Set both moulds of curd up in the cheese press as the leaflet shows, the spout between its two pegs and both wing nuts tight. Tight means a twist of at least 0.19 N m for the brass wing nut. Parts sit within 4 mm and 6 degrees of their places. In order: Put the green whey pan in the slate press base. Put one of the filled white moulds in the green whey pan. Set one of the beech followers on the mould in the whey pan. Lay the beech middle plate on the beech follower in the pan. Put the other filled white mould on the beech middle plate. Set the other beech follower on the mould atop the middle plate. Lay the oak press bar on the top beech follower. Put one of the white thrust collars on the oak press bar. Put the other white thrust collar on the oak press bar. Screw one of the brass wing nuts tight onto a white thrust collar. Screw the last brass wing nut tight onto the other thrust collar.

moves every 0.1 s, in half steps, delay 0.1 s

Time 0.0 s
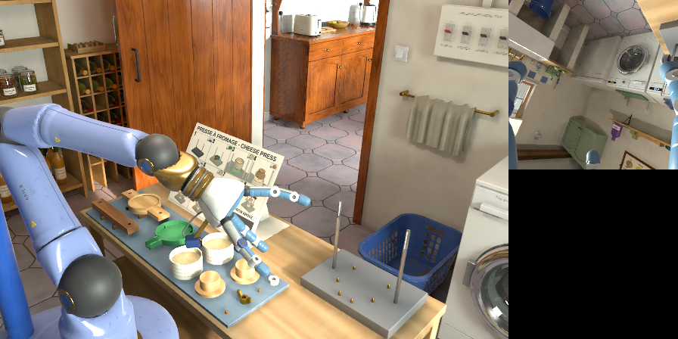C526 R510614417582553479529491595142t500418647i571541647m429541647e381579455

hold
R500494500
R500480500e500482500
R500464500e500464500
R501452498e500456500
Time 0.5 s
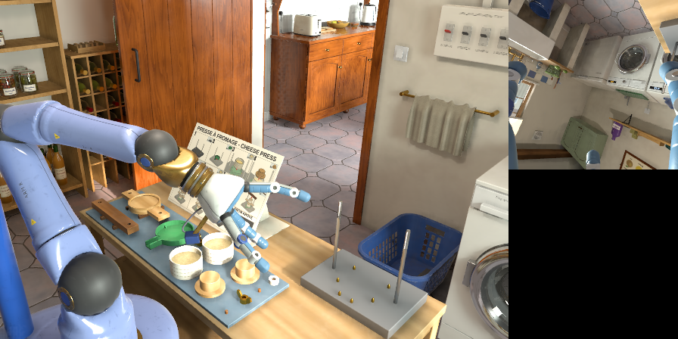C526 R510609417582553479530491595142t500418647i571541647m429541647e381576455

R500450500e502458501
R500454500e500458500
R500460500e500458500
R500466500e500458500
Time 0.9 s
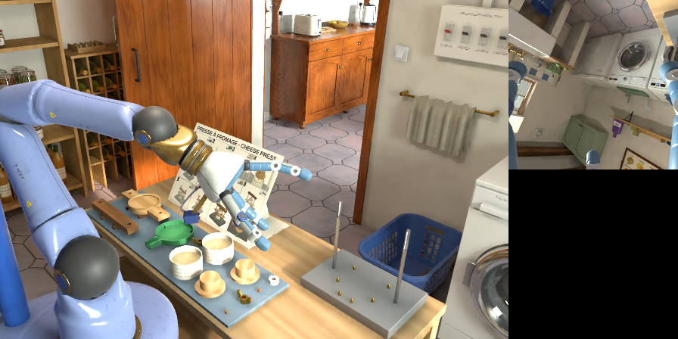C526 R510599417582553479530491595142t500418647i571541647m429541647e381566455

R500478500e501464498
hold
hold
hold
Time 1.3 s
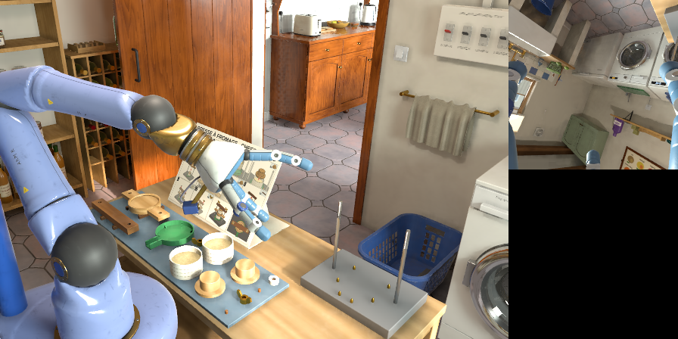C526 R510597417582553479529492595142t500418647i571541647m429541647e381562455

hold
hold
B502496500
B506484500
B511471500
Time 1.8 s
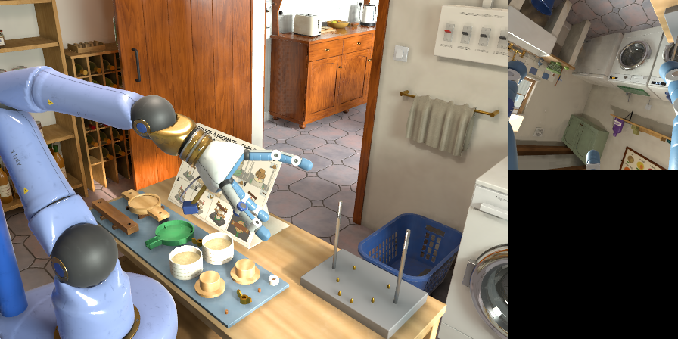C526 R511596417582553479529492595142t500418647i571541647m429541647e384562453

B513466500
B512470500
B507482500
hold
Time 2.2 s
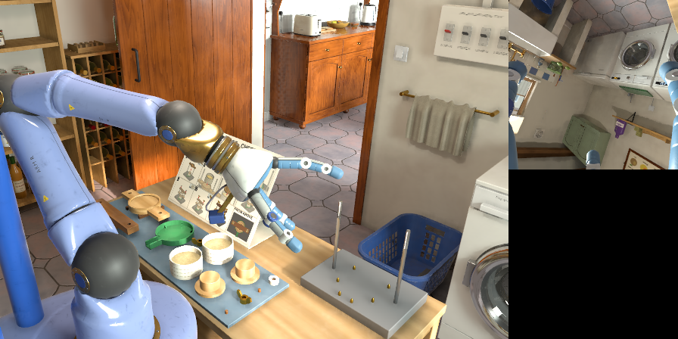C526 R523597409582553479530491595142t500418647i571541647m429541647e394562447

hold
hold
hold
hold
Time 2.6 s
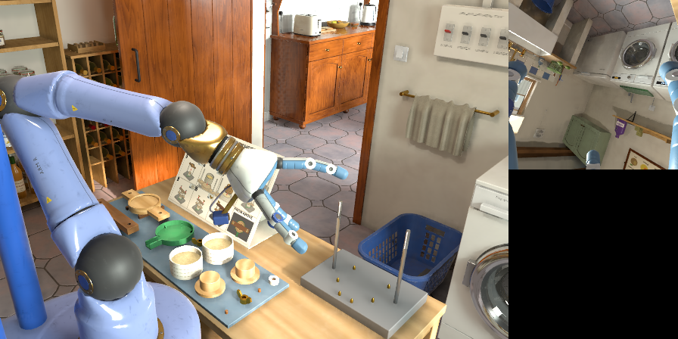C526 R524597409582553479530491595142t500418647i571541647m429541647e395562446

hold
hold
R503498503504502499500
R509492512511504498500
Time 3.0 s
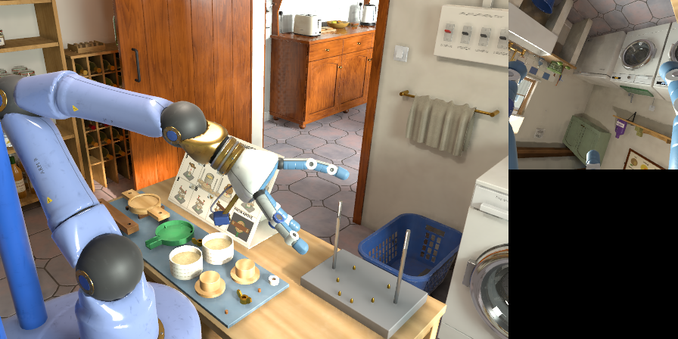C526 R524597409582553479530491595142t500418647i571541647m429541647e395562447

R518484521518506496500
R529478533527508495500e518482491
R535474544537510496500e524476485
R540468554548512496500e530476487
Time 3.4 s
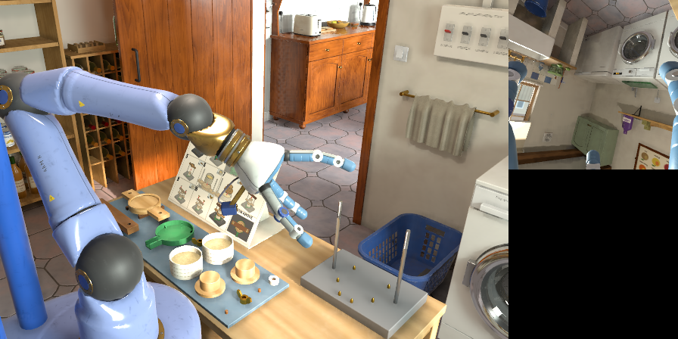C526 R528593415582554484535475590142t500418647i571541647m429541647e399559446

R546462567559514495500e534474487
R550456581567516496500e538470482
R550452592574516501500e542468477
R544450604579516505500e543466468
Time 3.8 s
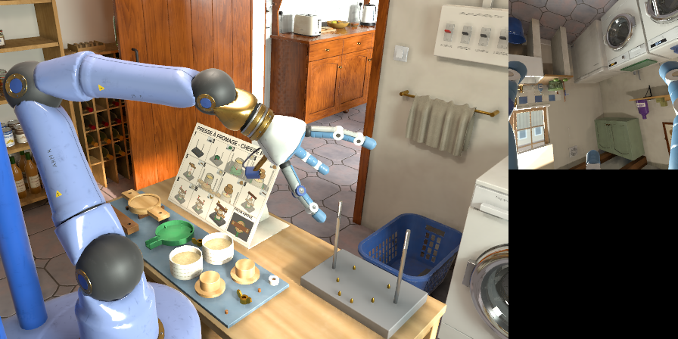C526 R538585431582557498544438565142t500418647i571541647m429541647e407553444

R529448616583510510500e535464449
R502456613573500515500e520464424
R478476592552492516500e510470412
R467494575533486516500e508474412
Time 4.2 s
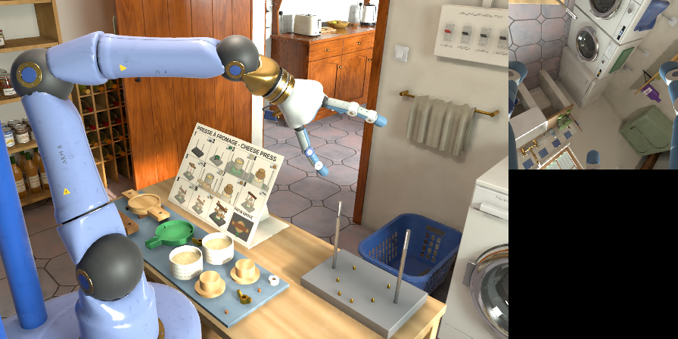C526 R541575455577559525554419522142t500418647i571541647m429541647e412546431

R467506569526484518500e518478419
R472514568522486521500e527480429
R472520568518488521500e536484439
R470524566514488522500e541486449
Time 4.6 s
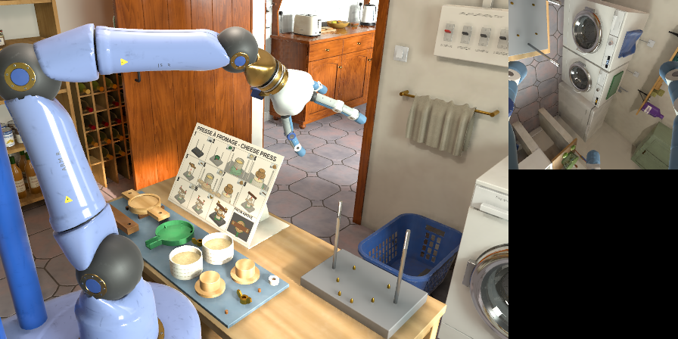C526 R534577470566562542564424513142t500418647i571541647m429541647e417542416

R469526563512488521500e543490462
R472528560510490520500e542492472
R474528556506492519500e541492480
R474528550503494516500e536494487
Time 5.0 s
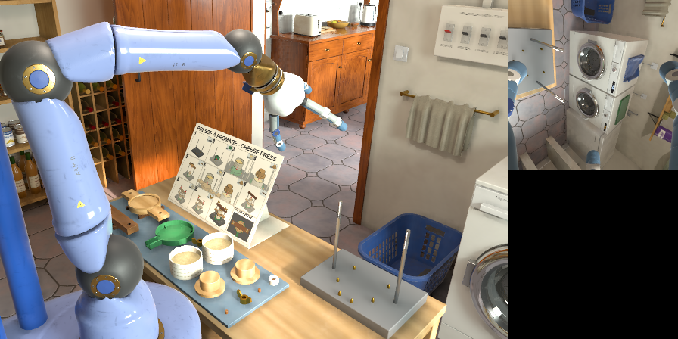C526 R527583484552568551574434512142t500418647i571541647m429541647e426540409

R476524543502496513500e530496494
R479520535502496511500e524498498
R484516528501496509500e519498500
R489512519e513498500
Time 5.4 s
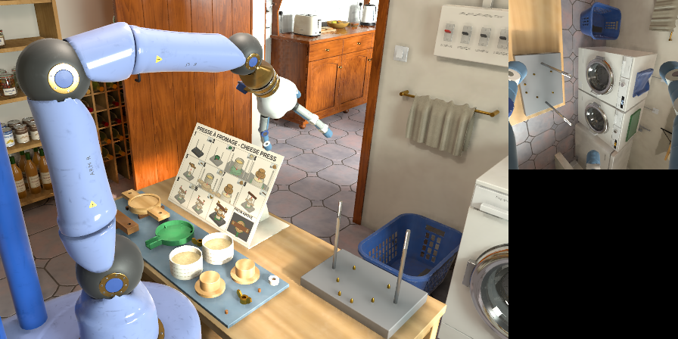C526 R522589494543573553580442514142t500418647i571541647m429541647e432540409

R492506510499498502500
hold
hold
hold
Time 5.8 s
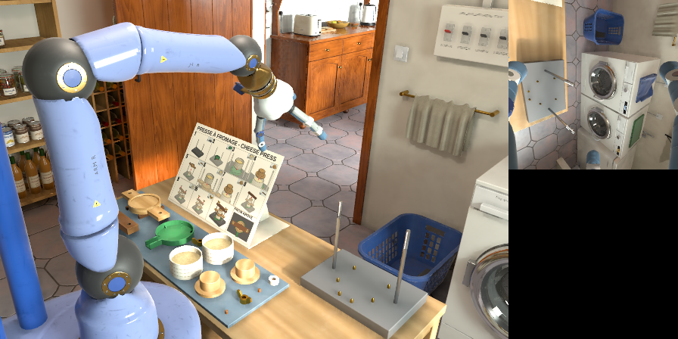C526 R521589495542573554580443515142t500418647i571541647m429541647e432539409

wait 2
R501502503501500503500
R497508514502502507500
R492522533503504516500
R484538558505508527500
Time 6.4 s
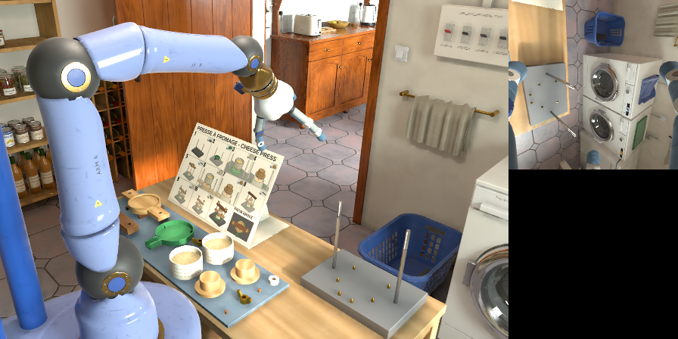C526 R520592498539575554584447513142t500418647i571541647m429541647e435539410

R474556580504512535500
R461572599502516543500
R444590612498520548500e575516577
R423610621493524550500e565528599
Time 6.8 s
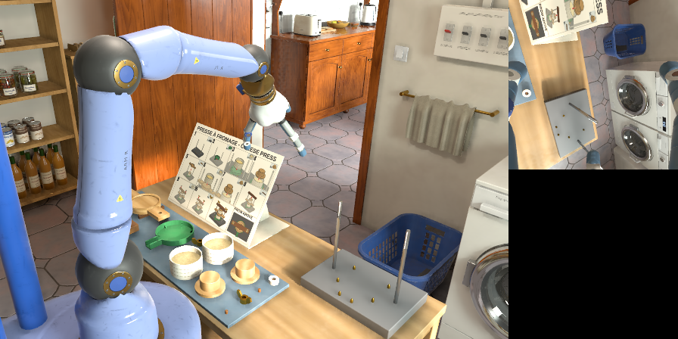C526 R511607518520584551597476501142t500418647i571541647m429541647e450541422

R399628625485528550500e549540619
R380642617478534545500e533552630
R361650606473534539500e510562635
R350656589470534530500
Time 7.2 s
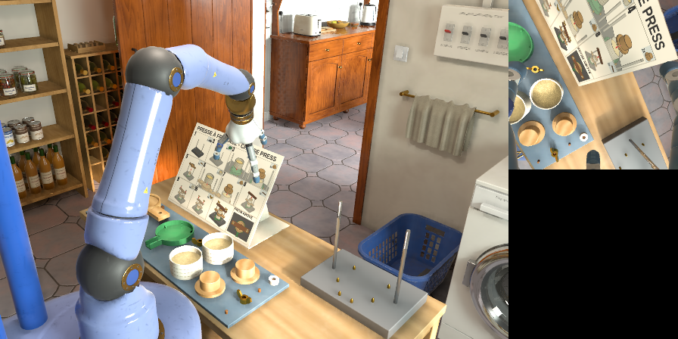C526 R486637543500594533597507478142t500418647i571541647m429541647e458552450

R345656566467534520500
R349648544469534510500
R360632523473530503500e440576587
R380614509477524498500e441570566
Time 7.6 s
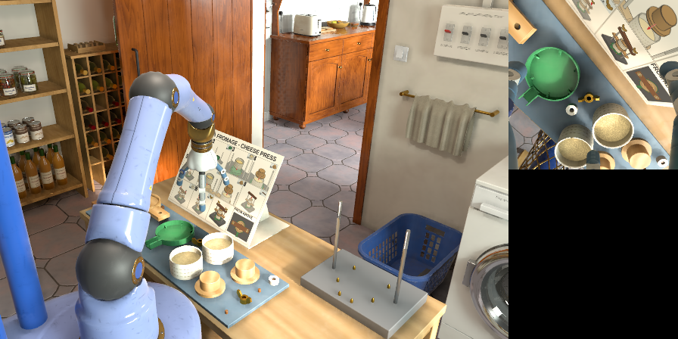C526 R454669552496599510588508453142t500418647i571541647m429541647e448569474

R405594498482520496500e445558548
R430568494489514496500e457542532
R458540494494508498500
R482516496
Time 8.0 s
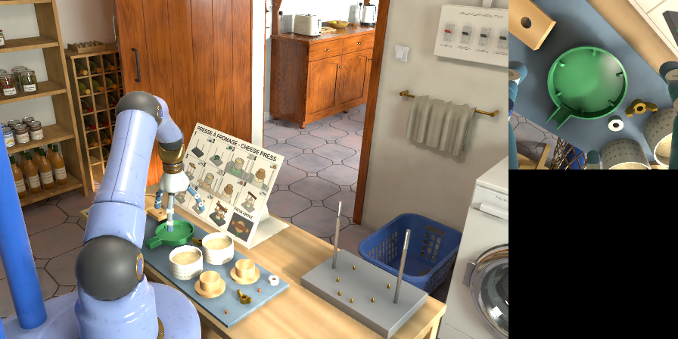C526 R439684551500600500582500443142t500418647i571541647m429541647e438579482

hold
R500498500500500500500
hold
R500502500t500502500i499499500m501499500
R501516498t500507500i494497500m506497500
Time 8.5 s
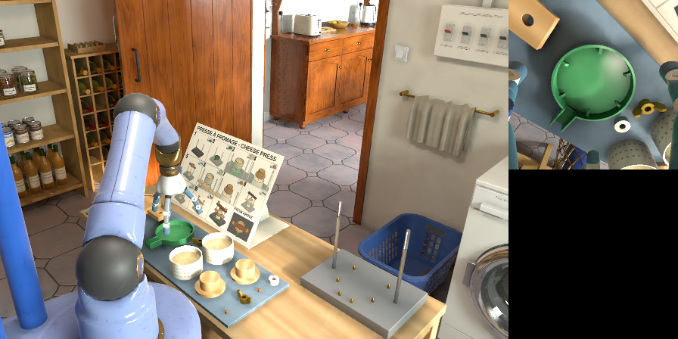C526 R438685551500600500582500442142t500418647i571541647m429541647e438580482

R499536497t500512500i490494500m510494500
R499548497t500511500i490495500m510495500
R499550497t500508500i491495500m509495500
R501542498t500506500i497498500m503498500
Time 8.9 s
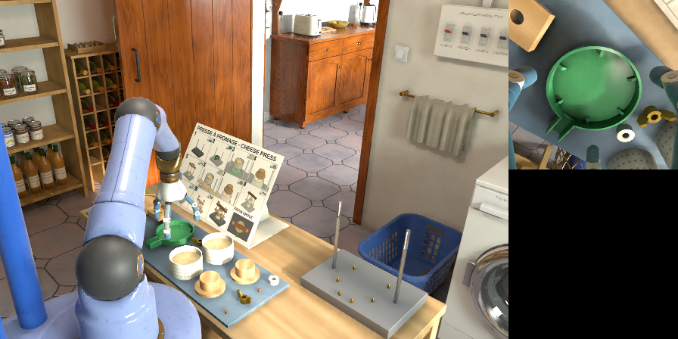C526 R438693551500600499582500442122t500431647i560535647m440535647e438584484

R500532500t500505500i497498500m503498500
R500520500t500497500i501500500m503498500
R500508500t500498500i497498500m502499500
Rt500510501i483490501m516490501
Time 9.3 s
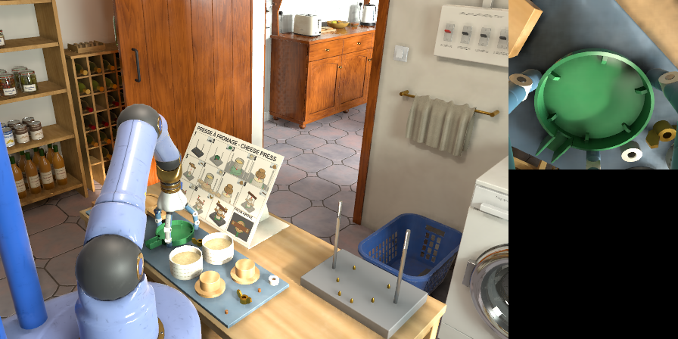C526 R438699551500600500582500442118t500433647i559534647m443533647e438587486

Rt500524501i468482499m530483499
Rt500529499i461478496m538479495
Ri463479496
R500498500t500526499i464480496m535481496
R499474502t500524500i466481497m533482497
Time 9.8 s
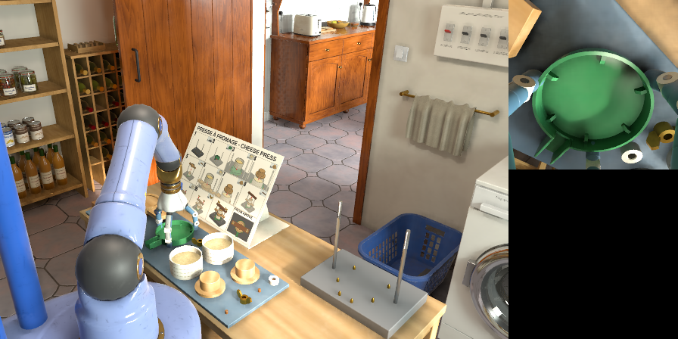C526 R438699551500600500582500442112t500435647i556532647m445531647e438587486

R499440508t500522500i469483498m530483498
R503410527t500520500i471484499m528484498
R513396543t500519500i473485499m527486499
R543410515t500518500i474485499m526486499
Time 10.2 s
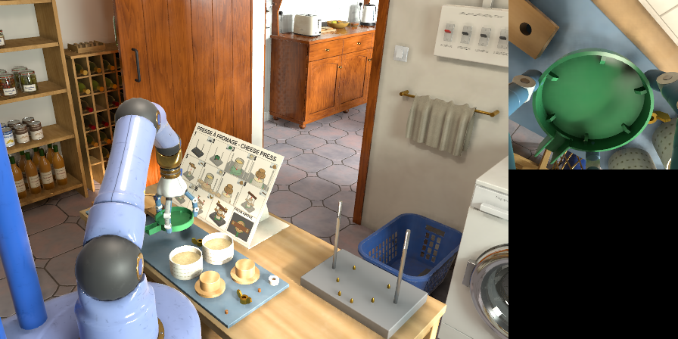C526 R439682556500600500582500443113t500435647i556532647m445531647e438582483

R578436466t500517501i475486500m525487500
R599458429m524487500
R600474414t500517501i476487500m524488500
R598486409498502499500
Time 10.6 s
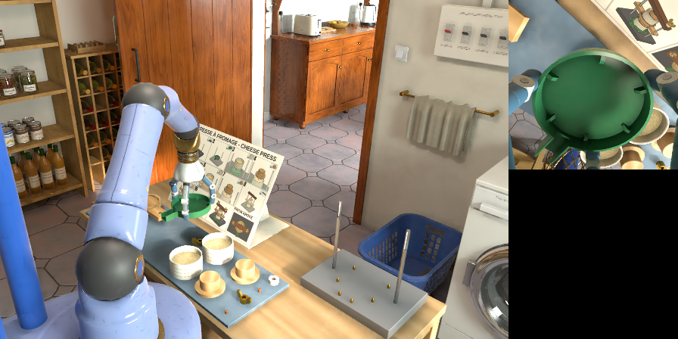C526 R458672544499600501582501443113t500434647i556532647m445531647e447569474

R596490409
R596490407
R596490407i475487500m525487500
R596490407e544470448
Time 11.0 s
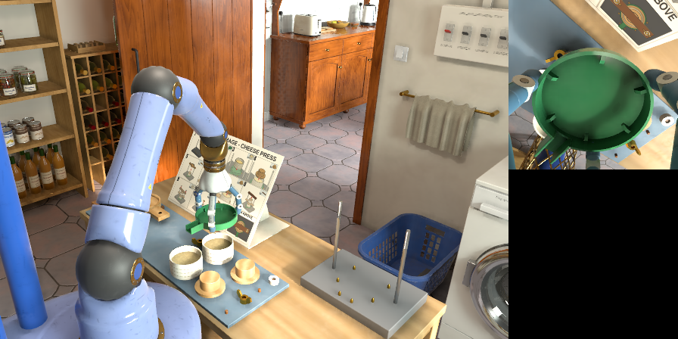C526 R478670525500600500581501442113t500434647i556532647m445531647e455560462

R596490407
R595490406
R594490408t500518501i474486500m526486499
R596490409
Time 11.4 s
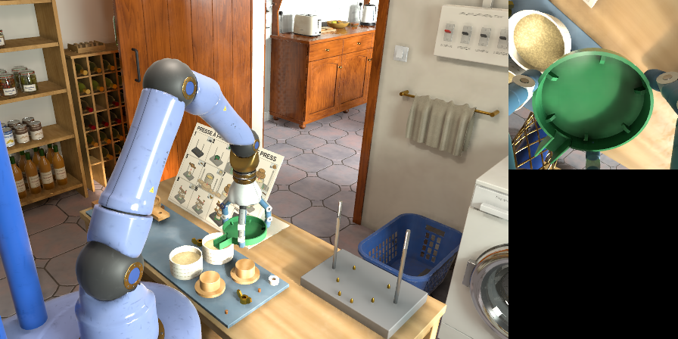C526 R499668505500600501581501442113t500434647i556532647m445531647e464555451

R596490409
R594490408498502499500
R596490409t500519500i473486499
R599490412
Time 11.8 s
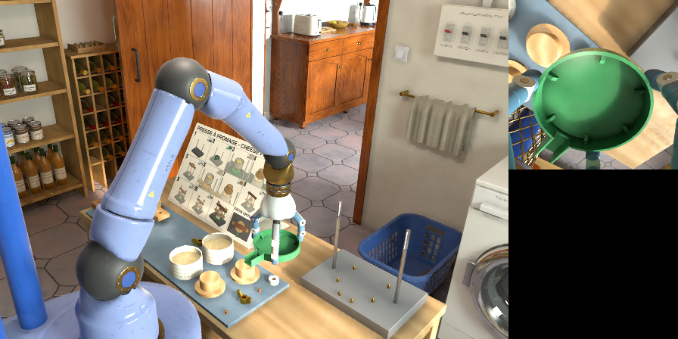C526 R520666485499600500581501441113t500435647i556532647m445531647e471553443

R602492415
R608492428
R616494448
R618498489
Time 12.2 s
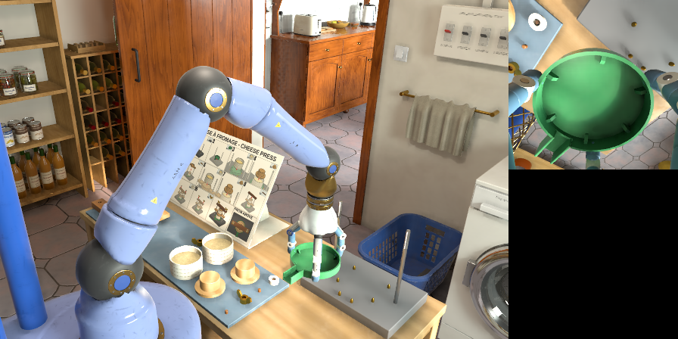C526 R543665470499600500581501441113t500435647i556532647m445531647e483558439

R614504532
R598528560499502497500
R578558568
R550576551
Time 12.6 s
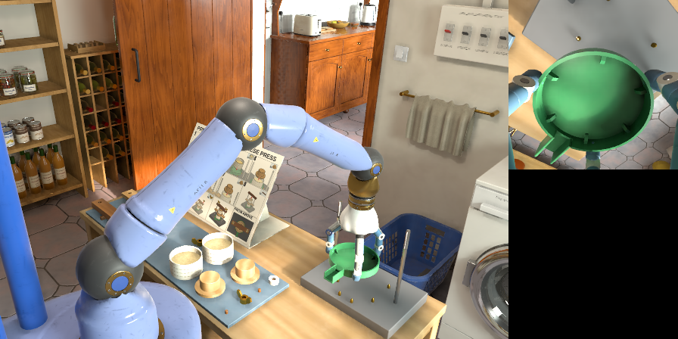C526 R565671479499600499581501441113t500435647i556532647m445532647e498576446

R525580530
R510566514
R502548507
R499526504
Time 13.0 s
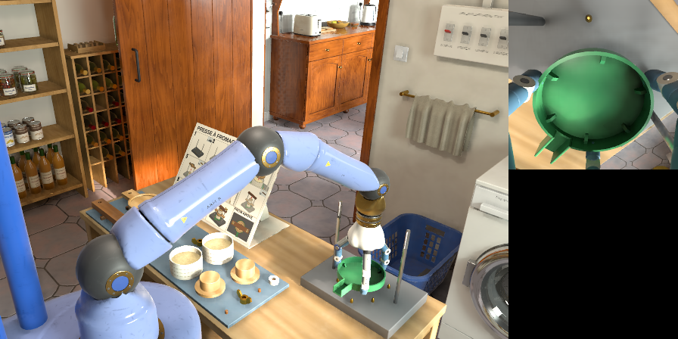C526 R568685483499600499581500441113t500435647i556532647m445532647e503587450

hold
R497500501
hold
R499500502
R506500508
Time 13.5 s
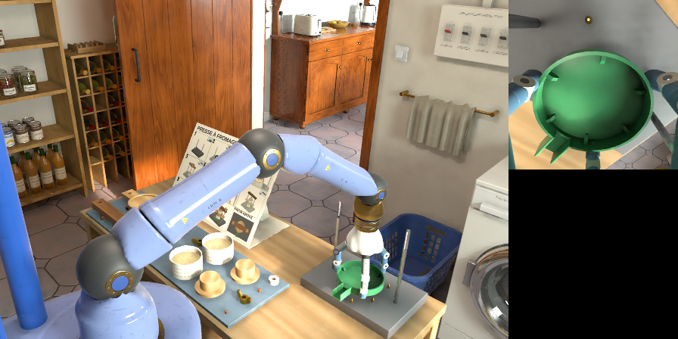C526 R568686483500600500581500441113t500435647i556532647m445532647e503588450

R513502517t500518501m527487499
R516506521500498500500
R516510521
R510516514
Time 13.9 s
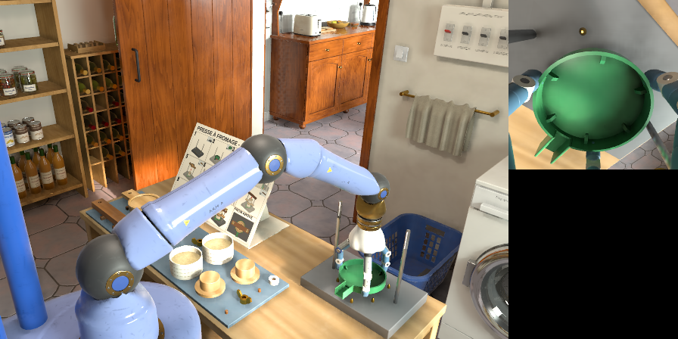C526 R571688487500600500581500441113t500435647i556532647m445532647e505594452

R504522508
R501522503
R500518500
R500510500
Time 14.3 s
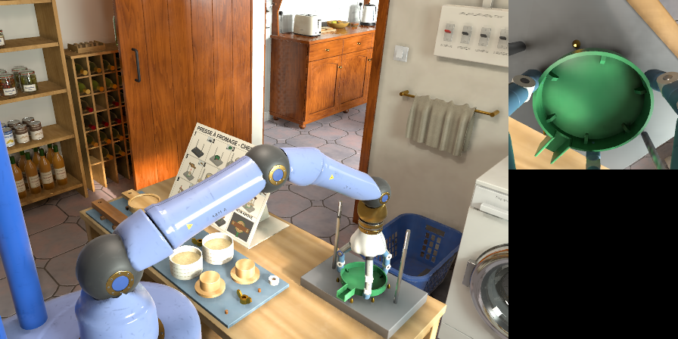C526 R572692488500600500581500441113t500435647i556532647m445532647e506597453

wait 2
Rt500515501i477488500m523489499
Rt500507501i490495501m510495501
Rt500499500i501500500m499500500
Rt500499500i501501500m499501500
Rt500499500i501501500m499501500
R499492497t500498500i501501500m499501500
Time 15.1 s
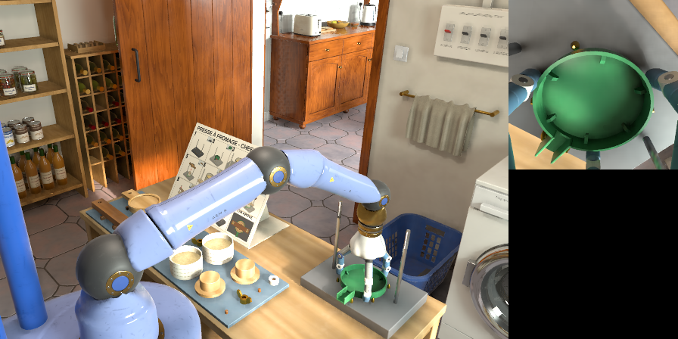C526 R572693488500600500581500441117t500433647i558533647m443533647e506598453

R490472492t500495500i503502500m496502500
R477452481502504501500t500494500i506504500m494503500
R444456459502510505500
R414472438504516508500i502501500
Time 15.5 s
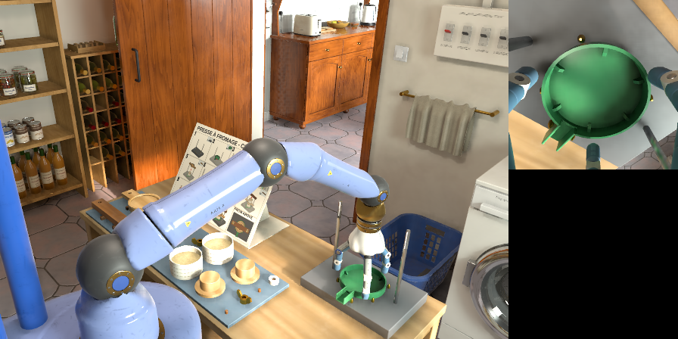C526 R568686485500600501580501440129t500427647i563537647m438535647e502586450

R396484429509524503500t500500499m499501499e448388448
R388490433517530493500
R381492464523532478500
R377492505525526466500
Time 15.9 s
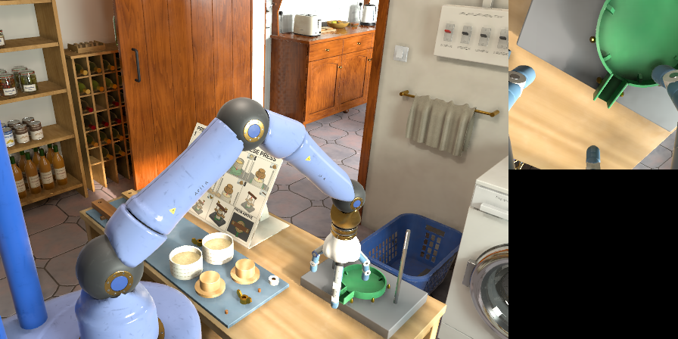C526 R546684472504599511567505426131t500427646i564537647m437536647e488562439

R388486547525514458500
R403480576525504454500
R413474590524494457500
R414470593522488461500
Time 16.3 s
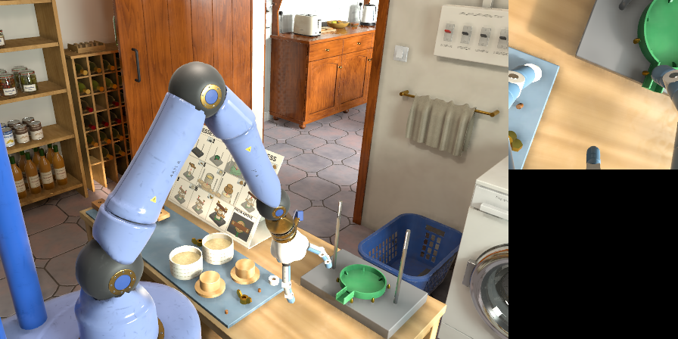C526 R524680484536589528561500421131t500426646i564537647m437537646e470552442

R412470588520482467500
R409470584518478472500
R406474579516476480500
R406480573514476486500
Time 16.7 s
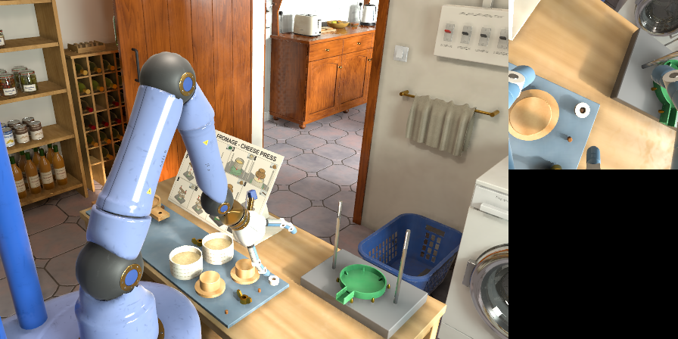C526 R505673503550574545571495430131t500426646i564537647m437537646e459551448

R415488561510478489500
R428494547506480494500e472504518
R444498531505484498500
R461500520503488499500
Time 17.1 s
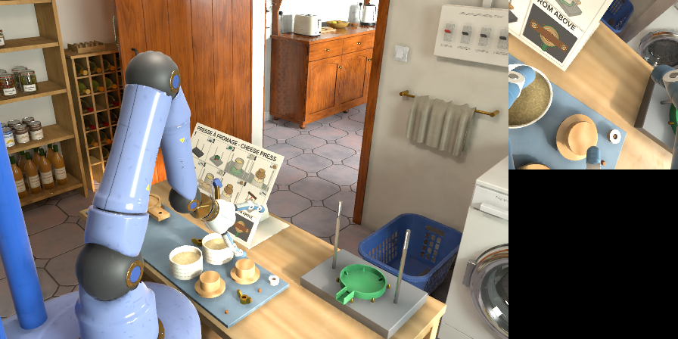C526 R488670516547567557581494441131t500426646i564537647m437537646e453552452

R480500510
hold
hold
hold
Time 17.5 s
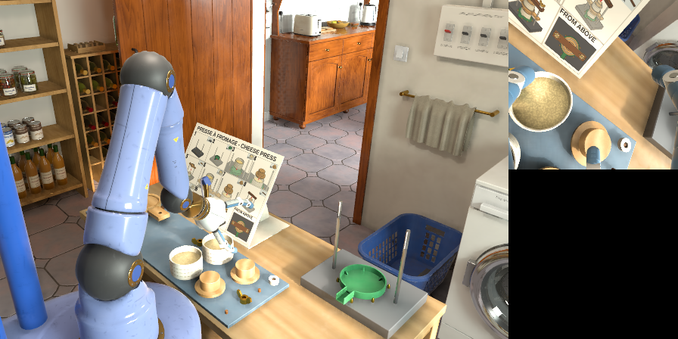C526 R484670518545567559583494444131t500426646i564537647m437537646e453552452

R500500500
Rt500498501i494497500m507496500
Rt500489497i484491503m516491503
Rt500480491i484491503m516491503
Rt500478489i484491502m514492502
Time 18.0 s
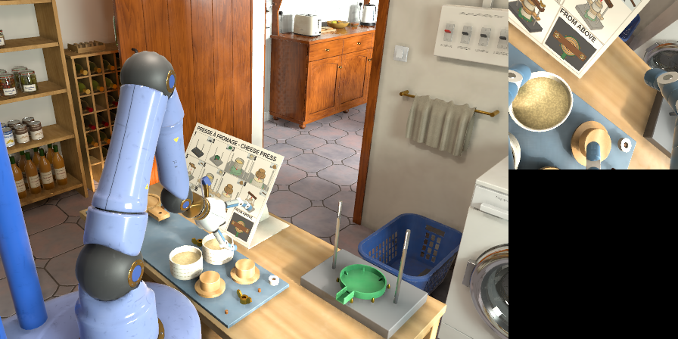C526 R484671518545567559583494444119t500415643i552530649m449530649e453552452

Rt500484491i485491501m513492501
Rt500491494i486492500m513492500
Rt500494496i487493500m512493500
Rt500494496i488493500m511494500
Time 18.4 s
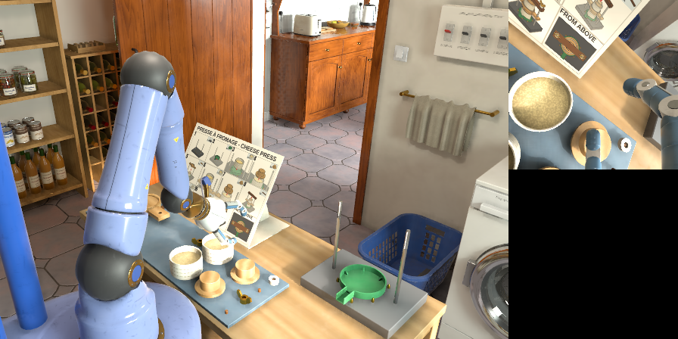C526 R484671518545567559583494444106t500398633i535520650m465520649e453552452

Rt500493495i489493499m511494500
Rt500493495i489493499m510494500
Rt500495496i489494498m511494499
Ri489494498m511493498
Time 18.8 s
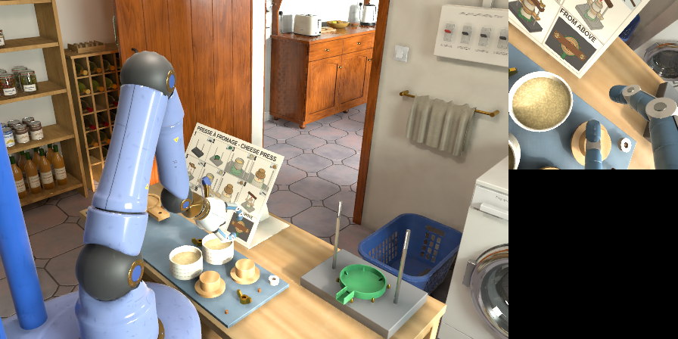C526 R484671518545567559583494444092t500389627i521512649m477513649e453552452

Ri490495498m511493497
R500504500i494497499m506496499
R500524500i497498499m504498499
R502548501
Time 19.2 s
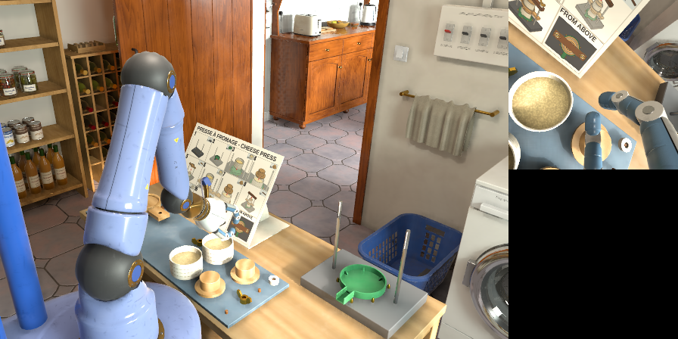C526 R484673517545567559583494444078t500389626i513507647m487507647e454554454

R503564503
R502570501
R498564499
R497556501
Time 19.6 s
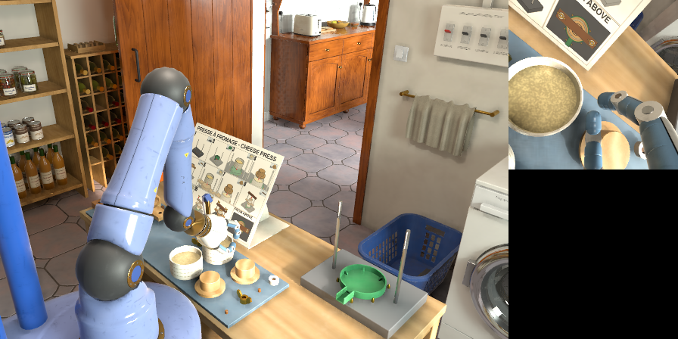C526 R484687518545567559583494444077t500389626i512507647m487507647e459565466

R495542502
R493528502
R495514502
R497504501
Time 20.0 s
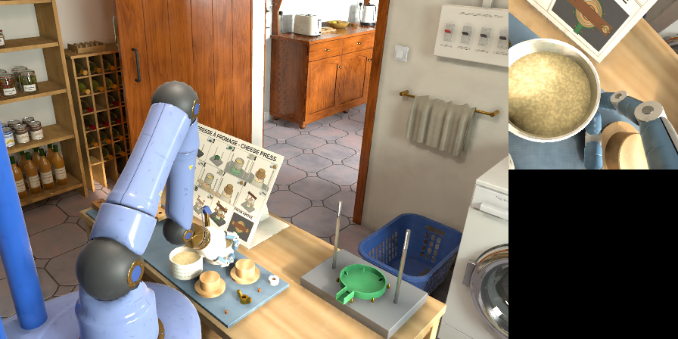C526 R483694518545567559583494444077t500389626i512507647m487507647e461571472

hold
hold
Rt500503504i496498500m504498500
Rt500510509
Rt500511509
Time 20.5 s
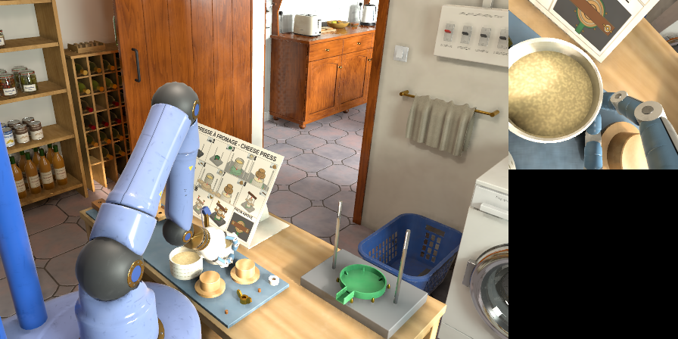C526 R483694518545567559583494444074t500390629i511507647m489507647e461571472

Rt500512508i501500499
Rt500513508i497497499m502498499
Rt500513508i496494498m503495498
Rt500514507i497493498m504492496
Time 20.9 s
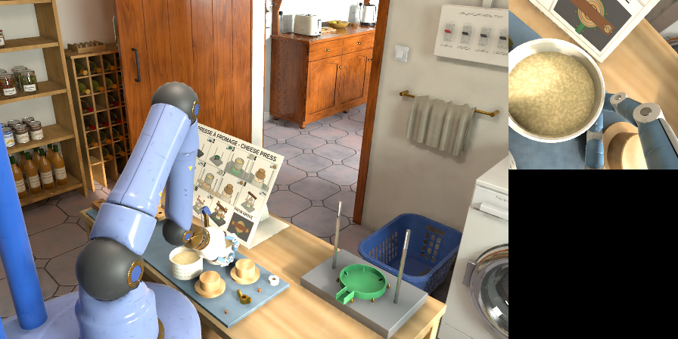C526 R483694518545567559583494444068t500400636i511509648m491508648e461571472

Rt500514508i496490497m504490496
Rt500514507i495490496m505490496
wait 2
R505468498t500510506i496491497
R516436491
R544426467501504503500
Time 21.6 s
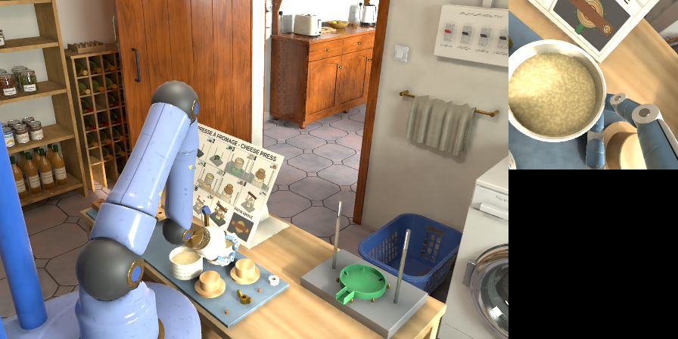C526 R484689518545567559583494444067t500402637i510509649m491509648e460565466

R575432444501510503500
R596448432500512500500
R604464427500514500500
R605478425500516500500
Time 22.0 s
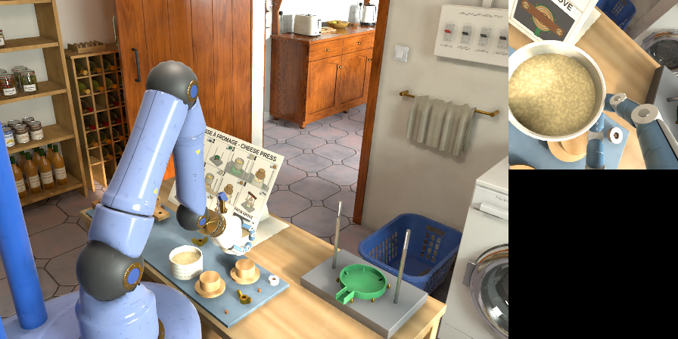C526 R500677506548567556579495439067t500402638i510509649m491509648e466555450

R608484423500516500500e533490454
R606484423500516500500
R605484425500518500500
R607484425500518500500
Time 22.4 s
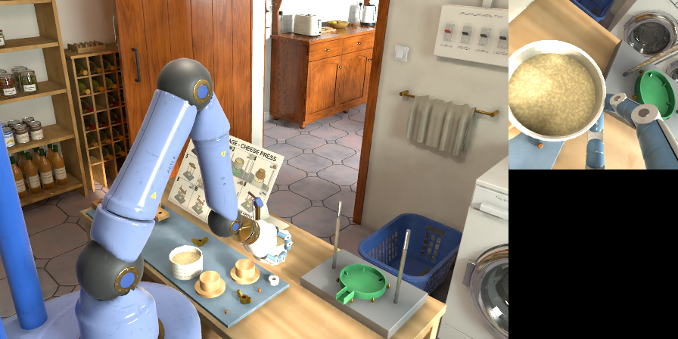C526 R524673490555567550571495430067t500402638i510509649m491509648e473553440

R608486428500516500500
R612492435500516500500
R616500448500516500500
R619514470500514500500
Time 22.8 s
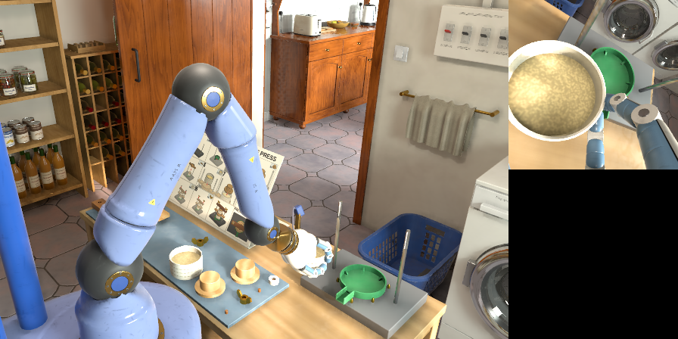C526 R548671475560567543562495422067t500402638i510509649m491509648e482555432

R615524492501512498500
R597530515501510498500
R573532532500506500500e542550532
R547526534e529540531
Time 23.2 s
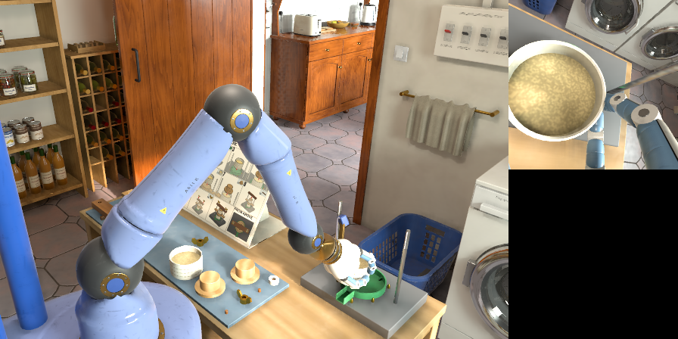C526 R571677474563567538556494417067t500402638i510509649m491509648e494566435

R529518527
R512508515
R501502509
hold
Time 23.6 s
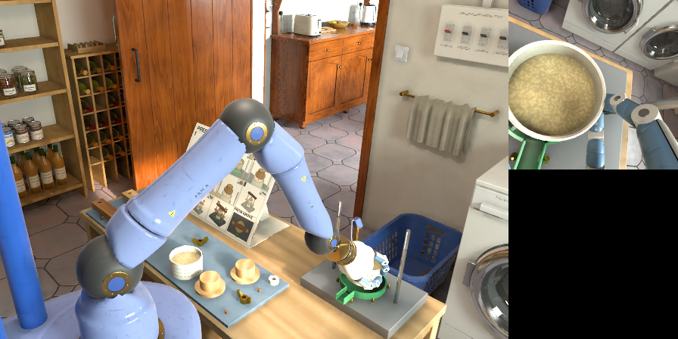C526 R577681478564567537555494417067t500402638i510509649m491509648e497569438

hold
R499508502503502497500
R501516503505502493500
R499522502
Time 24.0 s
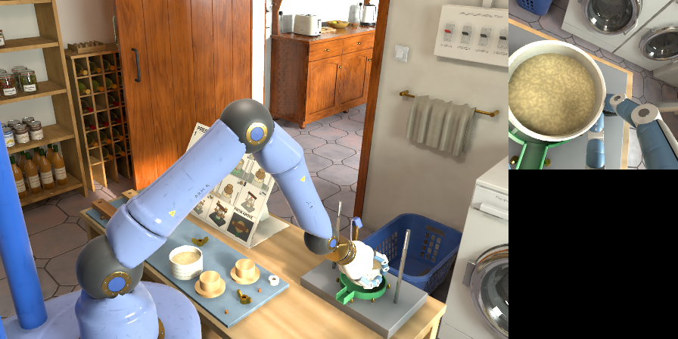C526 R577682479565566538555494416067t500402638i510509649m491509648e498571440

R500520500
R498518499
R500512500
R500506500
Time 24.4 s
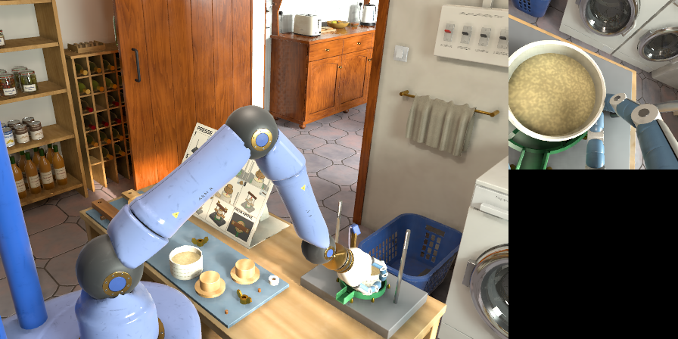C526 R577686479566565538554494416067t500402638i510509649m491509648e499574442

R498502499
hold
hold
Rt500495497i502501500m498501500
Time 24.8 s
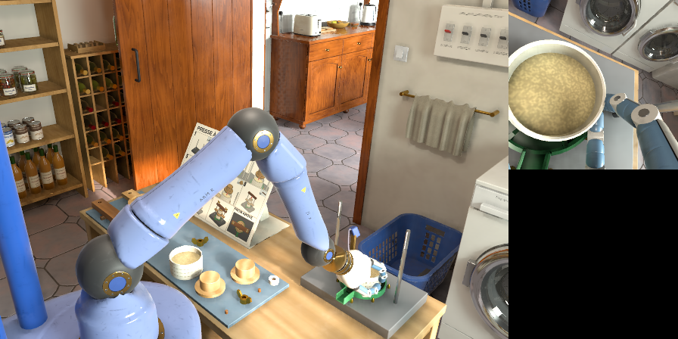C526 R577687479566565538554494416067t500402637i510509649m491509648e500574442

Rt500489492i504502500m496502500
hold
Rt500492494i504501500m496501500
Rt500495496i501499499m498499499
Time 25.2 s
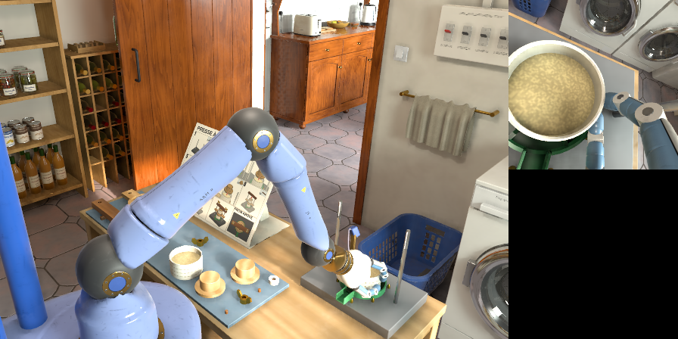C526 R577687479566565538554494416080t500391630i514511649m487510648e499574441

Rt500495496
Rt500495495i500498498
R500500500t500495495i500499499
Rt500495495i501498499
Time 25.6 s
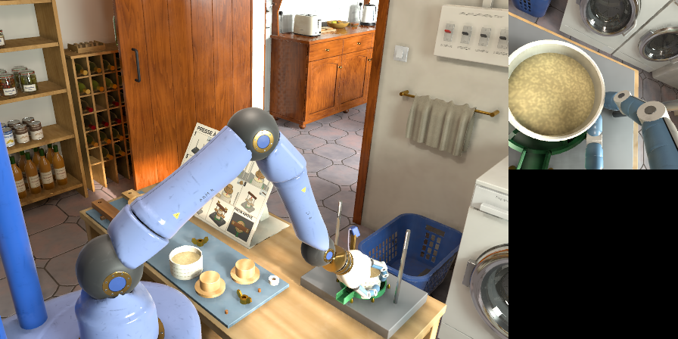C526 R577687479566565538554494416084t500384624i514510647m486509647e500574441

R500500500
Ri501497499
hold
R500498500i500498500
R501494498
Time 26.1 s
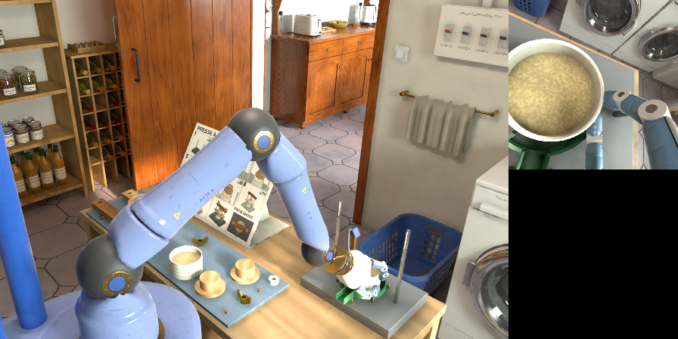C526 R577687479566565538554494416085t500382621i515508646m486509647e500575441

R500484494i499500501
R495464485i499501501
R481448476496500501500i499501500
R448464456488496504500
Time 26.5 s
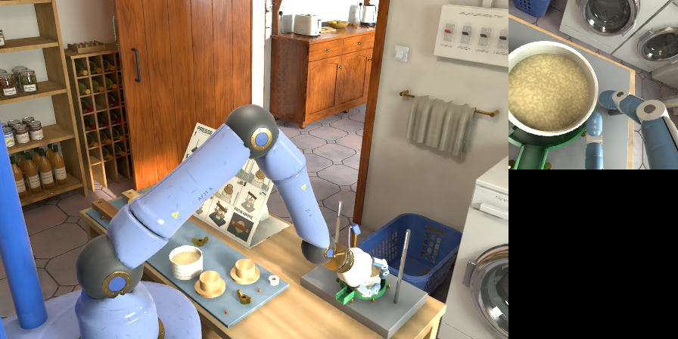C526 R576682477566565538554494416085t500381620i514508647m486509647e496568438

R413492446481492506500i500500499
R396496482478480503500
R386490534475468498500m499499500e432464531
R386490564473458497500i501500500e427470540
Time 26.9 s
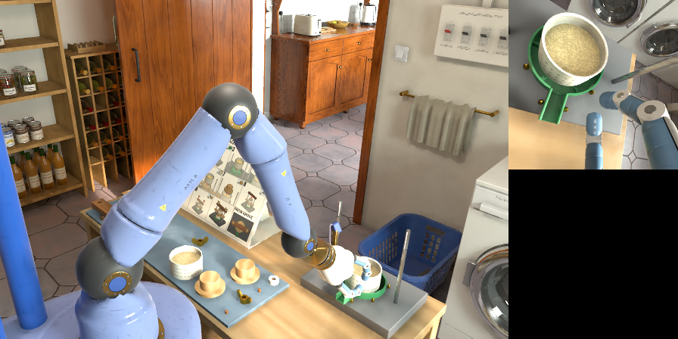C526 R557678471561571536563484424085t500381620i514508646m486509647e484559439

R388492571471452498500e431474533
R386506559467450503500
R378520544462450512500
R373526529460448518500
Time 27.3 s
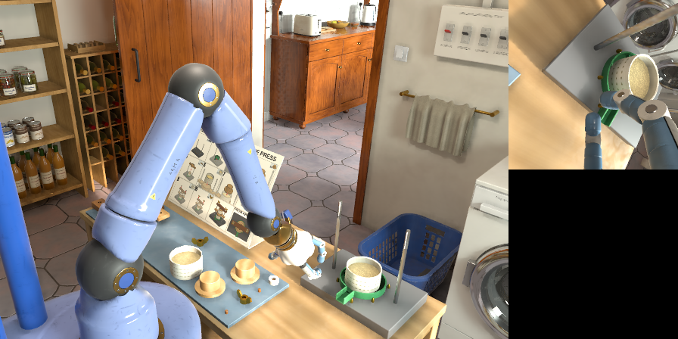C526 R532678484548579538585470456086t500381620i515508647m485508647e471554445

R371524518459444520500
R370520509457442521500
R370516501456440523500
R370506495456438523500
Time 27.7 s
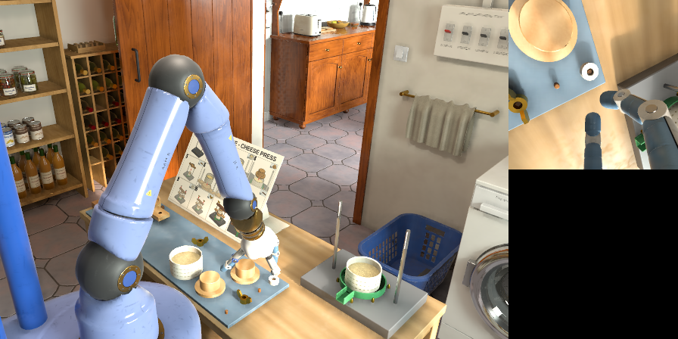C526 R504683487523594525597476503086t500381620i515508647m485508647e466551443

R376498492458438523500
R388490499466442520500
R408486508475450517500
R437486516486464510500
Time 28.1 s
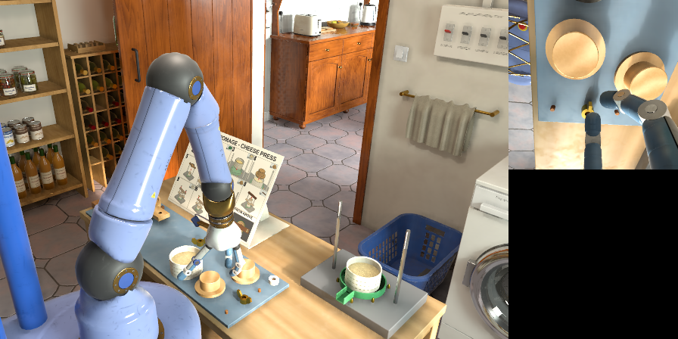C526 R478682486503600504587495549086t500381620i515508647m485508647e466550441

R462490523494478504500
R481496517
hold
hold
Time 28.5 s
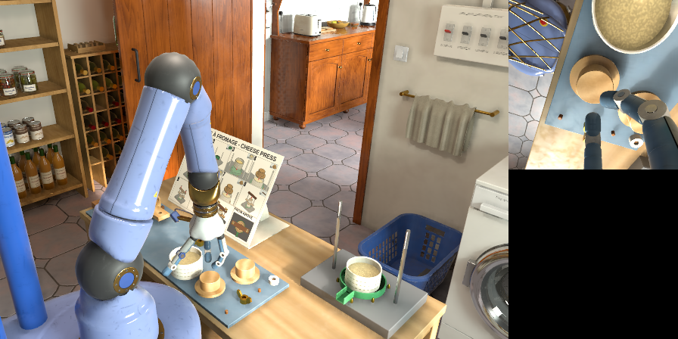C526 R471681489500600500580500560086t500381620i515508647m485508647e466551443

hold
R502520501t500541526i522513500m478513499
R504540499501500503500t500548526
R504548499t500540517
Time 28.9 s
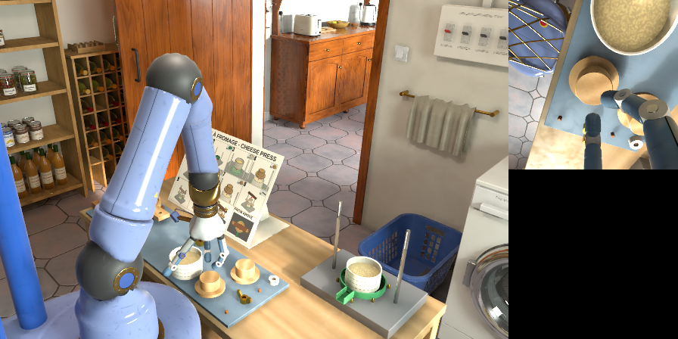C526 R471683489500600500580500560087t500403638i525514647m475514647e468553446

R503546497t500521504
R501540498t500515501m497502500
R498530499t500516500
R500516500t500517500
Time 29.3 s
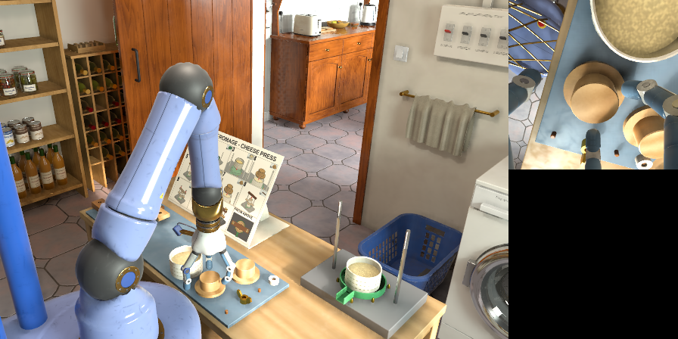C526 R472693489499600500580501560082t500438647i537521647m463521646e470558452

Rt500515500
R500500500t500512500
Rt500501499i495497499m505497499
Rt500502500i497499500m502499500
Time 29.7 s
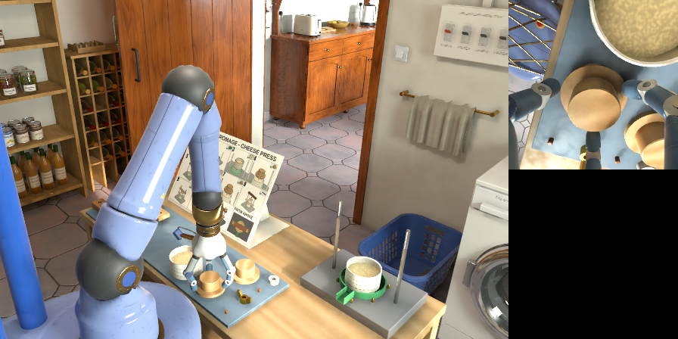C526 R472694489499600500580501560070t500456647i537521647m463521646e470558453

Rt500506500i494497500m506496500
R500500500498498499500t500512500i491495500m509495500
Rt500512500m509495500
Rt500510500i499500500m504498500
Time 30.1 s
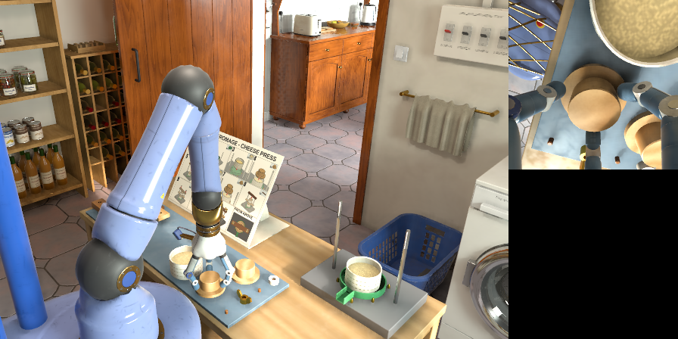C526 R472694489499600499579501561051t500465647i528516647m471516646e470559453

Rt500501500i499499500m501500500
Rt500508497i487493496m512493496
R500500500t500516494i477486490m522487491
R501500498500502500500t500522491i472484485m528484486
Ri473485486
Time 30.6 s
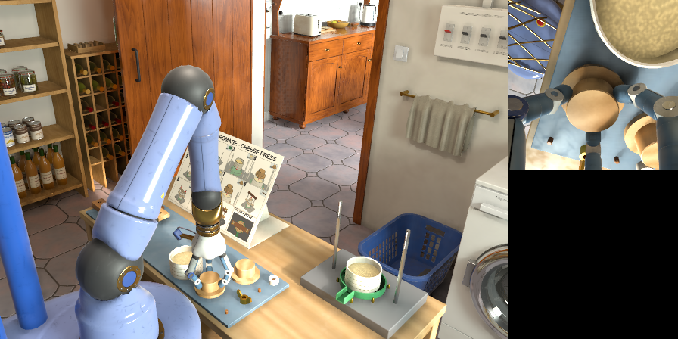C526 R472694489499600499579501561048t500467646i527515646m473516646e470558453

R500498500
Rt500520492
hold
hold
R503470499
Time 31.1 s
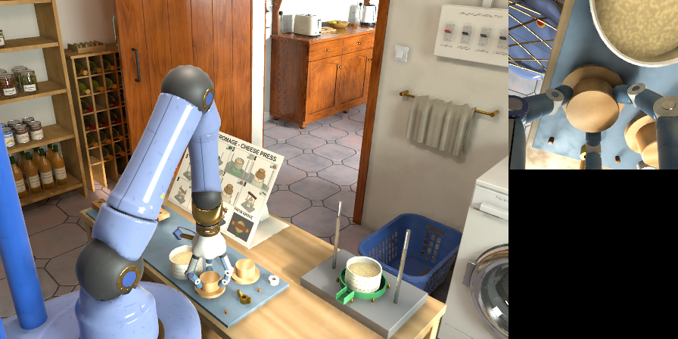C526 R472694489499600499580501560047t500468646i527515646m473516646e470558453

R511442498500496500500
R545430493501486498500
R582434491500476500500
R608450487500468500500
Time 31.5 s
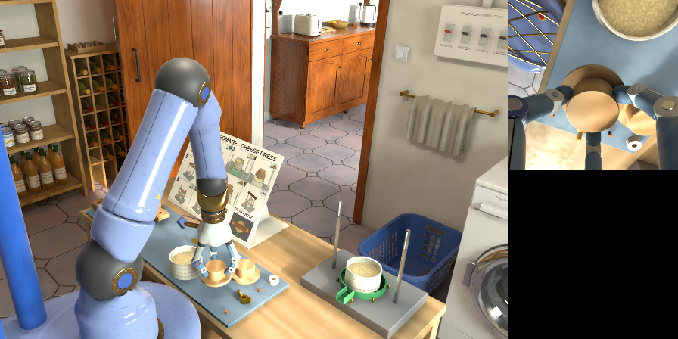C526 R481681488500600500573500568047t500468646i527515646m473516646e471552441

R618466484500462500500i473486487e553508451
R620478483498458499500
R622484484498454499500
R622486486499450497500
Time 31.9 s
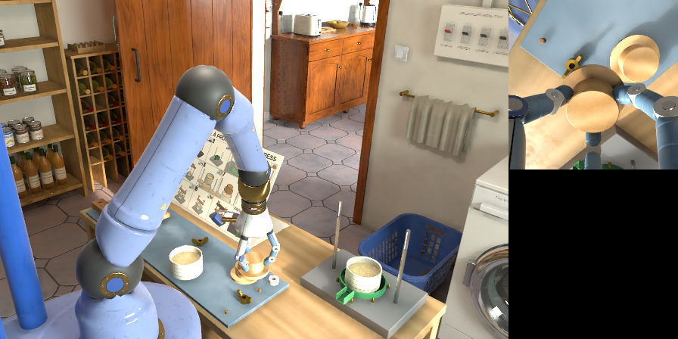C526 R507675484499600499549501587047t500468646i527516646m473516646e483555432

R620486485501450498500
R620488485501450498500
R622488486499452497500
R622490490499452497500
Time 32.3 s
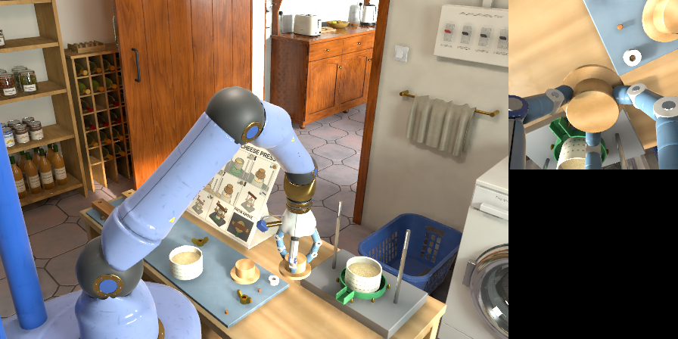C526 R533672481499600499514501599047t500468646i527516646m473516646e496563426

R620492496501456498500
R616494507501460498500
R610498518499466497500
R593504526499474497500i472487487m528485486
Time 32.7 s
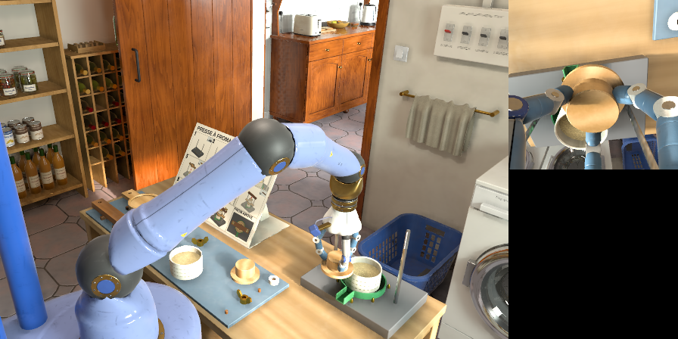C526 R558671482499600500484500599047t500468646i527516646m473516646e508578426

R572506530501482496500
R549506528501490496500
R531506526
R515504518
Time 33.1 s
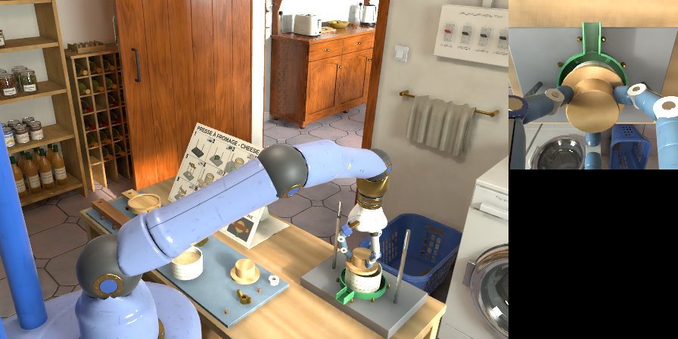C526 R570672487499600500475500597047t500468646i527516646m473516646e512590434

hold
hold
hold
R503502503
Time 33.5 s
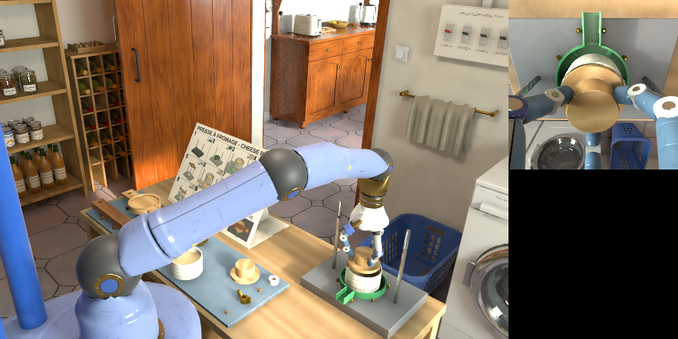C526 R571673488500600500475500597047t500468646i527516646m473516646e512591434

R505504504
R503508503
R501510503503500499500
R499510502
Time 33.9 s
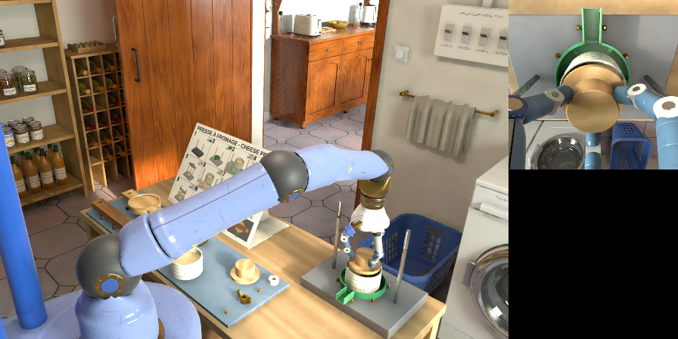C526 R571674489500600501475500597047t500468646i527516646m473516646e513592435

R500508500500500500500
R500510500
R500510500
R500510500
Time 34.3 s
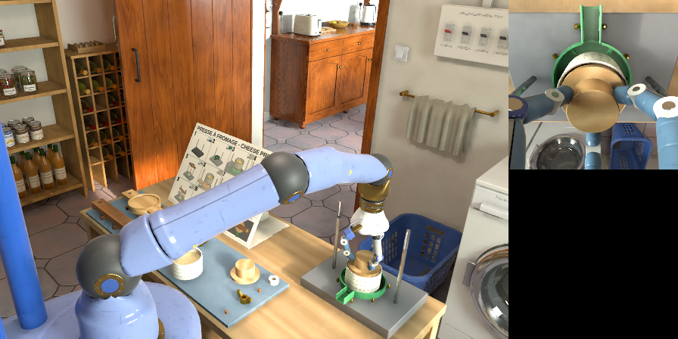C526 R572677489500600501475500597047t500468646i527516646m473516646e513593435

R500510500
R500512500
R500510500
R500506500
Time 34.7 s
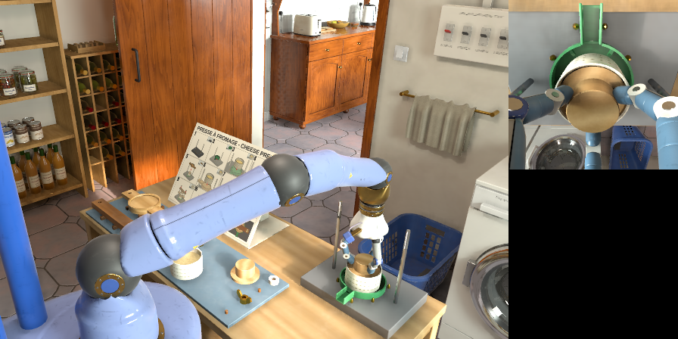C526 R572679489500600501475500597047t500468646i527516646m473516646e514595435

hold
hold
R501498496
Rt500519493m528486486
R504500495
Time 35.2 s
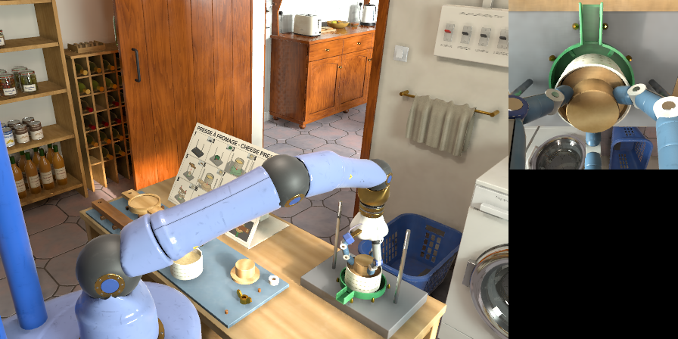C526 R572679489500600501475500597047t500468646i527516646m473516646e514595435

hold
R501500496
hold
hold
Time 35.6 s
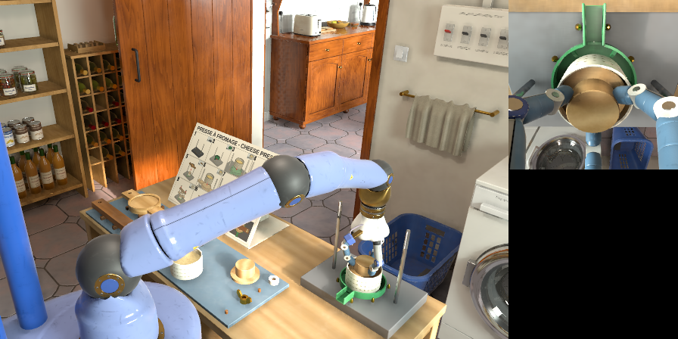C526 R572679488500600501475499597047t500468646i527516646m473516646e514595435

hold
R500498500t500510497i485493495m515492494
Rt500499500i499500500m501500500
Ri501500500m499500500
R501498498t500499500i501501500m499501500
Rt500498500i501501500m499501500e504504495
R499494497t500497500i502501500m499501500
R492472493t500492500i508504500m492504500
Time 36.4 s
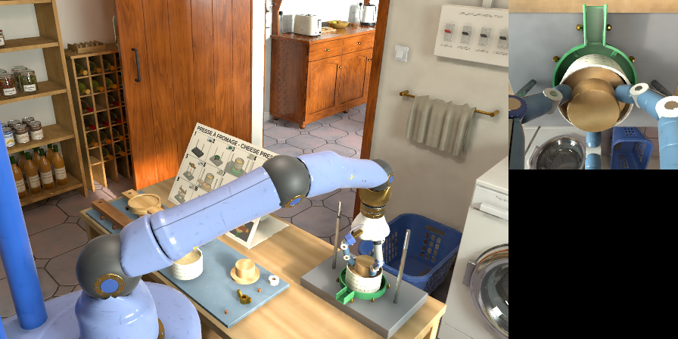C526 R572679488500600500475500597053t500465646i529518647m470518647e514595434

R481450483500502500500t500487500i513506500m486507499
R451454453500508500500t500483500i515508500m484509499
R422472428500512500500t500482500i516509500m485509500
R394486433499516502500t500482500i516509500m485508500
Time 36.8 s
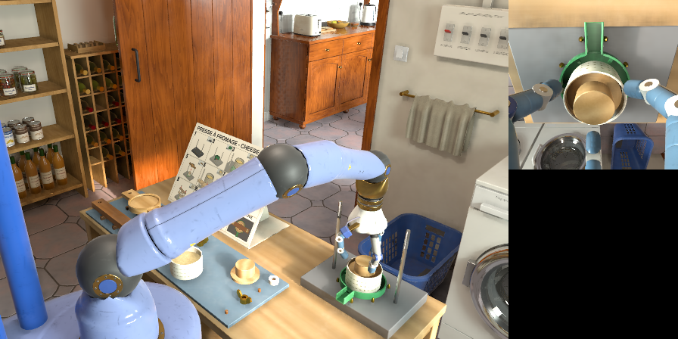C526 R565671481501600501479500598085t500449646i543525647m456526646e508578424

R380498460501518504500t500485500i516509499m485508500
R377506499499520504500t500483500i516509500m485508500e451440489
R380508534499520502500t500485501i515509500m485509500
R384510559499522502500t500491501i510506500
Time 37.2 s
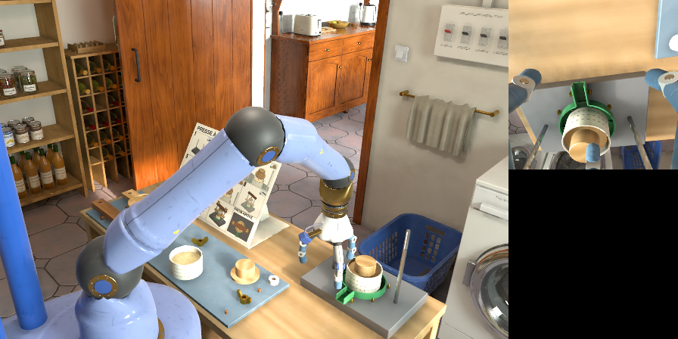C526 R540671475502600500493500600131t500427647i564537647m437536647e497563421

R389512573499524504500t500495500
R394512579501526504500t500496499
R397512580501526503500t500498499
R397512580501526503500
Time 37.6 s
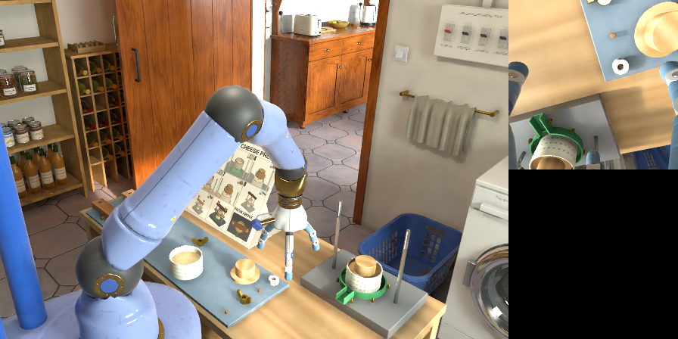C526 R517673491501600500511500599142t500418647i571541647m429541647e489561434

R399512581500526500500
R399512581500526500500
R397512580501526503500e469514563
R397512580501526503500e469520563
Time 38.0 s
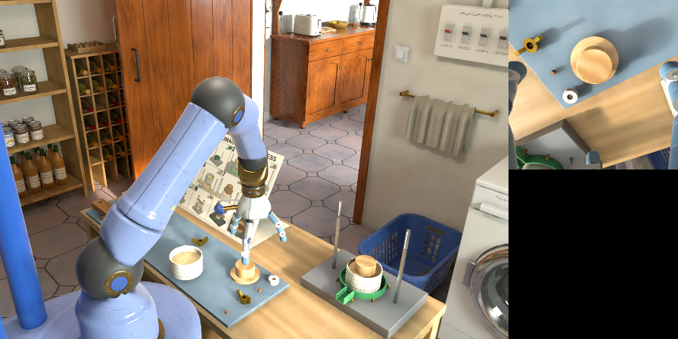C526 R495676508501600499531501595142t500418646i571541647m429541647e482562449

R399510581502526501500e462522565
R399510581502526501500
R399512581502526501500
R399512581502524501500
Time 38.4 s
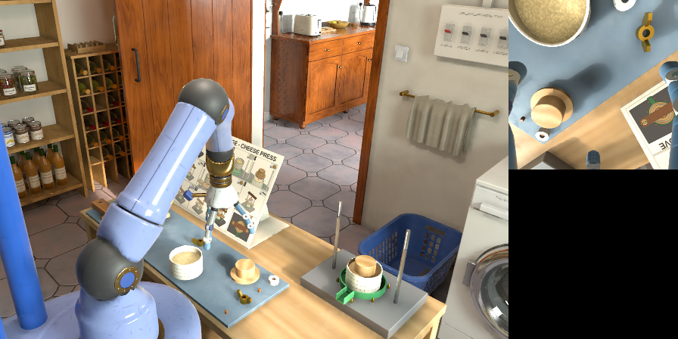C526 R473679526500600499549501587142t500418646i571541647m429541647e472568463

R400512579502522501500
R400512579502520501500
R400512579502520501500
R402512580502518501500
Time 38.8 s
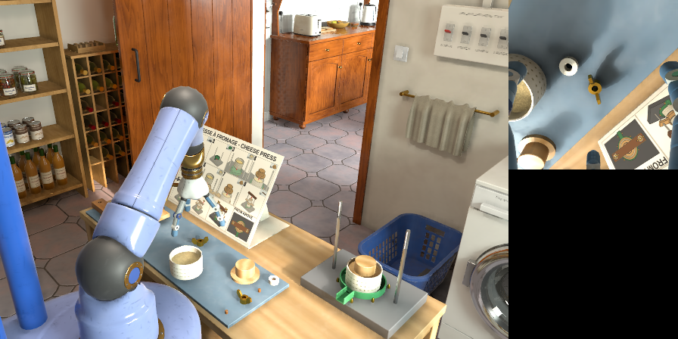C526 R451681543500600499563501578142t500418646i571541647m429541647e460578477

R405510577502514501500
R417510566503510499500
R432508555503508499500
R450506540
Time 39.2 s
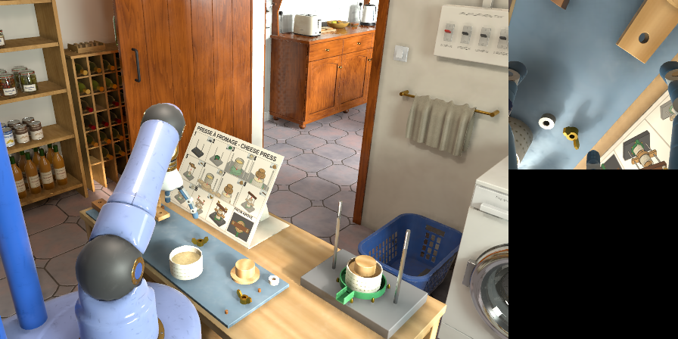C526 R431684559500600498571501571142t500418646i571541647m429541647e446591487

R467504529
R484502516
hold
hold
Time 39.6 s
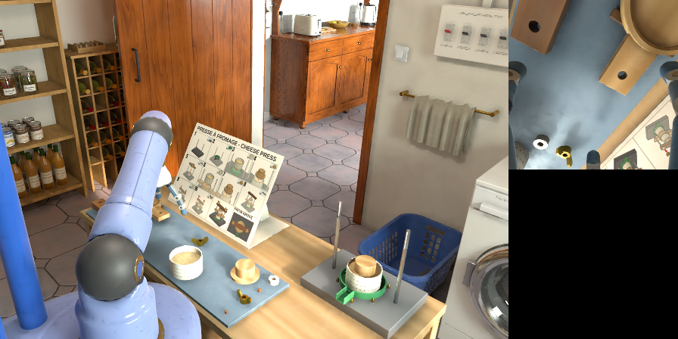C526 R425685564500600499571501570142t500418646i571541647m429541647e442596489

hold
hold
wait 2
R503498499
hold
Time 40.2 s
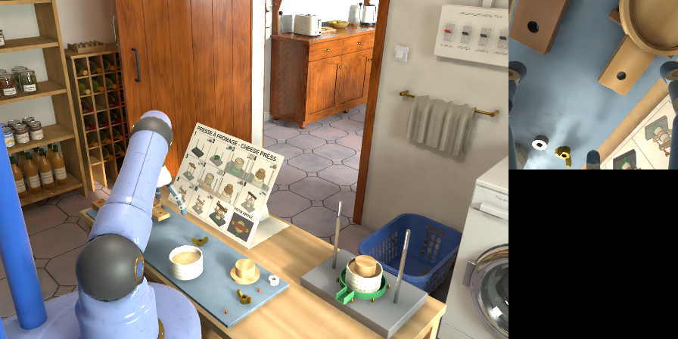C526 R425685564500600499571501570142t500418646i571541647m429541647e443595489

hold
hold
B500502500
B501509500
B501519500
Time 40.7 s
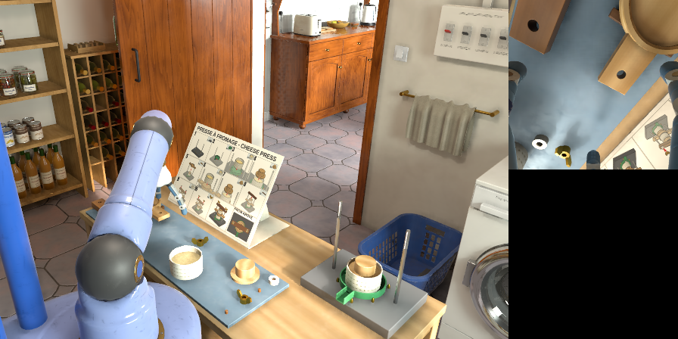C526 R425684564500600499571501570142t500418646i571541647m429541647e442595490

B502528500
B502534500
B502539500
B502540499
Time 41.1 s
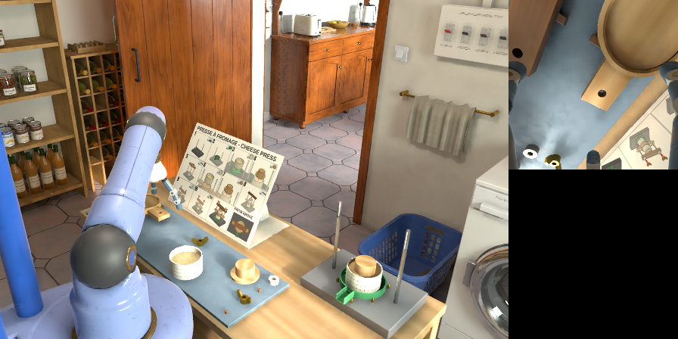C526 R418684575500600499571501570142t500418646i571541647m429541647e434595502

B502539499
B502535500
B502528500
B501520500
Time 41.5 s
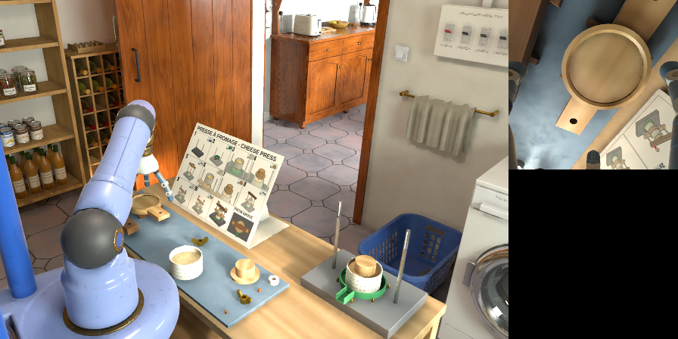C526 R409685588500600499571501570142t500418646i571541647m429541647e426595514

hold
hold
hold
hold
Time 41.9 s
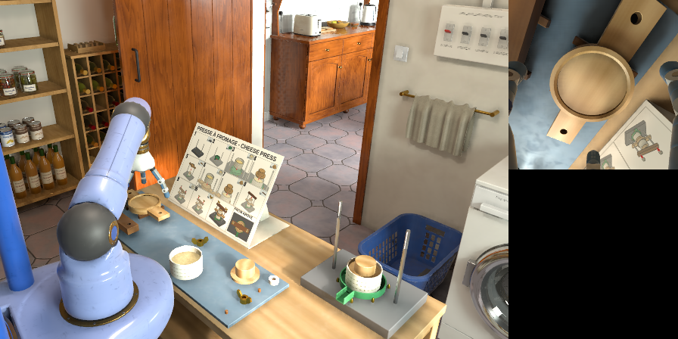C526 R407684591500600499571501570142t500418646i571541647m429541647e425595516

hold
hold
R500516500t500502500i499499500m501499500
R497534501t500508500i494496500m506496500
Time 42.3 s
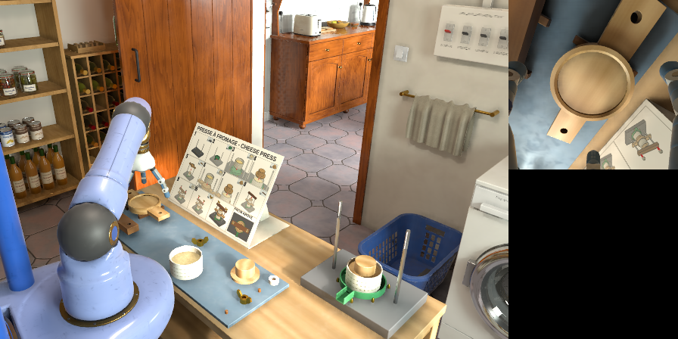C526 R407685591500600499571501570142t500418646i571541647m429541647e425596516

R497540501t500512500i490494500m510494500
R500538500t500511500i491495500m509495500
R502530501t500508500i491495499m509495499
R500524500t500506500i491495499m509495499
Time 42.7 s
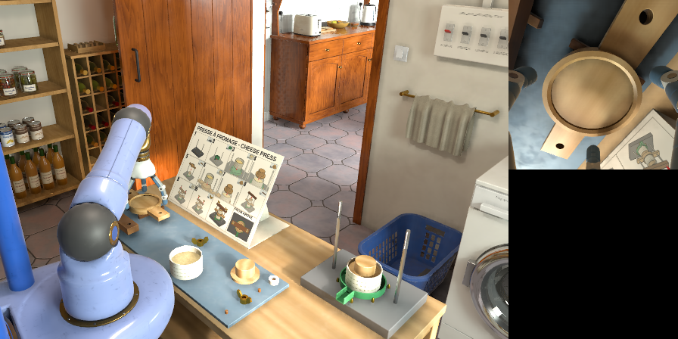C526 R407693591500600499571501570122t500431647i560535647m440535647e424601518

R500512500t500504500i491495500m509495500
Rt500505500i496498500m504497500
Rt500499501i494496501m506497501
Rt500511501i480488499m519489499
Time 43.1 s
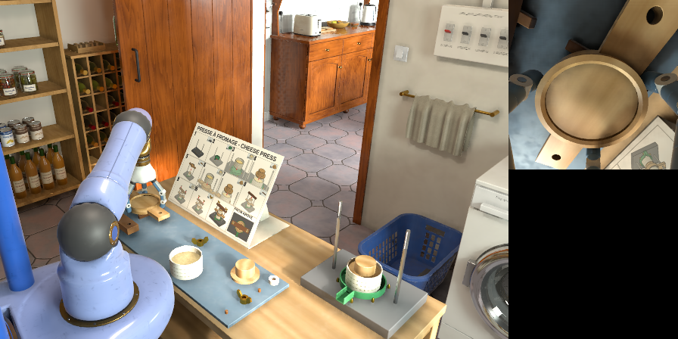C526 R407695591500600499571501570107t500436647i553531646m449529647e424601518

R500500500t500523500i467480495m531482495
Rt500528499i464479493m534481493
Rt500526500i466480494m532482494
Rt500522500i469481495m529484495
R498500499t500519500i473483496m526485496
R497500501t500517501i476484498m522487498
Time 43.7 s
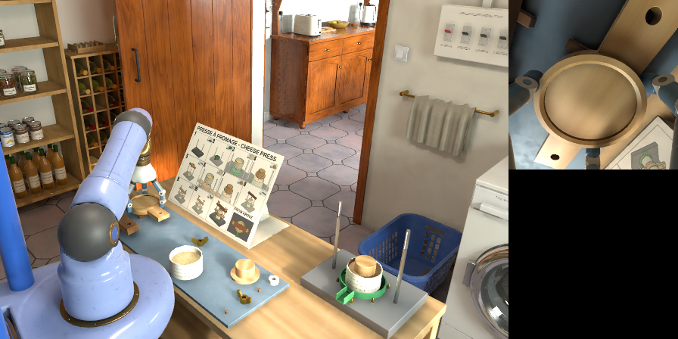C526 R407696591500600499571501570103t500436647i551530647m451528647e424601518

Rt500515501i479486498m520489498
Rt500513501i481487499m518490499
Rt500512501i482487499m517491499
Ri483488499m516491499
R503486497m515491499
R512458491
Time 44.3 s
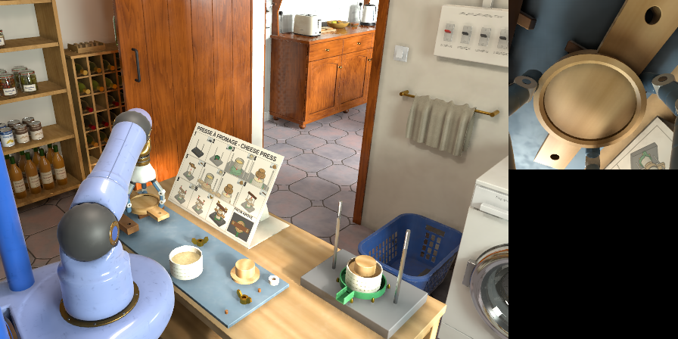C526 R407695591500600499571501570104t500435647i551529647m451527647e424601518

R536438475i484488499
R568436452
R590442438499500502500
R599448431
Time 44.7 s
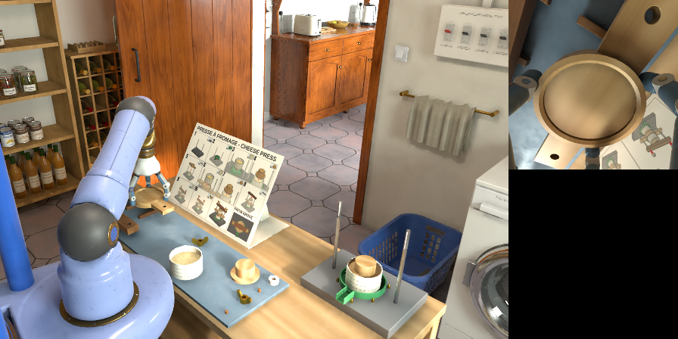C526 R417684584500600500571500570104t500435647i551529647m451527647e433584510

R601454430
R601456430
R602456428e554446436
R602456428t500514501i483487499m515490499e550452435
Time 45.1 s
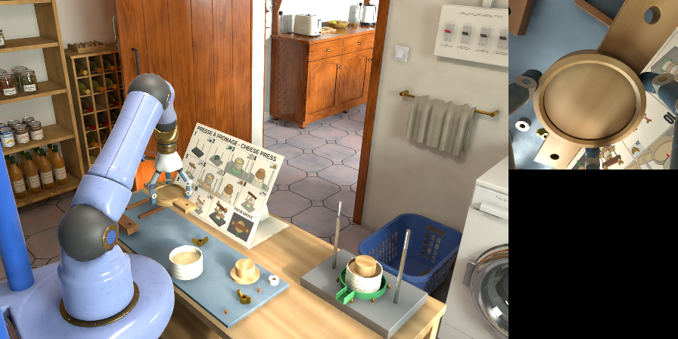C526 R438674569499600500571500570104t500435647i551529647m451527647e445569497

R602456428e542456436
R601458430e535462436
R601458430e531466437
R602456428e528470440
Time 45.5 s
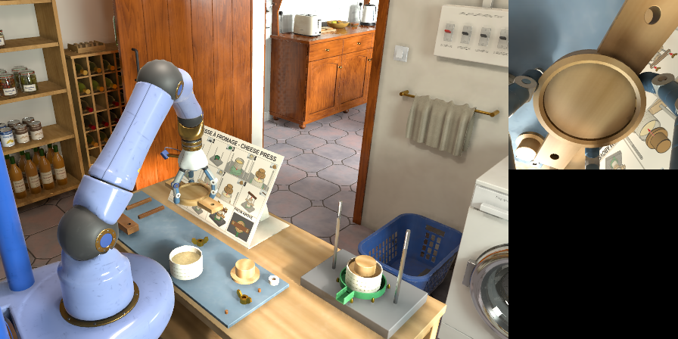C526 R460665554499600500571500570104t500435647i551529647m451527647e453561482

R602456428e523474440
R601458430498500499500i484486499e521480446
R600458432
R599458429
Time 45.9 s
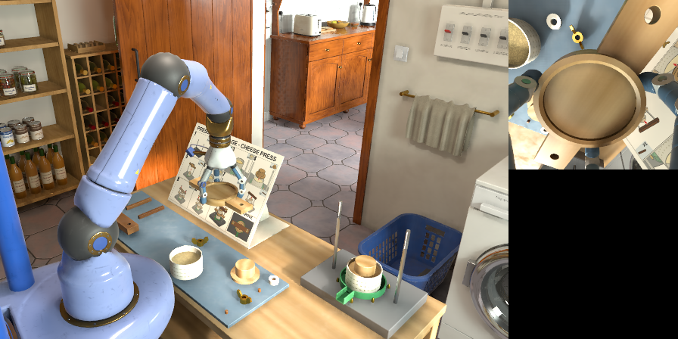C526 R481656539499600500571501570104t500435647i552528647m451527647e458555470

R599458429
R599458429
R599458431
R601458430
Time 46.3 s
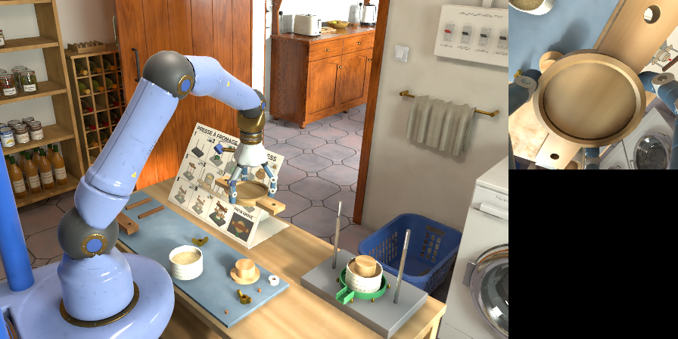C526 R503647524499600500571501570104t500434647i552528647m451527647e461554461

R599458431
R599458431t500514501m514489499
R599460431
R596460432
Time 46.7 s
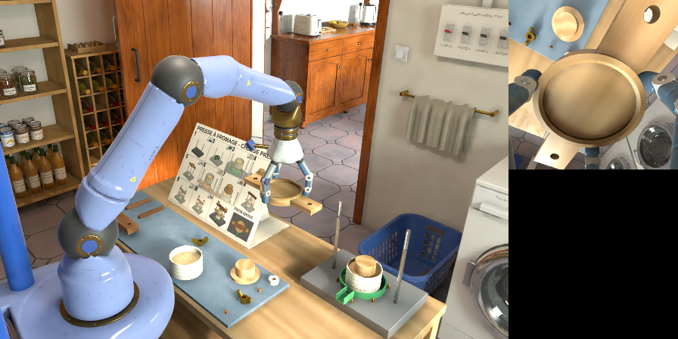C526 R525638509499600500571501570104t500434647i552528647m451526647e468556455

R587464439499500497500
R574468447
R557476459
R540482472
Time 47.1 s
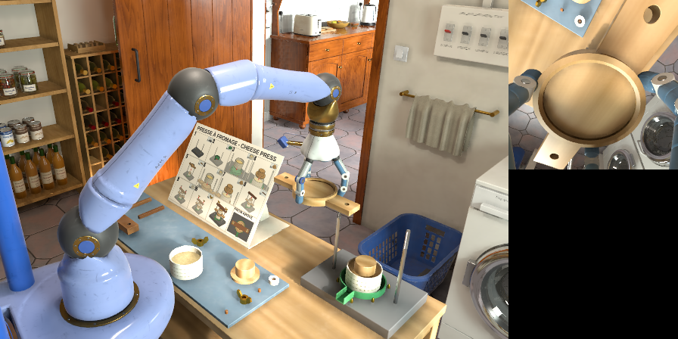C526 R542631497499600500571500570104t500434647i552528647m451526647e475561453

R523490483498502499500i484486499
R509496493
R503498499
hold
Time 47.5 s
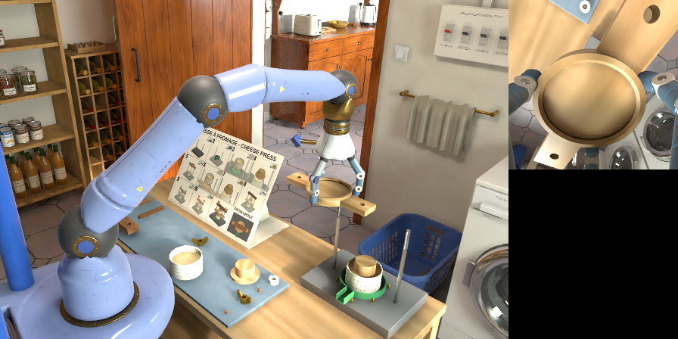C526 R547629494499600500571501570104t500434647i552528647m451526647e477563453

hold
B501496500
B502485500
B504471499
Rt500514501i485486499m513489499 B506461498
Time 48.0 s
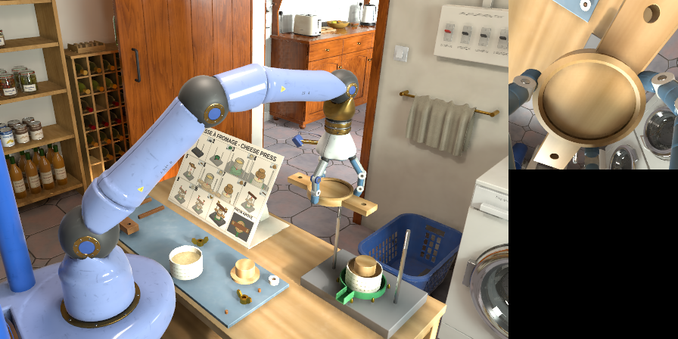C526 R549629491500600499571501570104t500434647i552528647m451526647e481563448

B507459498
B506463499
B504474500
hold
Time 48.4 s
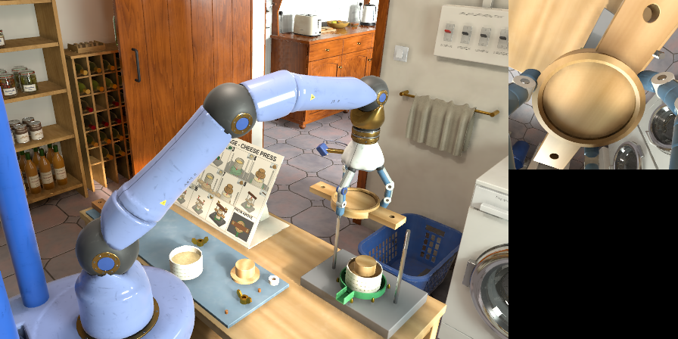C526 R562629478499600500572501570104t500434647i552527647m451526647e493563437

hold
R498500506
R516508514
R529518531
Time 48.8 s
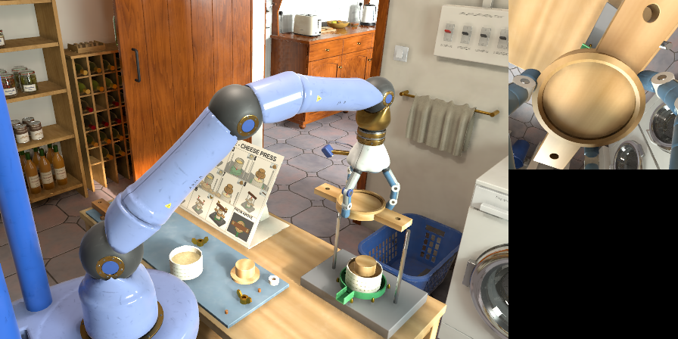C526 R563629478500600500572501570104t500433647i552527647m451526647e494565438

R533524545t500514501m512489499
R533524544499498497500
R529518533
R521512524
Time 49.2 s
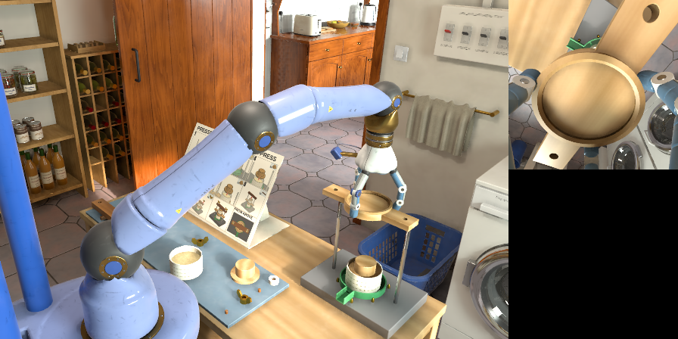C526 R571634487500600499571501570104t500433647i552527647m451525647e502576446

R511506512
hold
hold
hold
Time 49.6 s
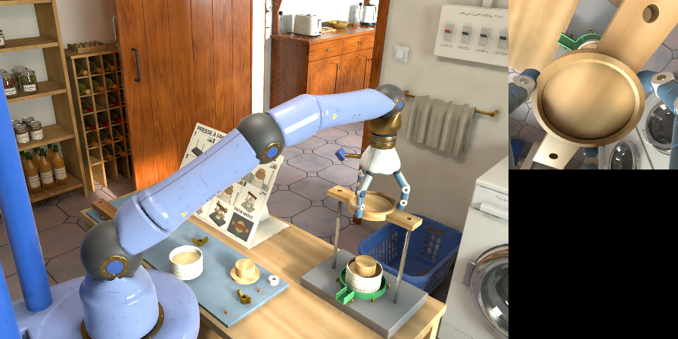C526 R573636489500600499571501570104t500433647i552527647m451525647e503579448

Ri486487499m511490499
R500498500
hold
R501498498
R501498498
hold
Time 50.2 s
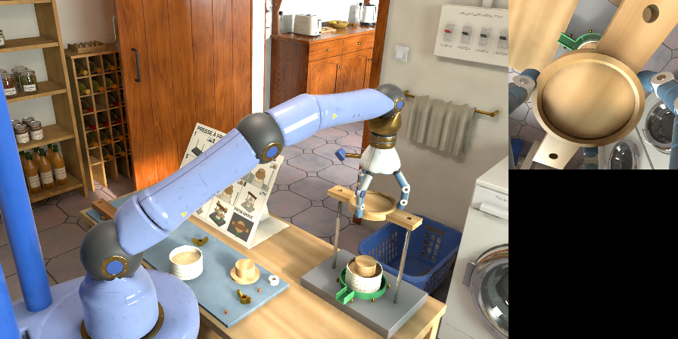C526 R573635489500600499571501570104t500433647i552527647m451525647e503579448

hold
R502500501502500501500
R504502501
R504506501
R501508503502500501500
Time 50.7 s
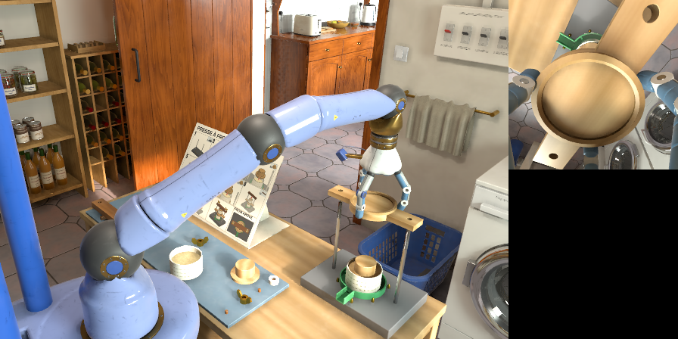C526 R573636489500600500571500570104t500433647i552527647m451525647e503580448

R500510500
R501510498
R500510500i487486499m510490499
R499510502
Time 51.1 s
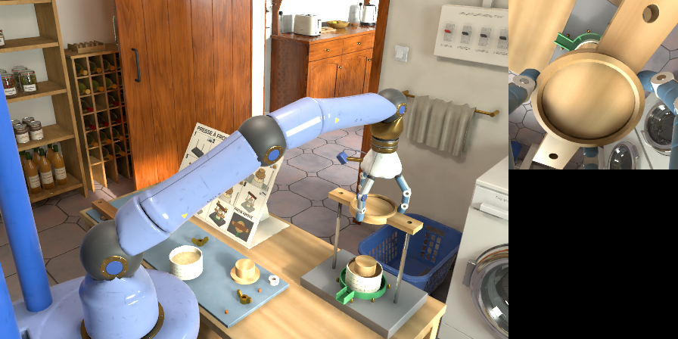C526 R574638489500600501571500570104t500433647i552527647m451525647e504580448

R500508500
R500508500
R500508500
R500498500
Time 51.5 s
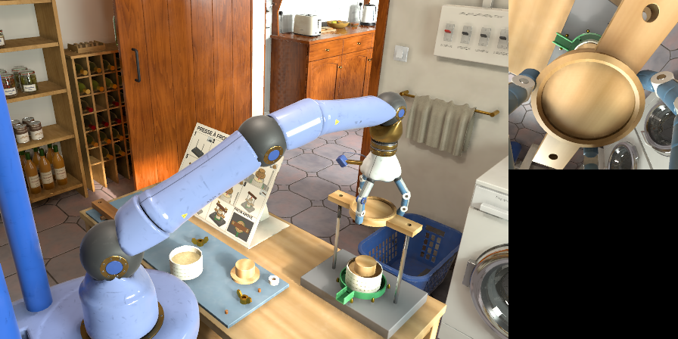C526 R574640489500600501571500570104t500433647i552526647m451525647e504580448

R500498500500500500500
hold
hold
hold
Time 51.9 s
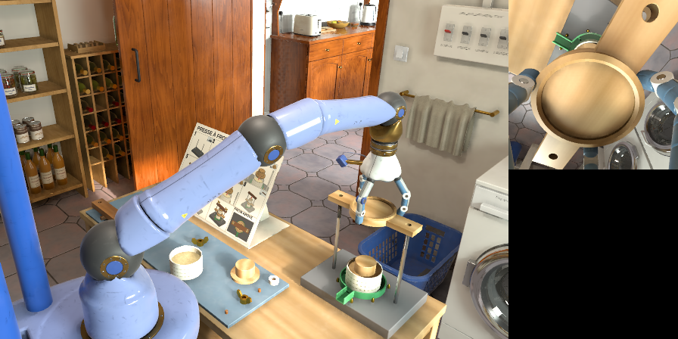C526 R574640489500600501571500570104t500433647i552526647m451524647e504580448

hold
Rt500514501i487488499m509491499
R501498498
R503498497
R503500497
R501504498500502500500
R498506499t500513502i488489500
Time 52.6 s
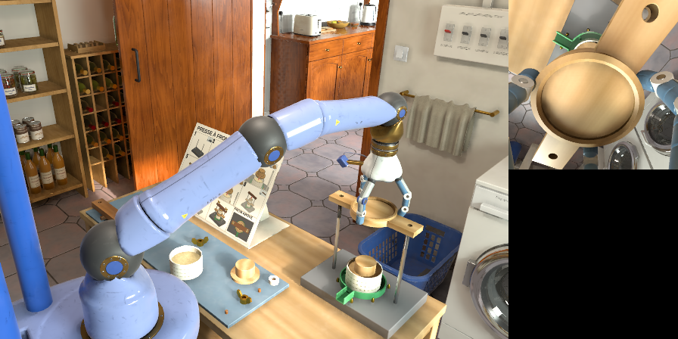C526 R574640489500600501571500570104t500432647i552526647m451524647e504580447

R500506500
Rt500515502
Rt500519501i487488499m510490499
R498498499i486487499m511490499
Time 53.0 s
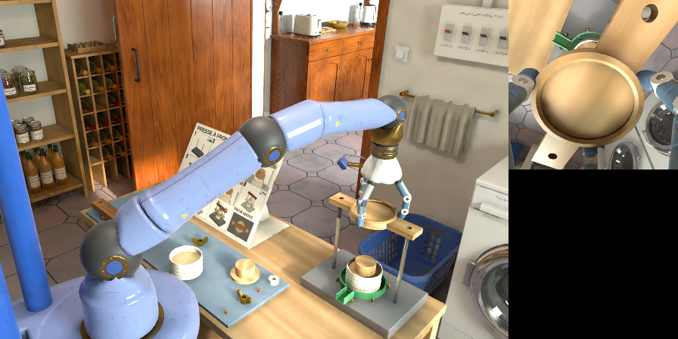C526 R574641489500600501572500570104t500432647i552526647m451524647e504580447

Rt500517501m512489499
R500500500t500515501i479492498m519494498
R500520500i479492499
R500546500
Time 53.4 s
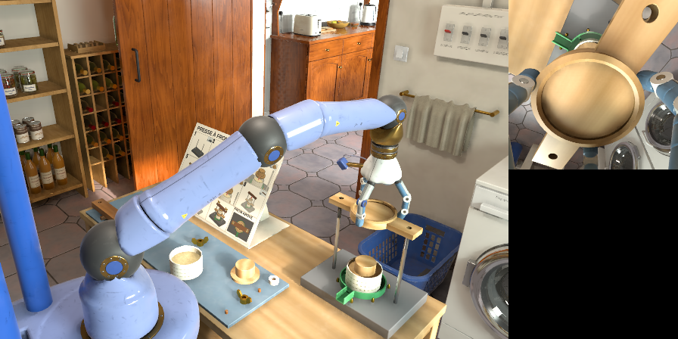C526 R574642489500600501572500570104t500433647i551527647m452526647e504580447

R500568500
R500578500i481490499m517492499
R500578500
R500576500
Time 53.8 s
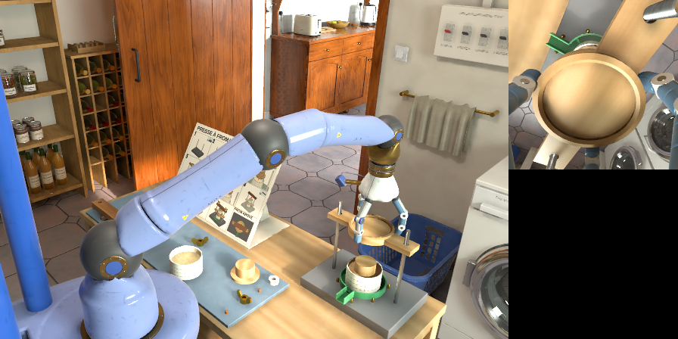C526 R574657489500600501572500570104t500434647i551528647m452526647e506583447

R500568500
R500554500
R500540500500500500500
R500530500
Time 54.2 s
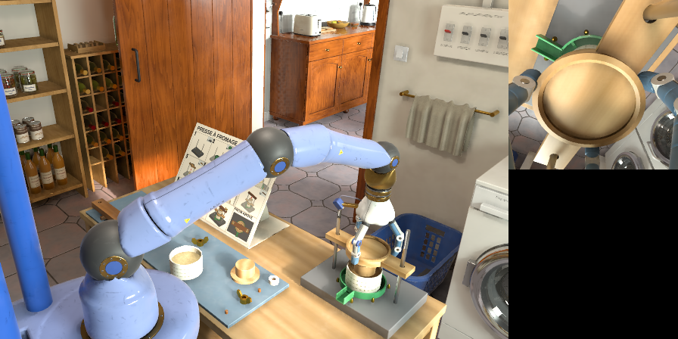C526 R574671489499600501572500570104t500434647i551528647m452526647e508587447

R500518500
hold
hold
Rt500508501i488494500m511495500
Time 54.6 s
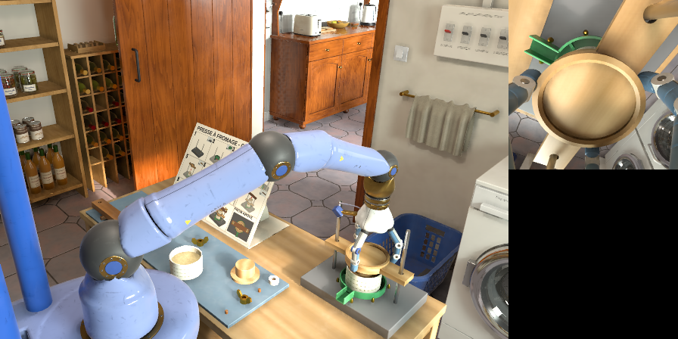C526 R574674489500600500572500570107t500432647i553529647m450527647e508588447

R500500500t500501500i498499500m502499500
Rt500499500i501500500m499500500
Rt500499500i501501500m499501500
R500498500t500498500i501501500m498501500
R500492500t500498500i502501500m498501500
R500466500500504500500t500495500i506504500m491505500
R497434497499512497500t500492500i510507500m487509500
R478408490498536495500t500494500i509507500m488508500
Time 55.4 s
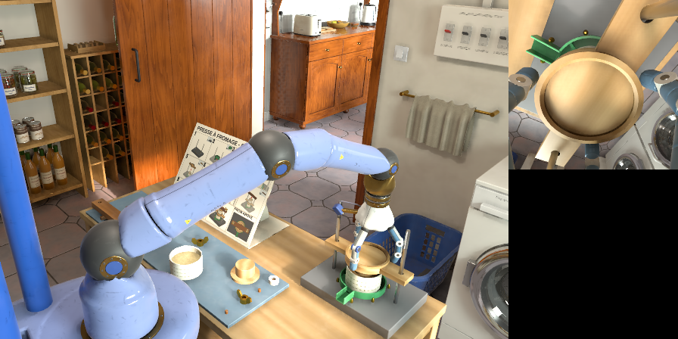C526 R574669489500600500573500568118t500428647i557532647m444531647e506584447

R455398482494562492500t500498500
R427414468486578491500t500501500m498502499
R409438451480582491500
R416452430472578482500t500501500
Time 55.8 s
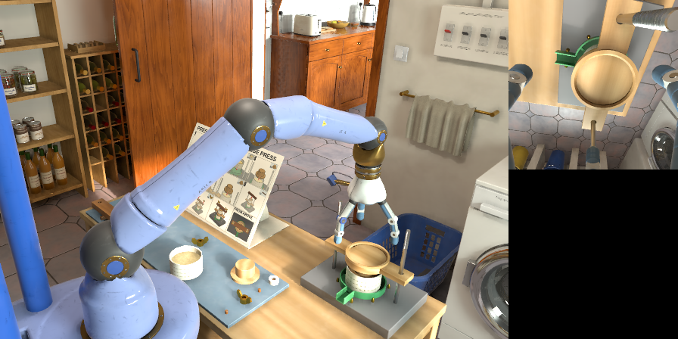C526 R563651483505600492596497528134t500424647i565537647m436537647e491564446

R433454413464570470500
R455450412463562455500
R473444425469550443500
R503440467489530430500
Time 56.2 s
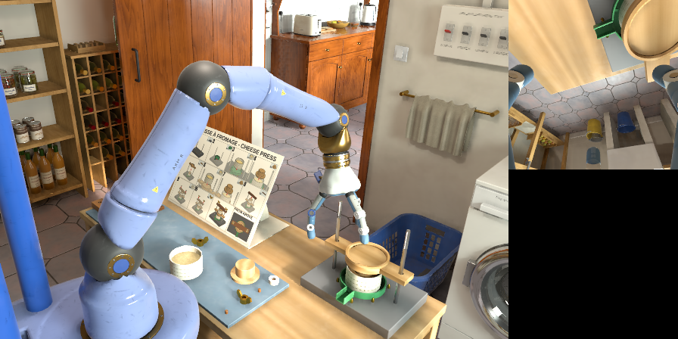C526 R551640465521591464594471482133t500425647i565537647m435537646e471551447

R526442516508506424500
R528450565526480433500
R515460601534460446500
R490474617531446466500
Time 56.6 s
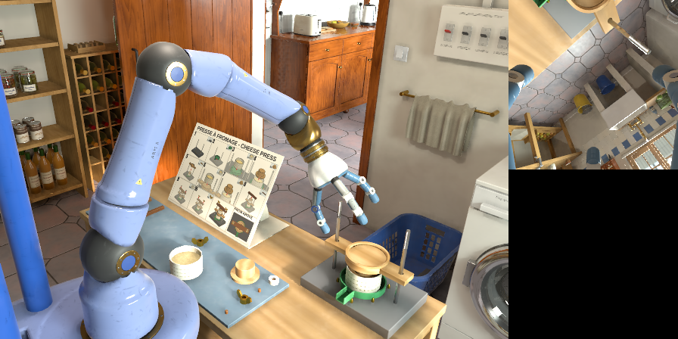C526 R557627474567571479567430477133t500425647i565537647m435537646e457545444

R468492622524438481500
R446506617518434491500
R429518606513434500500
R417532592508438507500
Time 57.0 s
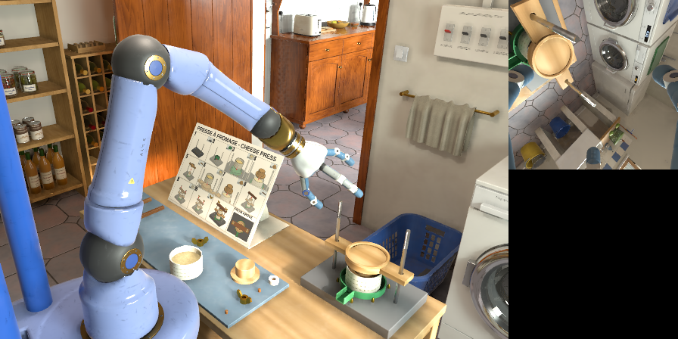C526 R549627497574566516567426494133t500425647i565537647m435537646e451543440

R411542577505442510500
R426538553505456510500
R444530531503470510500
R456526523501476509500
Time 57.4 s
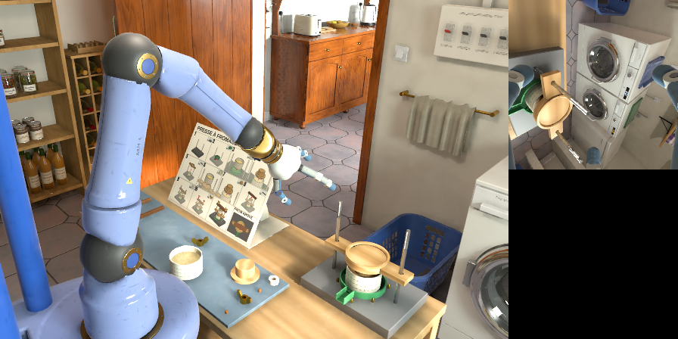C526 R532634512559569542570430516133t500425647i565537647m435537646e449542439

R459526521501476509500e513500494
R459528520501478509500e528502482
R456530512500480511500e536502475
R451528512502478513500e542504470
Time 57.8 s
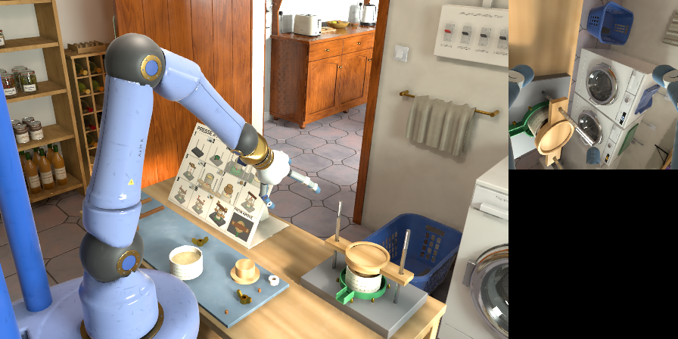C526 R523640517548572551570434527133t500425647i565537647m435537646e454543436

R450528514502478513500e547506470
R451530512501478515500
R432538512503474522500
R407552512505470534500
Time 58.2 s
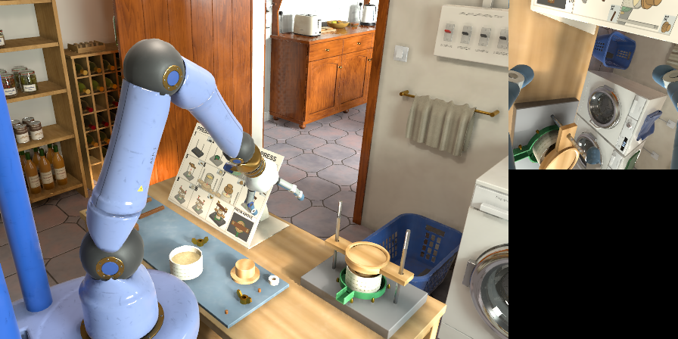C526 R511647520531575558572441538133t500425647i565537647m435537646e464545430

R394556507508470543500
R387554502511472548500
R386550494509476552500e609566462
R386548485509478554500e601574472
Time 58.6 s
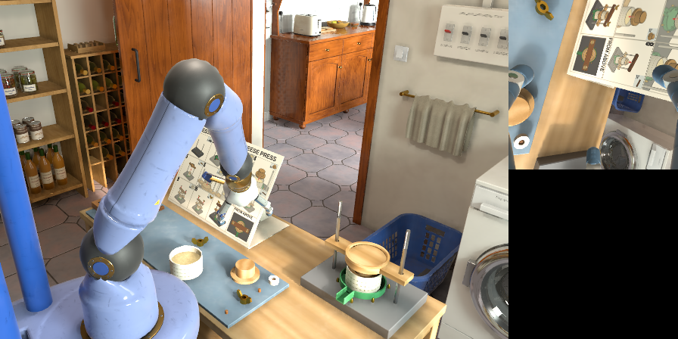C526 R487658521495575565578462550133t500425647i565537647m435537646e485555422

R401548480504484550500e585572488
R423546479498488542500e566564500
R446544479496492530500e546548508
R468536482493496519500e527530514
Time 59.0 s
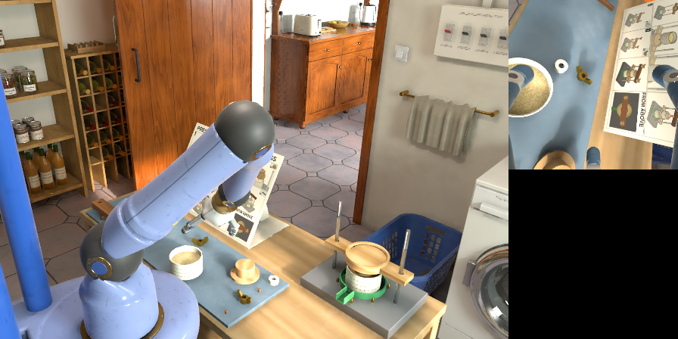C526 R466669516463567564581489558133t500425647i565537647m435537646e500569420

R484522490494500511500e512514513
R495510496
hold
hold
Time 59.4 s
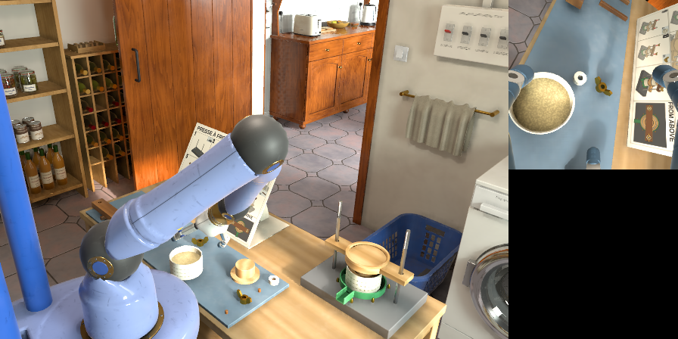C526 R464672515459566563581495558133t500425647i565537647m435537646e502571421

Rt500498500i497498500m503498500
Rt500489497i487493503m514492503
Rt500481491i484490503m516491503
Rt500478488i484490502m516491502
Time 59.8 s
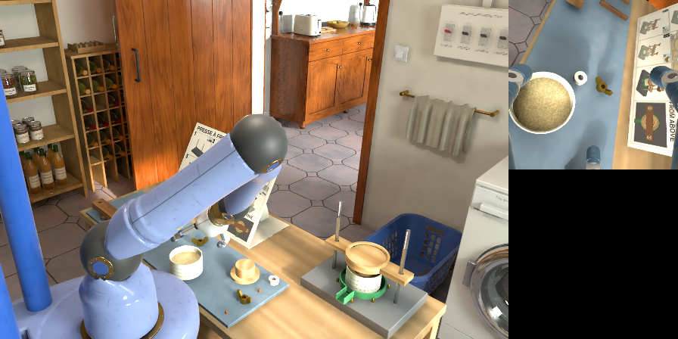C526 R464672515459567563581495558127t500418645i557533648m443533648e502571421

Rt500482489i484490501m515491501
Ri485491500m514492500
Rt500494495i486493500m512493500
Rt500494495i487493499m511493500
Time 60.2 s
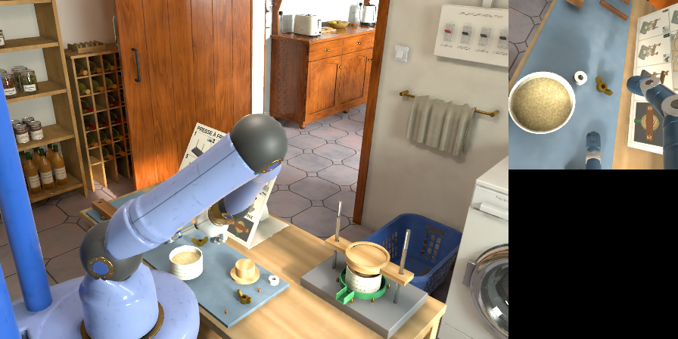C526 R464672515459567563581495558112t500397633i538521650m462522649e502571421

Rt500493494i488494499m511494500
Ri489493499m511494500
Rt500497498i489494499m511494499
Ri489494498m511493498
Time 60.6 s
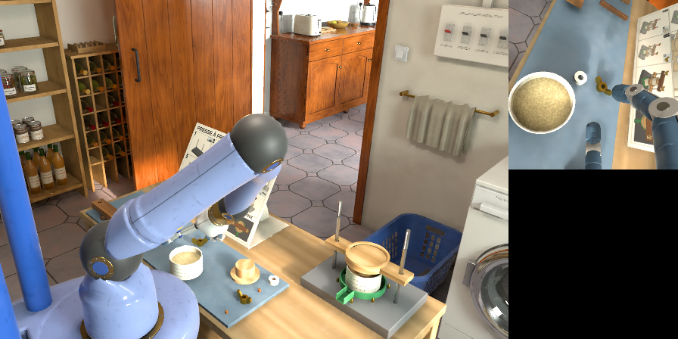C526 R464672515459567563581495558095t500390627i524514649m475515649e502571421

R500504500i494497499m506496499
R501524503i494496499m506496499
R503546503i495497499m506497499
R503562503m506497499
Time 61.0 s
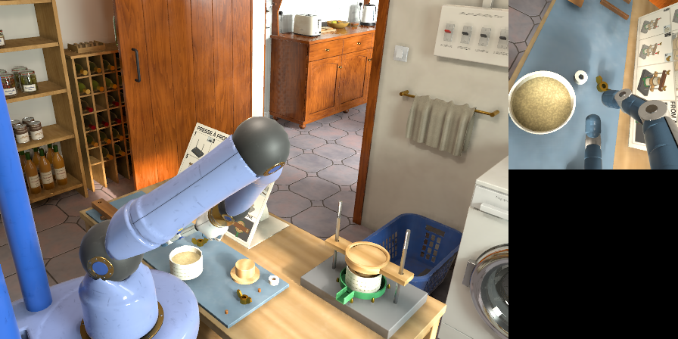C526 R464675515459567563581495558082t500388626i515509648m484509648e507577422

R502566501501500498500
R501562498
R499552497
R495540496
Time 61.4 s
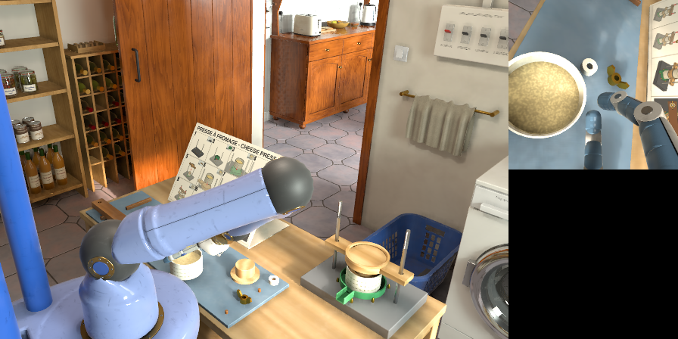C526 R464689516459566563581494558077t500388626i512507647m488507647e516595420

R493526495
R497512497
hold
R500500500
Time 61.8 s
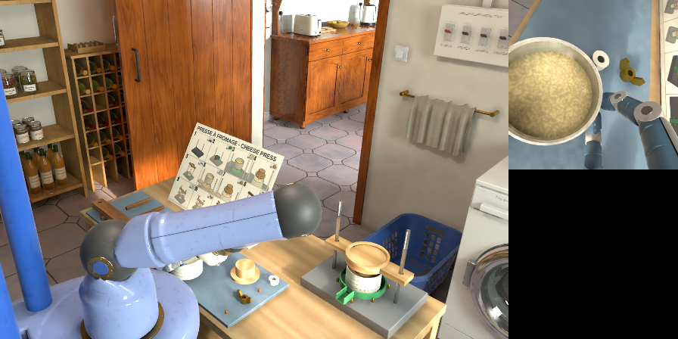C526 R463694515460567563581494558076t500388626i512507647m489507647e518601419

hold
Rt500504504i497498500m503498500
Rt500510509
Rt500510509
Rt500511508
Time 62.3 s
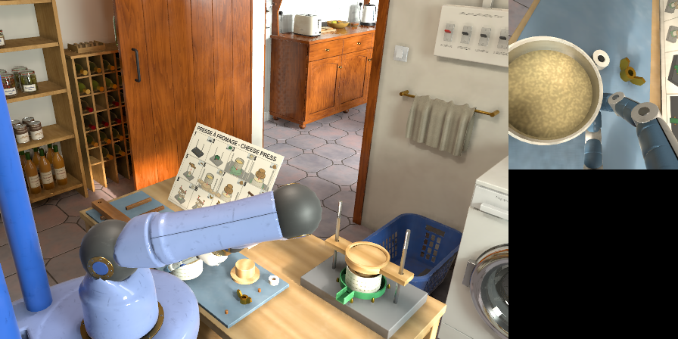C526 R463694515460567563581494558068t500396633i510506647m491506647e518601419

Rt500511507m502499498
Rt500511507i497497498m502497498
Rt500513507i496493496m502494497
Rt500513507i496490496m503491496
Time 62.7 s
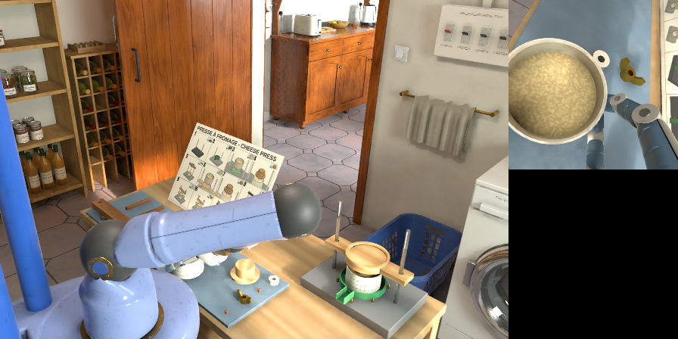C526 R463694515460567563581494558067t500402637i510509648m491509647e518601419

Ri495490496m505490496
Rm504490496
Rt500510506
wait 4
R500502500
hold
hold
R508476496
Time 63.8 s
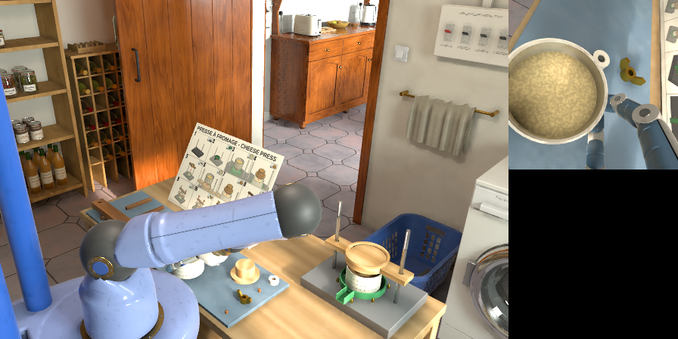C526 R463694515460567563581494558067t500401637i510509648m491509647e518601419

R522450491500504500500
R552442474500514500500
R583448457500526500500e457424434
R600454450499534502500e458444415
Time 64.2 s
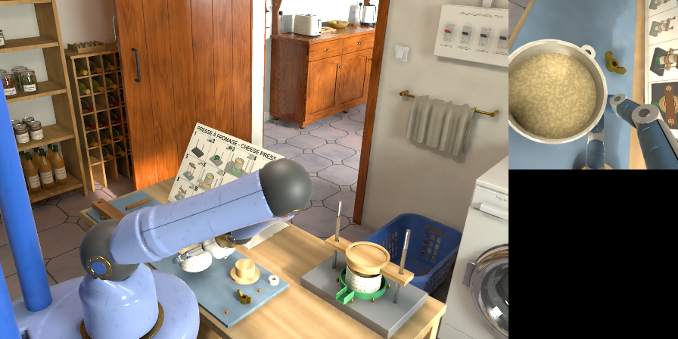C526 R475683510467567566587494549067t500401637i509509648m491509647e510584411

R603460449501540503500e459464411
R603466447502544501500e461482406
R603468447500548500500
R603468449500552500500
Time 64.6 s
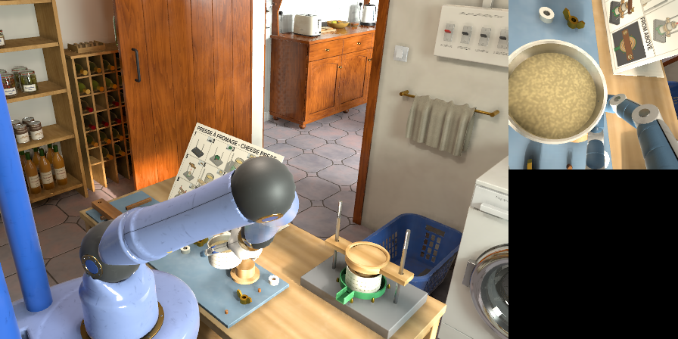C526 R498675498489567574598495519067t500401637i509509648m491509647e501578392

R603468449500554500500
R603468449500556500500e471540409
R602468451500556500500e475546421
R604468452501558498500e480546436
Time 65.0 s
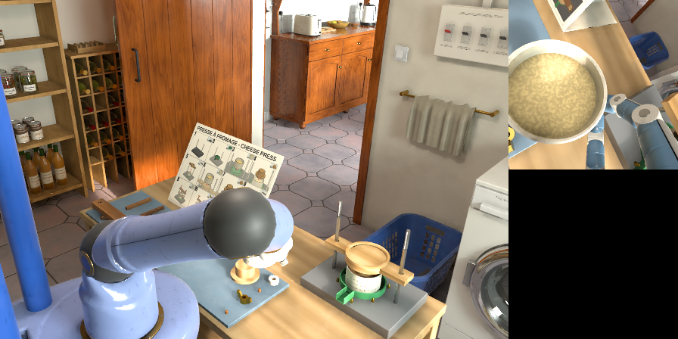C526 R521669487519567572598495479067t500401637i509509648m491509647e495584375

R604468452501558498500e484538454
R606466452501556498500e491528471
R608468453500554500500e500516489
R610468458500550500500e509508505
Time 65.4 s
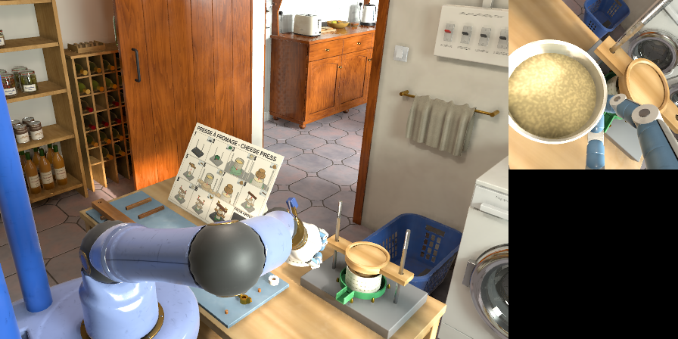C526 R544662476546567558581494442067t500401637i509509648m491509647e492589368

R611470467501548498500e519502519
R609474485501542498500
R604482505500536500500
R586498528500528500500
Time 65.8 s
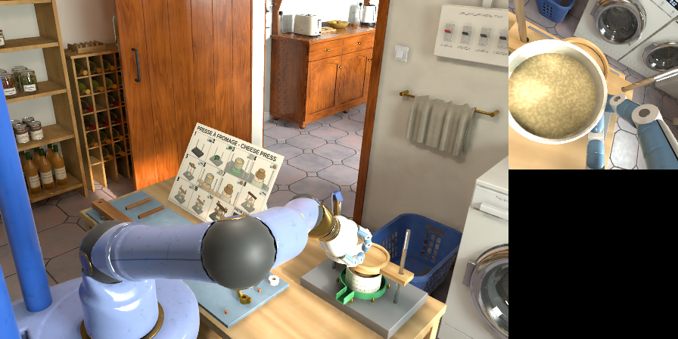C526 R568657472562567541559495420067t500401637i509509648m491509647e498589375

R559510542501518498500
R534520537499510497500
R516524521
R505516510
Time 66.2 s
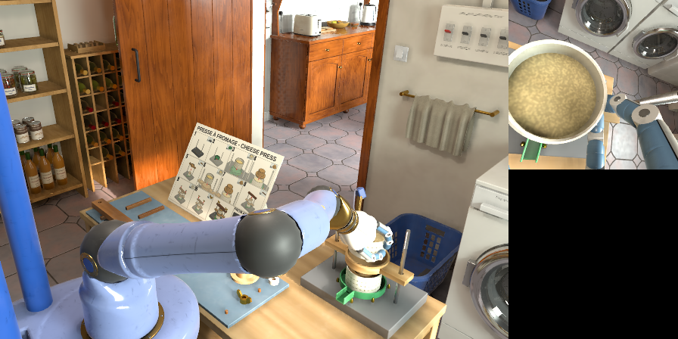C526 R577661478565567535552494415067t500401637i509509648m491509647e506594384

hold
hold
hold
R500498500502500501500
hold
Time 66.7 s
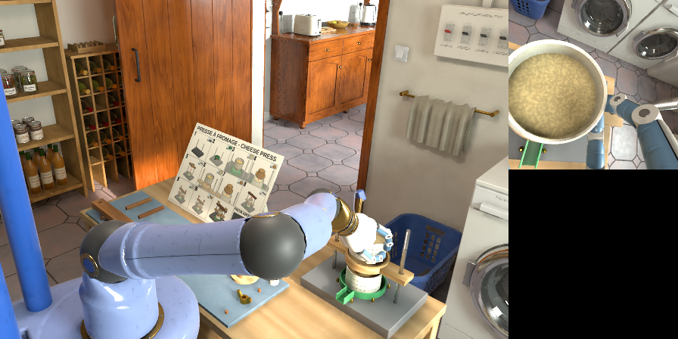C526 R577662479566567535552494415067t500401637i509509648m491509647e507595385

R500502500
R502510501503500497500e506526494
R502516501e509536493
R502516501e508538490
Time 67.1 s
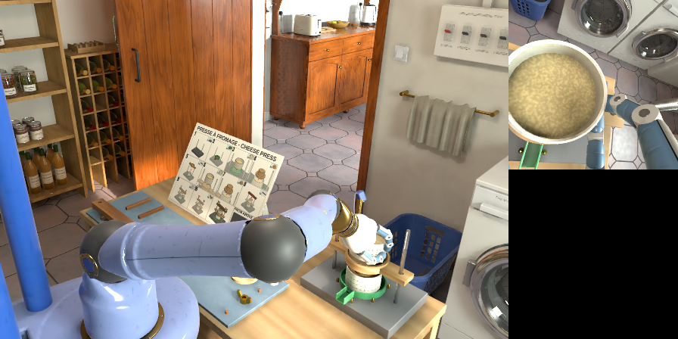C526 R578663479566566536552495415067t500401637i509509648m491509647e508599383

R499510502e506526496
Re501510496
hold
hold
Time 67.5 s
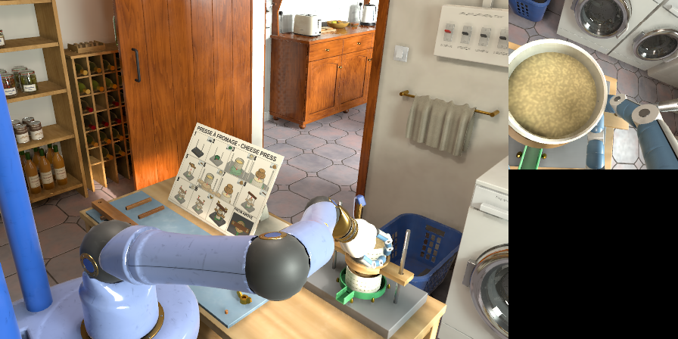C526 R578665479566565536552494415067t500401637i509509648m491509647e508602383

Rt500492494i503502500m496502500
Rt500490493i504502500
Ri504501500m496501500
Rt500495496i504500500m496501500
Rt500495496i502499499m498499499
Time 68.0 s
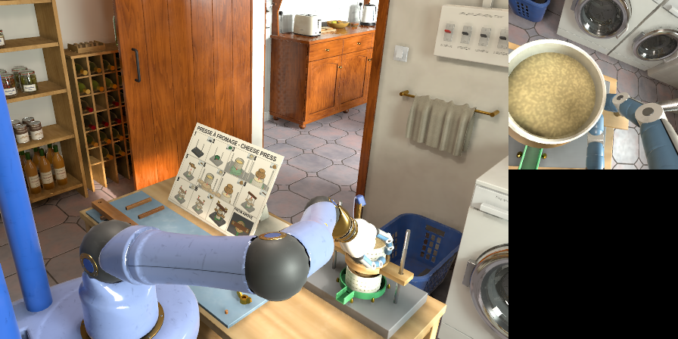C526 R578665479566565536552495415078t500392631i513511648m487510647e508602383

Rm499499500
Rt500497497i500499500m500499500
Rt500496496
Rt500497497
Rt500497498
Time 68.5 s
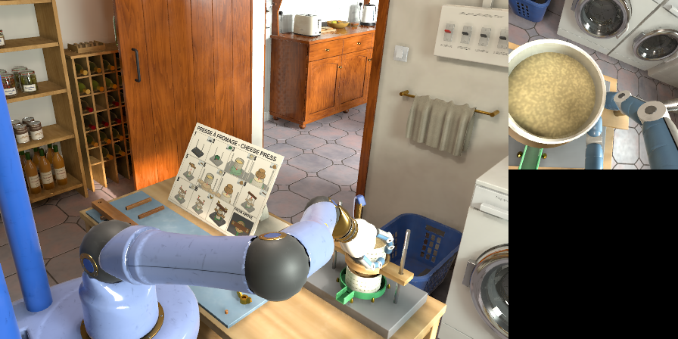C526 R578665479566565536552495415082t500387626i514510647m485510647e508602383

R500500500t500497498
Rt500497497
hold
R501494496t500499499
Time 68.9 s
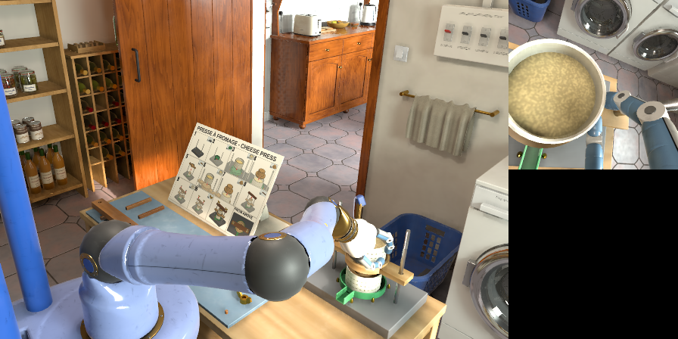C526 R578665479566566536552495415085t500383622i514510648m485510647e508602383

R502484494
R498466493
R488450487
R459448466t500499499i501499499m500499500
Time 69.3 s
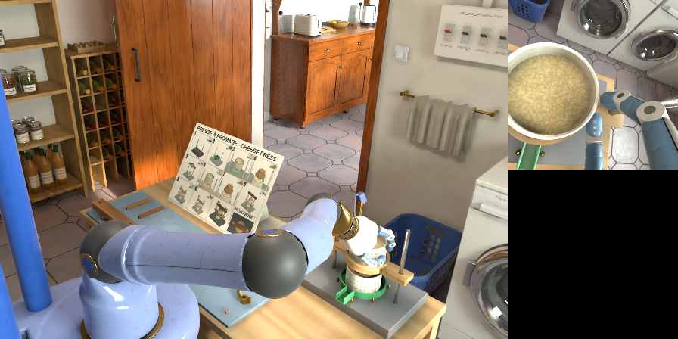C526 R578660477566565536552495415085t500382622i514509647m485510647e506597381

R434452451
R428434468
R436414501
R445408523
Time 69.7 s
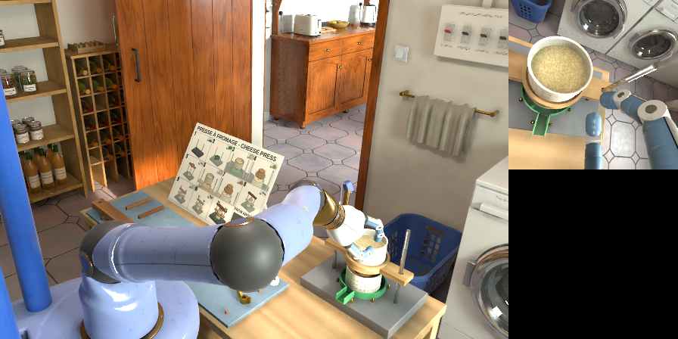C526 R565646471567565536552495415085t500382621i515508646m485509647e494585374

R456410529
R465420528e479456518
R474434527e488470517
R482452521e492478516
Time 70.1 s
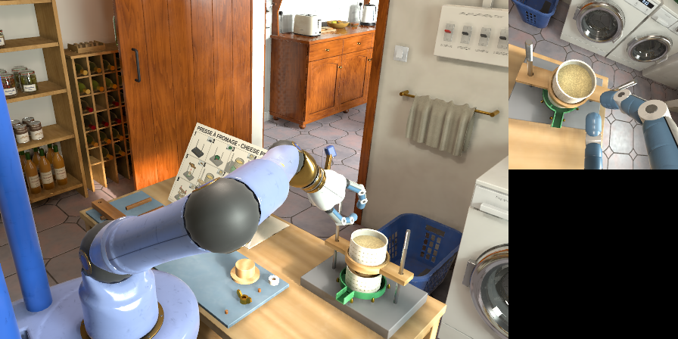C526 R555628476566565536552495415085t500382621i515508647m485509647e489575377

R488468515e494484511
R494482506e496492505
Re499498502
R500500500
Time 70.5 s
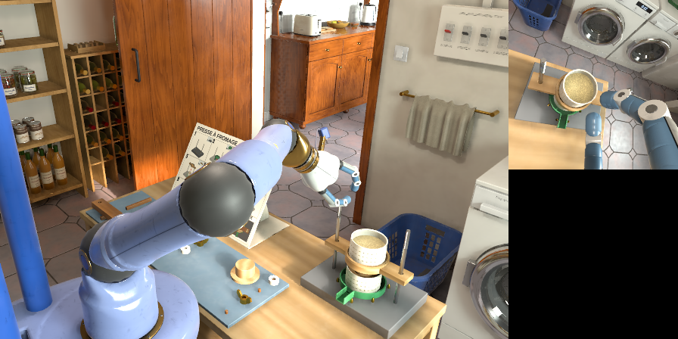C526 R553622479566566536552495415085t500382621i515508647m485509647e488573378

hold
hold
R497506503497500501500
R490522511492496506500
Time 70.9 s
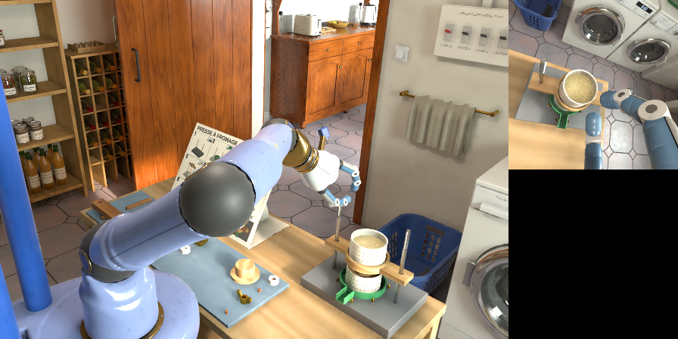C526 R553623479566566536552495415085t500382621i515508647m485509647e489573379

R479546522486488510500
R466568530481482517500e519494536
R452586534475476523500e520488552
R437602535468472525500e525486566
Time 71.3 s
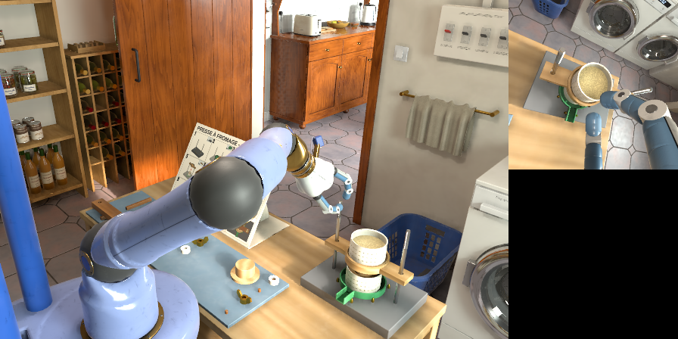C526 R547635484556576534561490421085t500382621i515508647m485509647e493571387

R425610533465466528500e526486577
R414614527462464531500e524486589
R407610518459462532500e517484597
R404600507459460532500e508482605
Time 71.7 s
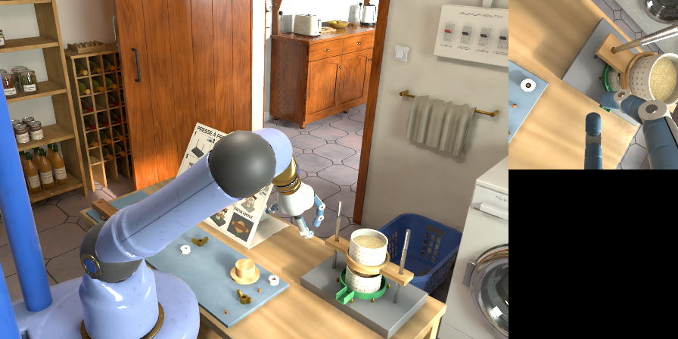C526 R527662490528594519583486446085t500382621i515508647m485509647e498568406

R406588496461462533500e497482605
R412574490464464530500e486482607
R423556490469466527500e475480606
R435538492473470522500e465478600
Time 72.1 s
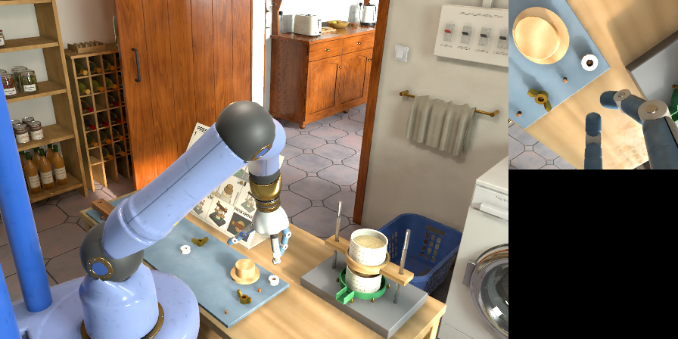C526 R509678488507600500596493471085t500382621i515508647m485509647e495563429

R446524496479472518500e453478592
R456512504486476514500e444478580
R470500513494478511500e440478568
R480490521498480506500e438478556
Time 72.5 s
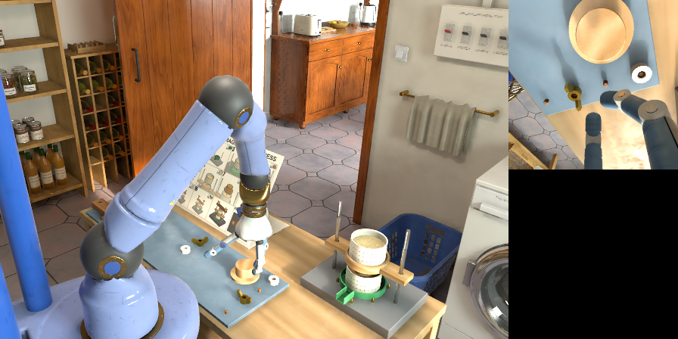C526 R498683488496599487600503491085t500382621i515508647m485509647e483558447

R486482529504484501500e437480546
R491478533508486501500e439480534
R494474534509486499500e445482525
R496474535511488498500e452484517
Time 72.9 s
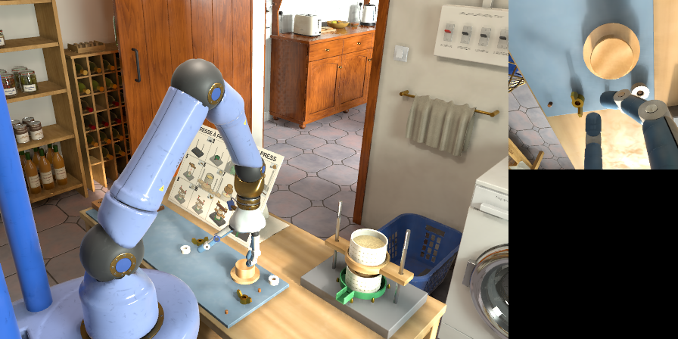C526 R495679494496599490600504504085t500382621i515508647m485509647e470554455

R499474532512490496500e458486511
R500478525510492495500e466488507
R499482521508492496500e475492504
R499488515e485496501
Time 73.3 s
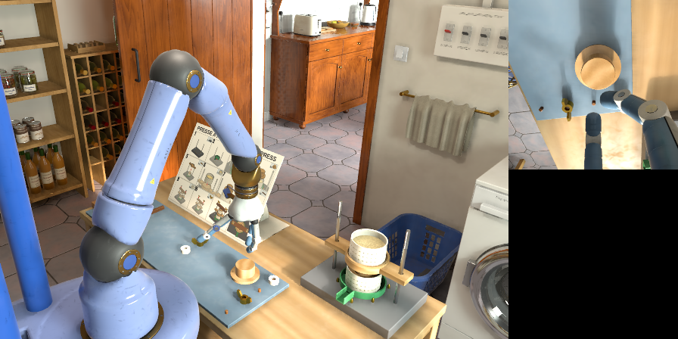C526 R495674501499600498599501511085t500382621i515508647m485509647e463552457

R500494506503498499500e494498500
Re498498499
hold
hold
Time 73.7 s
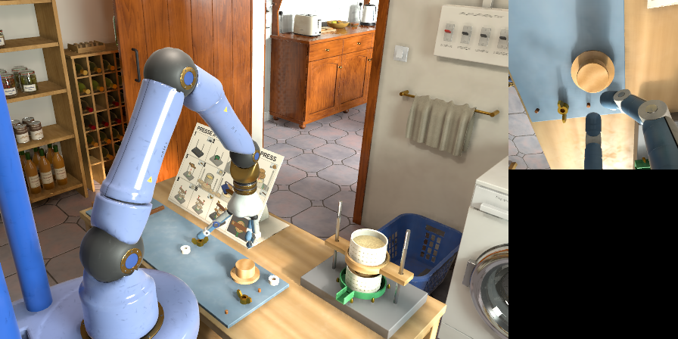C526 R495673503500600500599500513085t500382621i515508647m485509647e462551457

R501518498t500528521i518511500m482510500
R501536498501500503500t500545526i522513500m478513500
R500544500t500542519
R498544499t500527506
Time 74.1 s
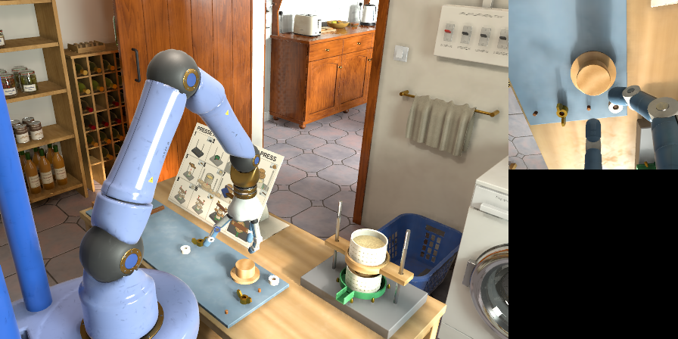C526 R495678502499600500599501513087t500416644i531518647m469518647e465554460

R496544499t500518501
R498544499t500516500
R501542498t500517500
R501540498t500515500
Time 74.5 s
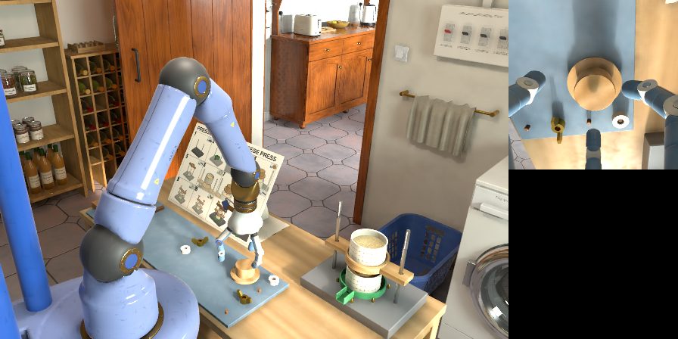C526 R494688502499600500599501513079t500442647i537521647m464521647e469559465

R500534500t500512500
R500524500t500502500i495497499m504497499
R500512500t500501500i500499500m500500499
Rt500503500i501500500m499500500
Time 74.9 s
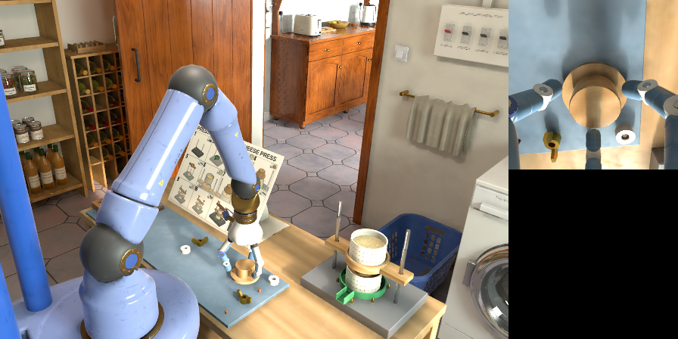C526 R494694502499600500599501513068t500454647i535520646m465520647e471562467

hold
R500500500i501501500
Rt500502500i498499500m502499500
Rt500507500i492496500m508496500
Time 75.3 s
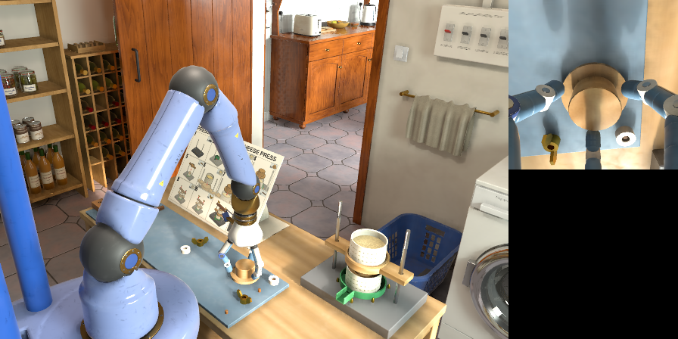C526 R494694502499600500599501513067t500458647i536521646m464521647e471562467

Rt500512500i490494500m511494500
Rt500509500i493496500m507496500
Rt500507498i492496498m508495498
Rt500513495i483490493m516490493
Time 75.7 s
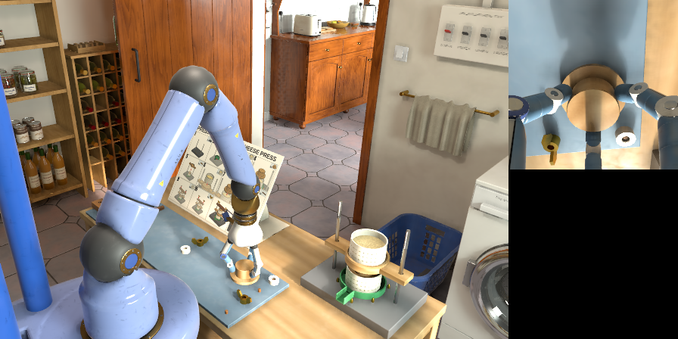C526 R494694502499600500599501513050t500467647i529517646m472516647e471562467

Rt500521491i474485487m526485487
R501494498t500521492i474484487m526485487
R508468496501498498500
R520438490501492498500
R549420475500476500500
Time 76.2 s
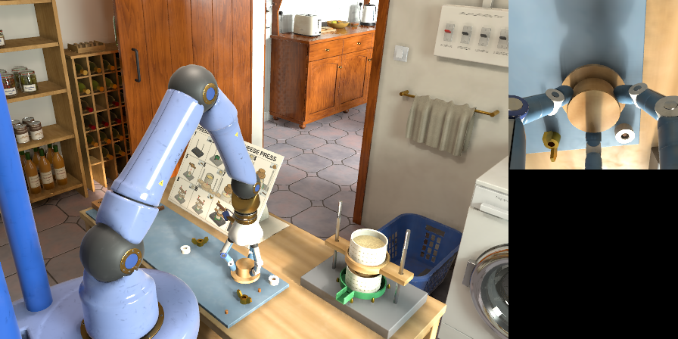C526 R496690502500600501599500514047t500468646i528516646m473516646e469558463

R577416461499458502500
R587422457498446499500
R585430458498442499500
R580438460498440499500
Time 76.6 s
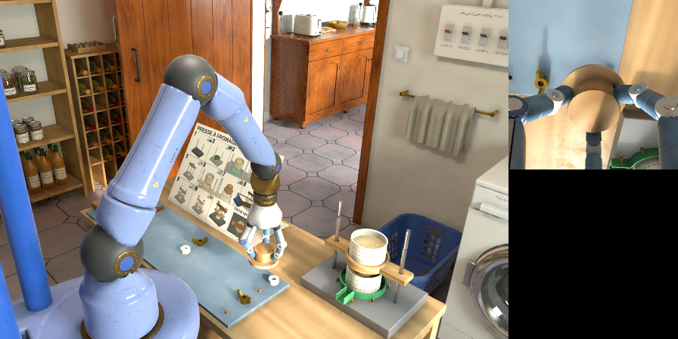C526 R511673494499600501589500545047t500468646i528516646m473516646e472553450

R577442461498440499500
R572444464498440499500
R570446465500440500500
R571446466500440500500
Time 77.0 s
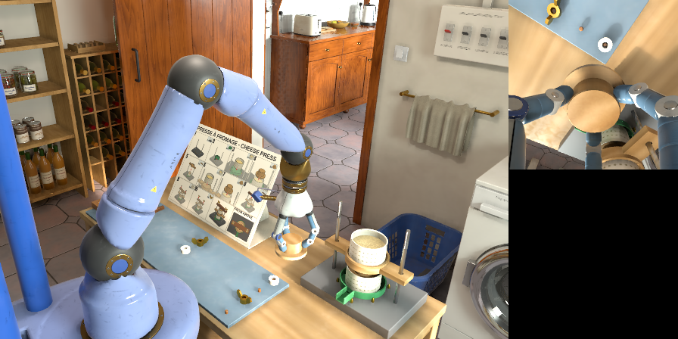C526 R527660486499600500560500580047t500468646i528516646m473516646e476552442

R575448467498440499500
R581452474499440497500
R590456481501440498500
R601470495500440500500
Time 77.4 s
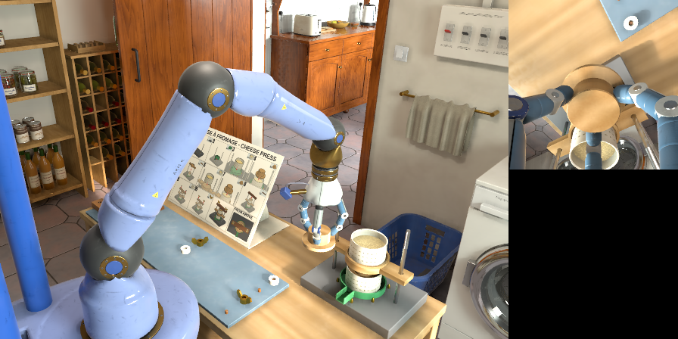C526 R544649480499600500519500598047t500468646i528516646m473516646e484556437

R611486511498444499500
R598506528499454497500
R578520538501468498500
R552522538501482498500
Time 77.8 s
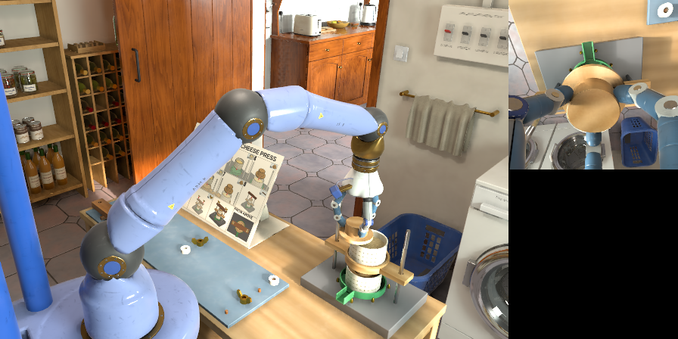C526 R566647483499600500482500598047t500468646i528516646m473516646e500572442

R534520531501492498500
R515512518
hold
hold
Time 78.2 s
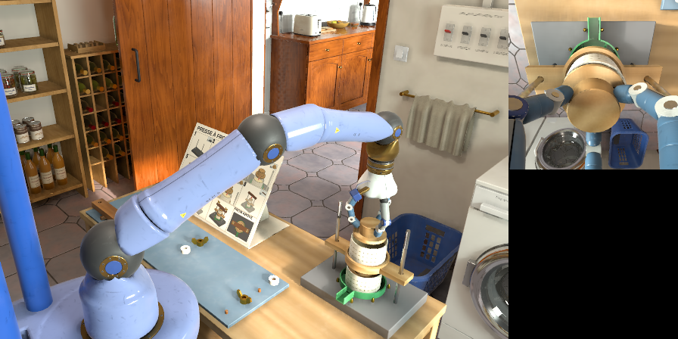C526 R572651488499600500476500597047t500468646i528516646m473516646e504579446

R500498500501500498500
hold
R500500500
R501504503
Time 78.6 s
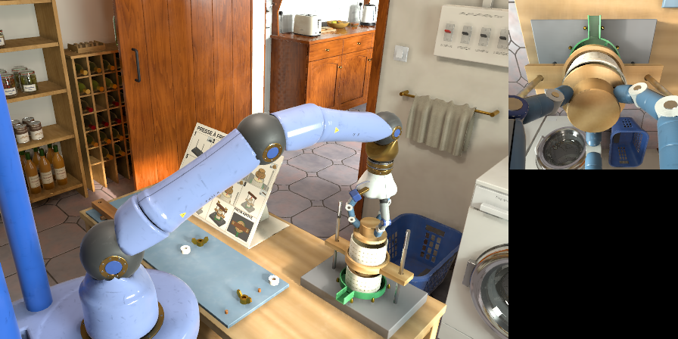C526 R572650488499600500476499597047t500468646i528516646m473516646e503578445

R501508504
R501508503
R502508501
R500510500
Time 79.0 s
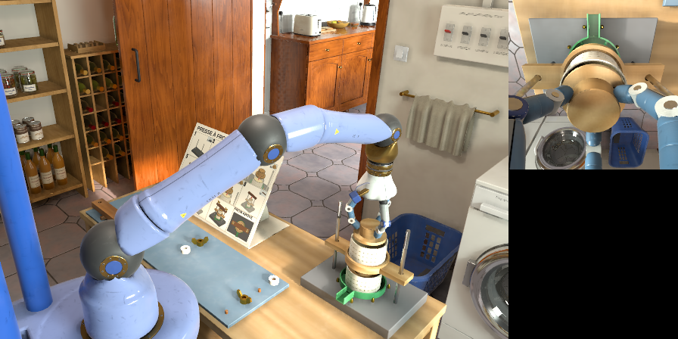C526 R572652488499600500476500597047t500468646i528516646m473516646e504579446

R500510500
R500510500
R500510500500498500500
R500510500
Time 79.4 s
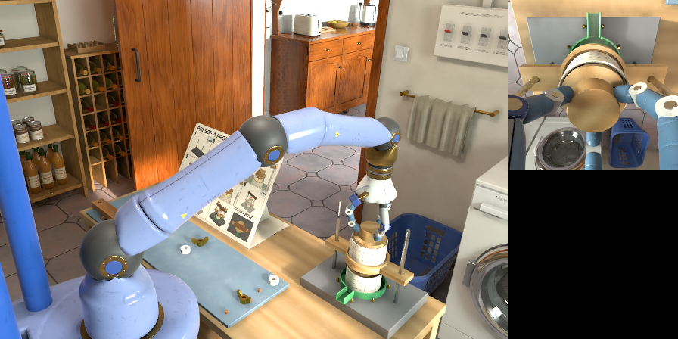C526 R573655488499600500476499597047t500468646i528516646m473516646e504580446

R498510499
R498512499
R500510500
hold
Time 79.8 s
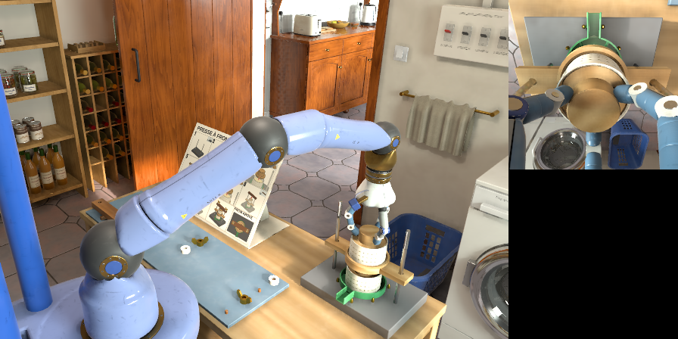C526 R572657488499600500475499597047t500468646i528516646m473516646e505580446

hold
hold
R501500498
hold
hold
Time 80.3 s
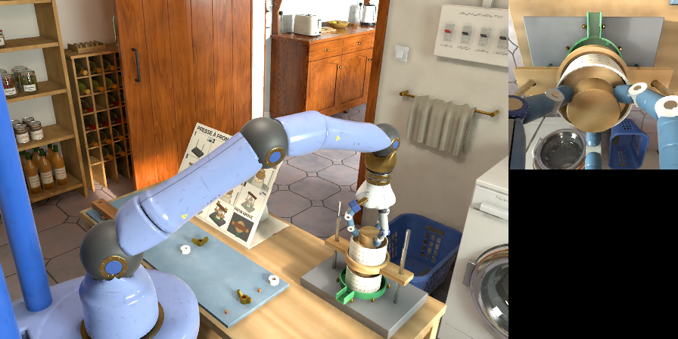C526 R573658488499600500475499597047t500468646i528516646m473516646e505580446

hold
R499498497t500510497i486492495m513492495
Rt500501500i499500500m501500500
R500498500t500499500i501500500m499500500
Rt500499500i501500500m499501500
Rt500498500i501500500m499501500
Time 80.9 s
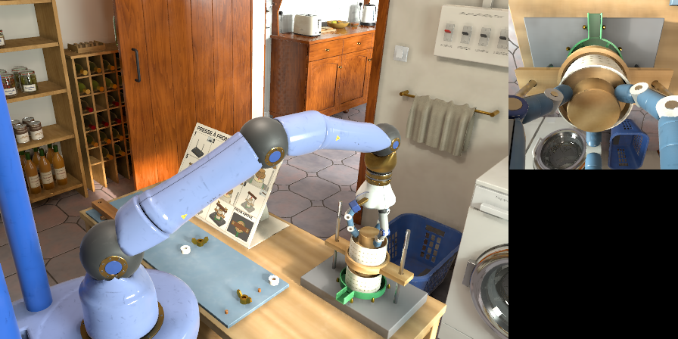C526 R573657488499600500475499597052t500466646i530517646m472517646e505580446

R499494497t500498500i502501500m498501500
R494468494t500491500i508505500m492504500
R480446484500502500500t500486500i512507500m487507500
R444454467500506500500t500484500i514508500m485508500
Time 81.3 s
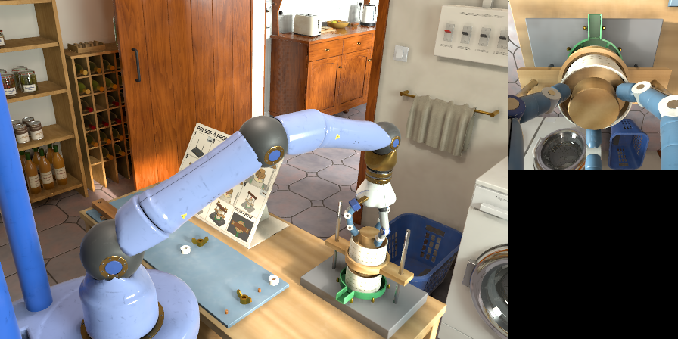C526 R572653487500600500475500597063t500460646i535520646m467520647e502576444

R408478459500510500500
R387500484500514500500
R378514521499516502500t500498500
R378522546499516502500i501501500
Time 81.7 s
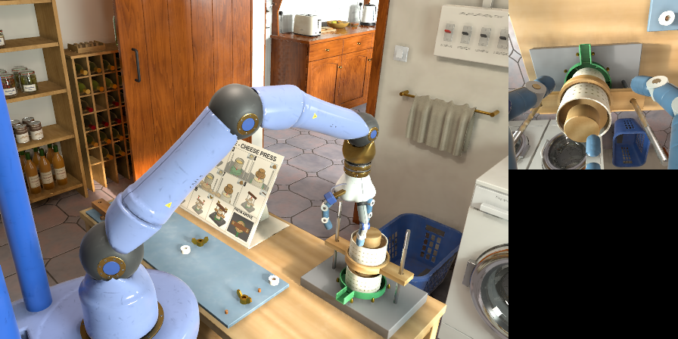C526 R552650482501600501483500599090t500447646i546526646m454527647e487558439

R381524556499518502500
R383524561499518502500
R386524564499520502500
R386524564499520502500
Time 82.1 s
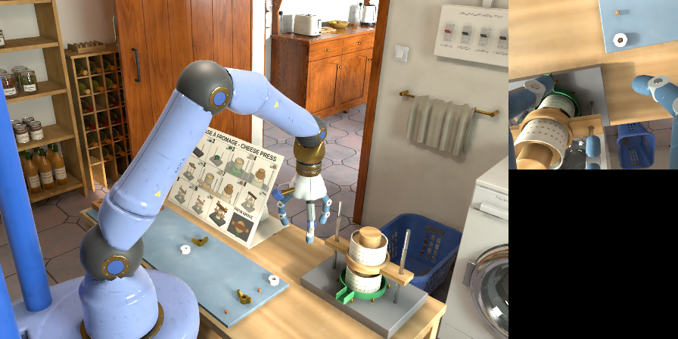C526 R526655494501600500497500600091t500446646i546527646m454527647e476552444

R386524564501522503500
R386524564501522503500
R386524564501522503500
R386524564501522503500
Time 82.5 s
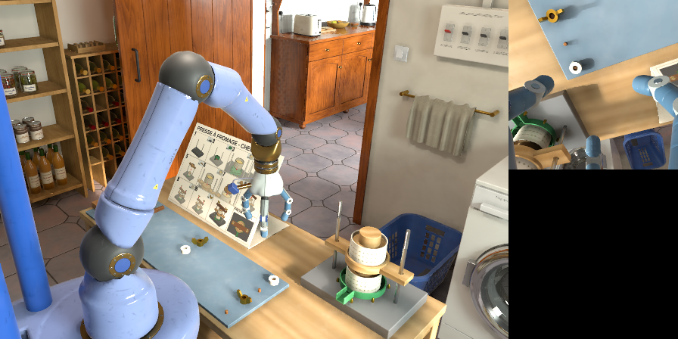C526 R502660508500600499513501599091t500446646i546527646m454527647e468551451

R387524562499524502500
R389524563500524500500
R388524565502522501500
R388524565502522501500
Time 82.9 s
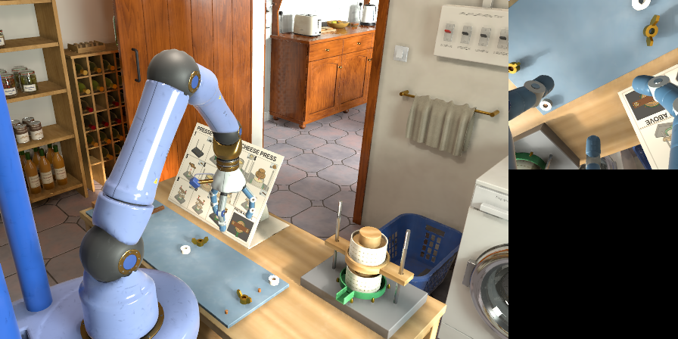C526 R477666522500600499531501595091t500446646i546527646m454527647e460553462

R387524562502524501500
R387524562502524501500
R387524562501522503500
R386524564501520503500
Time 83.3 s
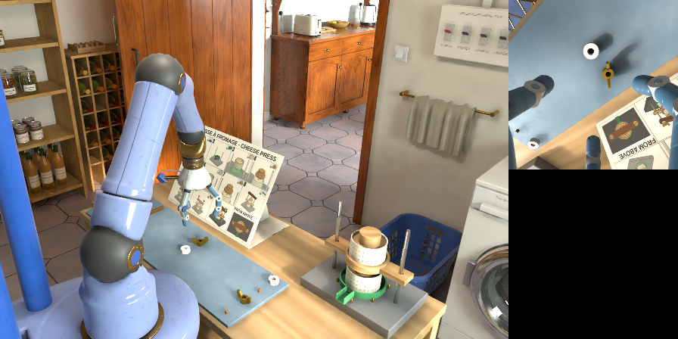C526 R453671535500600499547501588091t500446646i546527646m454527647e451559474

R388524565502520501500
R389524563502520501500
R387524562502518501500
R387524562502516501500
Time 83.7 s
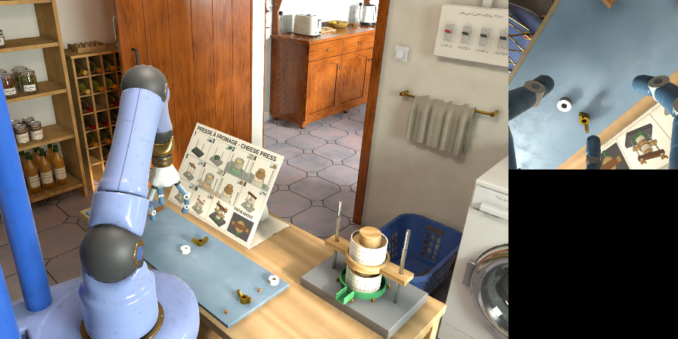C526 R428677549500600498560501580091t500446646i546527646m454527647e439569486

R389524563502516501500
R389524563502514501500
R394524560502512501500
R407522552502510501500
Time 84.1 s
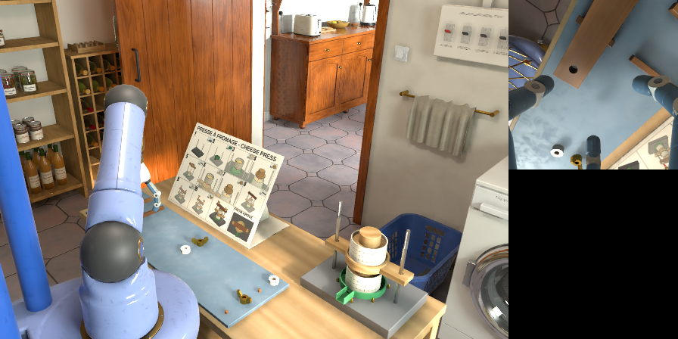C526 R404682562500600498568501573091t500446646i547527646m454527647e424585495

R425516544
R444512533504502501500
R462508523
R483504513502500501500
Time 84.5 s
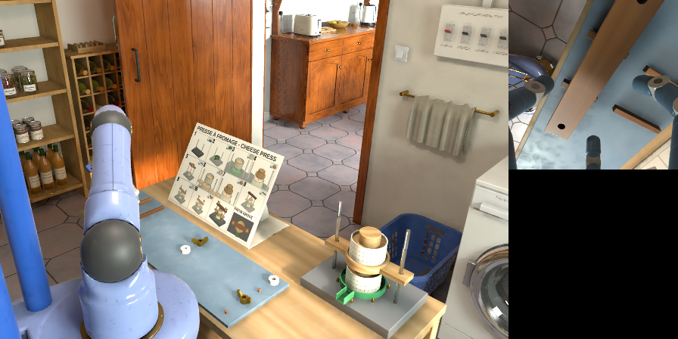C526 R389685571500600499571501570091t500446646i547527646m454527647e416598499

hold
hold
hold
hold
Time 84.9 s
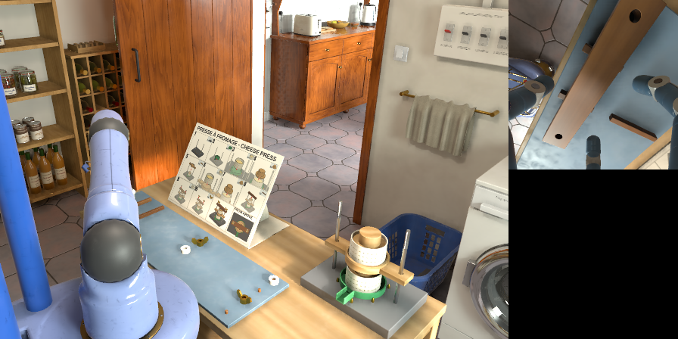C526 R387686572500600499571501570091t500446646i547527646m454527647e415599499

hold
R500498500
R499498502
hold
hold
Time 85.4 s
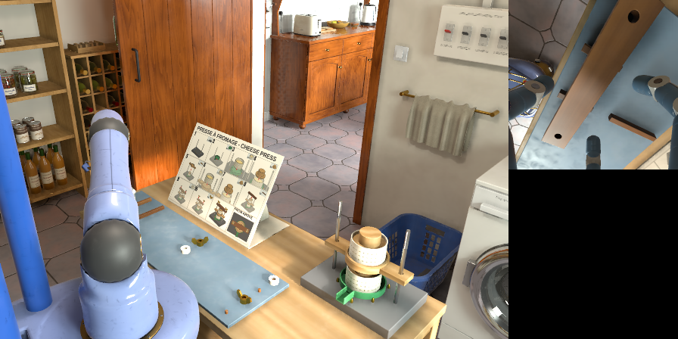C526 R387686572500600499571501570091t500446646i547527646m454527647e415600500

hold
R503516499t500506500i495497500m505497500
R503532499t500511500i490494500m510494500
R501538498t500512500i489494500m510494500
R500534500t500512500i490494500m510494500
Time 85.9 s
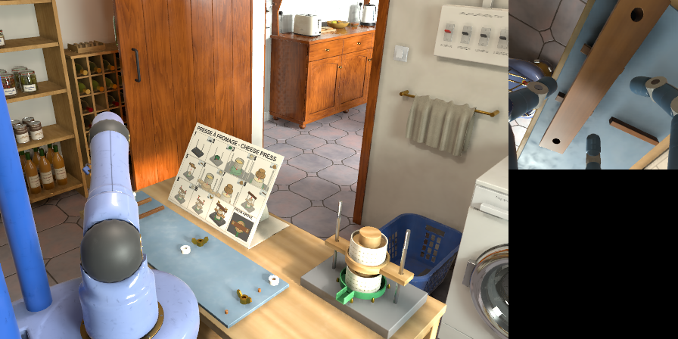C526 R388690572500600499571501570076t500454647i540523646m460523647e415602500

R500528500t500512500i490494500m510494500
R500522500t500512500i490494500m510494500
R501512498t500502499i498499499m503498499
Rt500510496i489492495m512492495
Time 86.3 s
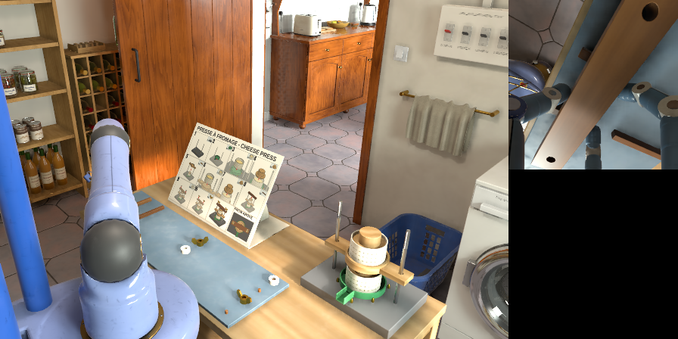C526 R387696572500600499571501570052t500465647i529518647m471518647e415605501

Rt500520492i478485489m522485489
Rt500526490i473482486m526482486
Rt500526489i481483489m518483489
Rt500529489i483483490m517483489
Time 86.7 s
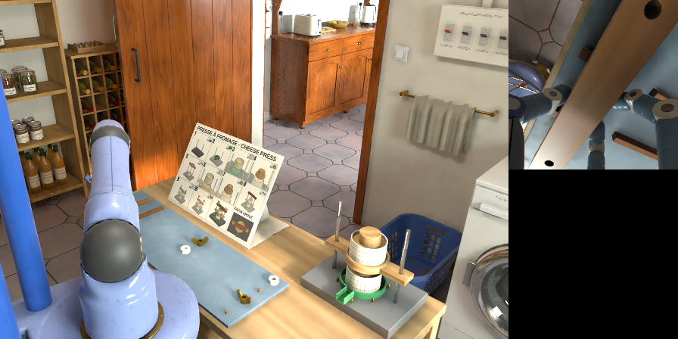C526 R388696572500600499571501570035t500466646i514516641m486516641e415605501

R502494501i487483492m514483491
R510472497i487484491m514484490
R524448493t500528489m510484492
R556436479t500526490i492486493m508485493
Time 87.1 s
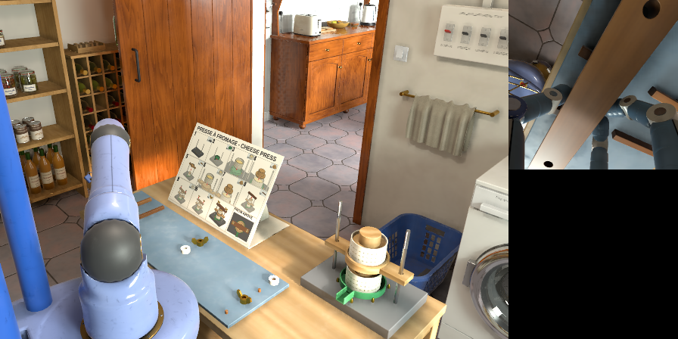C526 R389692572500600499571501570031t500466646i510516641m491516641e417600500

R589438470t500524492i495486495m505486495e561408477
R608444464t500522492i496487496m503487496e571412472
R613450461t500521493i498488497m502488497
R614454460t500520493i499489497m501489497
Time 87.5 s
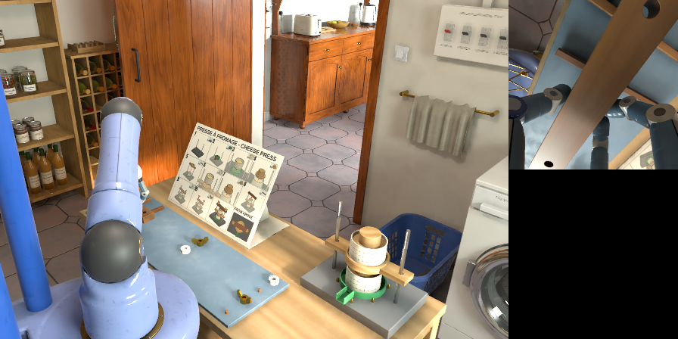C526 R408680565500600500571500570031t500466646i510516641m491516641e430580493

R614456460i499489498m500489498
R613456461t500519494i500489498
R613456461
R614458460
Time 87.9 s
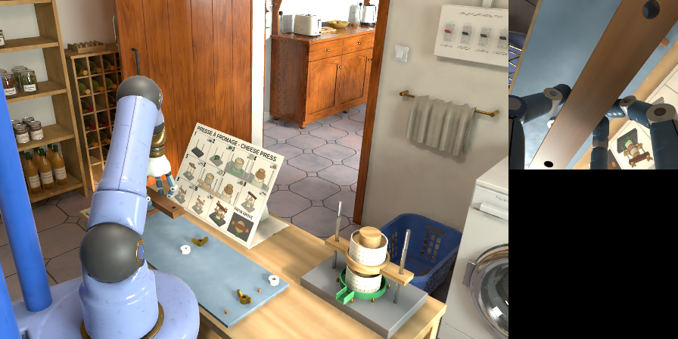C526 R432671557499600500571500570032t500466647i511516641m490516641e443568485

R614458460
R613456461498502499500i500490498m500490498
R613456461
R613458461
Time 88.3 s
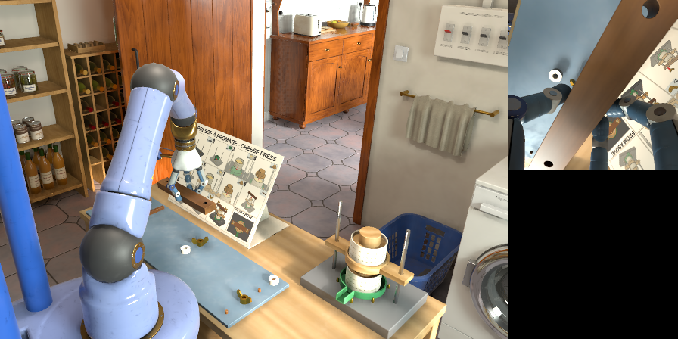C526 R457662549499600500572500570032t500465647i511516641m490516641e453561475

R613458461
R613458461
R613458461
R613458461
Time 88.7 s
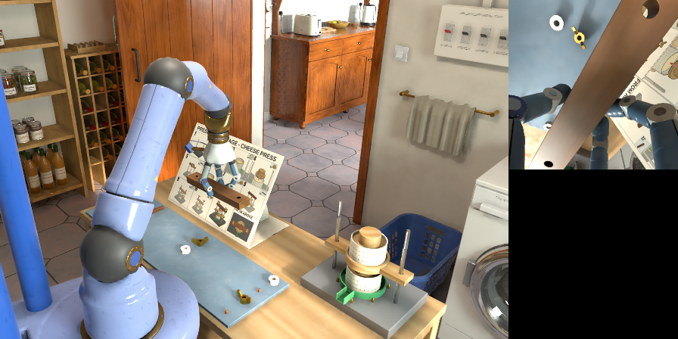C526 R481653540499600500572501570032t500465647i511516641m490516641e461558468

R613458461
R611458461
R611458461
R611458461
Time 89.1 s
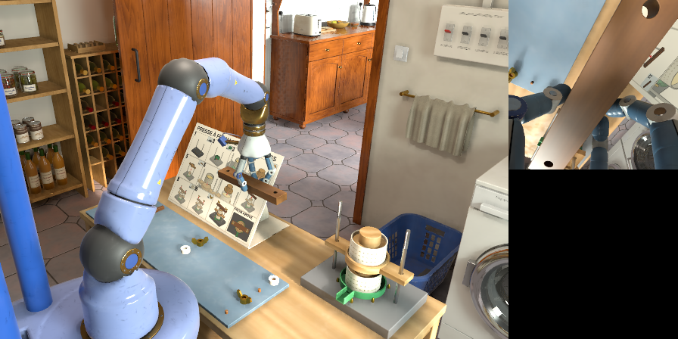C526 R506644532499600500571501570032t500465647i511516641m490516641e469558463

R611458461
R611460463
R606462465
R589466470
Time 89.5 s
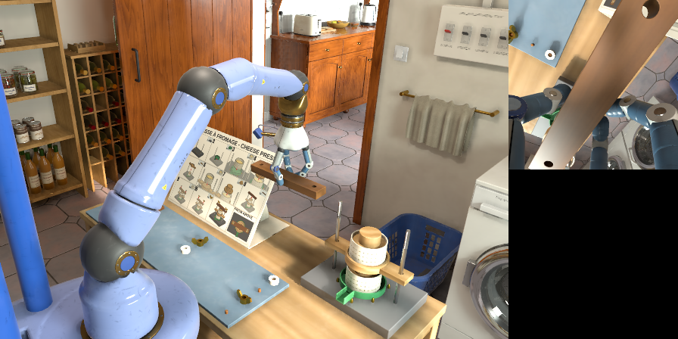C526 R530635524499600500572501570032t500465647i511516641m490516641e480564462

R573472475
R555480481
R539486486498502499500
R520492492
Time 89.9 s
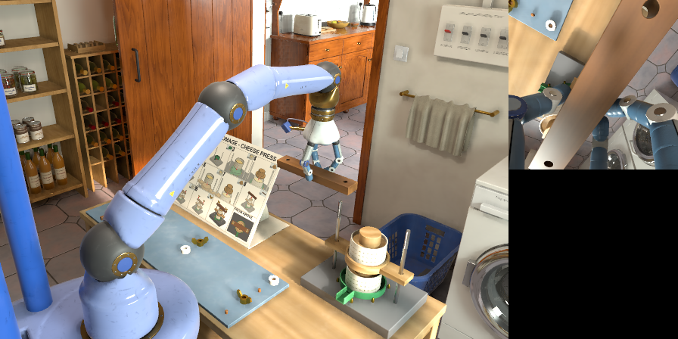C526 R544630519499600500572501570032t500465647i511516641m490516641e487570463

hold
hold
hold
hold
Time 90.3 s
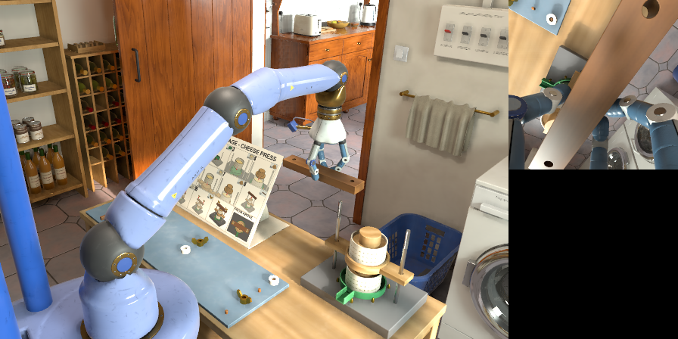C526 R546629518499600499572501569032t500465647i511516641m490516641e487571463

Rt500519494m499489499 B500499500
B501492500
B503480500
Ri500491498m500490498 B504466500
B505456499
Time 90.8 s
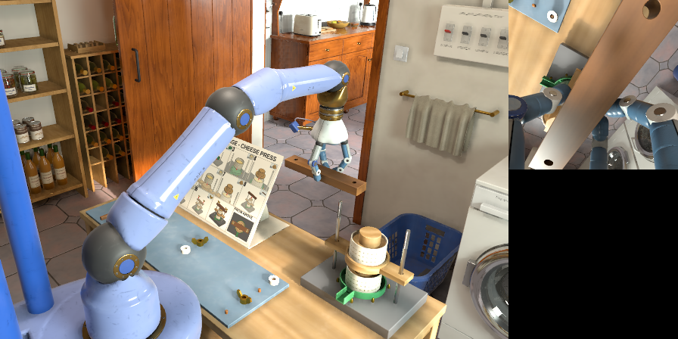C526 R550629514499600499572501569032t500465647i511515641m489515641e493571457

B506449499
B507447500
B506449500
B505456499
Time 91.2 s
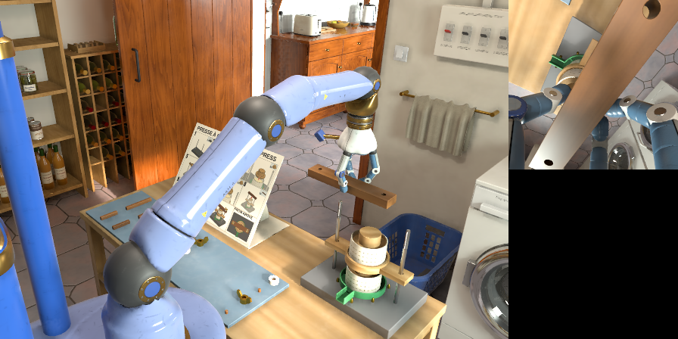C526 R565629498499600499572501569032t500465647i511516641m490515641e508571441

B504467499
B503481500
hold
hold
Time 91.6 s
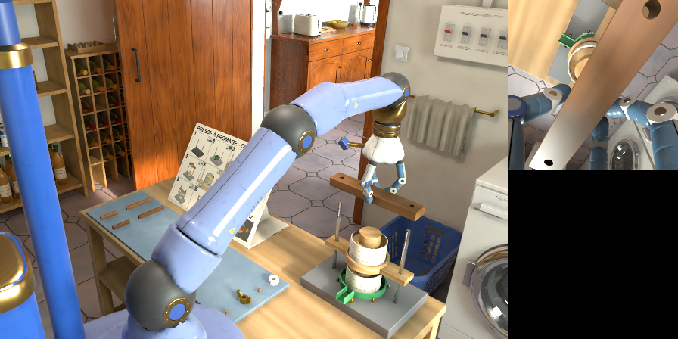C526 R574629489499600499572501569032t500465647i511516641m490516641e515571434

hold
hold
hold
hold
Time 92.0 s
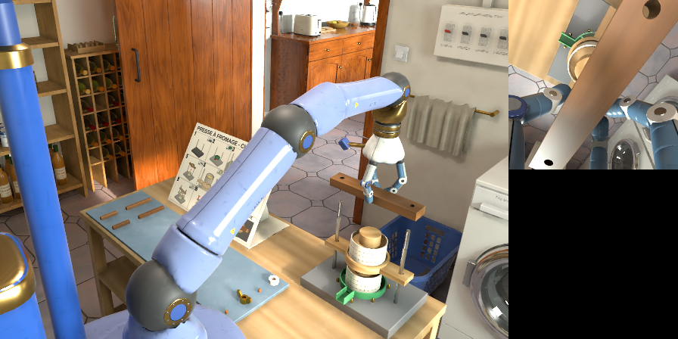C526 R574629489499600499572501569032t500465647i511516641m490516641e515571434

hold
hold
R499518502
R499536502
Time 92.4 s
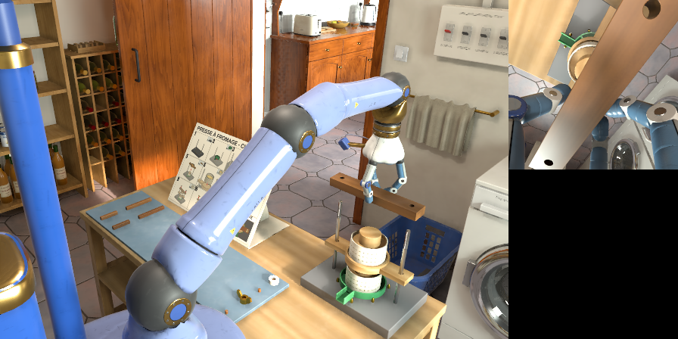C526 R574631490499600499572501569032t500465647i511516641m490516641e515571434

R499538502
R499528502
R499514502
R500504500500498500500
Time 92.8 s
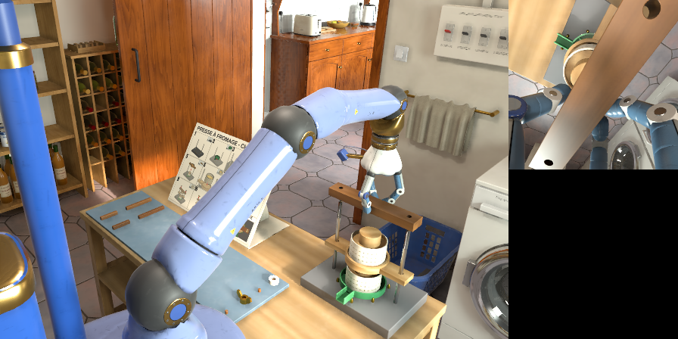C526 R574637490499600499572501569032t500465647i511516641m490516641e515571435

hold
hold
hold
R503500499497500503500
R506504496494500506500
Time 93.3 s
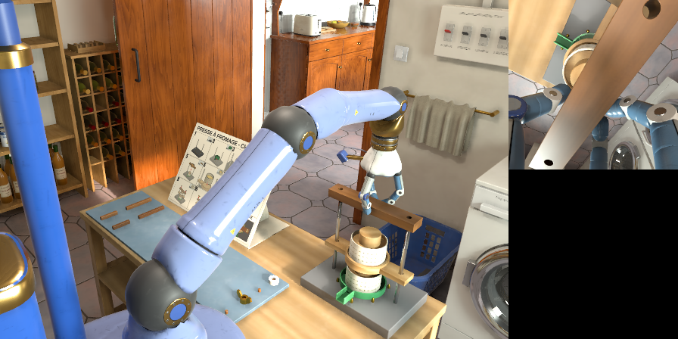C526 R574637490499600499572502570032t500465647i511516641m490515641e516572435

R503510497
R501510498497500503500
R498510499
R500510500
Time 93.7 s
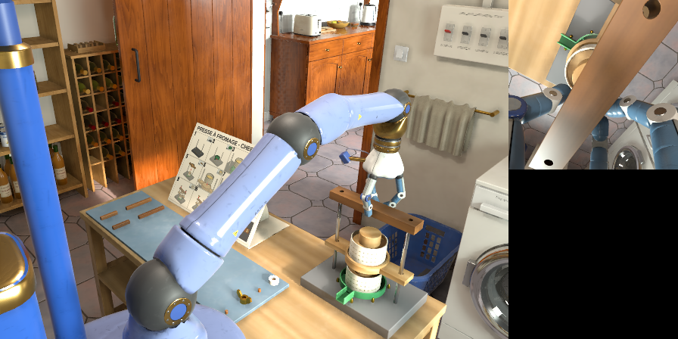C526 R574639489496600496571506570032t500465647i511516641m490516641e518576437

R500510500
R499508497
R500506500
R500500500
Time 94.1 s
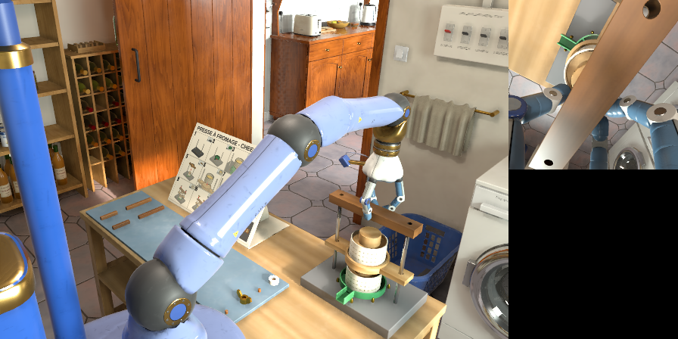C526 R574642489496600495571506570032t500465647i511516641m490516641e518576437

hold
hold
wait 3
R499498497
hold
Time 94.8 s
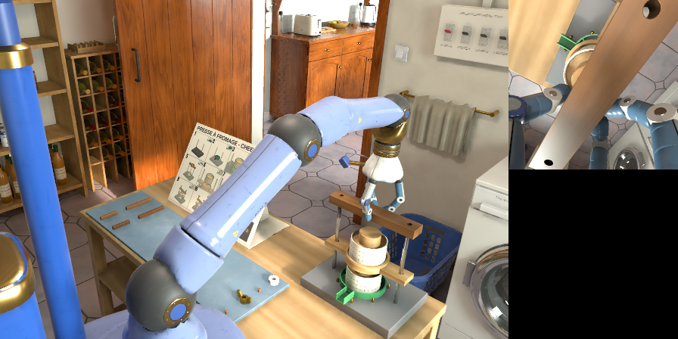C526 R574642489496600495571506570032t500465647i511516641m490516641e518575437

hold
hold
R500518500
R500536500
R500542500
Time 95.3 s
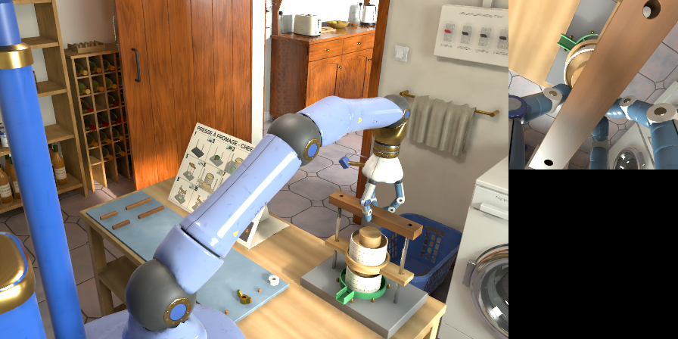C526 R574644489496600495571506570032t500465647i511516641m490516641e518576437

R500536500
R500528500
R500520500
R501510498
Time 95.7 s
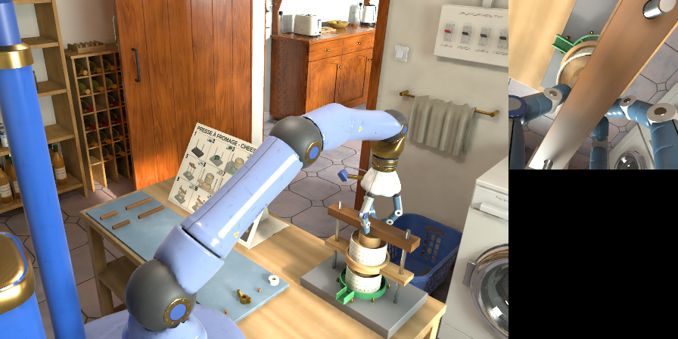C526 R574652489495600495572507570032t500465647i511516641m490516641e519577437

hold
R500500500
hold
Rt500514496i500493499m500493499
Rt500505499i500498500m500498500
R500498500t500499500i501500500m499500500
Rt500499500i501500500m499500500
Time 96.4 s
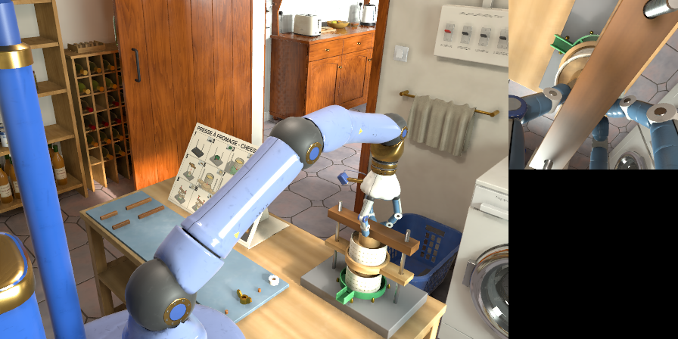C526 R574653489495600495572507570035t500463647i511517641m489517641e519577437

Rt500499500i502501500m498501500
Rt500498499i503501500m497501500
R501500503t500495500i509503502m491503502
R503498503t500490500i520506504m479506504
R502494501t500486500i525507504m475507504
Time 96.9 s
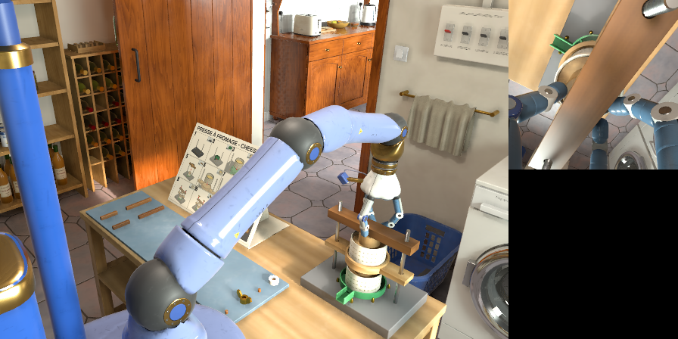C526 R575653490496600495572506570050t500457647i521519643m479519644e519578437

R497470497t500491500i520505503m480505503
R487448489t500497499i512503501m488503501
R458450462500496500500t500502500i506501501
R430468433501490498500
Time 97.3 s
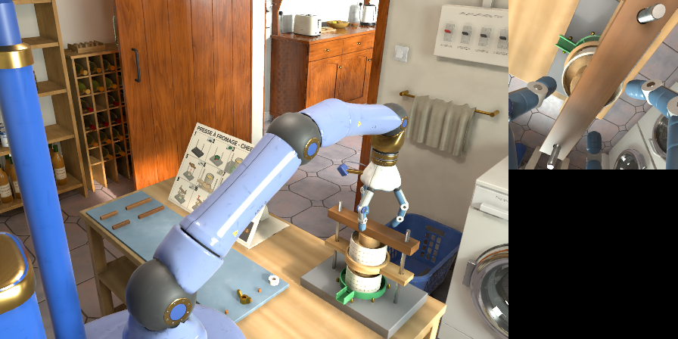C526 R571645486496600496571506570080t500450646i541524646m460524646e515570433

R410492426503486499500m498500500
R403514438502484501500i501500500
R402542470500482500500
R403564500500480500500
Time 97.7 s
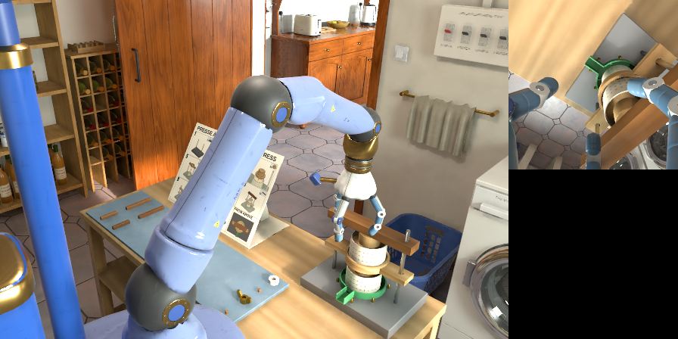C526 R551647474498600497562503578081t500451647i542524647m458524646e500553422

R408576525502480501500
R419582537502480501500
R426584546502480501500
R429584551504482501500
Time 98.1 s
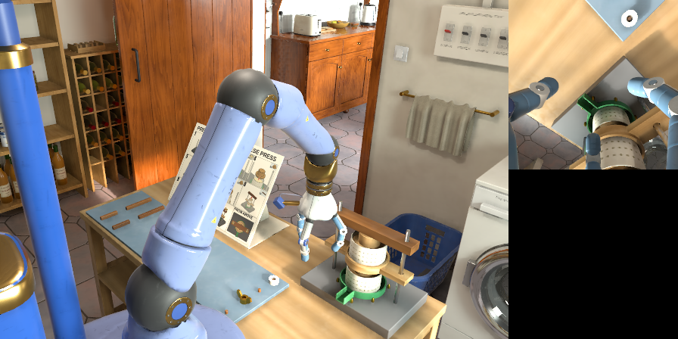C526 R533665481499600498550502587082t500451647i542524647m458524646e498555427

R431582550504484499500
R437578548503486499500
R445566542503488499500
R454554535502492501500
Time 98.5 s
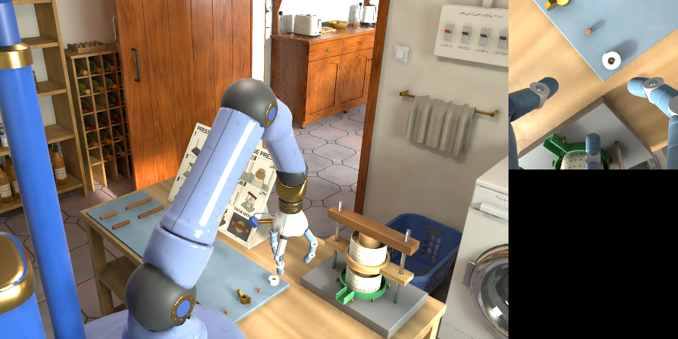C526 R519682492500600499540501592082t500451647i542524647m458524646e498561439

R466538524502496501500
R479526518
R488514509
R497504503
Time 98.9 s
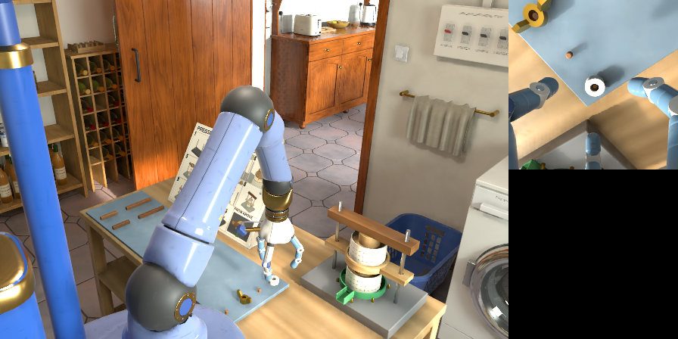C526 R514688496499600500539501592082t500451647i542524647m458524646e497565444

hold
hold
R501516498t500503500i498499500m503499500
R503534499t500508500i493496500m507496500
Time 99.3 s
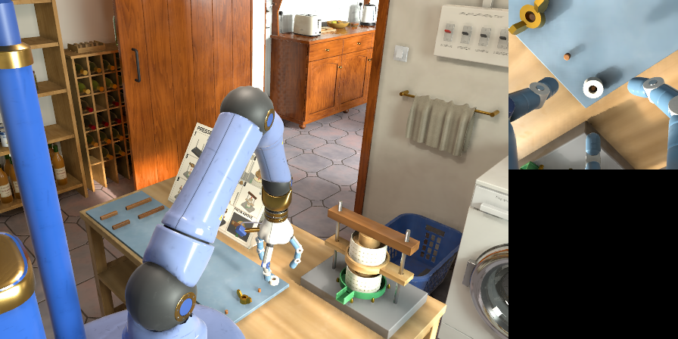C526 R514689496499600500539500592081t500452647i542524647m458524646e498566444

R502540501t500512500i490494500m510494500
R502538501t500512500i490494500m510494500
R501532498t500512500i489494500m510494500
R500524500t500513500i489494500m510494500
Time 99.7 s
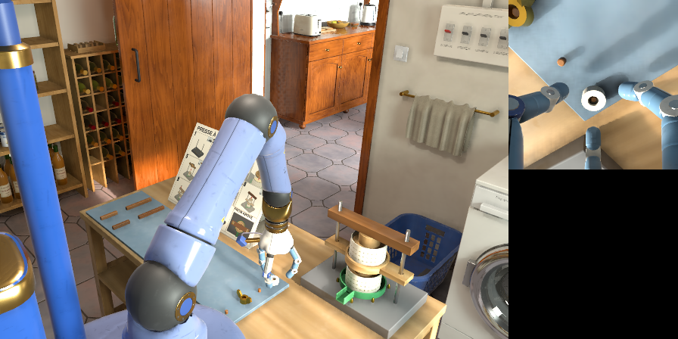C526 R514698496499600500539501592053t500466647i531518647m470518646e499571448

R498512499t500513500i489494500m510494500
Rt500513500i489493500m510494500
Rt500506500i490494500m510494500
Rt500506500i495497500m504497500
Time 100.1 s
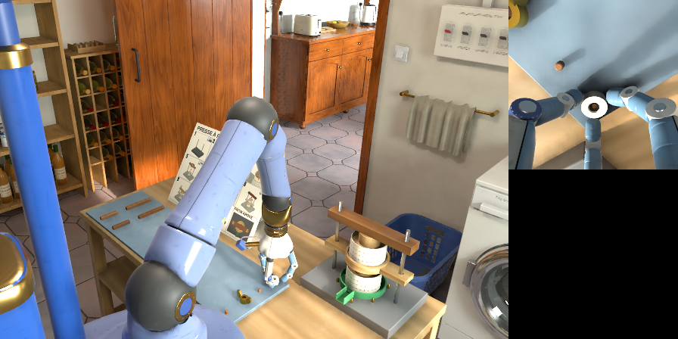C526 R514699496499600500539500592025t500481647i519511647m481511647e500571449

Rt500502499i498499499m501500499
Rt500507497i493496496m506497497
Rt500511495i486492493m513493494
Rt500513494i483490491m517490491
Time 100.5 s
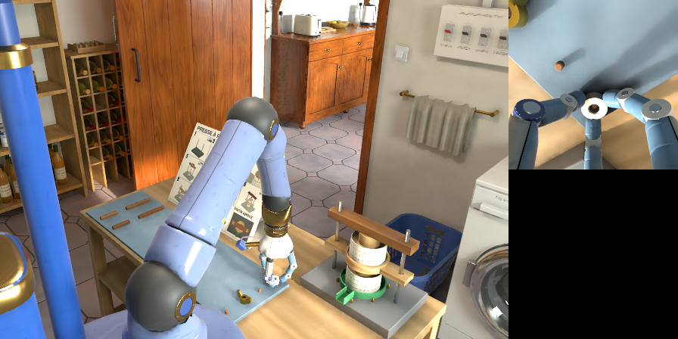C526 R514699496499600500539500592022t500483646i517510646m483510646e500571449

hold
hold
R502470501m515491492
R502434501500502500500
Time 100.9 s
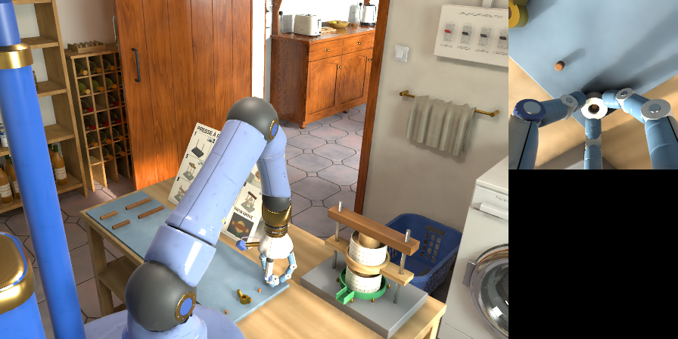C526 R514697496499600500539500592021t500483646i517510646m483510646e499570448

R504402499500508500500
R511384498500512500500
R522376497499516502500
R533378497499520502500
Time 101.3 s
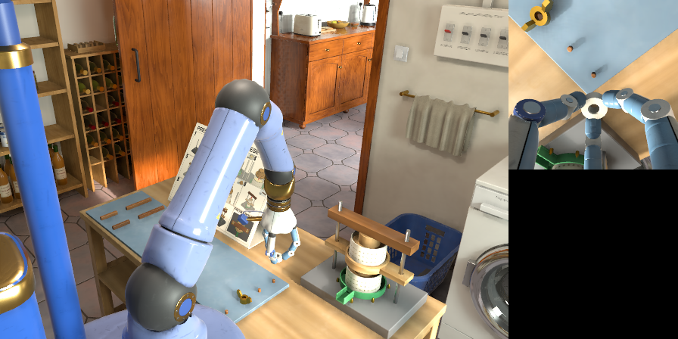C526 R517673495499600501546500589021t500483646i517510646m483510646e494558437

R548384496499522502500
R561392494500522500500
R580404494498524499500
R594416497497524501500
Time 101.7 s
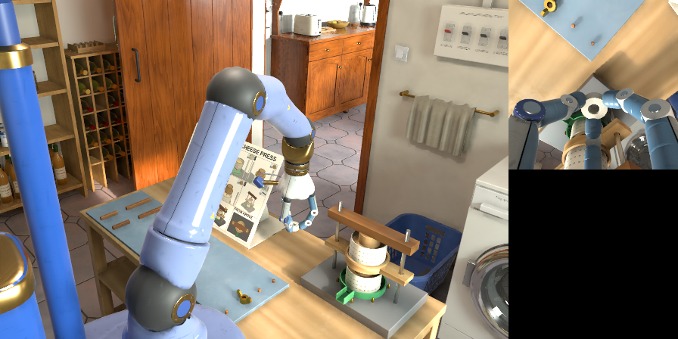C526 R529650494499600501560500580021t500483646i517510646m483510646e493554429

R604432507499520502500
R604446518500518500500
R590466527500514500500
R573486534500510500500
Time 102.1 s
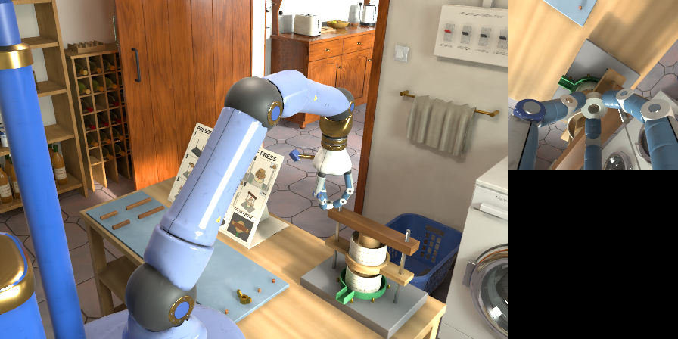C526 R550638498498600501570501571021t500483646i517510646m483510646e503561434

R554500534
R536504525
R516504514
R505502504
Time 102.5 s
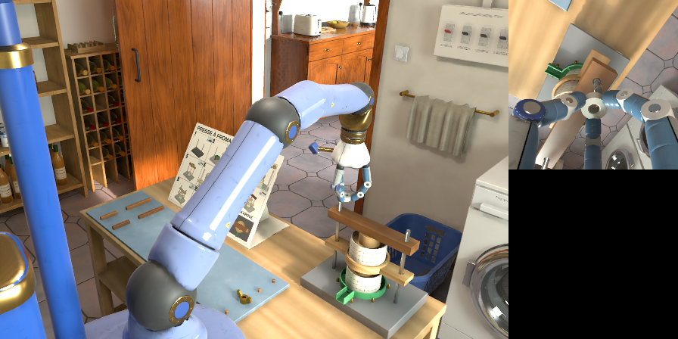C526 R558638503498600501571501570021t500483646i517510646m483510646e508569440

hold
R500500500501500498500
hold
R500498500
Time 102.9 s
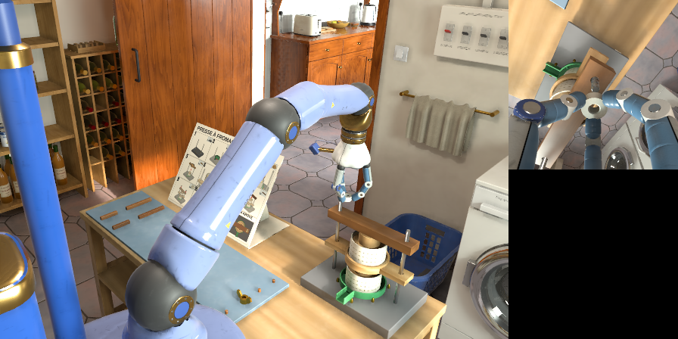C526 R558638503499600501571500570021t500483646i517510646m483510646e508569439

R500498500
R496500501
R492500504
R490500505
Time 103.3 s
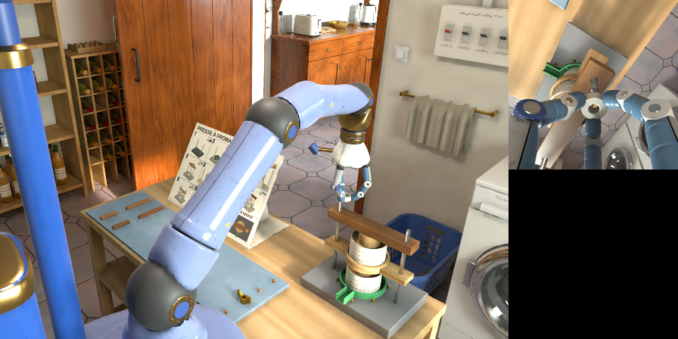C526 R558638504499600501571500570021t500483646i517510646m483510646e508569440

R490502505
R490502503499502497500
R493504502
R496508501500500500500
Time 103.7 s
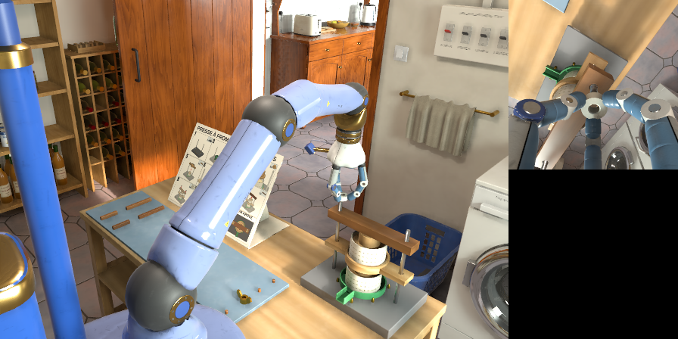C526 R556639505500600501572500569021t500483646i517510646m483510646e506568440

R498510499
R500510500
R500510500
R500510500
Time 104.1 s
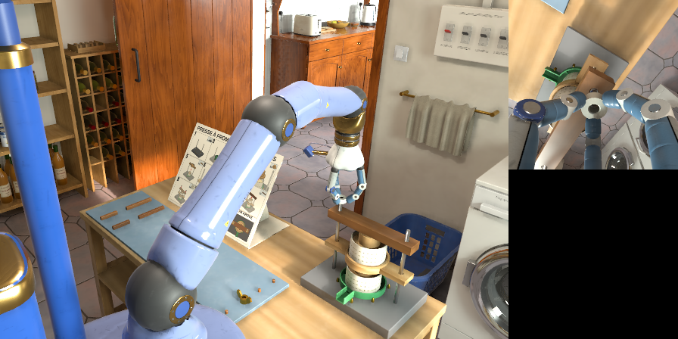C526 R555641505500600501572500570021t500483646i517510646m483510646e507568440

R500510500
R500510500
R500510500
R500510500
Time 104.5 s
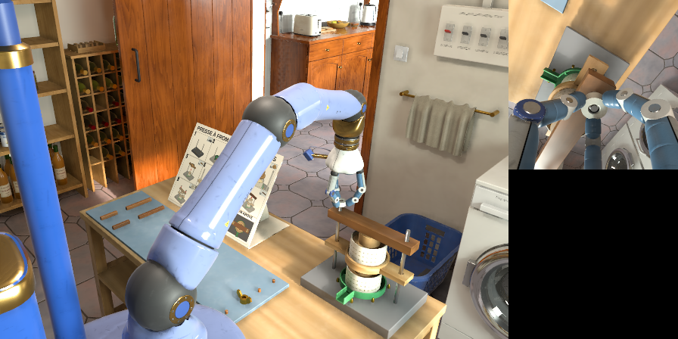C526 R555644505500600501572500570021t500483646i517510646m483510646e507569440

R500510500
R500510500
R500510500
R500510500
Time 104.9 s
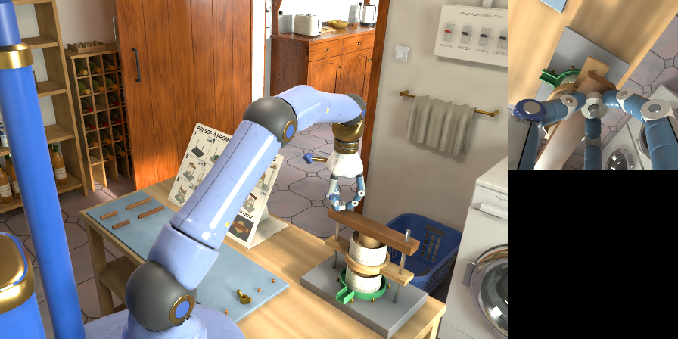C526 R555646505500600501572500570021t500483646i517510646m483510646e507569441

R500510500
hold
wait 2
Rt500506497i492495496m508496496
R500498500t500499500i499500500m501500500
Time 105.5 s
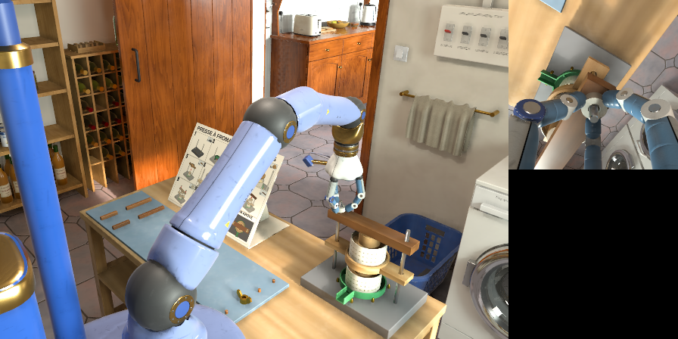C526 R555647505500600501572500570021t500483646i517510646m483510646e507569441

Ri501500500m499500500
Rt500499500i501501500m499501500
Rt500498500i501501500m498501500
R499494497t500498500i502501500m498501500
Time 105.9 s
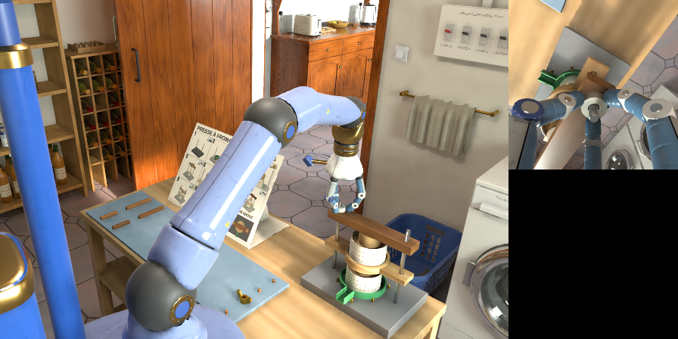C526 R555647505500600501572500570026t500481647i519511647m481511646e507569441

R494470494t500491500i507504500m493504500
R482448485t500486500i511507500m488507500
R447458464500496500500t500486500i511506500m489506500
R413486452500492500500
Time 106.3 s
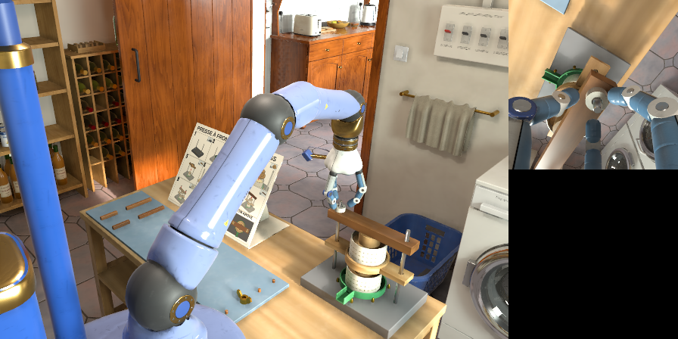C526 R553640502500600501572499570046t500469647i527516647m473516647e503562436

R391516472500490500500
R385538502497488501500
R387552526497488501500
R388556535499486502500
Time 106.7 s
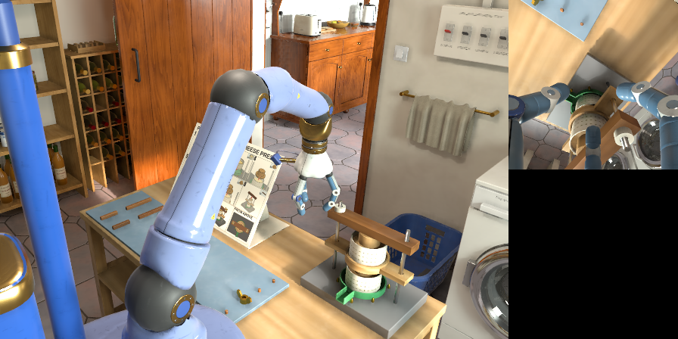C526 R529645499500600500566499575057t500463647i532518647m468518647e491554432

R389556539499486502500
R392556542499486502500
R393558545500484500500
R392560542502484501500
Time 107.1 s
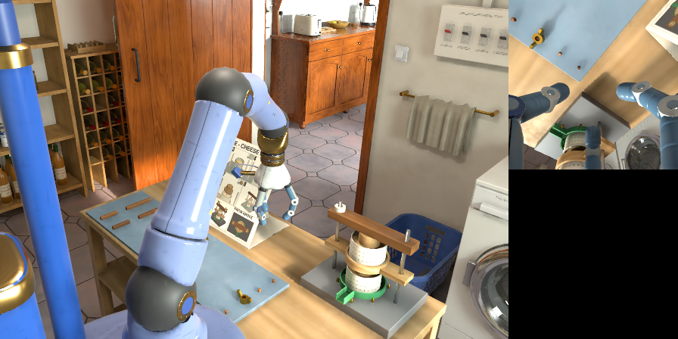C526 R506657507500600500557500582057t500463647i532518647m468518647e486557440

R392558542501486503500
R394556543501486503500
R394556543502486501500
R392556542502486501500
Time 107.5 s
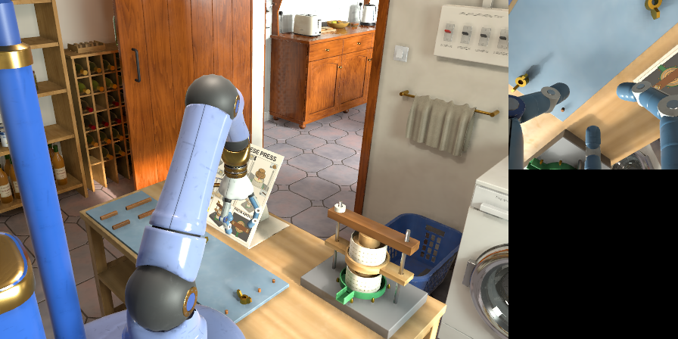C526 R482670517499600500548501588057t500463647i532518647m468518647e479564450

R394556541500488500500
R399554541500490500500
R413548537502492501500
R428538530502494501500
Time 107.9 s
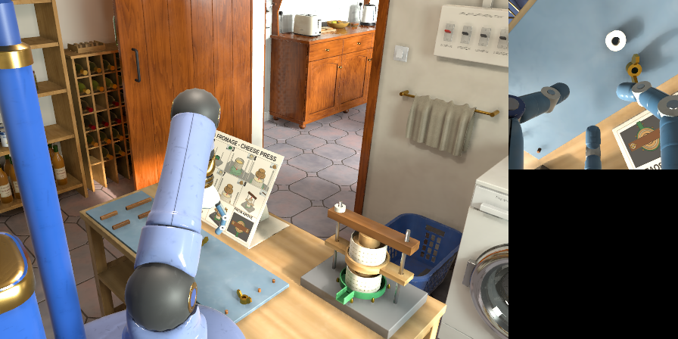C526 R460682525500600499540501591057t500463647i532518647m468518647e469574461

R447528519
R463520515
R483510507
R495502502
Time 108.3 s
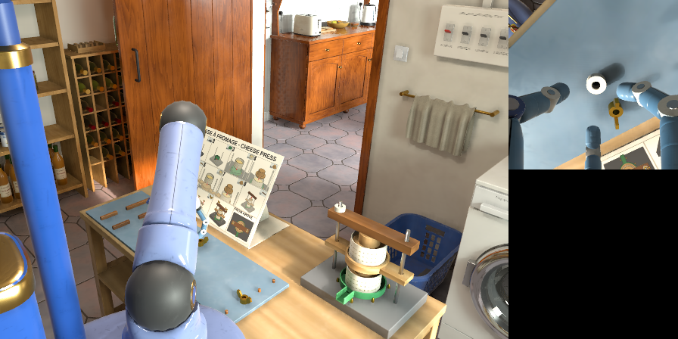C526 R449688530500600499539501592057t500463647i532518647m468518647e464579465

hold
hold
R504516501502500501500t500503500i497499500m502499500
R504532501t500509500i492496500m507496500
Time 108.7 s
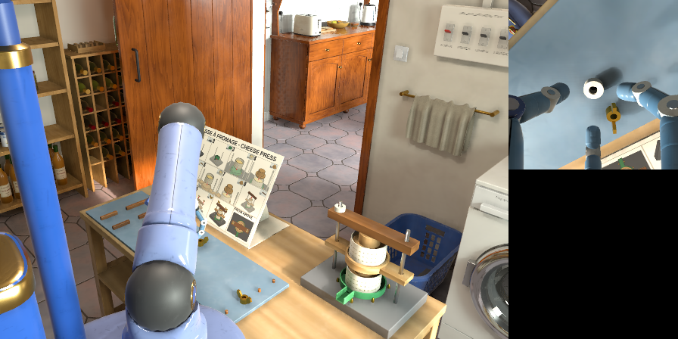C526 R449689530500600500539500592056t500464647i532518647m468518647e465580465

R504540499t500512500i489494500m510494500
R503538499t500512500i489494500m510494500
R500530500t500512500i489493500m511494500
R500524500t500502499i497498499m502499499
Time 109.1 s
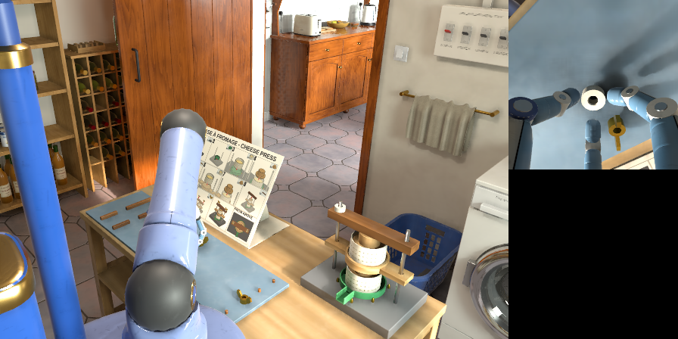C526 R450697530499600500539500592028t500479647i519511647m480512647e464584467

R500512500t500506498i492495497m508496497
Rt500509496i488493494m511494495
Rt500506498i493496497m507496498
Rt500506498i492495496m508496497
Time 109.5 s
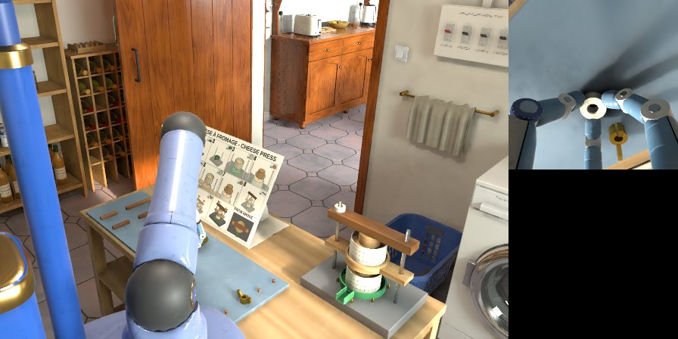C526 R450699530499600500539500592022t500481646i516509646m483510646e464585468

Rt500508497i490494495m509495496
Ri489494495m510494495
R500496500t500509496i489493494m511494494
R503470497
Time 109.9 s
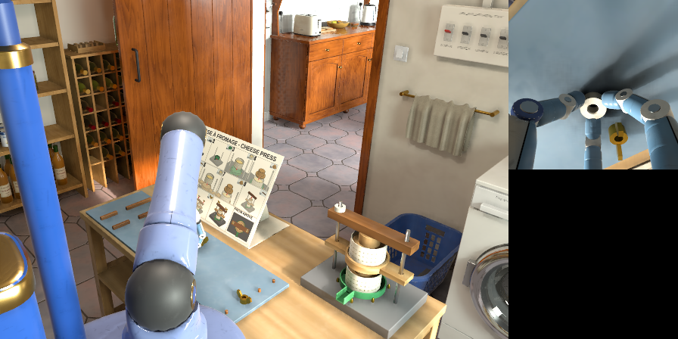C526 R450699530499600500539500592022t500481646i516509646m483510646e464585468

R513438494499502502500i488493494
R542420483499508502500e533444465
R573420468500516500500t500510495i487492493m512493494e544436454
R596430457500522500500t500512495i485491492m514492493
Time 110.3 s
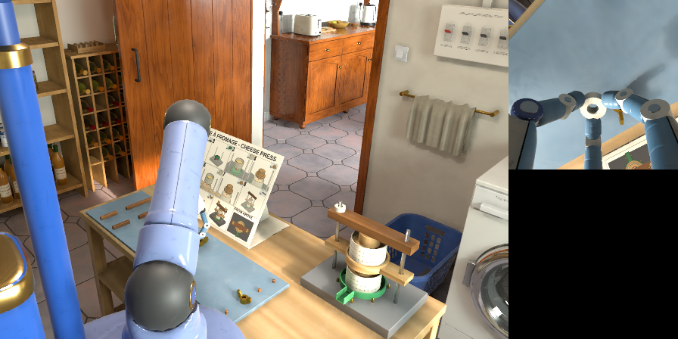C526 R458684526499600501544500590022t500482646i516509646m483510645e470574460

R604442452498524499500
R610450452498526499500
R613456451497530501500
R613460449497532501500
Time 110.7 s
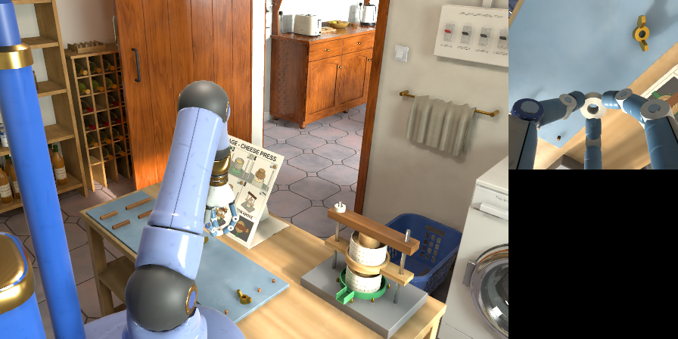C526 R481673516499600501561500579021t500482646i516509646m483510645e480563449

R613460451498532499500
R613460451498534499500
R613460449498536499500
R613462449498536499500
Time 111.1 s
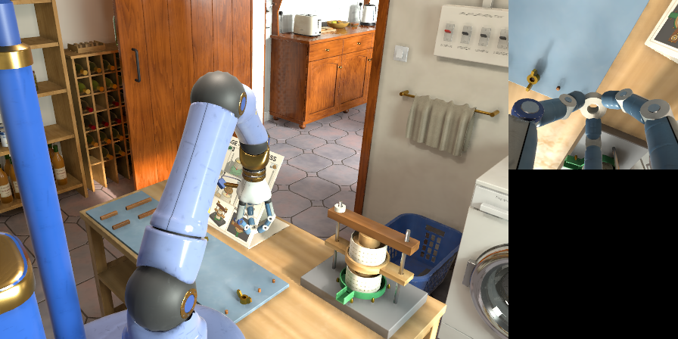C526 R506664505499600501579501561021t500482646i516509646m483510645e486557439

R611462450498536499500
R611460450498536499500
R613460451498536499500
R613462451500534500500
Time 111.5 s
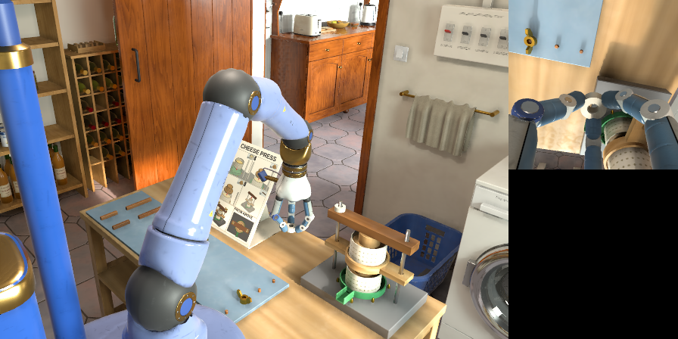C526 R533655493498600500594501535021t500482646i516509646m483510645e493555433

R613462451500534500500
R611460450498532499500
R611462450498530499500
R611462450498530499500
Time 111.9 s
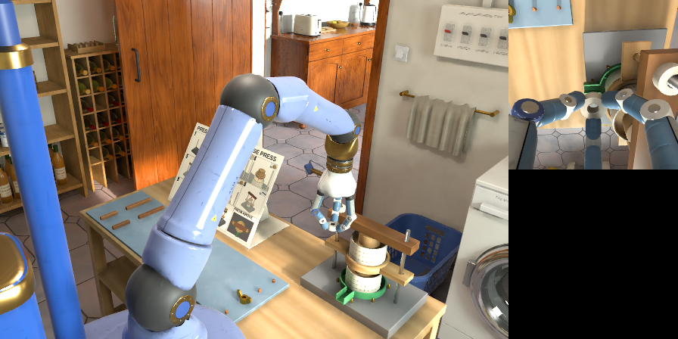C526 R554647484498600500599502515021t500482646i516509646m483510645e501557430

R611462450498528499500
R611464450499524497500
R606468452501520498500
R591478458501514498500
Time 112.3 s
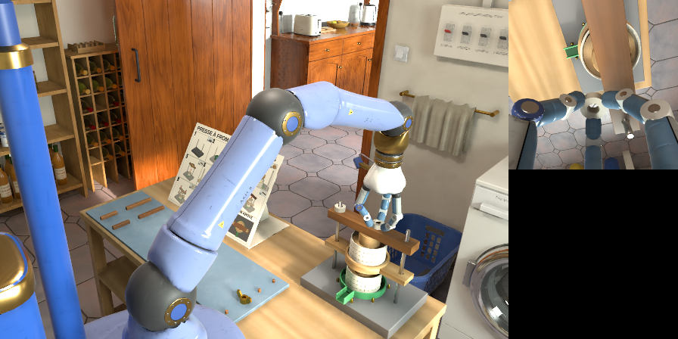C526 R578639473498600500600502496021t500482646i516509646m483510645e512564429

R575486467500510500500
R552498478
R534508487
R515508493
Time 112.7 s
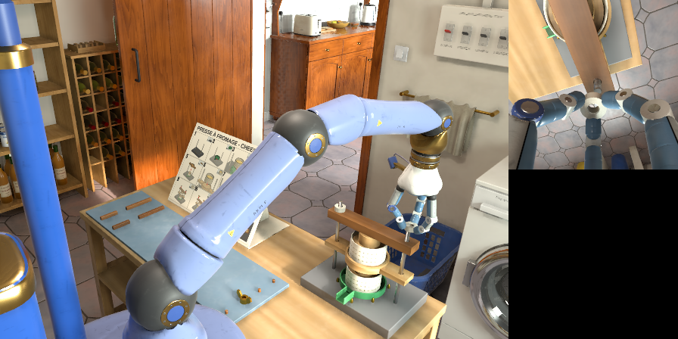C526 R590638468498600500600502491021t500482646i516509646m483510645e520572428

hold
R500500500499500497500
hold
R499500502
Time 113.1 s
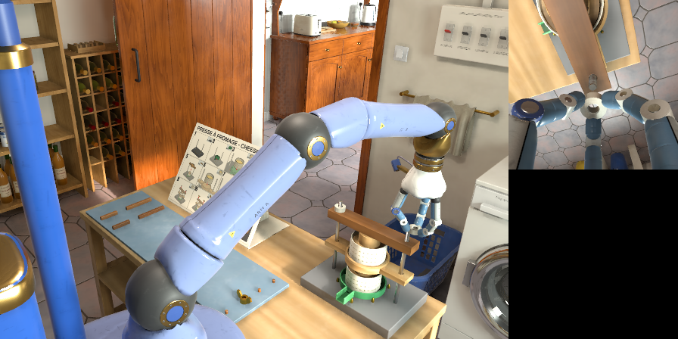C526 R591639468499600500600501491021t500482646i516509646m483510645e520572428

R496500505
R495498509
R494498511
R495500509
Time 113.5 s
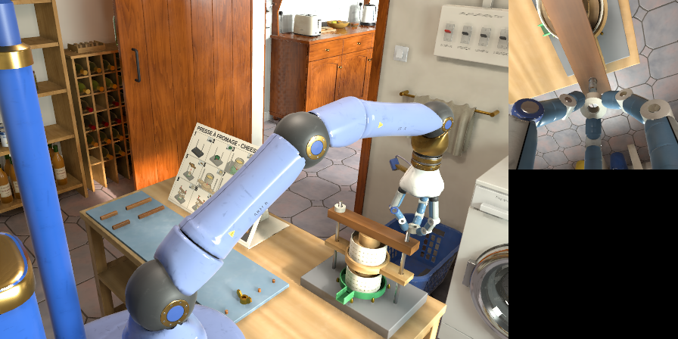C526 R590639469499600500600501491021t500482646i516509646m483510645e520572429

R495500509503500499500
R495500509
R495504507
R499508504
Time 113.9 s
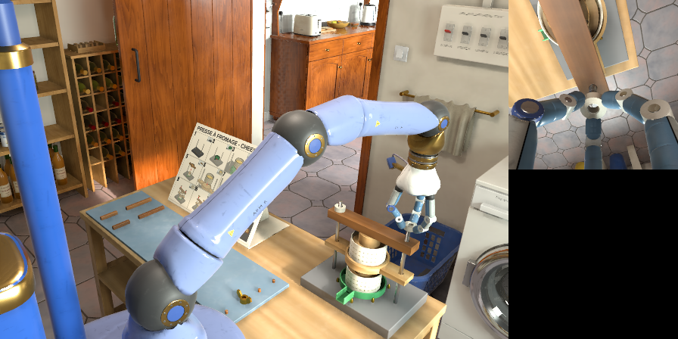C526 R589639471499600501600501491021t500482646i516509646m483510645e519572429

R500510500
R500510500
R500512500
R500512500
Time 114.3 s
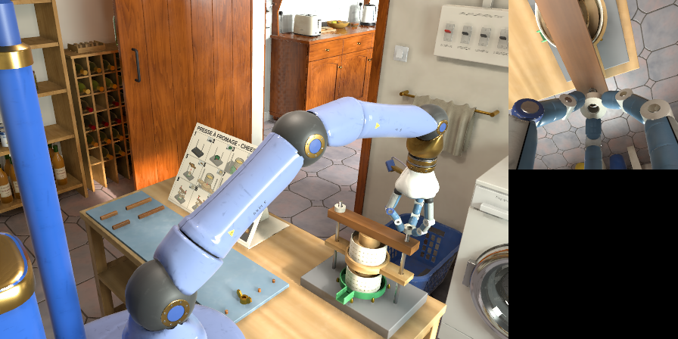C526 R589642471499600501600501491021t500482646i516509646m483510645e519572430

R500510500
R500510500t500512494
R500512500
R500512500
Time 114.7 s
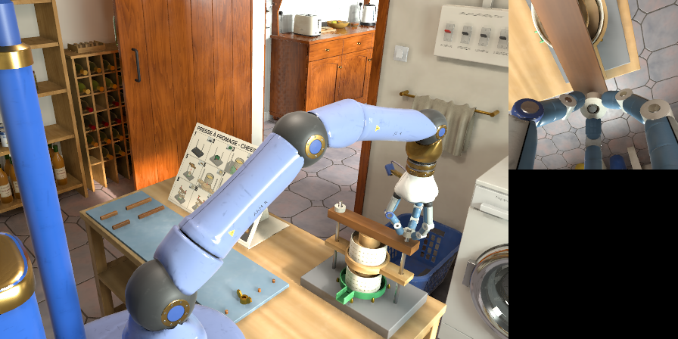C526 R589644471499600501600501491021t500482646i516509646m483510645e520572430

R500510500
R500510500
R500510500
R500510500
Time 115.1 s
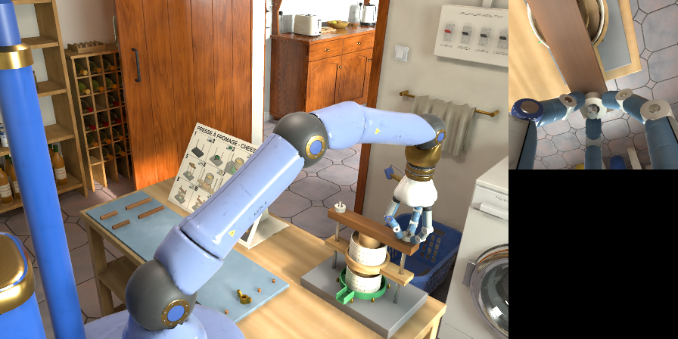C526 R589647471499600501600501491021t500482646i516509646m483510645e520573430

R500506500
hold
hold
Rt500506497i492495496m507496497
Rt500499500i499500500m501500500
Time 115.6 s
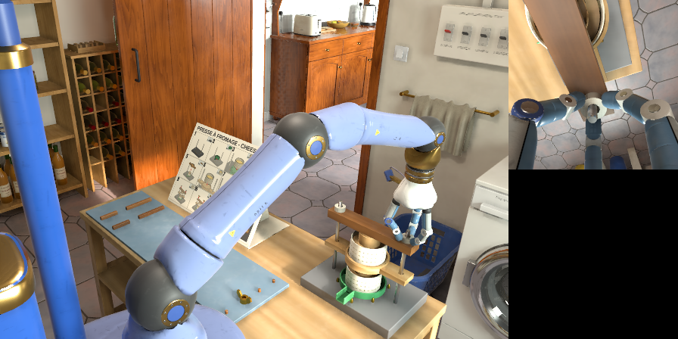C526 R589647471499600501600501491022t500482646i516509646m483510645e520573430

R501498498i501500500m499500500
Rt500499500i501501500m499501500
Rt500498500i502501500m498501500
R498494499t500498500i502501500
R493470495t500491500i508504500m492504500
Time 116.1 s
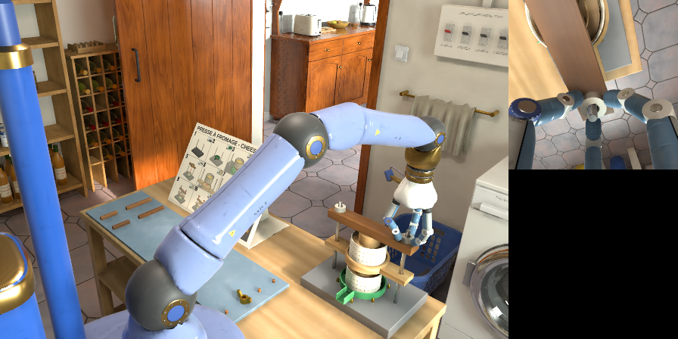C526 R589647471499600501600501491027t500479646i518511646m481511646e520572430

R482448485500494500500t500486500i512507500m488507500
R449458463500478500500t500486500i512507500m488507500
R413486446500460500500
R391518461500446500500
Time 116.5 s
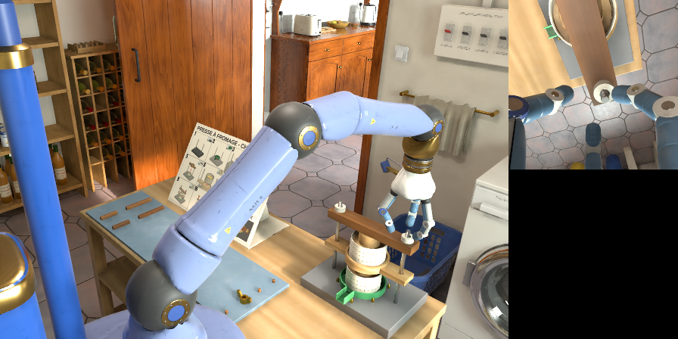C526 R582640466500600501600500503054t500464646i530517647m469518646e510560423

R383542489499438502500i502501500
R382556509497430501500
R384560516497424501500
R385560519499422502500
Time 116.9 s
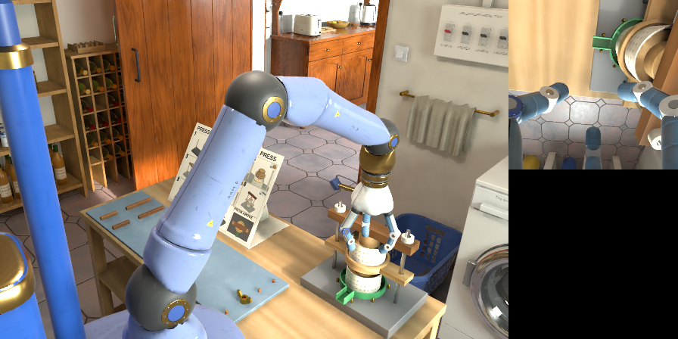C526 R557649464500600501587499549059t500462646i533519647m467519646e497551418

R388560522499420502500
R387562526499420502500
R387562526500420500500
R388562524500424500500
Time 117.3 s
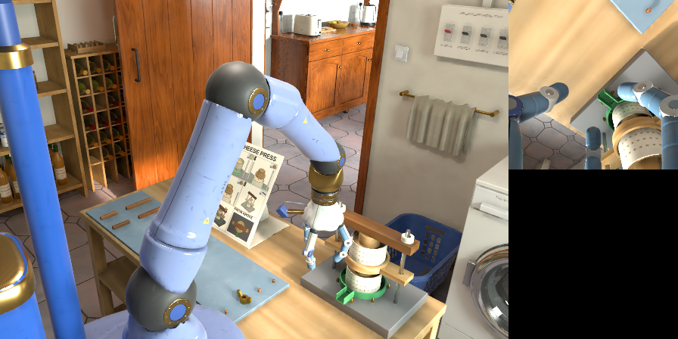C526 R532662468500600500544500590060t500462646i533519647m467519646e492549419

R390562523499428502500
R392562523499436502500
R397562523499446502500
R413556518502458501500
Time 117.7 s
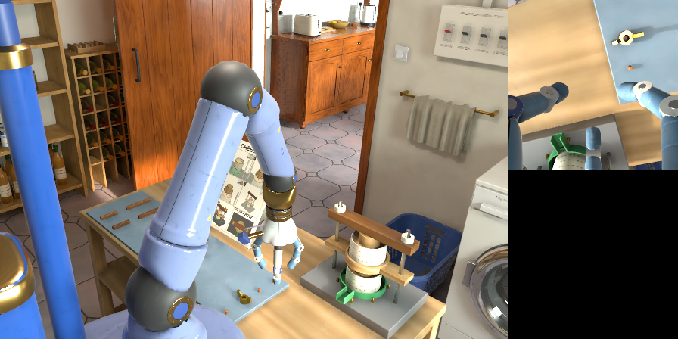C526 R508676473500600499494500600060t500462646i533519647m467519646e491551426

R431550514502470501500
R454540509500484500500
R475532506
R489518502
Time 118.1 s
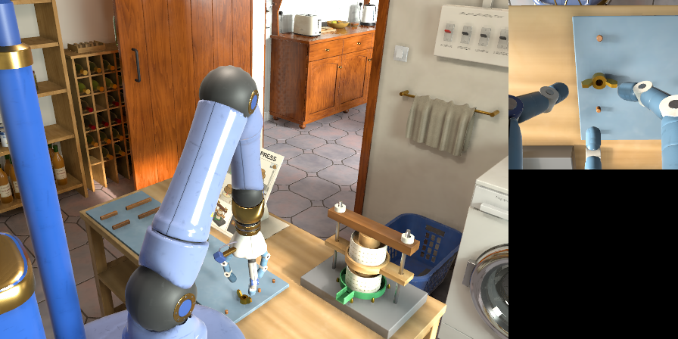C526 R495686476500600499475501597060t500462646i533519647m467519646e489555434

hold
hold
hold
R500516500t500505500i495497500m504498500
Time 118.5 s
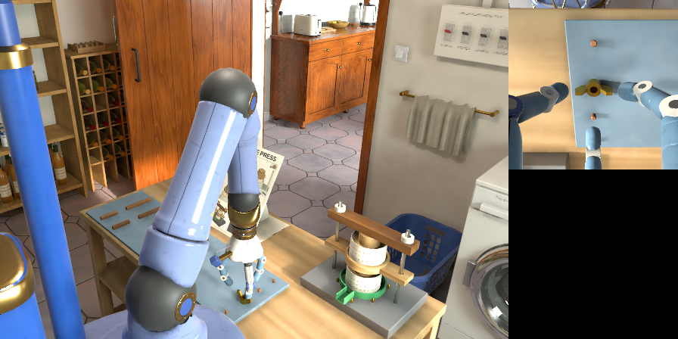C526 R495688476500600500475500597060t500462646i533519647m467519646e490555435

R500532500499500502500t500510500i490495500m509495500
R499540502t500511500i490494500m509494500
R500538500t500511500i490494500m509494500
R500530500t500511500i490494500m509495500
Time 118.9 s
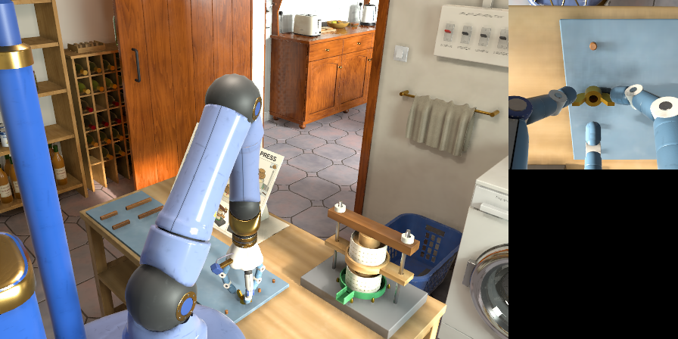C526 R495696476499600499475501597036t500474646i522513647m476513646e492560441

R500522500t500511500i490494500m510495500
R501512498t500504500i495497500m509495500
Rt500504500i496498499m504498500
Rt500502499i496498498m502498499
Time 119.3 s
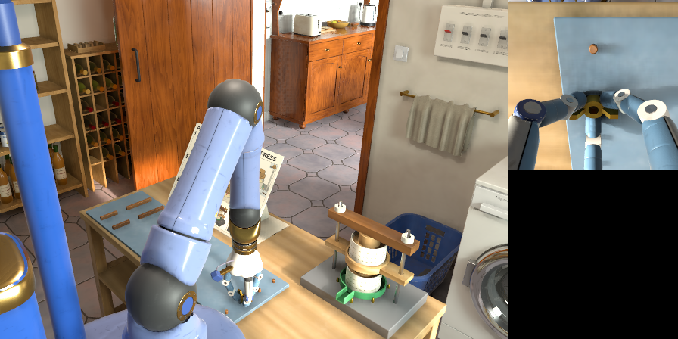C526 R495699476499600499475500597019t500483647i515508647m484509647e492562443

Rt500508497i489494495m509495495
Rt500510495i486492492m513492492
Rt500510495
R500494500t500510495i486493492m513493493
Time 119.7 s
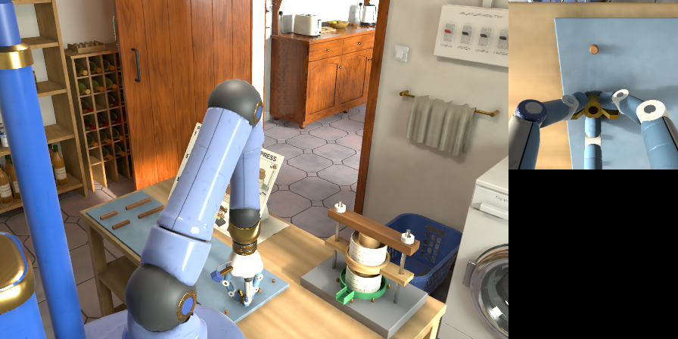C526 R495699476499600499475500597016t500485646i514507646m485509646e492562443

R502468501500498500500m513493493
R508436503500494500500t500510495i486492492
R523408506500478500500t500511494i485492491m515492492
R541392510500460500500t500513494i483491490m516491491
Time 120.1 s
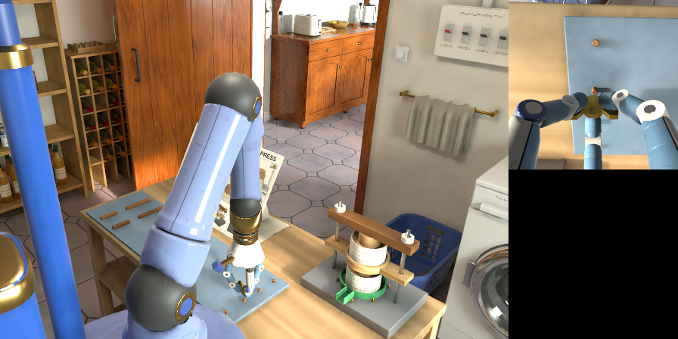C526 R497686477499600500468500595016t500485646i514507646m485509646e492555433

R553392512500448500500t500513493i482490489m517490490
R559402514500442500500
R559412514500442500500
R559418514500442500500
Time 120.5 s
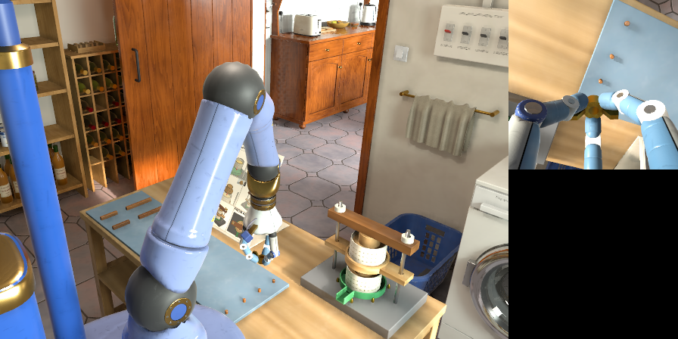C526 R508665480500600500433499574015t500485645i513507646m485509646e493549420

R559424514500440500500
R560428517498440499500
R564434523498442499500
R567438528500442500500
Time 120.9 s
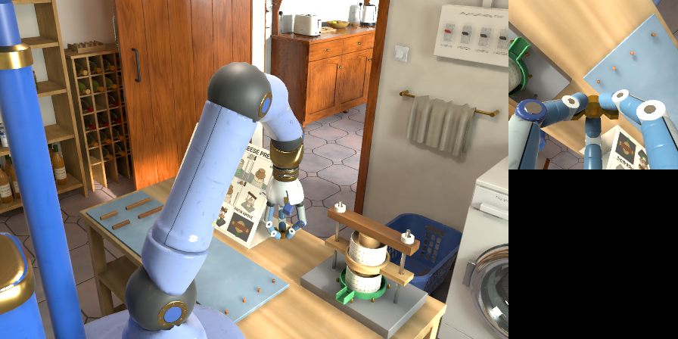C526 R521649484499600500408500539015t500485645i513508646m485509646e496549416

R572444536500440500500
R578450542500442500500
R584462555500444500500
R588474563500446500500
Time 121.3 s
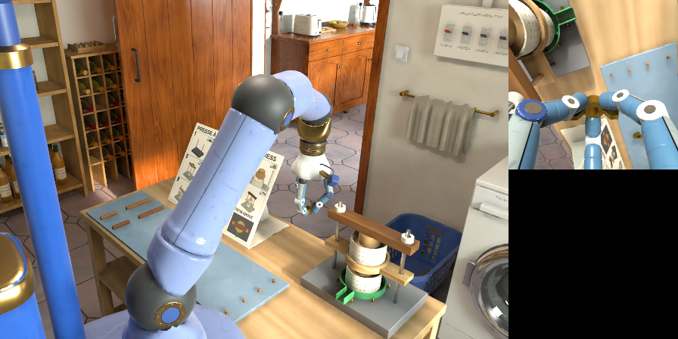C526 R537638493498600500400498497015t500485645i513508646m485509646e507557420

R579490564501456498500
R567500557501468498500
R549506543501482498500
R534508531501492498500
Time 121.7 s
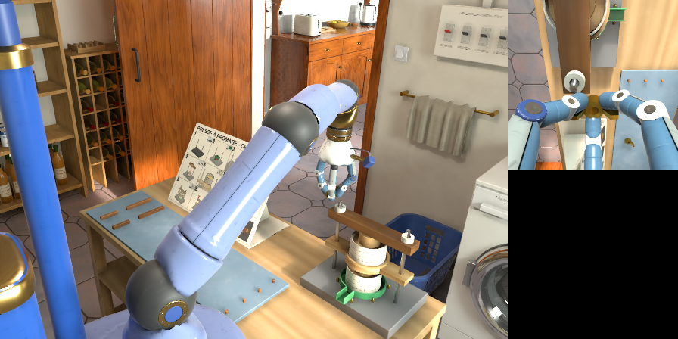C526 R552637504498600499404498472015t500485645i513507646m485509646e517571432

R516504516
hold
R500500500
hold
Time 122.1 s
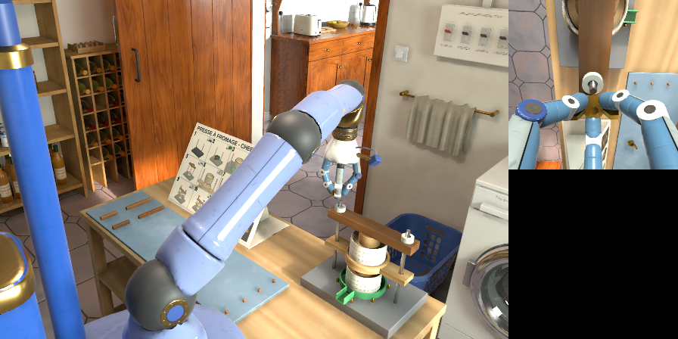C526 R554638507499600499404499471015t500485645i513508646m485509646e517574435

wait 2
R503498499
R506500496
R507502492
R507502492
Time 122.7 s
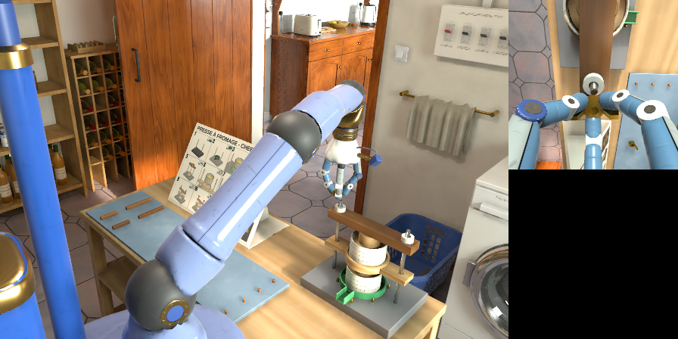C526 R555638506499600499404499471015t500485645i513508646m485509646e518573434

R506502494
R506506496
R503508497
R501510498
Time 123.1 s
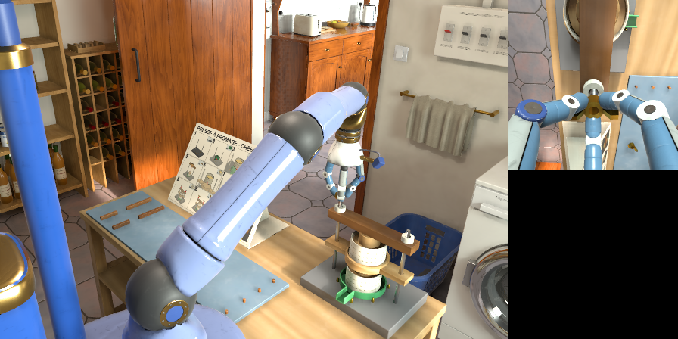C526 R556639505499600500404499471015t500485645i513508646m485509646e518574433

R501510498
R501510498t500512494m518491489
R500510500
R500510500
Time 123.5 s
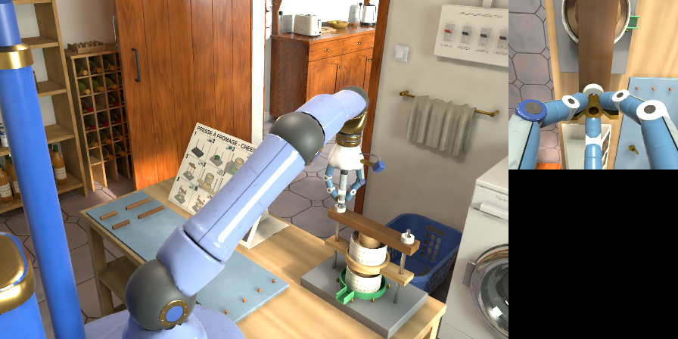C526 R556641505499600499404499471015t500485645i514507646m485509646e519574433

R500508500
hold
hold
R501504498500548500500
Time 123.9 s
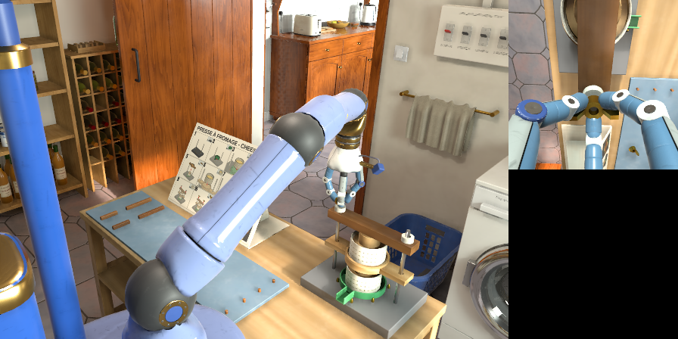C526 R556642505499600500404499471015t500485645i514507646m485509645e519574433

R499504497500598500500
R497504497500618500500
R496504499499622502500i481492490m517489490
R496504499499622502500
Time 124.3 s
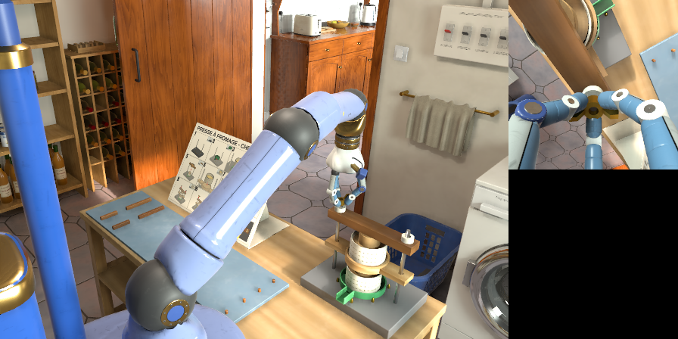C526 R556642505499600500413499549015t500485646i514507646m486509645e515572435

R496504499500614500500
R496504499500572500500
hold
hold
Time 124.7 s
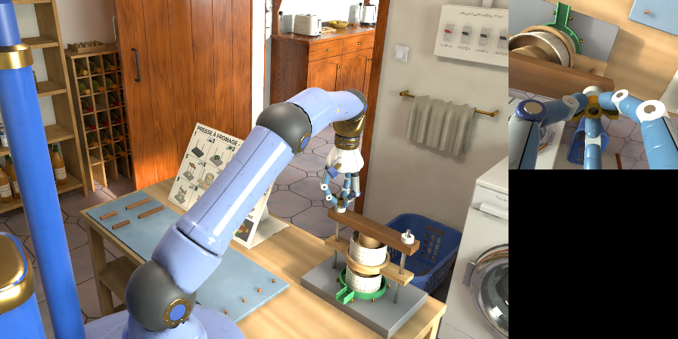C526 R555643505499600501450499587015t500485645i513507646m485508645e513570436

hold
R498502499t500506497i491496495m509495495
Rt500501500i499500500m501500500
Rt500499500i501500500m499500500
R497502501t500498500i501501500m499500500
R498498506t500498500i502501500m499500500
R497492509499498497500t500498500m498501500
R481488510501496498500t500491500i509506500m493505500
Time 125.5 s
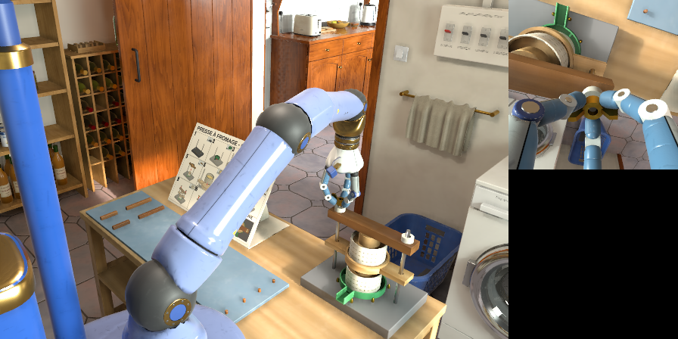C526 R555642505499600500450499586021t500481646i516508646m483509646e513571437

R464486513503496499500t500484500i515511500m488508501
R447490524503494497500t500480498i518513499m486509500
R447496536503492497500t500484498i511507500m490505500
R472500549503492499500t500495500i504502500
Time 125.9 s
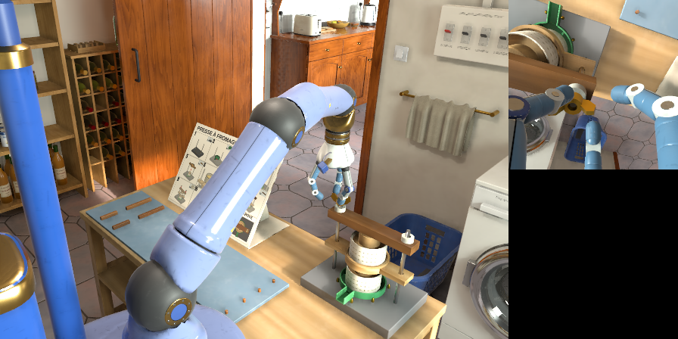C526 R547640509501600502446499584057t500461646i532518646m470517646e508567437

R506500555500492500500t500503501m498501500
R539502539500492500500
R559502514500492500500t500506500
R555502475500490500500
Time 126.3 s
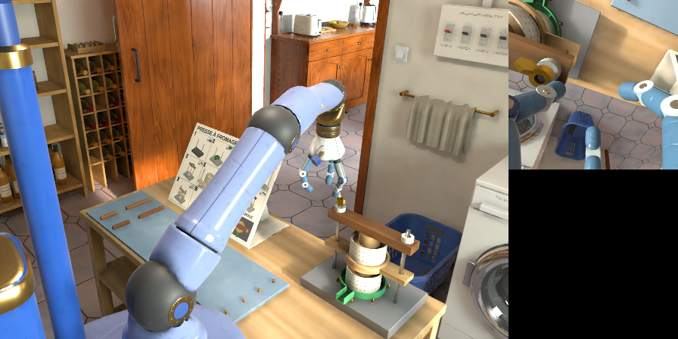C526 R550640518501600502441499581060t500462646i533519646m467519646e511578446

R536502445500490500500t500500501
R497500437500492500500t500498501
R462500446500492500500t500496501
R442500479498492499500t500496501e480456467
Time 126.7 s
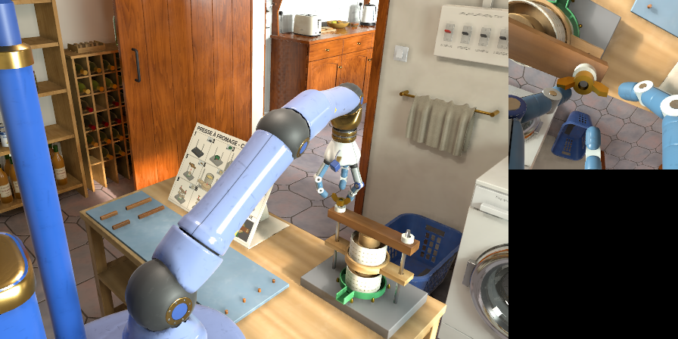C526 R553641509501600502436499577058t500465646i533519646m467519646e511569436

R439498517497492501500
R464500549497492501500
R495500562499492502500
R532500547499492502500t500505499
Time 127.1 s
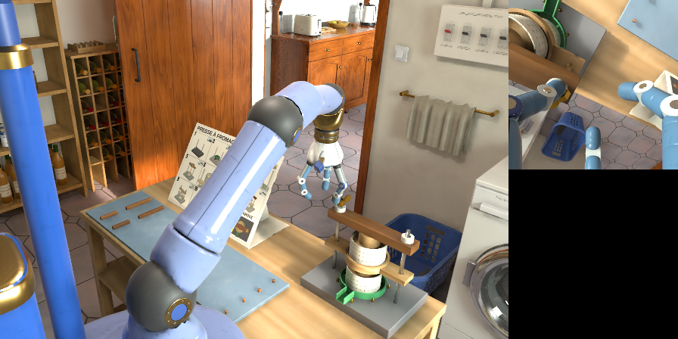C526 R544641513501600500432500573063t500458648i533519646m467519646e510572441

R558504522499490502500
R557504482500490500500
R541502449500492500500
R506498436500492500500
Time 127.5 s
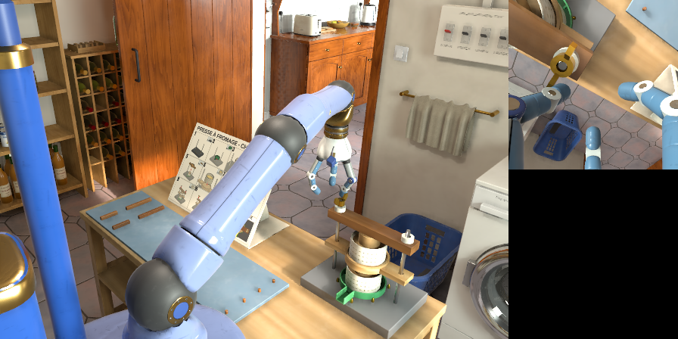C526 R553641515500600500427500568058t500465646i533519646m467519646e514577442

R471500443500492500500t500496500
R444500474500492500500
R436498507499492502500t500497500
R458498542499492502500
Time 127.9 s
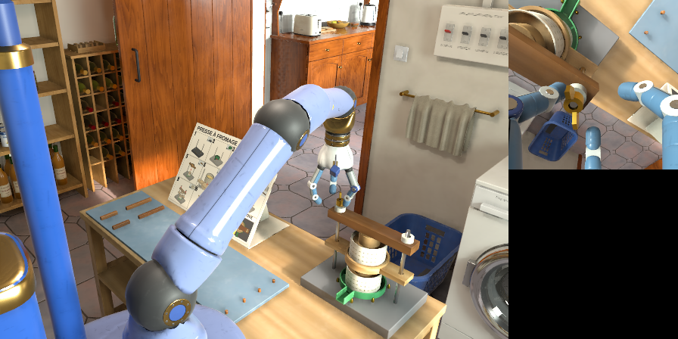C526 R546641506500600500423500564062t500459647i533519646m467519646e510566434

R488500559500492500500t500503499
R526502552500492500500t500505499
R553502529500492500500t500505499
R560502492500492500500t500502500
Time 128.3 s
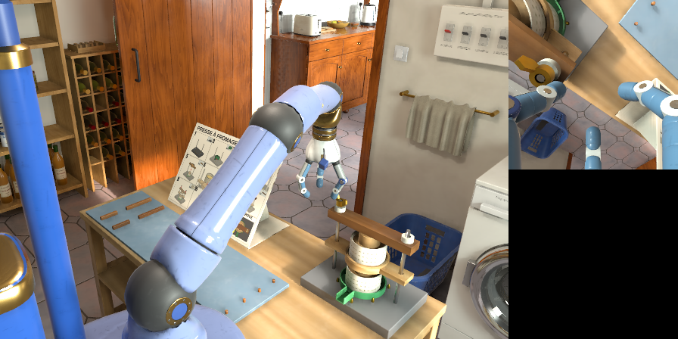C526 R546641516499600500419500559060t500463646i533519646m467519646e512577444

R549502456500490500500t500500501
R516500438501490498500t500498501
R479500440501492498500t500496501
R447498464500492500500t500496501
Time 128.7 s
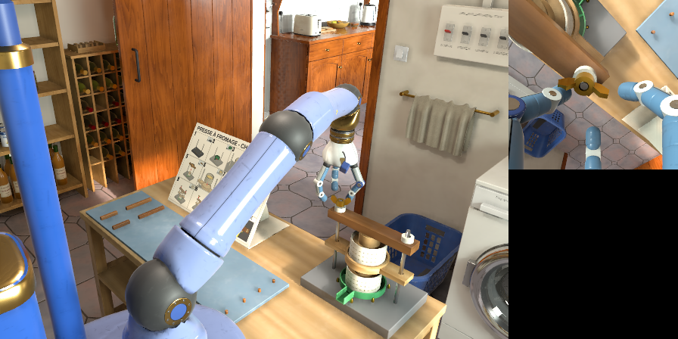C526 R552641508500600500415500553058t500465646i533519646m467519646e513569434

R436498496499492502500t500497501
R452500534499492502500
R479500558499492502500
R518502557500492500500t500504499
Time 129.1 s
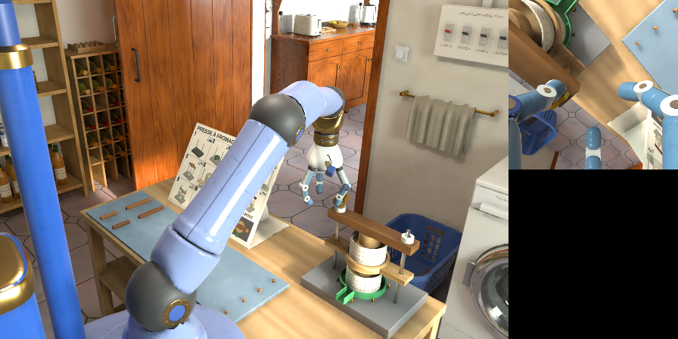C526 R542641509500600500412500548062t500458647i533519646m467519646e510569437

R548502538500492500500t500504499
R558502497500492500500t500502499
R553502464500492500500
R531500454501492498500
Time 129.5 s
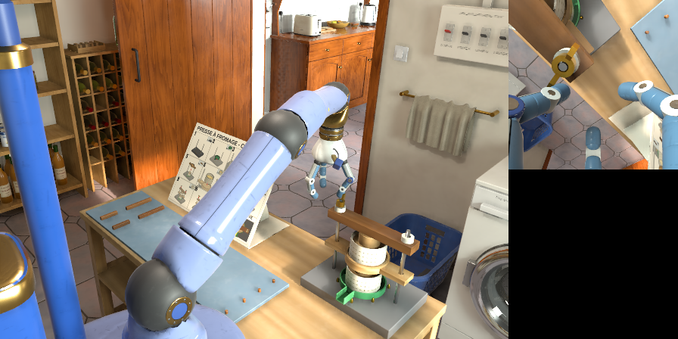C526 R550642513499600499410500543058t500466646i533519646m467519646e514575440

R507500462t500496501
R497500478500498500500
Rt500496501
R501500498t500497501
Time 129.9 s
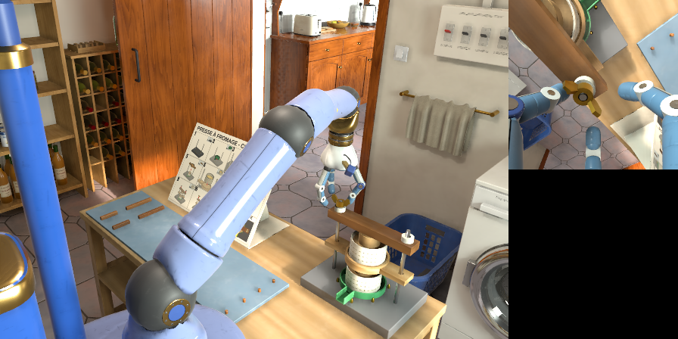C526 R553642507500600500408500540059t500463646i533519646m467519646e514571435

hold
R500498500500504500500t500502500i498499500m502499500
R504500499500526500500t500509499i493496500m507496500
R507502498500548500500t500513499i490495500m510494500
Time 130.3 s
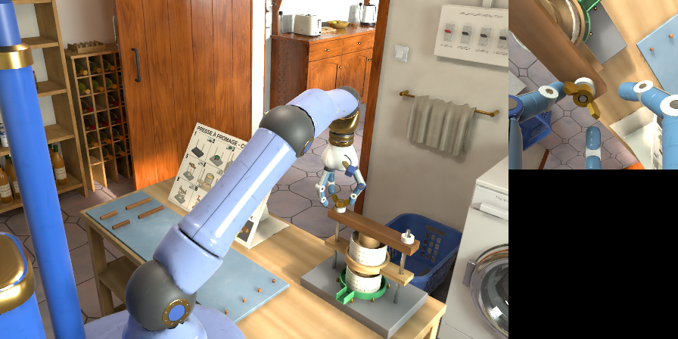C526 R553642507500600500410500543059t500462647i532518646m468518646e514571436

R507504498500558500500t500513499i490495500m510494500
R506506500502560501500t500512500i490494500m510494500
R507506498502560501500t500512500i490494500m510494500
R503506497500560500500t500512500i490494500m510494500
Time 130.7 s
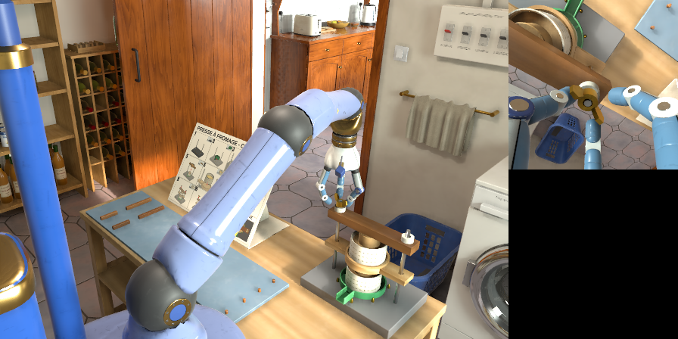C526 R555643506500600500436500576031t500475647i520512646m480511647e514572437

R501506496500560500500t500504498i496498498m504498498
R499506496500560500500t500511495i489494494m512494494
R499506496500560500500t500518491i481489488m519489488
R499502497502560501500t500521489i477485484m523487484
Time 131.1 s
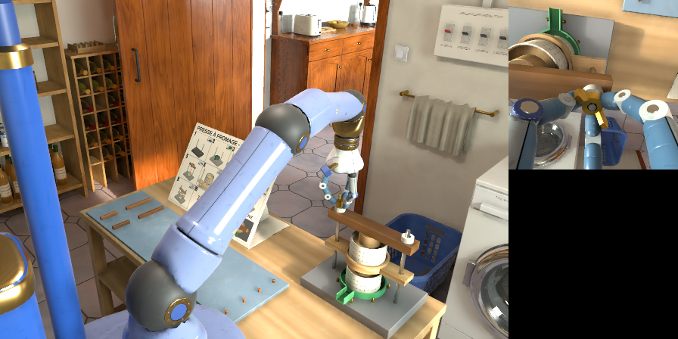C526 R556644505500600500480500598015t500483646i513510645m488507645e512571438

R498502499502560501500t500519490
R498502499500560500500
R496500501500560500500i478484484m520486485
R496502501500562500500i477485485
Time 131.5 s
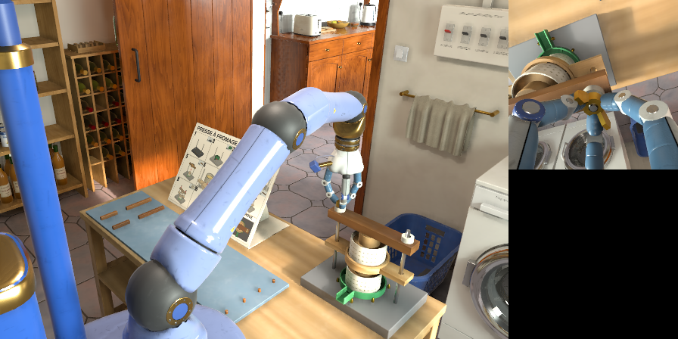C526 R556644505500600500519500598014t500483645i514508645m491508644e510570439

R496502501502562501500m518485486
R493502502502558501500
R493502502500544500500i474488483m515484487
R492502504500530500500
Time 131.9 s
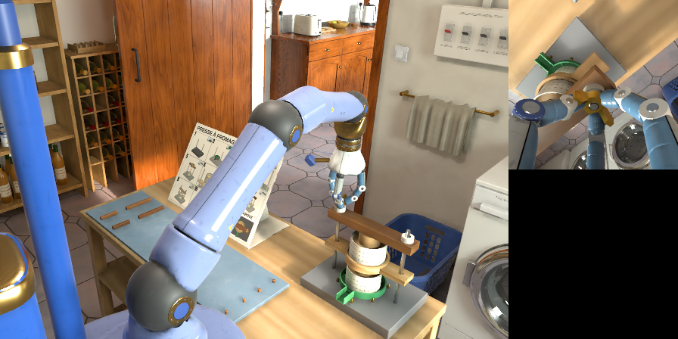C526 R557644505500600500557500582015t500483645i518506646m494509643e509570440

R497500501500494500500i470490482m512483488
hold
hold
Rt501518490i470491483
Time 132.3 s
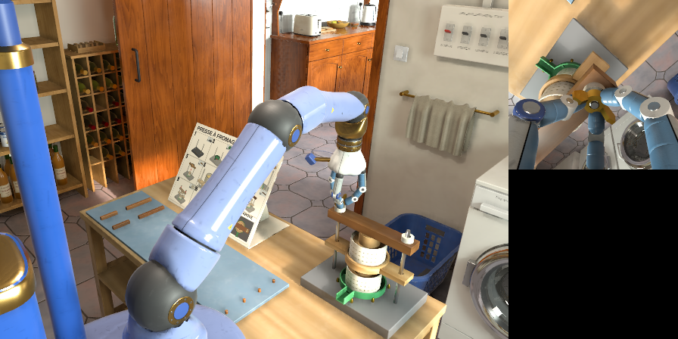C526 R557644504500600500557500582015t500484645i518507646m493508644e509570439

hold
R495500502500496500500t501513494i479492489m510490492
R494498504500480500500t500504498i493498497m503496498
R492498504498462499500t500499500i501500500m499500500
R490498503498456499500t500499500m499500500
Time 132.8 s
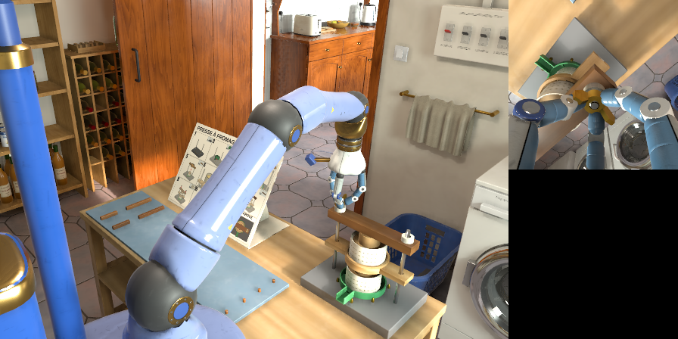C526 R557644505500600500548500588016t500483646i518508646m492509644e509570439

R490498503500458500500t500498500i503500500m500500499
R492496504500468500500t500498500i503500500m500501499
R492492504500478500500t500493500i505503500m495504499
R487468506t500485500i509507500m487508500
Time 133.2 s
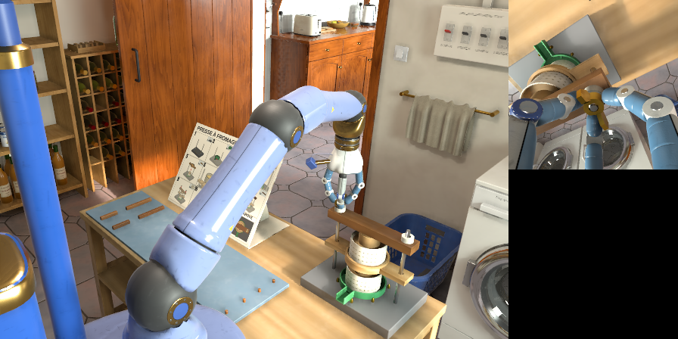C526 R556643505500600500523500597023t500480646i521508646m486509645e510570439

R473454510500492500500t500478500i513510501m480513500
R434484524500482500500t500487501i509508501m480512500
R399526539500470500500t500496500m487509499
R388552541500460500500m498501501
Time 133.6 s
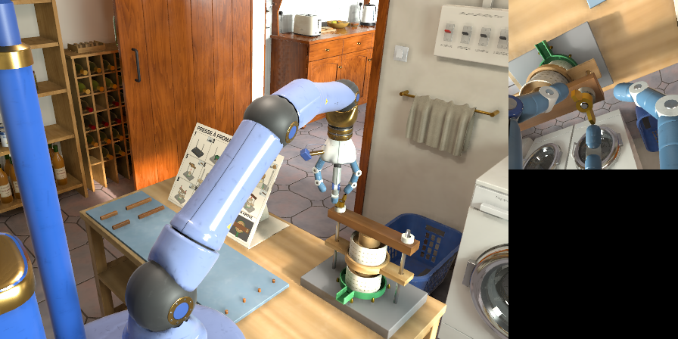C526 R546639509500600500512500599062t500460647i532517647m465521646e504566439

R389558539500452500500m504497501
R391560538500446500500
R391560540499444502500
R391562540499440502500
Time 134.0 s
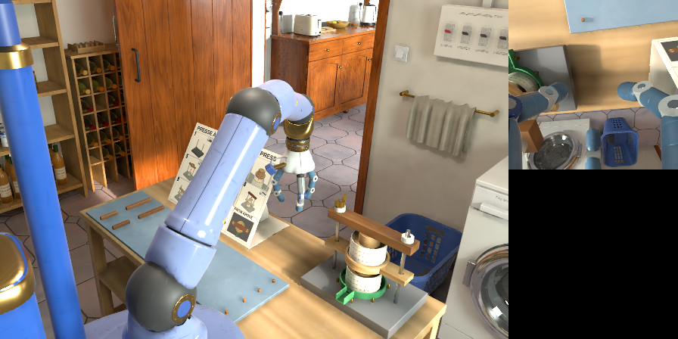C526 R522652517501600500475501597060t500462646i533518647m466520646e498566444

R391562540499438502500
R391560540502438501500
R391560538502440501500
R391562538500442500500
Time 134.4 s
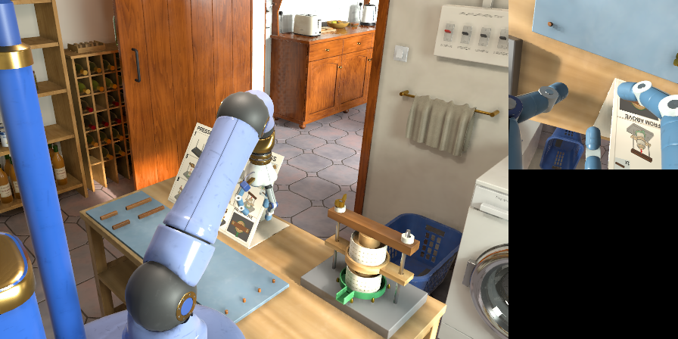C526 R498666526500600500435500576060t500462646i533518647m467519646e493572452

R391562540500446500500
R393560539501450503500
R398556536501458503500
R413550531500468500500
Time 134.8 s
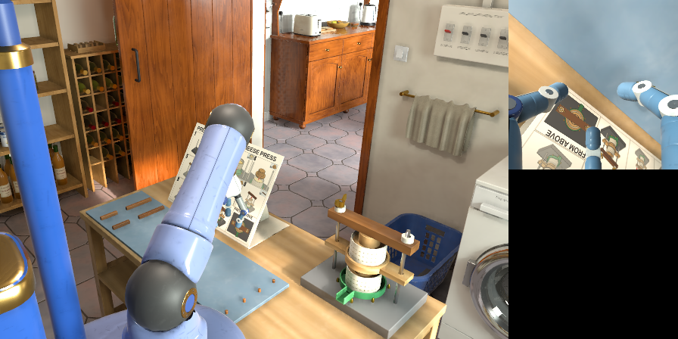C526 R475679534500600499411500545060t500462646i533518647m467519646e485583463

R427542525500478500500
R447530519502488501500
R464520513
hold
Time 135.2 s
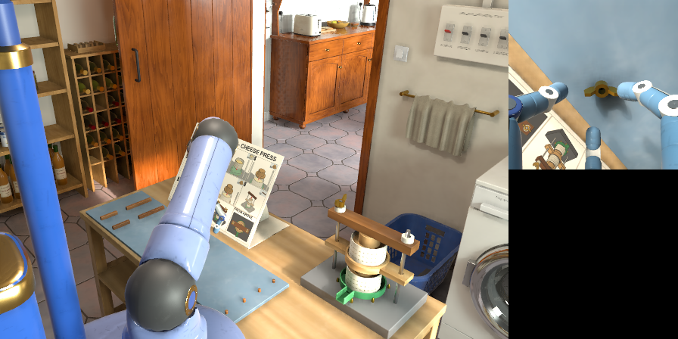C526 R461687539500600499405500531060t500462646i533518647m467519646e479590469

R496502501
hold
hold
R501516498t500502501i497498500m503499501
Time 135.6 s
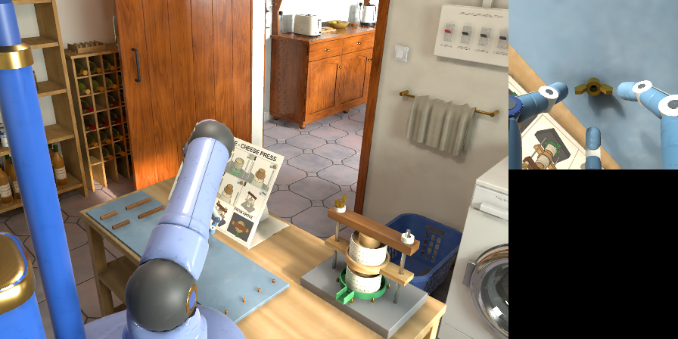C526 R459688540500600499405500532060t500462646i533518647m467519646e478590469

R501532496t500508500i492496499m507496500
R501538496t500512500i489494500m510494500
R501536498t500512500i489494500m511494500
R500530500t500512500i490494500m511494500
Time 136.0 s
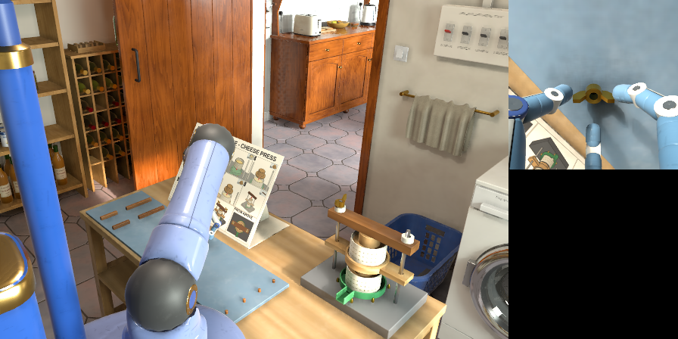C526 R460694539500600499405500532041t500471646i524514647m474515647e478594470

R500524500t500512500i490494500m511494500
Rt500502499i496498498m504498498
Rt500507497i489494495m510494495
R500500500t500502500i499500500m501499500
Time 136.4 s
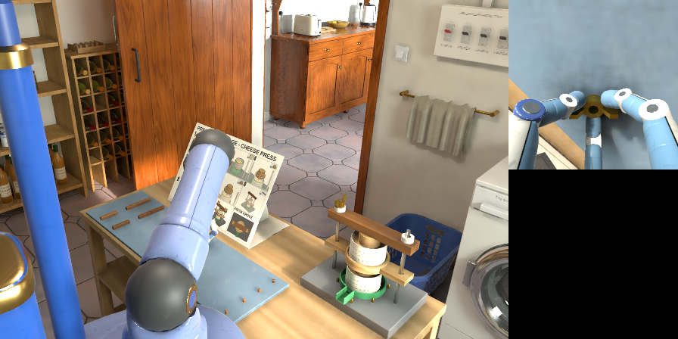C526 R460699539500600499405500532021t500481646i515508646m484510646e478596471

R500500500500498500500t500506498i493497497m508496497
Rt500511495i486493493m515492492
Rt500514493i481489489m520489488
R503494499i482490490
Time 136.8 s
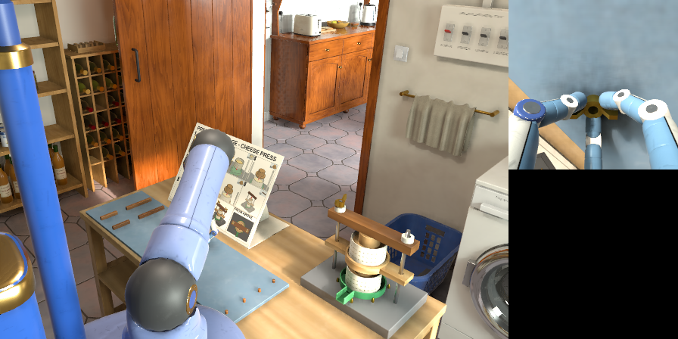C526 R459699539500600499405500531016t500484645i513507645m485509646e478596471

R511470493
R522444485i483491490m518489489
R553434464
R585436445500498500500
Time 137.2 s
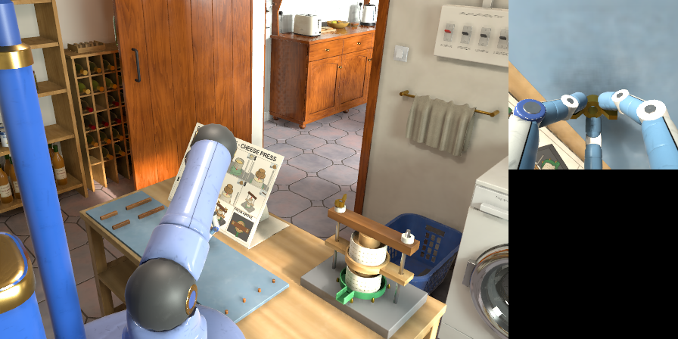C526 R463691537500600500405500531016t500484645i513507645m485508646e483587466

R602440434
R603444430497496501500
R605448431497496501500
R604450433498496499500e555454428
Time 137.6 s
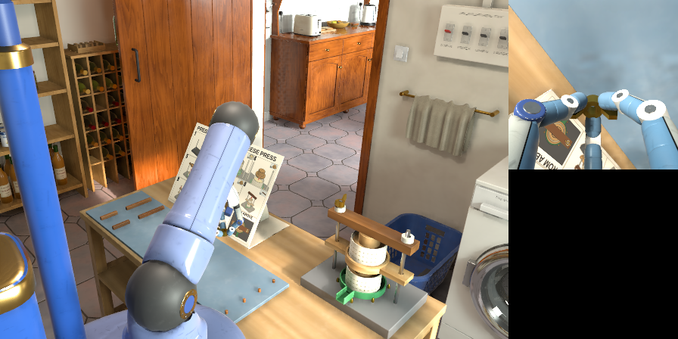C526 R484678523499600500404499529016t500484645i513507645m485508646e495572452

R605450431498496499500e549458428
R605450431498494499500
R605452431497494501500
R607452432497496501500
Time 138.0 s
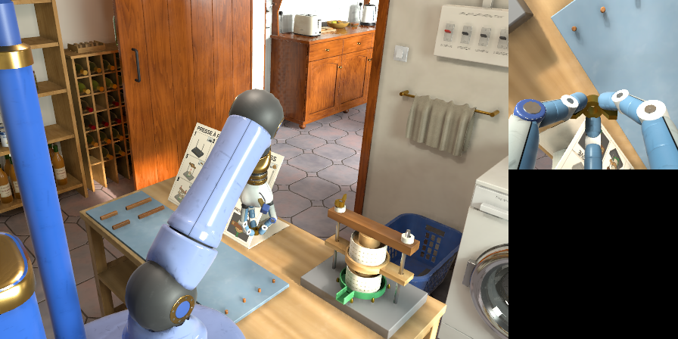C526 R507668508500600500403500525016t500484645i513507645m485508646e504563436

R607450432498496499500
R605450431498494499500
R603452430498494499500
R604452433500496500500
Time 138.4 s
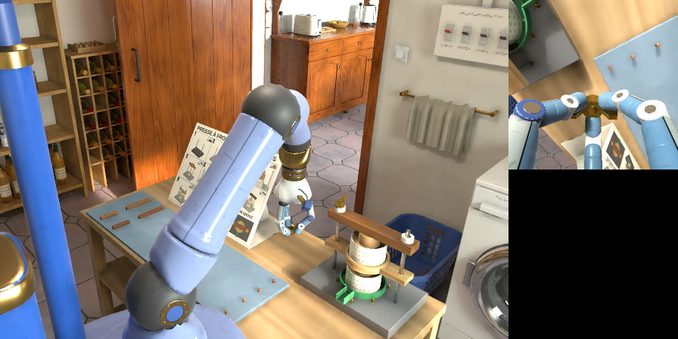C526 R529657493499600500402499521016t500484645i513507645m485508646e509558422

R604450433500496500500
R604450433498496499500
R606454433498496499500
R607456438498496499500
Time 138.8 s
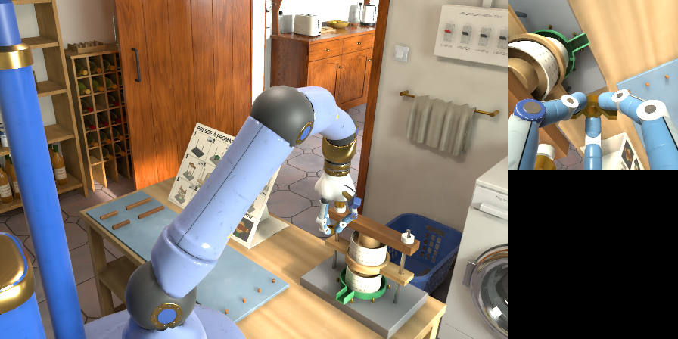C526 R552646479499600500402499518016t500484645i513507645m485508646e513558412

R612458448498496499500
R613464463
R602478487501498498500i483492490m519490489
R587488505
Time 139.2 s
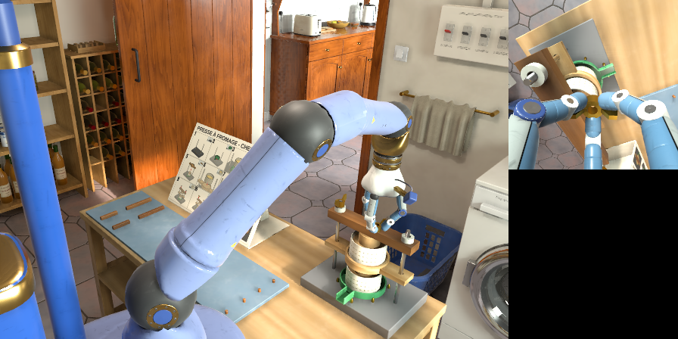C526 R576638469499600500401499516016t500484645i513507645m485508646e522566412

R561498519
R537506522
R516506516
R504500506
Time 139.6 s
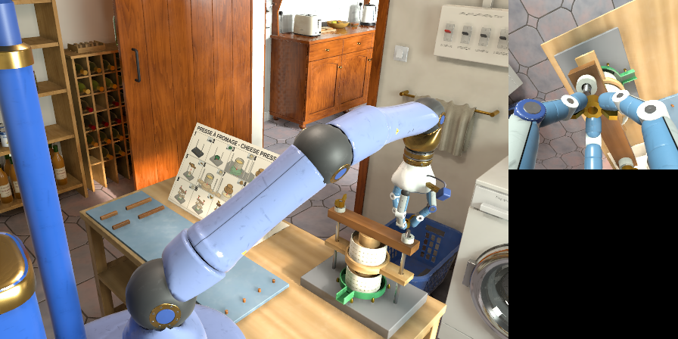C526 R588638472499600500401499515015t500484645i513507645m485509646e528575418

hold
hold
hold
R503500499
R505500493
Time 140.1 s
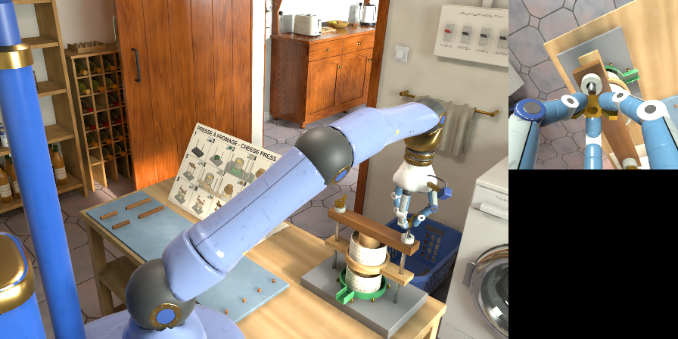C526 R588638473499600500401499515015t500484645i513507645m485509646e528575418

R503502491499500497500
R503502492
R501504496
R501508496
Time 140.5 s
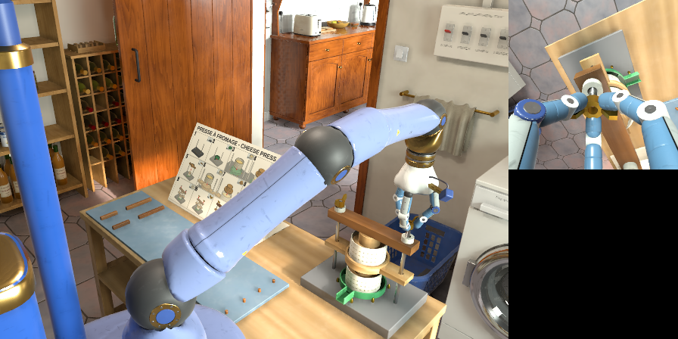C526 R589638471501600500401501515015t500484645i513507645m485509646e528574417

R501510498
R500508500
R500508500
R500510500
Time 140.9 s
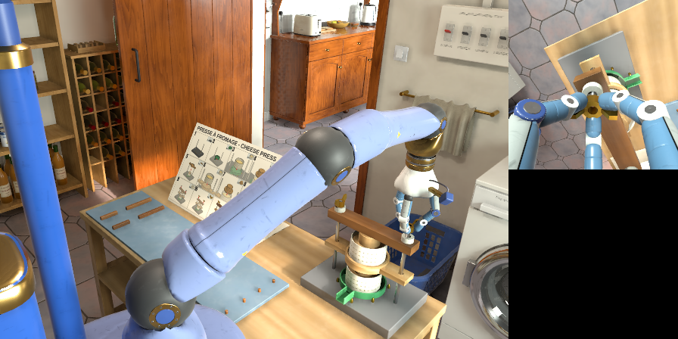C526 R589641471501600500401501515015t500484645i513507645m485509646e528574417

R500510500
R500508500
R500504500
hold
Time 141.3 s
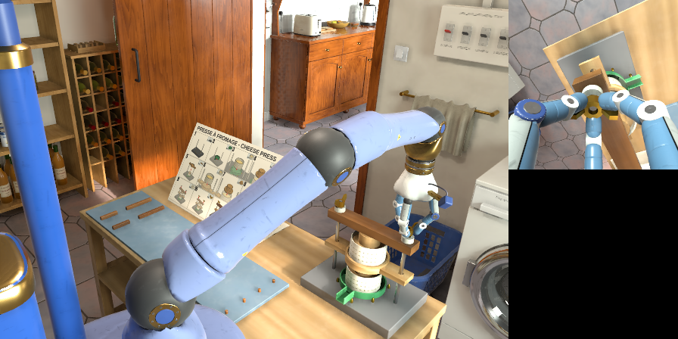C526 R589642471501600500401501515015t500485645i513507645m486509646e528574416

hold
R500502500500548500500
R497502501500598500500
R497502501501620498500i482492490
R497504501500622500500
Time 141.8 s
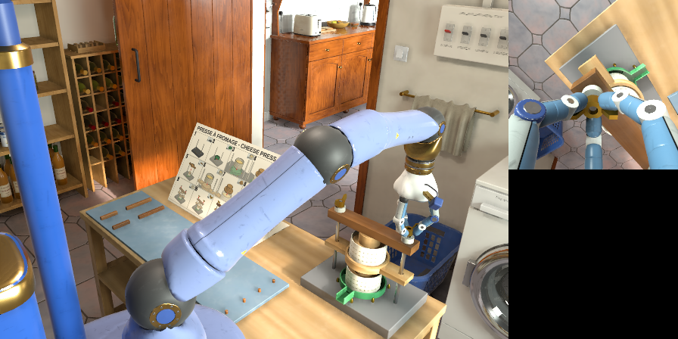C526 R589642471501600499418501557015t500484645i513507645m486509646e526573419

R497504503500620500500
R497502503500612500500
R497502503500572500500
hold
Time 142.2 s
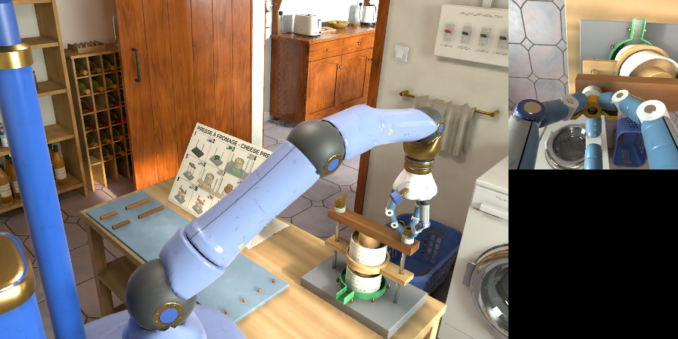C526 R588642471500600498487502599015t500484645i513507645m486509646e525573422

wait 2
R497502501t500506497i491496495m510495495
Rt500501500i499500500m501500500
Rt500499500i501500500m499500500
R499500502t500499500i501501500m499501500
R502498505501502503500t500498500i502501500m499501500
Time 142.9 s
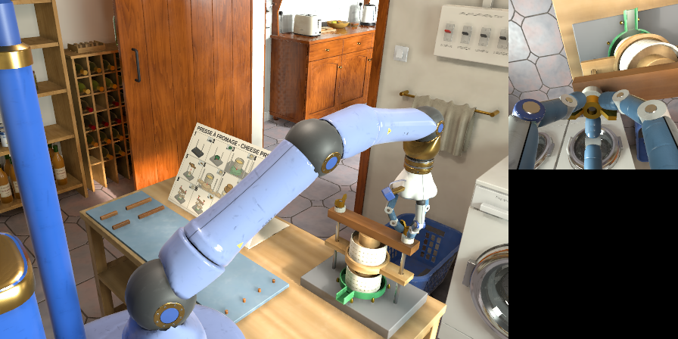C526 R588642471500600498492502600019t500482646i514507646m483510646e525573422

R502492507504502501500t500498500i502502500m498501500
R490488516505500498500t500491500i509507500m493504500
R474486527506498494500t500485499i515511500m488507500
R463490544505494491500t500481498i519513500m486508500
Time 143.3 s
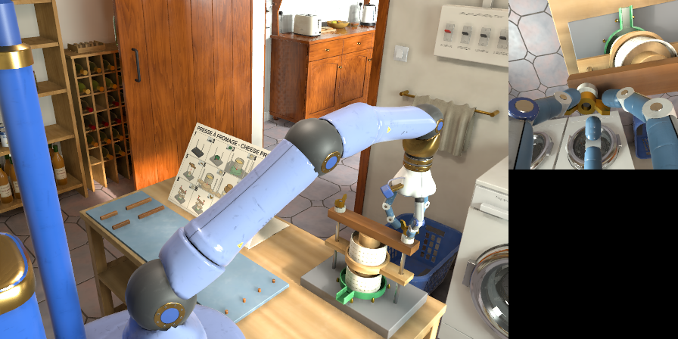C526 R586640475501600501492499600039t500470647i523513646m477513646e523571422

R466494554505492491500t500484498i511507500
R497498556505492491500t500496500i504502500
R530500549505492493500t500503501
R552502516501492496500
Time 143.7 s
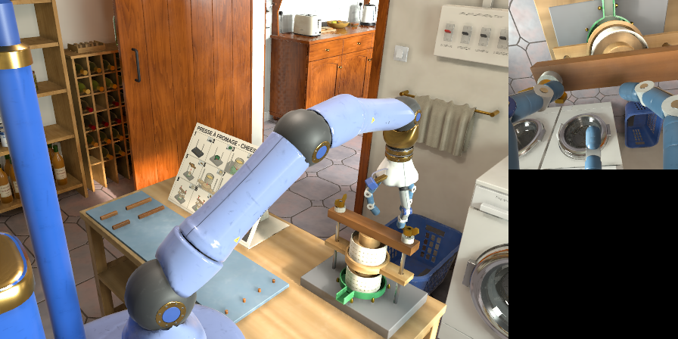C526 R585640486507600505486496599063t500457646i533519646m468519646e522572427

R558504485501492498500t500506501i500500501
R538502452500490500500i500500501
R506502436500490500500
R468500446498492499500t500497501e477440445
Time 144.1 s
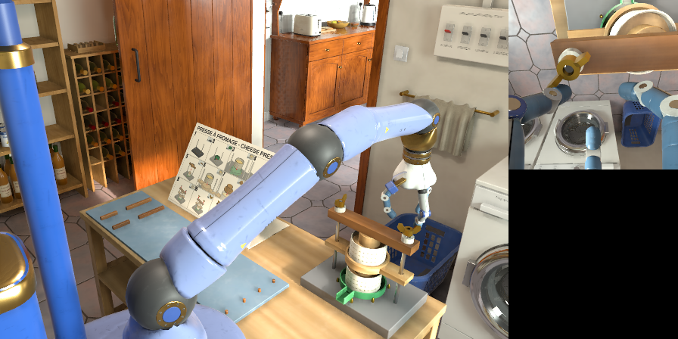C526 R592640479507600505480496598057t500466646i533519647m467519646e525574424

R440498471498492499500t500496501
R439498510497492501500t500496501
R453500543499492502500t500497500
R488502559499492502500
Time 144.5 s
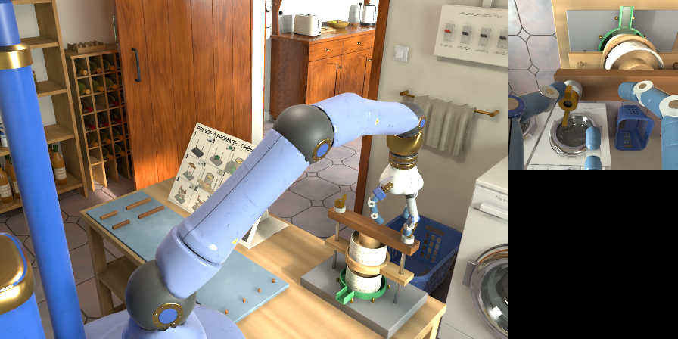C526 R581640479507600505474498596062t500459648i533519647m467519646e519566420

R522502557499492502500
R549502530499492502500t500505499
R561504494497490501500t500504499
R544502458498490499500
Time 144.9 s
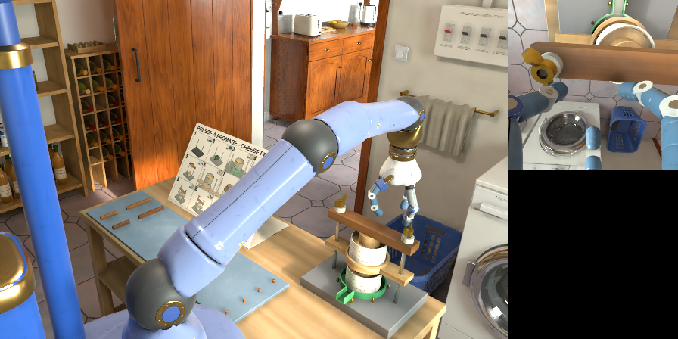C526 R589640485505600504468498595059t500464646i533519647m467519646e525577428

R516502438500492500500
R478500441500492500500
R448500462500492500500t500496501
R436498501497492501500
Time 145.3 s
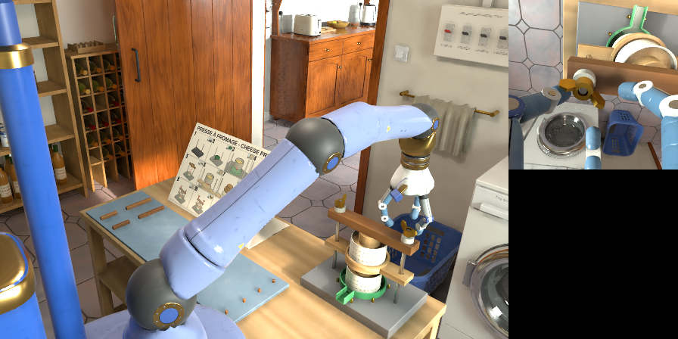C526 R586641475506600504462499592059t500463646i533519647m467519646e522568418

R448498535497492501500t500498500
R482500557499492502500
R515500560499492502500
R545502535499492502500t500505499
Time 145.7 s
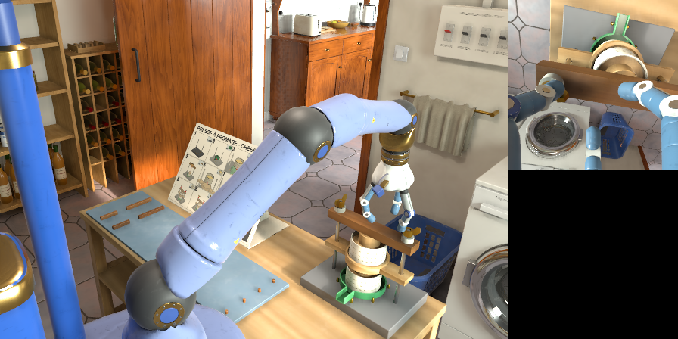C526 R581641484505600503457499590063t500458647i533519647m467519646e521570424

R563504503499492502500
R551502465500490500500t500502500
R526502439500490500500
R486500438500492500500t500498501
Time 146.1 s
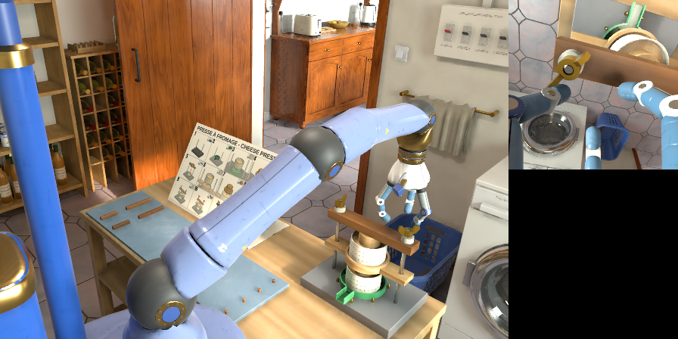C526 R590641479503600503450499587058t500466646i533519647m467519646e526576424

R454500456498492499500t500496501
R439498493497492501500
R444498527499492502500t500498501
R473500552499492502500
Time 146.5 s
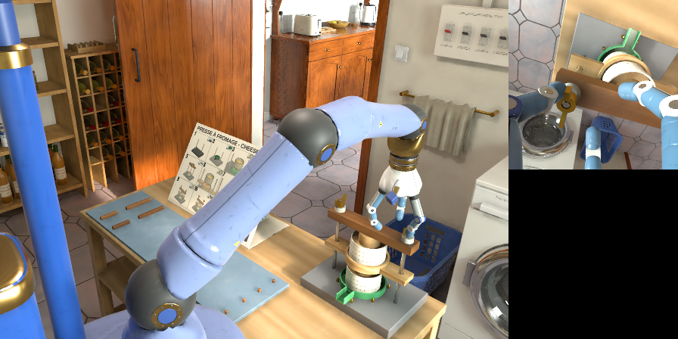C526 R579641476503600502445500584062t500459647i533519647m467519646e520566418

R507500560499492502500
R540502544497492503500t500504499
R561502513497492503500t500505499
R554504472499492504500t500502499
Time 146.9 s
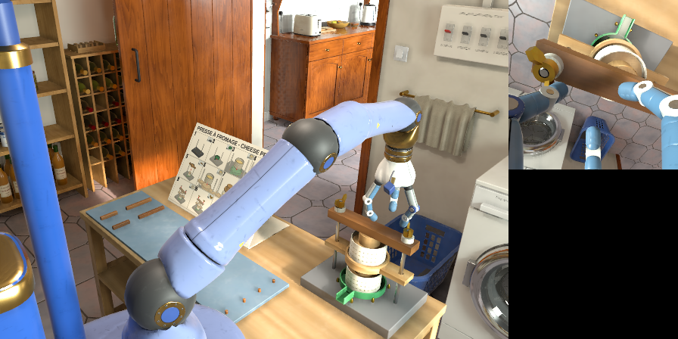C526 R585641485501600500440500580059t500464647i533519647m467519646e526578428

R533502444499492502500
R507500445499494502500t500497500
R490500463499496502500
R488500481t500496501
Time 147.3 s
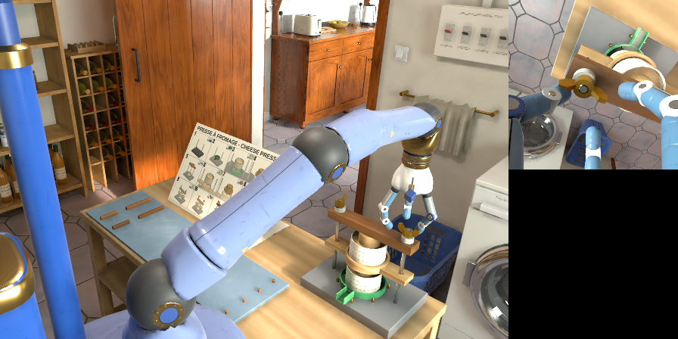C526 R587642475499600500436499577058t500464646i533519647m467519646e527575422

Rt500496501
hold
hold
R505500498498524499500t500502500i497498500m502499500
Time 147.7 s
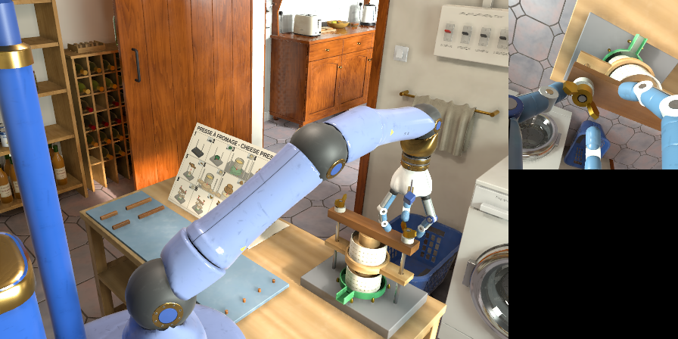C526 R587642474499600500436499577061t500461647i533519647m467519646e526574421

R508502494498548499500t500509500i492496500m507496500
R508506494500558500500t500512500i489494500m510494500
R506506494500560500500t500512500i489494500m510494500
R504506495500560500500t500513500i489493500m510494500
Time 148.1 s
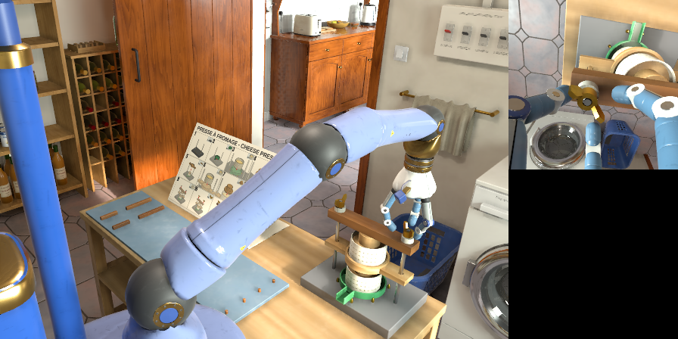C526 R589643473499600499471500596039t500471647i523514647m476514646e526575422

R501506496501560498500t500513499i489493499m510494500
R500504494501560498500t500512499i495497499m510494500
R499504496500560500500t500507499i495497500m504498500
R499504497502560501500i499500500m502499500
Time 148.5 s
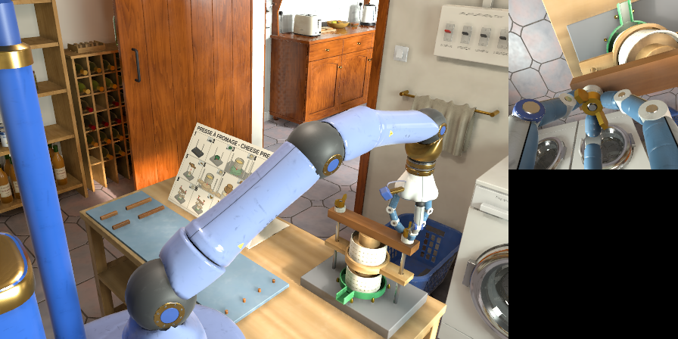C526 R589643471499600499516501599019t500482648i515510647m486508647e525574423

R498504499500560500500t500509496i490493495m509495495
R498502499500560500500t500516491i481488487m518490488
R499502502500558500500t500520489i476485483m522487484
R497500503500558500500m520487486
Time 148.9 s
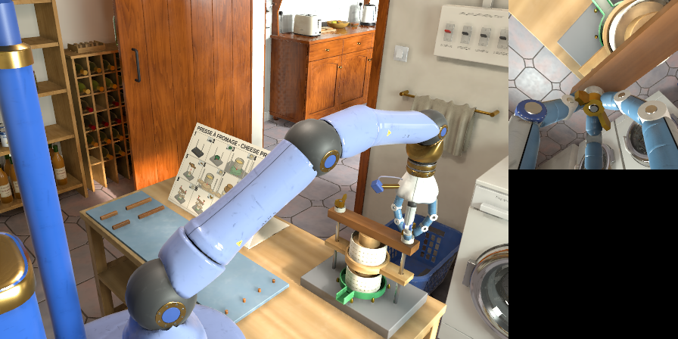C526 R589644471499600499557501582015t500484646i514509646m490508645e524573424

R497500503500560500500t500520488i474485482m520486485
R497500503501562498500m519485486
R496500505501558498500t500520489e497498501
R495500507500544500500
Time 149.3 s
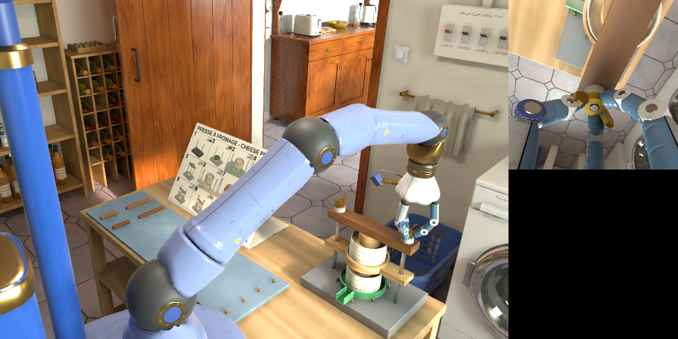C526 R590644470499600499586501550015t500484646i517507647m492509644e523573425

R495500507502530501500i470488481m516484487
R499500504500488500500
R499500504i467491480m513484488
hold
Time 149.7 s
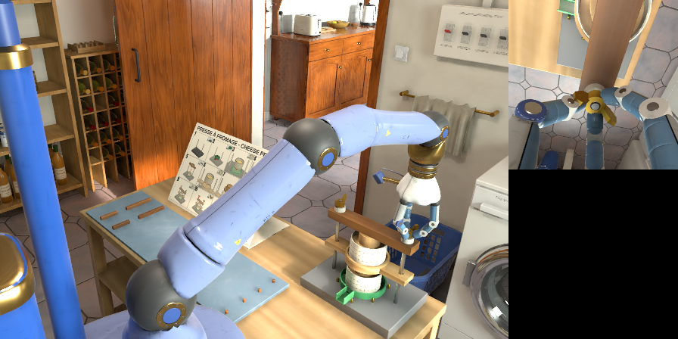C526 R590644470499600499587501550014t500485646i518507646m491506644e524573425

hold
hold
R498498506500484500500t500511495i482493491m509493494
R497498508500464500500t500501500i498499500m501500500
R495496507501458498500t500499500i501500500m500501500
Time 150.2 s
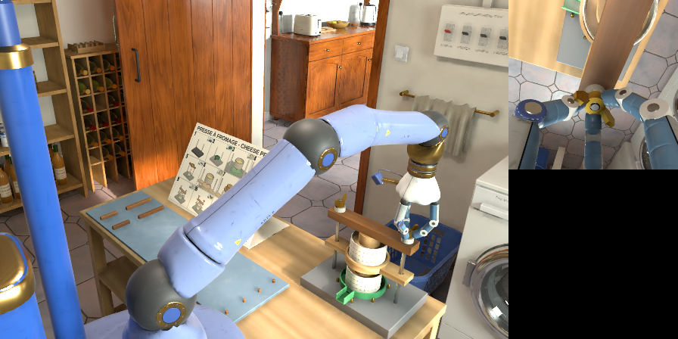C526 R590644470499600499580501560016t500484646i517509647m489506645e524573424

R495496507501462498500t500499499i502500500m501501499
R495496507500470500500t500499499i503500500m501501499
R496492505500480500500t500498500i503501500m501501499
R495470502500488500500t500492500i506504500m493506500
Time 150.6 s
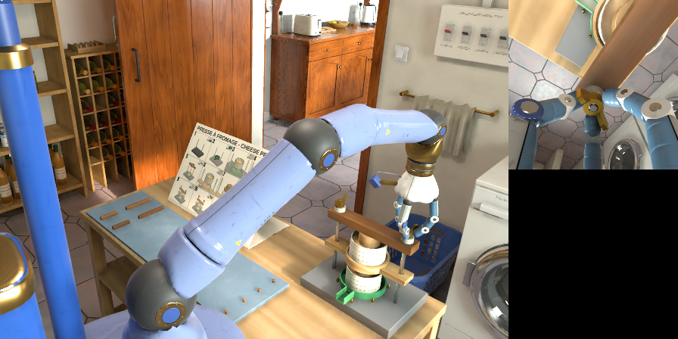C526 R589643471500600499565501576022t500481646i520509647m486507646e524573424

R489450496501494498500t500484500i510507500m485510500
R465462473501492492500t500480500i513509500m478514500
R441488445503488486500t500483500i514510500m480511500
R443500444513482469500t500491500i509506499m489506500
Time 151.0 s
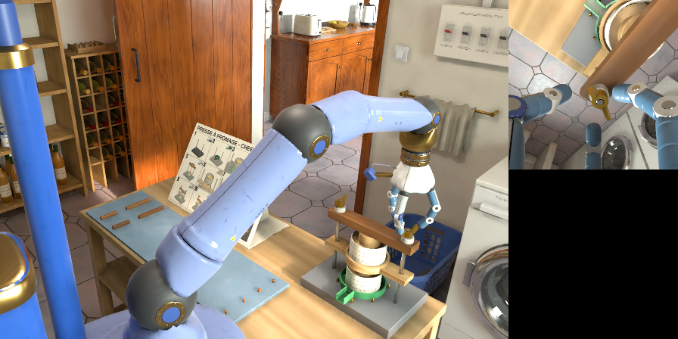C526 R582637466506600501560496580062t500460646i533518647m466520646e514560417

R465502462526476450500m497501500
R477490475530476439500i501501500
R480472478532480433500
R472464471525484441500
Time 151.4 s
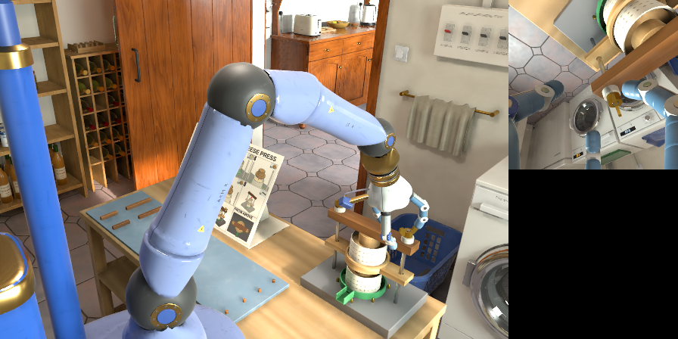C526 R578634460545586525536457583070t500457646i537521647m463521646e489544403

R461470461517492453500
R460484463510496472500
R466498475
R482506485
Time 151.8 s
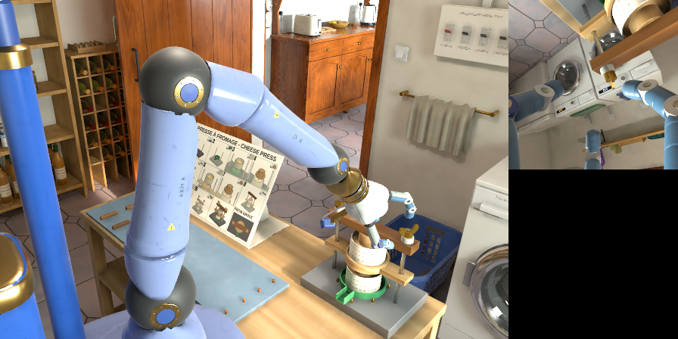C526 R570630453562571534521443580070t500457646i537522647m463521646e473540397

hold
hold
hold
hold
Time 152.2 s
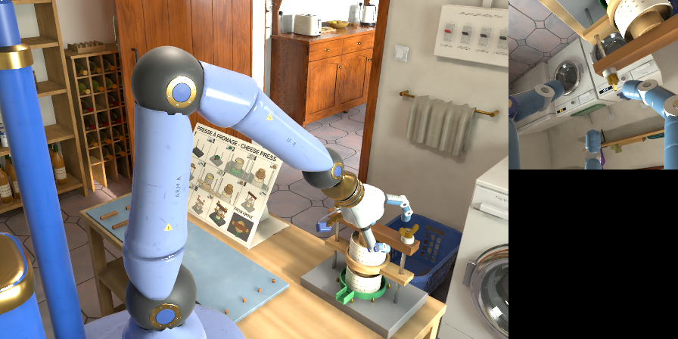C526 R569630452562571533521444580070t500457646i537522647m463521646e472540397

hold
hold
hold
hold
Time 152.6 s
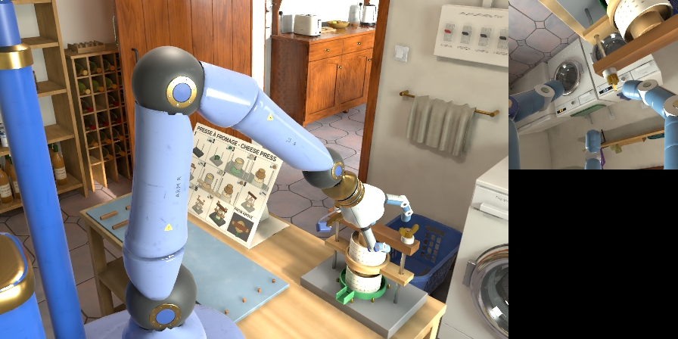C526 R569630452562571533521444580070t500457646i537522647m463521646e472540397

hold
hold
hold
hold
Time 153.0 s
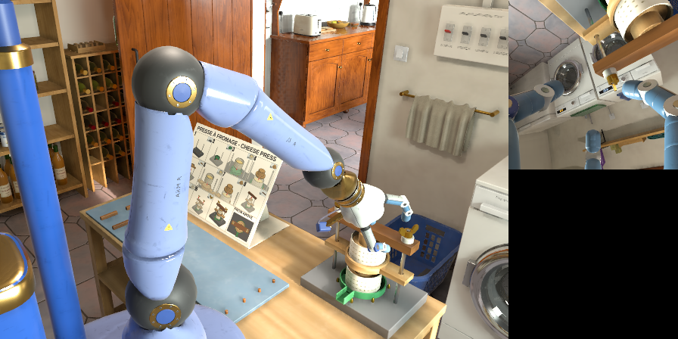C526 R569630452562571533521444580070t500457646i537522647m463521646e472540397

done
